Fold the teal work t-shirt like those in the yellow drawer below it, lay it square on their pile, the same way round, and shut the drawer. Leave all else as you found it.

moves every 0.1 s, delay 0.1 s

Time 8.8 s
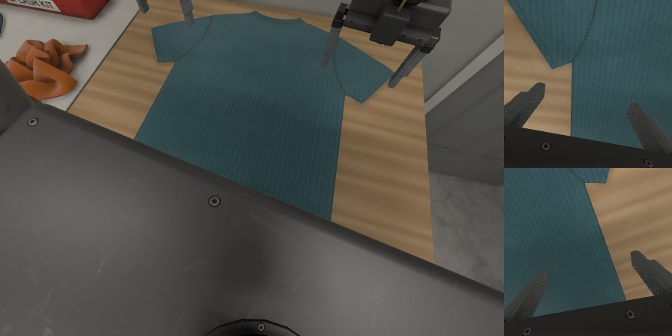C568 R546573327500600500592500461110e572471272 L451580378500600500592500460110e405496338 E523568

hold
E509497
E533489
E565477
E598466
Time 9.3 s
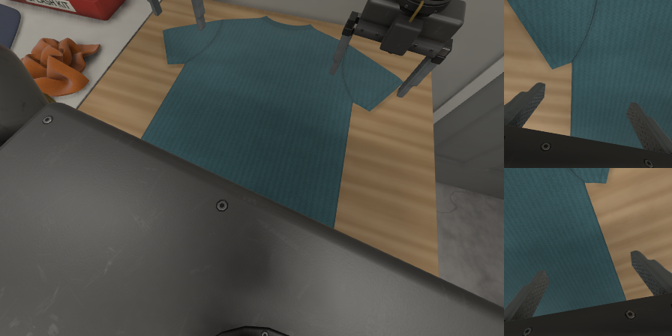C565 R557573320500600500587500450110e575472263 L468581382500600500586500450110e417496348 E530565

E622457
E632454
E628455
E610462
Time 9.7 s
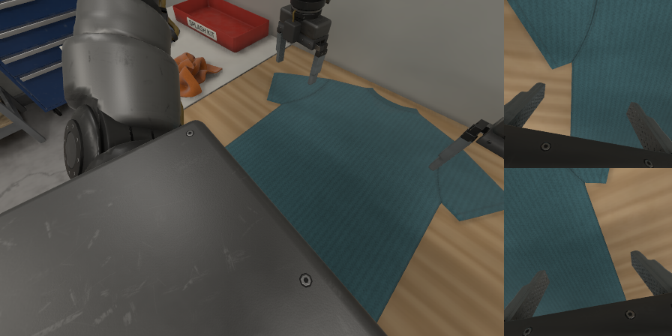C554 R592576275500600500548500412110e578475216 L548584374500600500548500412110e487499371 E561554

E580472
hold
hold
hold
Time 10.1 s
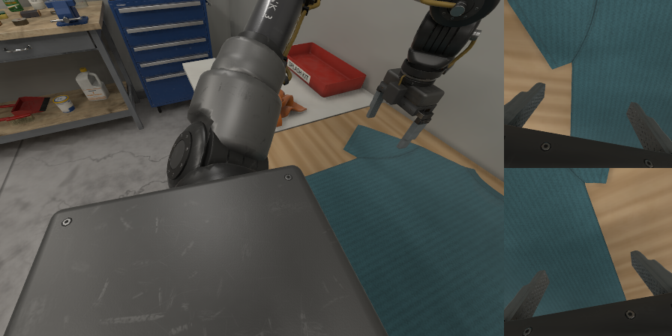C549 R600578247500600500523500403110e571477194 L584585354500600500523500403110e525501368 E577549

hold
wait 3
E497500
E486501
E466501
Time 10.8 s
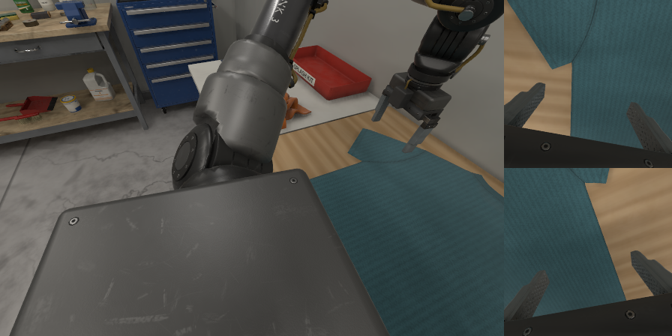C549 R600578247500600500523500403110e571477194 L584585354500600500523500403110e525501368 E577549

E442502
E417503
E393504
E372505
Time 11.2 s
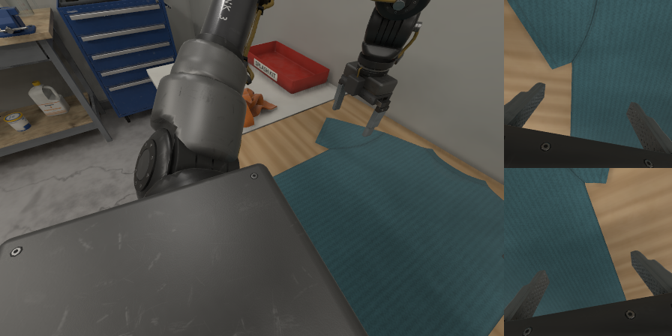C549 R589578279500600500553500415110e579476220 L540585375500600500553500415110e479501369 E558549

E355506
E341507
E330507
E324507
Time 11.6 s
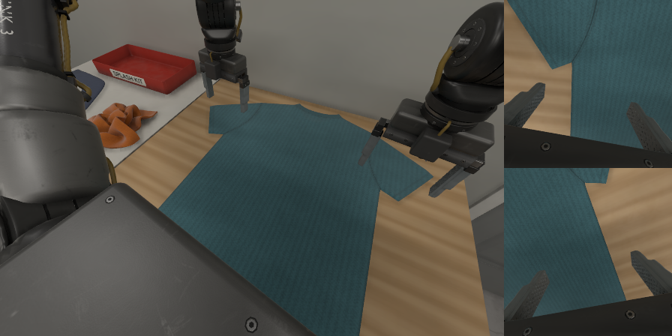C551 R549577321500600500591500458110e573476265 L455585374500600500591500458110e408500336 E525551

E322507
E325507
E332506
E343506
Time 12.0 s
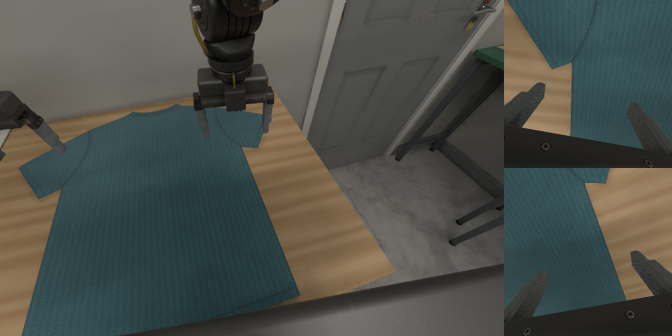C553 R472577331500600500594500534110e528475308 L368584303500600500594500534110e361500242 E480553

E357505
E375505
E397504
E422503
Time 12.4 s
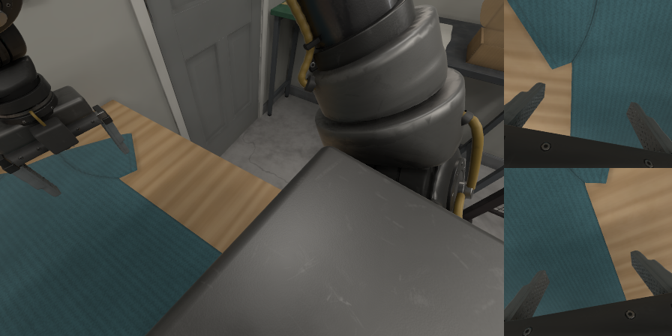C554 R420576297500600500557500582110e479475311 L352584214500600500557500582110e381499161 E445554

E447502
hold
hold
hold
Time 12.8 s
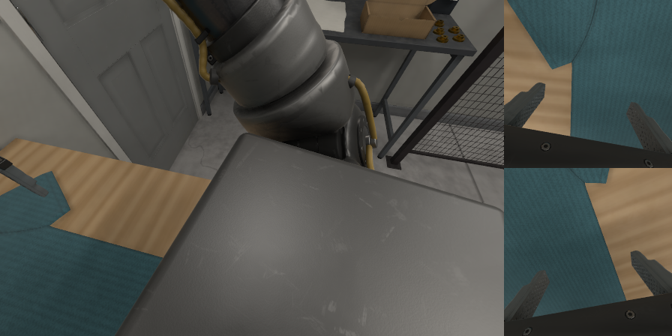C554 R408576278500600500537500593110e462475305 L360584181500600500537500593110e401499136 E432554

hold
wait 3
E505500
E522498
E551496
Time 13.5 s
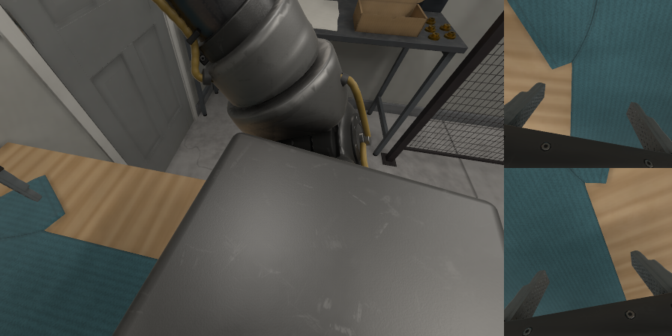C554 R409576279500600500539500592110e463475305 L359584183500600500539500592110e399499138 E433554

E584493
E614491
E635489
E646488
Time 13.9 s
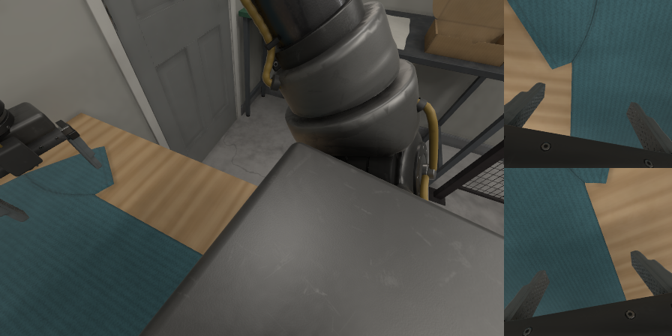C553 R431577308500600500568500573110e491475313 L350584235500600500568500573110e372500178 E453553

E645488
E631489
E608491
E576494
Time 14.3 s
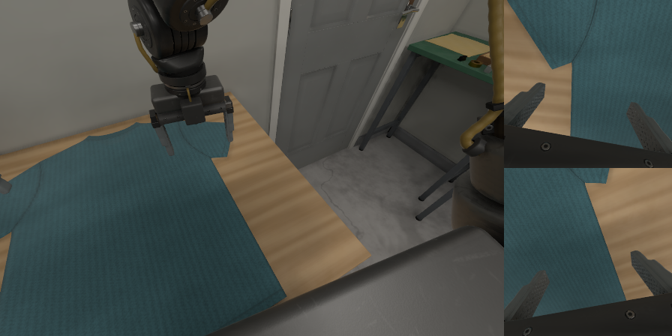C550 R486578333500600500598500520110e539476302 L379585320500600500598500520110e364500261 E488550

hold
hold
hold
hold
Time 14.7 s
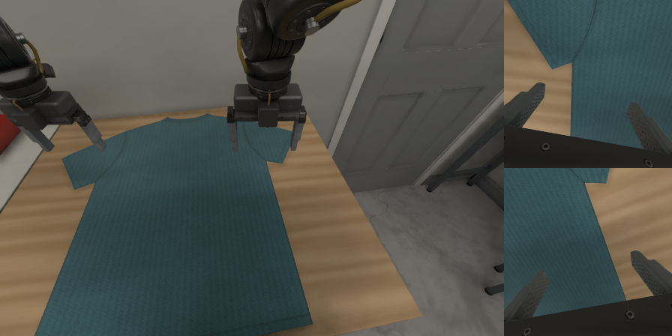C549 R507578333500600500600500500110e552477293 L399585342500600500600500500110e372501287 E500549

hold
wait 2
B499500500
B495500501
B488500502
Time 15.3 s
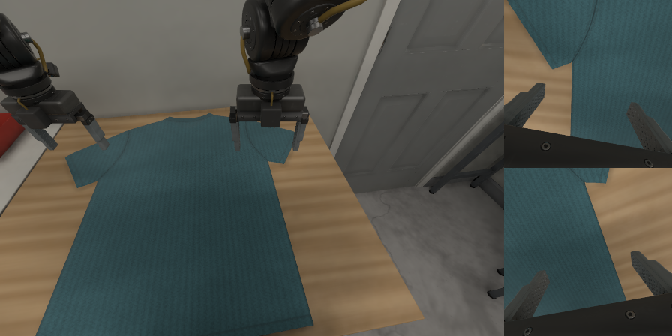C549 R507578333500600500600500500110e552476292 L399586342500600500600500500110e372501287 E500549

B480500503
B473500504
B467500505
B460500505
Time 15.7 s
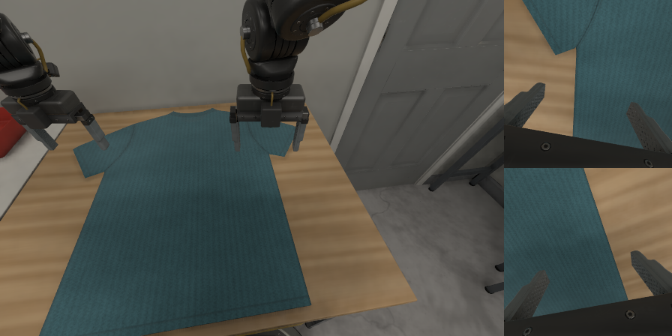C549 R507578333500600500600500500110e552477293 L399585342500600500600500500110e372501287 E500549

B454500506
B449500507
B444499509
B440499509
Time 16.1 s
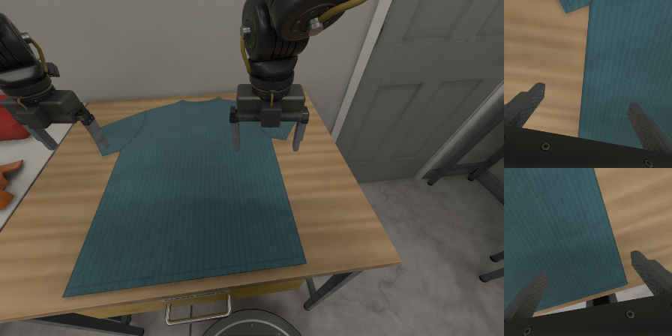C549 R507578333500600500600500500110e552477292 L399585342500600500600500500110e372501287 E500549

B436500508
B434500507
B432499510
B430499511
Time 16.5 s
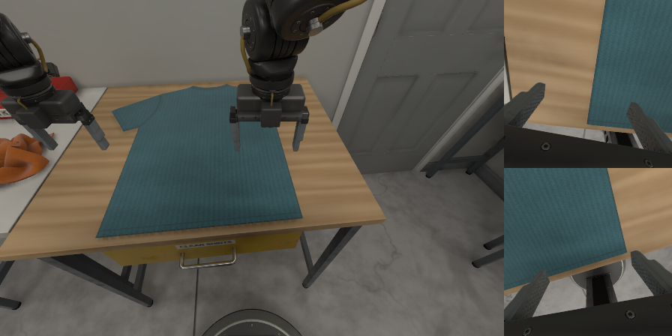C549 R507578333500600500600500500110e552477293 L399585342500600500600500500110e372501287 E500549

B428499509
B429500508
B430500509
B432499510
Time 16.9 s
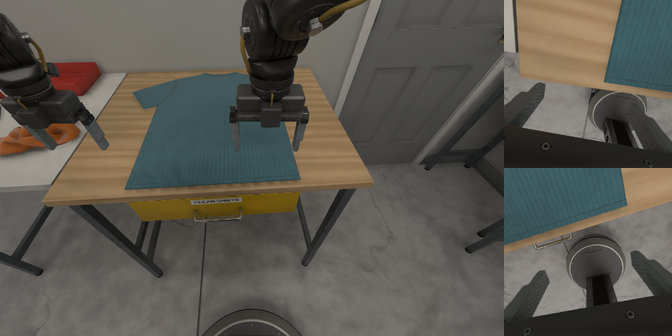C549 R507578333500600500600500500110e552477296 L399585342500600500600500500110e373501292 E500549

B434499510
B436499508
B440500507
B445500507
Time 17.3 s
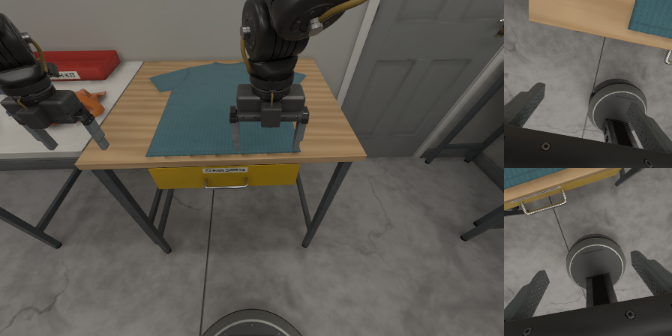C549 R507578333500600500600500500110e552477296 L399585342500600500600500500110e373501291 E500549

B451500507
B455500507
B461500506
B468500505
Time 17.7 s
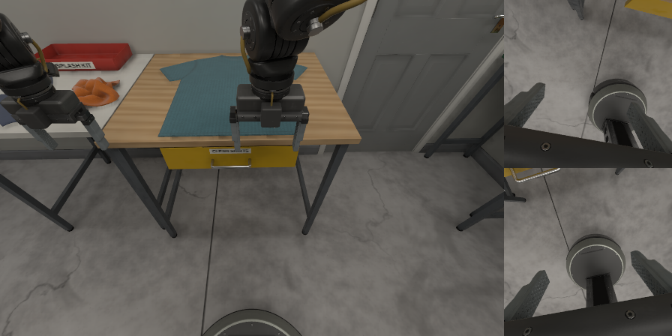C549 R507578333500600500600500500110e552477293 L399585342500600500600500500110e373501288 E500549

B474500504
B481500503
B488500502
hold
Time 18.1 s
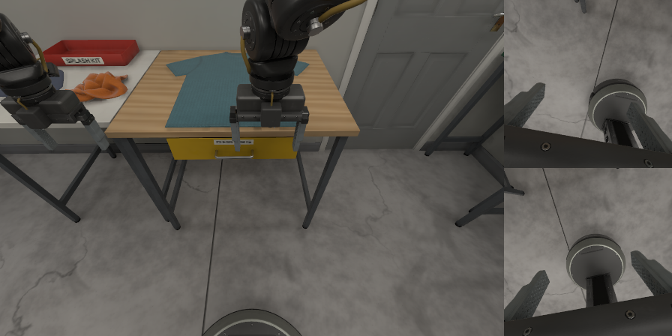C549 R507578333500600500600500500110e552477294 L399585342500600500600500500110e372501288 E500549

hold
hold
hold
hold
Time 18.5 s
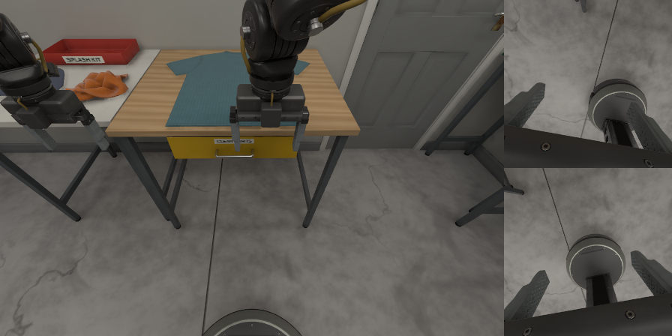C549 R507578333500600500600500500110e552477292 L399585342500600500600500500110e372501287 E500549

hold
hold
hold
R498504503502503502500
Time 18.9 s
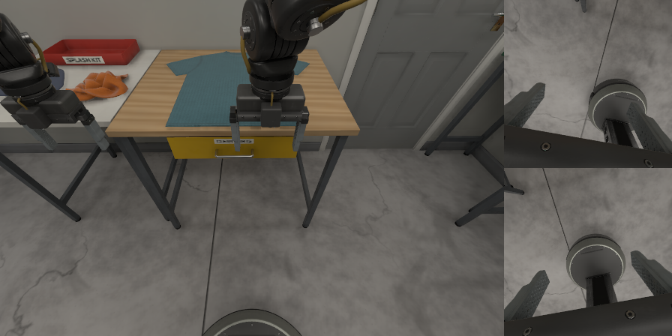C549 R507578333500600500600500500110e552477293 L399585342500600500600500500110e372501287 E500549

R495509506504506504494
R493514509505509505500
R492517512506511506490e507511515
R491517513507512507500e508513516
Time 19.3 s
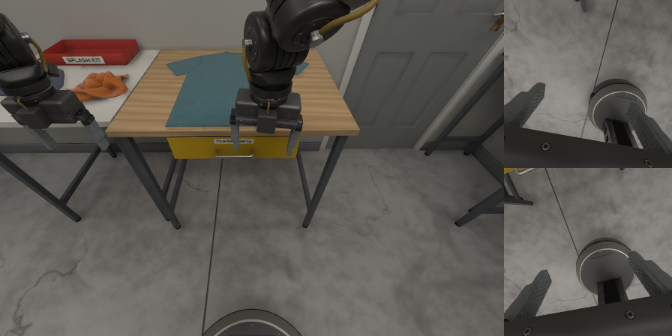C549 R504584338492599509599509486100e554480297 L399585342500600500600500500110e372501287 E500549

R491518513508512508495e508514517
R491518512508512507500e506514517
R491517513507512507496e504516517
R491517513507511507500e501516515
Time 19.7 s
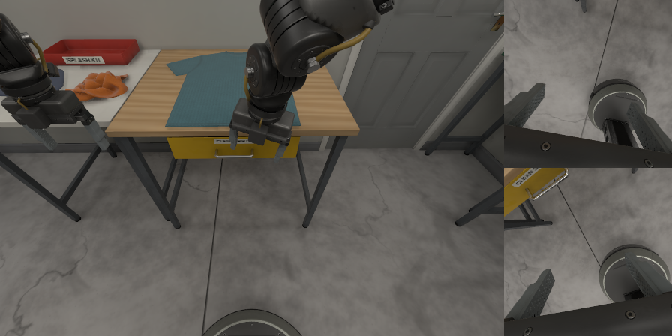C549 R500591343486597520594520472091e556486305 L399585342500600500600500500110e372501287 E500549

R491518513508512507496
R492517513508512507500e499517515
R492517513508512507496e501521518
R492517513507512508500
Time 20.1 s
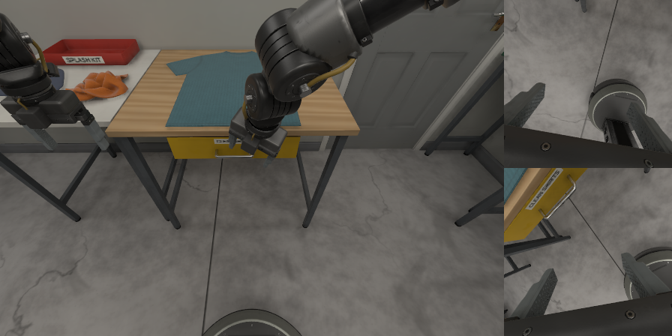C549 R496599349480592534585533458083e556494312 L399585342500600500600500500110e372501287 E500549

R492518513507512507496
R492517513508512507500e491521513
R492517512508512507496e494526515
R492516512508511507500e491524513
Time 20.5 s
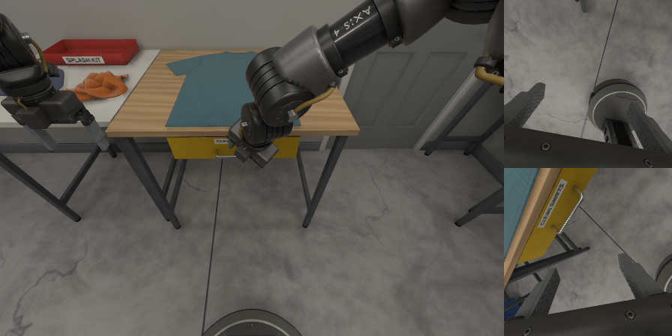C549 R493606354478585547572547448075e553504318 L399585342500600500600500500110e373501287 E500549

R493517513507511507496
R493517513507512507500e486525511
R493517513508512507496e488531512
R492517512508512507500e489534512
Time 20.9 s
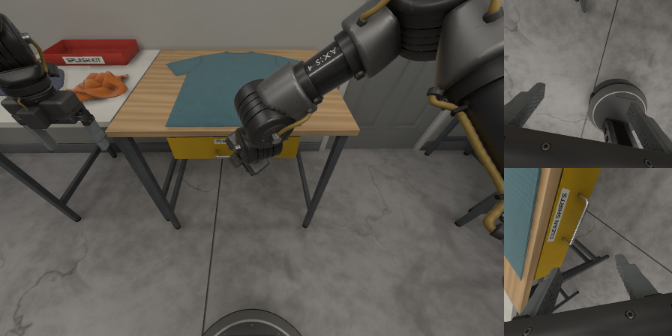C549 R490614360479577560557560443067e547515323 L399586342500600500600500500110e372501287 E500549

R493517513508513507496e489536511
R493516513508513507500e488536509
R493517512508512507496e489539508
R494517512508512507500e489540506
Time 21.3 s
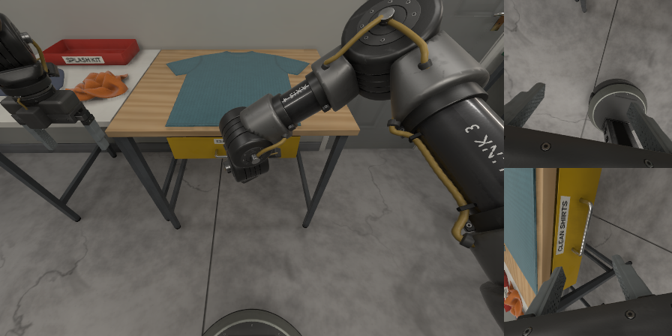C549 R486621366484568572539571441059e542531327 L399585342500600500600500500110e372501287 E500549

R494517512507512507496e487540504
R494516513507512507500
R494516512508512507496
R493516512508512507500e481535496
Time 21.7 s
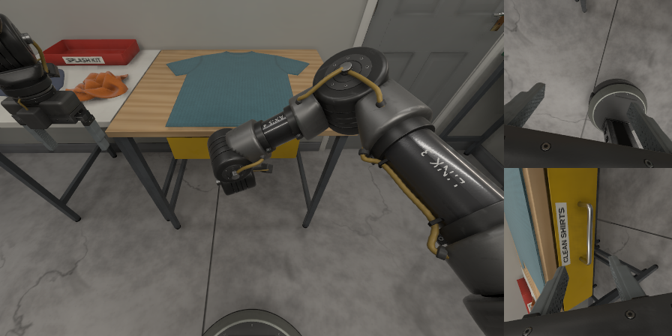C549 R484629371491558581520580444051e535547327 L399586342500600500600500500110e372501287 E500549

R494516511508512507497e485539496
R495515510507511506500e486535495
R496513509506509505500e488529493
R497510506505507504500e493525495
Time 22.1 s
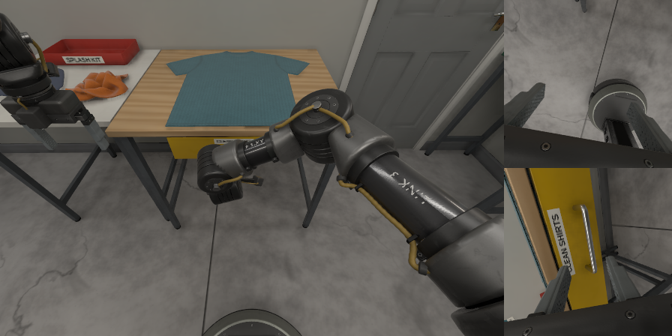C549 R481635376499550587504587450048e530561325 L399585342500600500600500500110e372501287 E500549

R498506504503505503500e497517497
R499503502e499508498
R500501501501500501497
R500500500501500500497
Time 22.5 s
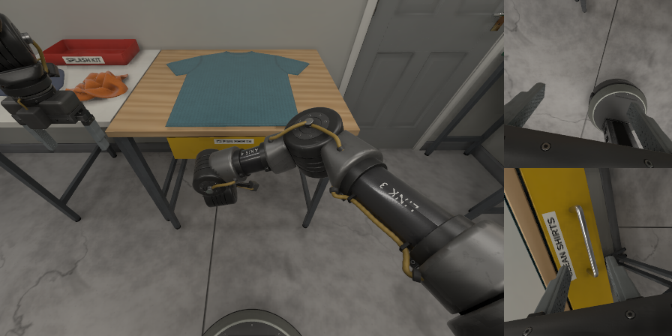C549 R481637377502547588499588453048e529566324 L399586342500600500600500500110e372501287 E500549

hold
hold
hold
hold
R500504505e505504503
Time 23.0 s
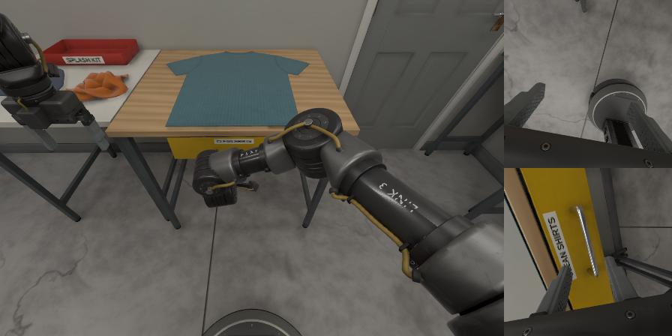C549 R481637377502547588499588453045e529566324 L399586342500600500600500500110e372501287 E500549

R500508511500500500494e508509502
R502512516e510511502
R502513521500500500490e509509502
R501514522e507509501
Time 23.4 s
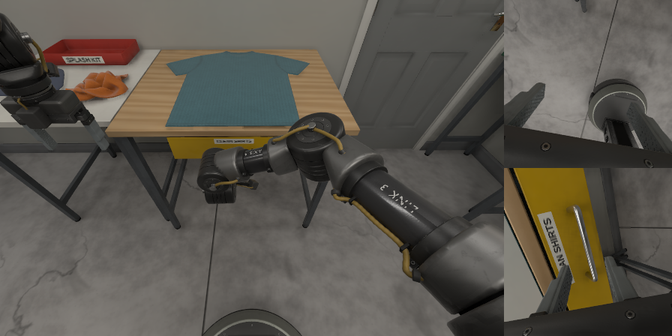C549 R481640382503547588499588453035e532570324 L399585342500600500600500500110e372501287 E500549

R500513522e504508500
R500512521e504508500
R501510518e504510499
R501507514e504507500
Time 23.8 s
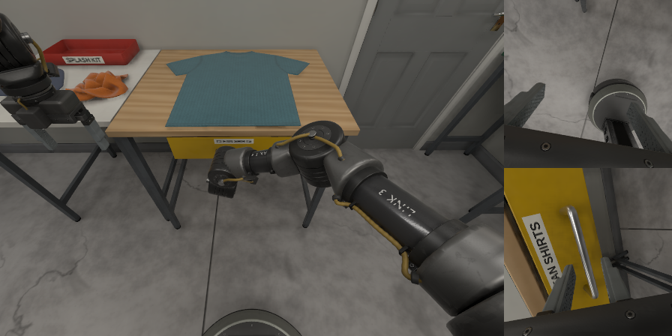C549 R481647392503547588499588453035e533575323 L399585342500600500600500500110e373501287 E500549

R501505510500499501497e503504500
R501502505500499500497e502502500
hold
hold
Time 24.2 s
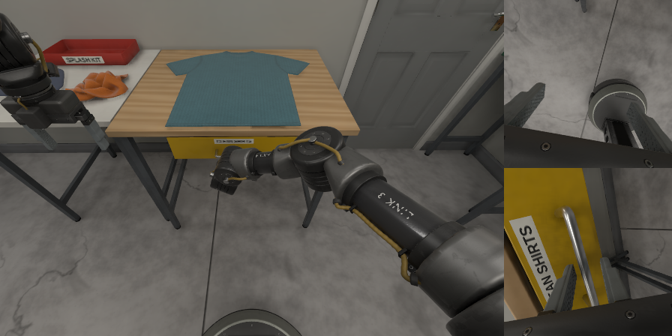C549 R481648395502547588499588453032e534576323 L399585342500600500600500500110e372501287 E500549

R500500500500500500468
hold
hold
hold
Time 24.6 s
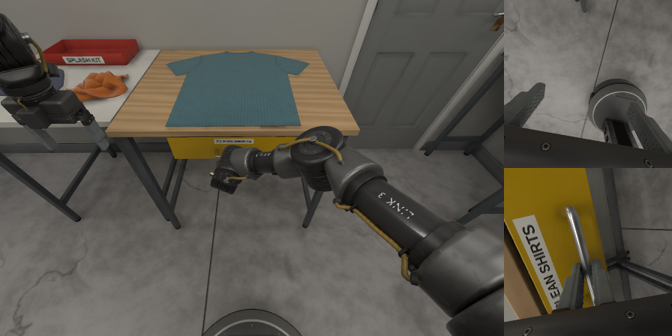C549 R481647396502546589500589454012e533576324 L399585342500600500600500500110e372501288 E500549

hold
hold
R499503492e506505501
R499503485e511507502
R499503478e511509501
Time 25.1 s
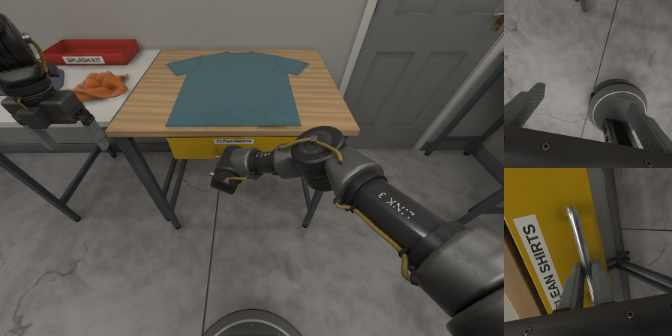C549 R481647394502546589500589454012e536577324 L399585342500600500600500500110e373501287 E500549

R499503474
R498503472
R498503472
R498503472
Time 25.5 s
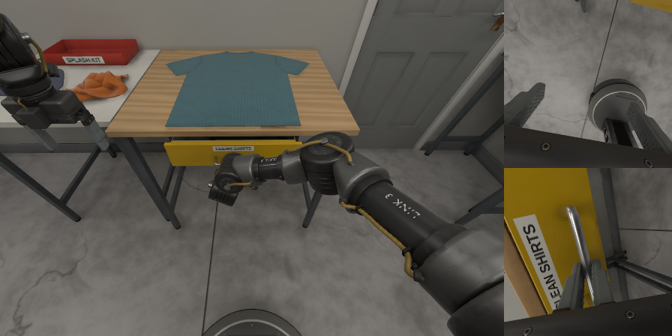C549 R481647383502546589500589454012e539581324 L399585342500600500600500500110e372501287 E500549

R497503472
R497503472
R497503472
R496503472
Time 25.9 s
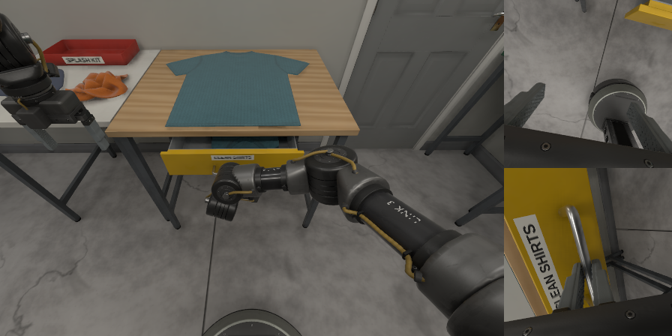C549 R481647371503546589500589454012e542590321 L399585342500600500600500500110e372501287 E500549

R496503471
R495503471e507532484
R495503471e509531483
R495503471
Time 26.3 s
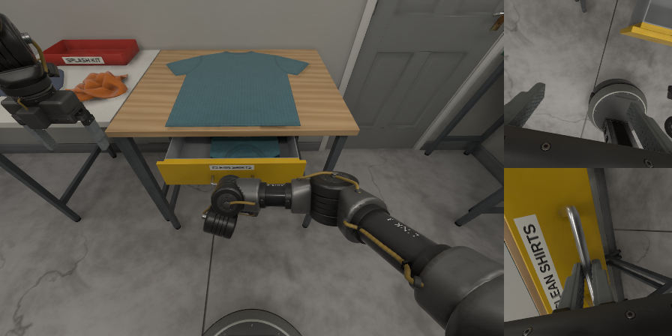C549 R481647360503546589500589454012e545604314 L399585342500600500600500500110e372501287 E500549

R494503470
R494503470
R493503471
R493503471
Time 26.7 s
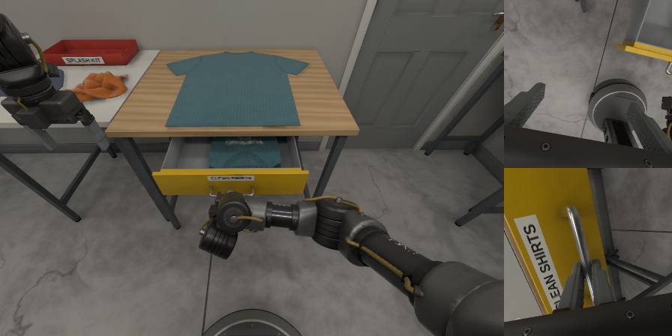C549 R481647348504546589500589454012e546616305 L399585342500600500600500500110e372501287 E500549

R493503471e502514487
R493503473
R492503476
R492503481e498505494
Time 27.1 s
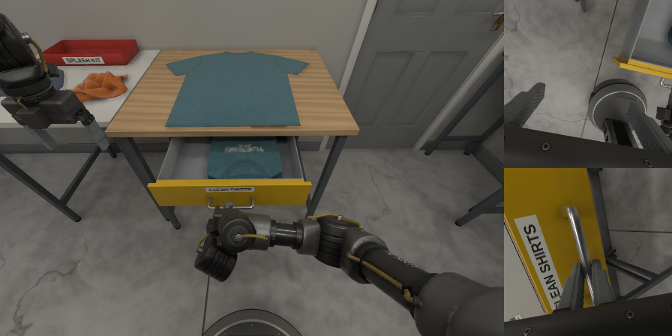C549 R481647337504546589500589454012e547622299 L399585342500600500600500500110e372501287 E500549

R492503486
R492503492e499498502
hold
hold
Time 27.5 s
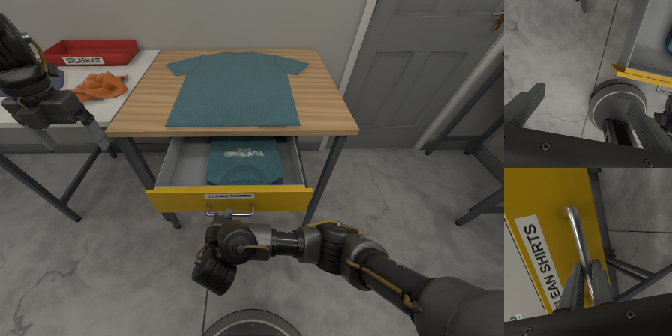C549 R481647333504546589500589454012e548622299 L399585342500600500600500500110e372501288 E500549

hold
R495503498498497502500
R498503497499495502500
R499503498
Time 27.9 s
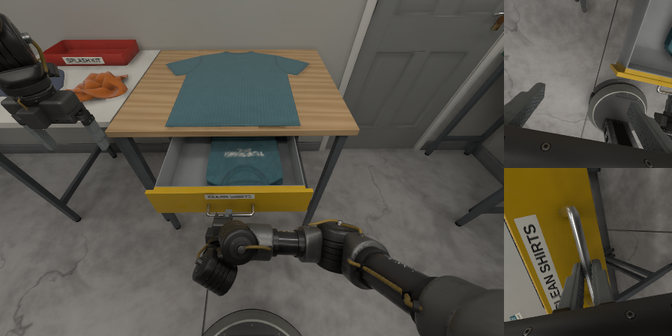C549 R482647333502546589501589454012e550622299 L399585342500600500600500500110e372501287 E500549

hold
hold
hold
R499503499498499501500 L501500501
L501498501
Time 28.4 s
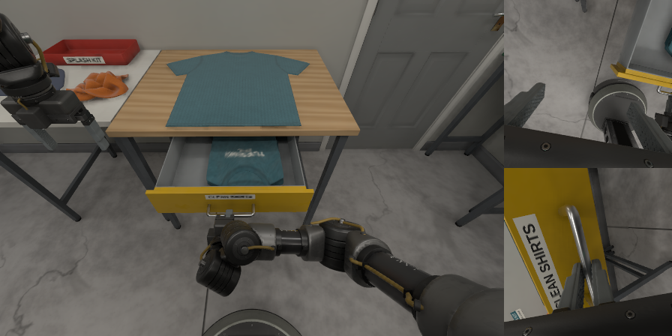C549 R482647333501546589501589454012e550622300 L399585342500600500600500500110e372501288 E500549

R499503499e501495502 L500496500e500496500
R499503499499499501500e500490503 L499493499e499493499
R499504499e499486503 L499491500e499490500
Re499484503 L500489500e500488500
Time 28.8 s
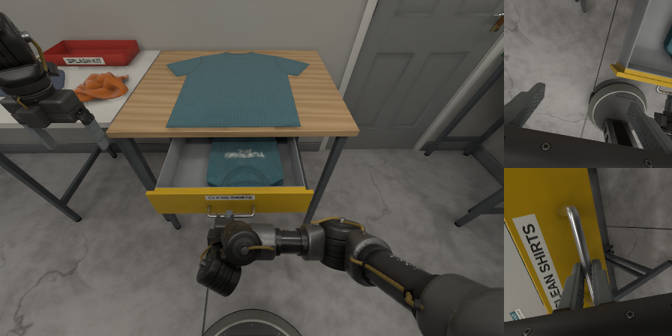C549 R482649333500546589501589454012e550621300 L399585342500600500600500500110e372500287 E500549

Re498481504 L500486500e500486500
Re497479504 L500484501e500484500
Re496476504 L500482501e500482500
Re494474504 L500481500e500480500
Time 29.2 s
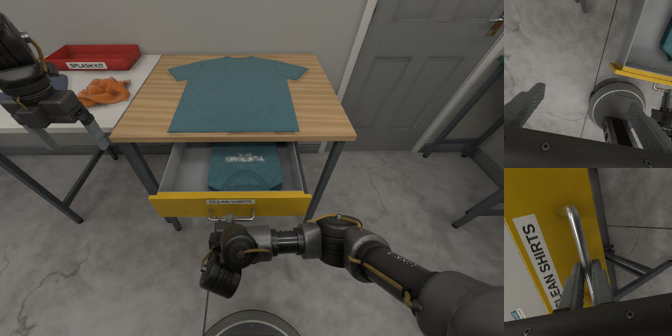C549 R482656333500546589501589454012e549618302 L399585342500600500600500500110e372500288 E500549

Re493473504 L500480500e500479500
Re492473504 L500479501e500479500
Re491474503 L500479501e500479500
Re490474502 L499479501e500479500
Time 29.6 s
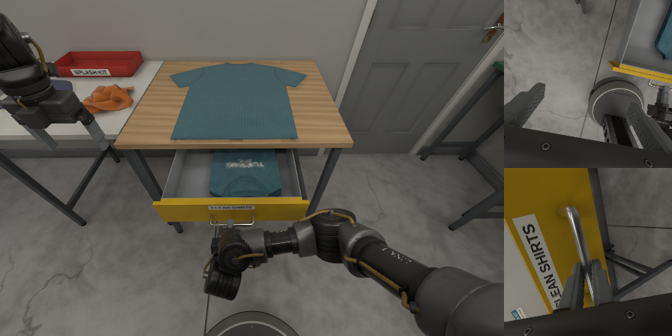C549 R482666333500545589500589455012e545616304 L399585342500600500600500500110e372501287 E500549

Re489474502 L499480501e500480500
Re488475501 L500481501e500480500
Re488475500 L500482501e500480500
Re488477499 L500483500e499482500
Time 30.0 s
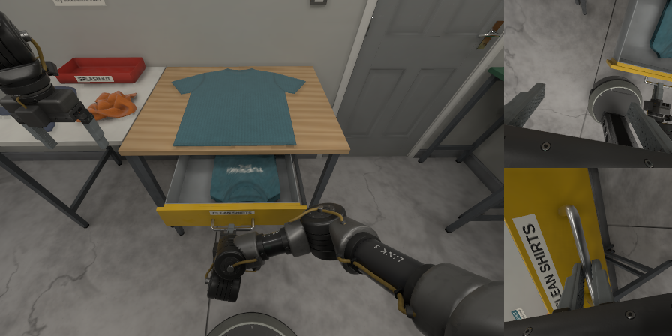C549 R482674333500545589500589455012e540613305 L399585342500600500600500500110e372499288 E500549

R499503498e490481498 L500485500e499485500
Re492485498 L499488501e500487500
Re493488498 L499490501e500489500
L500492501e500492500
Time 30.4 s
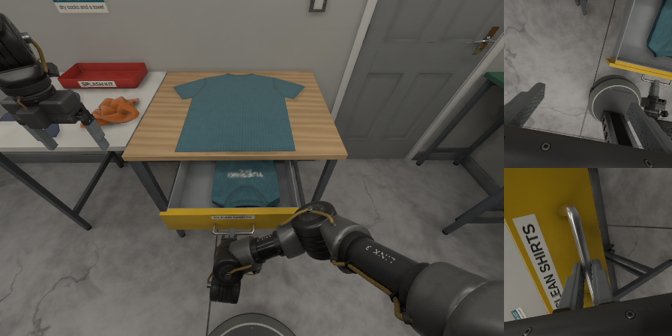C549 R482681333500545589501589455012e536612304 L399585342500600500600500500110e372500288 E500549

L500495501e500495500
hold
hold
hold
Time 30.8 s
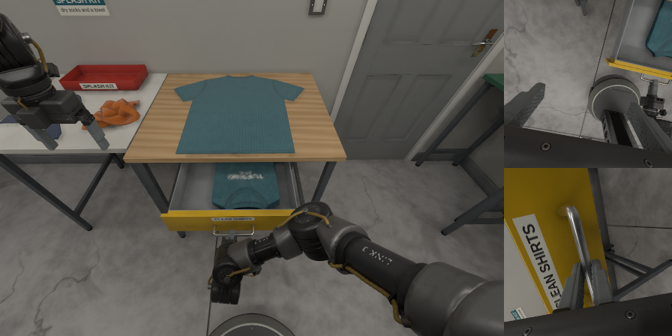C549 R482682333500546589501589454012e535613304 L399585342500600500600500500110e372501288 E500549

hold
R499503494
R499503489
R499503483
R499503480
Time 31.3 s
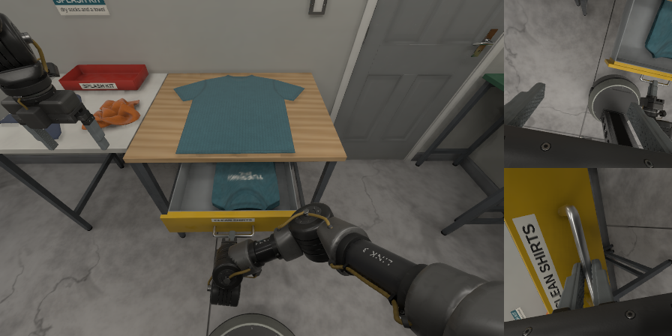C549 R482682330500546589501589454012e536615302 L399585342500600500600500500110e372501287 E500549

R499503479
R499503479
R499503479
R499503479
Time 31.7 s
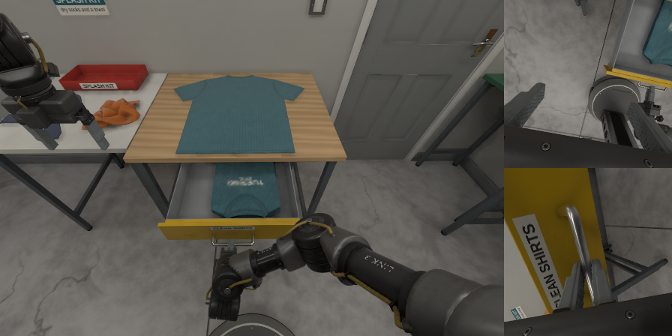C549 R482682321500546589501589454012e538620298 L399585342500600500600500500110e372501287 E500549

R499503479
R499503479
R499503479
R499503479
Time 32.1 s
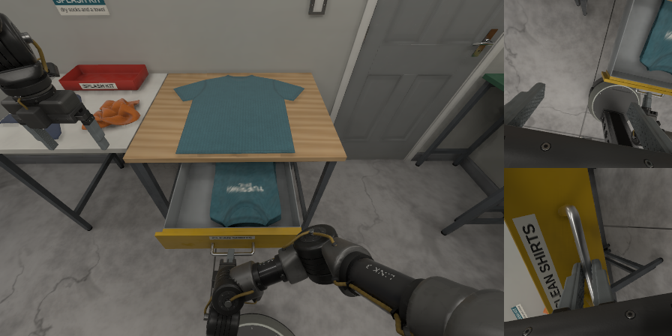C549 R482682313500546589501589454012e539624293 L399585342500600500600500500110e372501287 E500549

R499503481
R499502484
R499503487
R499503490
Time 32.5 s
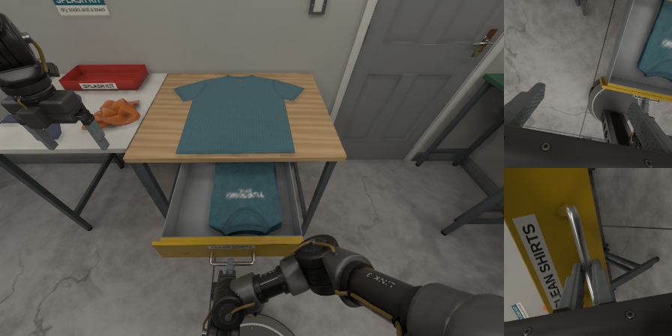C549 R482682307500546589501589454012e539627289 L399585342500600500600500500110e372501287 E500549

hold
hold
hold
R499503506
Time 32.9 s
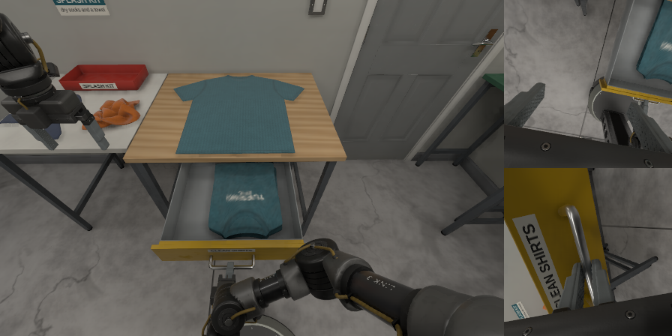C549 R482682306500546589501589454012e539628289 L399585342500600500600500500110e372501288 E500549

R499503515
R499503526499498501500
R498503532499497502500
R498503535
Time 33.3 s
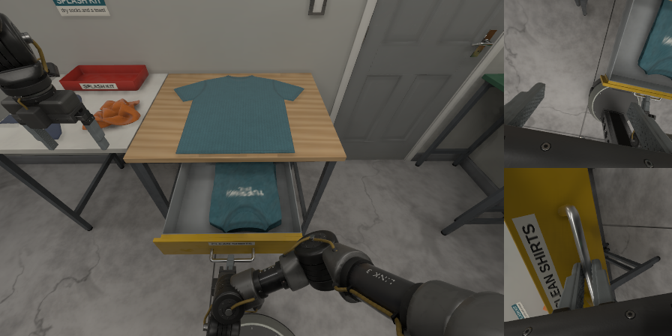C549 R482682315498546589501589454012e538623295 L399585342500600500600500500110e372501288 E500549

R499503534498498501500
R499503534498498502500
R499502534499498502500
R499502534499498502500
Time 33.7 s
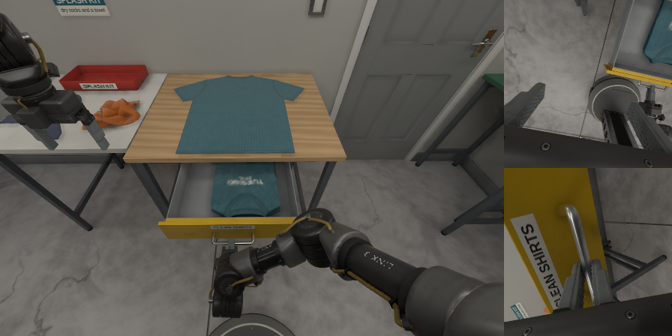C549 R482682329496546589501589454012e536614304 L399585342500600500600500500110e372501288 E500549

R498502534499498501500
R498502534499498501500
R499502533499498502500e494476515
R499502533499497502500e500479514 L499501501
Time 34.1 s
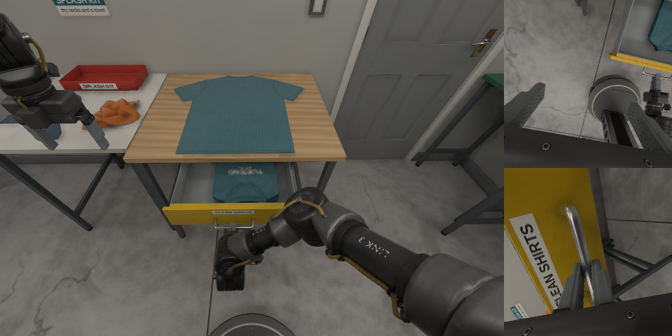C549 R481682344493546589501589454012e532603311 L399585342500600500600500500110e372501288 E500549

R499502533e502483512
R499502533499498502500e503486510
R499502532499498502500e505490508
R499502532499498502500e507494506
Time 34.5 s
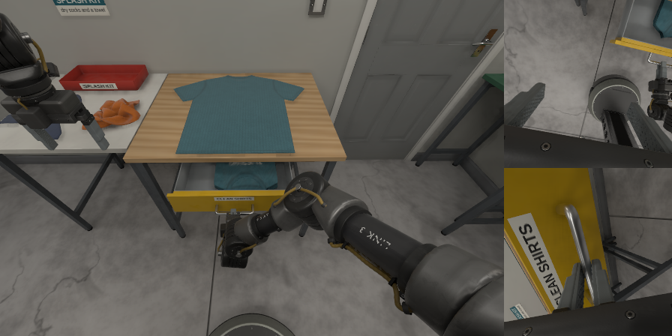C549 R481682358490546588501589454012e533597315 L399585342500600500600500500110e372501288 E500549

R499502533499498502500e507497505
R499502533499498502500e507499503
R499502533499498502500e508502502
R499502533499498502500e508505500
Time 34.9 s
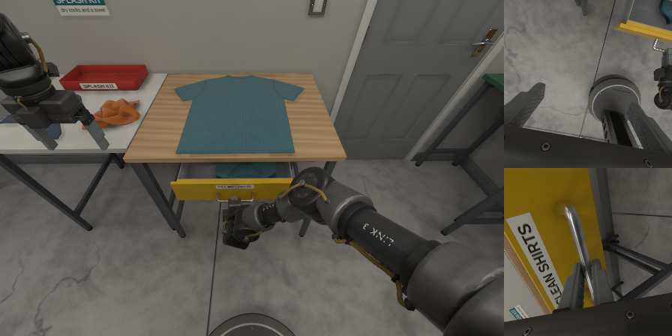C549 R481682372487546588501589454012e535597316 L399585342500600500600500500110e372501288 E500549

R499502532499498502500e506508498
R499502532499498502500e505510495
R499502532499498502500e502513493
R499502528e499513492
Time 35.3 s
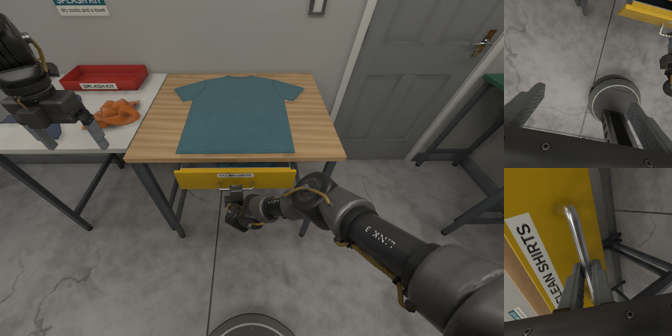C549 R481682387484546587501588453012e537601314 L399585342500600500600500500110e372501288 E500549

R499502524500498502500e495512490
R499502518e494510491
R499502512e495508492
R499502505
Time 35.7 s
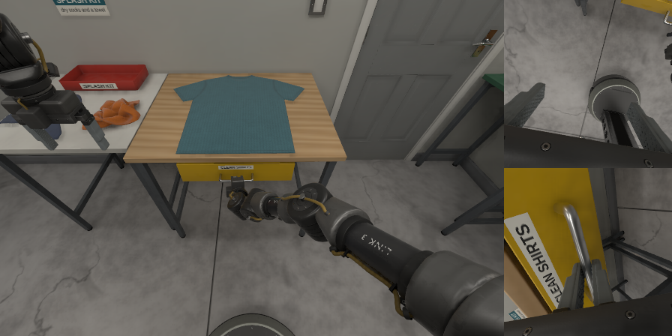C549 R481682395483546587501589454012e534605310 L399585342500600500600500500110e372501288 E500549

hold
R499502500
hold
R499502500499499501518
hold
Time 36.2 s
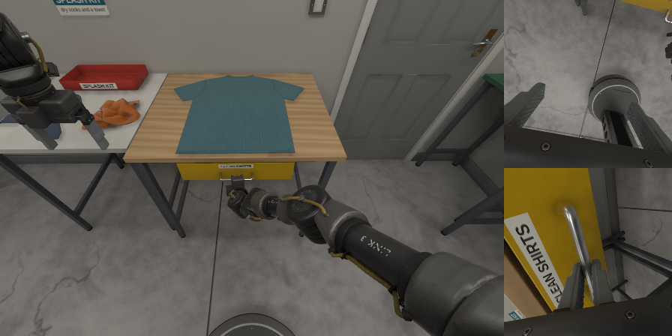C549 R481682395482546587501588453014e534605310 L399585342500600500600500500110e372501288 E500549

hold
hold
R501499498500500500504
R502495493
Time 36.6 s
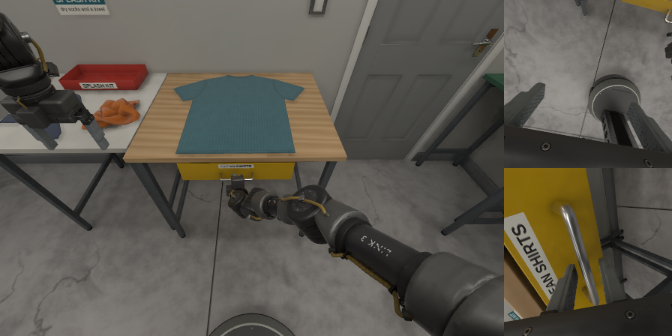C549 R481682395482546587501588453034e535605310 L399585342500600500600500500110e373501287 E500549

R503491486500500500506
R505488477
R507488469
R508490464
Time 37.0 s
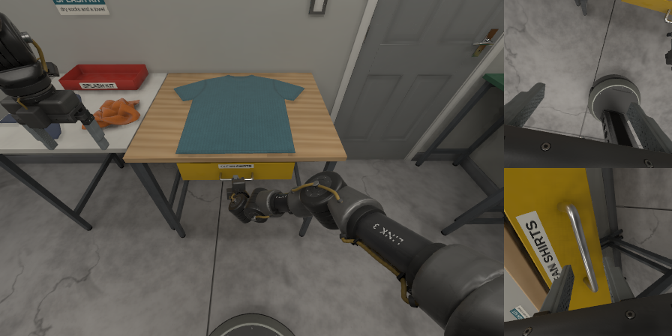C549 R483678385482546587501588453040e545598317 L399585342500600500600500500110e372501287 E500549

R507494464
R506497467
R505499471
R503500478
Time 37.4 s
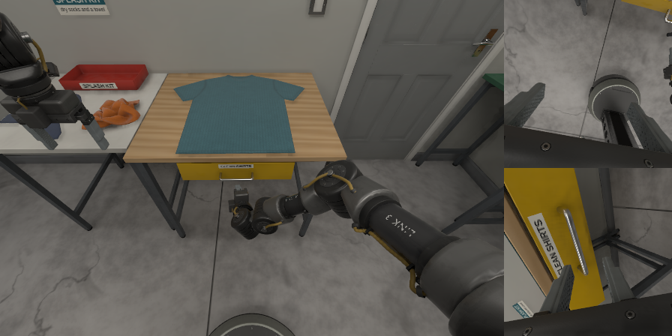C549 R485676371482546587501588453040e550596320 L399585342500600500600500500110e373501287 E500549

R503501485
R502500492
R500500498
hold
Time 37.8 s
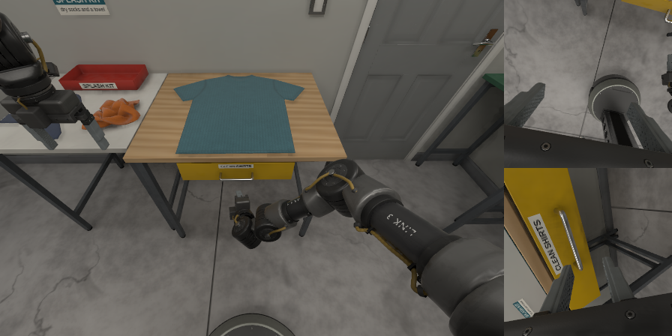C549 R486676367482546587501588453040e551596320 L399585342500600500600500500110e372501287 E500549

hold
hold
R500496500e502499499 L500496500e500496500
R500491500e502494499 L500491500e500491500
R501485500e500486499 L501485499e500485500
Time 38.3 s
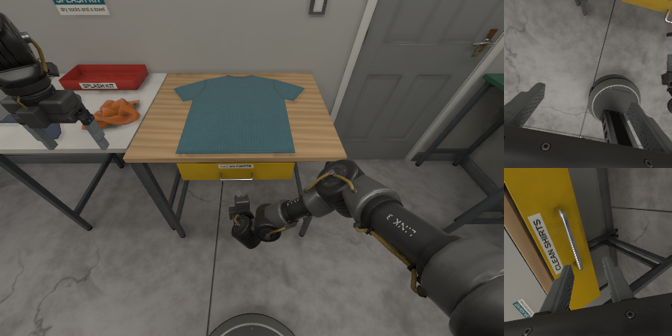C549 R486676367482546587500588453040e552595320 L399585342500600500600500500110e373500287 E500549

R501480499e500480500 L501480499e500480500
R500474499e501476501 L500474500e501476499
R500474500e501476501 L500473500e501476499
R500475500e500477501 L500475500e501477499
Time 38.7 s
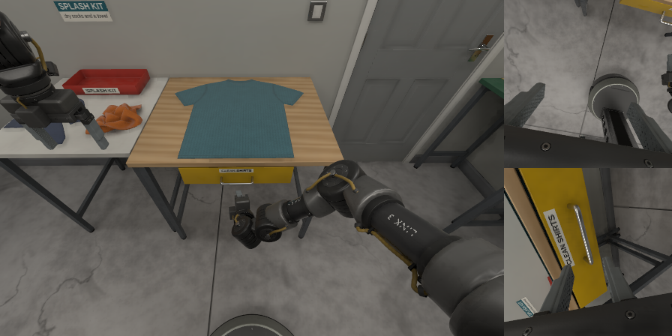C549 R486675367482546587500588453040e552594320 L399584342500600500600500500110e373499287 E500549

R501478500e500479500 L500479499e500479500
R500479500e500479500 L500479500e500479500
R500479500e499479500 L500479500e500479500
R500479500e499480500 L501479500e500479500
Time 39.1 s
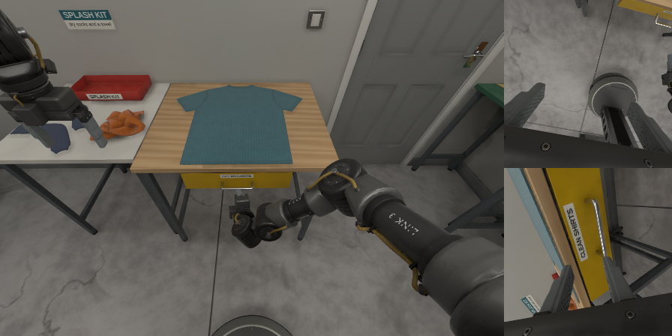C549 R486675367482546587500588453040e552594320 L399584342500600500600500500110e373499287 E500549

R500479500e499479500 L501479499e500479500
R500480500e499480499 L500480499e500480500
R500479500e500480500 L500480500e500480500
R501480500e500480500 L500480500e500480500
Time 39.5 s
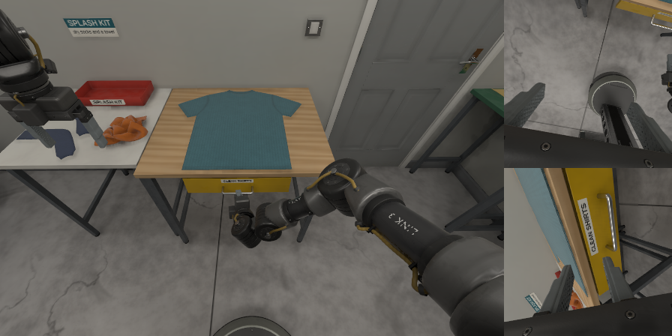C549 R486675367482546587501588453040e552595320 L399584342500600500600500500110e373500287 E500549

R501480500e499480500 L500480500e500480500
R500479500e499480500 L500479500e500480500
R500482500e499482499 L501482500e500481501
R500487500e497485497 L501487500e499484502
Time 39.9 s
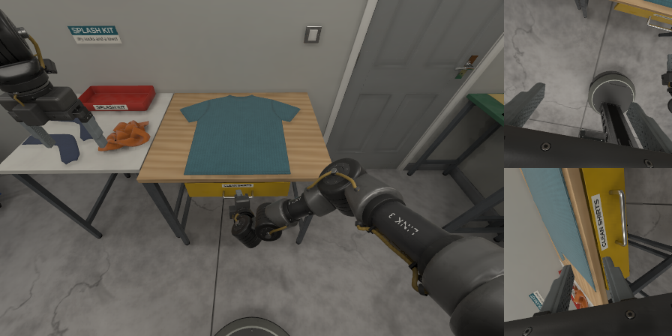C549 R486675367482546587501588453040e552594320 L399584342500600500600500500110e373499287 E500549

R500494499e497491498 L500494499
Re499498499
hold
L500499501
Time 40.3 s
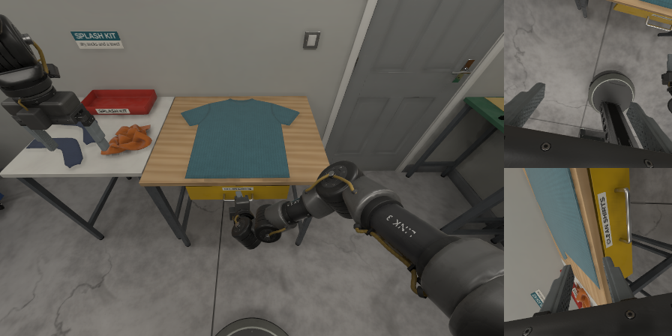C549 R486677367482546587501588453040e551597320 L399586342500600500600500500110e372501287 E500549

hold
hold
R500500499500501501500
R497502494498503504500
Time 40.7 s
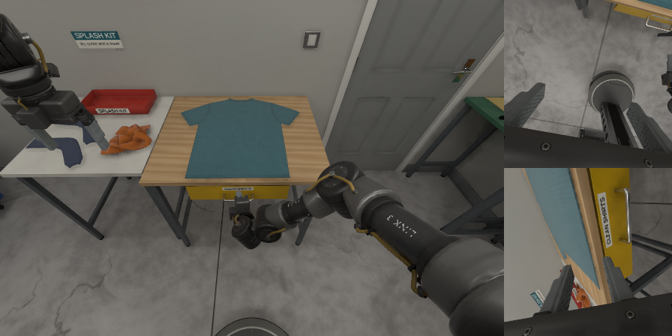C549 R486676367482546587500588453040e551597320 L399586342500600500600500500110e372501287 E500549

R492505485495505509500
R489508476492508515500e500512493
R485509468489512521500e500516490
R481510461486516526500e500522487
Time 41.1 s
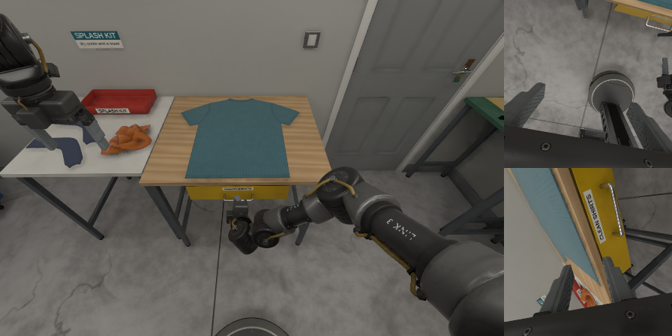C549 R482679359482551584481582446040e552602316 L399586342500600500600500500110e372501287 E500549

R479509455484520530500e501526483
R478507451481524533500e502529479
R479504450479528536500e502531475
R480500450478533538500e502533471
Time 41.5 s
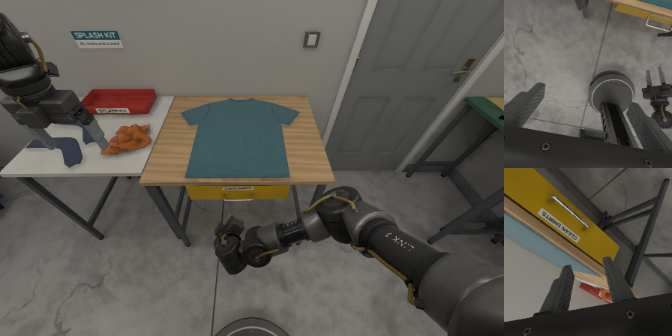C549 R473682340481564575431546443040e552614307 L399585342500600500600500500110e373501287 E500549

R482497452476538538500e502533467
R486494455475541537500e503532464
R491491459474545537500e504531462
R497490465474548535500e505529460
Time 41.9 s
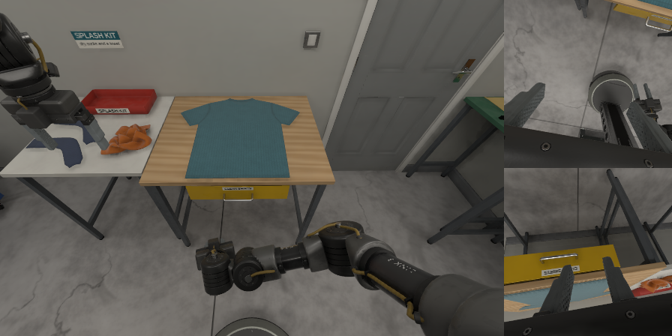C549 R466681319480578560402482491040e554629292 L399585342500600500600500500110e372501287 E500549

R503491471474549532500e505527458
R509493475475550529500
R514495479476551525500
R519496482476550521500e505518457
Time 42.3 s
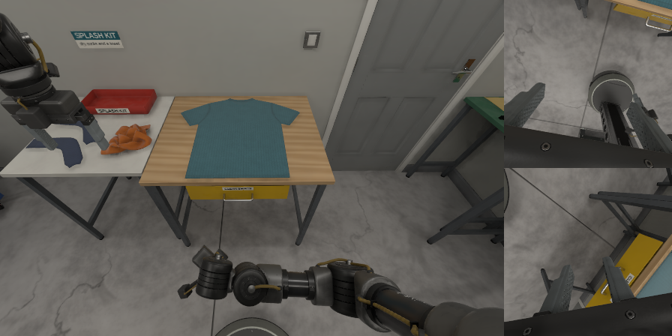C549 R469677306479589540452455575040e556639273 L399585342500600500600500500110e372501287 E500549

R522499485478547517500e506515458
R525501486480546514500e506512461
R525502488482541511500
R525504489484537509500
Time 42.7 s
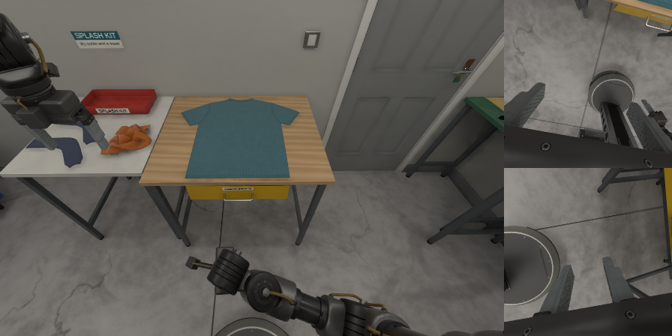C549 R478677300480594526513476596040e559645255 L399585342500600500600500500110e372501287 E500549

R523504490487531506500e505504474
R520504491490525504500e504503478
R515503493492519503500e503502485
R510502495495513501500e502501491
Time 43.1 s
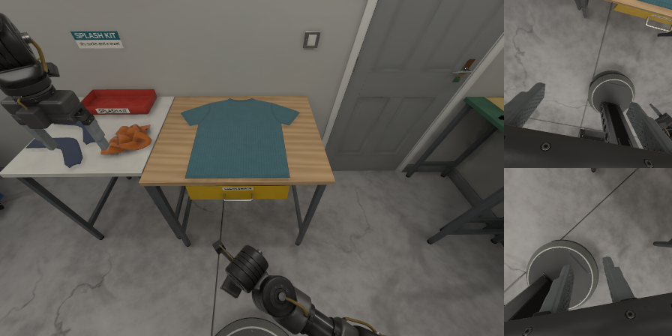C549 R487678296480597517555497584040e560647245 L399585342500600500600500500110e372501287 E500549

R505500498498506500500e501500496
R501500500
R500500500500500500500
hold
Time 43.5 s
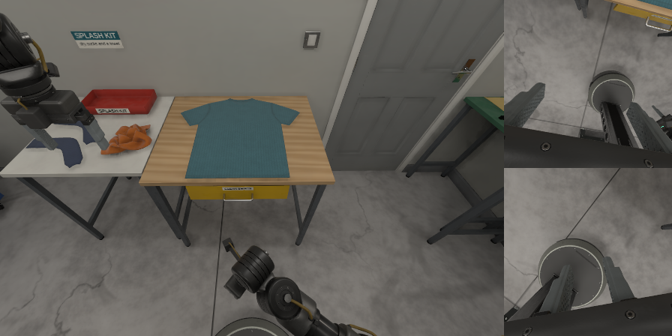C549 R489679295481597515562500579040e561647244 L399585342500600500600500500110e372501287 E500549

R500500500
hold
L498499500
L493498500502499500500
L488496500503499499500
L483495499504499499500
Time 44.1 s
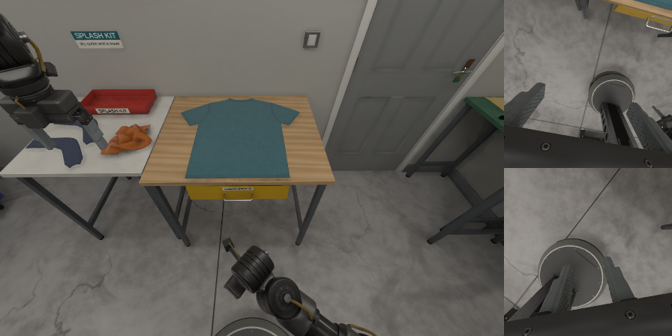C549 R489679295481597515561500579040e561647244 L397585342500600502600500501110e370501285 E500549

L477494499505498499500
L473494498507497498500e482504476
L470495498508497498500e480506472
L467496496508498498500e477510470
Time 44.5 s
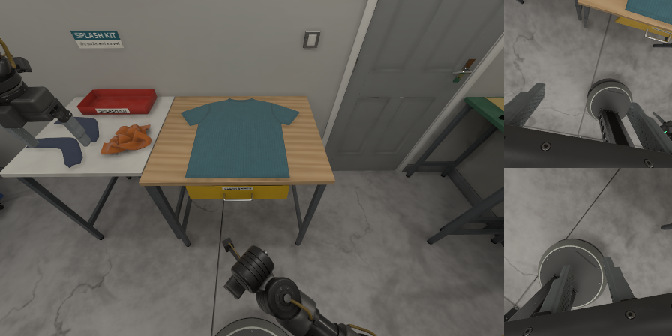C549 R489679295481597515561500579040e561647244 L387582342503599511600497504110e363503275 E500549

L465497495509498497500e475515468
L464501494510497496500e474521466
L465506494510497496500e475526465
L468511495511498496500e476532467
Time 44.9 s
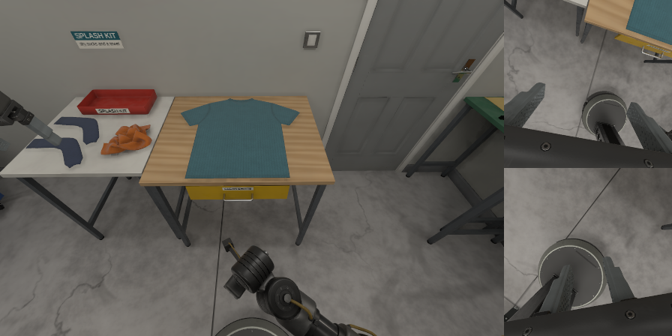C549 R489679295481597515561500579040e561647244 L372582339507597524599491507110e352512261 E500549

L472517498511499495500e477538469
L477523501512500494500e479545473
L481529505512500493500e481552476
L487535511513500493500e485558482
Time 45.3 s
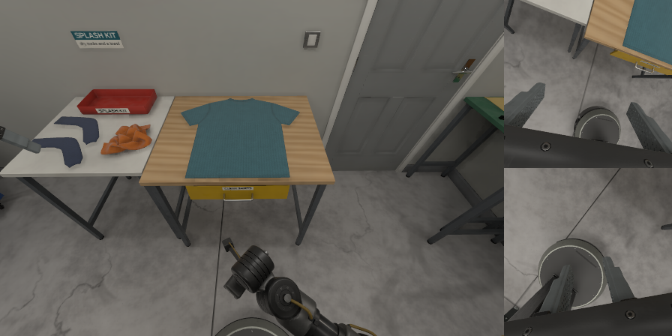C549 R489678295481597515561500579040e561647244 L360590339515590541598481505110e342531249 E500549

L492540515514500493500e490563486
L497544518514500493500e494564489
L502547521514499493500e500568492
L507551522514497493500e505571496
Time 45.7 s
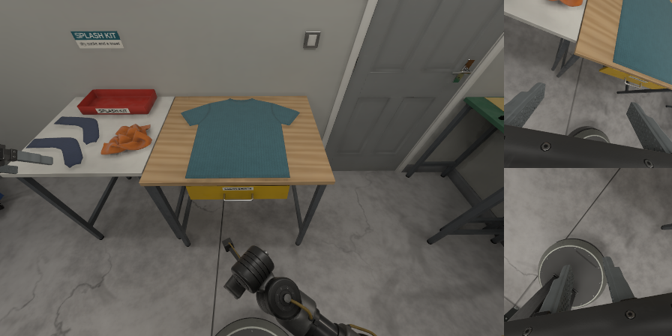C549 R489679295481597515561500579040e561647244 L357608346525578557595470500110e340558244 E500549

L512553523513496494500e512574498
L517554524512496495500
L522553525511495495500
L525552526510493496500
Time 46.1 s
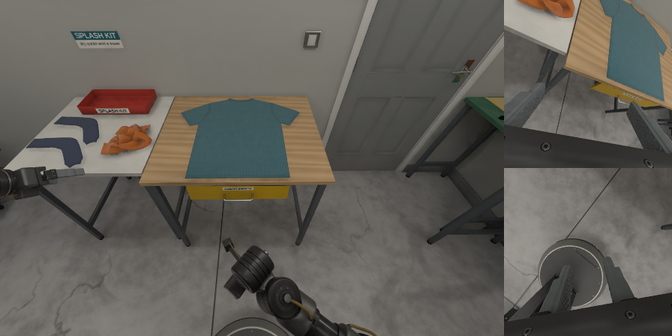C549 R489679295481597515561500579040e561647244 L363631356528564572592462498110e347588244 E500549

L525550529509491498500e535564509
L522547533508488501500
L516545537505485503500
L509543539501481505500
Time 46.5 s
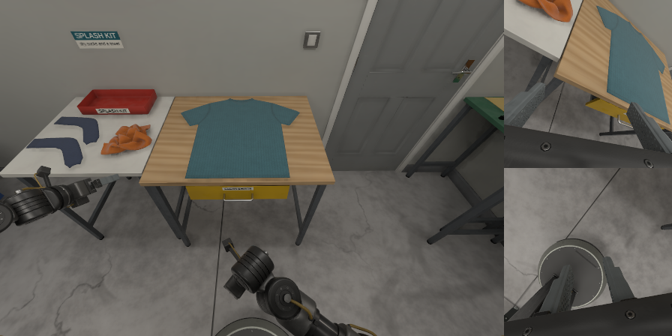C549 R489679295481597515561500579040e561647244 L373653369518554582591460507110e363613251 E500549

L504539539497478506500e548538534
L504537536493477506500e551532539
L508533531489477506500e551523543
L514527524486478505500e549514544
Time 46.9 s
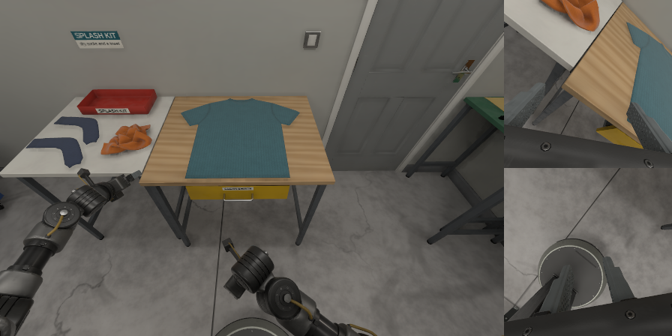C549 R489679295481597515561500579040e561647244 L376670386489560579588468536110e384626268 E500549

L521521517484480502500e547506544
L527515512484483500500e544500541
L532509508484486499500e542496538
L534505504485488498500e538494534
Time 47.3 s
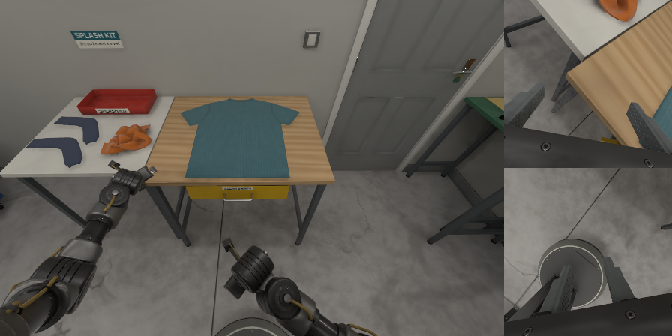C549 R489679295481597515561500579040e561647244 L386678393469575558575482564110e403627286 E500549

L535501501486490498500e534491530
L535498499487492497500e531489527
L533496499488494497500e527489523
L530495498490495497500e523490519
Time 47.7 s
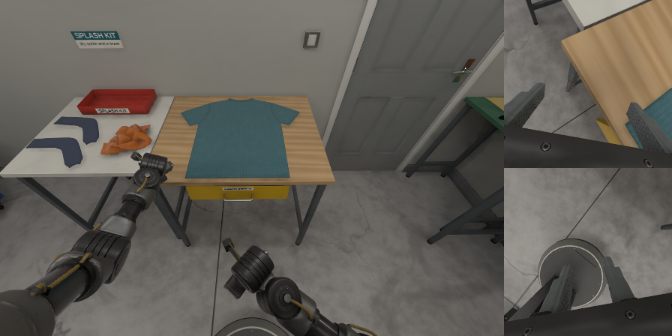C549 R489679295481597515561500579040e561647244 L403678394466587535565494576110e417623297 E500549

L525495498492496497500e519491514
L519495498494498498500e514492511
L513497498496499499500
L507498499498499499500
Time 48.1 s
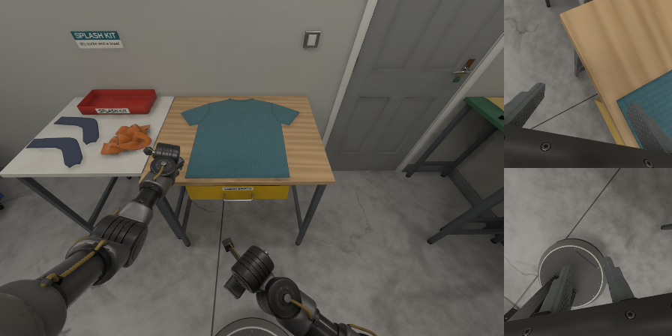C549 R489679295481597515561500579040e561647244 L412677393467591526562499578110e423620302 E500549

hold
hold
hold
B505500505
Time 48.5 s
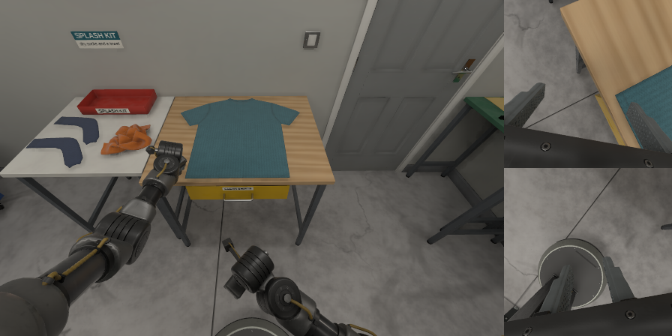C549 R489679295481597515561500579040e561647244 L413676393468591525561500579110e424620302 E500549

B516500515
L500501501 B530501527
L498504503 B543501539
B552502546
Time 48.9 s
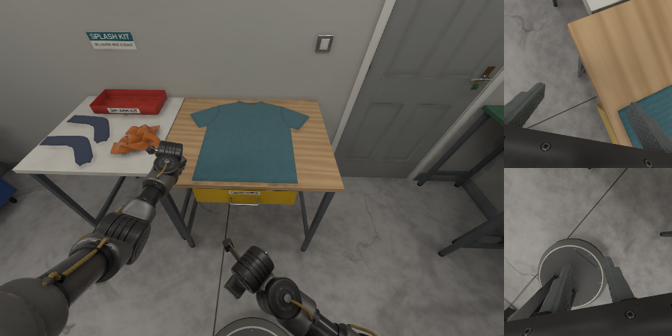C549 R489679296481597516561499579040e561647241 L412676393468591525561500579110e424620301 E500549

R498501503 B558503552
B559503554
B556503550
B550502545
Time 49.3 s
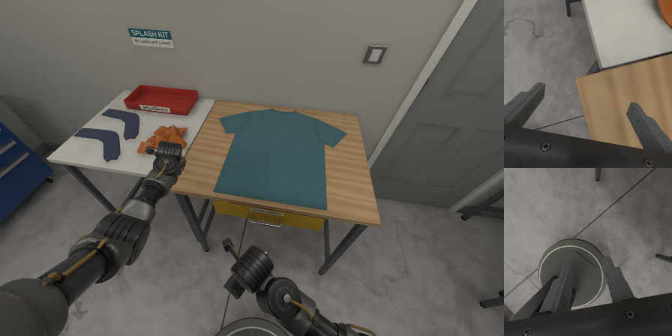C549 R489679295481597515561500579040e561647240 L413677392468591525561500579110e425620300 E500549

B541502537
B528501526
R501499498 B514500511
L503496497 B507500500
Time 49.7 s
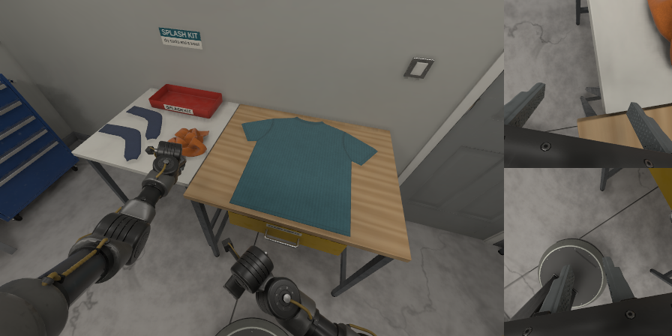C549 R489679294481597515561500579040e561647242 L413677392468592525561500579110e424620300 E500549

B511500494
L501498499 B522500488
B534500481
B543499475
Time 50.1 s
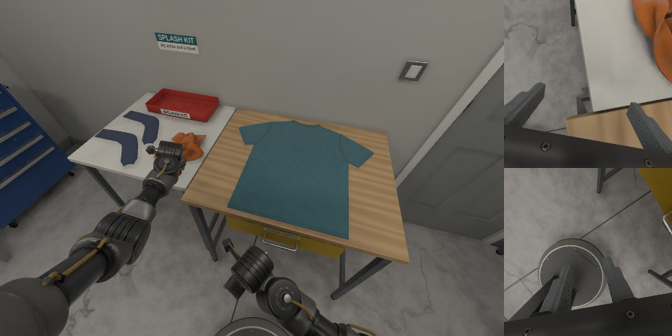C549 R489679296481597516561499579040e561647244 L413676393468591526561499579110e423620300 E500549

R501502505 L501504505 B551499470
B557499468
L502498499 B561498465
B564498463
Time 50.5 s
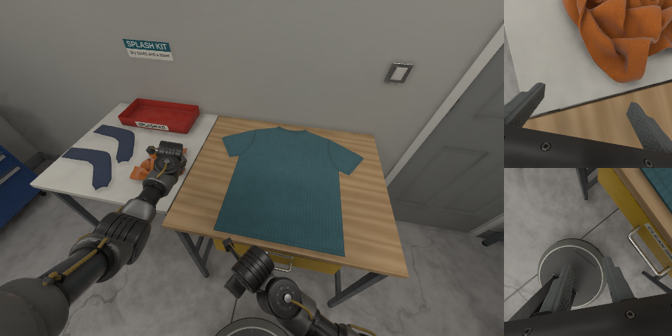C549 R489679296481597515561500579040e561647245 L413676393468591525561500579110e424620303 E500549

B566498464
B565498464
B562498465
B557498469
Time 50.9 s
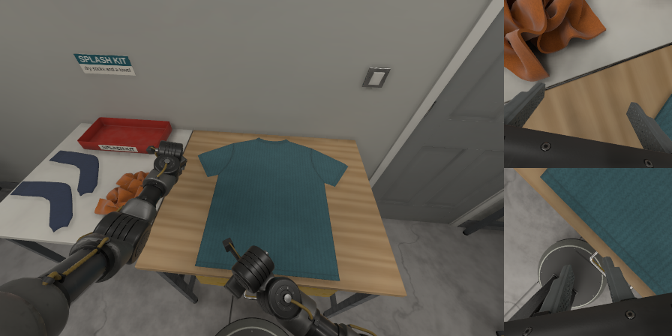C549 R489679295481597515561500579040e561647243 L413677392468591525561500579110e424620301 E500549

B549499473
B541499478
B532499482
R499499498 L499498497 B522499488
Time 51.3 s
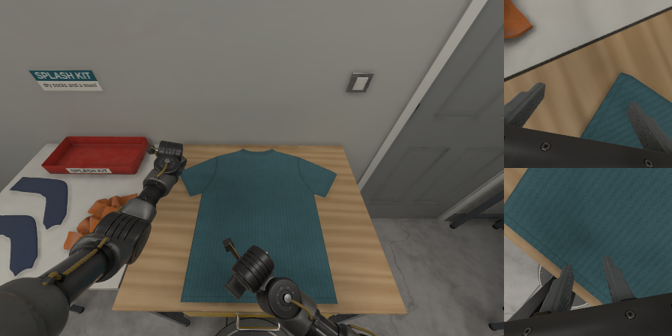C549 R489679295481597515561500579040e561647243 L413677393468591525561500579110e424620302 E500549

L499498497 B510500495
B502500497
B500500490
B502500479
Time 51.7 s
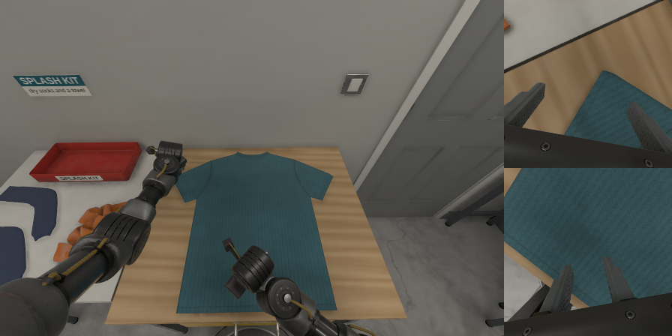C549 R489679296481597515561500579040e561647245 L413676393468591525561500579110e424620303 E500549

L502501502 B503500468
L503502504 B503500458
B504499449
B505499441
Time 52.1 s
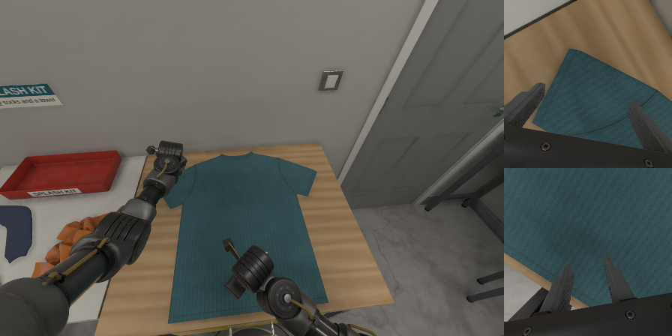C549 R489679295481597515561500579040e561647243 L413677392468591525561500579110e424620301 E500549

L501498499 B505499435
R501500499 B505499430
B506499426
B506499422
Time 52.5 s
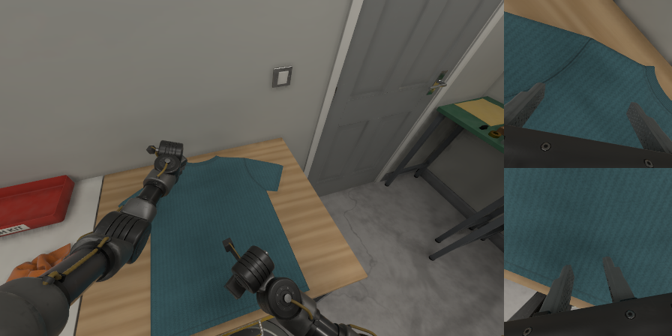C549 R489679295481597515561500579040e561647244 L414676393468591525561500579110e424620303 E500549

L501500500500501500500 B506499421
B506499422
L501499499500500500500 B506499423
B506499427
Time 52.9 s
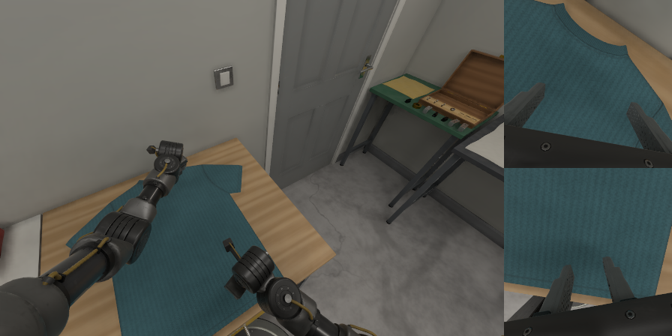C549 R489679295481597515561500579040e561647244 L414676393468591525562500579110e424620303 E500549

B506499432
L499500499 B505499437
B504499445
B503499453
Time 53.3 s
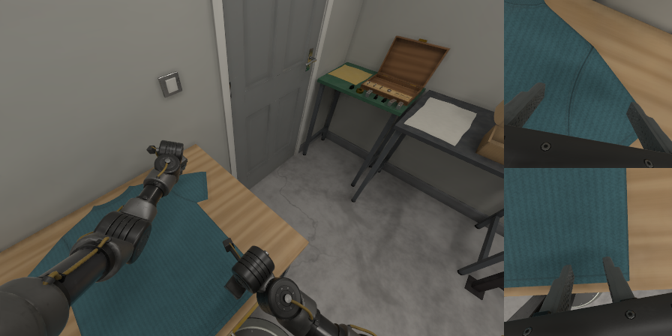C549 R489679295481597515561500579040e561647243 L413676393468591525562500579110e424620302 E500549

L499499499 B503499460
B502499470
B501499482
R499500500 L498500499 B501499492
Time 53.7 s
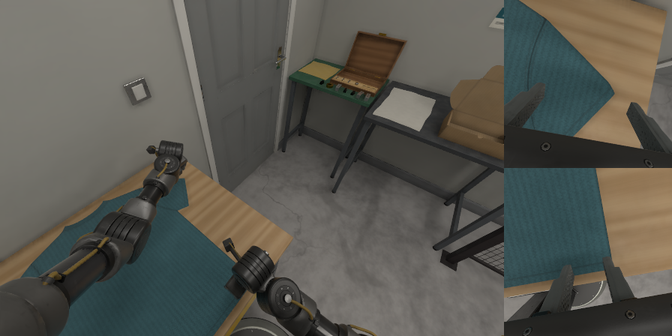C549 R489679295481597515561500579040e561647244 L413676393468591525562500579110e423620302 E500549

L497500498
L498500499
hold
R500500500
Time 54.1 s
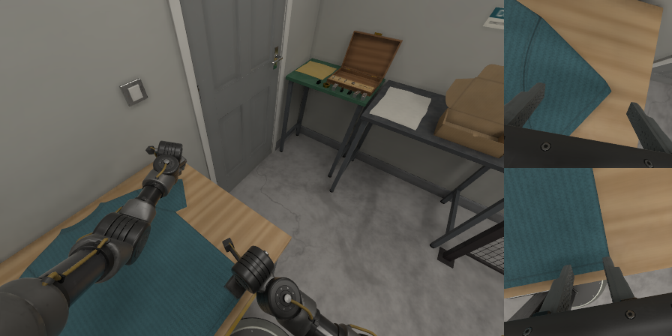C549 R489679295481597515561500579040e561647244 L413676393468591525562500579110e424620302 E500549

hold
hold
L500500500
hold
hold
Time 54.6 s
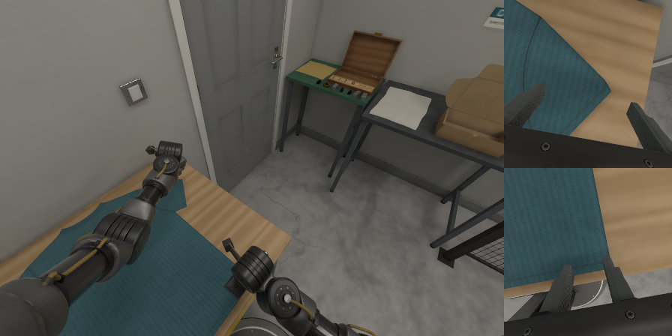C549 R489679295481597515561500579040e561647244 L413676393468591525562500579110e424620302 E500549

B500500500 E506501
E526508
E558519
E590530
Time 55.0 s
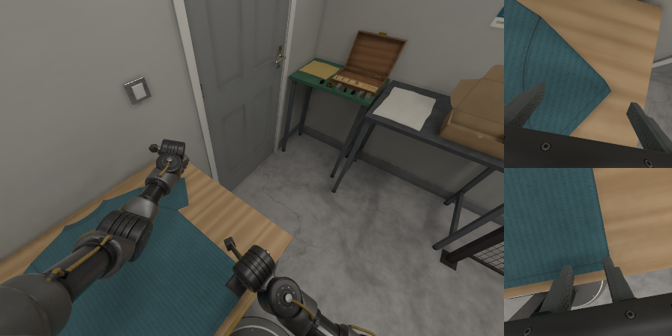C550 R493678296482597516566500575040e561646241 L423676398470591527566500575110e428620307 E503550

E613538
E620540
E608536
E581527
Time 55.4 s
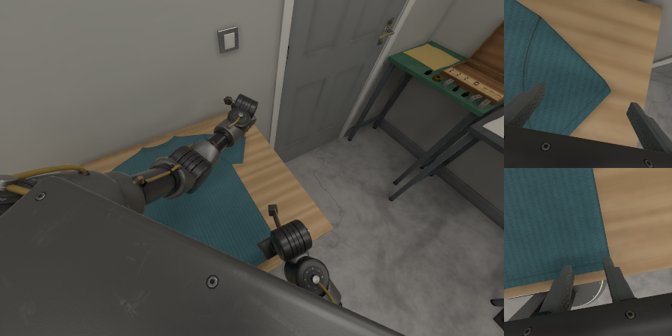C560 R526676293493597523595500532040e557643211 L517673416487591539595500531110e475617335 E534560

hold
hold
hold
hold
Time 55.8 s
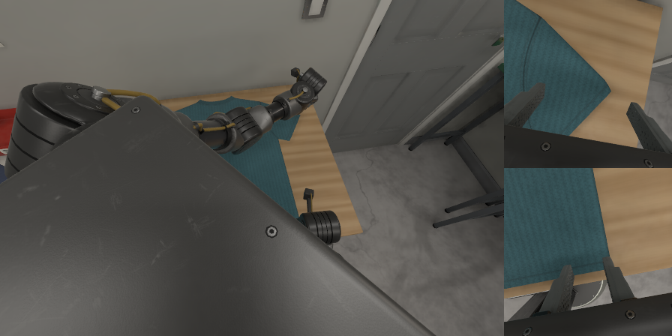C563 R535675289496597524599500516040e553643203 L545672412494591540599500516110e492616338 E543563

hold
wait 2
R501503499 L500503502501500500460
R502507498 L501507504501500500460
R502511498 L502511506502500500460
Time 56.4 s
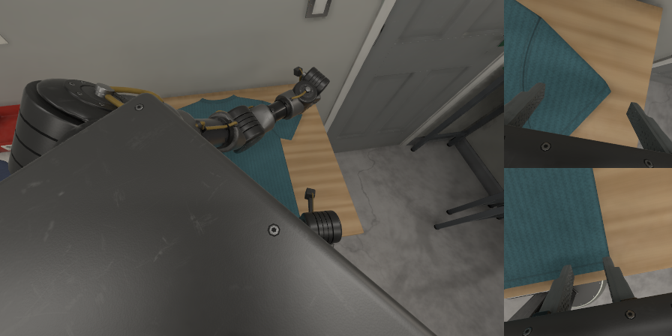C563 R535676289496597524599500516040e552643202 L546673413494591541599500516105e493615339 E543563

R503513498 L502514507502500500460
R503514498500501500500 L501515506502501501470
R502515497 L501515506503501501479
R502515498 L501516504503500500500
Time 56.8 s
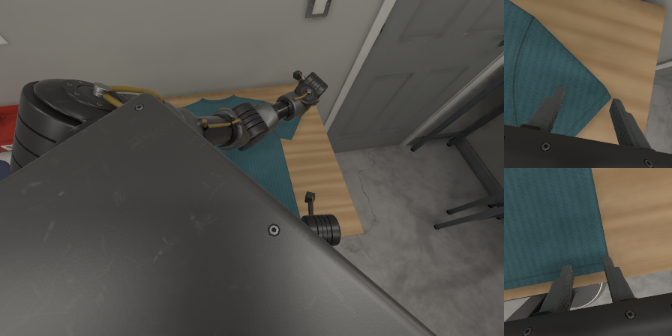C563 R536682288496597524599500515040e551643199 L546680416493589544599501515048e496613339 E543563

R502515498 L501516503503500500500
R501515499 L500516502
R500514499 L500517500
R500513500 L501515500
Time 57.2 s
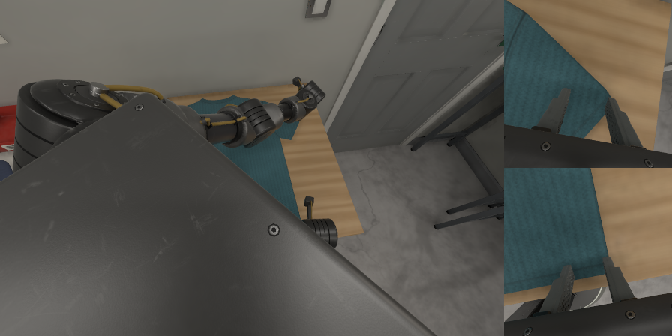C563 R537689287497597524599500515040e550643198 L547687417493588546599500515048e501609340 E543563

R500511500 L501513500
R500509500 L502508500e509485506
R500506500 L500506499e499493507
L497504500500500500497e497497505
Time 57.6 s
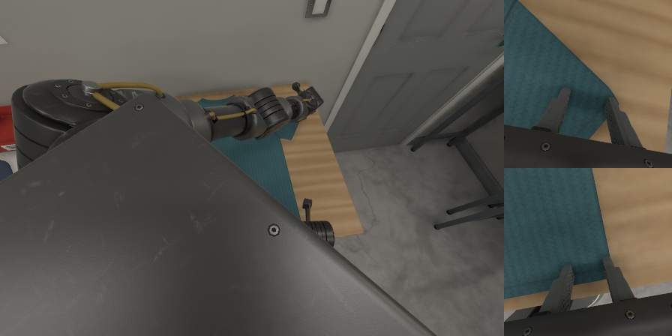C563 R537692287496597524599500515040e549643197 L547691417493588547599500515048e505603342 E543563

Le498499502
Le499500500
hold
hold
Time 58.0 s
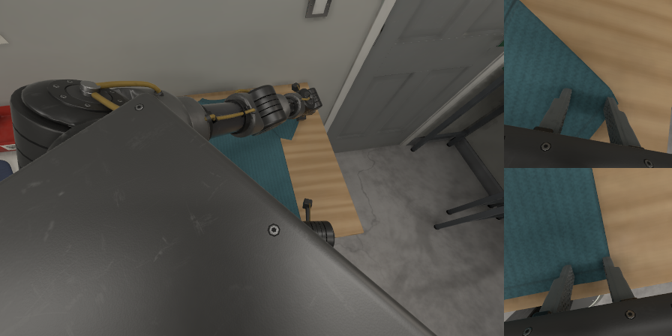C563 R537692288496597524599500515040e549643198 L547692417493588547599500515045e506602343 E543563

hold
R499503500500501500496 L498502500499500500497
R498503499500501500490 L497503500499500500490
R498503499 L496503500
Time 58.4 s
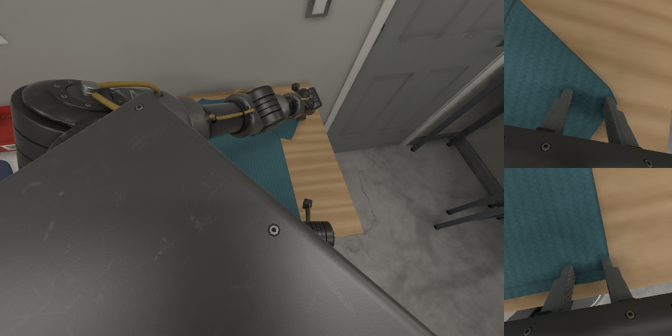C563 R536692287496597525599500514030e549643197 L546692417493588547599500515035e504603343 E543563

R499503500499499500497 L496502499500500500497
R498503500 L496502499
R498503499499500499497 L496503500500500500495
R498503499 L496503500
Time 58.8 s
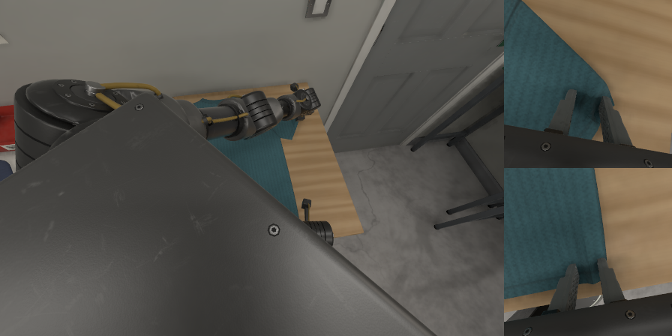C563 R536692287496597524599500515024e550643198 L545691417494588547599499515027e500607343 E543563

R498503500500500500497 L496503499499500501495
L496503499
R498503499500500500496 L496503499500500500495
R497503499 L496503500
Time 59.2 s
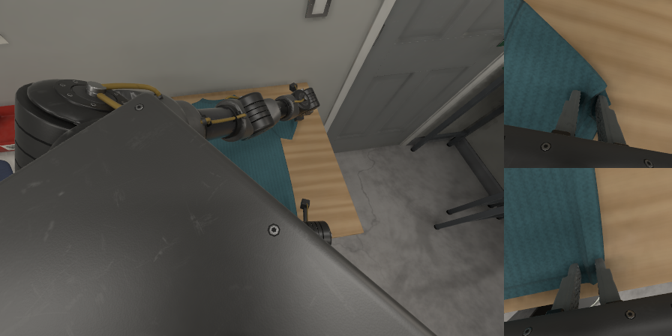C563 R535692287496597525599500515017e550643198 L544691417493588547599500515017e497609343 E543563

R497503499499500500496 L496503500499500500496
R498503499 L495503499
R498503500500500500493 L495503499500500501493
R496503499500500500494 L495502499500500501493
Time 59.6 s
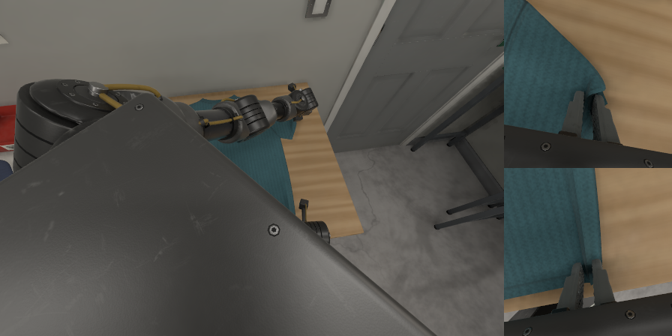C563 R534692287496597524599500515005e550643198 L543691416493588547599500515004e495611343 E543563

R496503499499500500495 L495503500
R497503499 L496503500
hold
R499503499500500500500
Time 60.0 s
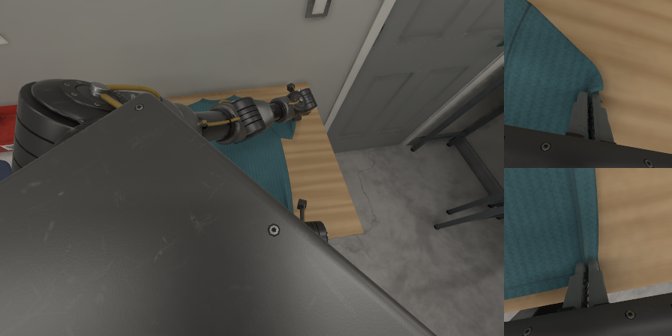C563 R533692287496597524599500515004e550643198 L542691416493588547599500515004e493612343 E543563

hold
hold
R499500500 L496496500
R499496499 L495488499499500500500
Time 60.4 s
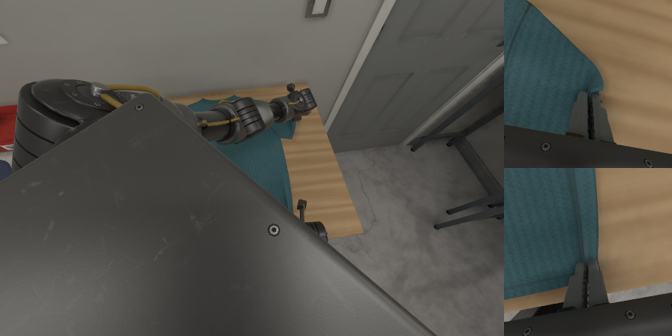C563 R532692287496597524599500515004e550643198 L541691416493588547599500515004e492613343 E543563

R498495500 L495485500500500499500
R498494500 L495486499500500499500
R498494499 L494486499
R499495499 L494485499500500499500
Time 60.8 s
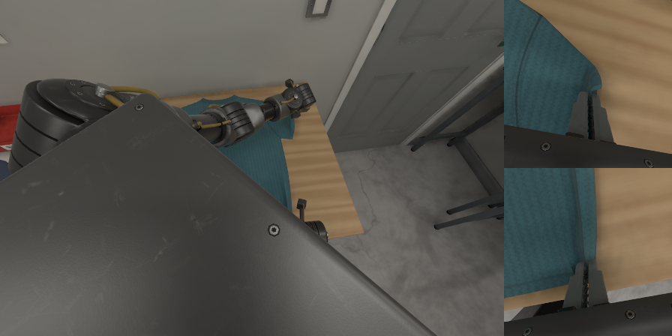C563 R532689286496597524599500515004e552643198 L539685415494588546599499515004e484616342 E543563

R498495500 L493484500
R497494500 L491484500500500499500
R496493499501500500500 L489482499500500498500
R496493499 L486481498499500498500
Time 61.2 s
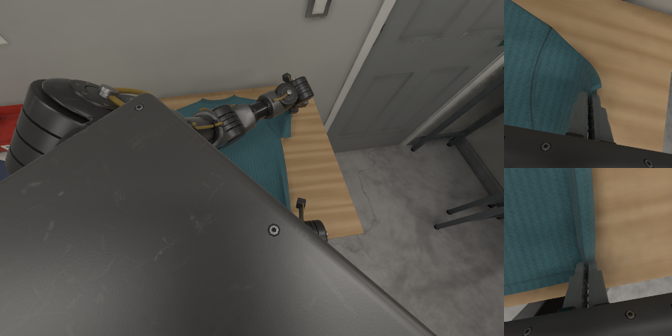C563 R531687286496597525599500514004e553643198 L535677415496588546599497515004e477619342 E543563

R495493499 L484480497499500498500
R494493499 L483480497500500497500
R493492498501500500500 L479480498500500497500
R492492498 L476480497500500496500
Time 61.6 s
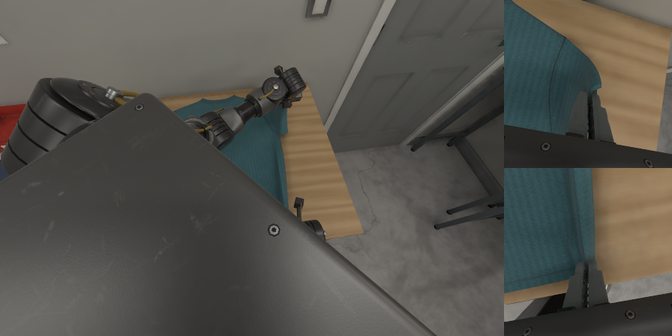C563 R528684286496597526599500515004e555643199 L528668414500589546599493514004e469624339 E543563

R491493498501500501500 L473480496500500496500
R490493498501500501500 L470482496499500496500
R489493498501500500500 L467484496499500495500
R489494498501500500500 L464487495500500494500
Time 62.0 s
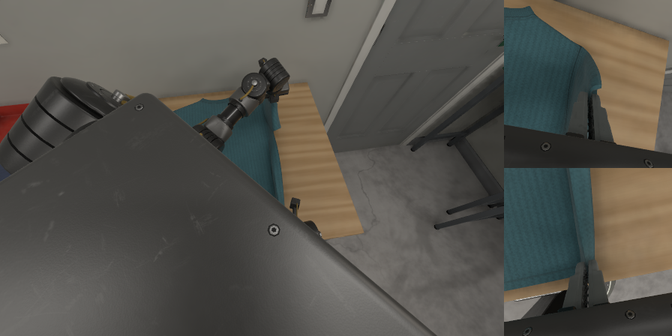C563 R524681285496596527599500514004e557642201 L515660412507589545598485514004e463630330 E543563

R488496498501500500500 L463491495500500494500
R487497498502500500500 L461494495499500495500
R488498498 L460497495499500495500
R488499497501499501500 L461501495500500494500
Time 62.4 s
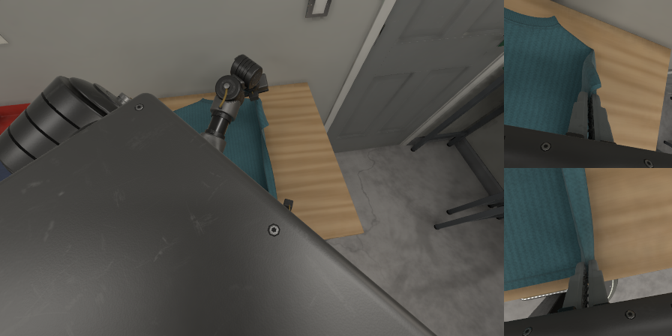C563 R519679284496596529599499514004e561642203 L498657410515588544596477514004e467636318 E543563

R487501497501499501500 L462506495500500494500
R488502497502500501500 L464509495499500495500
R489503498 L467512496499500495500
R490504498501500500500 L470515497500500495500
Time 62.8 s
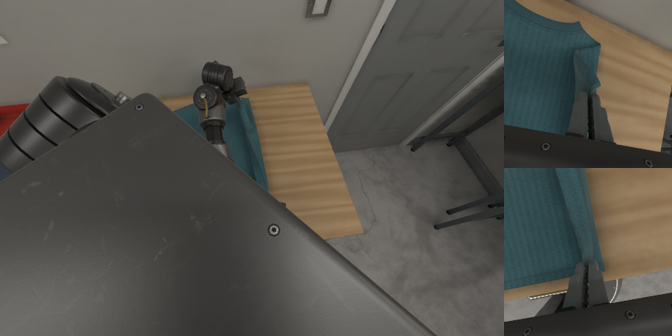C563 R514680283495595531599500515004e562642205 L482661408523587544594468514004e479635312 E543563

R491505499501500500500 L473518497500500496500
R492506499 L475518497500500497500
R492506498 L478519497499500497500
R493506498501500500500 L481519497499500497500
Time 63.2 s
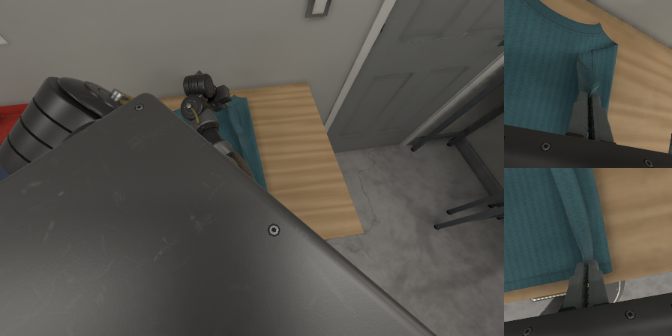C563 R510682282495595532599500515004e563641207 L470669406528586543592463513004e485632315 E543563

R495506499 L484519498500500498500e494499507
R496506499 L487518499500500498500
R496505499 L488517498500500498500
R496505499501500500500 L490516498
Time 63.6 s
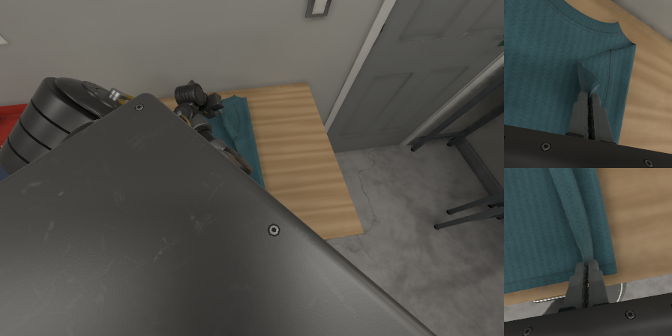C563 R508685282495594533599500515004e563641208 L464677406531585543591460513004e483632317 E543563

R497505499 L492515499500500499500
R499505499 L493514499
R499505499 L495513499
R499504499 L495512499500500499500
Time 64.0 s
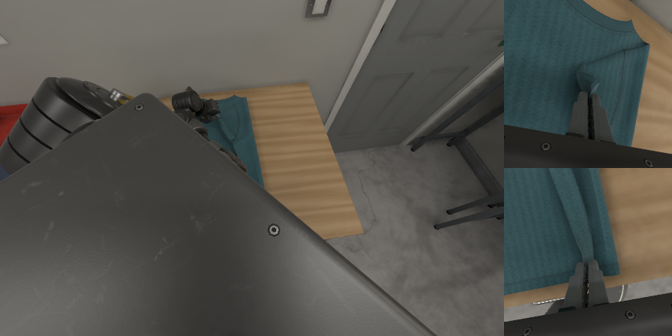C563 R507687282495594534599500515004e563641208 L461683405532584543590459513004e479634317 E543563

R498504499 L496512499
R499504500 L497512499
L498508499
R500501500
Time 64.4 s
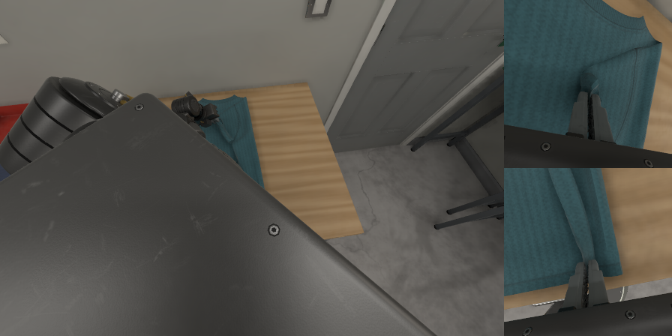C563 R507689282495594534599500515004e563641208 L460688405533584543590458513004e476634316 E543563

hold
hold
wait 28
R497501500 L498501500
R493503500 L497503500
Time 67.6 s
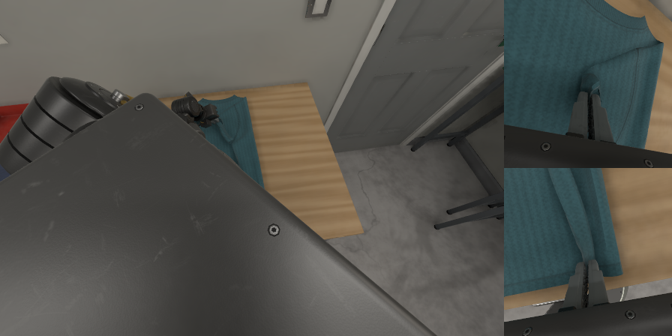C563 R506689282495594534599500515004e562641208 L460688405533584543590458513004e476635316 E543563

R493503499 L496503500
R495501499500500500518 L497502500500500500518
R496500500 L498501499
R497500500500500500532 L497500499500500500532
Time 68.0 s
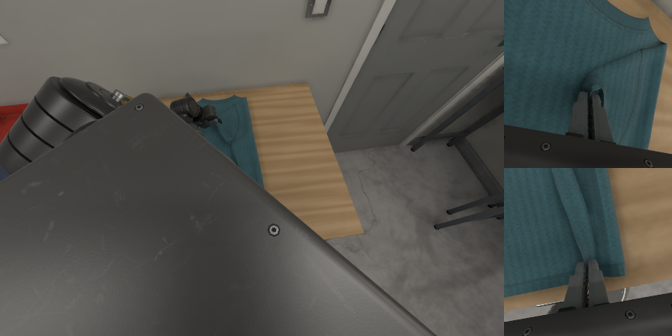C563 R504689282495594534599500515004e562641210 L458689405533584543590458513004e475635316 E543563

R495499499 L494498499499500504500
R492498499500500501519 L492497499499500508516
R490498498 L489497498498500511500
R489499497500500500500 L486499498498500512500
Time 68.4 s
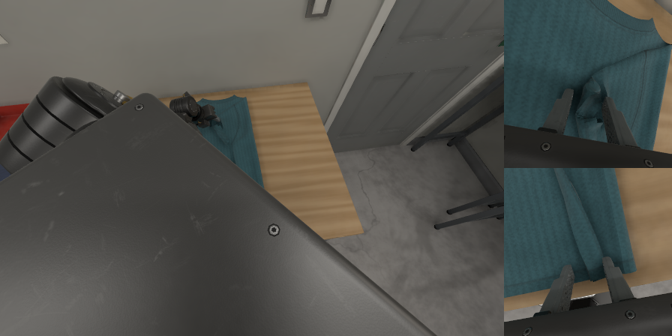C563 R501689281495594534599500514039e560641211 L455688404526587542593465514040e470637312 E543563

R488500498 L484500498498500513500
R486500499 L483501498499500514500
R485500498 L482501497499500513500
R485499497 L480500496498500512500
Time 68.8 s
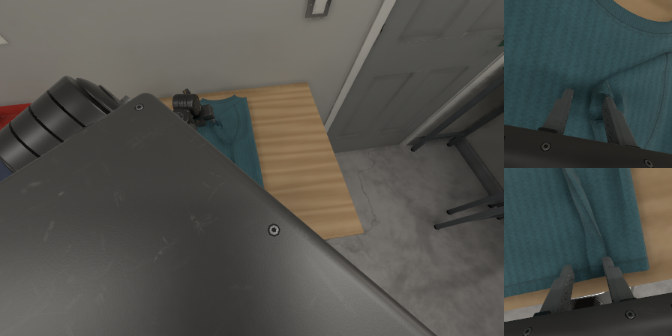C563 R495689280495594534599500514039e558640215 L447689403506592539598487514040e456640306 E543563

R486498498 L480498496498500510500
R487496498 L481496497499500509500
R488492498502500500500 L481492497
R490487499504500501500 L482487496
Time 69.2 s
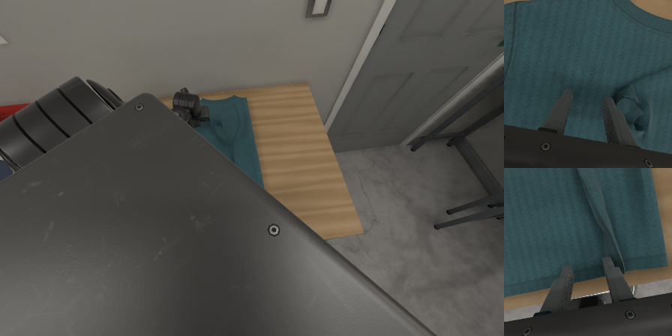C563 R489687280495594535599500514039e557639220 L439687402495593537599500515040e446640304 E543563

R495483499504500501500 L487481494502500500500
R499480499504500501500 L492476492504500501500
R505479500505500501500 L496474490505500501500
R509481501504500500500 L499476490506500501500
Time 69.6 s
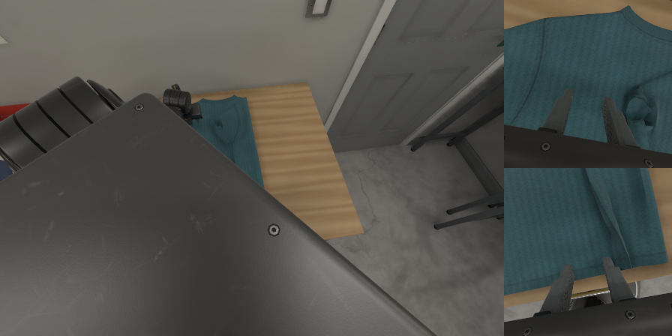C563 R488680279494591541599500514039e562636228 L435678399494591541599500515040e450641301 E543563

R507489501502500500500 L501486494
R502496501 L500496498
L499500500
R499500500
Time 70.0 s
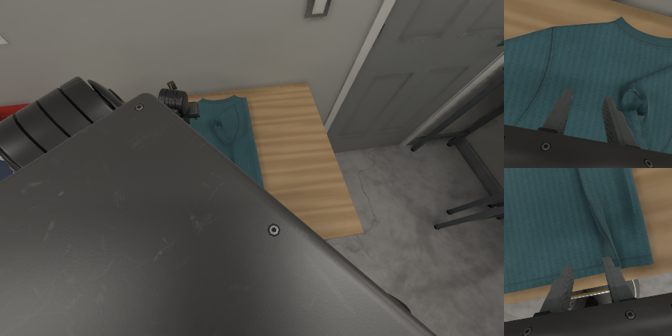C563 R490676280494590543599500514039e564635231 L434673397493589545599500515040e451642299 E543563

R501500500500500500496 L502500500500500500495
R505501502 L509500501498500500500
R509502505498500500487 L517501503496500500491
R513503508497500500500 L525503506494500499500
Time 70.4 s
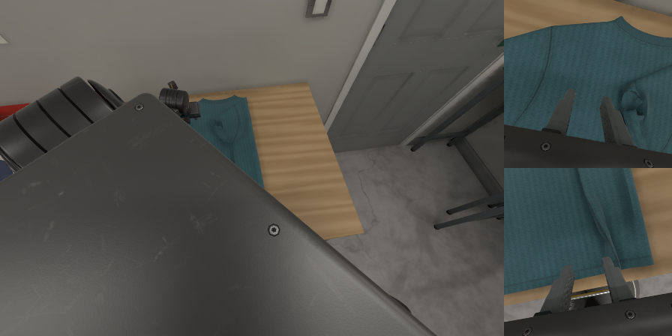C563 R491676281494590543599500514028e565636228 L437674397494590543599500515028e450641300 E543563

R516506508496500499491 L531505507492500499491
R517507509496500499500 L534507507491500499500
R518508508496500499492 L535508507491500498492
R518509507497500499500 L534509507492500498500
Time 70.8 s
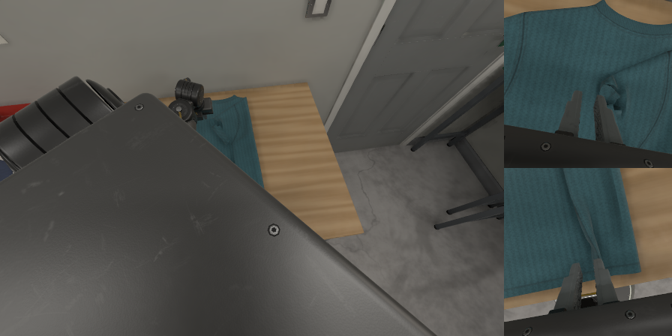C563 R498679284494593537599500514010e562639218 L450676400495595532599501515011e450639308 E543563

R518510507497500500492 L535510506493500499497
R517512506 L533512506496500499500
R515514504 L530515506498500499495
R510515503 L523518505
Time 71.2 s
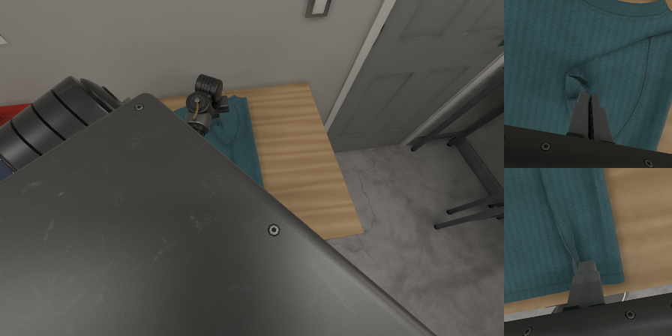C563 R505684287494594533599501515000e558641210 L465681403496597524599500515000e453637315 E543563

R505515502 L515521503
R501512500 L507518501
R500508500 L501514499
R496504499 L494507497
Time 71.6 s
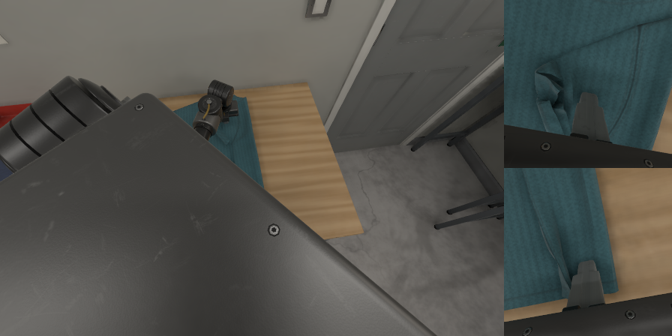C563 R507689287495594534599500515000e557642208 L470689404496597523599500515000e452637316 E543563

R493502498 L489502496
R491500497 L486500495
R490500497 L485500495
R490500498 L485500495
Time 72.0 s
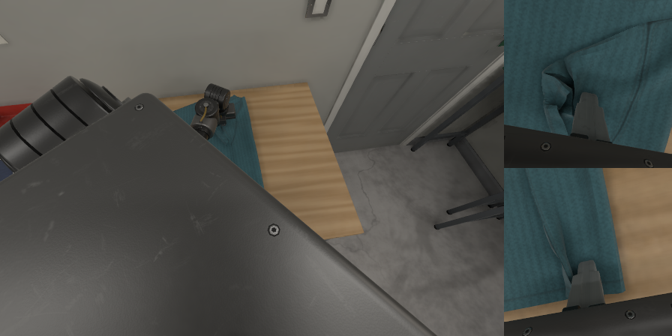C563 R504690287495594534599500514000e557642210 L466691403497597524599500515000e451638313 E543563

R490500498 L485499495
R490500497 L484500494
R491500497 L485500494
R490500497 L486500494
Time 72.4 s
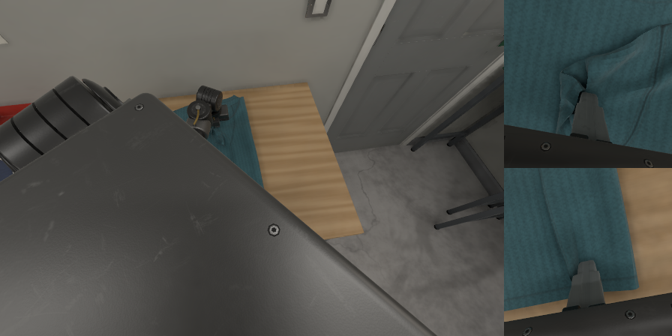C563 R500690286495594534599500514000e556641212 L459691400497597524599500515000e450639310 E543563

R490499498 L486500494
R490499498 L485500494
R491500498 L485500494
R491501498 L485500494
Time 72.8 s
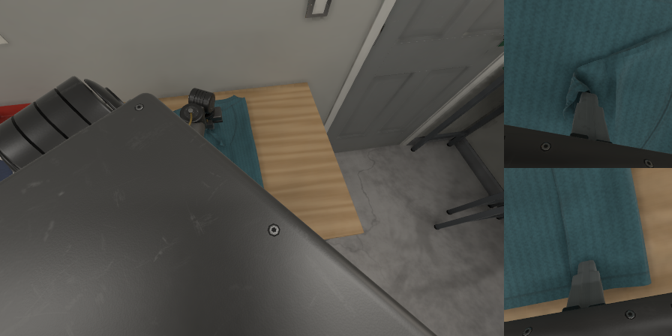C563 R496690285495594534599500515000e554641214 L453690398497597524599500515000e449640307 E543563

R490500498 L486500493
R490499497 L486500493
R490500498 L486500494
R490500498 L486500494
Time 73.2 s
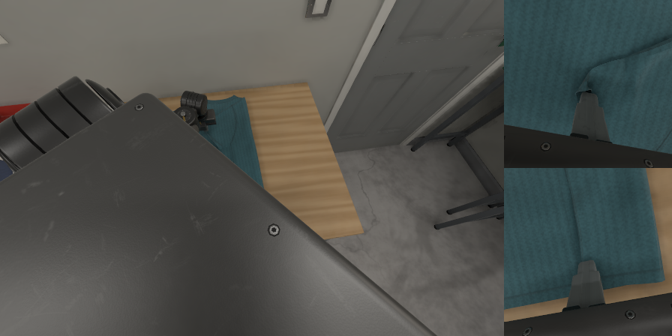C563 R492690284495594534599500515000e553640216 L446690395497597524599500515000e449640305 E543563

R490499498 L486499493
R490495497501500500500 L486495493
R491490497503500500500 L487490494501500501500
R495482497505500500500 L490481495504500501500
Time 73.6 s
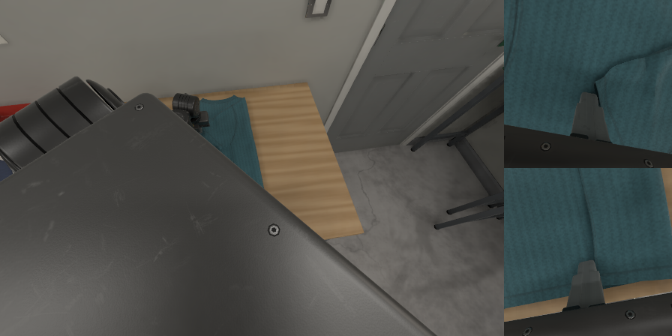C563 R487688283495593536599500514000e553640220 L440688392496597524599500515000e450641302 E543563

R499476497505500501500 L492473496506500501500
R503476497504500501500 L496472498507500501500
R505480497503500501500 L498475499507500501500
R505485498503500500500 L499481500505500501500
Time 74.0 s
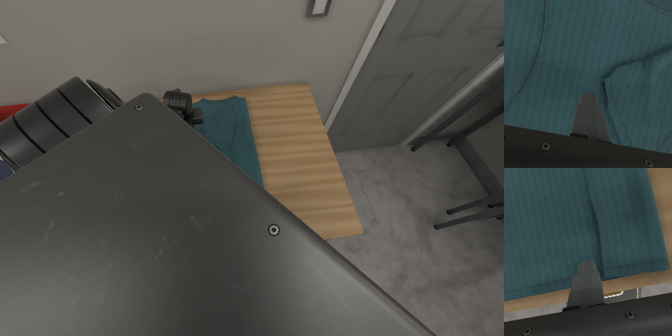C563 R487679282494591542599500514000e560636229 L437678391495594533599500515000e454642299 E543563

R505490499 L499486501504500501500
L500493501
R501499500
hold
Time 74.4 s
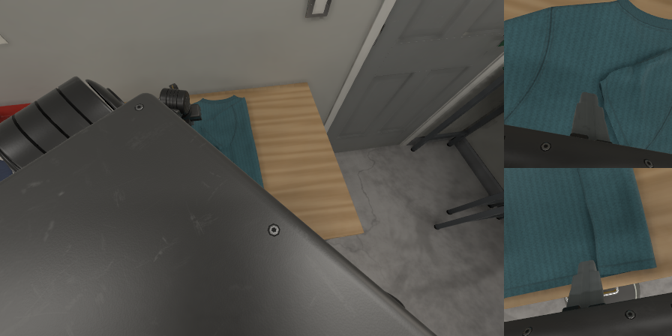C563 R489676281494590543599500514000e563634232 L437673391495593537599500515000e455642298 E543563

hold
R510499503500502501500 L505500494500503500500
R520499507500505500510 L511500487500506500510
R530498509500507500507 L518500479499508501507
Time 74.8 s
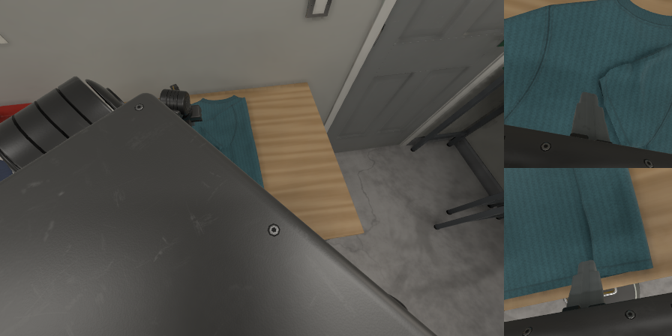C563 R493676282495590543599500511000e565634231 L440674388496593537599500510000e459642296 E543563

R538498510501510500508 L523500474499510501508
R540498510501511500500 L524500473499512501500
R538498511500510500500 L522500475499511501500
R523499507500506500500 L513500485500507500500
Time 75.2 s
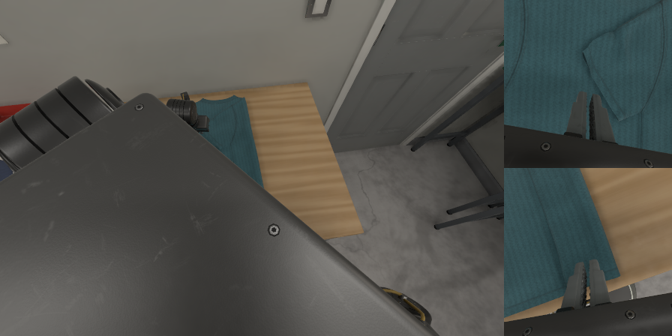C563 R509675287501590544600500496006e574633229 L449673378501593536600502494006e468642287 E543563

R508500502 Le501500492
Le488501493
Le484502494
R499499500 Le485502495
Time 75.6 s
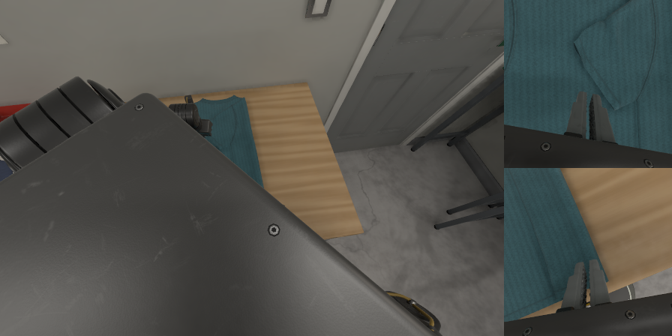C563 R511675288502590544600500494006e576633228 L450674376502593536600501492006e466642283 E543563

hold
Le485501498
hold
L500500499500500500503e483501500
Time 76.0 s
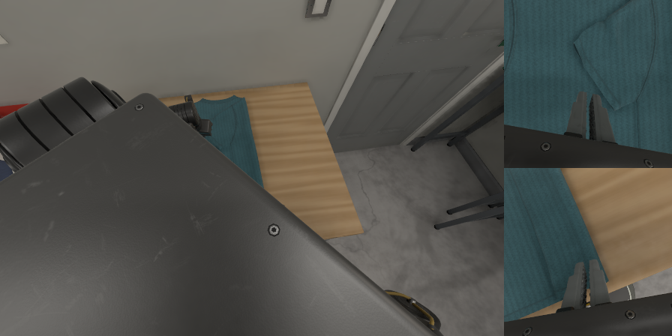C563 R511674288502590544600500494006e576633229 L450673376502593537600501492006e461643282 E543563

R510500503500503499500 L506500492499503501500
R527499506500507499504 L515501482499508501500
R539498508500510500500e516497492 L522500475499511501500
R543498508500511501506e516498489 L526499472499512501504
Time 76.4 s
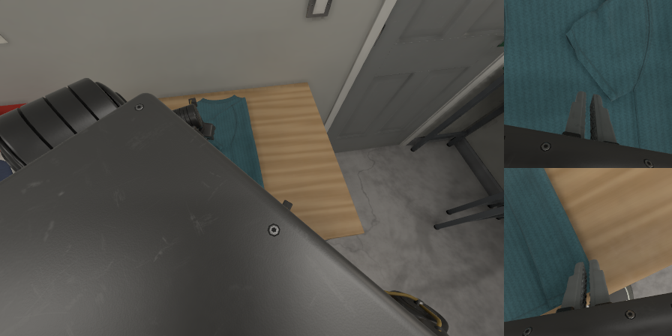C563 R521674290507590544599499485010e581632227 L456674370504594535598502482008e458643276 E543563

R542498508500511500500e515498489 L525500472499512501500
R540498508500511499500 L524501473499512500500e500497476
R540498508500510499500 L523501474499512500500e494496477
R541499508501510499504 L524500474499512500505e486496480
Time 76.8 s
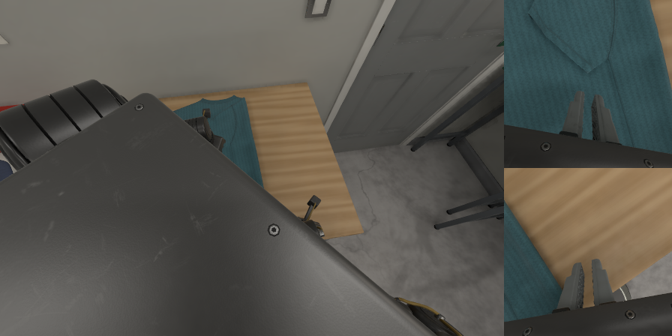C563 R541673294514590542595499468016e586632221 L468674356510594532593503463017e456641265 E543563

R541499507501511500500 L525500474499512500500e484496482
R542499506500511500500 L525500473499512500500
R541499505500511499500 L525500474499512500500
R542499506501511499504 L525500474499512501504
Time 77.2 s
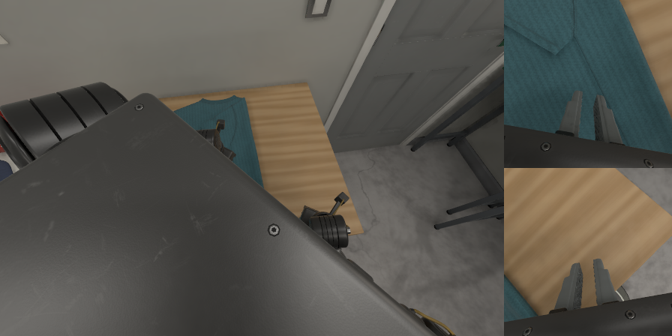C563 R557673296520590539589499455016e588633216 L477674347514594529586503448017e449639258 E543563

R542499507501511499500 L525500474499512501500
R541500506500511499503 L524500474499512500500
R541499506500511500500 L525500474499512500500
R541500505500511500500 L527500474499512500504
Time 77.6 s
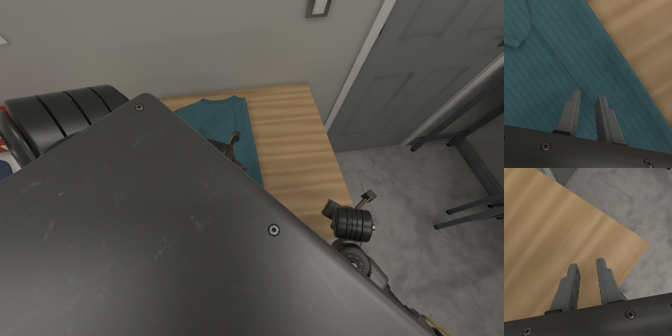C563 R575672299527589536581500441023e587634212 L487674335518595526575504434021e438637256 E543563

R541500504500512499500 L526500475499512500500
R542500504501512499504 L526500474499512500500
R543499504501513499500 L526500474499511500500
R541500502500513499503 L526500474499511500503
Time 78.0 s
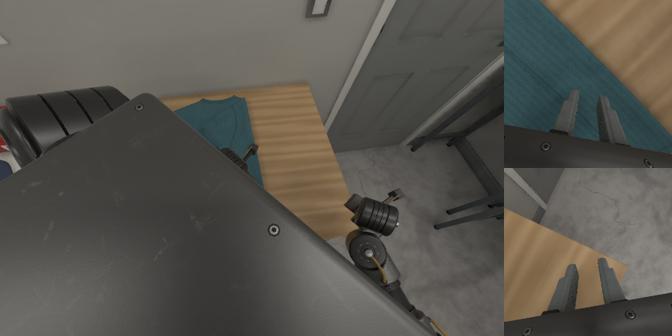C563 R595672301534589530567499426030e585635212 L499674323521595521561504421028e430637261 E543563

R541499501500513500500 L527500474499511500500
R541500501500512500500 L527500475499511500500
R541500500500512499500 L527500475499512501500
R542500499501512499504 L526501475498512501503
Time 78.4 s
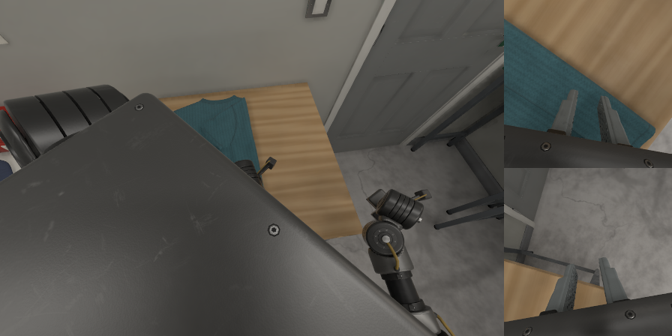C563 R611673301539589524554499416030e585634215 L509674313523596517548504413028e430638269 E543563

R542499498501513499500 L527501475498511500500
R541500497500513500503 L527500474499511500500
R541499497500512500500 L526500475499511500500
R540500497500512499500 L526500476499511501504
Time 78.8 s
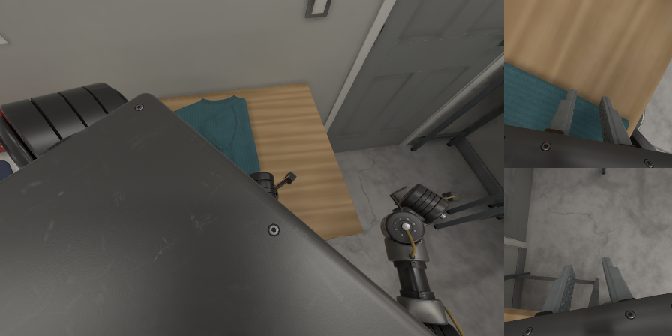C563 R631672300543589516535500406037e586632220 L522675301525596511531502405035e436640273 E543563

R540500496500513499500 L526500476499511501500
R542500495500513499505 L527500476499511500500
R541499494500512500500 L526501475499512500500
R540499494501512500500 L526500475499512501503
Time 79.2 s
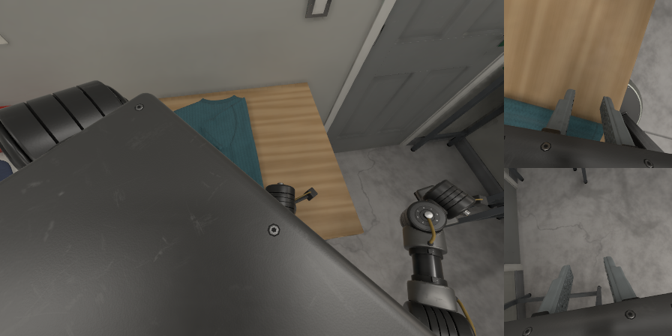C563 R649672298545589507517500401042e589628227 L533675290525597506514502401038e446642274 E543563

R540499494501512499500 L526500476499511501500
R540499494500512499504 L527500476499511500500
R537499494500511499500 L524500478499510500500
R533500494500510499500 L521500480499509501500
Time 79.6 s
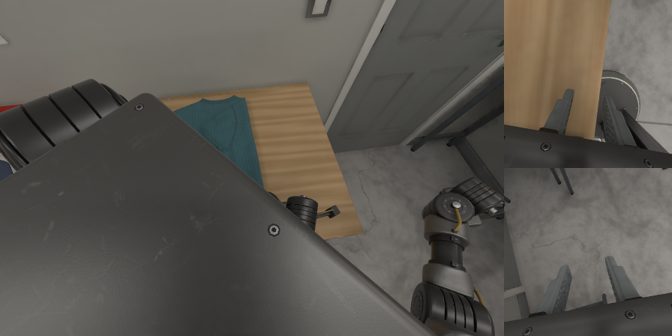C563 R664672295547588500501500400046e594622235 L543675281525597501500501400038e456642274 E543563

R526499495500508500500 L517500484499507500500
R519499497500506500500 L512500489499506500503
R511499498 L507499494
R504499499500501499500
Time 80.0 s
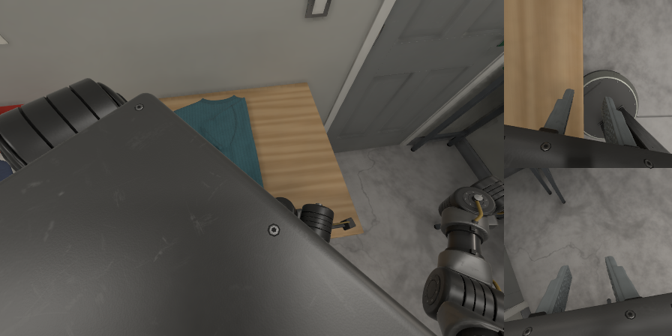C563 R673673293546588496492500400046e597617240 L549675276524597498492500400041e462642272 E543563

hold
L500500499
hold
L500500500
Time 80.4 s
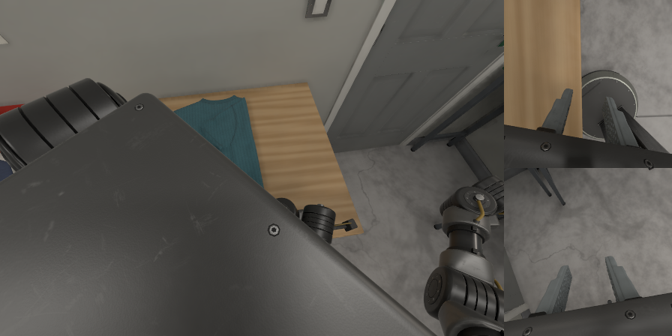C563 R673672294547588496492500400046e598617240 L549675276524597498492500400041e463642272 E543563

hold
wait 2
B500500503
B500500509
B500500516
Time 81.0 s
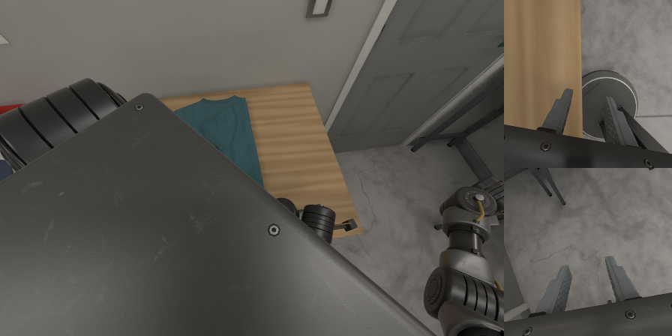C563 R673672294547588496492500400046e598617240 L549675276524597498492500400041e463642272 E543563

B500500522
R499500502 L499500501 B500500528
B500500533
B500500538
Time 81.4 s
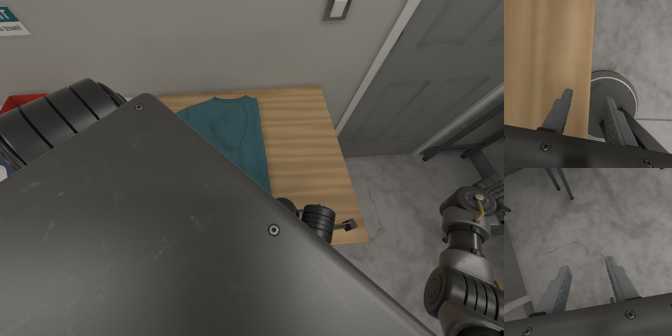C563 R673672294547588496492500400046e597616240 L549675276524597498492500400041e463642272 E543563

B500500543
B500500548
R499499501 B500500554
B500500559
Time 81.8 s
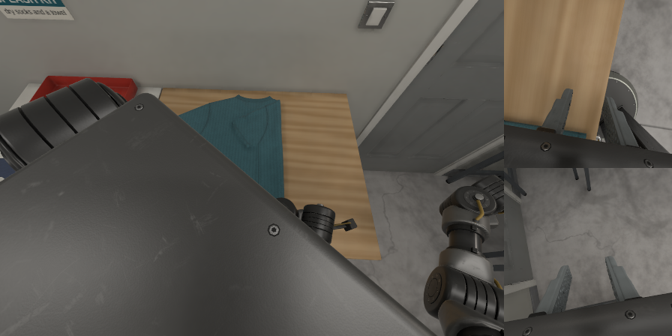C563 R673672294547588496492500400046e597616241 L549675276524597498492500400041e462642272 E543563

B500500562
B500500566
R499500500 B500500569
B500500572
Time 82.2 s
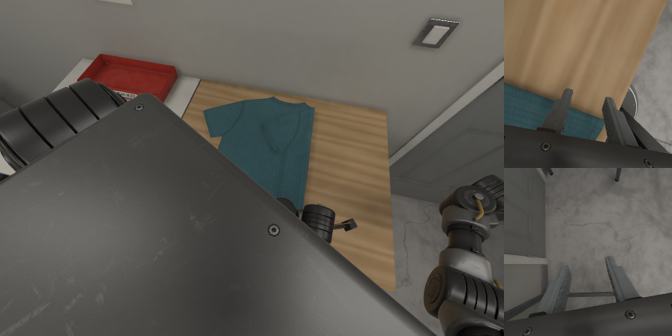C563 R672672294547588496492500400046e597616241 L549675276524597498492500400041e462642272 E543563

B500500576
B500500579
L499500501 B500500580
B500500581
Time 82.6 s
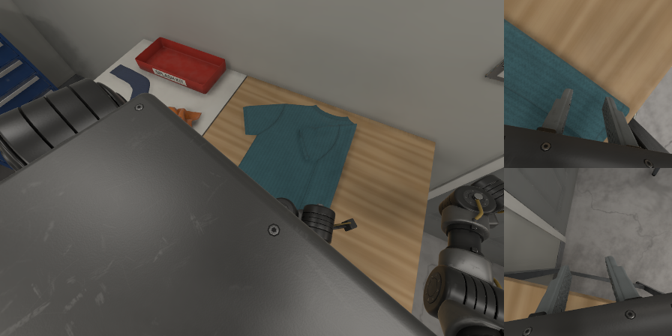C563 R672672294547588496492500400046e597616241 L549675276524597498492500400041e462642272 E543563

B500500583
R500500500 B500500585
B500500584
B500500585
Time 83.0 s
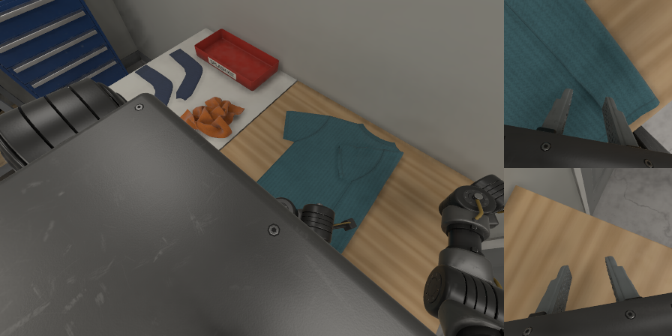C563 R672672294547588496492500400046e597616241 L549675276524597498492500400041e462642272 E543563

B500500584
B500500582
B500500582
B500500580
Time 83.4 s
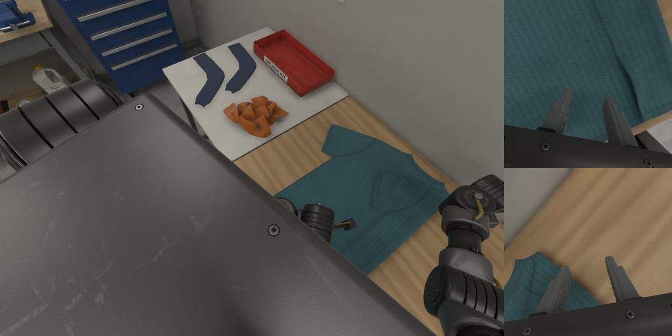C563 R672672294547588496492500400046e597616241 L549675276524597498492500400041e462642272 E543563

B500500578
B500500574
B500500572
B500500569
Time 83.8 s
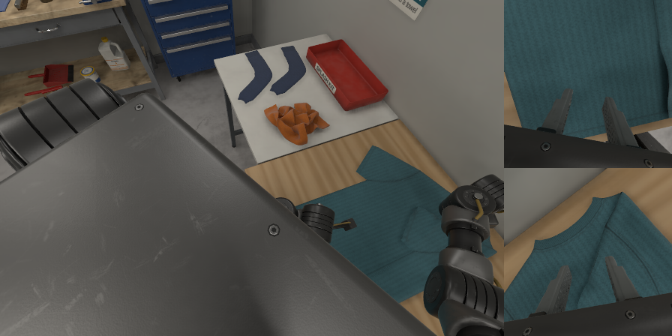C563 R672672294547588496492500400046e597616241 L549675276524597498492500400041e462642272 E543563

B500500564
B500500559
B500500556
R500499499 B500500552
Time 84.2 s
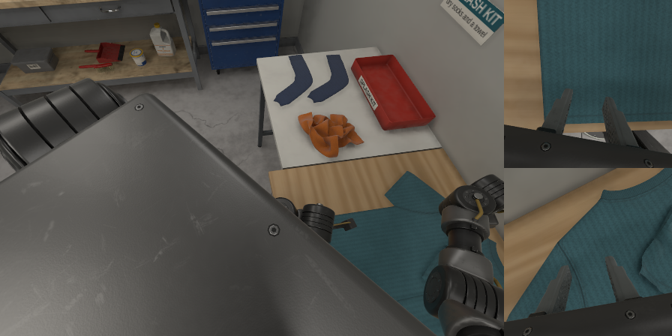C563 R672672294547588496492500400046e597616241 L549675276524597498492500400041e462642272 E543563

L500499499 B500500546
R500500499 B500500541
B500500536
R501500499 B500500530
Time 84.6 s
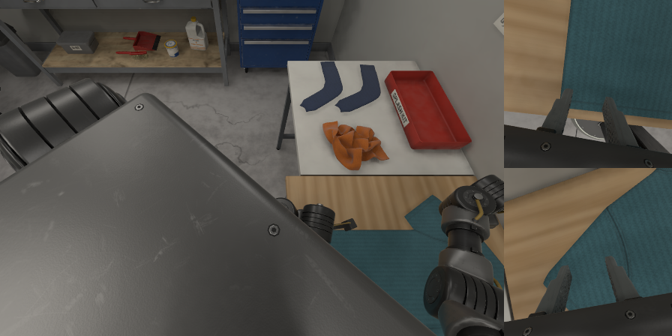C563 R672672294547588496492500400046e598616240 L549675276524597498492500400041e463642272 E543563

B500500524
L501500500 B500500518
B500500513
R500500498 B500500507
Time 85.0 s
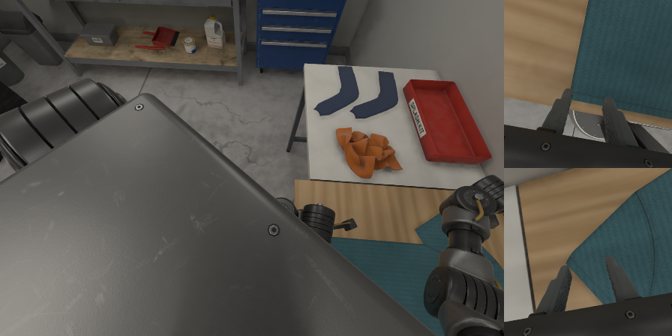C563 R673672294547588496492500400046e598616240 L549675276524597498492500400041e463642272 E543563

L500500499
hold
hold
hold
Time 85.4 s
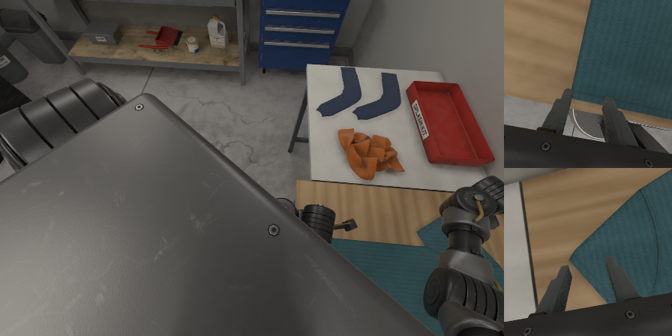C563 R673672293547588496492500400046e597617240 L549675276524597498492500400041e463642272 E543563

E499500
E486500
E463500
E432500
E401500
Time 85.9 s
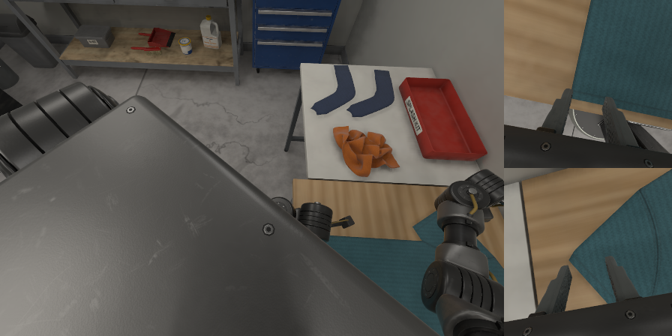C563 R667672309547588500501500400046e597617249 L545675280524597500501500400041e460642269 E538563

E375500
E356500
E345500
E343500
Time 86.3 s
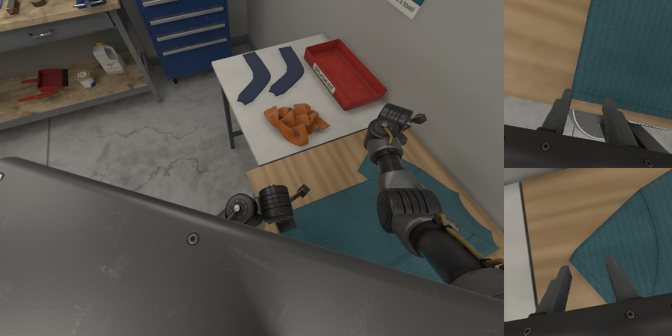C563 R604672385540588525552500415046e576617297 L515675298521597513553500415041e448642243 E507563

E350500
R499500500 E365500
E389500
E420500
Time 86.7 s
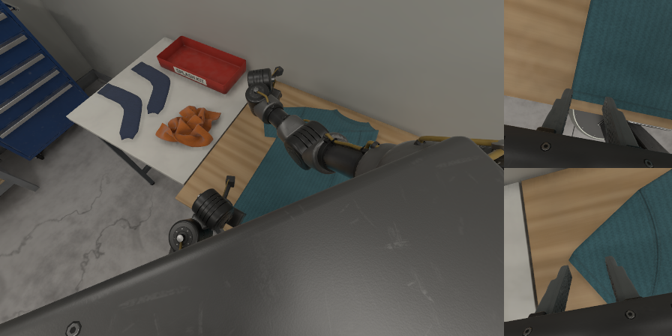C563 R483673418515588545595500469046e517617332 L471675293508597523595500469041e455642208 E466563

E453500
hold
hold
R501500500
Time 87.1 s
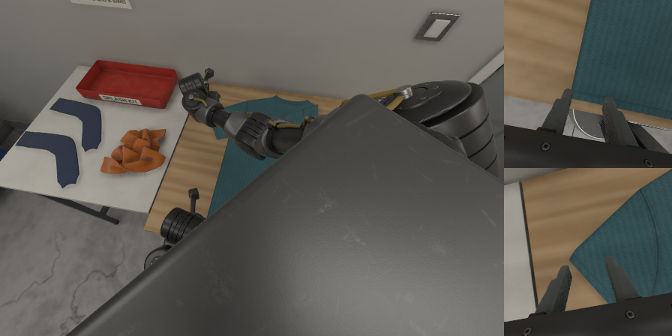C563 R454672413508588547599500484046e502617334 L462675288504597524599500484041e460642202 E457563

hold
hold
hold
R501503502 L501503500
R501507504 L501507499
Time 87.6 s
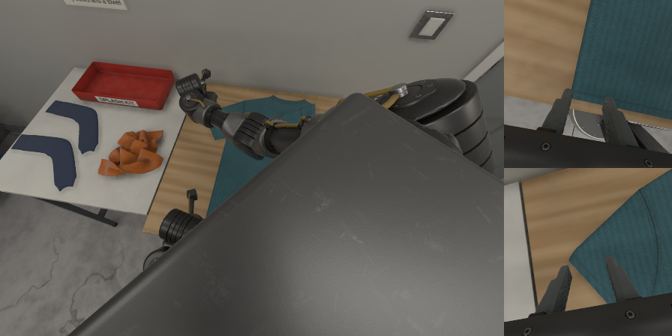C563 R454673413507588547599500485046e501617334 L462675288504597524599500485041e460642202 E457563

R501511506 L501511499
R502513507 L501514499
R502515507501500500500 L502515499
R502516506 L502515499
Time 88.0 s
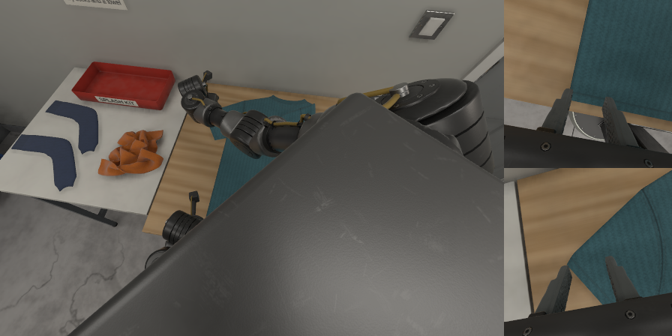C563 R454679416508588547599500485046e499615335 L463681288504597524599500485041e455642200 E457563

R501516505 L501515499
R501516503 L501515499
R501516501 L501514500
R500516500 L500514500500501500500
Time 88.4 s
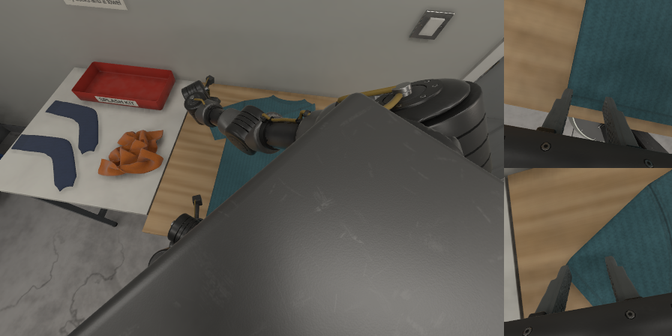C563 R455685417508588547599500485046e497612336 L463687287504597524599500485041e450643200 E457563

R500515500 L500513500
R500513500 L500511499
R499509500 L500508500
R499506500 L500506500
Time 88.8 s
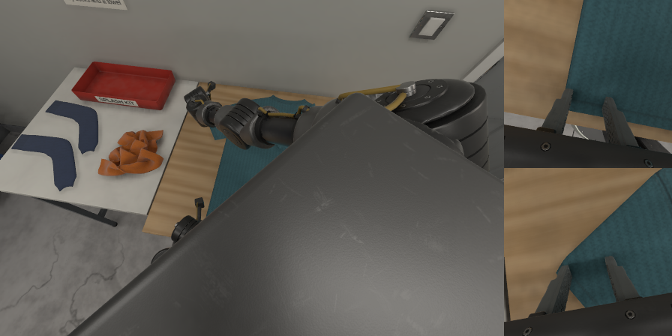C563 R455691417508588548599500485046e493606338 L463692287504597524599500484041e446643200 E457563

R500503500 L500503500500500500497
R501503500500500500500 L500503500500500500500
R500503500
L500503499500500500496
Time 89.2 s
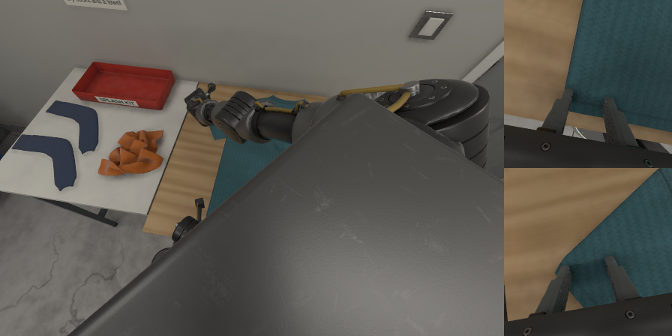C563 R455692418507587548599500485046e491605340 L463692288504597524599500484041e446643200 E457563

L500503499500500500509
hold
L499503500
hold
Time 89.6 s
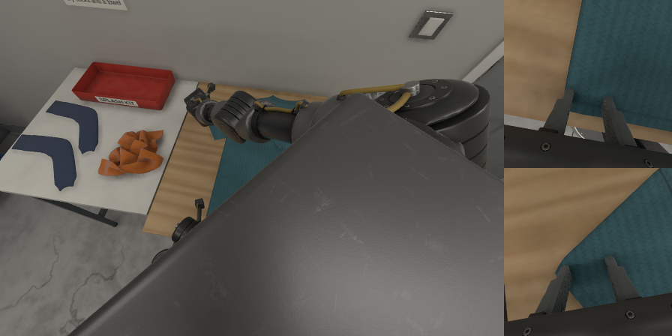C563 R454692418508587548599500485046e491605340 L463692288504597525599500484040e446643200 E457563

hold
R501503499500500500494 L500503500499500500496
R503503499500500500490 L501503500499500500490
R504503499 L502503499500500500490
R504503500499500500495 L501503499500500501497
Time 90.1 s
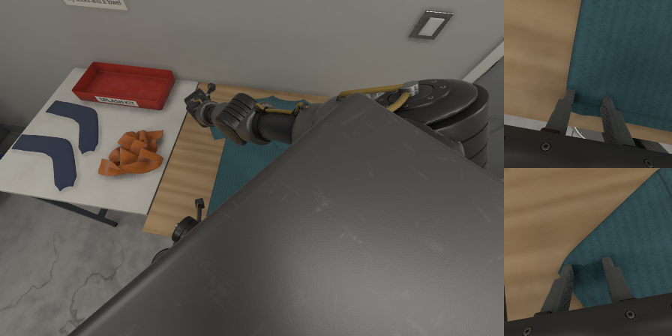C563 R455692418507587549599500485036e493607338 L464692288504597524599500484030e446643200 E457563

R505503500 L502503500
R505503499500500500495 L502503500499500500497
R505503499 L502503499
R505503499499500499495 L502503499500500500496
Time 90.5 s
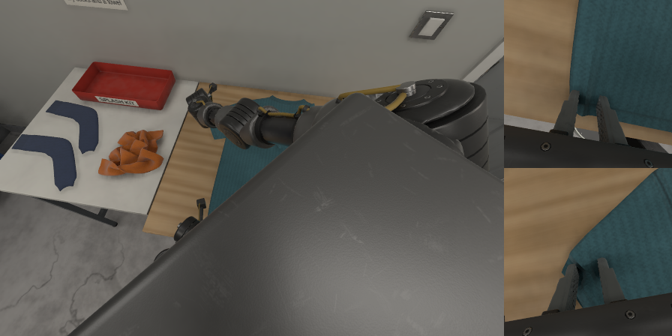C563 R456692417507587549599501485027e495610337 L465692288504597524599500484024e446643200 E457563

R505503500 L503503499
R504503500500500500496 L502503499499500500496
R504503499 L502503499
R505503499499500500494 L503503499500500500496
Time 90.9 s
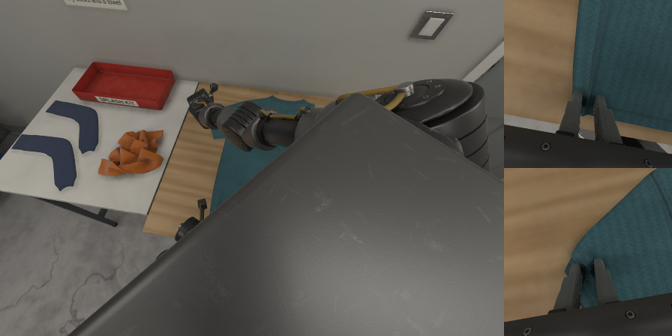C563 R457692417507587549599501485018e497612336 L466692288504597524599500485017e446643200 E457563

R505503499 L503503499
R504503500500500499494 L502503499499500500493
R505503499500501499494 L503503499499500500494
R506503499 L504503499500500500495
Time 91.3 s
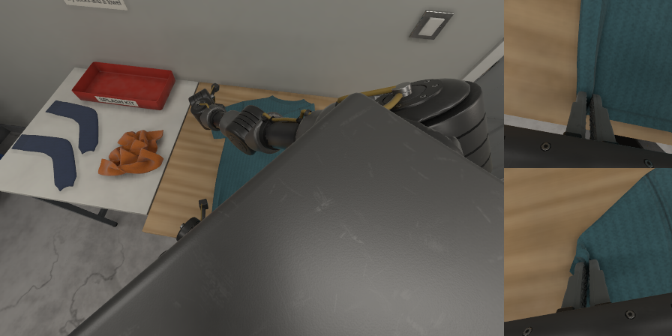C563 R458692417507587549599500485004e498613336 L467692287504597524599500485005e445643200 E457563

R505503500499500500500 L503503499
hold
R503503500
hold
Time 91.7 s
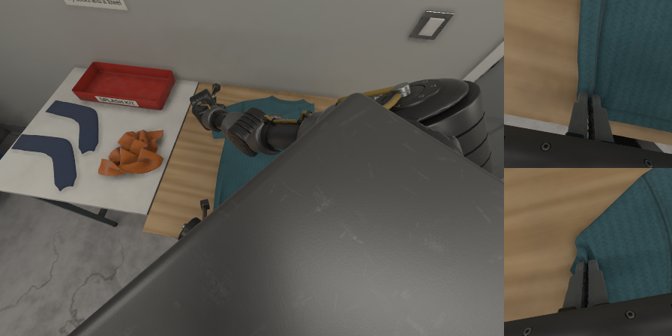C563 R459692417507587548599500485004e499614335 L467692287504597525599500485004e444643200 E457563

hold
R504496500 L501499499
R506489500 L502496499
R505485500 L502495500
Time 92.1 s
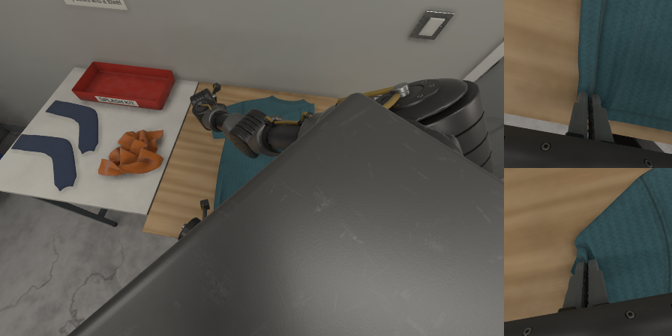C563 R461689416507588548599500484004e501616334 L468691287504597524599500485004e446643199 E457563

R505486499 L502495500
R504485498500500501500 L502495499
R505486498 L502495499
R507485499 L502494499
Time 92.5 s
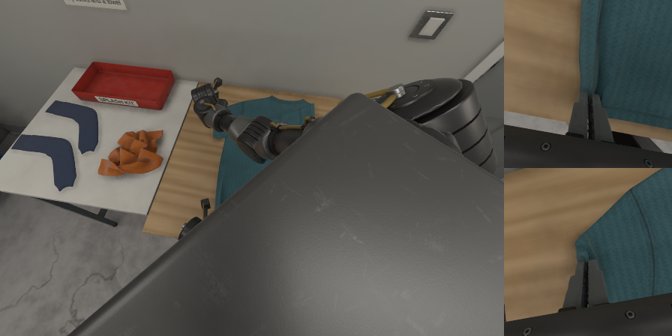C563 R462683416506588548599501484004e506620332 L469689287504597524599500484004e447643200 E457563

R510484499500500501500 L503493499
R512482499 L504493499
R514481498499500501500 L505493499
R515479498499500501500 L506493499501500500500
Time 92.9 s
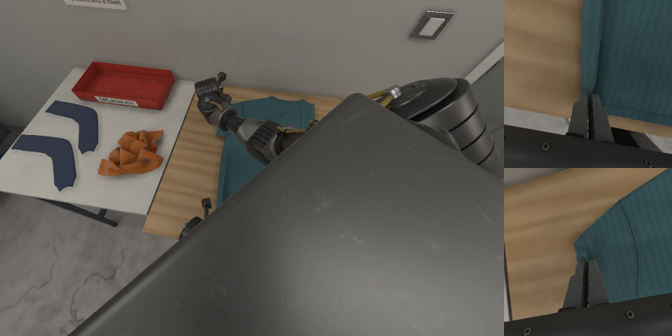C563 R467675415505588547599503485004e512624332 L470686286504597524599500485004e448643199 E457563

R518479498499500502500 L507493499
R522479498499500502500 L508493499501500500500
R525480497499500502500 L509492498
R528480496499500502500 L510492498501500500500
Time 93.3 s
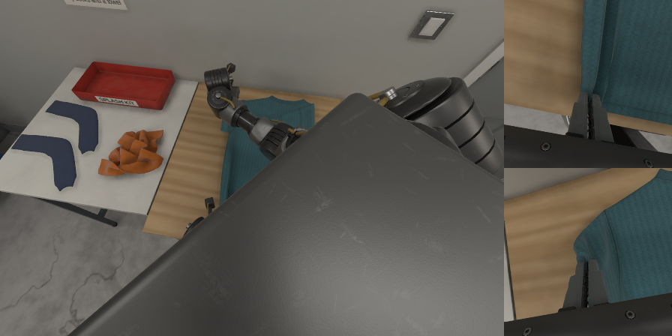C563 R476666414502589546599505485004e523627333 L474683286504596526599500485004e448643199 E457563

R531481496499500503500 L511493498501500500500
R534484496498500503500 L511494497501500500500
R536487495498500503500 L513495497501500500500
R538490495499500504500 L514496497502500500500
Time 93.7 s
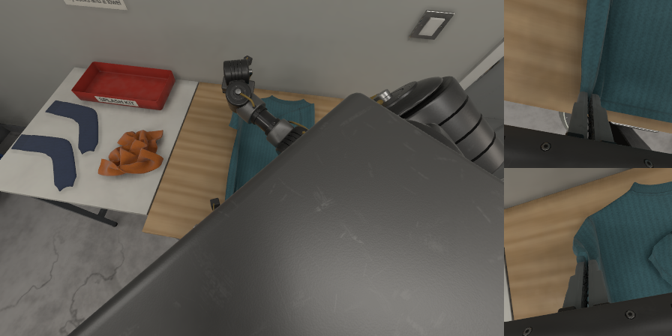C563 R491659412498590544598510485004e535630331 L479680285504596528599500485004e447643200 E457563

R540494495498500504500 L514497497
R540498494498500503500 L514498497501500499500
R539501494498500503500 L515500497501500499500
R539505495499500504500 L514501497
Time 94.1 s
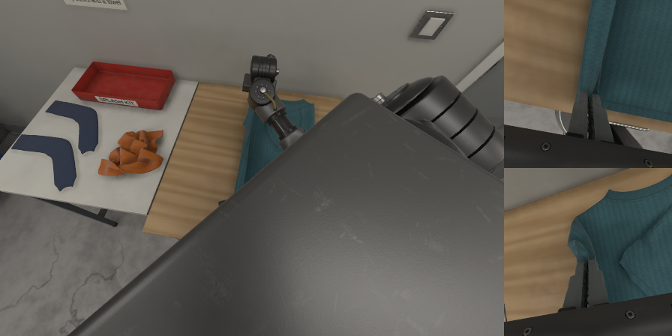C563 R508657410492590542598515485004e540634323 L485679284505595530599500485004e444643203 E457563

R536509495499500503500 L513502498501501500500
R534513495498500503500 L512503498502500499500
R532515496 L511505498
R528517496499500502500 L510506498
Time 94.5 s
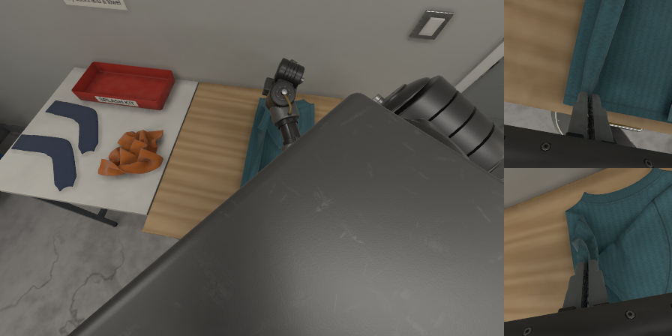C563 R523662408487591540597520486004e534637315 L490681283505595532599500485004e440642206 E457563

R525518497499500502500 L510505498501501500500
R522520497499501502500 L509505498
R519520497499501502500 L507506498501500500500
R516519497 L505507498
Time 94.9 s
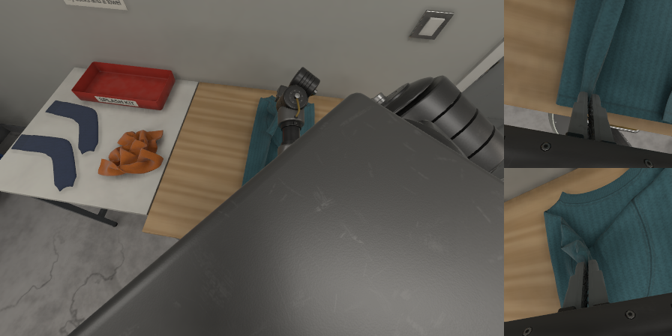C563 R533670406484591538596524485004e525636313 L494683282505594533599500484004e437641210 E457563

R514518498500500501500 L504507499
R511518498 L504506499
R509516498 L503505499
R508515498499500500500 L503505499
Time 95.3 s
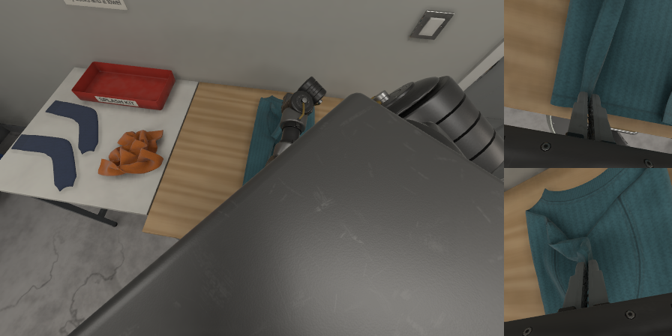C563 R538678405482591538596525485004e520635313 L496686282505594533599500484004e436640212 E457563

R507514499 L503504499501500500500
R506513500 L503504499
R505512499500500501500 L501504500
R504512499 L501504500
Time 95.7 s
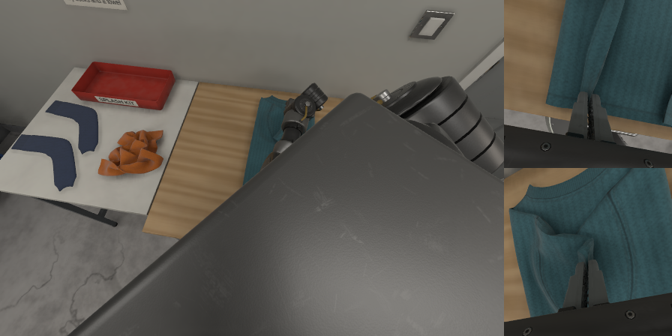C563 R541684405482591538596526485004e518634315 L497688281505594534599500484004e434640214 E457563

R503512499 L501504499
R502508499
hold
hold
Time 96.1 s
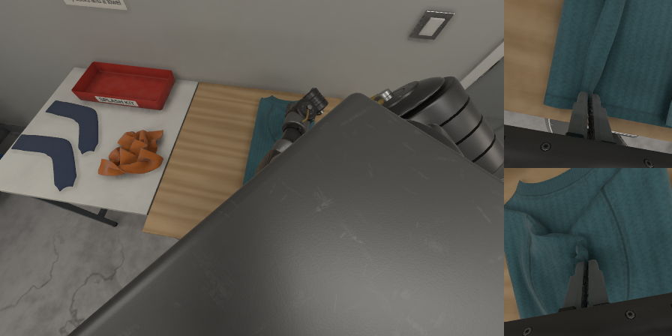C563 R542687405481591538595526485004e517633316 L497689281505594534599500484004e434640215 E457563

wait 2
R500501501497500495500 L501502500
R501503501495499491518 L502503500500500500518
R503503499494499490500 L503502500
R504501498494500490526 L504500500500500500525
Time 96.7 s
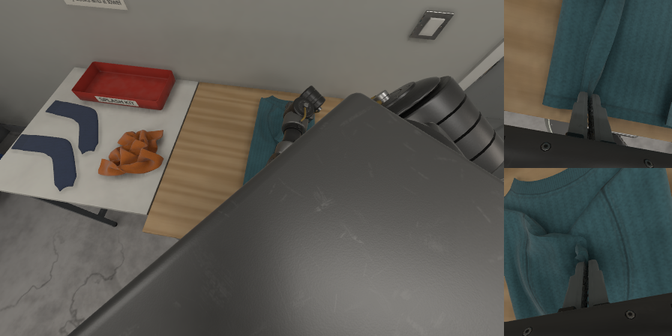C563 R542688405489594533597517485004e526636314 L498690281505594534599500484006e434640215 E457563

R504501497493500489500 L504499502500500498500
R503501496494499490500 L505500504499500497500
R503503495496499494500 L504501504499500496500
R503503495 L504501505500500496500
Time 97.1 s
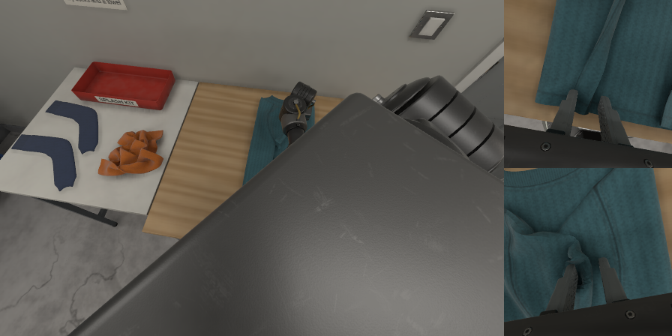C563 R544689403503597525599500484030e538637315 L500690282508594533599497484029e437640213 E457563

R506502495 L507501504500500497500
R509500495 L510500502
R511500495 L511499501500500499500
R512500495 L511500500500500498500
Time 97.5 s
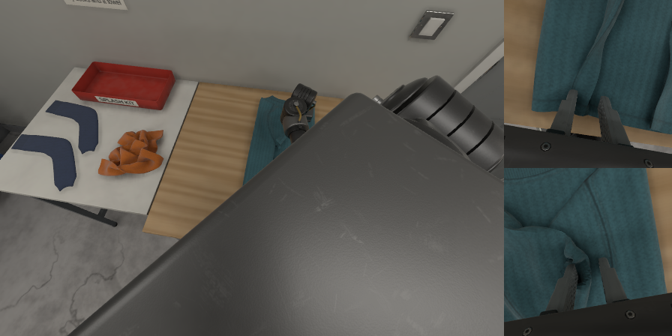C563 R547689401504597524599500485030e539638313 L503690284511594533599493484029e440641214 E457563

R512500495 L511500500
R512500494 L511499499500500498500
R512500494 L511499499
R511500494 L511500499499500499500
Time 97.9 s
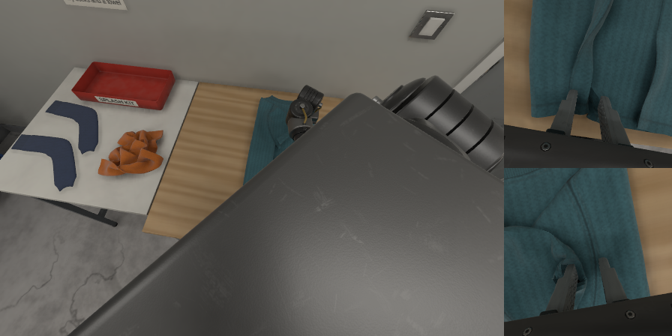C563 R552690399504597524599500485030e540639311 L508690284514593533598491484029e442641215 E457563

R511500495 L510500499499500498500
R512500495 L511500498
R512500494 L511499498500500498500
R511500494 L511499499
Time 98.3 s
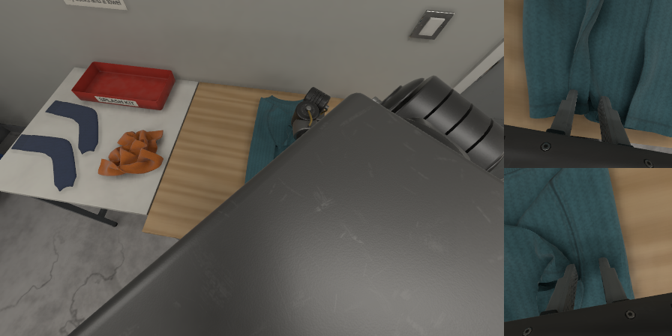C563 R557689397504597524599500485030e541639309 L512690283516593532598489485029e445641215 E457563

R511500494 L511500498500500498500
R512499494 L510499498
R512495495 L509493498502500499500
R511489495 L506486498504500499503
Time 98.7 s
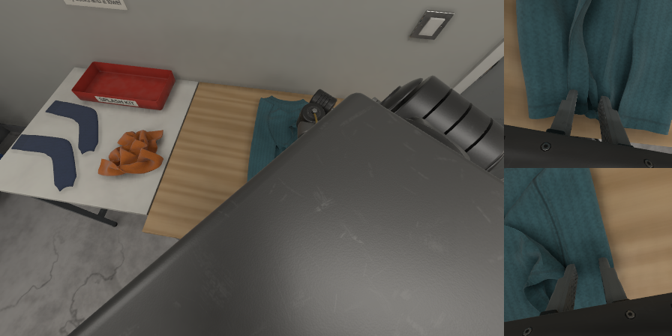C563 R562689394504597524599500485030e542640308 L517689282518593532598486485029e446640217 E457563

R509480496504500499500 L499480497505499501500
R506473496507500499503 L492476496506499503500
R502473496507500499500 L485478498505500503500
R500476497507500499500 L482484500503500503500
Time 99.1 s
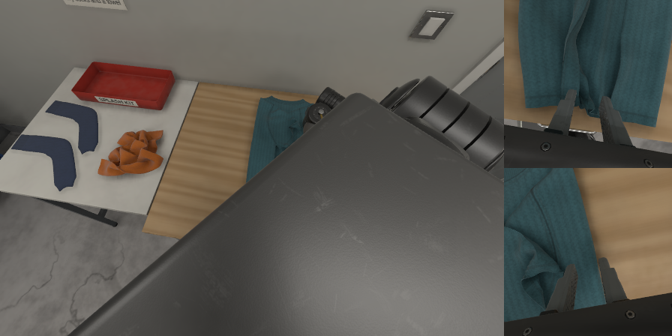C563 R565679392505595531599500485030e545641303 L515679281515590541598490484032e439639221 E457563

R499482498506500499500 L485490501
R499487499 L489493501501500501500
R501494499501500500500 L495497500501500501500
R501498500501500500500
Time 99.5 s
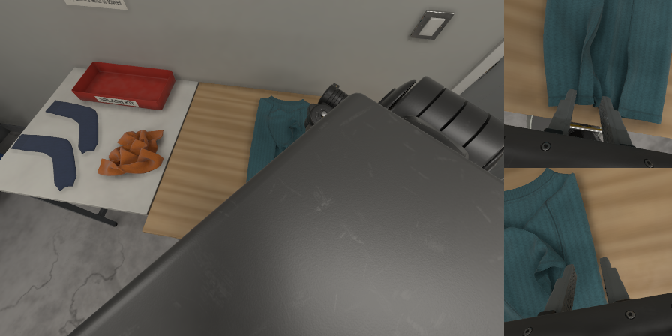C563 R565673392506593537599500485033e547641301 L510676281514590542598493484032e435638221 E457563

L500500501
hold
hold
hold
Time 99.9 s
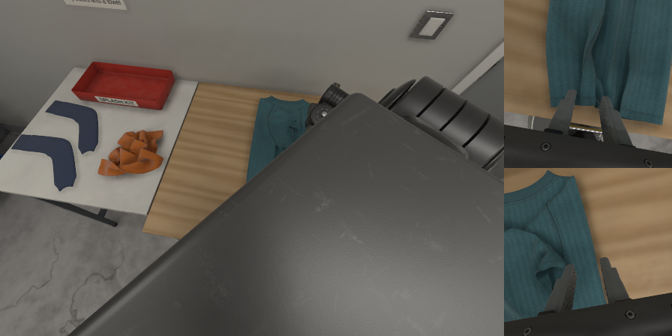C563 R565673392506593537599500485033e546641300 L510676282513590542599493484032e435638221 E457563

R493500503499500500496 L497502502499500501497
R485502505497500500489 L494503505498500502488
R476504507495500501500 L491506507497500503500
R471505509495500501490 L490508507496500504480
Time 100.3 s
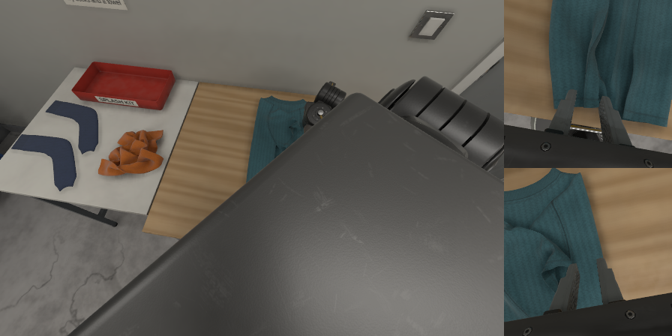C563 R559674394505594533599500485022e550641303 L507677283511591540599495484020e438639219 E457563

R468507509494500501500 L489510506495500504500
R467508508494500501495 L490510505495500504496
R467508508495500501500 L492512504
R467510507496500501491 L494514503499500501495
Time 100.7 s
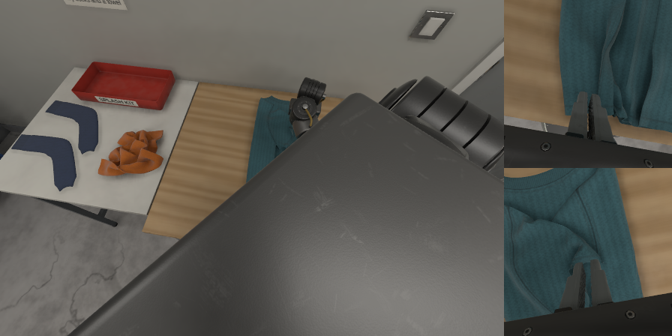C563 R545677397505597525599499484009e550639310 L503682286506594534599499484004e442640217 E457563

R468511507 L495515502
R470514506 L497515501
R478518504 L498514500
R486520502 L498513500
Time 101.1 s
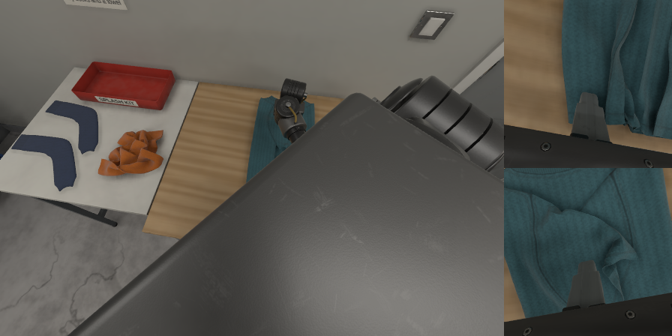C563 R533684400504597524599499484000e543638314 L502689286506594534599500484000e440640218 E457563

R493517501 L499509500
R499512501 L500506500
R505507498 L499503500
R511502496 L496501499
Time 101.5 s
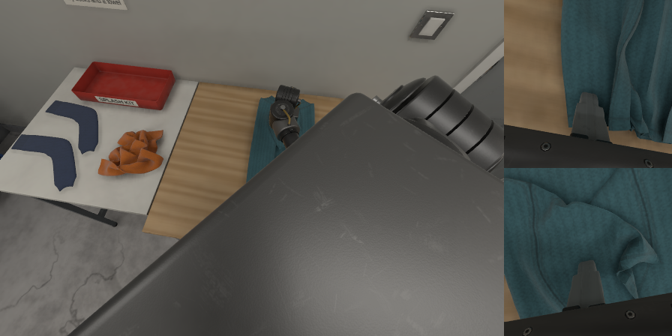C563 R532689400504597524599500484000e539638312 L502692286506594534599500484000e439640218 E457563

R514500496 L493501498
R514499497 L492501498
R514499497 L491501499
R514500496 L490501500
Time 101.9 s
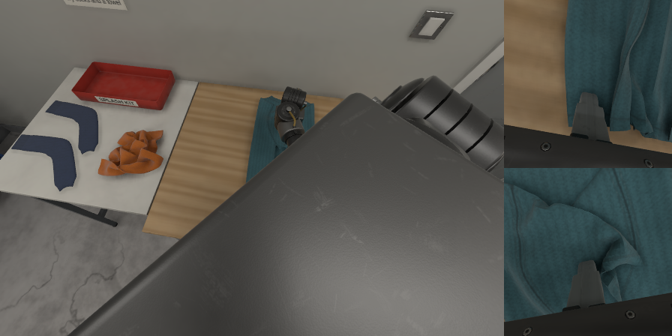C563 R538689399504597524599500484000e541639310 L499692286506594534599500484000e437640216 E457563

R514500496 L490501500
R515500496 L491501499
R515500496 L491501500
R515500496 L491501500
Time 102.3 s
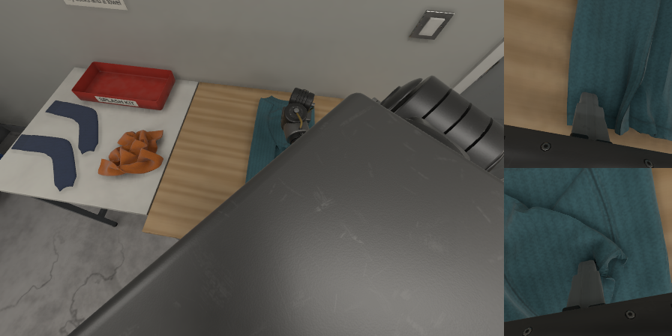C563 R545689397504597524599500485000e542640308 L494692286506594534599500484000e436640214 E457563

R514500497 L491501500
R514500497 L491501501
R514500496 L491501501e494499500
R514500496 L491501500e494499500
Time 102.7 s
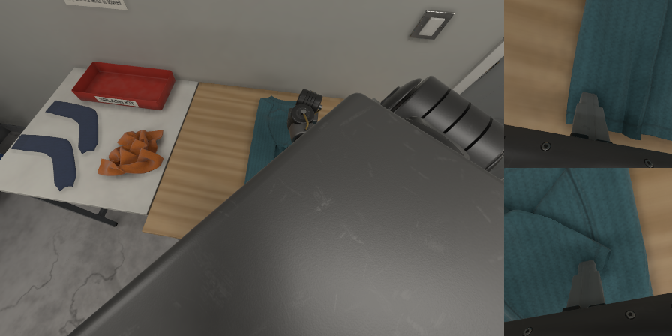C563 R552689395504597524599500485000e542640307 L491692287506594534599500484000e434640213 E457563

R514500496 L491501501e496500498
R514500496 L493501501e498501497
R515500496 L494501500e498500497
R514499496 L496501500e499500498
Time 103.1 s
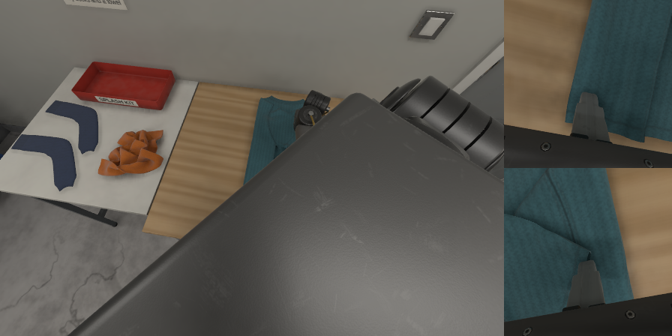C563 R557689394504597524599500485000e543640306 L489692287506594534599500484000e433640212 E457563

R514495496 L498498500e500500498
R513491496501500500500 L499495500e502501498
R511482497503500500500 L500491500e504501497
R508474498506500499500 L500488500e506502496
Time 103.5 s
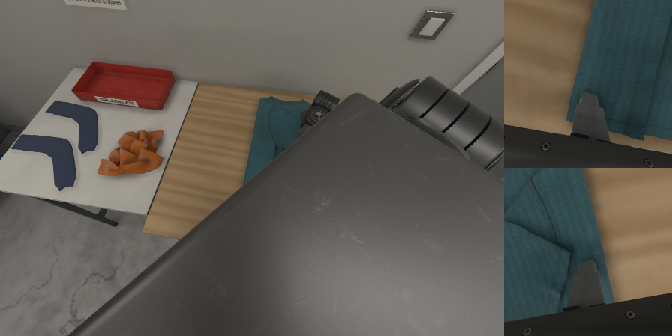C563 R563684392504596527599500485000e544641304 L488689287506594534599500484000e434641210 E457563

R505472498508500498500 L500488499e506502496
R501475498507500499500 L500490500e505502497
R500481500505500499500 L500493500e504501498
R500487501504500499500 L500494501e502501499
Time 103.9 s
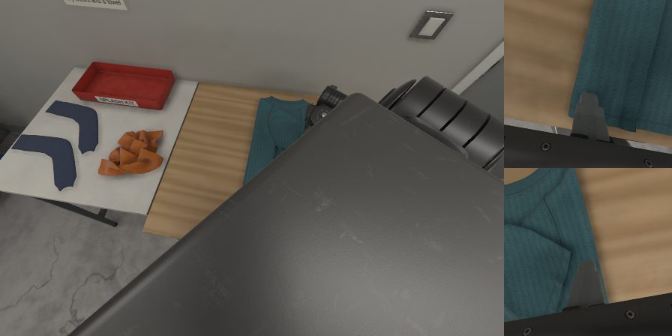C563 R564674392506593535599500485000e546641300 L488685287506594534599500484000e437641209 E457563

R500494501 Le501500499
R500498500
hold
hold
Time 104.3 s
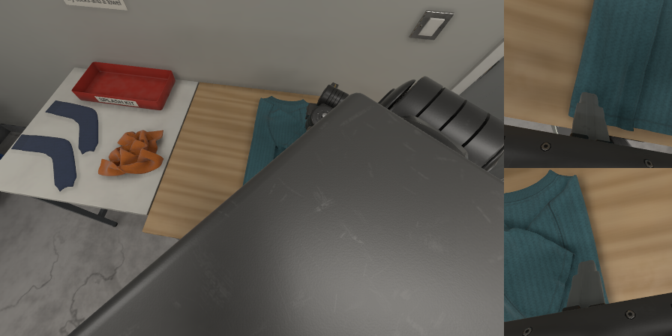C563 R564673392506593537599500485000e546642299 L488685287506594534599500484000e437641209 E457563

R491497502502498500500 L495497504502500500500
R481494505504496500510 L489493509503501501510
R469490506507494500506 L483491513504502501507
R462488507508493501507 L479491517505503501508
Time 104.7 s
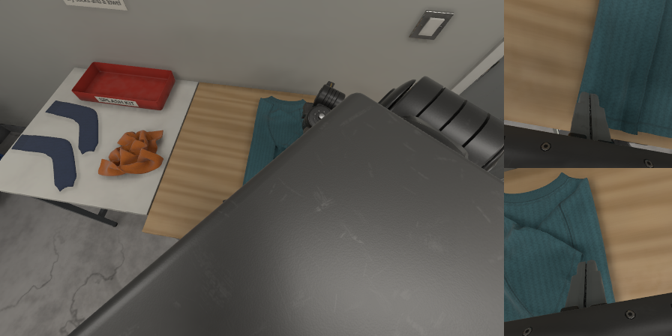C563 R556671393504590543599501490006e543642297 L484682290505593537598501483010e435641209 E457563

R459486507509493501500 L477491518506503501500
R459486507509493501500 L477492518506503501500
R460486506509492502500 L477492517505503501500
R459485506510492502504e462498492 L477492517504502501504
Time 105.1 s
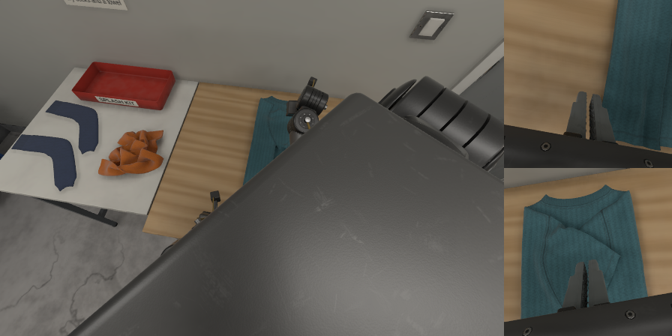C563 R539665397497584554600503501004e535642294 L474679298506589544598504478006e432640209 E457563

R459484505510492502500e461496491 L477492516504502501500
R461485504509493502500e466495490 L477493515504502501500
R476491503506496501500e487498493 L485496509
R492497501e510503495
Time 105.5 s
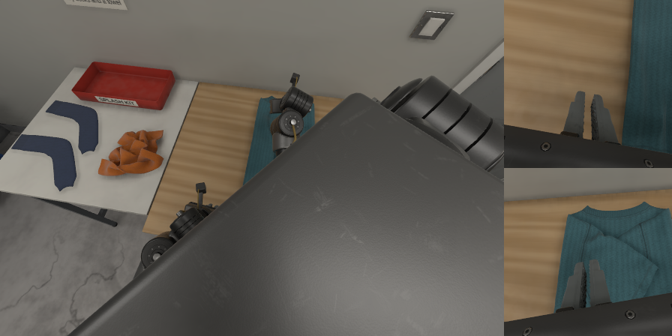C563 R524659399489576564599505511007e524641291 L466676304506587548597506476010e432640209 E457563

Re522504497
Re523504498
R498499500500499501500e520503499 L499499501
R483494501503496502500e507501497 L490497506501501500500
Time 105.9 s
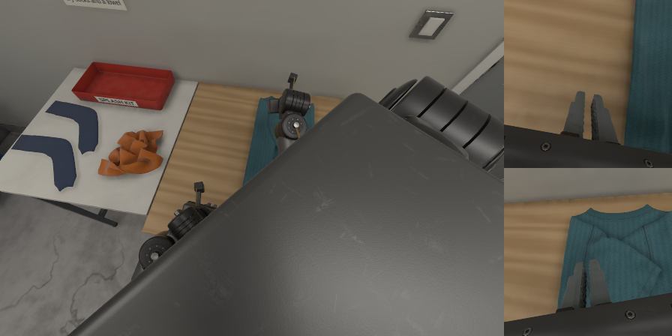C563 R523659398489576564599505511007e534642290 L465676304506587548597507476010e431640209 E457563

R466487503507493502503e492499495 L480495512503502500503
R457484503510492503500e483499493 L475494514503502500500
R457483502510492503500 L473493515502502500505
R459483502510491504500 L475493515502502500500
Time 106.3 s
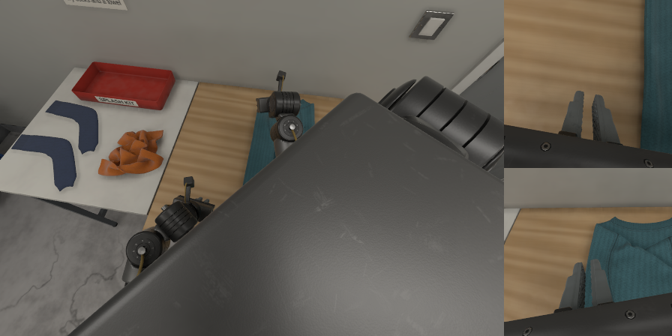C563 R508653400479567571597506523010e531642288 L456673310508585551596507473015e435640211 E457563

R460483502510491504500 L476493514502501501500
R459484500509491504500 L475493514502501501500
R458483499509491504504 L474494514502501500504
R458482499510490504500 L474494513501501500500
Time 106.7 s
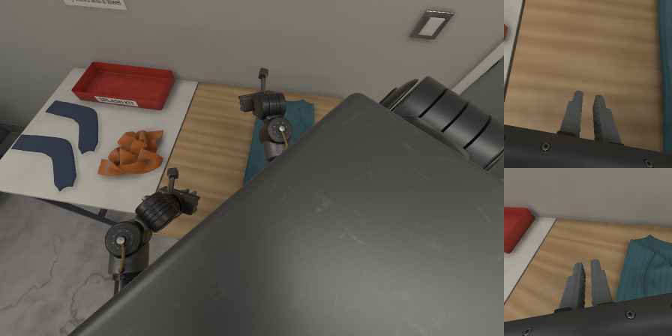C563 R490645400465555576593508537014e524641286 L445671316508584554596509472019e433639216 E457563

R459483498510490504500 L474493513501501500500
R458483497509489504500 L474493513501500500500e486493514
R458483497509489504500 L474493512501500500504e484493513
R459482496509489505500 L474491512
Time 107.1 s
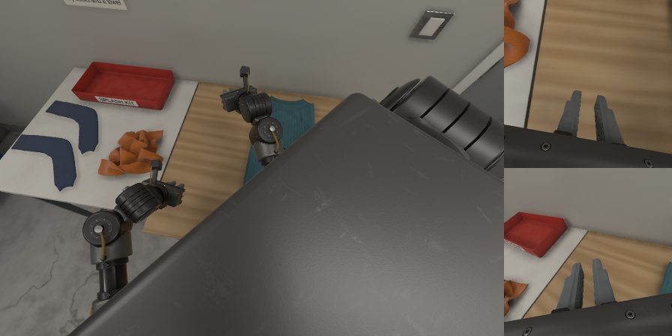C563 R472638399451542576585506552014e520640287 L433668322509583555595509471023e429637223 E457563

R459483495508488505504 L475489511501500500500
R459483494508488504500 L475488511
R460483493508487504506 L476488511501500500503
R459484492508486504500 L476488511
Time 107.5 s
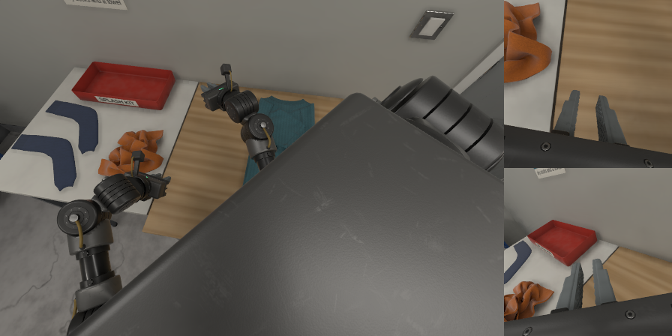C563 R452629396433528569573504569020e519639292 L421662327509582556595509471026e423633229 E457563

R460485491507486503500e495497516 L475488510
R461485491507486503500e494496518 L475487510500499499500
R461486490507485502504e495495521 L475487510500499499503
R463487490506484501500 L476487510
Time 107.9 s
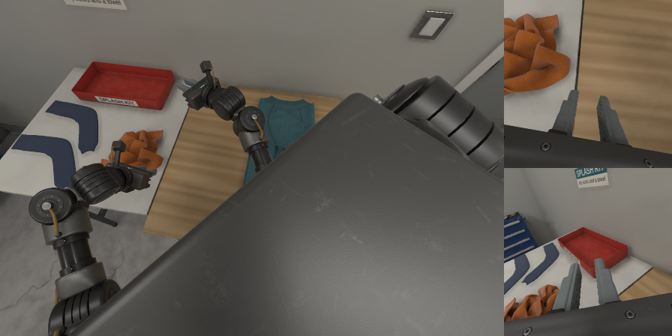C563 R437624393421520558559499581024e517638299 L412657331509582557596508472029e417627236 E457563

R465488489505484501500 L476486510501499500500
R468490489505484500500 L475485509
R469492488505484498504 L475486508500499499503
R471493489504484497500 L475485509500499499500
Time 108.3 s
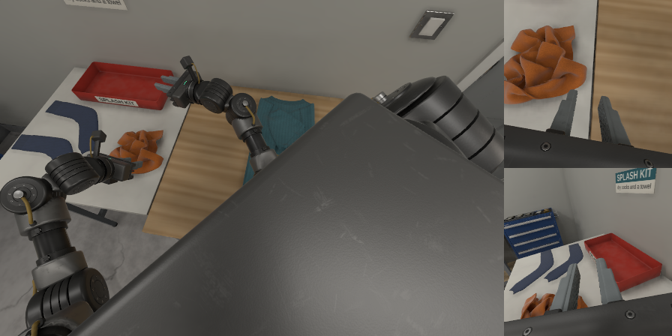C563 R422620388409516539538492592028e515634311 L401651335509581557596508473032e409621241 E457563

R473494489503484497500 L476485509500498499500
R477496489502484495500 L476484508501498499500
R480498489501485493504 L477484508501499499503
R483500491501486491500 L477484508501499499500
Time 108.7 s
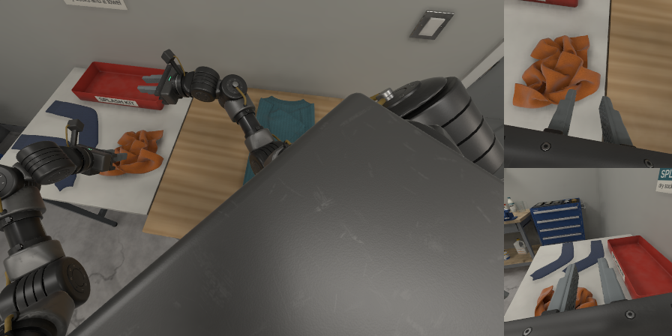C563 R412618383404522518515487598032e512628324 L391645339509581558597506475035e402614245 E457563

R485502492500487490500 L477483508501498499500
R488503494500488488500 L476483507500498499500
R490503495499489487504 L476483507500498499503
R491504497498491486500 L477483507501498499500
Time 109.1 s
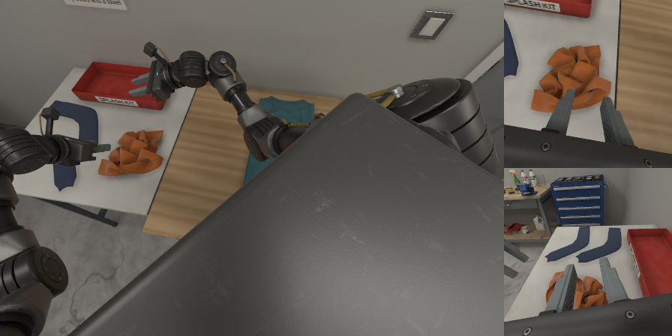C563 R406619380407538501495487599036e508617337 L381637342509580559597505478038e396606249 E457563

R491504498498493485503 L478482507501498498500
R491502500498496484500 L477481506501498498500
R491502501498498483500 L477481506501498499500
R490501502498500483500 L477481506501498499500
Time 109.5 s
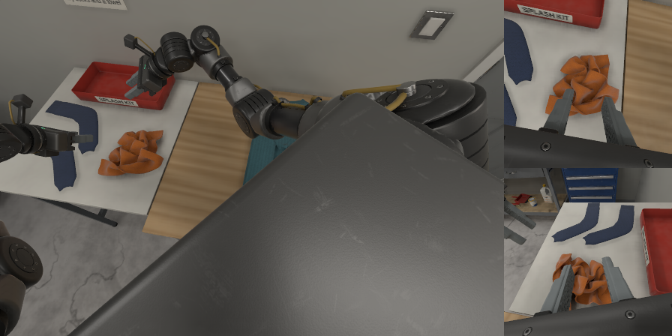C563 R402621380419558493486492599039e500604347 L371630345510579560598503481038e390596251 E457563

R490500503498501484503 L478481506501498498504
R490498504498503486500 L480482505501498498500
R491498504498504487500 L483485504501498499500
R494498503498504490500 L488488503501498499500
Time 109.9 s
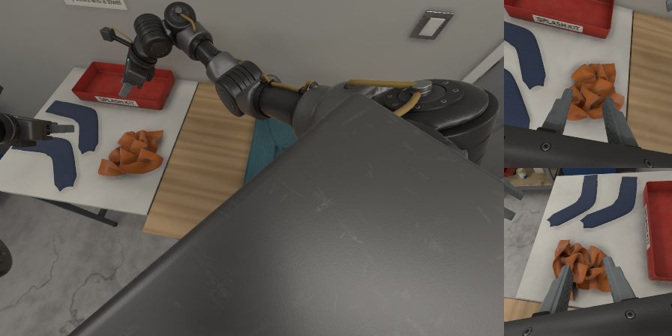C563 R398621382433574493489498599042e491589351 L362622347510578562599500483042e385587254 E457563

R496498502499503493500 L491491502
R498499501 L495495501
hold
hold
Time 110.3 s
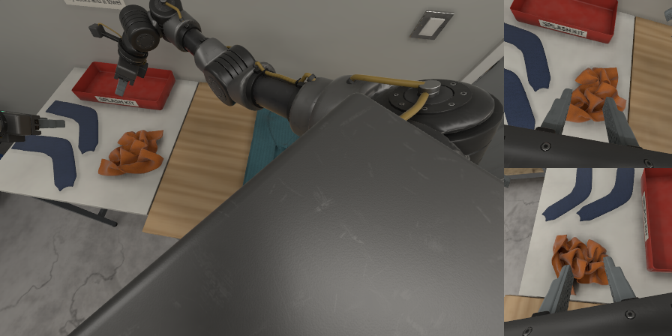C563 R396620382437578495491500600042e488584352 L360620348510578562599500484042e384583254 E457563

hold
B500500496
B500500487
B500500476
R502500502 L503500502 B500500465
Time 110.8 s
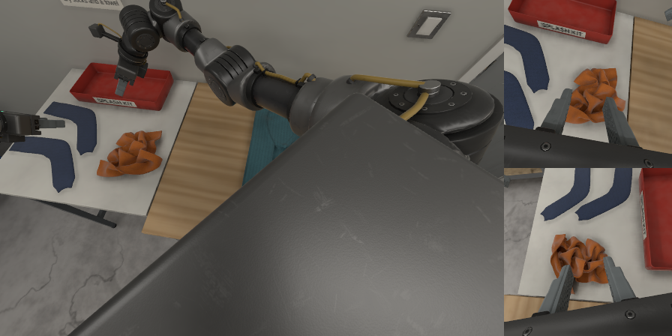C563 R397620382437578495491500600042e490584352 L360620348510578562599500484042e385584256 E457563

R503500502 B500500456
R503499502 B500500448
L501499501 B500500440
R501499500 L501499500 B500500434
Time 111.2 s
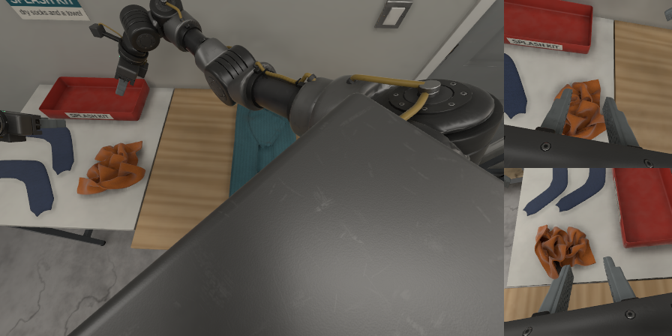C563 R397620382437578495491500600042e492584352 L360620348510578562599500484042e385584257 E457563

B500500430
B500500426
L501500501 B500500422
B500500421
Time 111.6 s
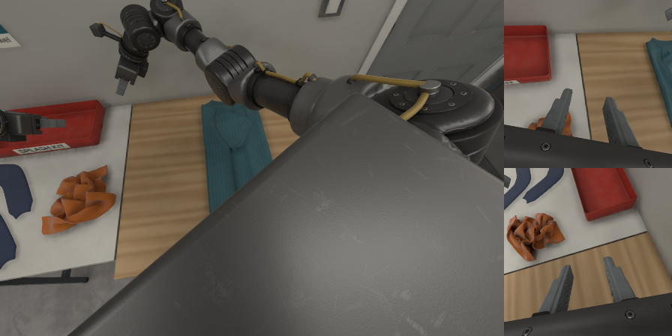C563 R397620383437578495491500600042e493584353 L360620348510578562599500484042e385584258 E457563

R501500500 B500500421
B500500424
B500500426
B500500431
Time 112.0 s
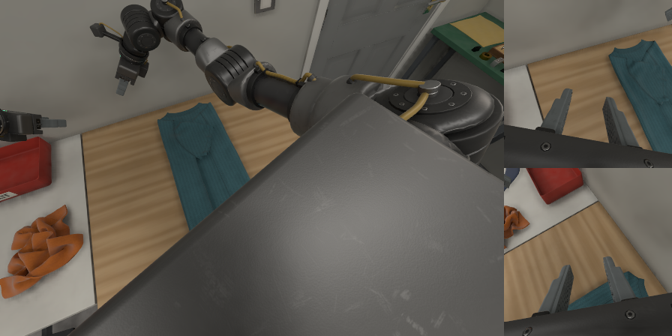C563 R397620383437578494491500600042e489584352 L360620349510578562599500484042e384583254 E457563

R500499499 B500500437
B500500443
R499499499 L500499498 B500500452
L499499498 B500500461
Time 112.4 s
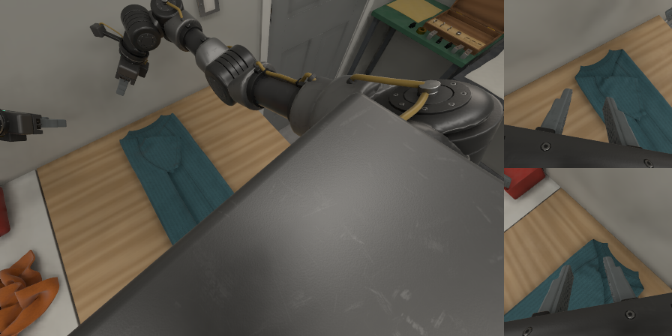C563 R397620383437578494491500600042e490584352 L360620349510578562599500484042e384584256 E457563

L498500498 B500500471
R499500498 L498500498 B500500480
R498500498 B500500490
R498500498 L499500498 B505500498
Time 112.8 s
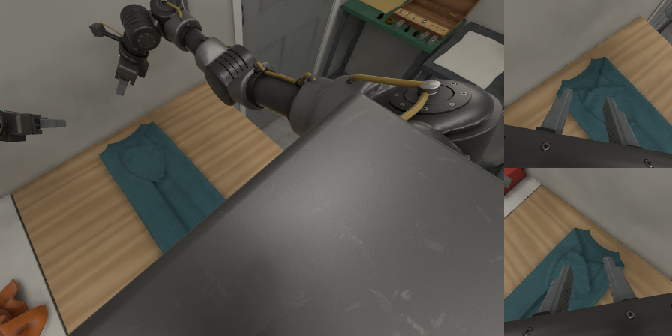C563 R397620382437578494491500600042e488584352 L360620348510578562599500484042e384584254 E457563

B515500501
B523500501
B520500500
B510500500
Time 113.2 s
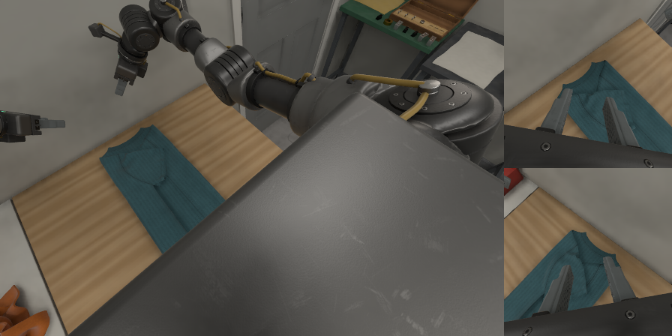C563 R396620382437578495491500600042e487584353 L360620348510578562599500484042e383584255 E457563

hold
hold
hold
hold
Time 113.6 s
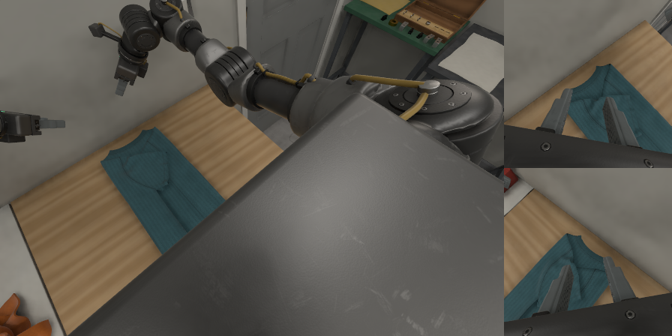C563 R398621381437578494491500600042e491585349 L361621347510578562599500484042e386585251 E457563

hold
hold
hold
hold
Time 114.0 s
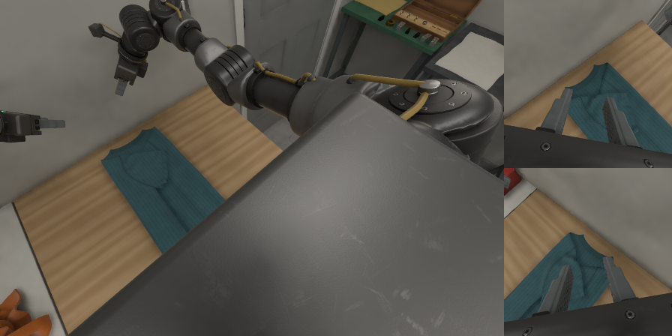C563 R396620382437578495491500600042e488584352 L360620348510578562599500484042e384584254 E457563

hold
hold
R502500498 L502500498
R499507501e500506500 L499507501e500506500
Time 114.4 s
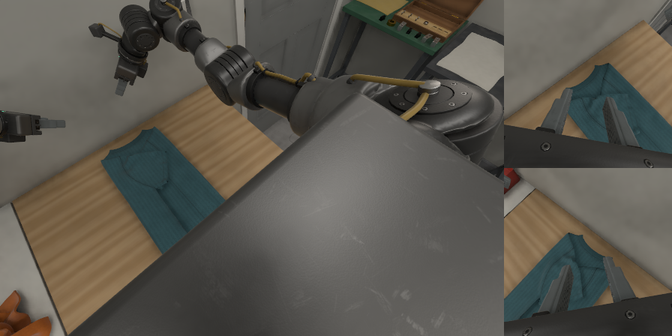C563 R396620382437578495491500600042e488584352 L360620348510578562599500484042e383584255 E457563

R498513502e500511500 L498513502e500511500
R499517501e500516500 L499517501e500516500
R500519500e500519500 L500519500e500519500
R501523499e501523500 L501523499e500523499
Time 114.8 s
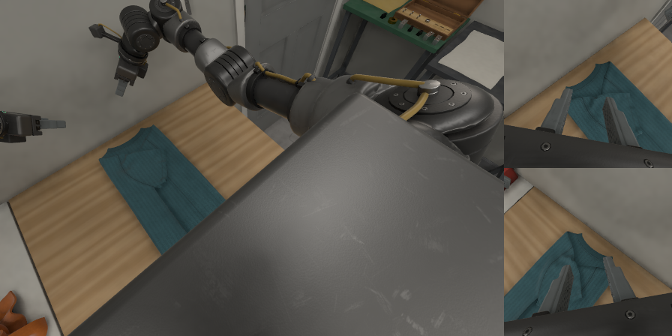C563 R396621382437578494491500600042e489586351 L360621348510578562599500484042e384585254 E457563

R501526499e501525499 L501526499e501525499
R501525500e501523499 L500524500e501523499
R500520501e500519500 L500520501e500519500
R500517501e500518500 L500517500e499518500
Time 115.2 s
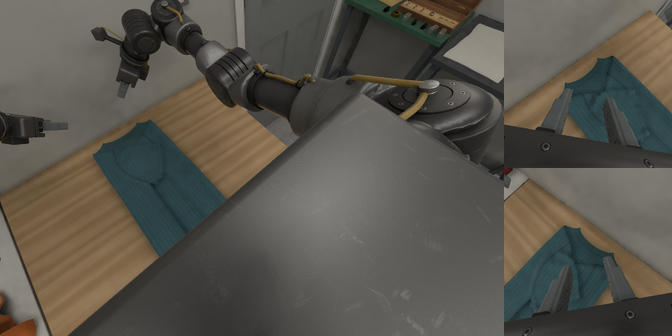C563 R396622382437578494491500600042e489586351 L360622348510578562599500484042e384586254 E457563

R500518500e500519500 L500518499e500520500
R500518499e500519500 L500518499e500519500
R500518499e500519500 L500519500e500519500
R500520500e500520500 L500520500e500520500
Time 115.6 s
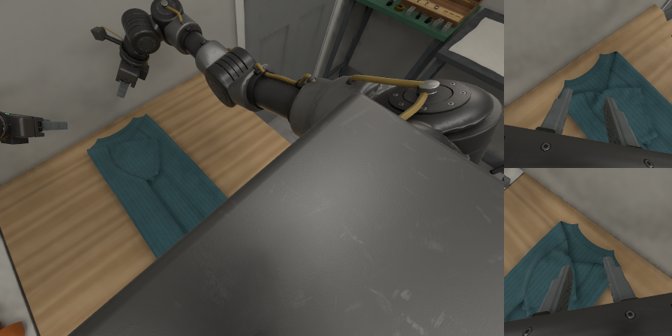C563 R396622382437578495491500600042e488586352 L360622348510578562599500484042e384586254 E457563

R500520500e500520500 L500519500e500520500
R500520500e500520500 L500520500e500520500
R500518500e500519500 L500518500e500519500
R500519500e500520500 L501519500e500520500
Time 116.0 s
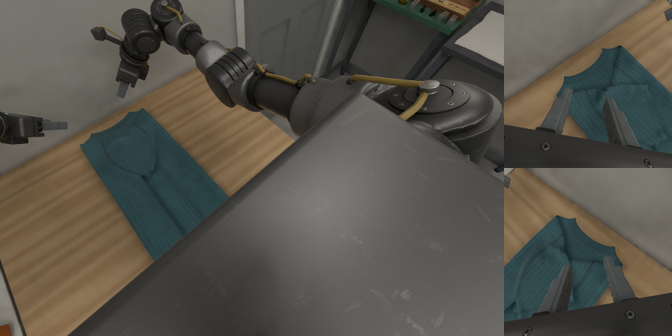C563 R396622382437578495491500600042e489586352 L360622348510578562599500484042e384586254 E457563

R500519500e500520500 L500519500e500520500
R500521500e500521500 L500521500e500521500
R500520500e500521500 L500521500e500521500
R501521500e500521500 L500521500e500521500
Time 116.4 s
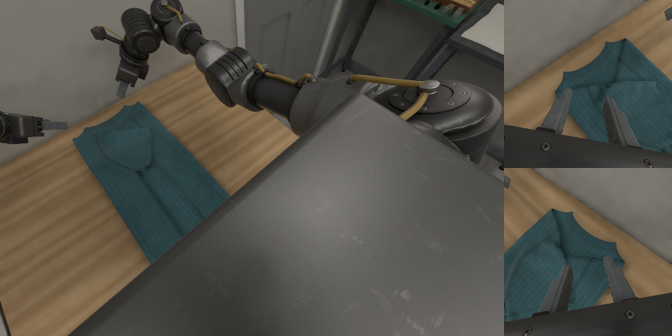C563 R396622382437578495491500600042e488586352 L360622348510578562599500484042e384586254 E457563

R500520500e500520500 L500520500e500520500
R500520499e500520500 L500519499e500520500
R500516499e500518501 L500516499e499518500
R501511500e499515501 L500511500e499514501
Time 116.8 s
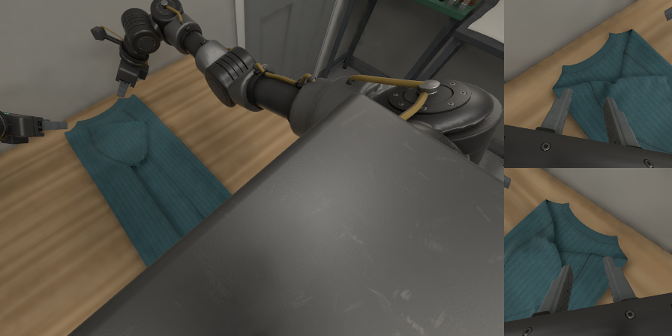C563 R396622382437578494491500600042e488586352 L360622348510578562599500484042e384586254 E457563

R501505500 L500505500
R500501500
hold
hold
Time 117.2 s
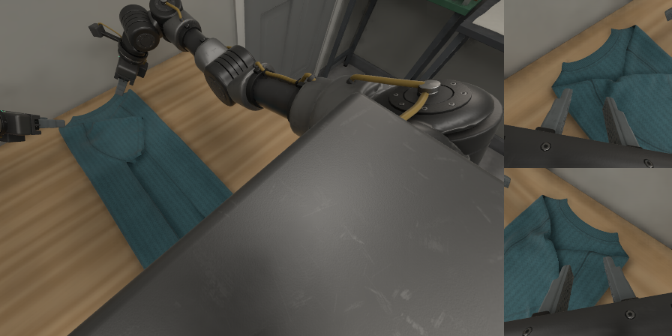C563 R396620382437578495491500600042e488584352 L360620348510578562599500484042e384584254 E457563

hold
hold
E510499
E535498
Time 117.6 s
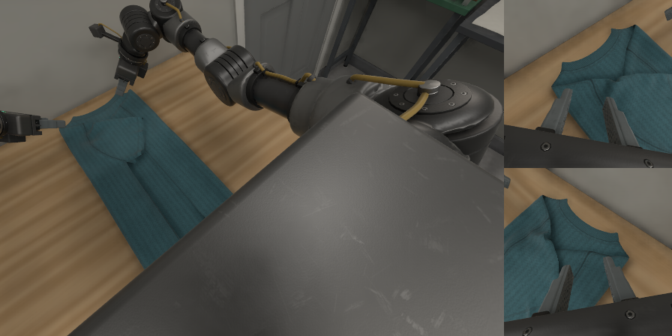C563 R397620382437578495491500600042e488584352 L360620348510578562599500484042e384584254 E457563

E568496
E599494
E617492
E619492
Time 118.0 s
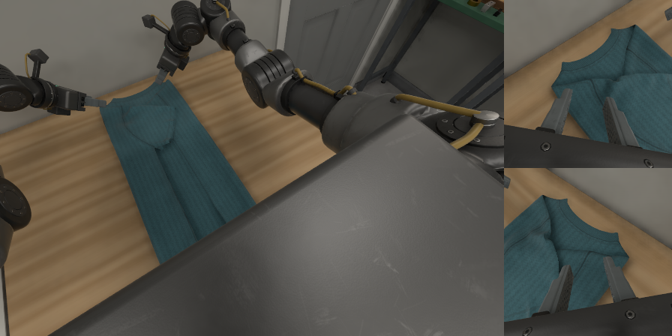C562 R445621406438578514521500598042e524585349 L400621384528578556590500456042e395584288 E474562

E602493
E570495
hold
hold
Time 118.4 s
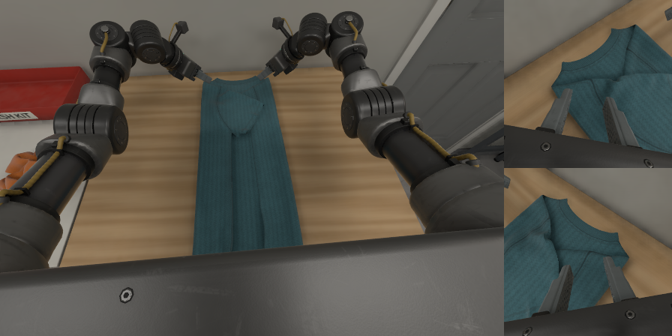C560 R519621413449578537559500581042e568585329 L469621411548578540564500423042e425585325 E498560

hold
hold
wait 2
L501500500
R500503503 L502503503
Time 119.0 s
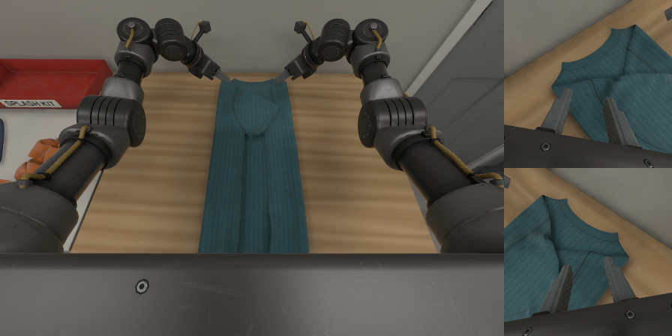C560 R525621412450578539562500579042e571585327 L474621412550578539561500421042e428585327 E500560

R500506506 L503505506
R500509509 L503508509
R501512511 L504511511
R501513511500501500500 L505513512
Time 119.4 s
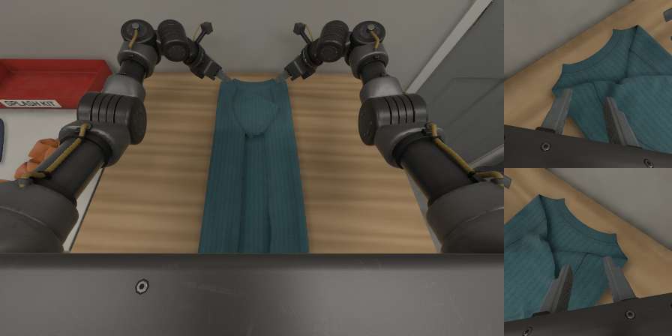C560 R524624415450578539561500579042e570582328 L476624415550578538561500421042e429581329 E500560

R501514510 L505514511
R501515508 L503515509
R500515507 L501516507
R499516505 L501516506e508491503
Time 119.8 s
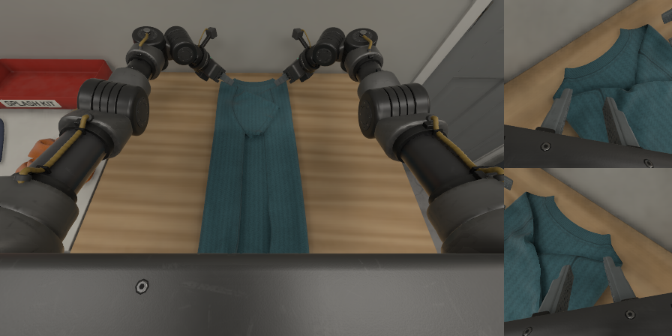C560 R525631419451578539562500578042e568578330 L477631419550578538561500421042e433576331 E500560

R500516503 L501516505e508495502
R501515503 L500515503e505499500
R500513502e495497501 L500514502e504501500
R499510500e497503499 L500511500500501500500e503504499
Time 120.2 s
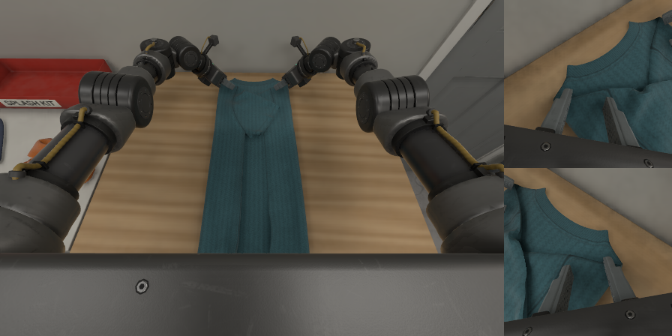C560 R525637421450578539562500578042e566575331 L477637421550578538561500421042e435574331 E500560

R500508500e498506498 L500508500e501506498
hold
L500504500
hold
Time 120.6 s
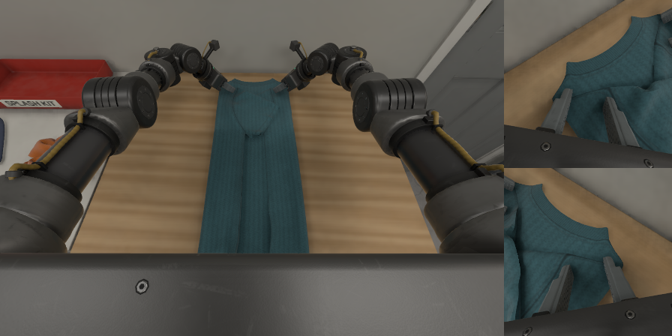C560 R525639421450577540562500578042e565576331 L478639422550577538560500420042e436575331 E500560

hold
hold
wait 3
R500504499499500500497 L500504499500500501496
R499504498499500500491e500509497 L501504499500500501490e500510497
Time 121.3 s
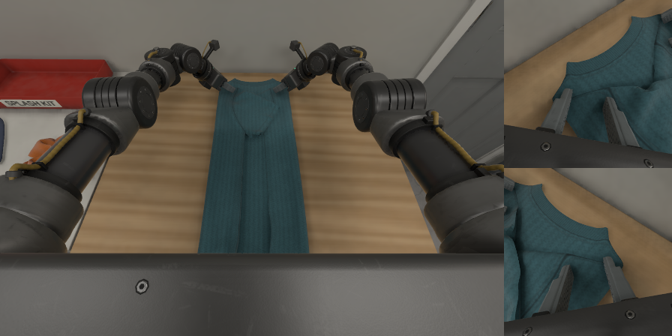C560 R525639421450577539562500578039e565577331 L478639422550577539560501420042e436576331 E500560

L501504498499499500490e500513496
R499504498499500499497 L502504498499499500490e501512496
L501504498499500500497e501509497
R498504498499500500495 L501504498499500500493
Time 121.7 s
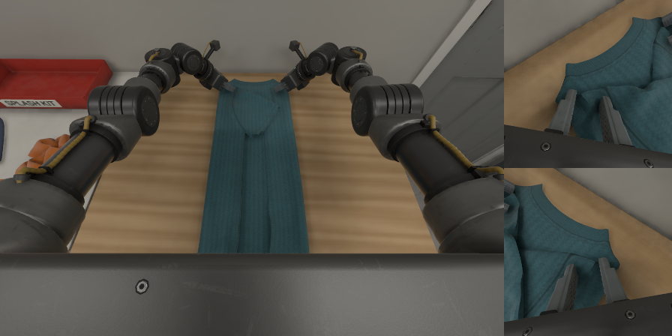C560 R524639421451578539562500578030e565579330 L478639421550577539561500421030e436580330 E500560

R498504497 L501504498
R499504498500500500496 L501504498500500501496
R499504498 L501504498
R499504498499500500495 L501504498499500500496
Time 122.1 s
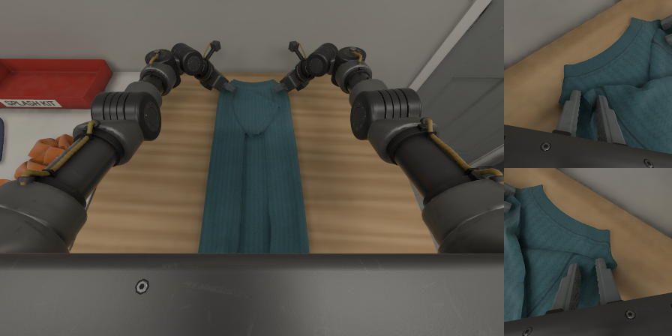C560 R524639420450577540562500578022e566582329 L479639420550577539561501421021e436583329 E500560

R499504498 L502504498
R499504498499500499496 L501504498499500500495
R499504497 L502504497
R499504497499500500493 L502504498500500501494
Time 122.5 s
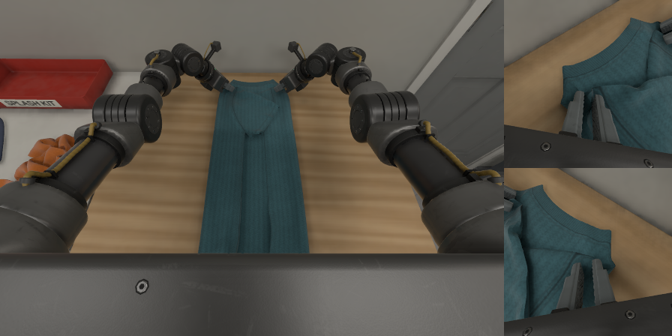C560 R523639419451578539562500578014e566583328 L479639420550577539561500421013e436584328 E500560

R498504497499500500493 L502504497500500501494
R498504497 L502504496499500500500
R498504498500500500495
R499504498
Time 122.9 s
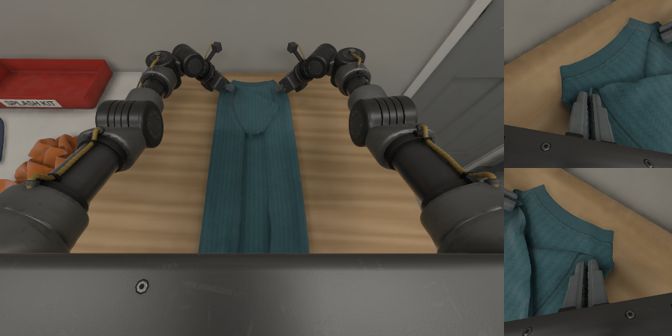C560 R522639418450577540562500578002e566585327 L480639419550577539561500421005e436586327 E500560

hold
R500504499499500499500
hold
hold
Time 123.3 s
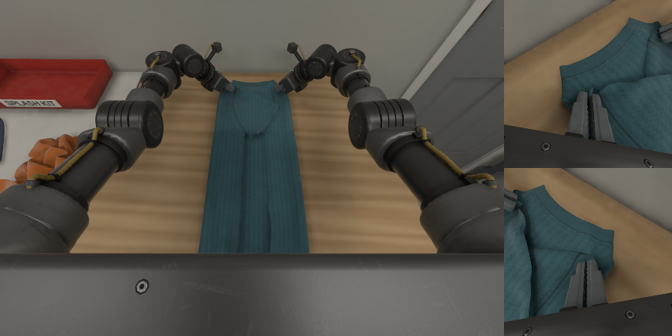C560 R522639418451577540562499578002e566586327 L480639419550577539561500421005e436586327 E500560

R501501498 L500500498
R502497496 L498497496
R503492494 L497492494500500500495
R504488493 L496488493500500500500
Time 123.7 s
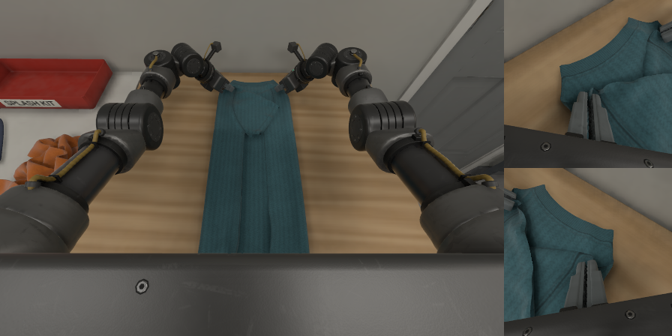C560 R523637416451578539562500578002e567588326 L479637417550578539561500421005e435589325 E500560

R505486492 L495486492
R505486491 L495487491
R505488491 L495488491
R505489490 L495488491
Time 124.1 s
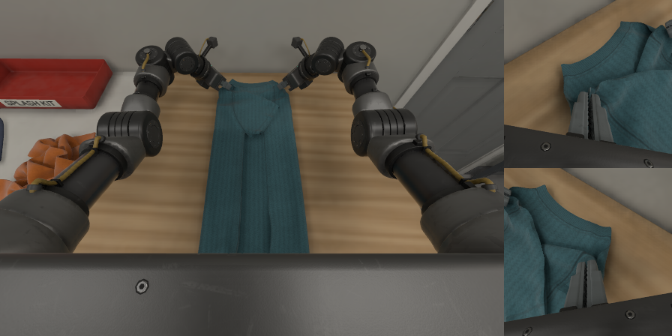C560 R525632413451578540562499578002e569591324 L477632413550578539561500421003e434592324 E500560

R505488490 L495488490
R504488489 L496489489
R504489489 L496489489
R504491489 L496490489
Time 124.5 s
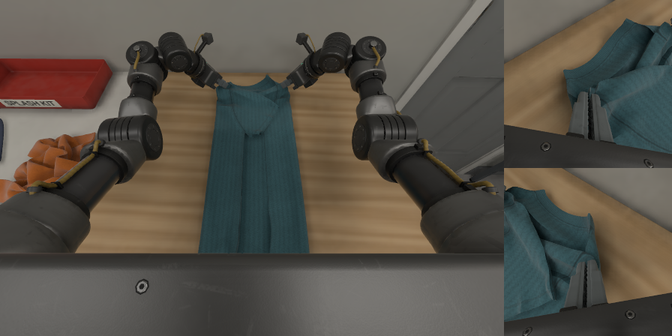C560 R528626408451578540563499578002e570593323 L475626408550577539561500421003e434594323 E500560

R503491490 L496491490
R503492491 L497492491
R503493494e511496501 L497495493
R502496495e519494501 L498497495
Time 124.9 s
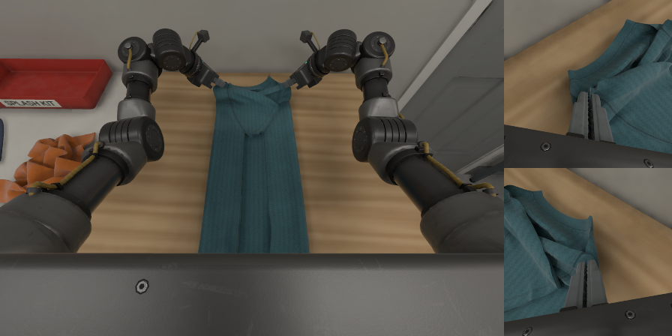C560 R529623405451578540562499578002e572594323 L473623405550577539561500421003e434595322 E500560

R502499496e514496501 L499498497
Re506499500
R499500500
hold
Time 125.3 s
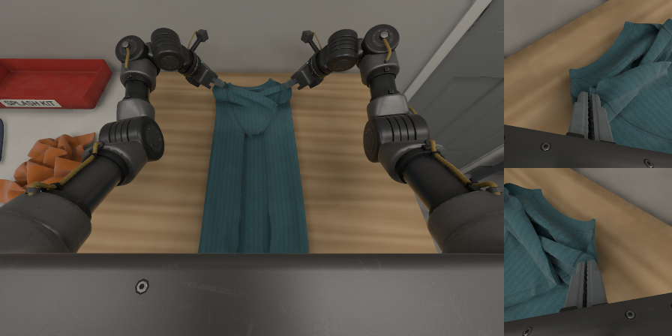C560 R529623404451578539562500578002e576593323 L473623404550578539561500421003e434595322 E500560

hold
hold
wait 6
Le496498501
Le487496502
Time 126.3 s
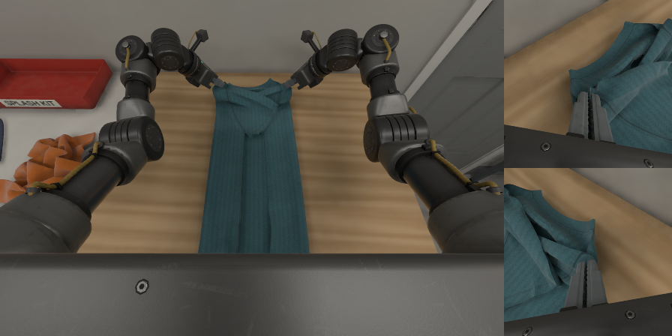C560 R529623404451578539562500578002e576593323 L473623404550578538561500421003e433595322 E500560

Le481494503
Le480493503
Le480491503
Le480490503
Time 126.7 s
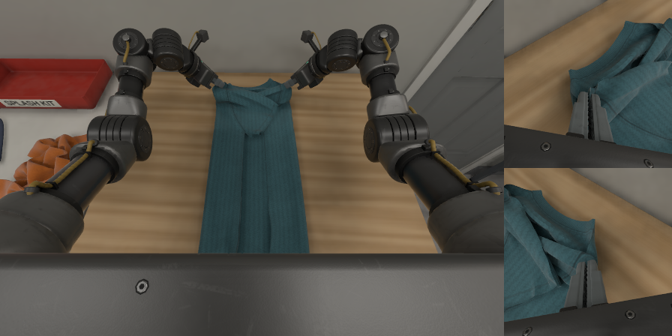C560 R529623404451578539562500578002e576593323 L473623404550578539561500421003e425592323 E500560

Le481490503
Le481489503
Le482487503
Le483486503
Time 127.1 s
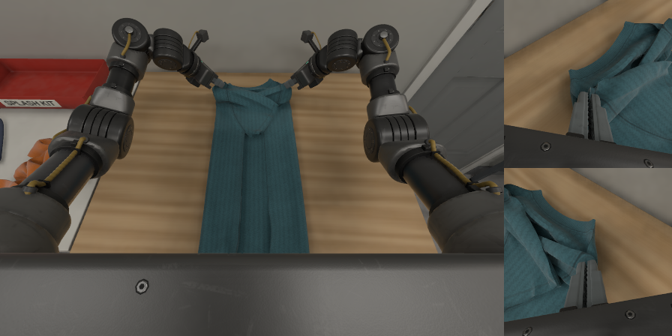C560 R529623404451578539562500578002e576593323 L473623404550578539561500421003e417587324 E500560

Le484485503
Le484484503
Le485483503
Le486482503
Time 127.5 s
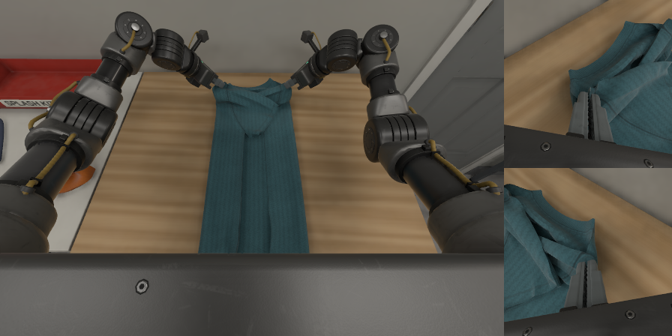C560 R529623404451578539562500578002e576593323 L473623404550578539561500421003e410581326 E500560

Le487481503
Le489481503
Le490480503
Le491479503
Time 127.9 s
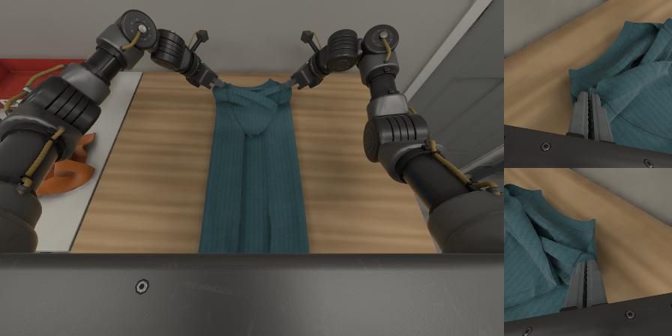C560 R529623404451578539562500578002e576593323 L473623404550578539561500421003e405573327 E500560

Le492478503
Le494479503
Le496479503
R500498499 L500499499e496479502
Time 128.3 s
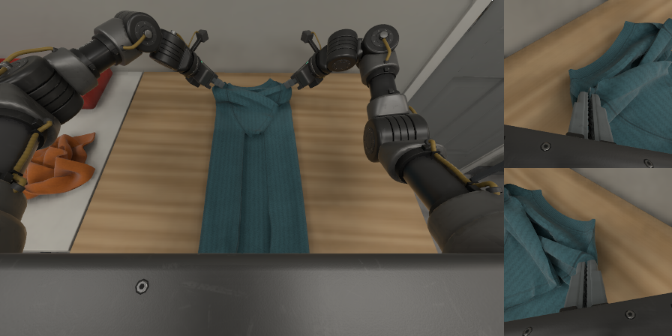C560 R529623404451578539562500578002e576593323 L473623404550578539561500421003e403563328 E500560

R501495497500500499500e511493502 L499496496500500502500e497484501
R502492493500500497500e522486503 L497493492499500504500e496489501
R503489489499500495500e526480504 L497489489499500505500e496488500
R503488485498500494500e526476505 L497488486499500506500
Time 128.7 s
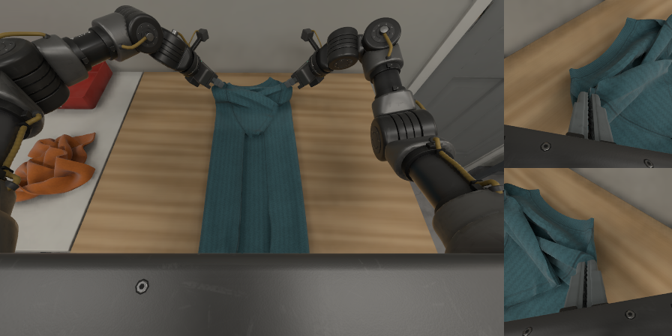C560 R529621402454579540563498578002e583588324 L472621402547580538561502421003e401557328 E500560

R503487484498500494500e525473505 L497486485499500507500
R503487484498500494500e522471505 L496487485499500507500
R504487484498500493500e518470505 L496486485499500507500
R504487484499500494500e516471504 L497487485499500506500
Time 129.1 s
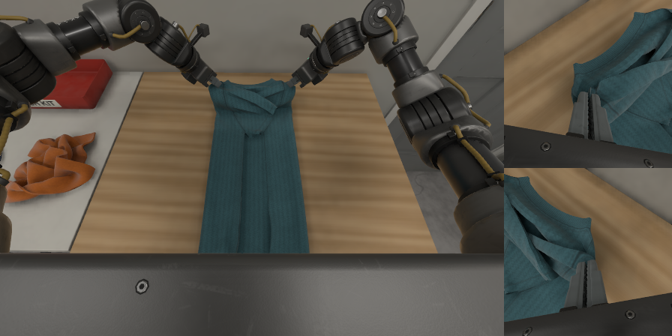C560 R530615395461584538563493578002e593576326 L471615396539584537561507421003e399551328 E500560

R503486484500500496500e515477501 L497486485501499504500
R503486485502500497500e514483499 L497487485502499503500
R502487485503500497500e514485498 L497487485502500502500
R502487485502500498500e513485498 L498487485503500502500
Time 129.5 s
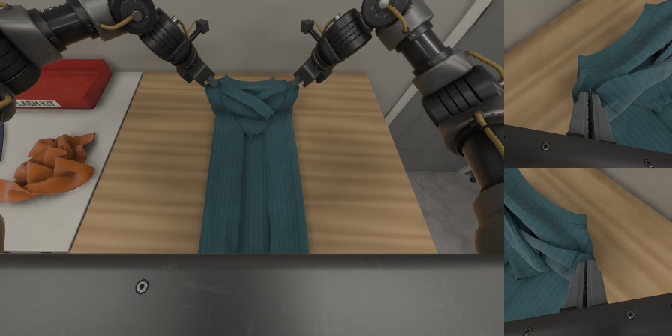C560 R532610389467585540563488577002e599568326 L470610389534586539561512422003e396547327 E500560

R502487484502500498500e512485498 L498487485503500502500
R503488485502500498500e511485498 L498488485502500502500
R502489486502500498500e511483498 L498489486502500502500
R502491488502500498500e509482498 L498491488502500502500e495488496
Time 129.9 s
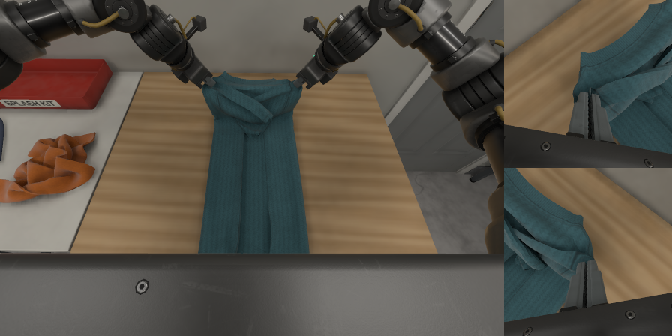C560 R533604382469585543562484576002e604561325 L469604383532585543561516422003e393544325 E500560

R501493491e506485499 L498493491
R501495494501500499500e504491499 L499496494501500501500
Re501495500 L499498497
R500499499
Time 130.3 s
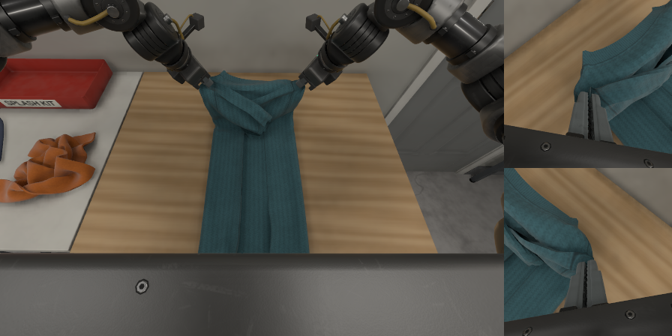C560 R533602379471584545562481576002e606557324 L468602380530584544561519423003e392541324 E500560

hold
R500499500
hold
hold
hold
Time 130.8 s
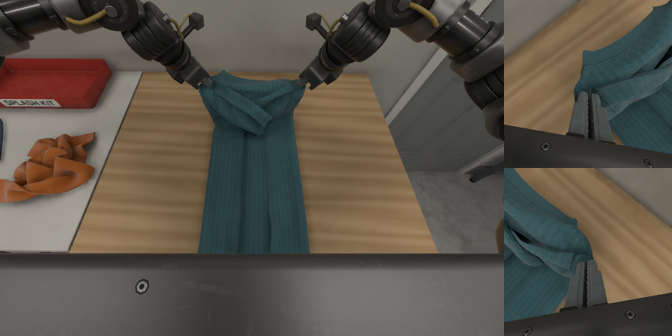C560 R533601379471585545562481576002e606556324 L468601379530584544561519423003e392540324 E500560

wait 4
B497500500
B489500500
B478500499
L500497496 B467500499
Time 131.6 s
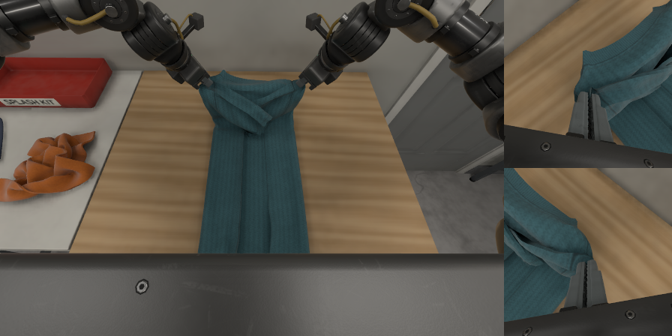C560 R533602378471585544562481576002e606556321 L468602379530585544561518423003e392540321 E500560

B458500499
B449500499
B443500498
B439500498
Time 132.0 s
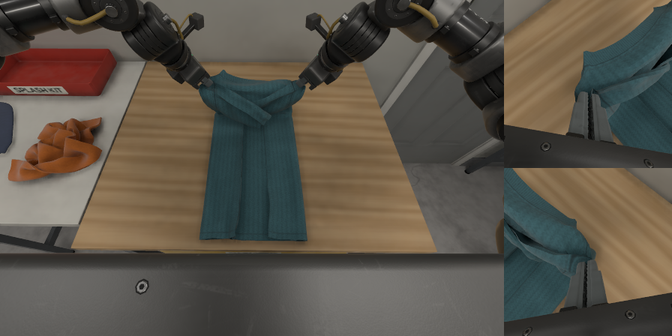C560 R533601379471585545562481576002e606556321 L468601379530584544561519423003e392540321 E500560

B436500498
B434500498
B435500498
B440500499
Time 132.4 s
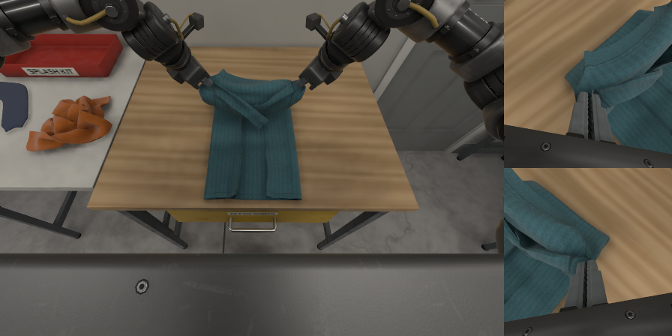C560 R533601379471585545562481576002e606556321 L468601379530584544561519423003e392540321 E500560

B444500499
B452500499
B460500499
B470500499
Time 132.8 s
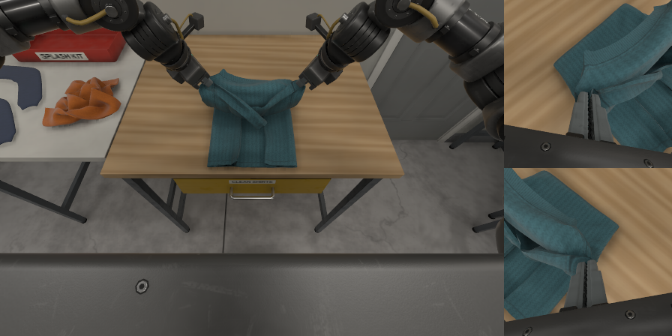C560 R533601379471584545562481576002e606556323 L468601380530584545561519423003e392540323 E500560

B481500499
B492500500
hold
hold
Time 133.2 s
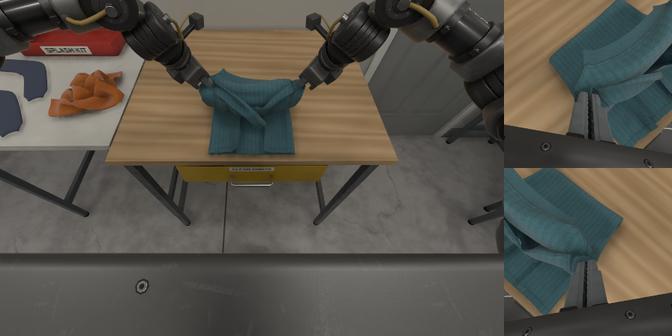C560 R533601379471584545562481576002e606556325 L468601380530584545561519423003e392540325 E500560

hold
hold
hold
hold
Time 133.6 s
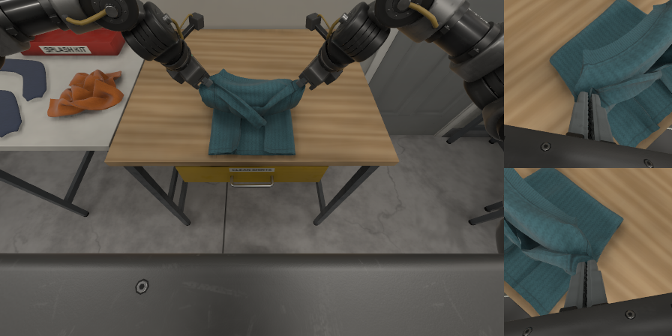C560 R533601379471585545562481576002e606556325 L468601379530584544561519423003e392540324 E500560

hold
hold
hold
hold
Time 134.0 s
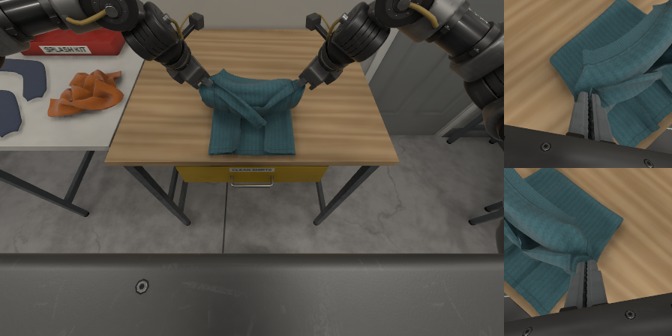C560 R533601379471585545562481576002e606556324 L468601379530584544561519423003e392540324 E500560

R500503500501500500500 L499503500501500501500
R499507500502500499500e502501499 L497507500502499501500
R499512501503500499500e505496498 L495511500503499501500
R499513501504500499500e504496498 L494513500504499501500
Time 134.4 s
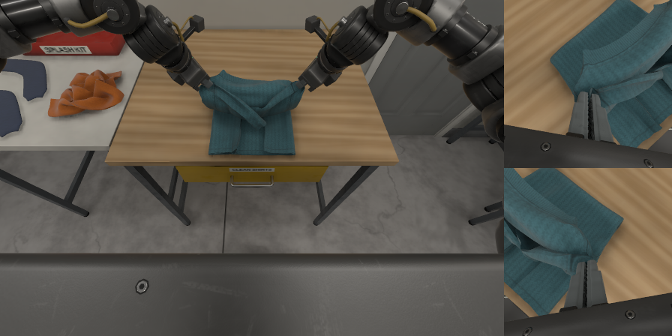C560 R533604379471584546562479576002e607556324 L468603379529584546561521424003e391542324 E500560

R500515500505500498500e503499498 L494514499505499502500
R501515500505500498500e502503498 L495514499505499502500
R501515501505500498500 L496515499504499502500
R501515500505501499500 L497515499504499502500
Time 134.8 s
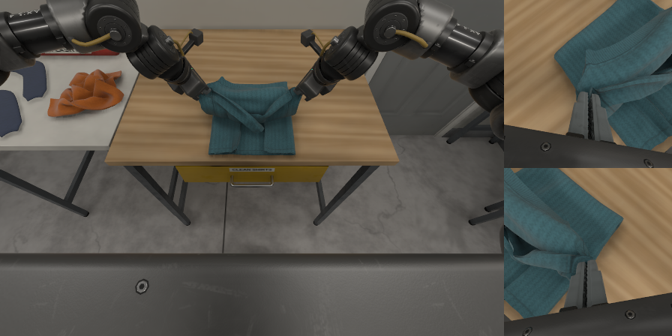C560 R533609379474581552561472574002e608557323 L465609379527581552562527426003e389547323 E500560

R501514499505501499500 L497514498505499502500
R501515497504501498500 L498514496505499502500
R501514495504501498500 L498514495505499502500
R502513494505501498500 L498514495505499502500
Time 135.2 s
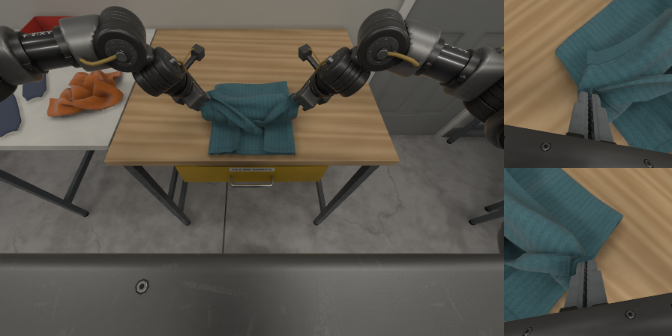C560 R533616379476578557562467571002e609563322 L464615378524578558562534429003e389552323 E500560

R502513493505501498500 L498514493504499502500
R502512492504501498500 L499512493504499502500
R502512491504501498500 L499512491505499502500
R501511490505501498500 L499511490505499502500
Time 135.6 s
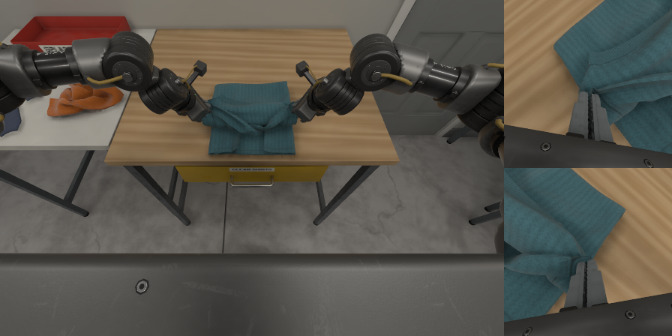C560 R534621375479575563561460568002e610567321 L464621375521575563562540432003e389556322 E500560

R501510490505501498500 L499510489505499502500
R501509488505501498500 L500509489505499501500
R501508487505501499500 L500508488505499501500e502507499
R500507487504501499500 L500508487504499502500e503506502
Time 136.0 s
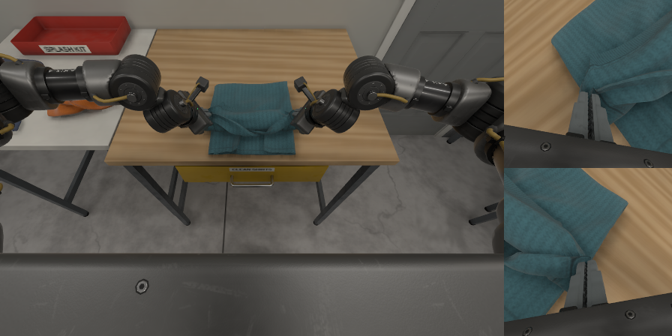C560 R534626370481570569561453564002e610572319 L464626370518570569562546437003e389561322 E500560

R500506488504501498500 L500507487504499502500e505506502
R500507487504501498500 L500507487504499502500
R500508487504501499500 L500507487504499502500
R500507487504501499500 L500507487504499502500
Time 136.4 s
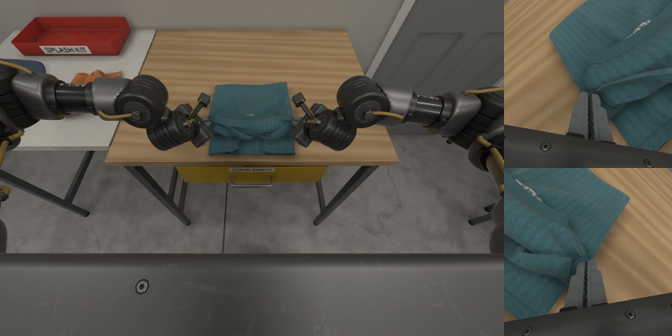C560 R534629365483566573561449561002e609576318 L464629365516566573562551440003e391564323 E500560

R500507488504502498500 L500507488504498501500
R499506490503502498500 L501506490503498501500
R499504494502501499500e490499506 L500504493502499501500
R500503496e494495505 L500503496502500501500
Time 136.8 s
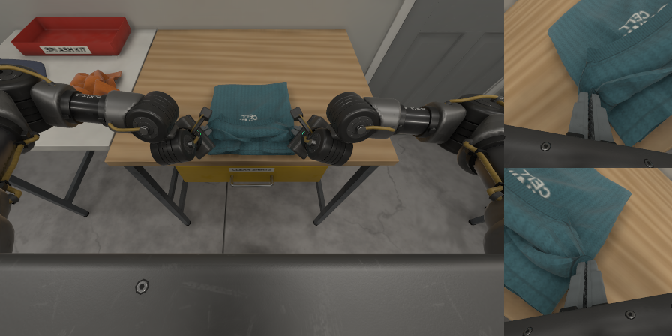C560 R533631360485563576561445557002e605578320 L465631360514563577562555444003e396567325 E500560

R501501498501500500500e497495502 L500502498
Re499499500
hold
hold
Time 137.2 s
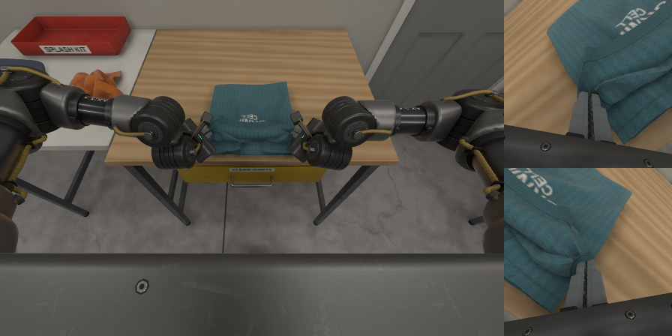C560 R533632359485562577561444556002e604577321 L464632359514562577562556444003e397568325 E500560

hold
R500502500 L503502499
R500504499 L506504499500499501500
R500505498 L508505499e515501507
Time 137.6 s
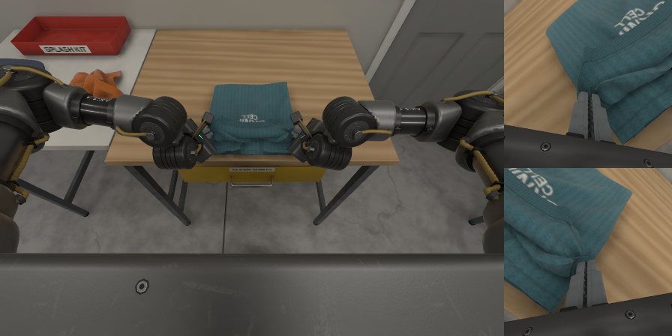C560 R533632359486562577561444556002e605578320 L466632359514562577562556444003e400568326 E500560

R501505498500500500520e500502498 L508505500500500500519e512496504
Re494503502 L505502498e510493505
R498499498500500500520 L500500498500500500524e510492506
R500496497 L499496496e512491506
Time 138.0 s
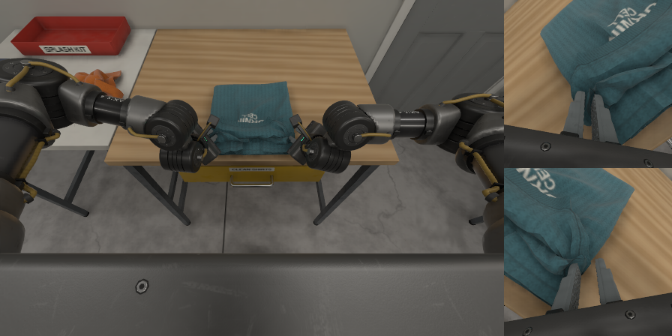C560 R533633358486562577561444556028e604578320 L468633358514562577562556445025e405566328 E500560

R500495493e484489512 L499495494e516487508
R499494491500499500500e468458526 L500493492e530469513
R500492491e454434533 L498493491e545455515
R504490492499501500500e446426527 L496491491499499500497e549450511
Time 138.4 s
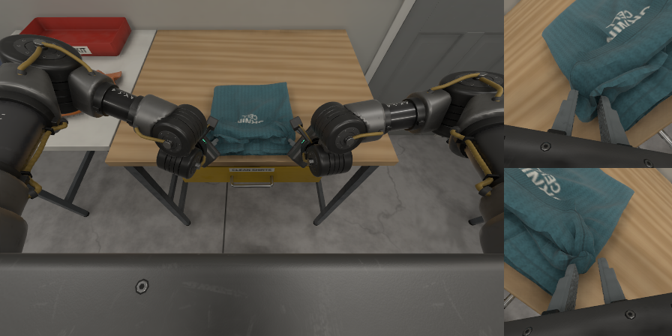C560 R533631355484562577561444556028e592563329 L467631355514562577562556444027e417555333 E500560

R506485491498502500500e442429518 L495485490498498499500e542453504
R506481490496504501495e454439508 L496481490496497498497e519462499
R503483493493506503500e487455499 L498483493493495497500e498468497
R497487498491507505491e513467494 L501487497491494495496e483472495
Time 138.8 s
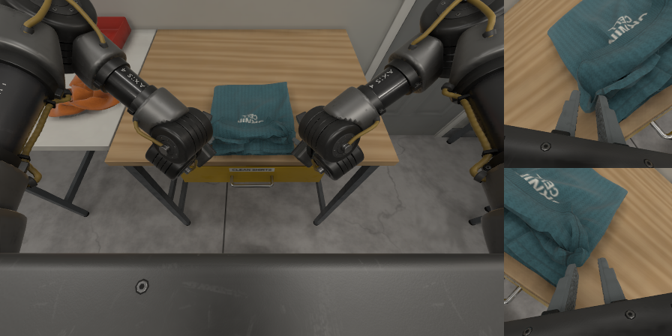C560 R535624351486565575566449556025e577539333 L466624351513566574566550444022e426538334 E500560

R493490501490506507500e522478493 L504490501491494493500e474480494
R491490502490506507496e522485493 L506490502490494493496e472487494
R490491503490506507500e519490494 L506491502490494493500e473491494
R489493503490506507496 L506493502490494493497
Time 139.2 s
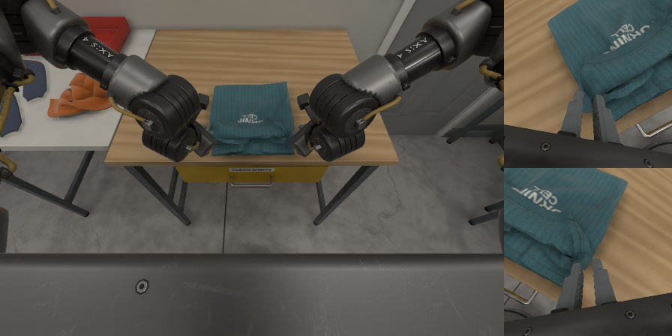C560 R531620352486574566575465556015e585531330 L468620352513574566576535445014e416531331 E500560

R489494503490506507500 L506494503490494493500
R490494504490506507500 L507495504490494493500
R492496505490507505500 L506496505490493494500
R492497506490509504497 L506497506491492496497
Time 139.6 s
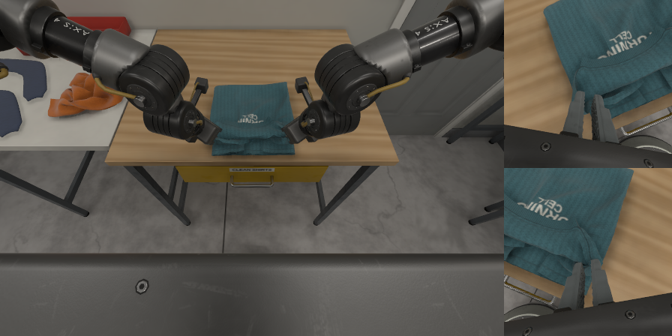C560 R527618354485582555583480552011e588529329 L470618353515582555583520449011e409529329 E500560

R491498507491509504500 L507498508491491497500
R492498509491509503500 L508498510491491497500
R492498511491509503500 L509498512490491496500
R492498512491509503495 L509499512491491496493
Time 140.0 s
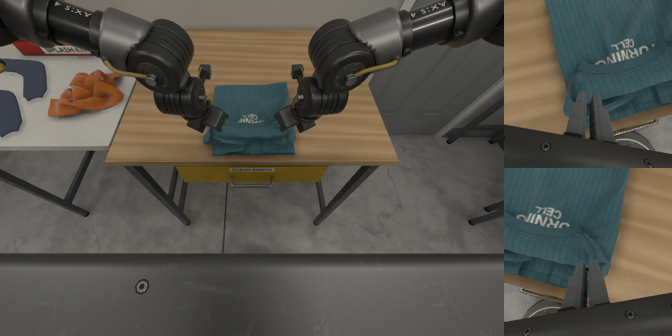C560 R523617358488588545591491542005e586528329 L474617358512588545591508458007e411528329 E500560

R492499512492508503500 L508499512492492497500
R493500511493506503500 L507499510493493498500
R495500508494505502500 L506500508495494498500
R497500506496504501500 L504500506497496499500
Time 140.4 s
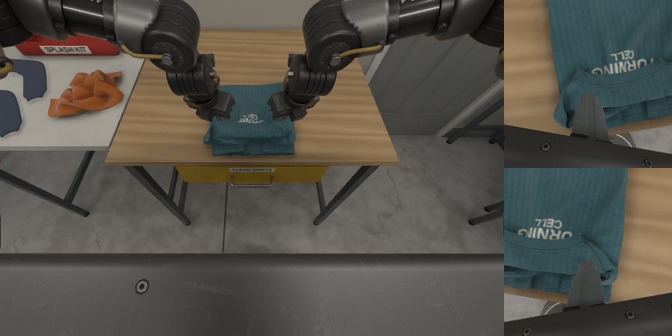C560 R520617362488592537594499533000e584528330 L477617362511592537595501468000e414529330 E500560

hold
hold
hold
hold
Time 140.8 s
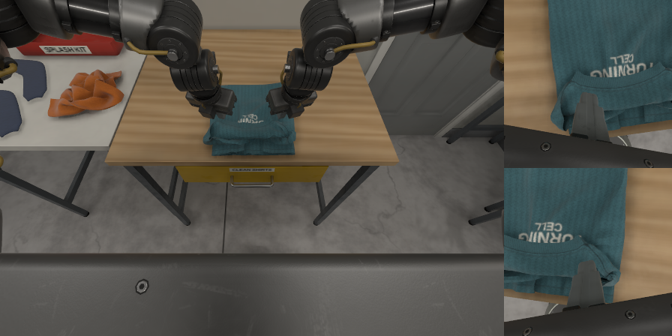C560 R520617363489593535595500531000e583529330 L477617363511593536595501469000e415529330 E500560

R499500504500497500500 L500500504499503500500
R497500509499493500500 L499500509498507500500
R495501513497489500500 L498501512497511500500
R494502515496486499500 L498502514497513500500e495501499
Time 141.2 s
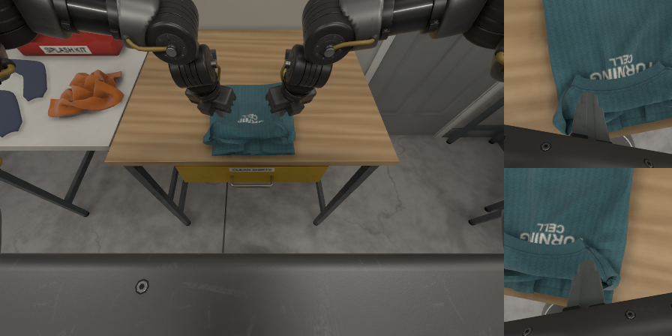C560 R519617366486594532592500540000e584530330 L477617366514594532592500461000e412530330 E500560

R494502515496485499500 L498503515496514501500
R494503513497486500500e494499501 L499502514496515501500
R495503513497486500500e494500501 L499503513497515500500
R496503513497485499500 L498504512497514500500
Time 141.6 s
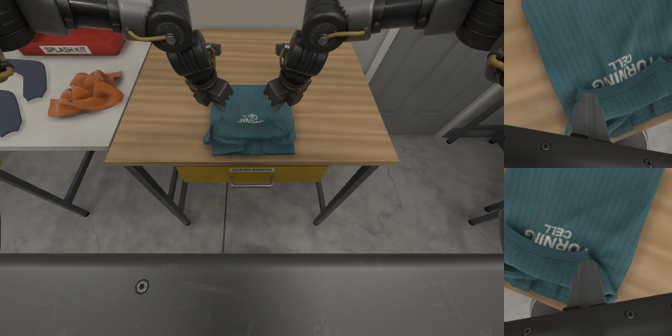C560 R516619372481595523581502559000e581530331 L477618372519595524581498441000e412530330 E500560

R496504512496485499500 L498505511496514501500
R496505510496486499500 L499505511496514501500
R498506509497486499500 L499505510497514501500
R499505509497485500500 L500504509497514501500
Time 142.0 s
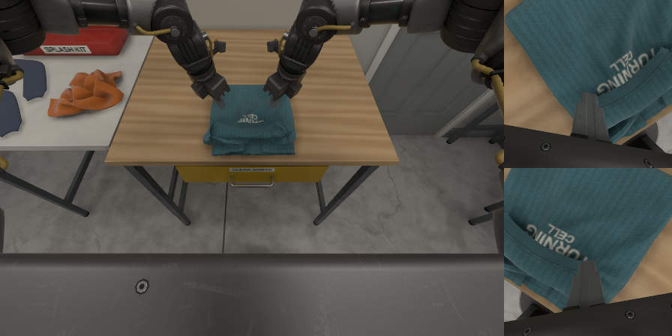C560 R515621377478597513566505575000e576532332 L476621377522597514567495426000e415532331 E500560

R499505508497485500500 L500504508497514501500
R499505507497486499500 L499505507497514500500
R499506507497486500500 L500506507497515500500
R500507507497486500500 L500507507497514500500
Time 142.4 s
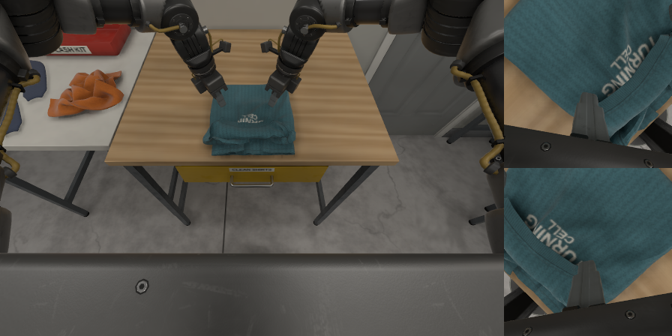C560 R515623381476597503548509587000e570534333 L476623380523597504549492413000e421533332 E500560

R501509506497486500500 L501508506497514500500
R500511504497486500500 L500510504497514500500
R500513501498488500500 L499512502498512500500
R500515499499492500500 L499513500498509500500
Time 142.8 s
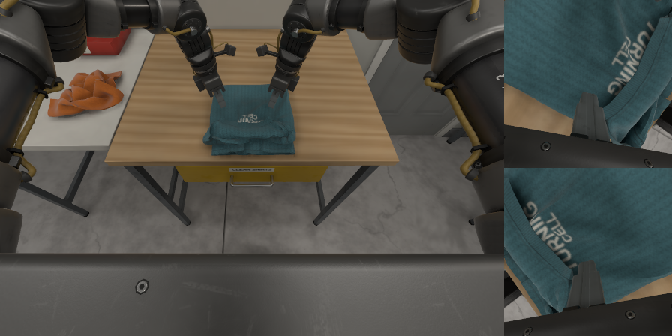C560 R515628382476597494529513595000e562538334 L476627382524597495531488406000e429537333 E500560

R500515497499496500500 L500512497499505500500
R500513494 L501511494500502500500
R501507491 L500507490e493497499
R501502486e513494500 L500502486e489493498
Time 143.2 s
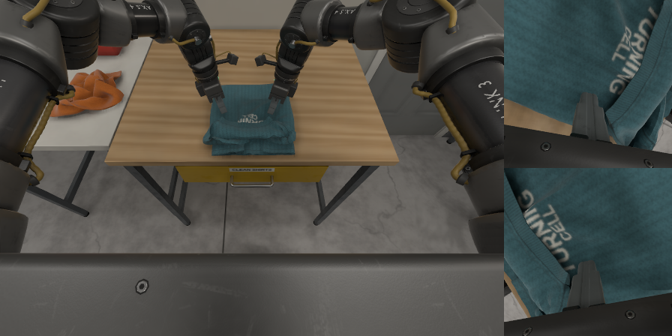C560 R515633380477597492526514596000e563541334 L476632380523597493526487404000e429538334 E500560

R501499484 L500499484e485496499
R500498484 L501499483e487498499
R500500484 L500500484
R500500484 L501500485
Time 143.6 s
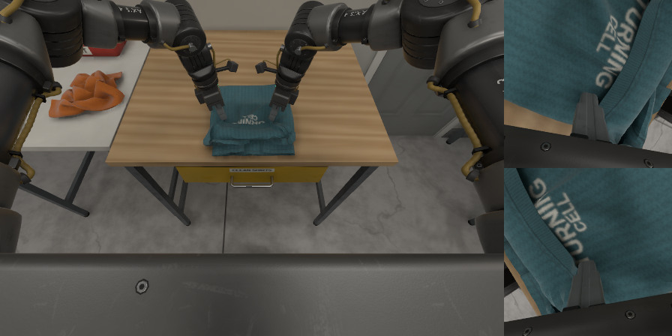C560 R515634372477597493526513596000e568539334 L476633372523597493526487404000e423538333 E500560

R501500485 L501499485
R501499484 L501500484
R501500484 L500500484
R501500484 L500500484
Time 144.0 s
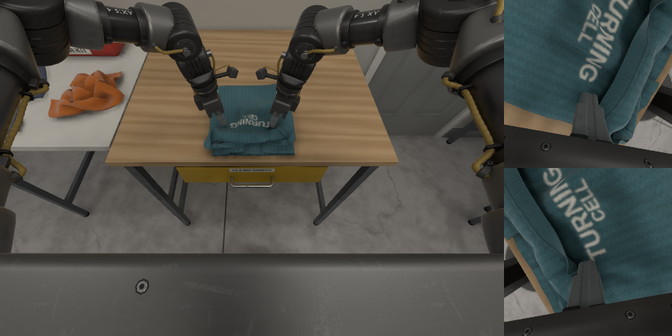C560 R515634367477597493526513596000e574538333 L476632366523597493526487404000e419537333 E500560

R501500484 L500500484
R501500485 L501501484
R500500484 L501502484
R500500484 L500502484
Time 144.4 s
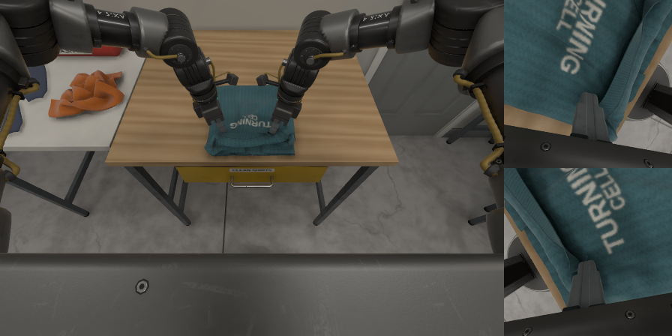C560 R516634360477597493526513596000e578537333 L477633360523597493526487404000e415537332 E500560

R500500484 L500502484e494497498
R501500484 L501502485
R502501485 L501502485
R501501485e504498499 L501502485
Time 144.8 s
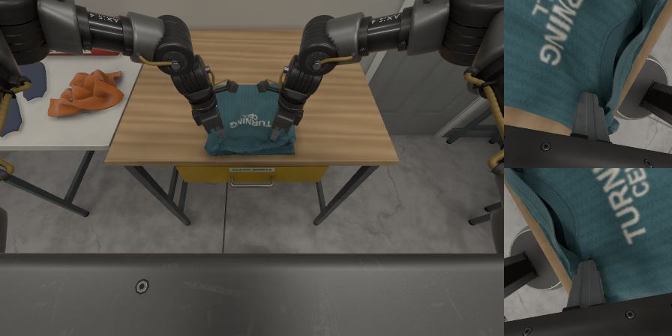C560 R516633352477597493526513596000e581537332 L477633352523597493526487404000e412536331 E500560

R500503484e503498499 L501503484
R500503485 L501503485
R501503485 L501503485
R502503485 L501503485
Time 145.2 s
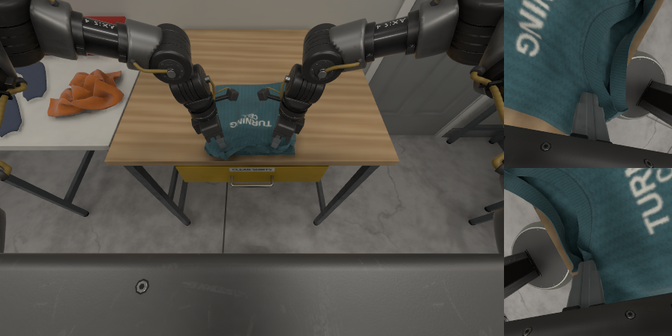C560 R516634346477597493526513596000e583536332 L477634346523597493526487404000e411537331 E500560

R502503484 L501503484
R501502484 L501502484
R500501484 L500501484
R500501485 L500501484
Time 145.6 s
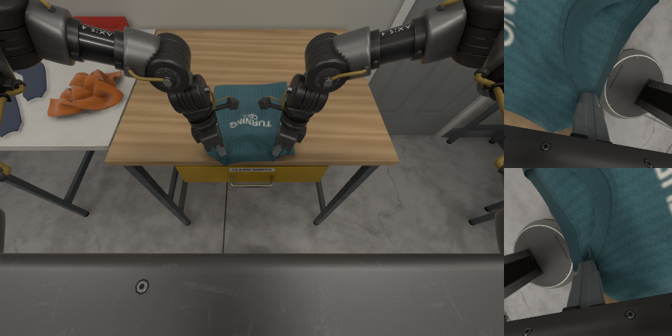C560 R517635340477597493526513596000e585537331 L477635340523597493526487404000e409537330 E500560

R500501484 L501501484
R501501484 L501501484e501498500
R501501484 L501501485
R500500484 L501500485
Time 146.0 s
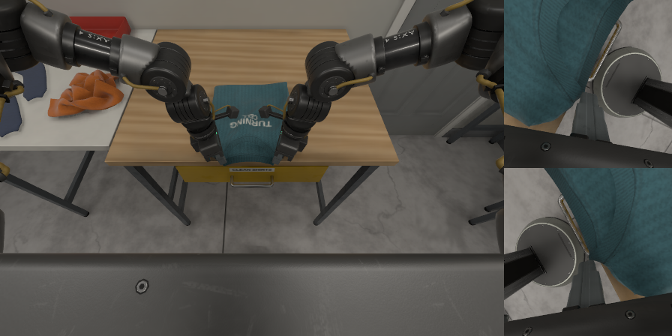C560 R517636333477597493526513596000e587538331 L478636333523597493526487404000e409538330 E500560

R499497485 L499498485
R498492487501500500500 L498493486
R499485489503500501500e502485497 L496487489502500499500
R502480492506500502500e507482495 L494483492505500498500
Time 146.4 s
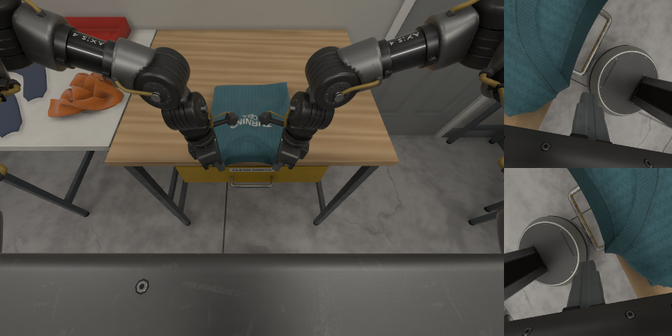C560 R516633327476597495526512596000e587535330 L477633327524597494526488404000e407536329 E500560

R509477496508500503500e517481492 L492479496507500497500
R516476500509500503500e525484490 L492477499509500497500
R518480501508500503500e526487489 L492479501509500497500
R517485501506500502500e523488489 L492482501507500498500
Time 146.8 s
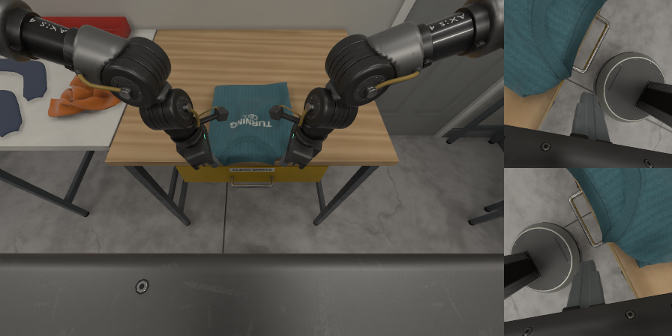C560 R523623327471595508526500597000e596528327 L473623326529596507526500403000e399529326 E500560

R514489501504500501500 L494486501505500499500
R509492501503500501500 L495490501503500499500
R504496500 L497495500
R501499500
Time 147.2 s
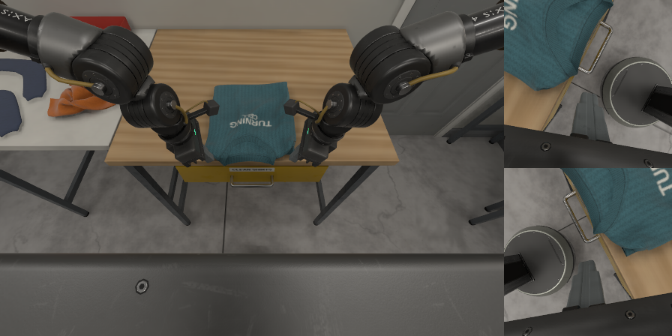C560 R526619327470595512526496597000e602525324 L471619327530595511526503404000e396526323 E500560

L500500500500500500500
R500500500
hold
L500500500 B494500500
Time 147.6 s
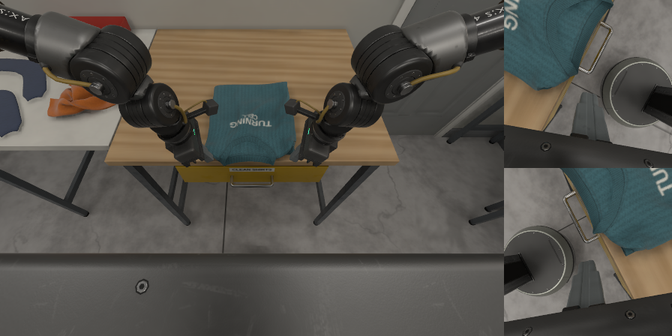C560 R526619327470595511526497597000e602525323 L471619327530595511526503404000e396526323 E500560

B484500500
B473500500
B463500500
B454500500
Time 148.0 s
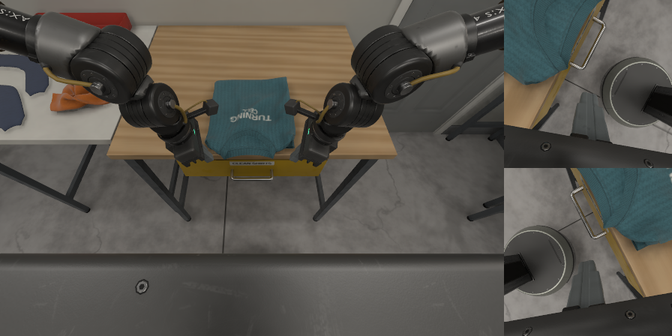C560 R526619327470595511526497597000e602525323 L471619326530595511526503404000e396526323 E500560

B446500500
B441500500
B436500500
B435500500
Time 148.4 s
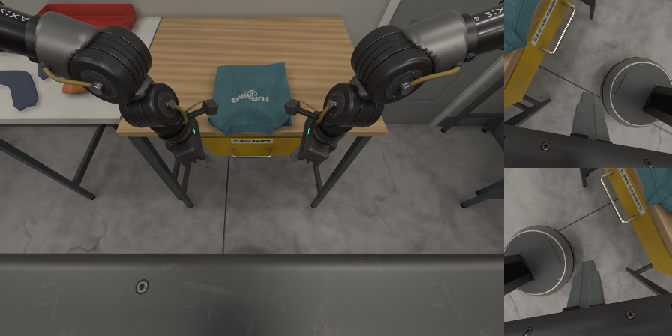C560 R526619327470595511526497597000e602525323 L471619326530595511526503404000e396526323 E500560

B436500500
B437500500
B441500500
B448500500
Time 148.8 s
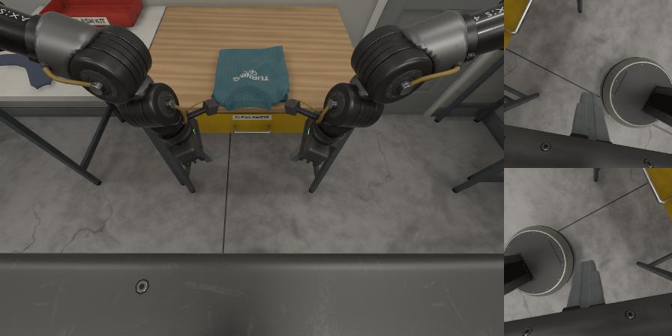C560 R526619327470595511526496597000e602525324 L471619327530595511526503404000e396526324 E500560

B456500500
B465500500
B475500500
B486500500
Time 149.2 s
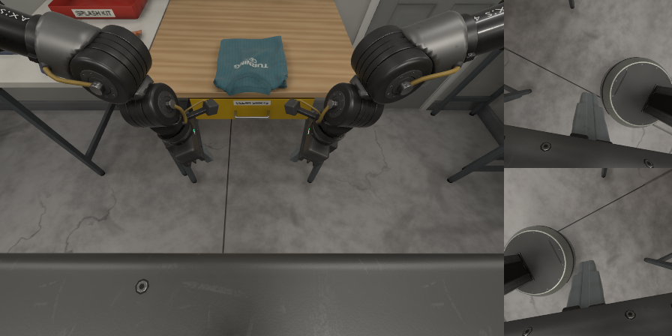C560 R526619327470595512526496597000e602525325 L471619327530595511526503404000e396526325 E500560

hold
hold
hold
hold
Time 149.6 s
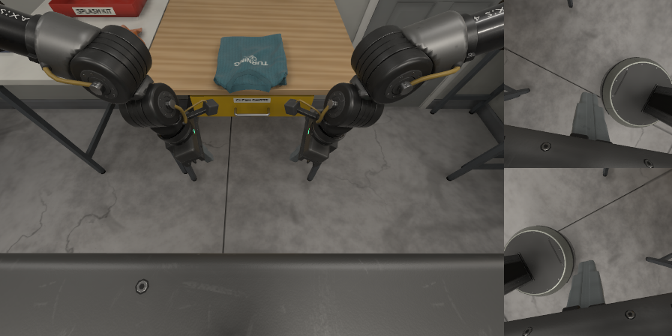C560 R526619327470595511526497597000e602525323 L471619326530595511526503404000e396526323 E500560

hold
hold
hold
hold
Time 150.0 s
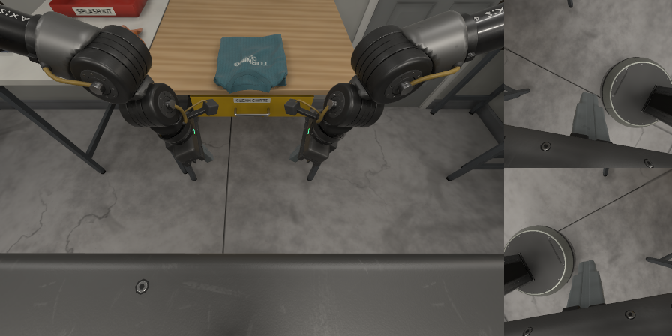C560 R526619327470595511526497597000e602525324 L471619327530595511526503404000e396526324 E500560

R499503504502500499500 L498500503501500501500
R498506508505499499510 L496500505503501501510
R497510512509498499508 L495500508505502502508
R496513516511498498510 L493500510506501502510
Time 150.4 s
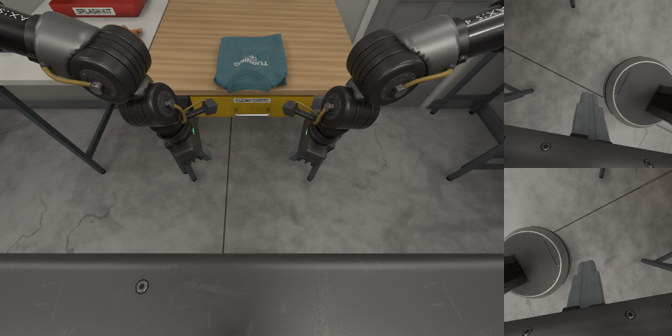C560 R526622330471594518524489596006e600527325 L470619329528595515525507403010e396526323 E500560

R495514518511498498500 L493500511507501502500
R495513519511498498507 L493500512507502503507
R496513518511498497500 L493500511506502503500
R496513519511498497504 L493500511506502503504
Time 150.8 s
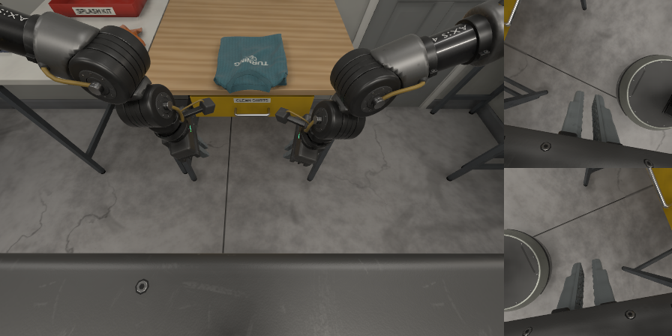C560 R524628338474591532521473594013e594533328 L467619334525594523522518404013e395525323 E500560

R495513519511498498500 L492500511506501503500
R494512520512498498504e489514505 L492500511507501503504
R494512520512498498500e488514505 L493500511507502503500
R494512520511498498504e490515504 L493500511506502502504
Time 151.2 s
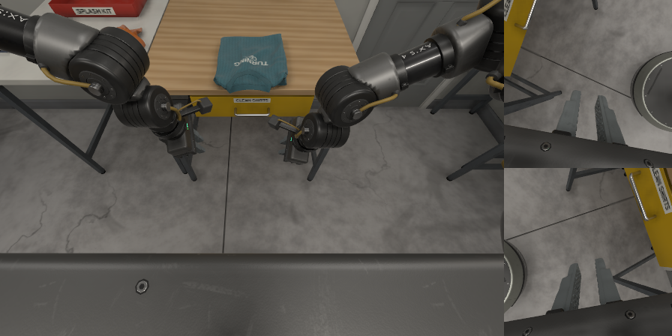C560 R521633347475585546516457589021e589540331 L464620339522592532518528406021e395525323 E500560

R495512520511498498500 L493500511506502502500
R495512521511499498504 L493500511507502503503
R494512522511498498500 L493500512507501503500
R494512522511498498503 L493500511506501503504
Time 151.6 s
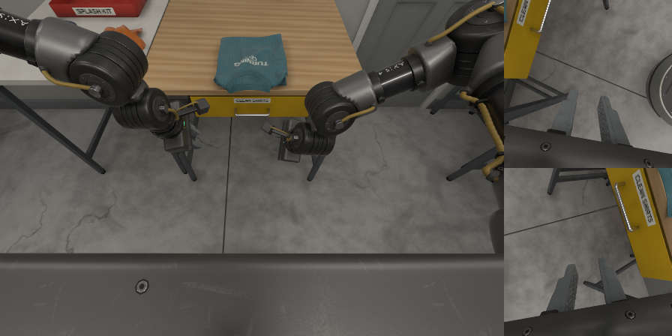C560 R519639356477578558512443581029e586548332 L461620344519590540515537408028e394526323 E500560

R494512522512498498500 L493499511506502503500
R493512522511498498500 L492499511507502503504
R493512522510498499500 L492500511507501502500
R493511523509498499500e500521498 L493500511506501502503e497500499
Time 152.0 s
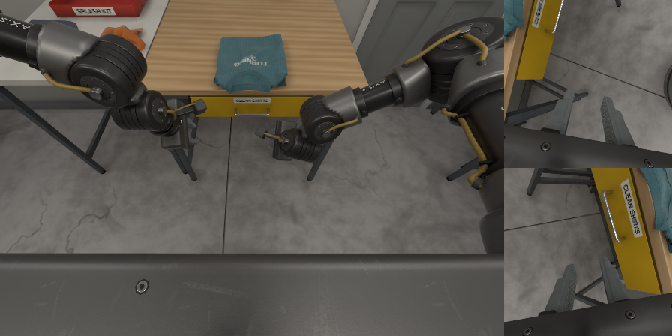C560 R516644366477568569508430571032e585556332 L457620348517586548511546412036e393528322 E500560

R492512524507499499500e500522498 L493499511506502503500
R492512525507499499503e498521498 L493499511507502503504
R492511525507498499500e493516499 L493500511507502502500
R491511525506498499500e492515499 L493500511506501502504
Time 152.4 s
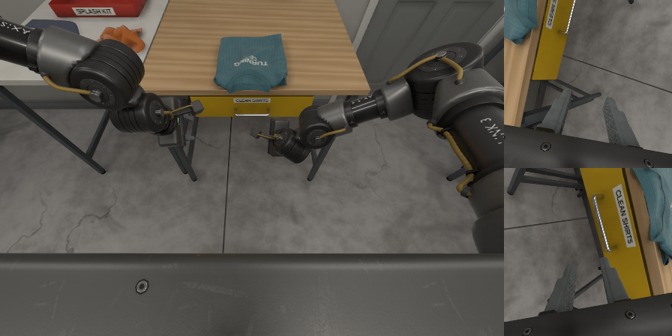C560 R512649377477561576505423564035e583565331 L454619353515582555507555417043e391528322 E500560

R491510525506499499500e494520497 L493499511506501503500
R492510525506499500500e492519497 L493499511507502503504
R492512525506498500500e487518498 L494500511507502503500
R491511525507498499500e487519497 L493500511506502502503
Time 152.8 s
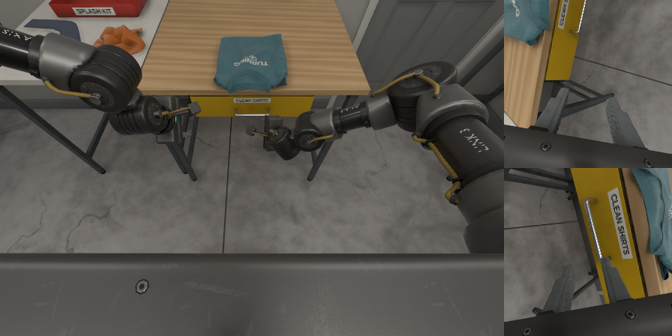C560 R509655388477555580503418557035e578573330 L451619358513577563502563422051e389531321 E500560

R491510525507499499500e489524494 L493500511506502502500
R492510525506499499500e487522494 L493499511507501503504
R493511525505499500500 L493499510507501503500
R492511525505499500500 L494499511506502502504
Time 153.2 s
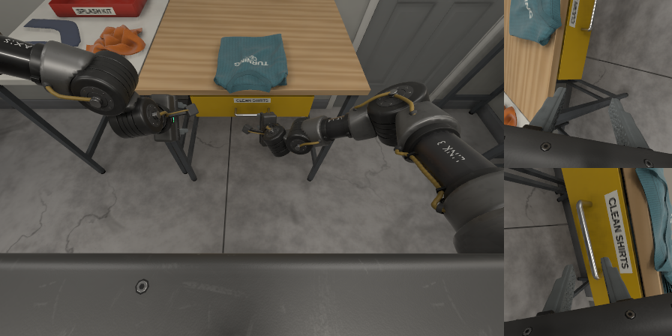C560 R506659399477548585501413549035e572582328 L448619363512571569498570429058e386534320 E500560

R492512524 L493499511506502502500
R492512524501499500500 L492499510507502502503
R493511522 L494499509506502502500
R494510518 L495499508505501502500
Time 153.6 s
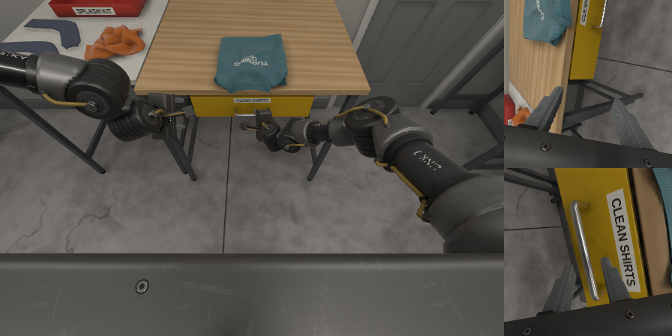C560 R503665409476545586500412547035e562589325 L445619367512565575493576435065e381539317 E500560

R496507514 L496498506504501502500
R497505509 L497499504503500501500
R498502505 L499500502
R499501501
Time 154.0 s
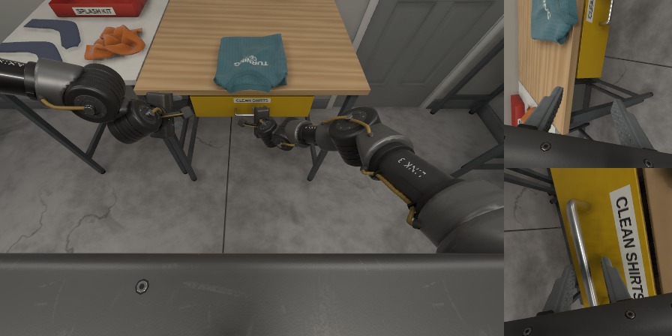C560 R501667413476545586500412547035e556593323 L444619370511562578492578439065e379541316 E500560

hold
R501500500500500500465
hold
hold
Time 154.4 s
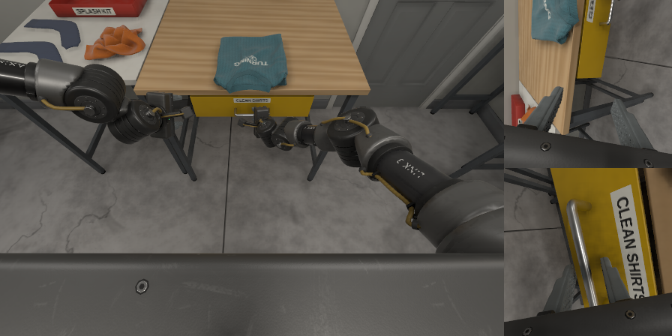C560 R501667414476546586500412547020e556593323 L444619370511562578492579439065e379541316 E500560

hold
hold
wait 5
R500498500
hold
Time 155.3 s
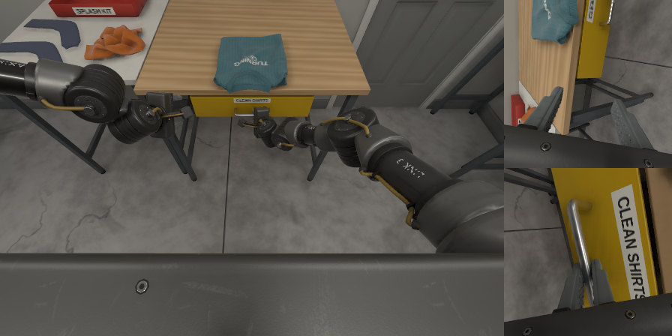C560 R501667413476546586500412547012e556593323 L444619369511562578492578439065e379541316 E500560

hold
hold
R500498493
R500498484
R500498475 L500499499
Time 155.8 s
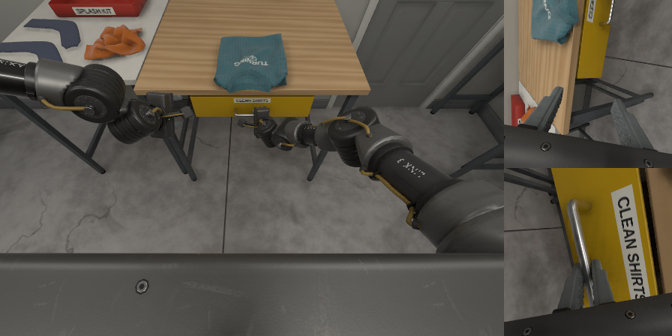C560 R502667411476546586500412547012e559592323 L444619369511562578492578438065e379541315 E500560

R500498470
R500498468e520500500
R500498469e519503498
R499498468e515501499
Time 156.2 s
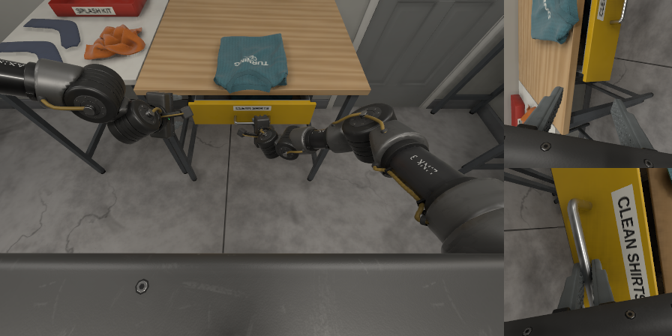C560 R502667399476546586499412547012e568591324 L444619369511562578492578438065e379541316 E500560

R499498468
R499498468
R499498469
R500498468e509506496
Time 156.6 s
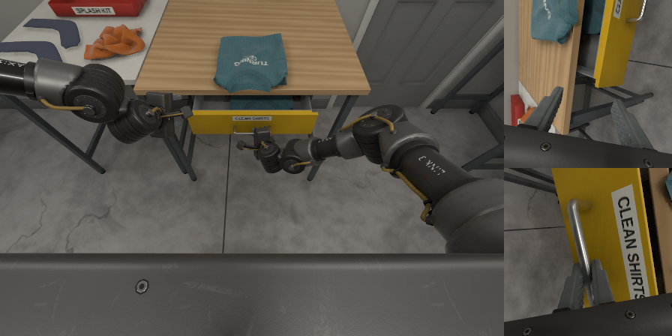C560 R501667385476546586499412547012e571591324 L444619369511562578492578438065e379541316 E500560

R500498467e510510494
R500498467e507512493
R499498468e506513492
R499498468e504514491
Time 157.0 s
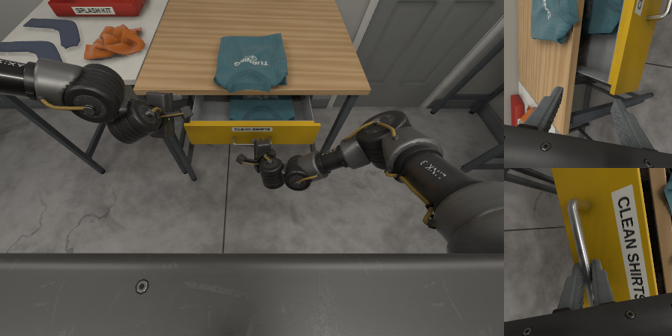C560 R502667372476546586499412547012e574596321 L444619369511562578492578438065e379541315 E500560

R499498467e500515491
R499498467e496515491
R499498467e492516490
R499498468e489518488
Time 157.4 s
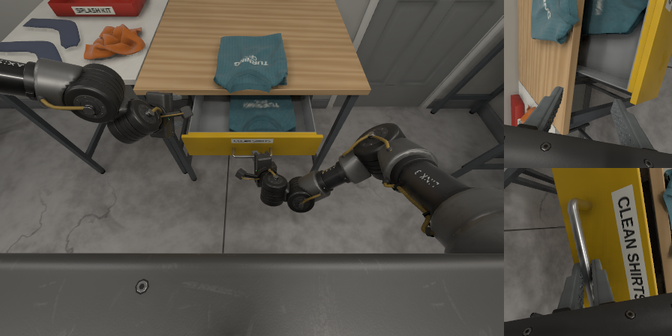C560 R502667358476546586499412547012e572602317 L444619369511562578492578438065e379541315 E500560

R499498469e489520486
R498498473e492521484
R496499476499500502500e509535468
R498498480500500501500e521544455
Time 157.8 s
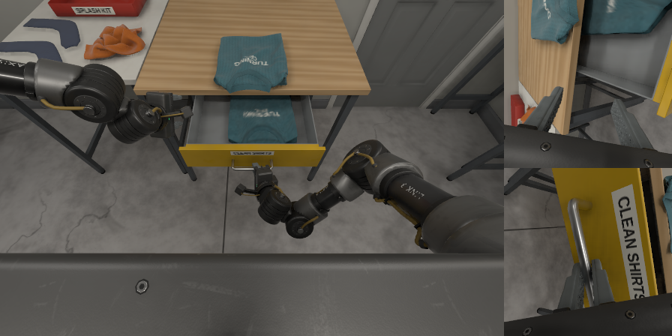C560 R502667346476546586499412547012e571613308 L444619369511562578492578438065e379541316 E500560

R498498478e518543449
R498498473e514540445
R498498468e509538441
R498498466e505532442
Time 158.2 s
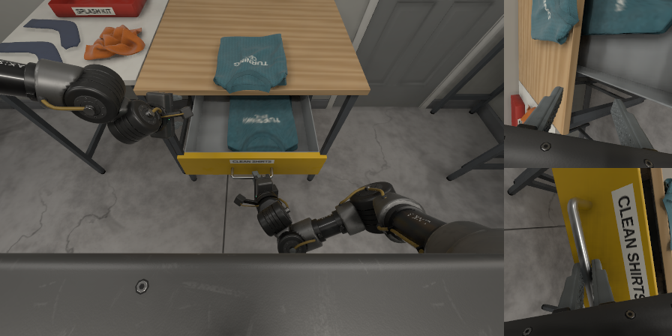C560 R502667337477546586499412547012e577631285 L444619369511562578492578438065e378541315 E500560

R498498467e502524449
R498498470e500517456
R498498476e500512466
R498498482e500508475
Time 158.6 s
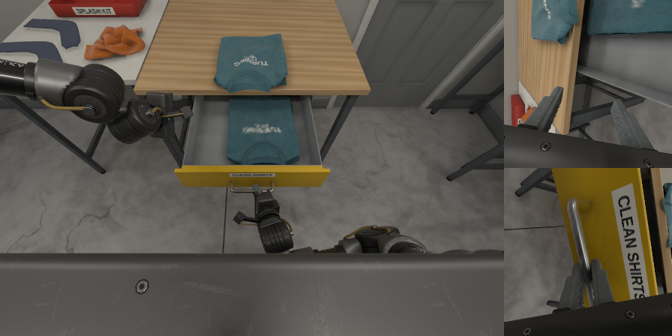C560 R502667325477546586499412547012e577639267 L444619370511562578492578439065e378541316 E500560

R498498488e500505484
R498498493
hold
hold
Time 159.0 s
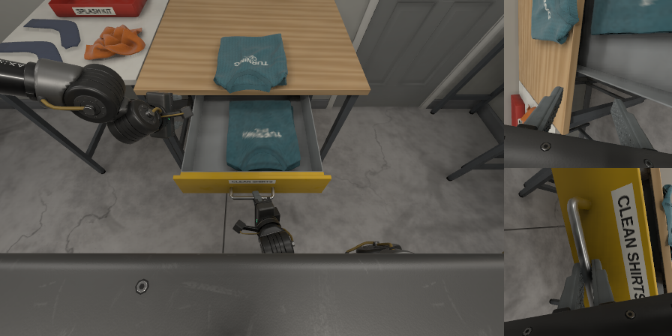C560 R502667321477546586499412547012e577640263 L444618370511562578492578439065e378541316 E500560

R498498494
R498498490e500503487
R498498488e500504483
R498498490e500503485
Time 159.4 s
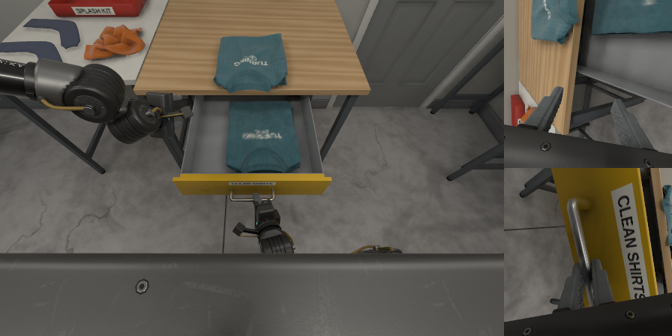C560 R502667318477546586499412547012e577641259 L444618370511562578492578439065e378541316 E500560

R498498493
hold
hold
hold
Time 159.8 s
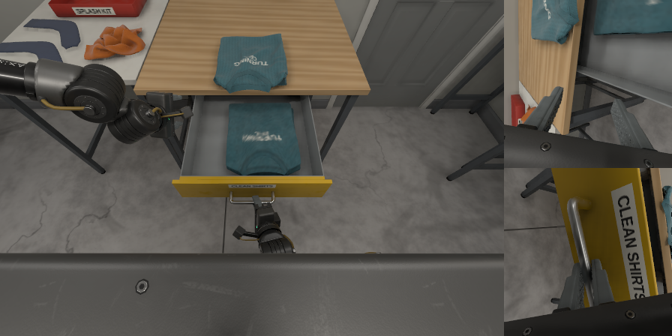C560 R502667317476546586500412547012e577641257 L444619370511562578492578439065e378541316 E500560

R498498494
R498498490e499502486
R498498489e499503481
R498498490e499502484
R498498493
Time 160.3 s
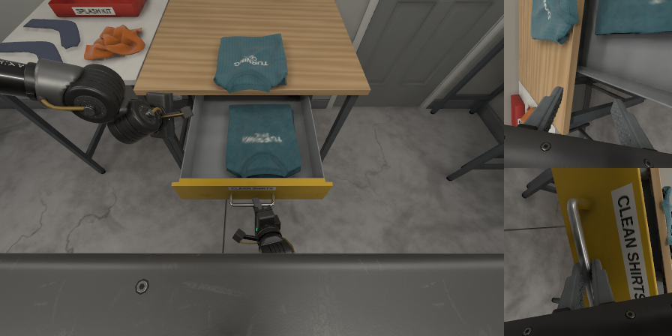C560 R502667314476546586499412547012e577642251 L444619370511562578492578439065e378541316 E500560

hold
hold
R498498498
R498498497
R498498494
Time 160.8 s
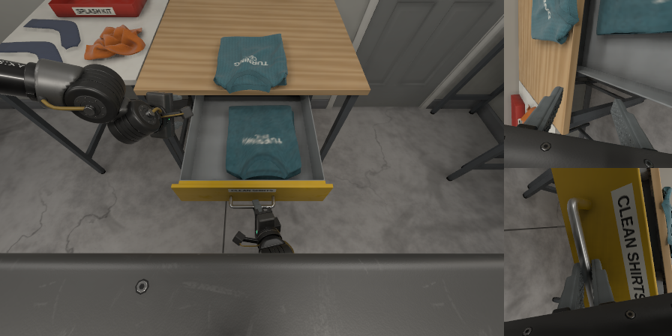C560 R502667313476546586500412547012e577642250 L444619370511562578492578439065e378541316 E500560

R498498491e499502486
R498498489e499502482
R498498489e499501484
Re499500490
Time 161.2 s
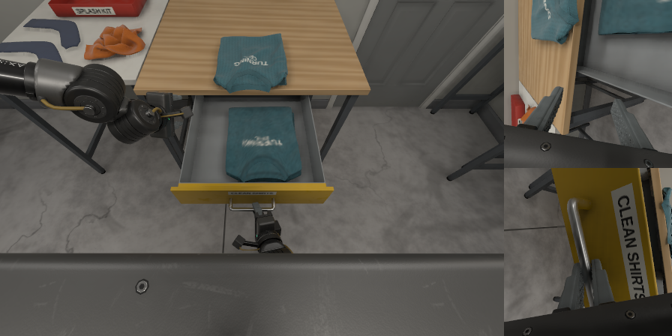C560 R502667310476546586499412547012e577643245 L444618370511562578492578439065e378541316 E500560

R498498496
hold
hold
R498498494
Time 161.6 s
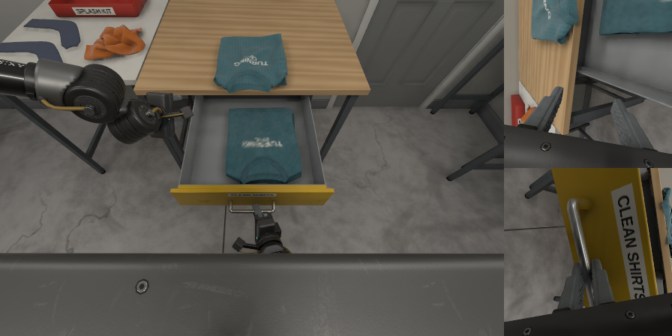C560 R502667310476546586500412547012e577643243 L444619370511562578492578439065e378541316 E500560

R498498490e499501487
R498498488e499501482
R498498489e499500484
Re499499490
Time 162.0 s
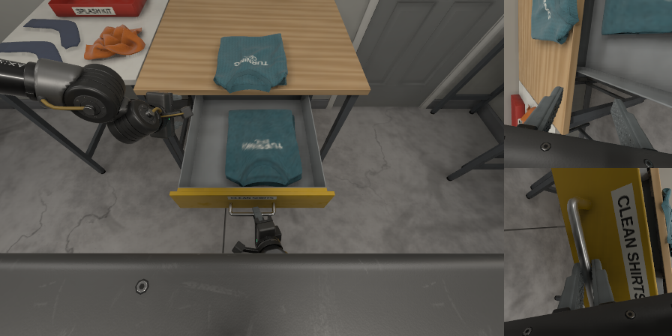C560 R502667306476546586499412547012e577643238 L444618370511562578492578439065e378541316 E500560

hold
hold
hold
R498498498500500501519
hold
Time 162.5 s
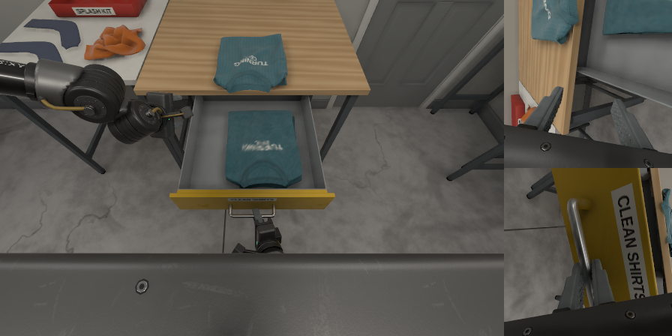C560 R502667306476546586500412547012e577643237 L444619370511562578492578439065e378541316 E500560

hold
hold
hold
R500500500
R501498497
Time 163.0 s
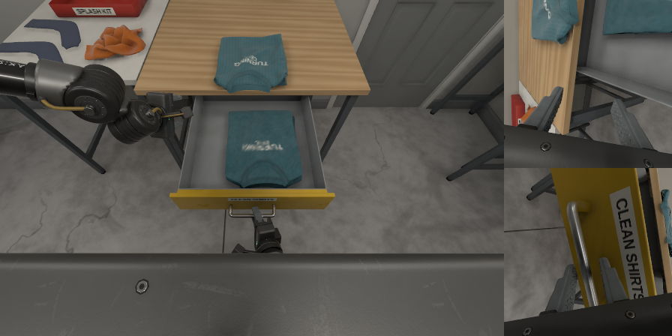C560 R501667306476546586500412547031e577643237 L444619370511562578492579439065e378541316 E500560

R502496490e501499482
R504492485500498499507e503498472
R505487485499496498500e506497472
R504484490498494497509e507496478
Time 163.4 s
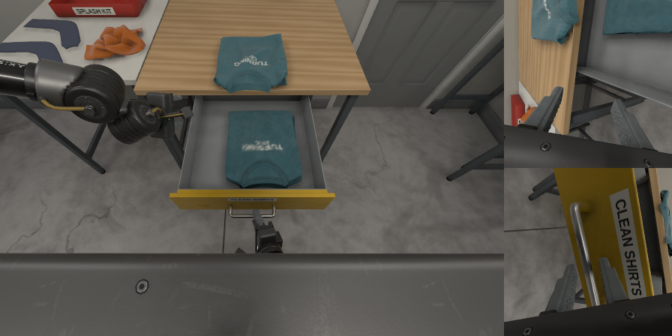C560 R502664301475546585498412548031e578642228 L444618370511562578492579439065e379541316 E500560

R502483496498491496500e506496485
R501482499498490495500e506498492
R500481500498489495500e504500500
R500481500497489495504e501501504
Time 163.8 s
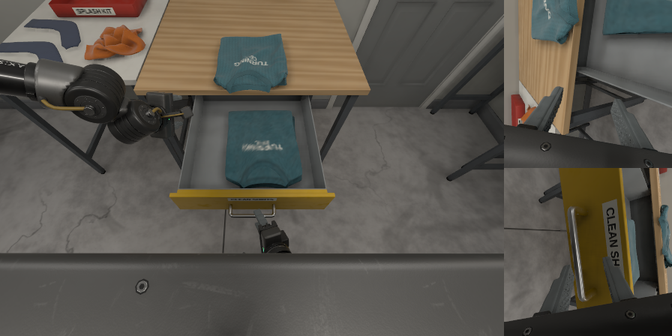C560 R503656299466552578484415550040e580641224 L444618370511562578492579439065e378541316 E500560

R501481500497489495500e496501501
R502479502498490496504e491500497
R504477505499492497500e486500494
R506476510499494498505e478500490
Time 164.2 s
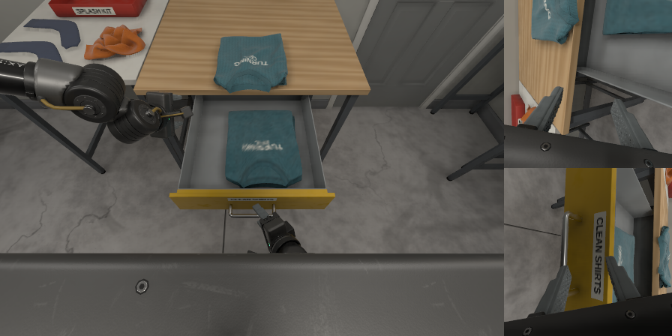C560 R504648300459557572473418550048e577641223 L444618370511562578492579439065e378541316 E500560

R508476515500496499500e472500490
R507482514500498500500e473499488
R504491507e479496480
Re484494472
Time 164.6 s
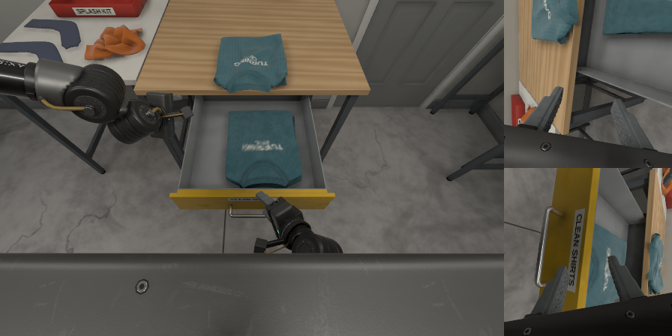C560 R507639305456558569469418549053e566641217 L444619370511562578492578439065e378541316 E500560

Re486492472
R500500500e486491473
Re486491476
Re485491478
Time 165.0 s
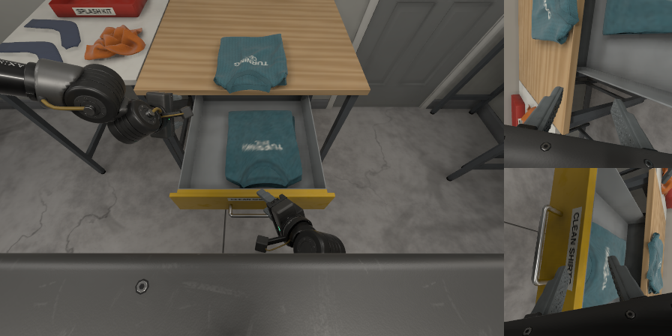C560 R507639305456558569469418549053e559637205 L444618370511562578492579439065e378541316 E500560

Re484490480
Re483490482
R502497503500500500504e487495492 L501500501501500500503
R506490512500498500500e503508516 L503502503
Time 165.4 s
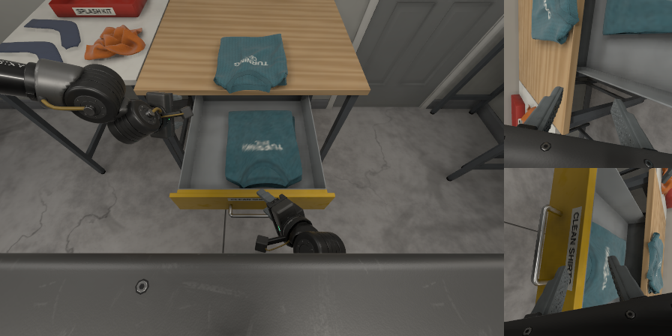C560 R507639305456558569469418549053e552633199 L444618370511562578492579439065e378542316 E500560

R509485522501498500509e525520541 L506505506501500500503
R510487527501498501500e548523560 L509507509502499500500
R509490529501500501506e555519566 L509507510503499500503
R508495531502503501500e534510551 L509507510503499500500
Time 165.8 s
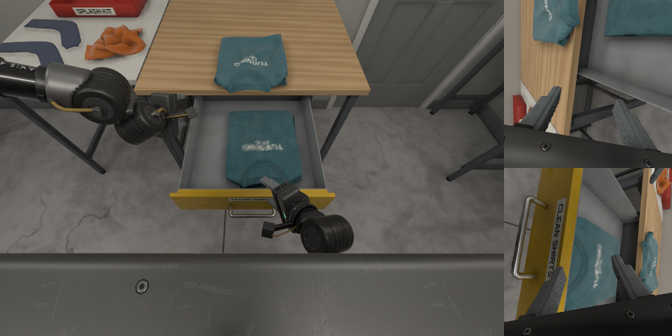C560 R511634315454557568468418547067e567642220 L447621372510560580492580441073e381545318 E500560

R506496532503506501506e513505535 L508507509503498500503
R505497532503507502500e503503527 L508508509
R505497532503507502505e501502525 L509508510502499500503
R505498532503506501500 L510508510503499500500
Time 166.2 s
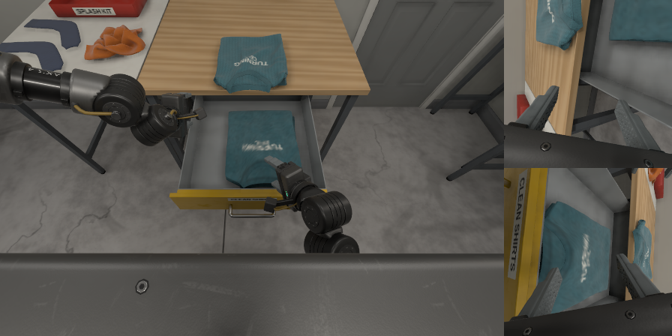C560 R513632330460553575475415546079e571643234 L451625378508557582494582444079e387549322 E500560

R504498532503506501505 L510507510503499499503
R504499532503506502500 L508507509503499499500
R504499532503506501505 L508507510503499500500
R505499533503507501500 L510507510503498500500
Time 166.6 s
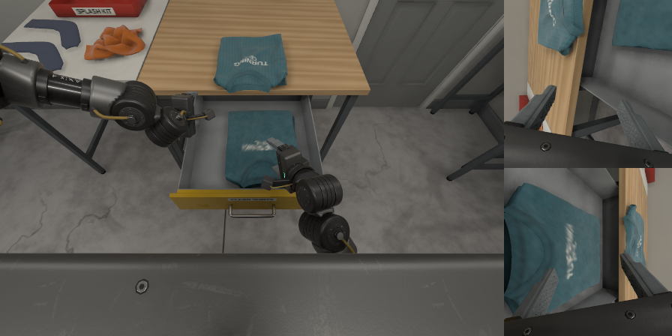C560 R515632343465549580480413545089e570643244 L454627381507553584495585447082e391553324 E500560

R505499532503507502505 L510507510503498500505
R505498532504506502500 L509507509503499500500
R505499532503506501500 L509507509503499500503
R505500532502507500500 L509507510503499499500e516503506
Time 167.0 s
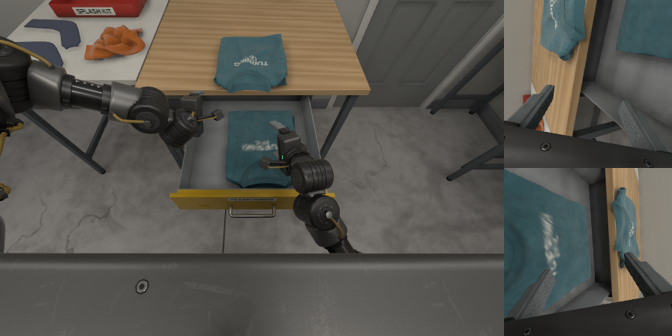C560 R517632357472544585486410542094e566643253 L458631386505549587496587451090e397556327 E500560

R505501531502507500504 L509508510503499499503e517502507
R505503531502507500500 L509507510503499500500e517506505
R505504531502507500500 L509508509502499500503e516506505
R505506531501506500500 L509507510502498500500
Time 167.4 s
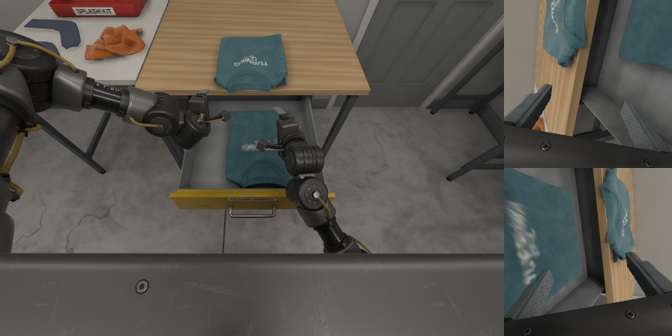C560 R519632371481542589491409541098e560641262 L462634390504546589497589454096e404558329 E500560

R505507531501506500503 L509507510503498500503
R505507530502507501500 L509508509503499500500
R505508529502507501500 L509507510503499500503
R505509529501507500500 L509507510503499500500
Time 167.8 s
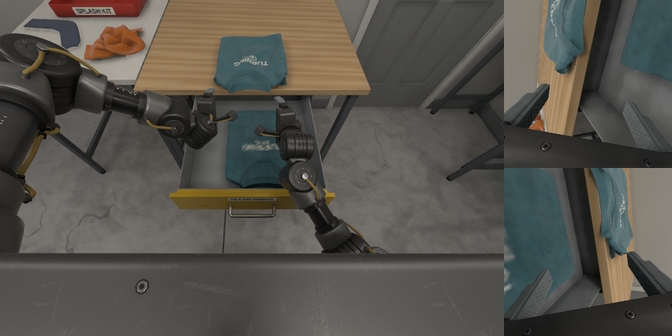C560 R521636386490539591496408539101e556638270 L467637395502542591499591458102e411561331 E500560

R505509528501506500504 L509507509503499500500
R504509525501505500500 L508506508502499499500
R503507521501505500500 L507505507502499499503
R502505515501504500500 L505503505
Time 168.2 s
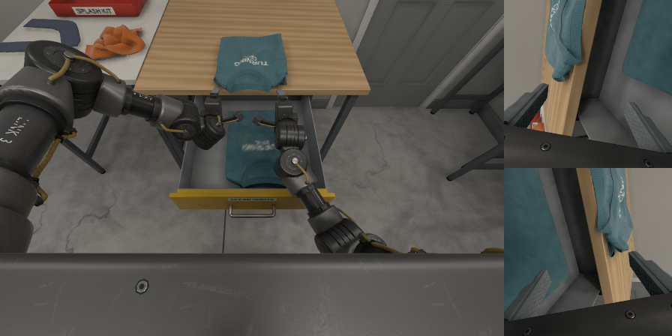C560 R523639396497538592499408538105e552635278 L470640398501539592500592461105e417564331 E500560

R501503509 L503502502
R501501504500501500500 L501501501
hold
hold
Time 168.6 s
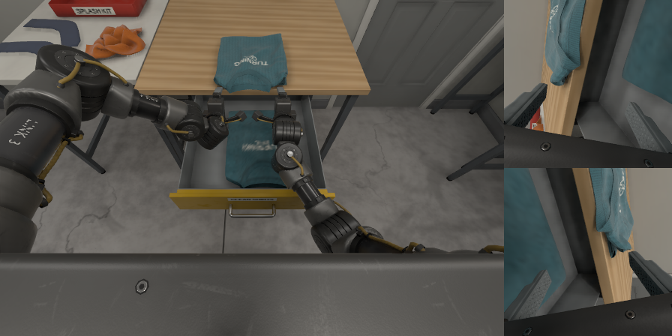C560 R523640400500538593500407538105e551634280 L471641400501538593500593462105e418565332 E500560

hold
hold
hold
R500501499
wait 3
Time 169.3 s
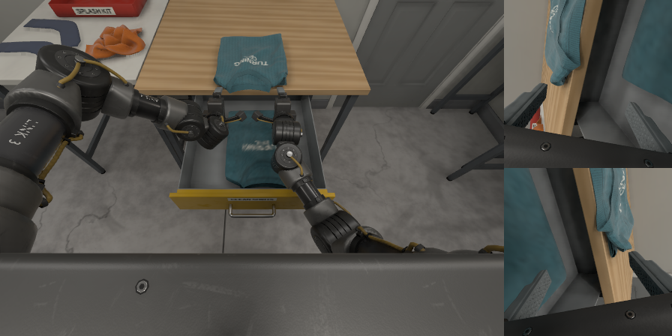C560 R523641399500538593500407538105e551634280 L471641400501538592500592462105e418565332 E500560

R500500504 L500500504
R500500509 L500500508
R500500514 L500500513
R500500517500500500503 L500500516
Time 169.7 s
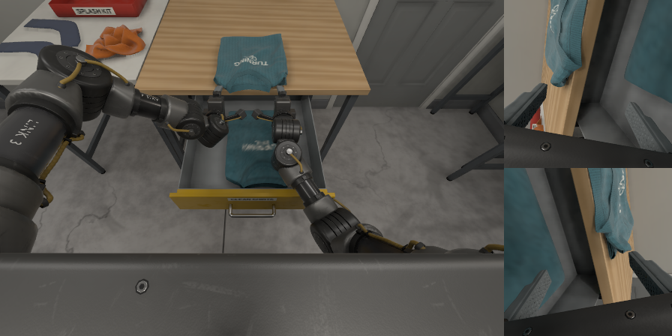C560 R523641403500538593500407538105e551632283 L471641403500538593500593462105e419566332 E500560

R500500518 L501500518
R500501517 L501500518
R501500517 L500500518
R500500517 L500500517500499500503
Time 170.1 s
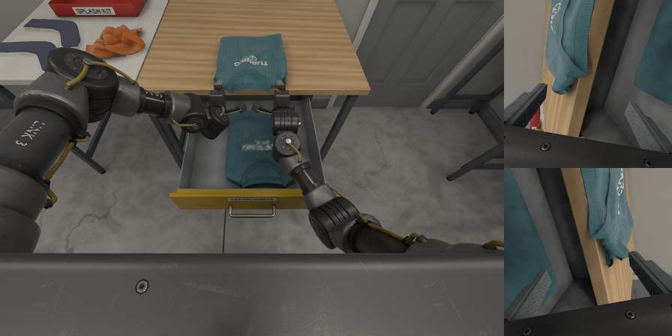C560 R523641411500538593500407538105e550629289 L471641411501538592500592462105e422567332 E500560

R500500517 L500500517
R500500518 L500501517500500500503e505508499
R500500518 L500500518e506508499
R500500517 L499500518
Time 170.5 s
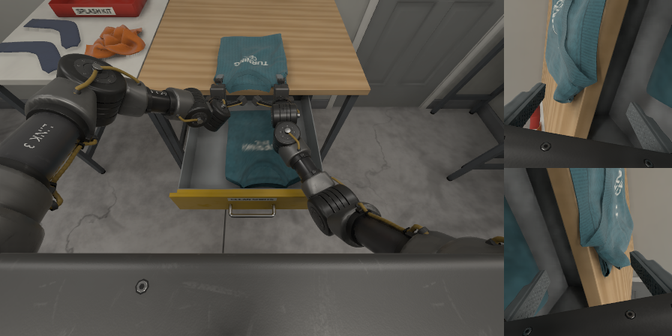C560 R523641419500538593500407538108e548624295 L471642419500538592500592462109e424570332 E500560

R500500517 L500500517
R501501517 L501501516
R500500518 L500500517
R500500518500500500488 L499500518500500500487
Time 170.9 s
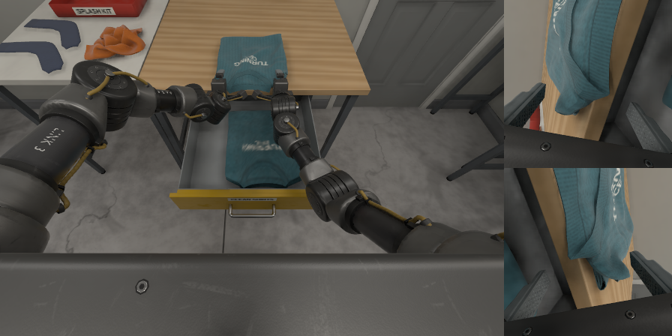C560 R523642426500538593500407538108e547618302 L471642426500538592500592462109e429573331 E500560

R500503516 L500503516
R500506514500500500475 L500506514500500500469
R500509510 L501509510
R500511506500500500488 L500511506501500500485
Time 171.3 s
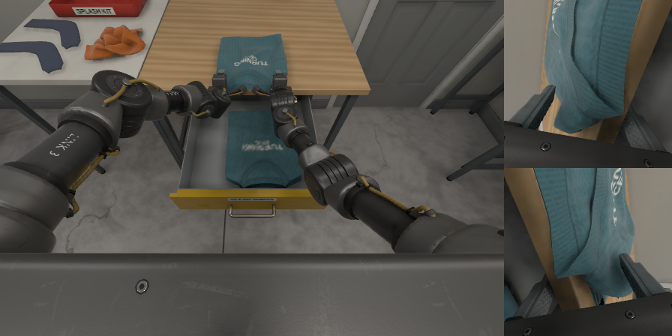C560 R523645433500537593500407537072e545611309 L471645433500538592500592462071e435578330 E500560

R500510503 L500509503
R500506502 L499507501
R500505500
hold
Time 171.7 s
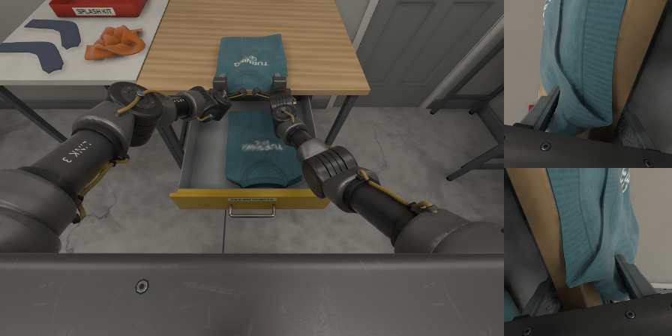C560 R523646434500537593500407537070e544608311 L471647434500537593500593463070e438581329 E500560

L500503501
hold
R500503500
hold
hold
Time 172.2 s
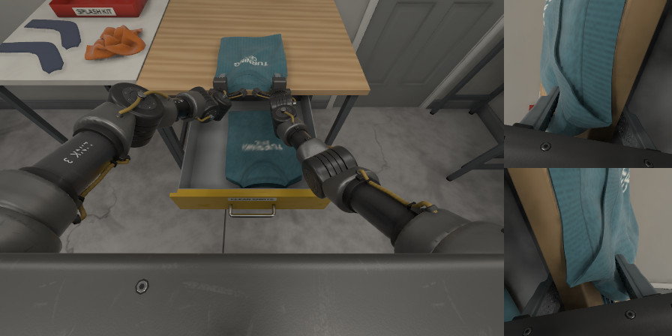C560 R523647434500536593500407536070e544608311 L471647434500537593500593463070e438582329 E500560

R500503498 L500503498
R500503496 L500503495
R500503493 L500502493
R500503491 L500502491
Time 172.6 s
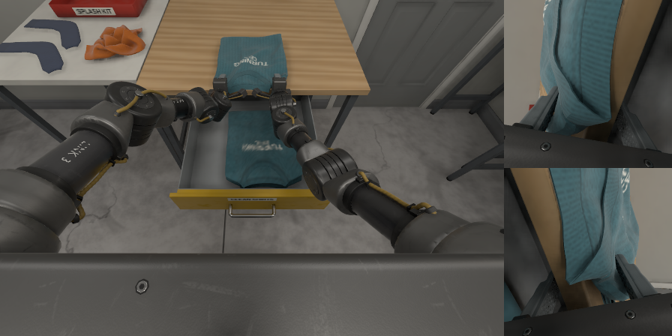C560 R523647432500537593500407537071e544611309 L471647432500537593500593463071e436581329 E500560

R500503490 L500502490
R500503489 L500502490
R501503489 L500503490
R501503490 L500503490
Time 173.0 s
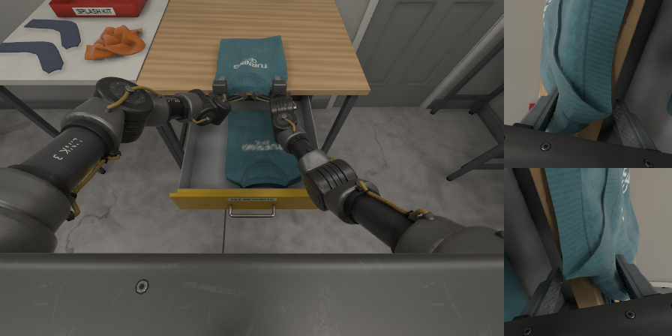C560 R523646428500537593500407537070e546616304 L471647428500537593501593463071e432579330 E500560

R501503490 L499502489
R500502490 L500502489
R500503489 L500503490
R500503489 L500502490
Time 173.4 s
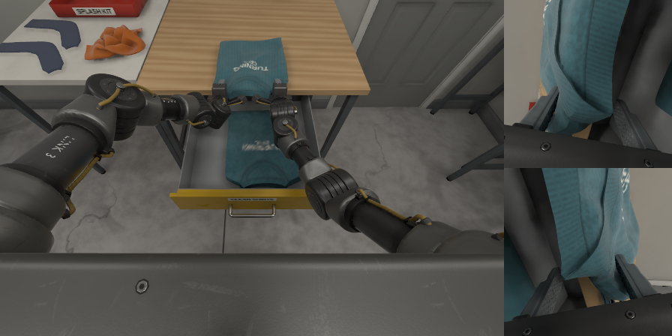C560 R523646424500537593500407537070e547620300 L471647424500537593501593463071e429577330 E500560

R501503490 L500502490
R501503491 L500502490
R501503491e499507490 L500502491
R500503491 L500503492
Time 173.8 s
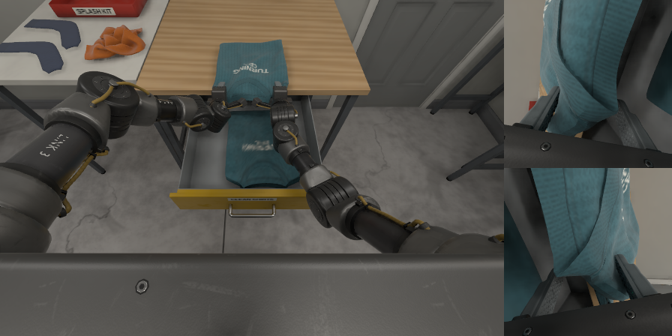C560 R523647420500537593500407537070e548623297 L471647420500537593501593463071e426576330 E500560

R500503493 L500503493
R501503496 L500502495
R501503498 L500502497
hold
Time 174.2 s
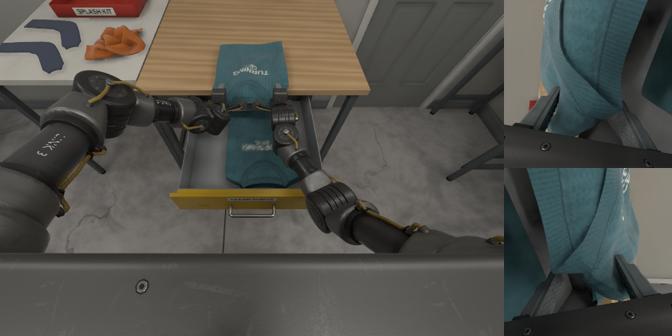C560 R523647419500537593500407537071e548624295 L471647419500537593501593463071e425576330 E500560

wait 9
R501498501 L500498501
R501494503 L500493503
R501491506 L500491506
R500490507499500500494 L500490507499500500494
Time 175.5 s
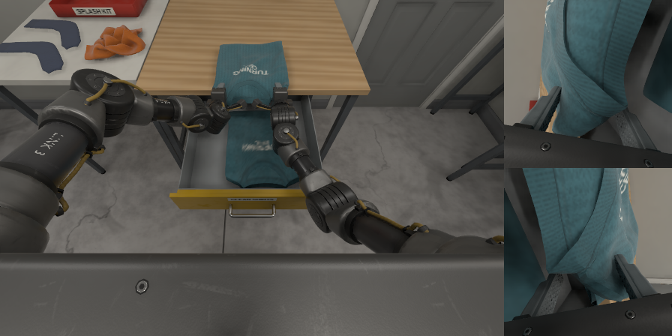C560 R523645419500537593500407537070e548623296 L471645419500537593500593463070e425574330 E500560

R500492505 L500491505
R500493502500500500486 L500492503500500500485
R500494499 L500495499
R500495497500500500490 L500496497500500500491
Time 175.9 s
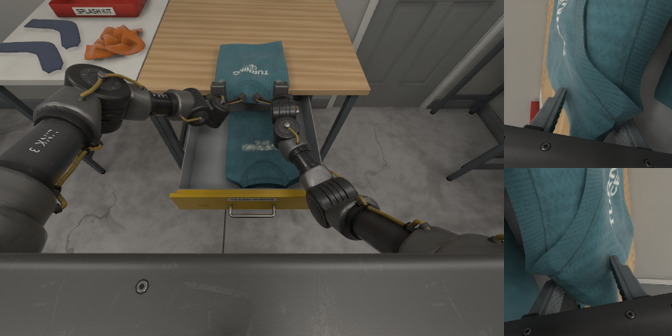C560 R523642421500538593500407538055e548622297 L471642421500538593500593462055e424573331 E500560

R500496496 L500496496
R500495496500500500490 L500495496500500500491
R500495496500500500490 L500495496
R500496495500500500490 L500495495500500500490
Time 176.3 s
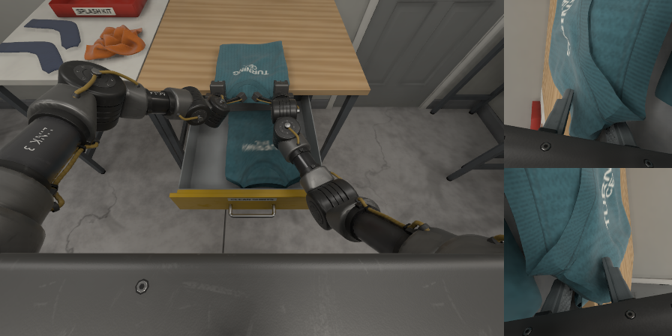C560 R523640419500538593500407538035e548623296 L471640419500538592500592462037e422571331 E500560

R500496495500500500490 L500496495500500500491
R500497495500500500490 L500496495500500500490
R500498496501500500492 L500497496500500500490
R500499496501500500490 L500499496500500500490
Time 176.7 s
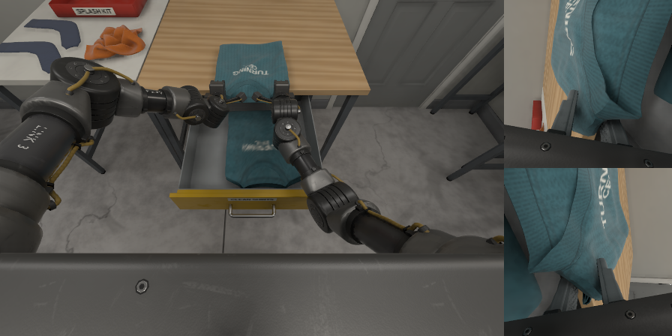C560 R523638417500538593500407538018e549625294 L471638417500538592500592462028e420570331 E500560

R500499496500500500491 L500501496500500500490
R500500496500500500493 L500501496500500500491e501498501
R500501498500500500495 L500501498500500500493
R500501499 L501500499500500501495
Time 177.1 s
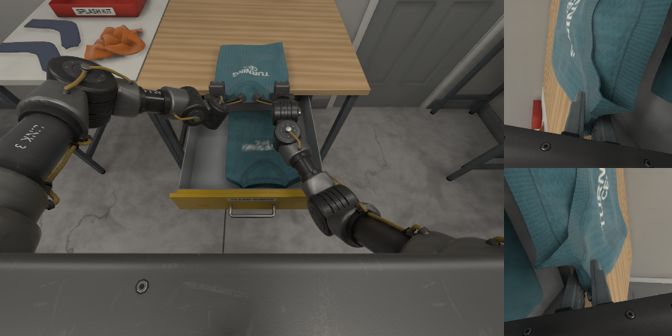C560 R523638416500537593500407537008e549625293 L471638416500538593500593462008e420569331 E500560

hold
L500501500500500500500
hold
hold
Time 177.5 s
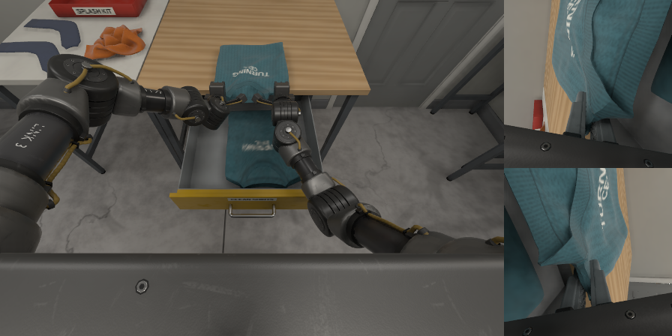C560 R523638416500537593500407537008e549625293 L471638416500537593500593463007e420569331 E500560

R504499498 L504499497
R508498495 L508497495
R512497492 L512496492
R515496489 L515496489
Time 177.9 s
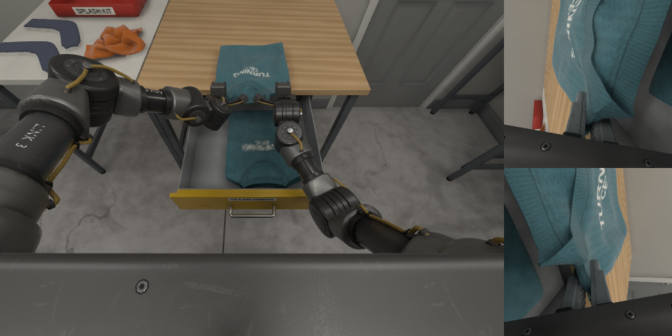C560 R525637414500537593500407537008e551627291 L473637415500538593500593462007e421569331 E500560

R516497487499500500500 L515498487499500500500
R514499486498500500500 L514499486498500500500
R513500486497500500500 L513500486497500500500
R512501484497500500500 L512501484497500500500
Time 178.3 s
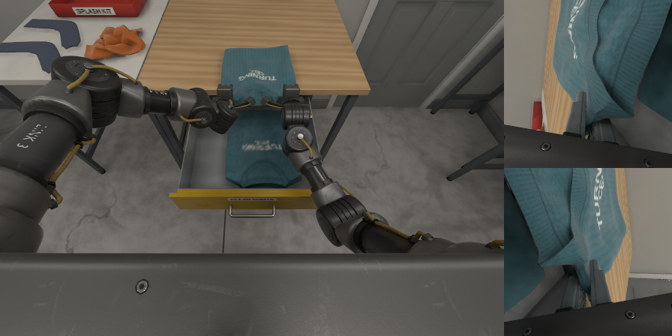C560 R532637408500540592500408540008e556631287 L480637408500540592500592460007e422570331 E500560

R508501483497500500500 L508501483497500500500
R505502481496501500500 L505501481496500500500
R501503480495501500500 L501503480495500500500e492506497
R500504480495500500500 L500504480495500500500
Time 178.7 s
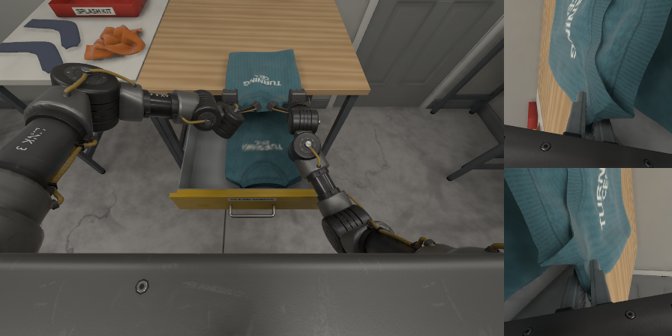C560 R535638400500545589500411545008e559634282 L482638400500546589500589454007e420573330 E500560

R500504481495500501500e499505489 L500504481495500500500
R500505481495500500500e498505490 L500505481495500500500
R500505483495500500500 L500505483495500500500
R500505485495500500500 L500505485496500500500
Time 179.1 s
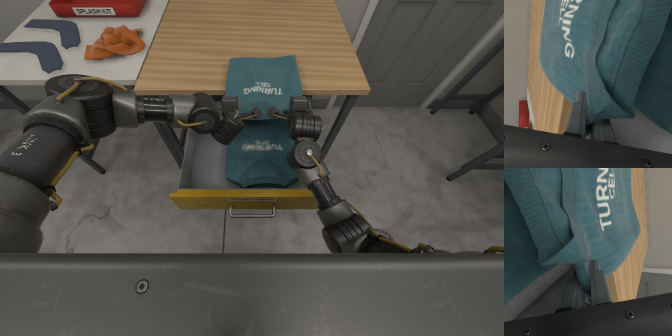C560 R535639393500551586500414551008e559636277 L482639393500551586499586449007e416578328 E500560

R500503489 L500504489497499500500
R500502492498500500500 L500503492
R500502496 L500501496499500500500
hold
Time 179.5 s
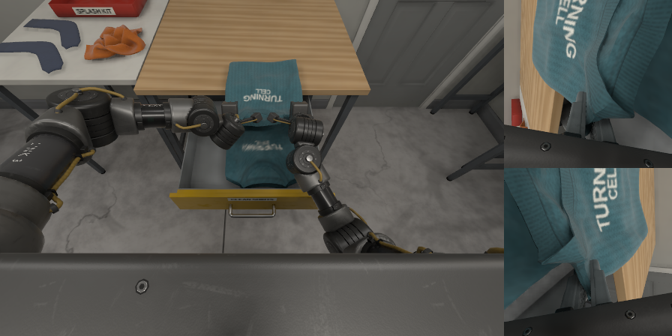C560 R535641388500554584500416554008e560636276 L482641388500554584500584446007e415581327 E500560

hold
hold
hold
R500502493497501500500 L499502493497500500500
R499505486494501500500 L499506486494500500500
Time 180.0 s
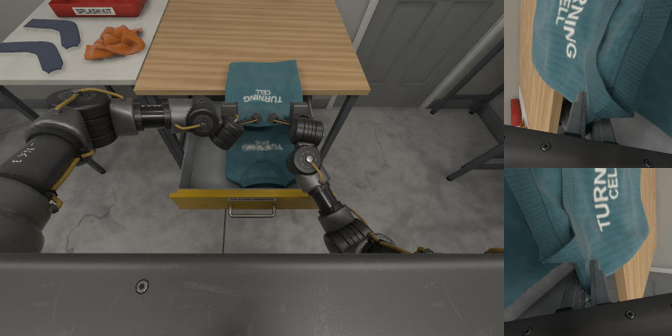C560 R535641388500555584500416555008e560636276 L482641388500555584500584445007e414583326 E500560

R497508480492500500500 L498509480492500500500
R496510477490500500500 L497510476490500500500e498529486
R497512475489500500500 L497512474489500500500e502533483
R498512475489500500500 L498512476489499500500
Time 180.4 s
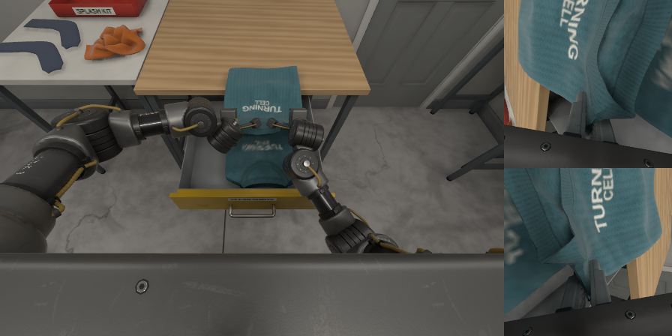C560 R534645379500565576500424565008e562636276 L481645379500565576499576435007e414595320 E500560

R499513476489500500500 L498513477489499500500
R499513478489500500500 L501513478490500500500e516521490
R500513481489500500500 L502513480490501500500e511484513
R500512483489500500500 L501512482490500500500e507459528
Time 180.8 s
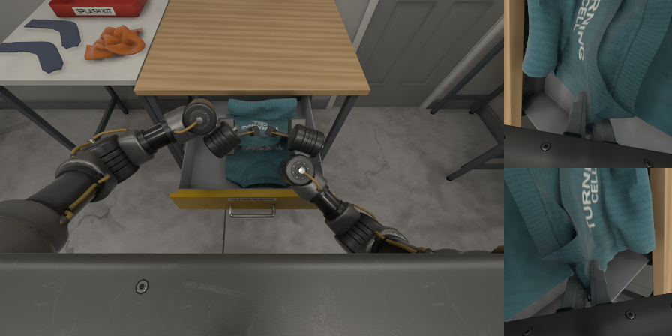C560 R533650369500575566500434575008e571634281 L481651369501576565500565424007e419601317 E500560

R501513483489500500500 L496513484490498501500e505464523
R501514482489500500500 L497514482489499501500e505480512
R501514481488500500500e511498500 L499514480488500500500e504488507
R500513480489500500500e508501495 L499514479488500500500e504490505
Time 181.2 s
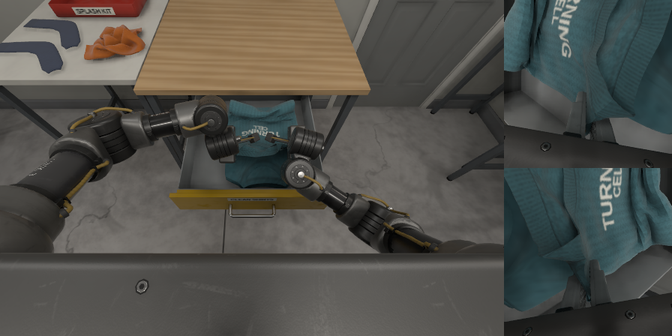C560 R533656361500585553500447585007e577631285 L480656361500585553500553415007e420591323 E500560

R501513479490500500500 L500513480490500500500e504491505
R500511479492500501500 L501511480492500500500e504491505
R500509483494500501500 L501508484494500500500e504492504
R501506488495500500500 L501506487495500500500e503494503
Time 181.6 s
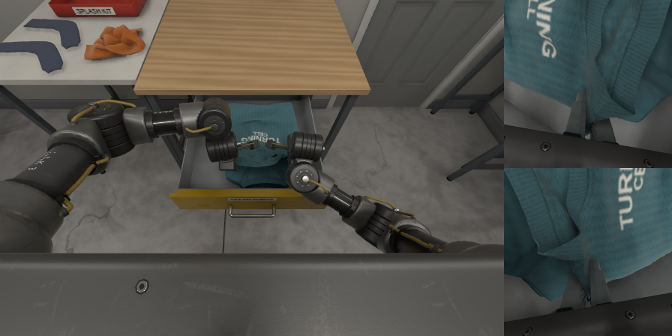C560 R533661353500591542500458591008e580632283 L481661353500591542500542409007e421587325 E500560

R500504492 L500504492496500500500
hold
hold
hold
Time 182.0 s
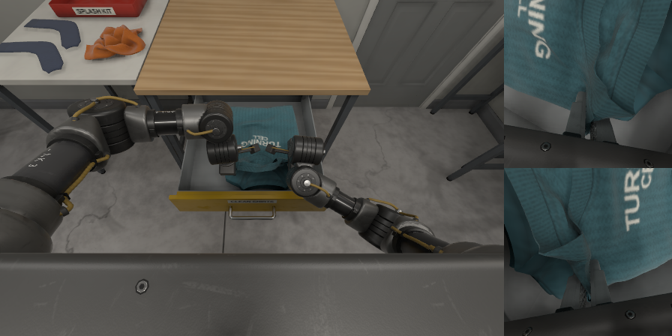C560 R533662350500592540500460592008e581631283 L481662350500592539500539408008e422586326 E500560

hold
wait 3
R500502497498501500500 L500502497498500500500e501497501
R500503493497501500500 L500502493e502495502
R500503491 L500502492e503495502
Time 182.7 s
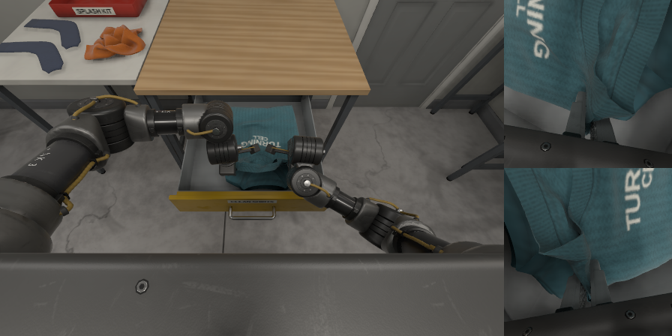C560 R533663349500592539500461592008e582631283 L481663349500593538500538407008e422585326 E500560

R501503491 L500502492e503495502
R501503494 L500503494e503495502
R500503496499500500518 L500502496499500500518e503493503
R500500494 L500499494e503493503
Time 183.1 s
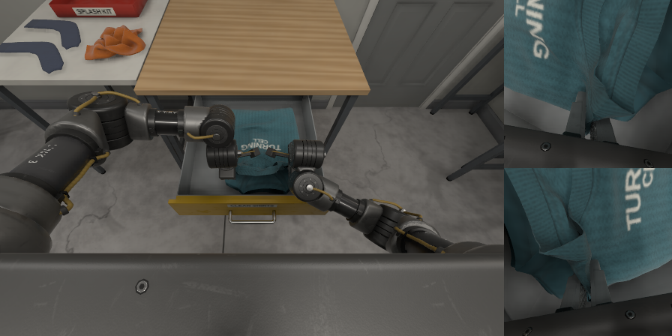C560 R533663346500592538500462592010e585631283 L481663347500592538501538408008e423582328 E500560

R500497492499500500528 L500496491499500501530e504492504
R500492491 L500493491e504489505
R500491491500500500510 L500492491500500500514e504488505
R500492491 L500491491e505488504
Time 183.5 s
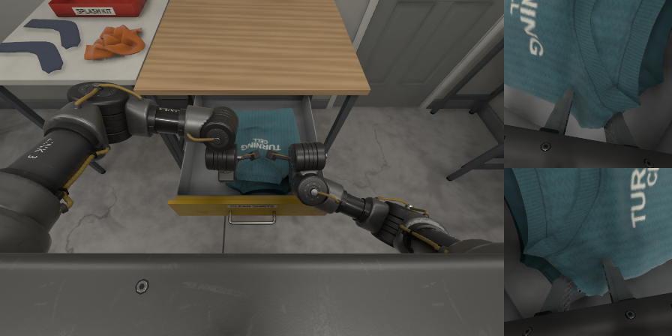C560 R533660342500592538500462592048e589628285 L481661342500593538500538407048e425578329 E500560

R499492490499500500504 L500492490500500500504e506486505
R500491489500500501500 L500491490e509484505
R501491489502500500500 L500491489501500500500e512482505
R500489490503500500500 L500489489503500500500e516477506
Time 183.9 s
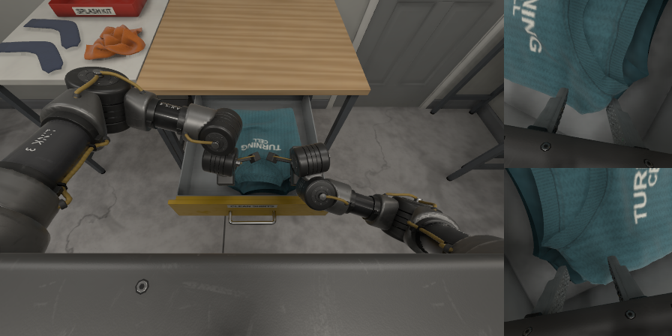C560 R533657338500592539500461592052e595625288 L481657338500592538500538408052e429571332 E500560

R500487491504500500500 L500487491505500500500e519476506
R501485494505500500500 L498485494505500501500e520476505
R504484497506499500494 L496484498506500501494e520474504
R508481500508500500500 L493480501508500500500e521468503
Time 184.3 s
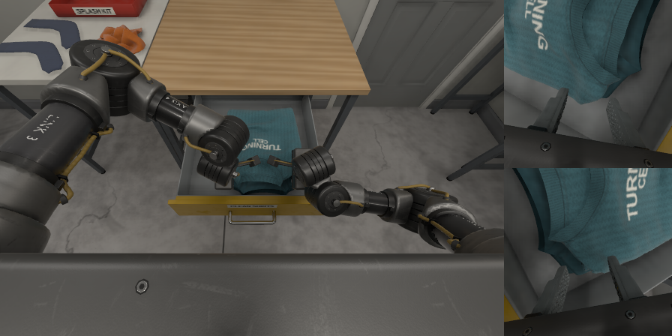C560 R534650335501589546500454589051e601618292 L480651335500589546500546411052e437561334 E500560

R511477502510500501487 L489477502510500500486e525466501
R514475506510500501500 L485476505510500500500e524463500
R517477508508500500494 L483477508509500500494e521463498
R517482510507500500500 L483481511507500501500e514467497
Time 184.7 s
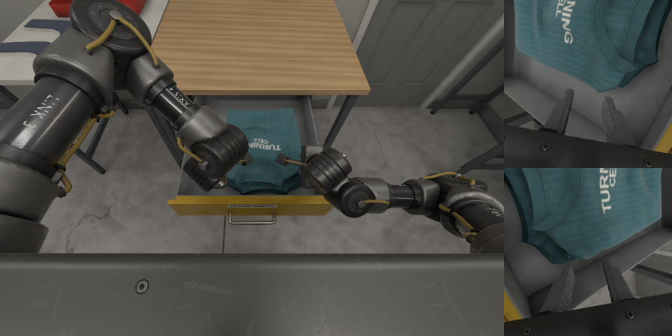C560 R541640338500581559500441581032e611609296 L473640338501580559500559419032e446545334 E500560

R515486511506500500500 L484486511506500501500e510475497
R511490509505499500500 L488490509504500500500e506481497
R508493507503500500500 L492493507503500500500e506487497
R504497504 L496497503
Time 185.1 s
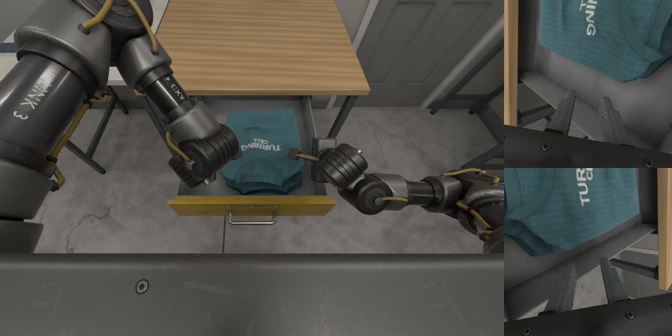C560 R545635341500577564500436577032e617605295 L468635342500577564500564423032e449536333 E500560

R502499501501500500497 L498499501500500500497
L499500500
hold
hold
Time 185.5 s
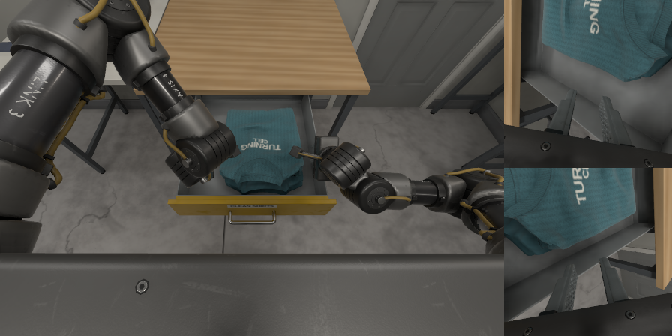C560 R546635341500576565500435576029e618605294 L468635342500577564500564423029e449536332 E500560

hold
hold
R493500497500499500497 L496497501501500500504e502495499
R486501494500497500491 L492493502501501500511e497489499
R479502490501496500500 L488489503
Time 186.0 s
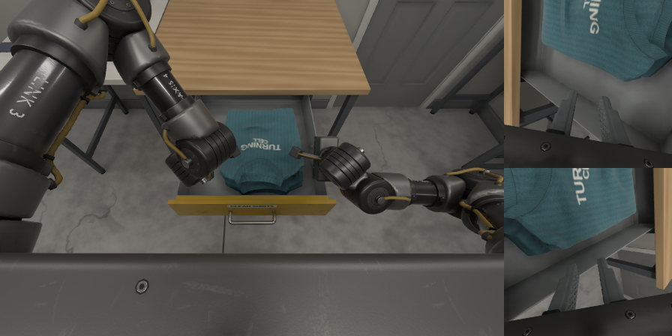C560 R544636341499576564499436576021e616605295 L467635342500577564500564423038e448533332 E500560

R473502487501496500494 L485487503501502500507
R471502485501495500500 L483487503501503500500
R472503485501495500495 L482487503501502500507
R473504484501495500500 L483487503501502500500
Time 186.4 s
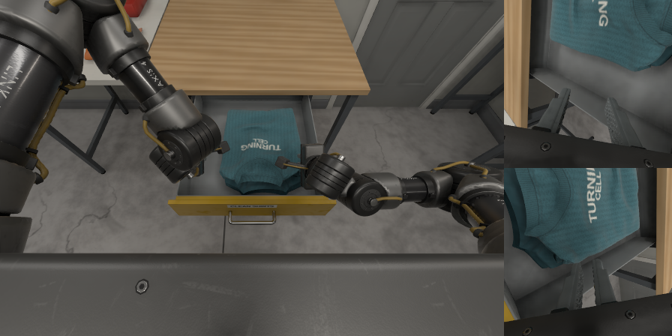C560 R533637335495575566494434575009e610605301 L461629343502576565497565424054e438529332 E500560

R475503485501495501500 L484487502501502500500
R484501490501496501500e488492515 L490492502
Re493483518
R500500499e495481517
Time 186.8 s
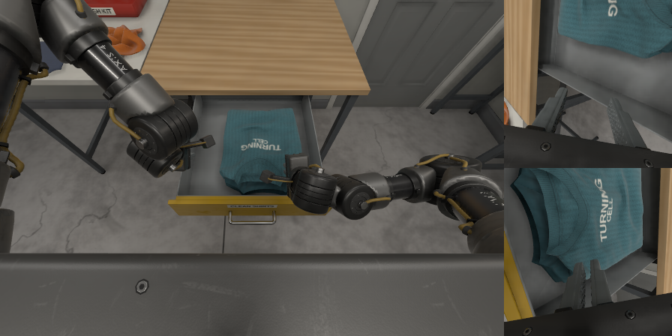C560 R525637330491574567490432573009e605601308 L456625344504575566496566425054e429526332 E500560

R501501499499500500500e494481516
R496501497500499500503e489483516 L496497500500501500507
R484501490501497500503e482494513 L489492500500502500500
R480502488501497500503e481501509 L486491501
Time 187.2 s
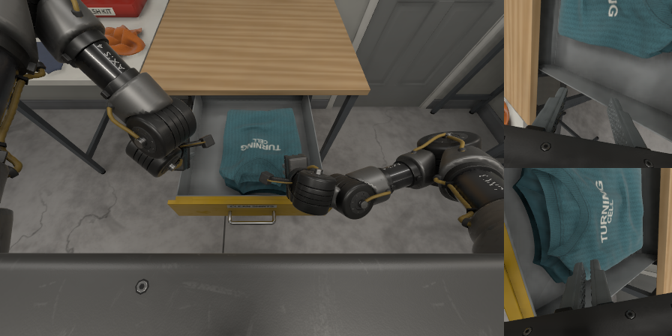C560 R523638329490573567489432573009e600595314 L454624344504575566495566425056e423525331 E500560

R488501492500498500496e484492512 L492495500
Re486481516
Re486476518
Re484476517
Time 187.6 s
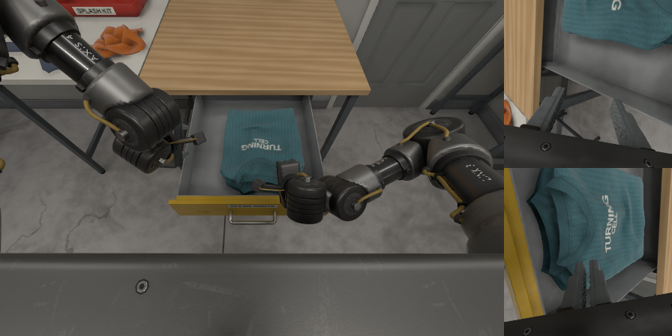C560 R519638326488573567488432572006e594588321 L452622344505575566494566425061e419524330 E500560

Re481477515 L499500500501500500508
R492501495500499499500 L494497500501501500500
R483502488501496500494e481504503 L488492500500502500516
R476503483501495500500e473505505 L483489500500502500500
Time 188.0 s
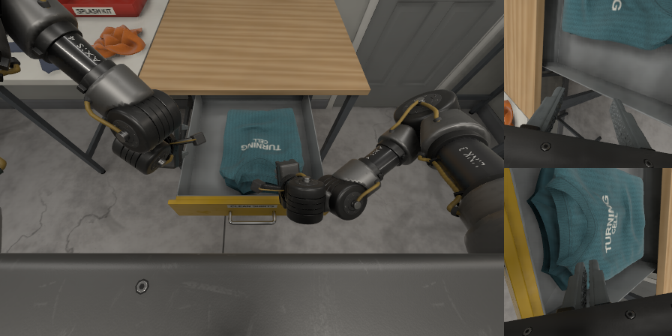C560 R517639325487573567486432572000e585584325 L450622344505575566494567426071e414524329 E500560

R474502481501495500500e463498508 L480488500500502500508
R475503480501495500500e465500505 L481488500500502499500
R477504479501494500500e470506500 L481489500500502499508
R480505476501495500500 L482489500500502500500
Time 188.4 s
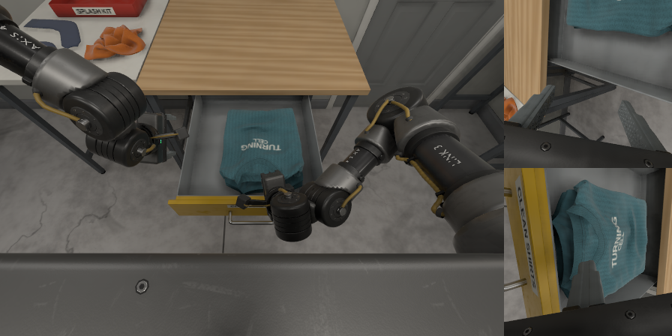C560 R506640317481572567481430569000e571584327 L442617345508575566492567426092e392524321 E500560

R482504475501497501500e466506499 L482489499500503500508
R484505474e463505497 L481489499
R486507473e466509494 L480490500500502500506
R491513476e479518490 L482491501500502500500
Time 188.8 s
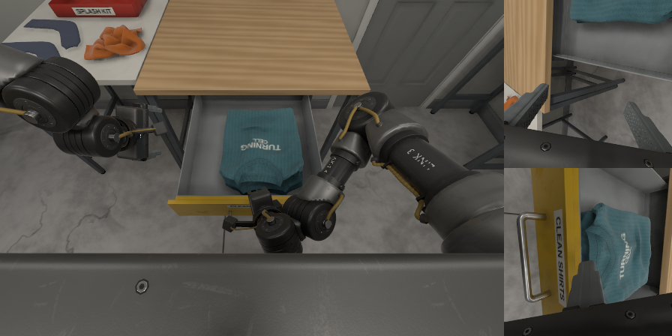C560 R498643306478570567479429567000e556587326 L434612344510575566489567426107e373527308 E500560

R496520482e496527487 L485492500500502500503
R500523489e508527487 L489493500
R501523497e513521489 L492495500500501500500
R501519502e513514493 L495497500
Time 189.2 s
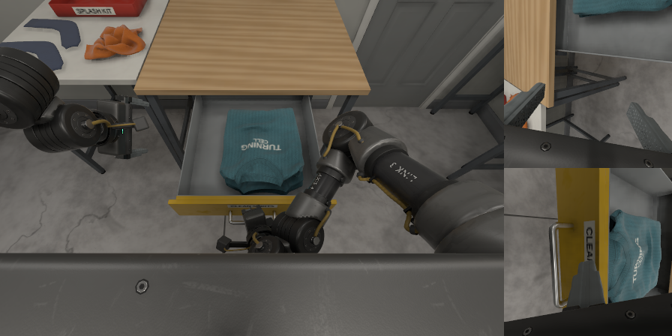C560 R496652300478571568479429567000e556598321 L427608345511575565487566426110e362529298 E500560

R500513504e511509496
R500508504e508505498
R500503502500499500500
hold
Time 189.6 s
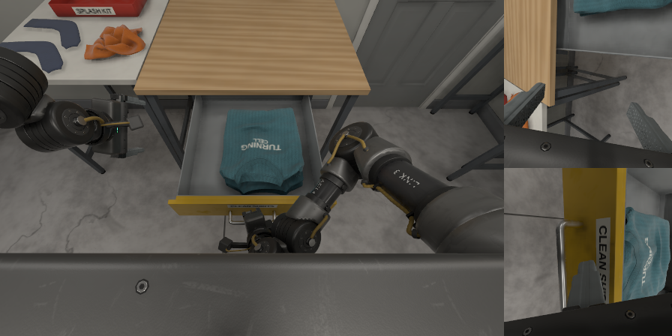C560 R496656301478571567478429567000e560600319 L427608344511575565487566426110e362529297 E500560

L500500500
hold
R500500505
R501500512501501500500e512502499
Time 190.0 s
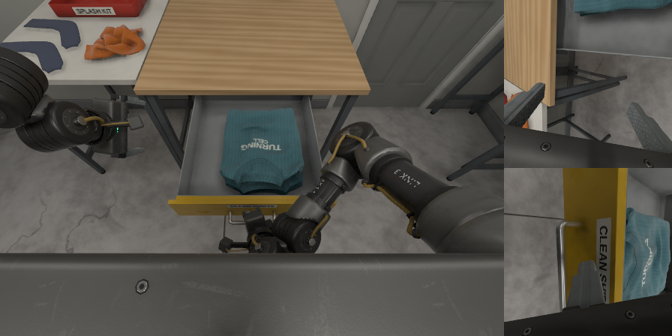C560 R496656301478571567478429567000e560599320 L427608345511575565487566426110e362529298 E500560

R501500520503501501500e519503498
R500500527504501501500e519499500
R500500533504501501500e514492505
R500500534504501501500
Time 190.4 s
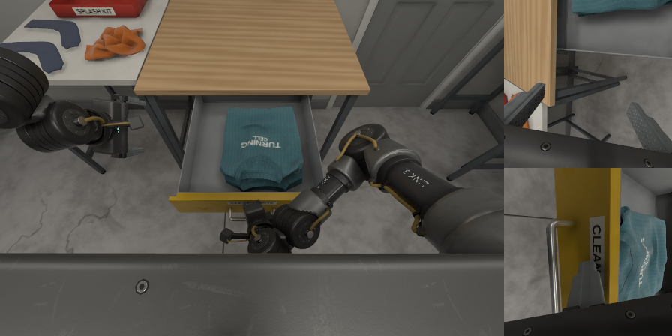C560 R496656311478568570480426565000e567599320 L426608345511575566487567427110e361529298 E500560

R500499534505501501500
R500499534505502501500
R501499533504502501500
R501499532503501501500
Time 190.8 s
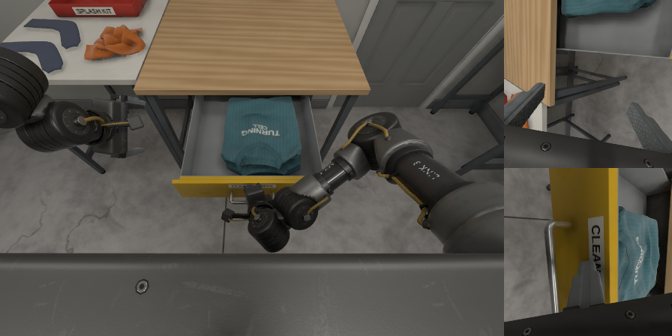C560 R496656324478563575482422560000e570593323 L427608345511575565487566426110e362529298 E500560

R501499533503501501500
R500500533503501501500
R500500533
R500500532502501500500
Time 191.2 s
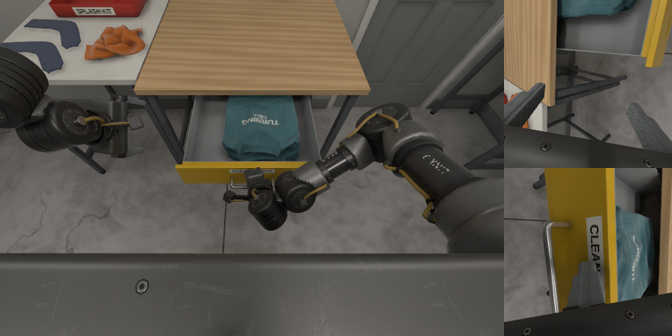C560 R496656338478560577484420558000e573590325 L427608345511575565487566426110e362529298 E500560

R501500532502501500500
R501500532502501500500
R501500532502501500500
R500500532502501501500
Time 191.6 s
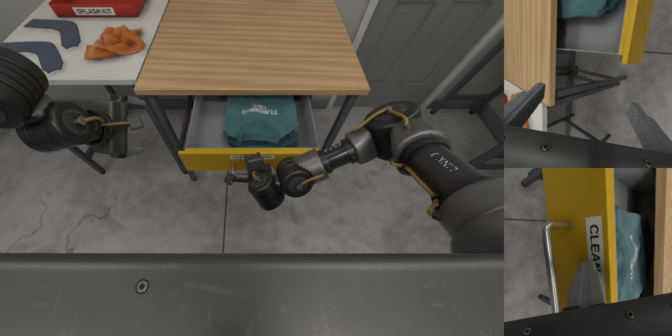C560 R497656352479558579485418556000e576589325 L427608345511575565487566426110e362529298 E500560

R500500532502500501500
R500499532502500500500
R501499532502501500500
R501499532502501501500
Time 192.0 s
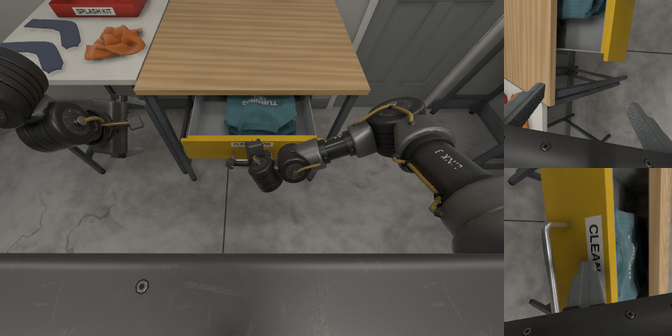C560 R496656367479556580486417554000e576587326 L427608345511575565487566426110e362529298 E500560

R500500532503501501500
R500500532
R500500532502501500500
R500500531502501500500
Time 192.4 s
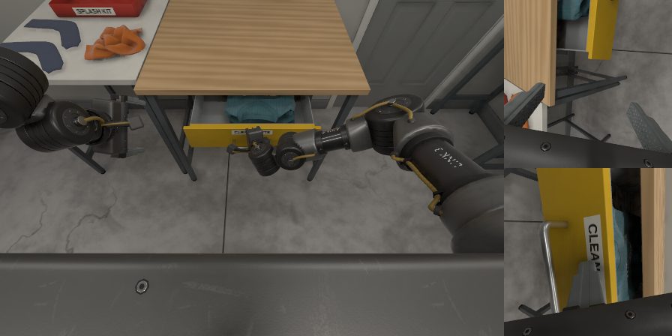C560 R496656381479553582487415551000e573586327 L427608345511575565487566426110e362529298 E500560

R500500531
R500500531501500500500
R500500531
R500500532501500500500
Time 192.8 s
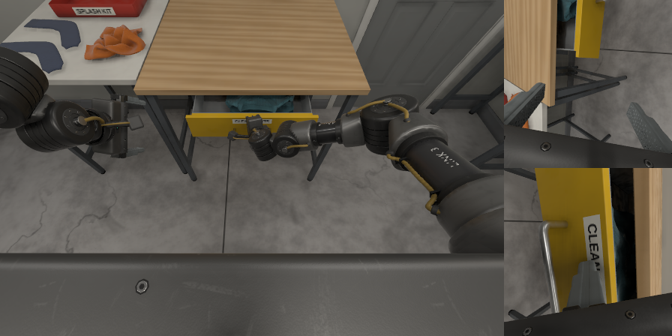C560 R496656393479552583487414550000e570586327 L427608345511575565487566426110e362529298 E500560

R500500531
R500500531
R501500529501500501500
R501500526
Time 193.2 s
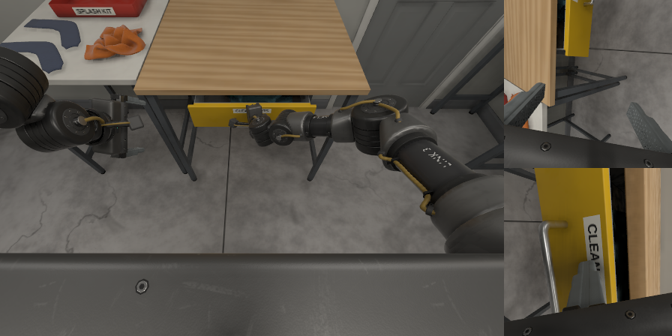C560 R496656406479551583487414550000e564587327 L427608345511575565487566426110e362529298 E500560

R501500521
R500500515
R500499511
R500499510
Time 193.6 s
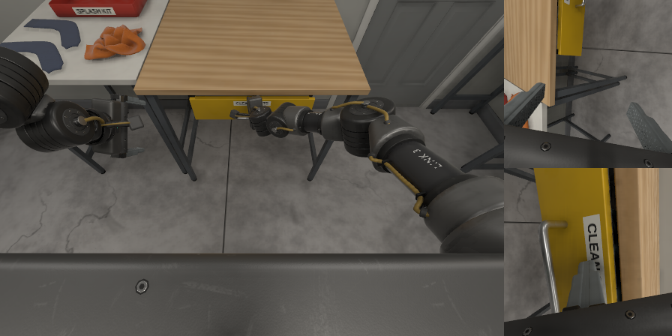C560 R497656415479551584488414549000e559588326 L427608345511575565487566426110e362529298 E500560

R500499510
R500499510
R500500507
hold
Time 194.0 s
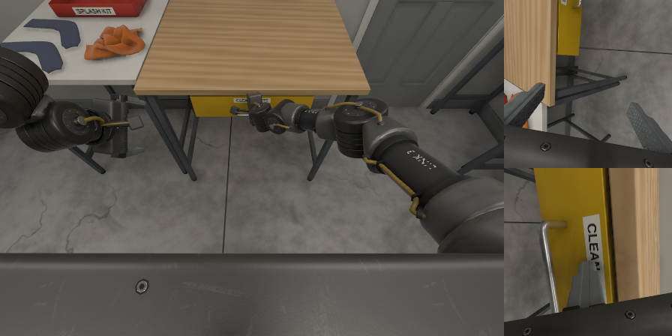C560 R497656418479551584488414549000e556588326 L427608345511575565487566426110e362529298 E500560

hold
hold
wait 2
R500500503
R500500505
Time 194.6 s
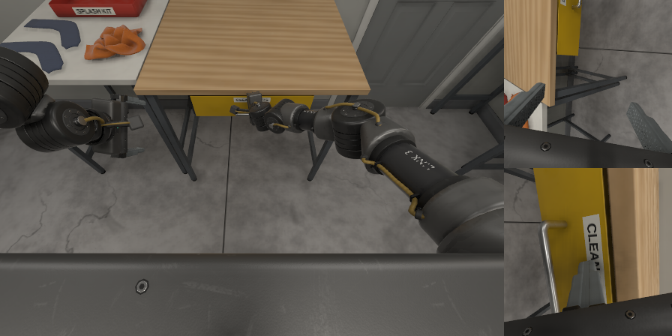C560 R497656419479550584488414549000e555588326 L427608345511575566487566426110e362529298 E500560

hold
hold
hold
R501498497501500500510e504495503
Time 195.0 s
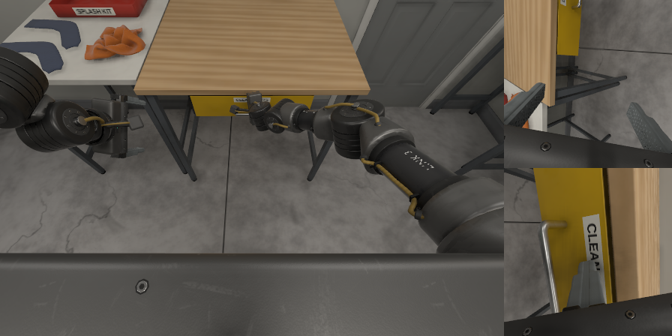C560 R497656419479551584488414549000e555588326 L427608345511575566487567426110e362529298 E500560

R501497487
R503496473
R507492465500500500516
R512488465499500500500
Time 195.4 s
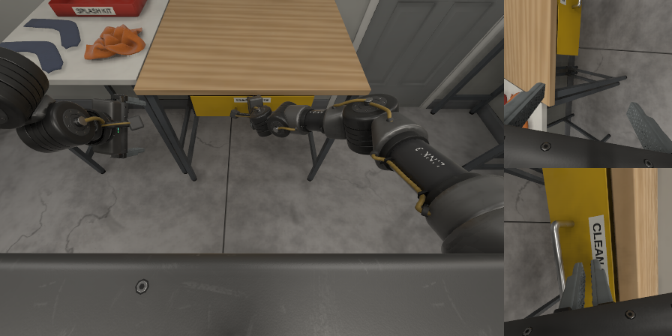C560 R498654409479550584488413549024e566585327 L427608345511575565487566426110e362529297 E500560

R516487468498500499515
R521487472497500499500
R525487475497500499513e535486500
R528485478497500500500
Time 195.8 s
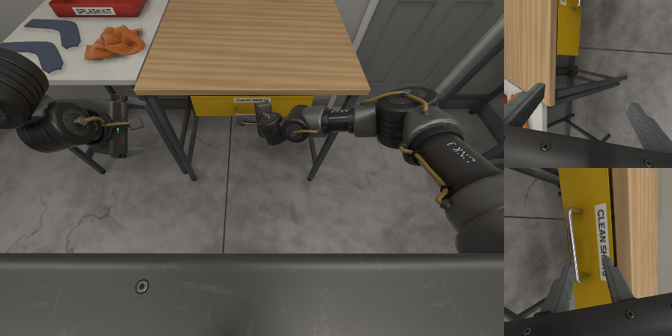C560 R507648396480553582487415552052e581580327 L427608345511575565487566426110e362529297 E500560

R530485480497500500512
R531485481497500499500
R531485482497500499513
R531485482497500499500e534487491
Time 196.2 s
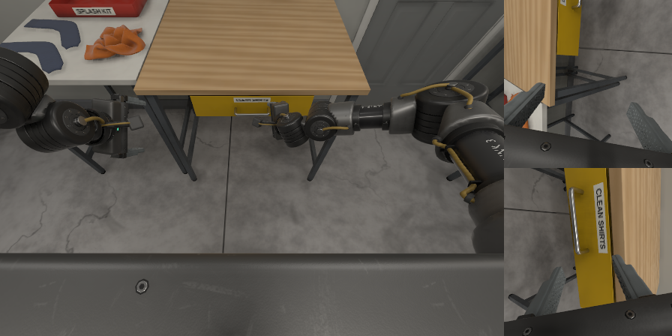C560 R521641387480557580487418556077e597575325 L427608345511575565487566426110e362529297 E500560

R531485481497500499506e533486490
R529484480497500499500e531487489
R529484479497501499505e529488488
R530484479497502499500e527487488
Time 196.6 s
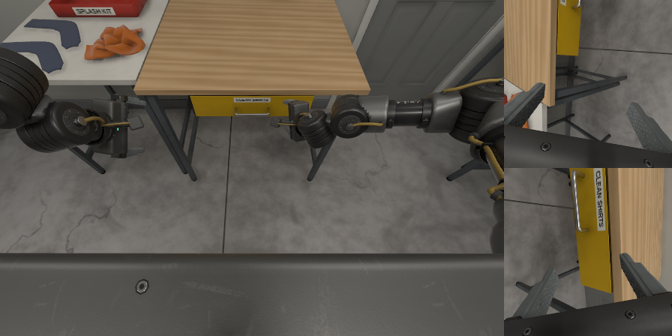C560 R534634378482561577486421559088e610570320 L427608345511575565487566426110e362529298 E500560

R529484480496502499506e525487489
R529485480496502499500e522484490
R530484480496502499505
R530483480496501499500
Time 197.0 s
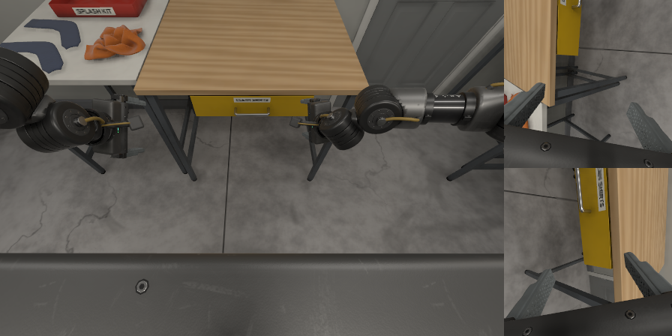C560 R545628371484564575487423563099e620563315 L427608345511575565487566426110e362529297 E500560

R530483480496501499506
R530484480497502499500
R529484481497502499504
R527485483496502499500
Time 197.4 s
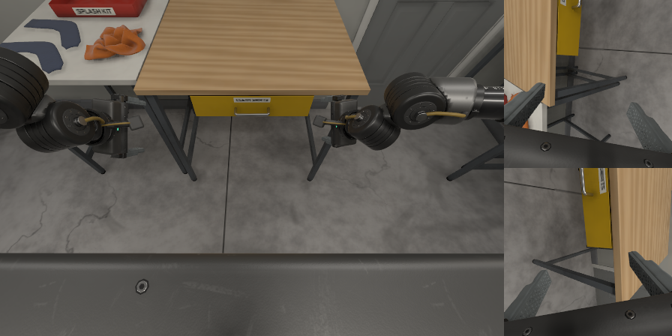C560 R557621362486568572487426567109e629555308 L427608345511575565487566426110e362529298 E500560

R524487486
R518490489498501499500e512485489
R512493492498501499500
R506496497
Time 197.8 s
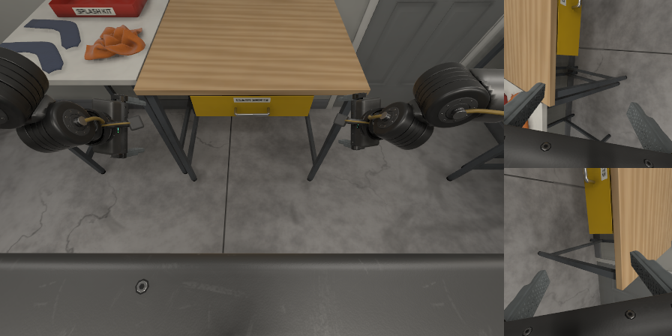C560 R565616357488570570488429569109e634549304 L426608345511575565487566426110e361529298 E500560

R502500499499500500500
R500500500
hold
hold
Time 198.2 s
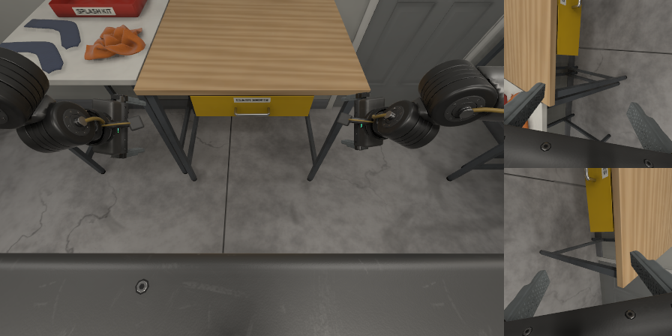C560 R566616357488571569488429570109e635549303 L427608345511575565487566426110e362529298 E500560

hold
hold
hold
hold
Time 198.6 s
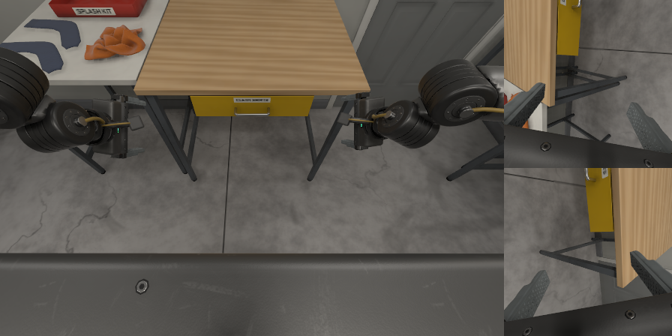C560 R566616357488571569488429570109e635549303 L427608345511575565487566426110e362529298 E500560

hold
hold
hold
hold
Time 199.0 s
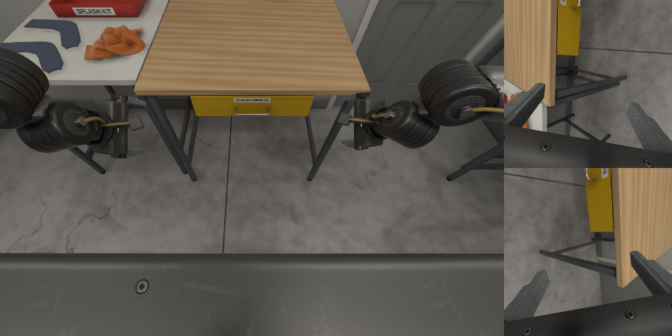C560 R566616357488571570488429570109e635549303 L427608345511575565487566426110e362529298 E500560

done
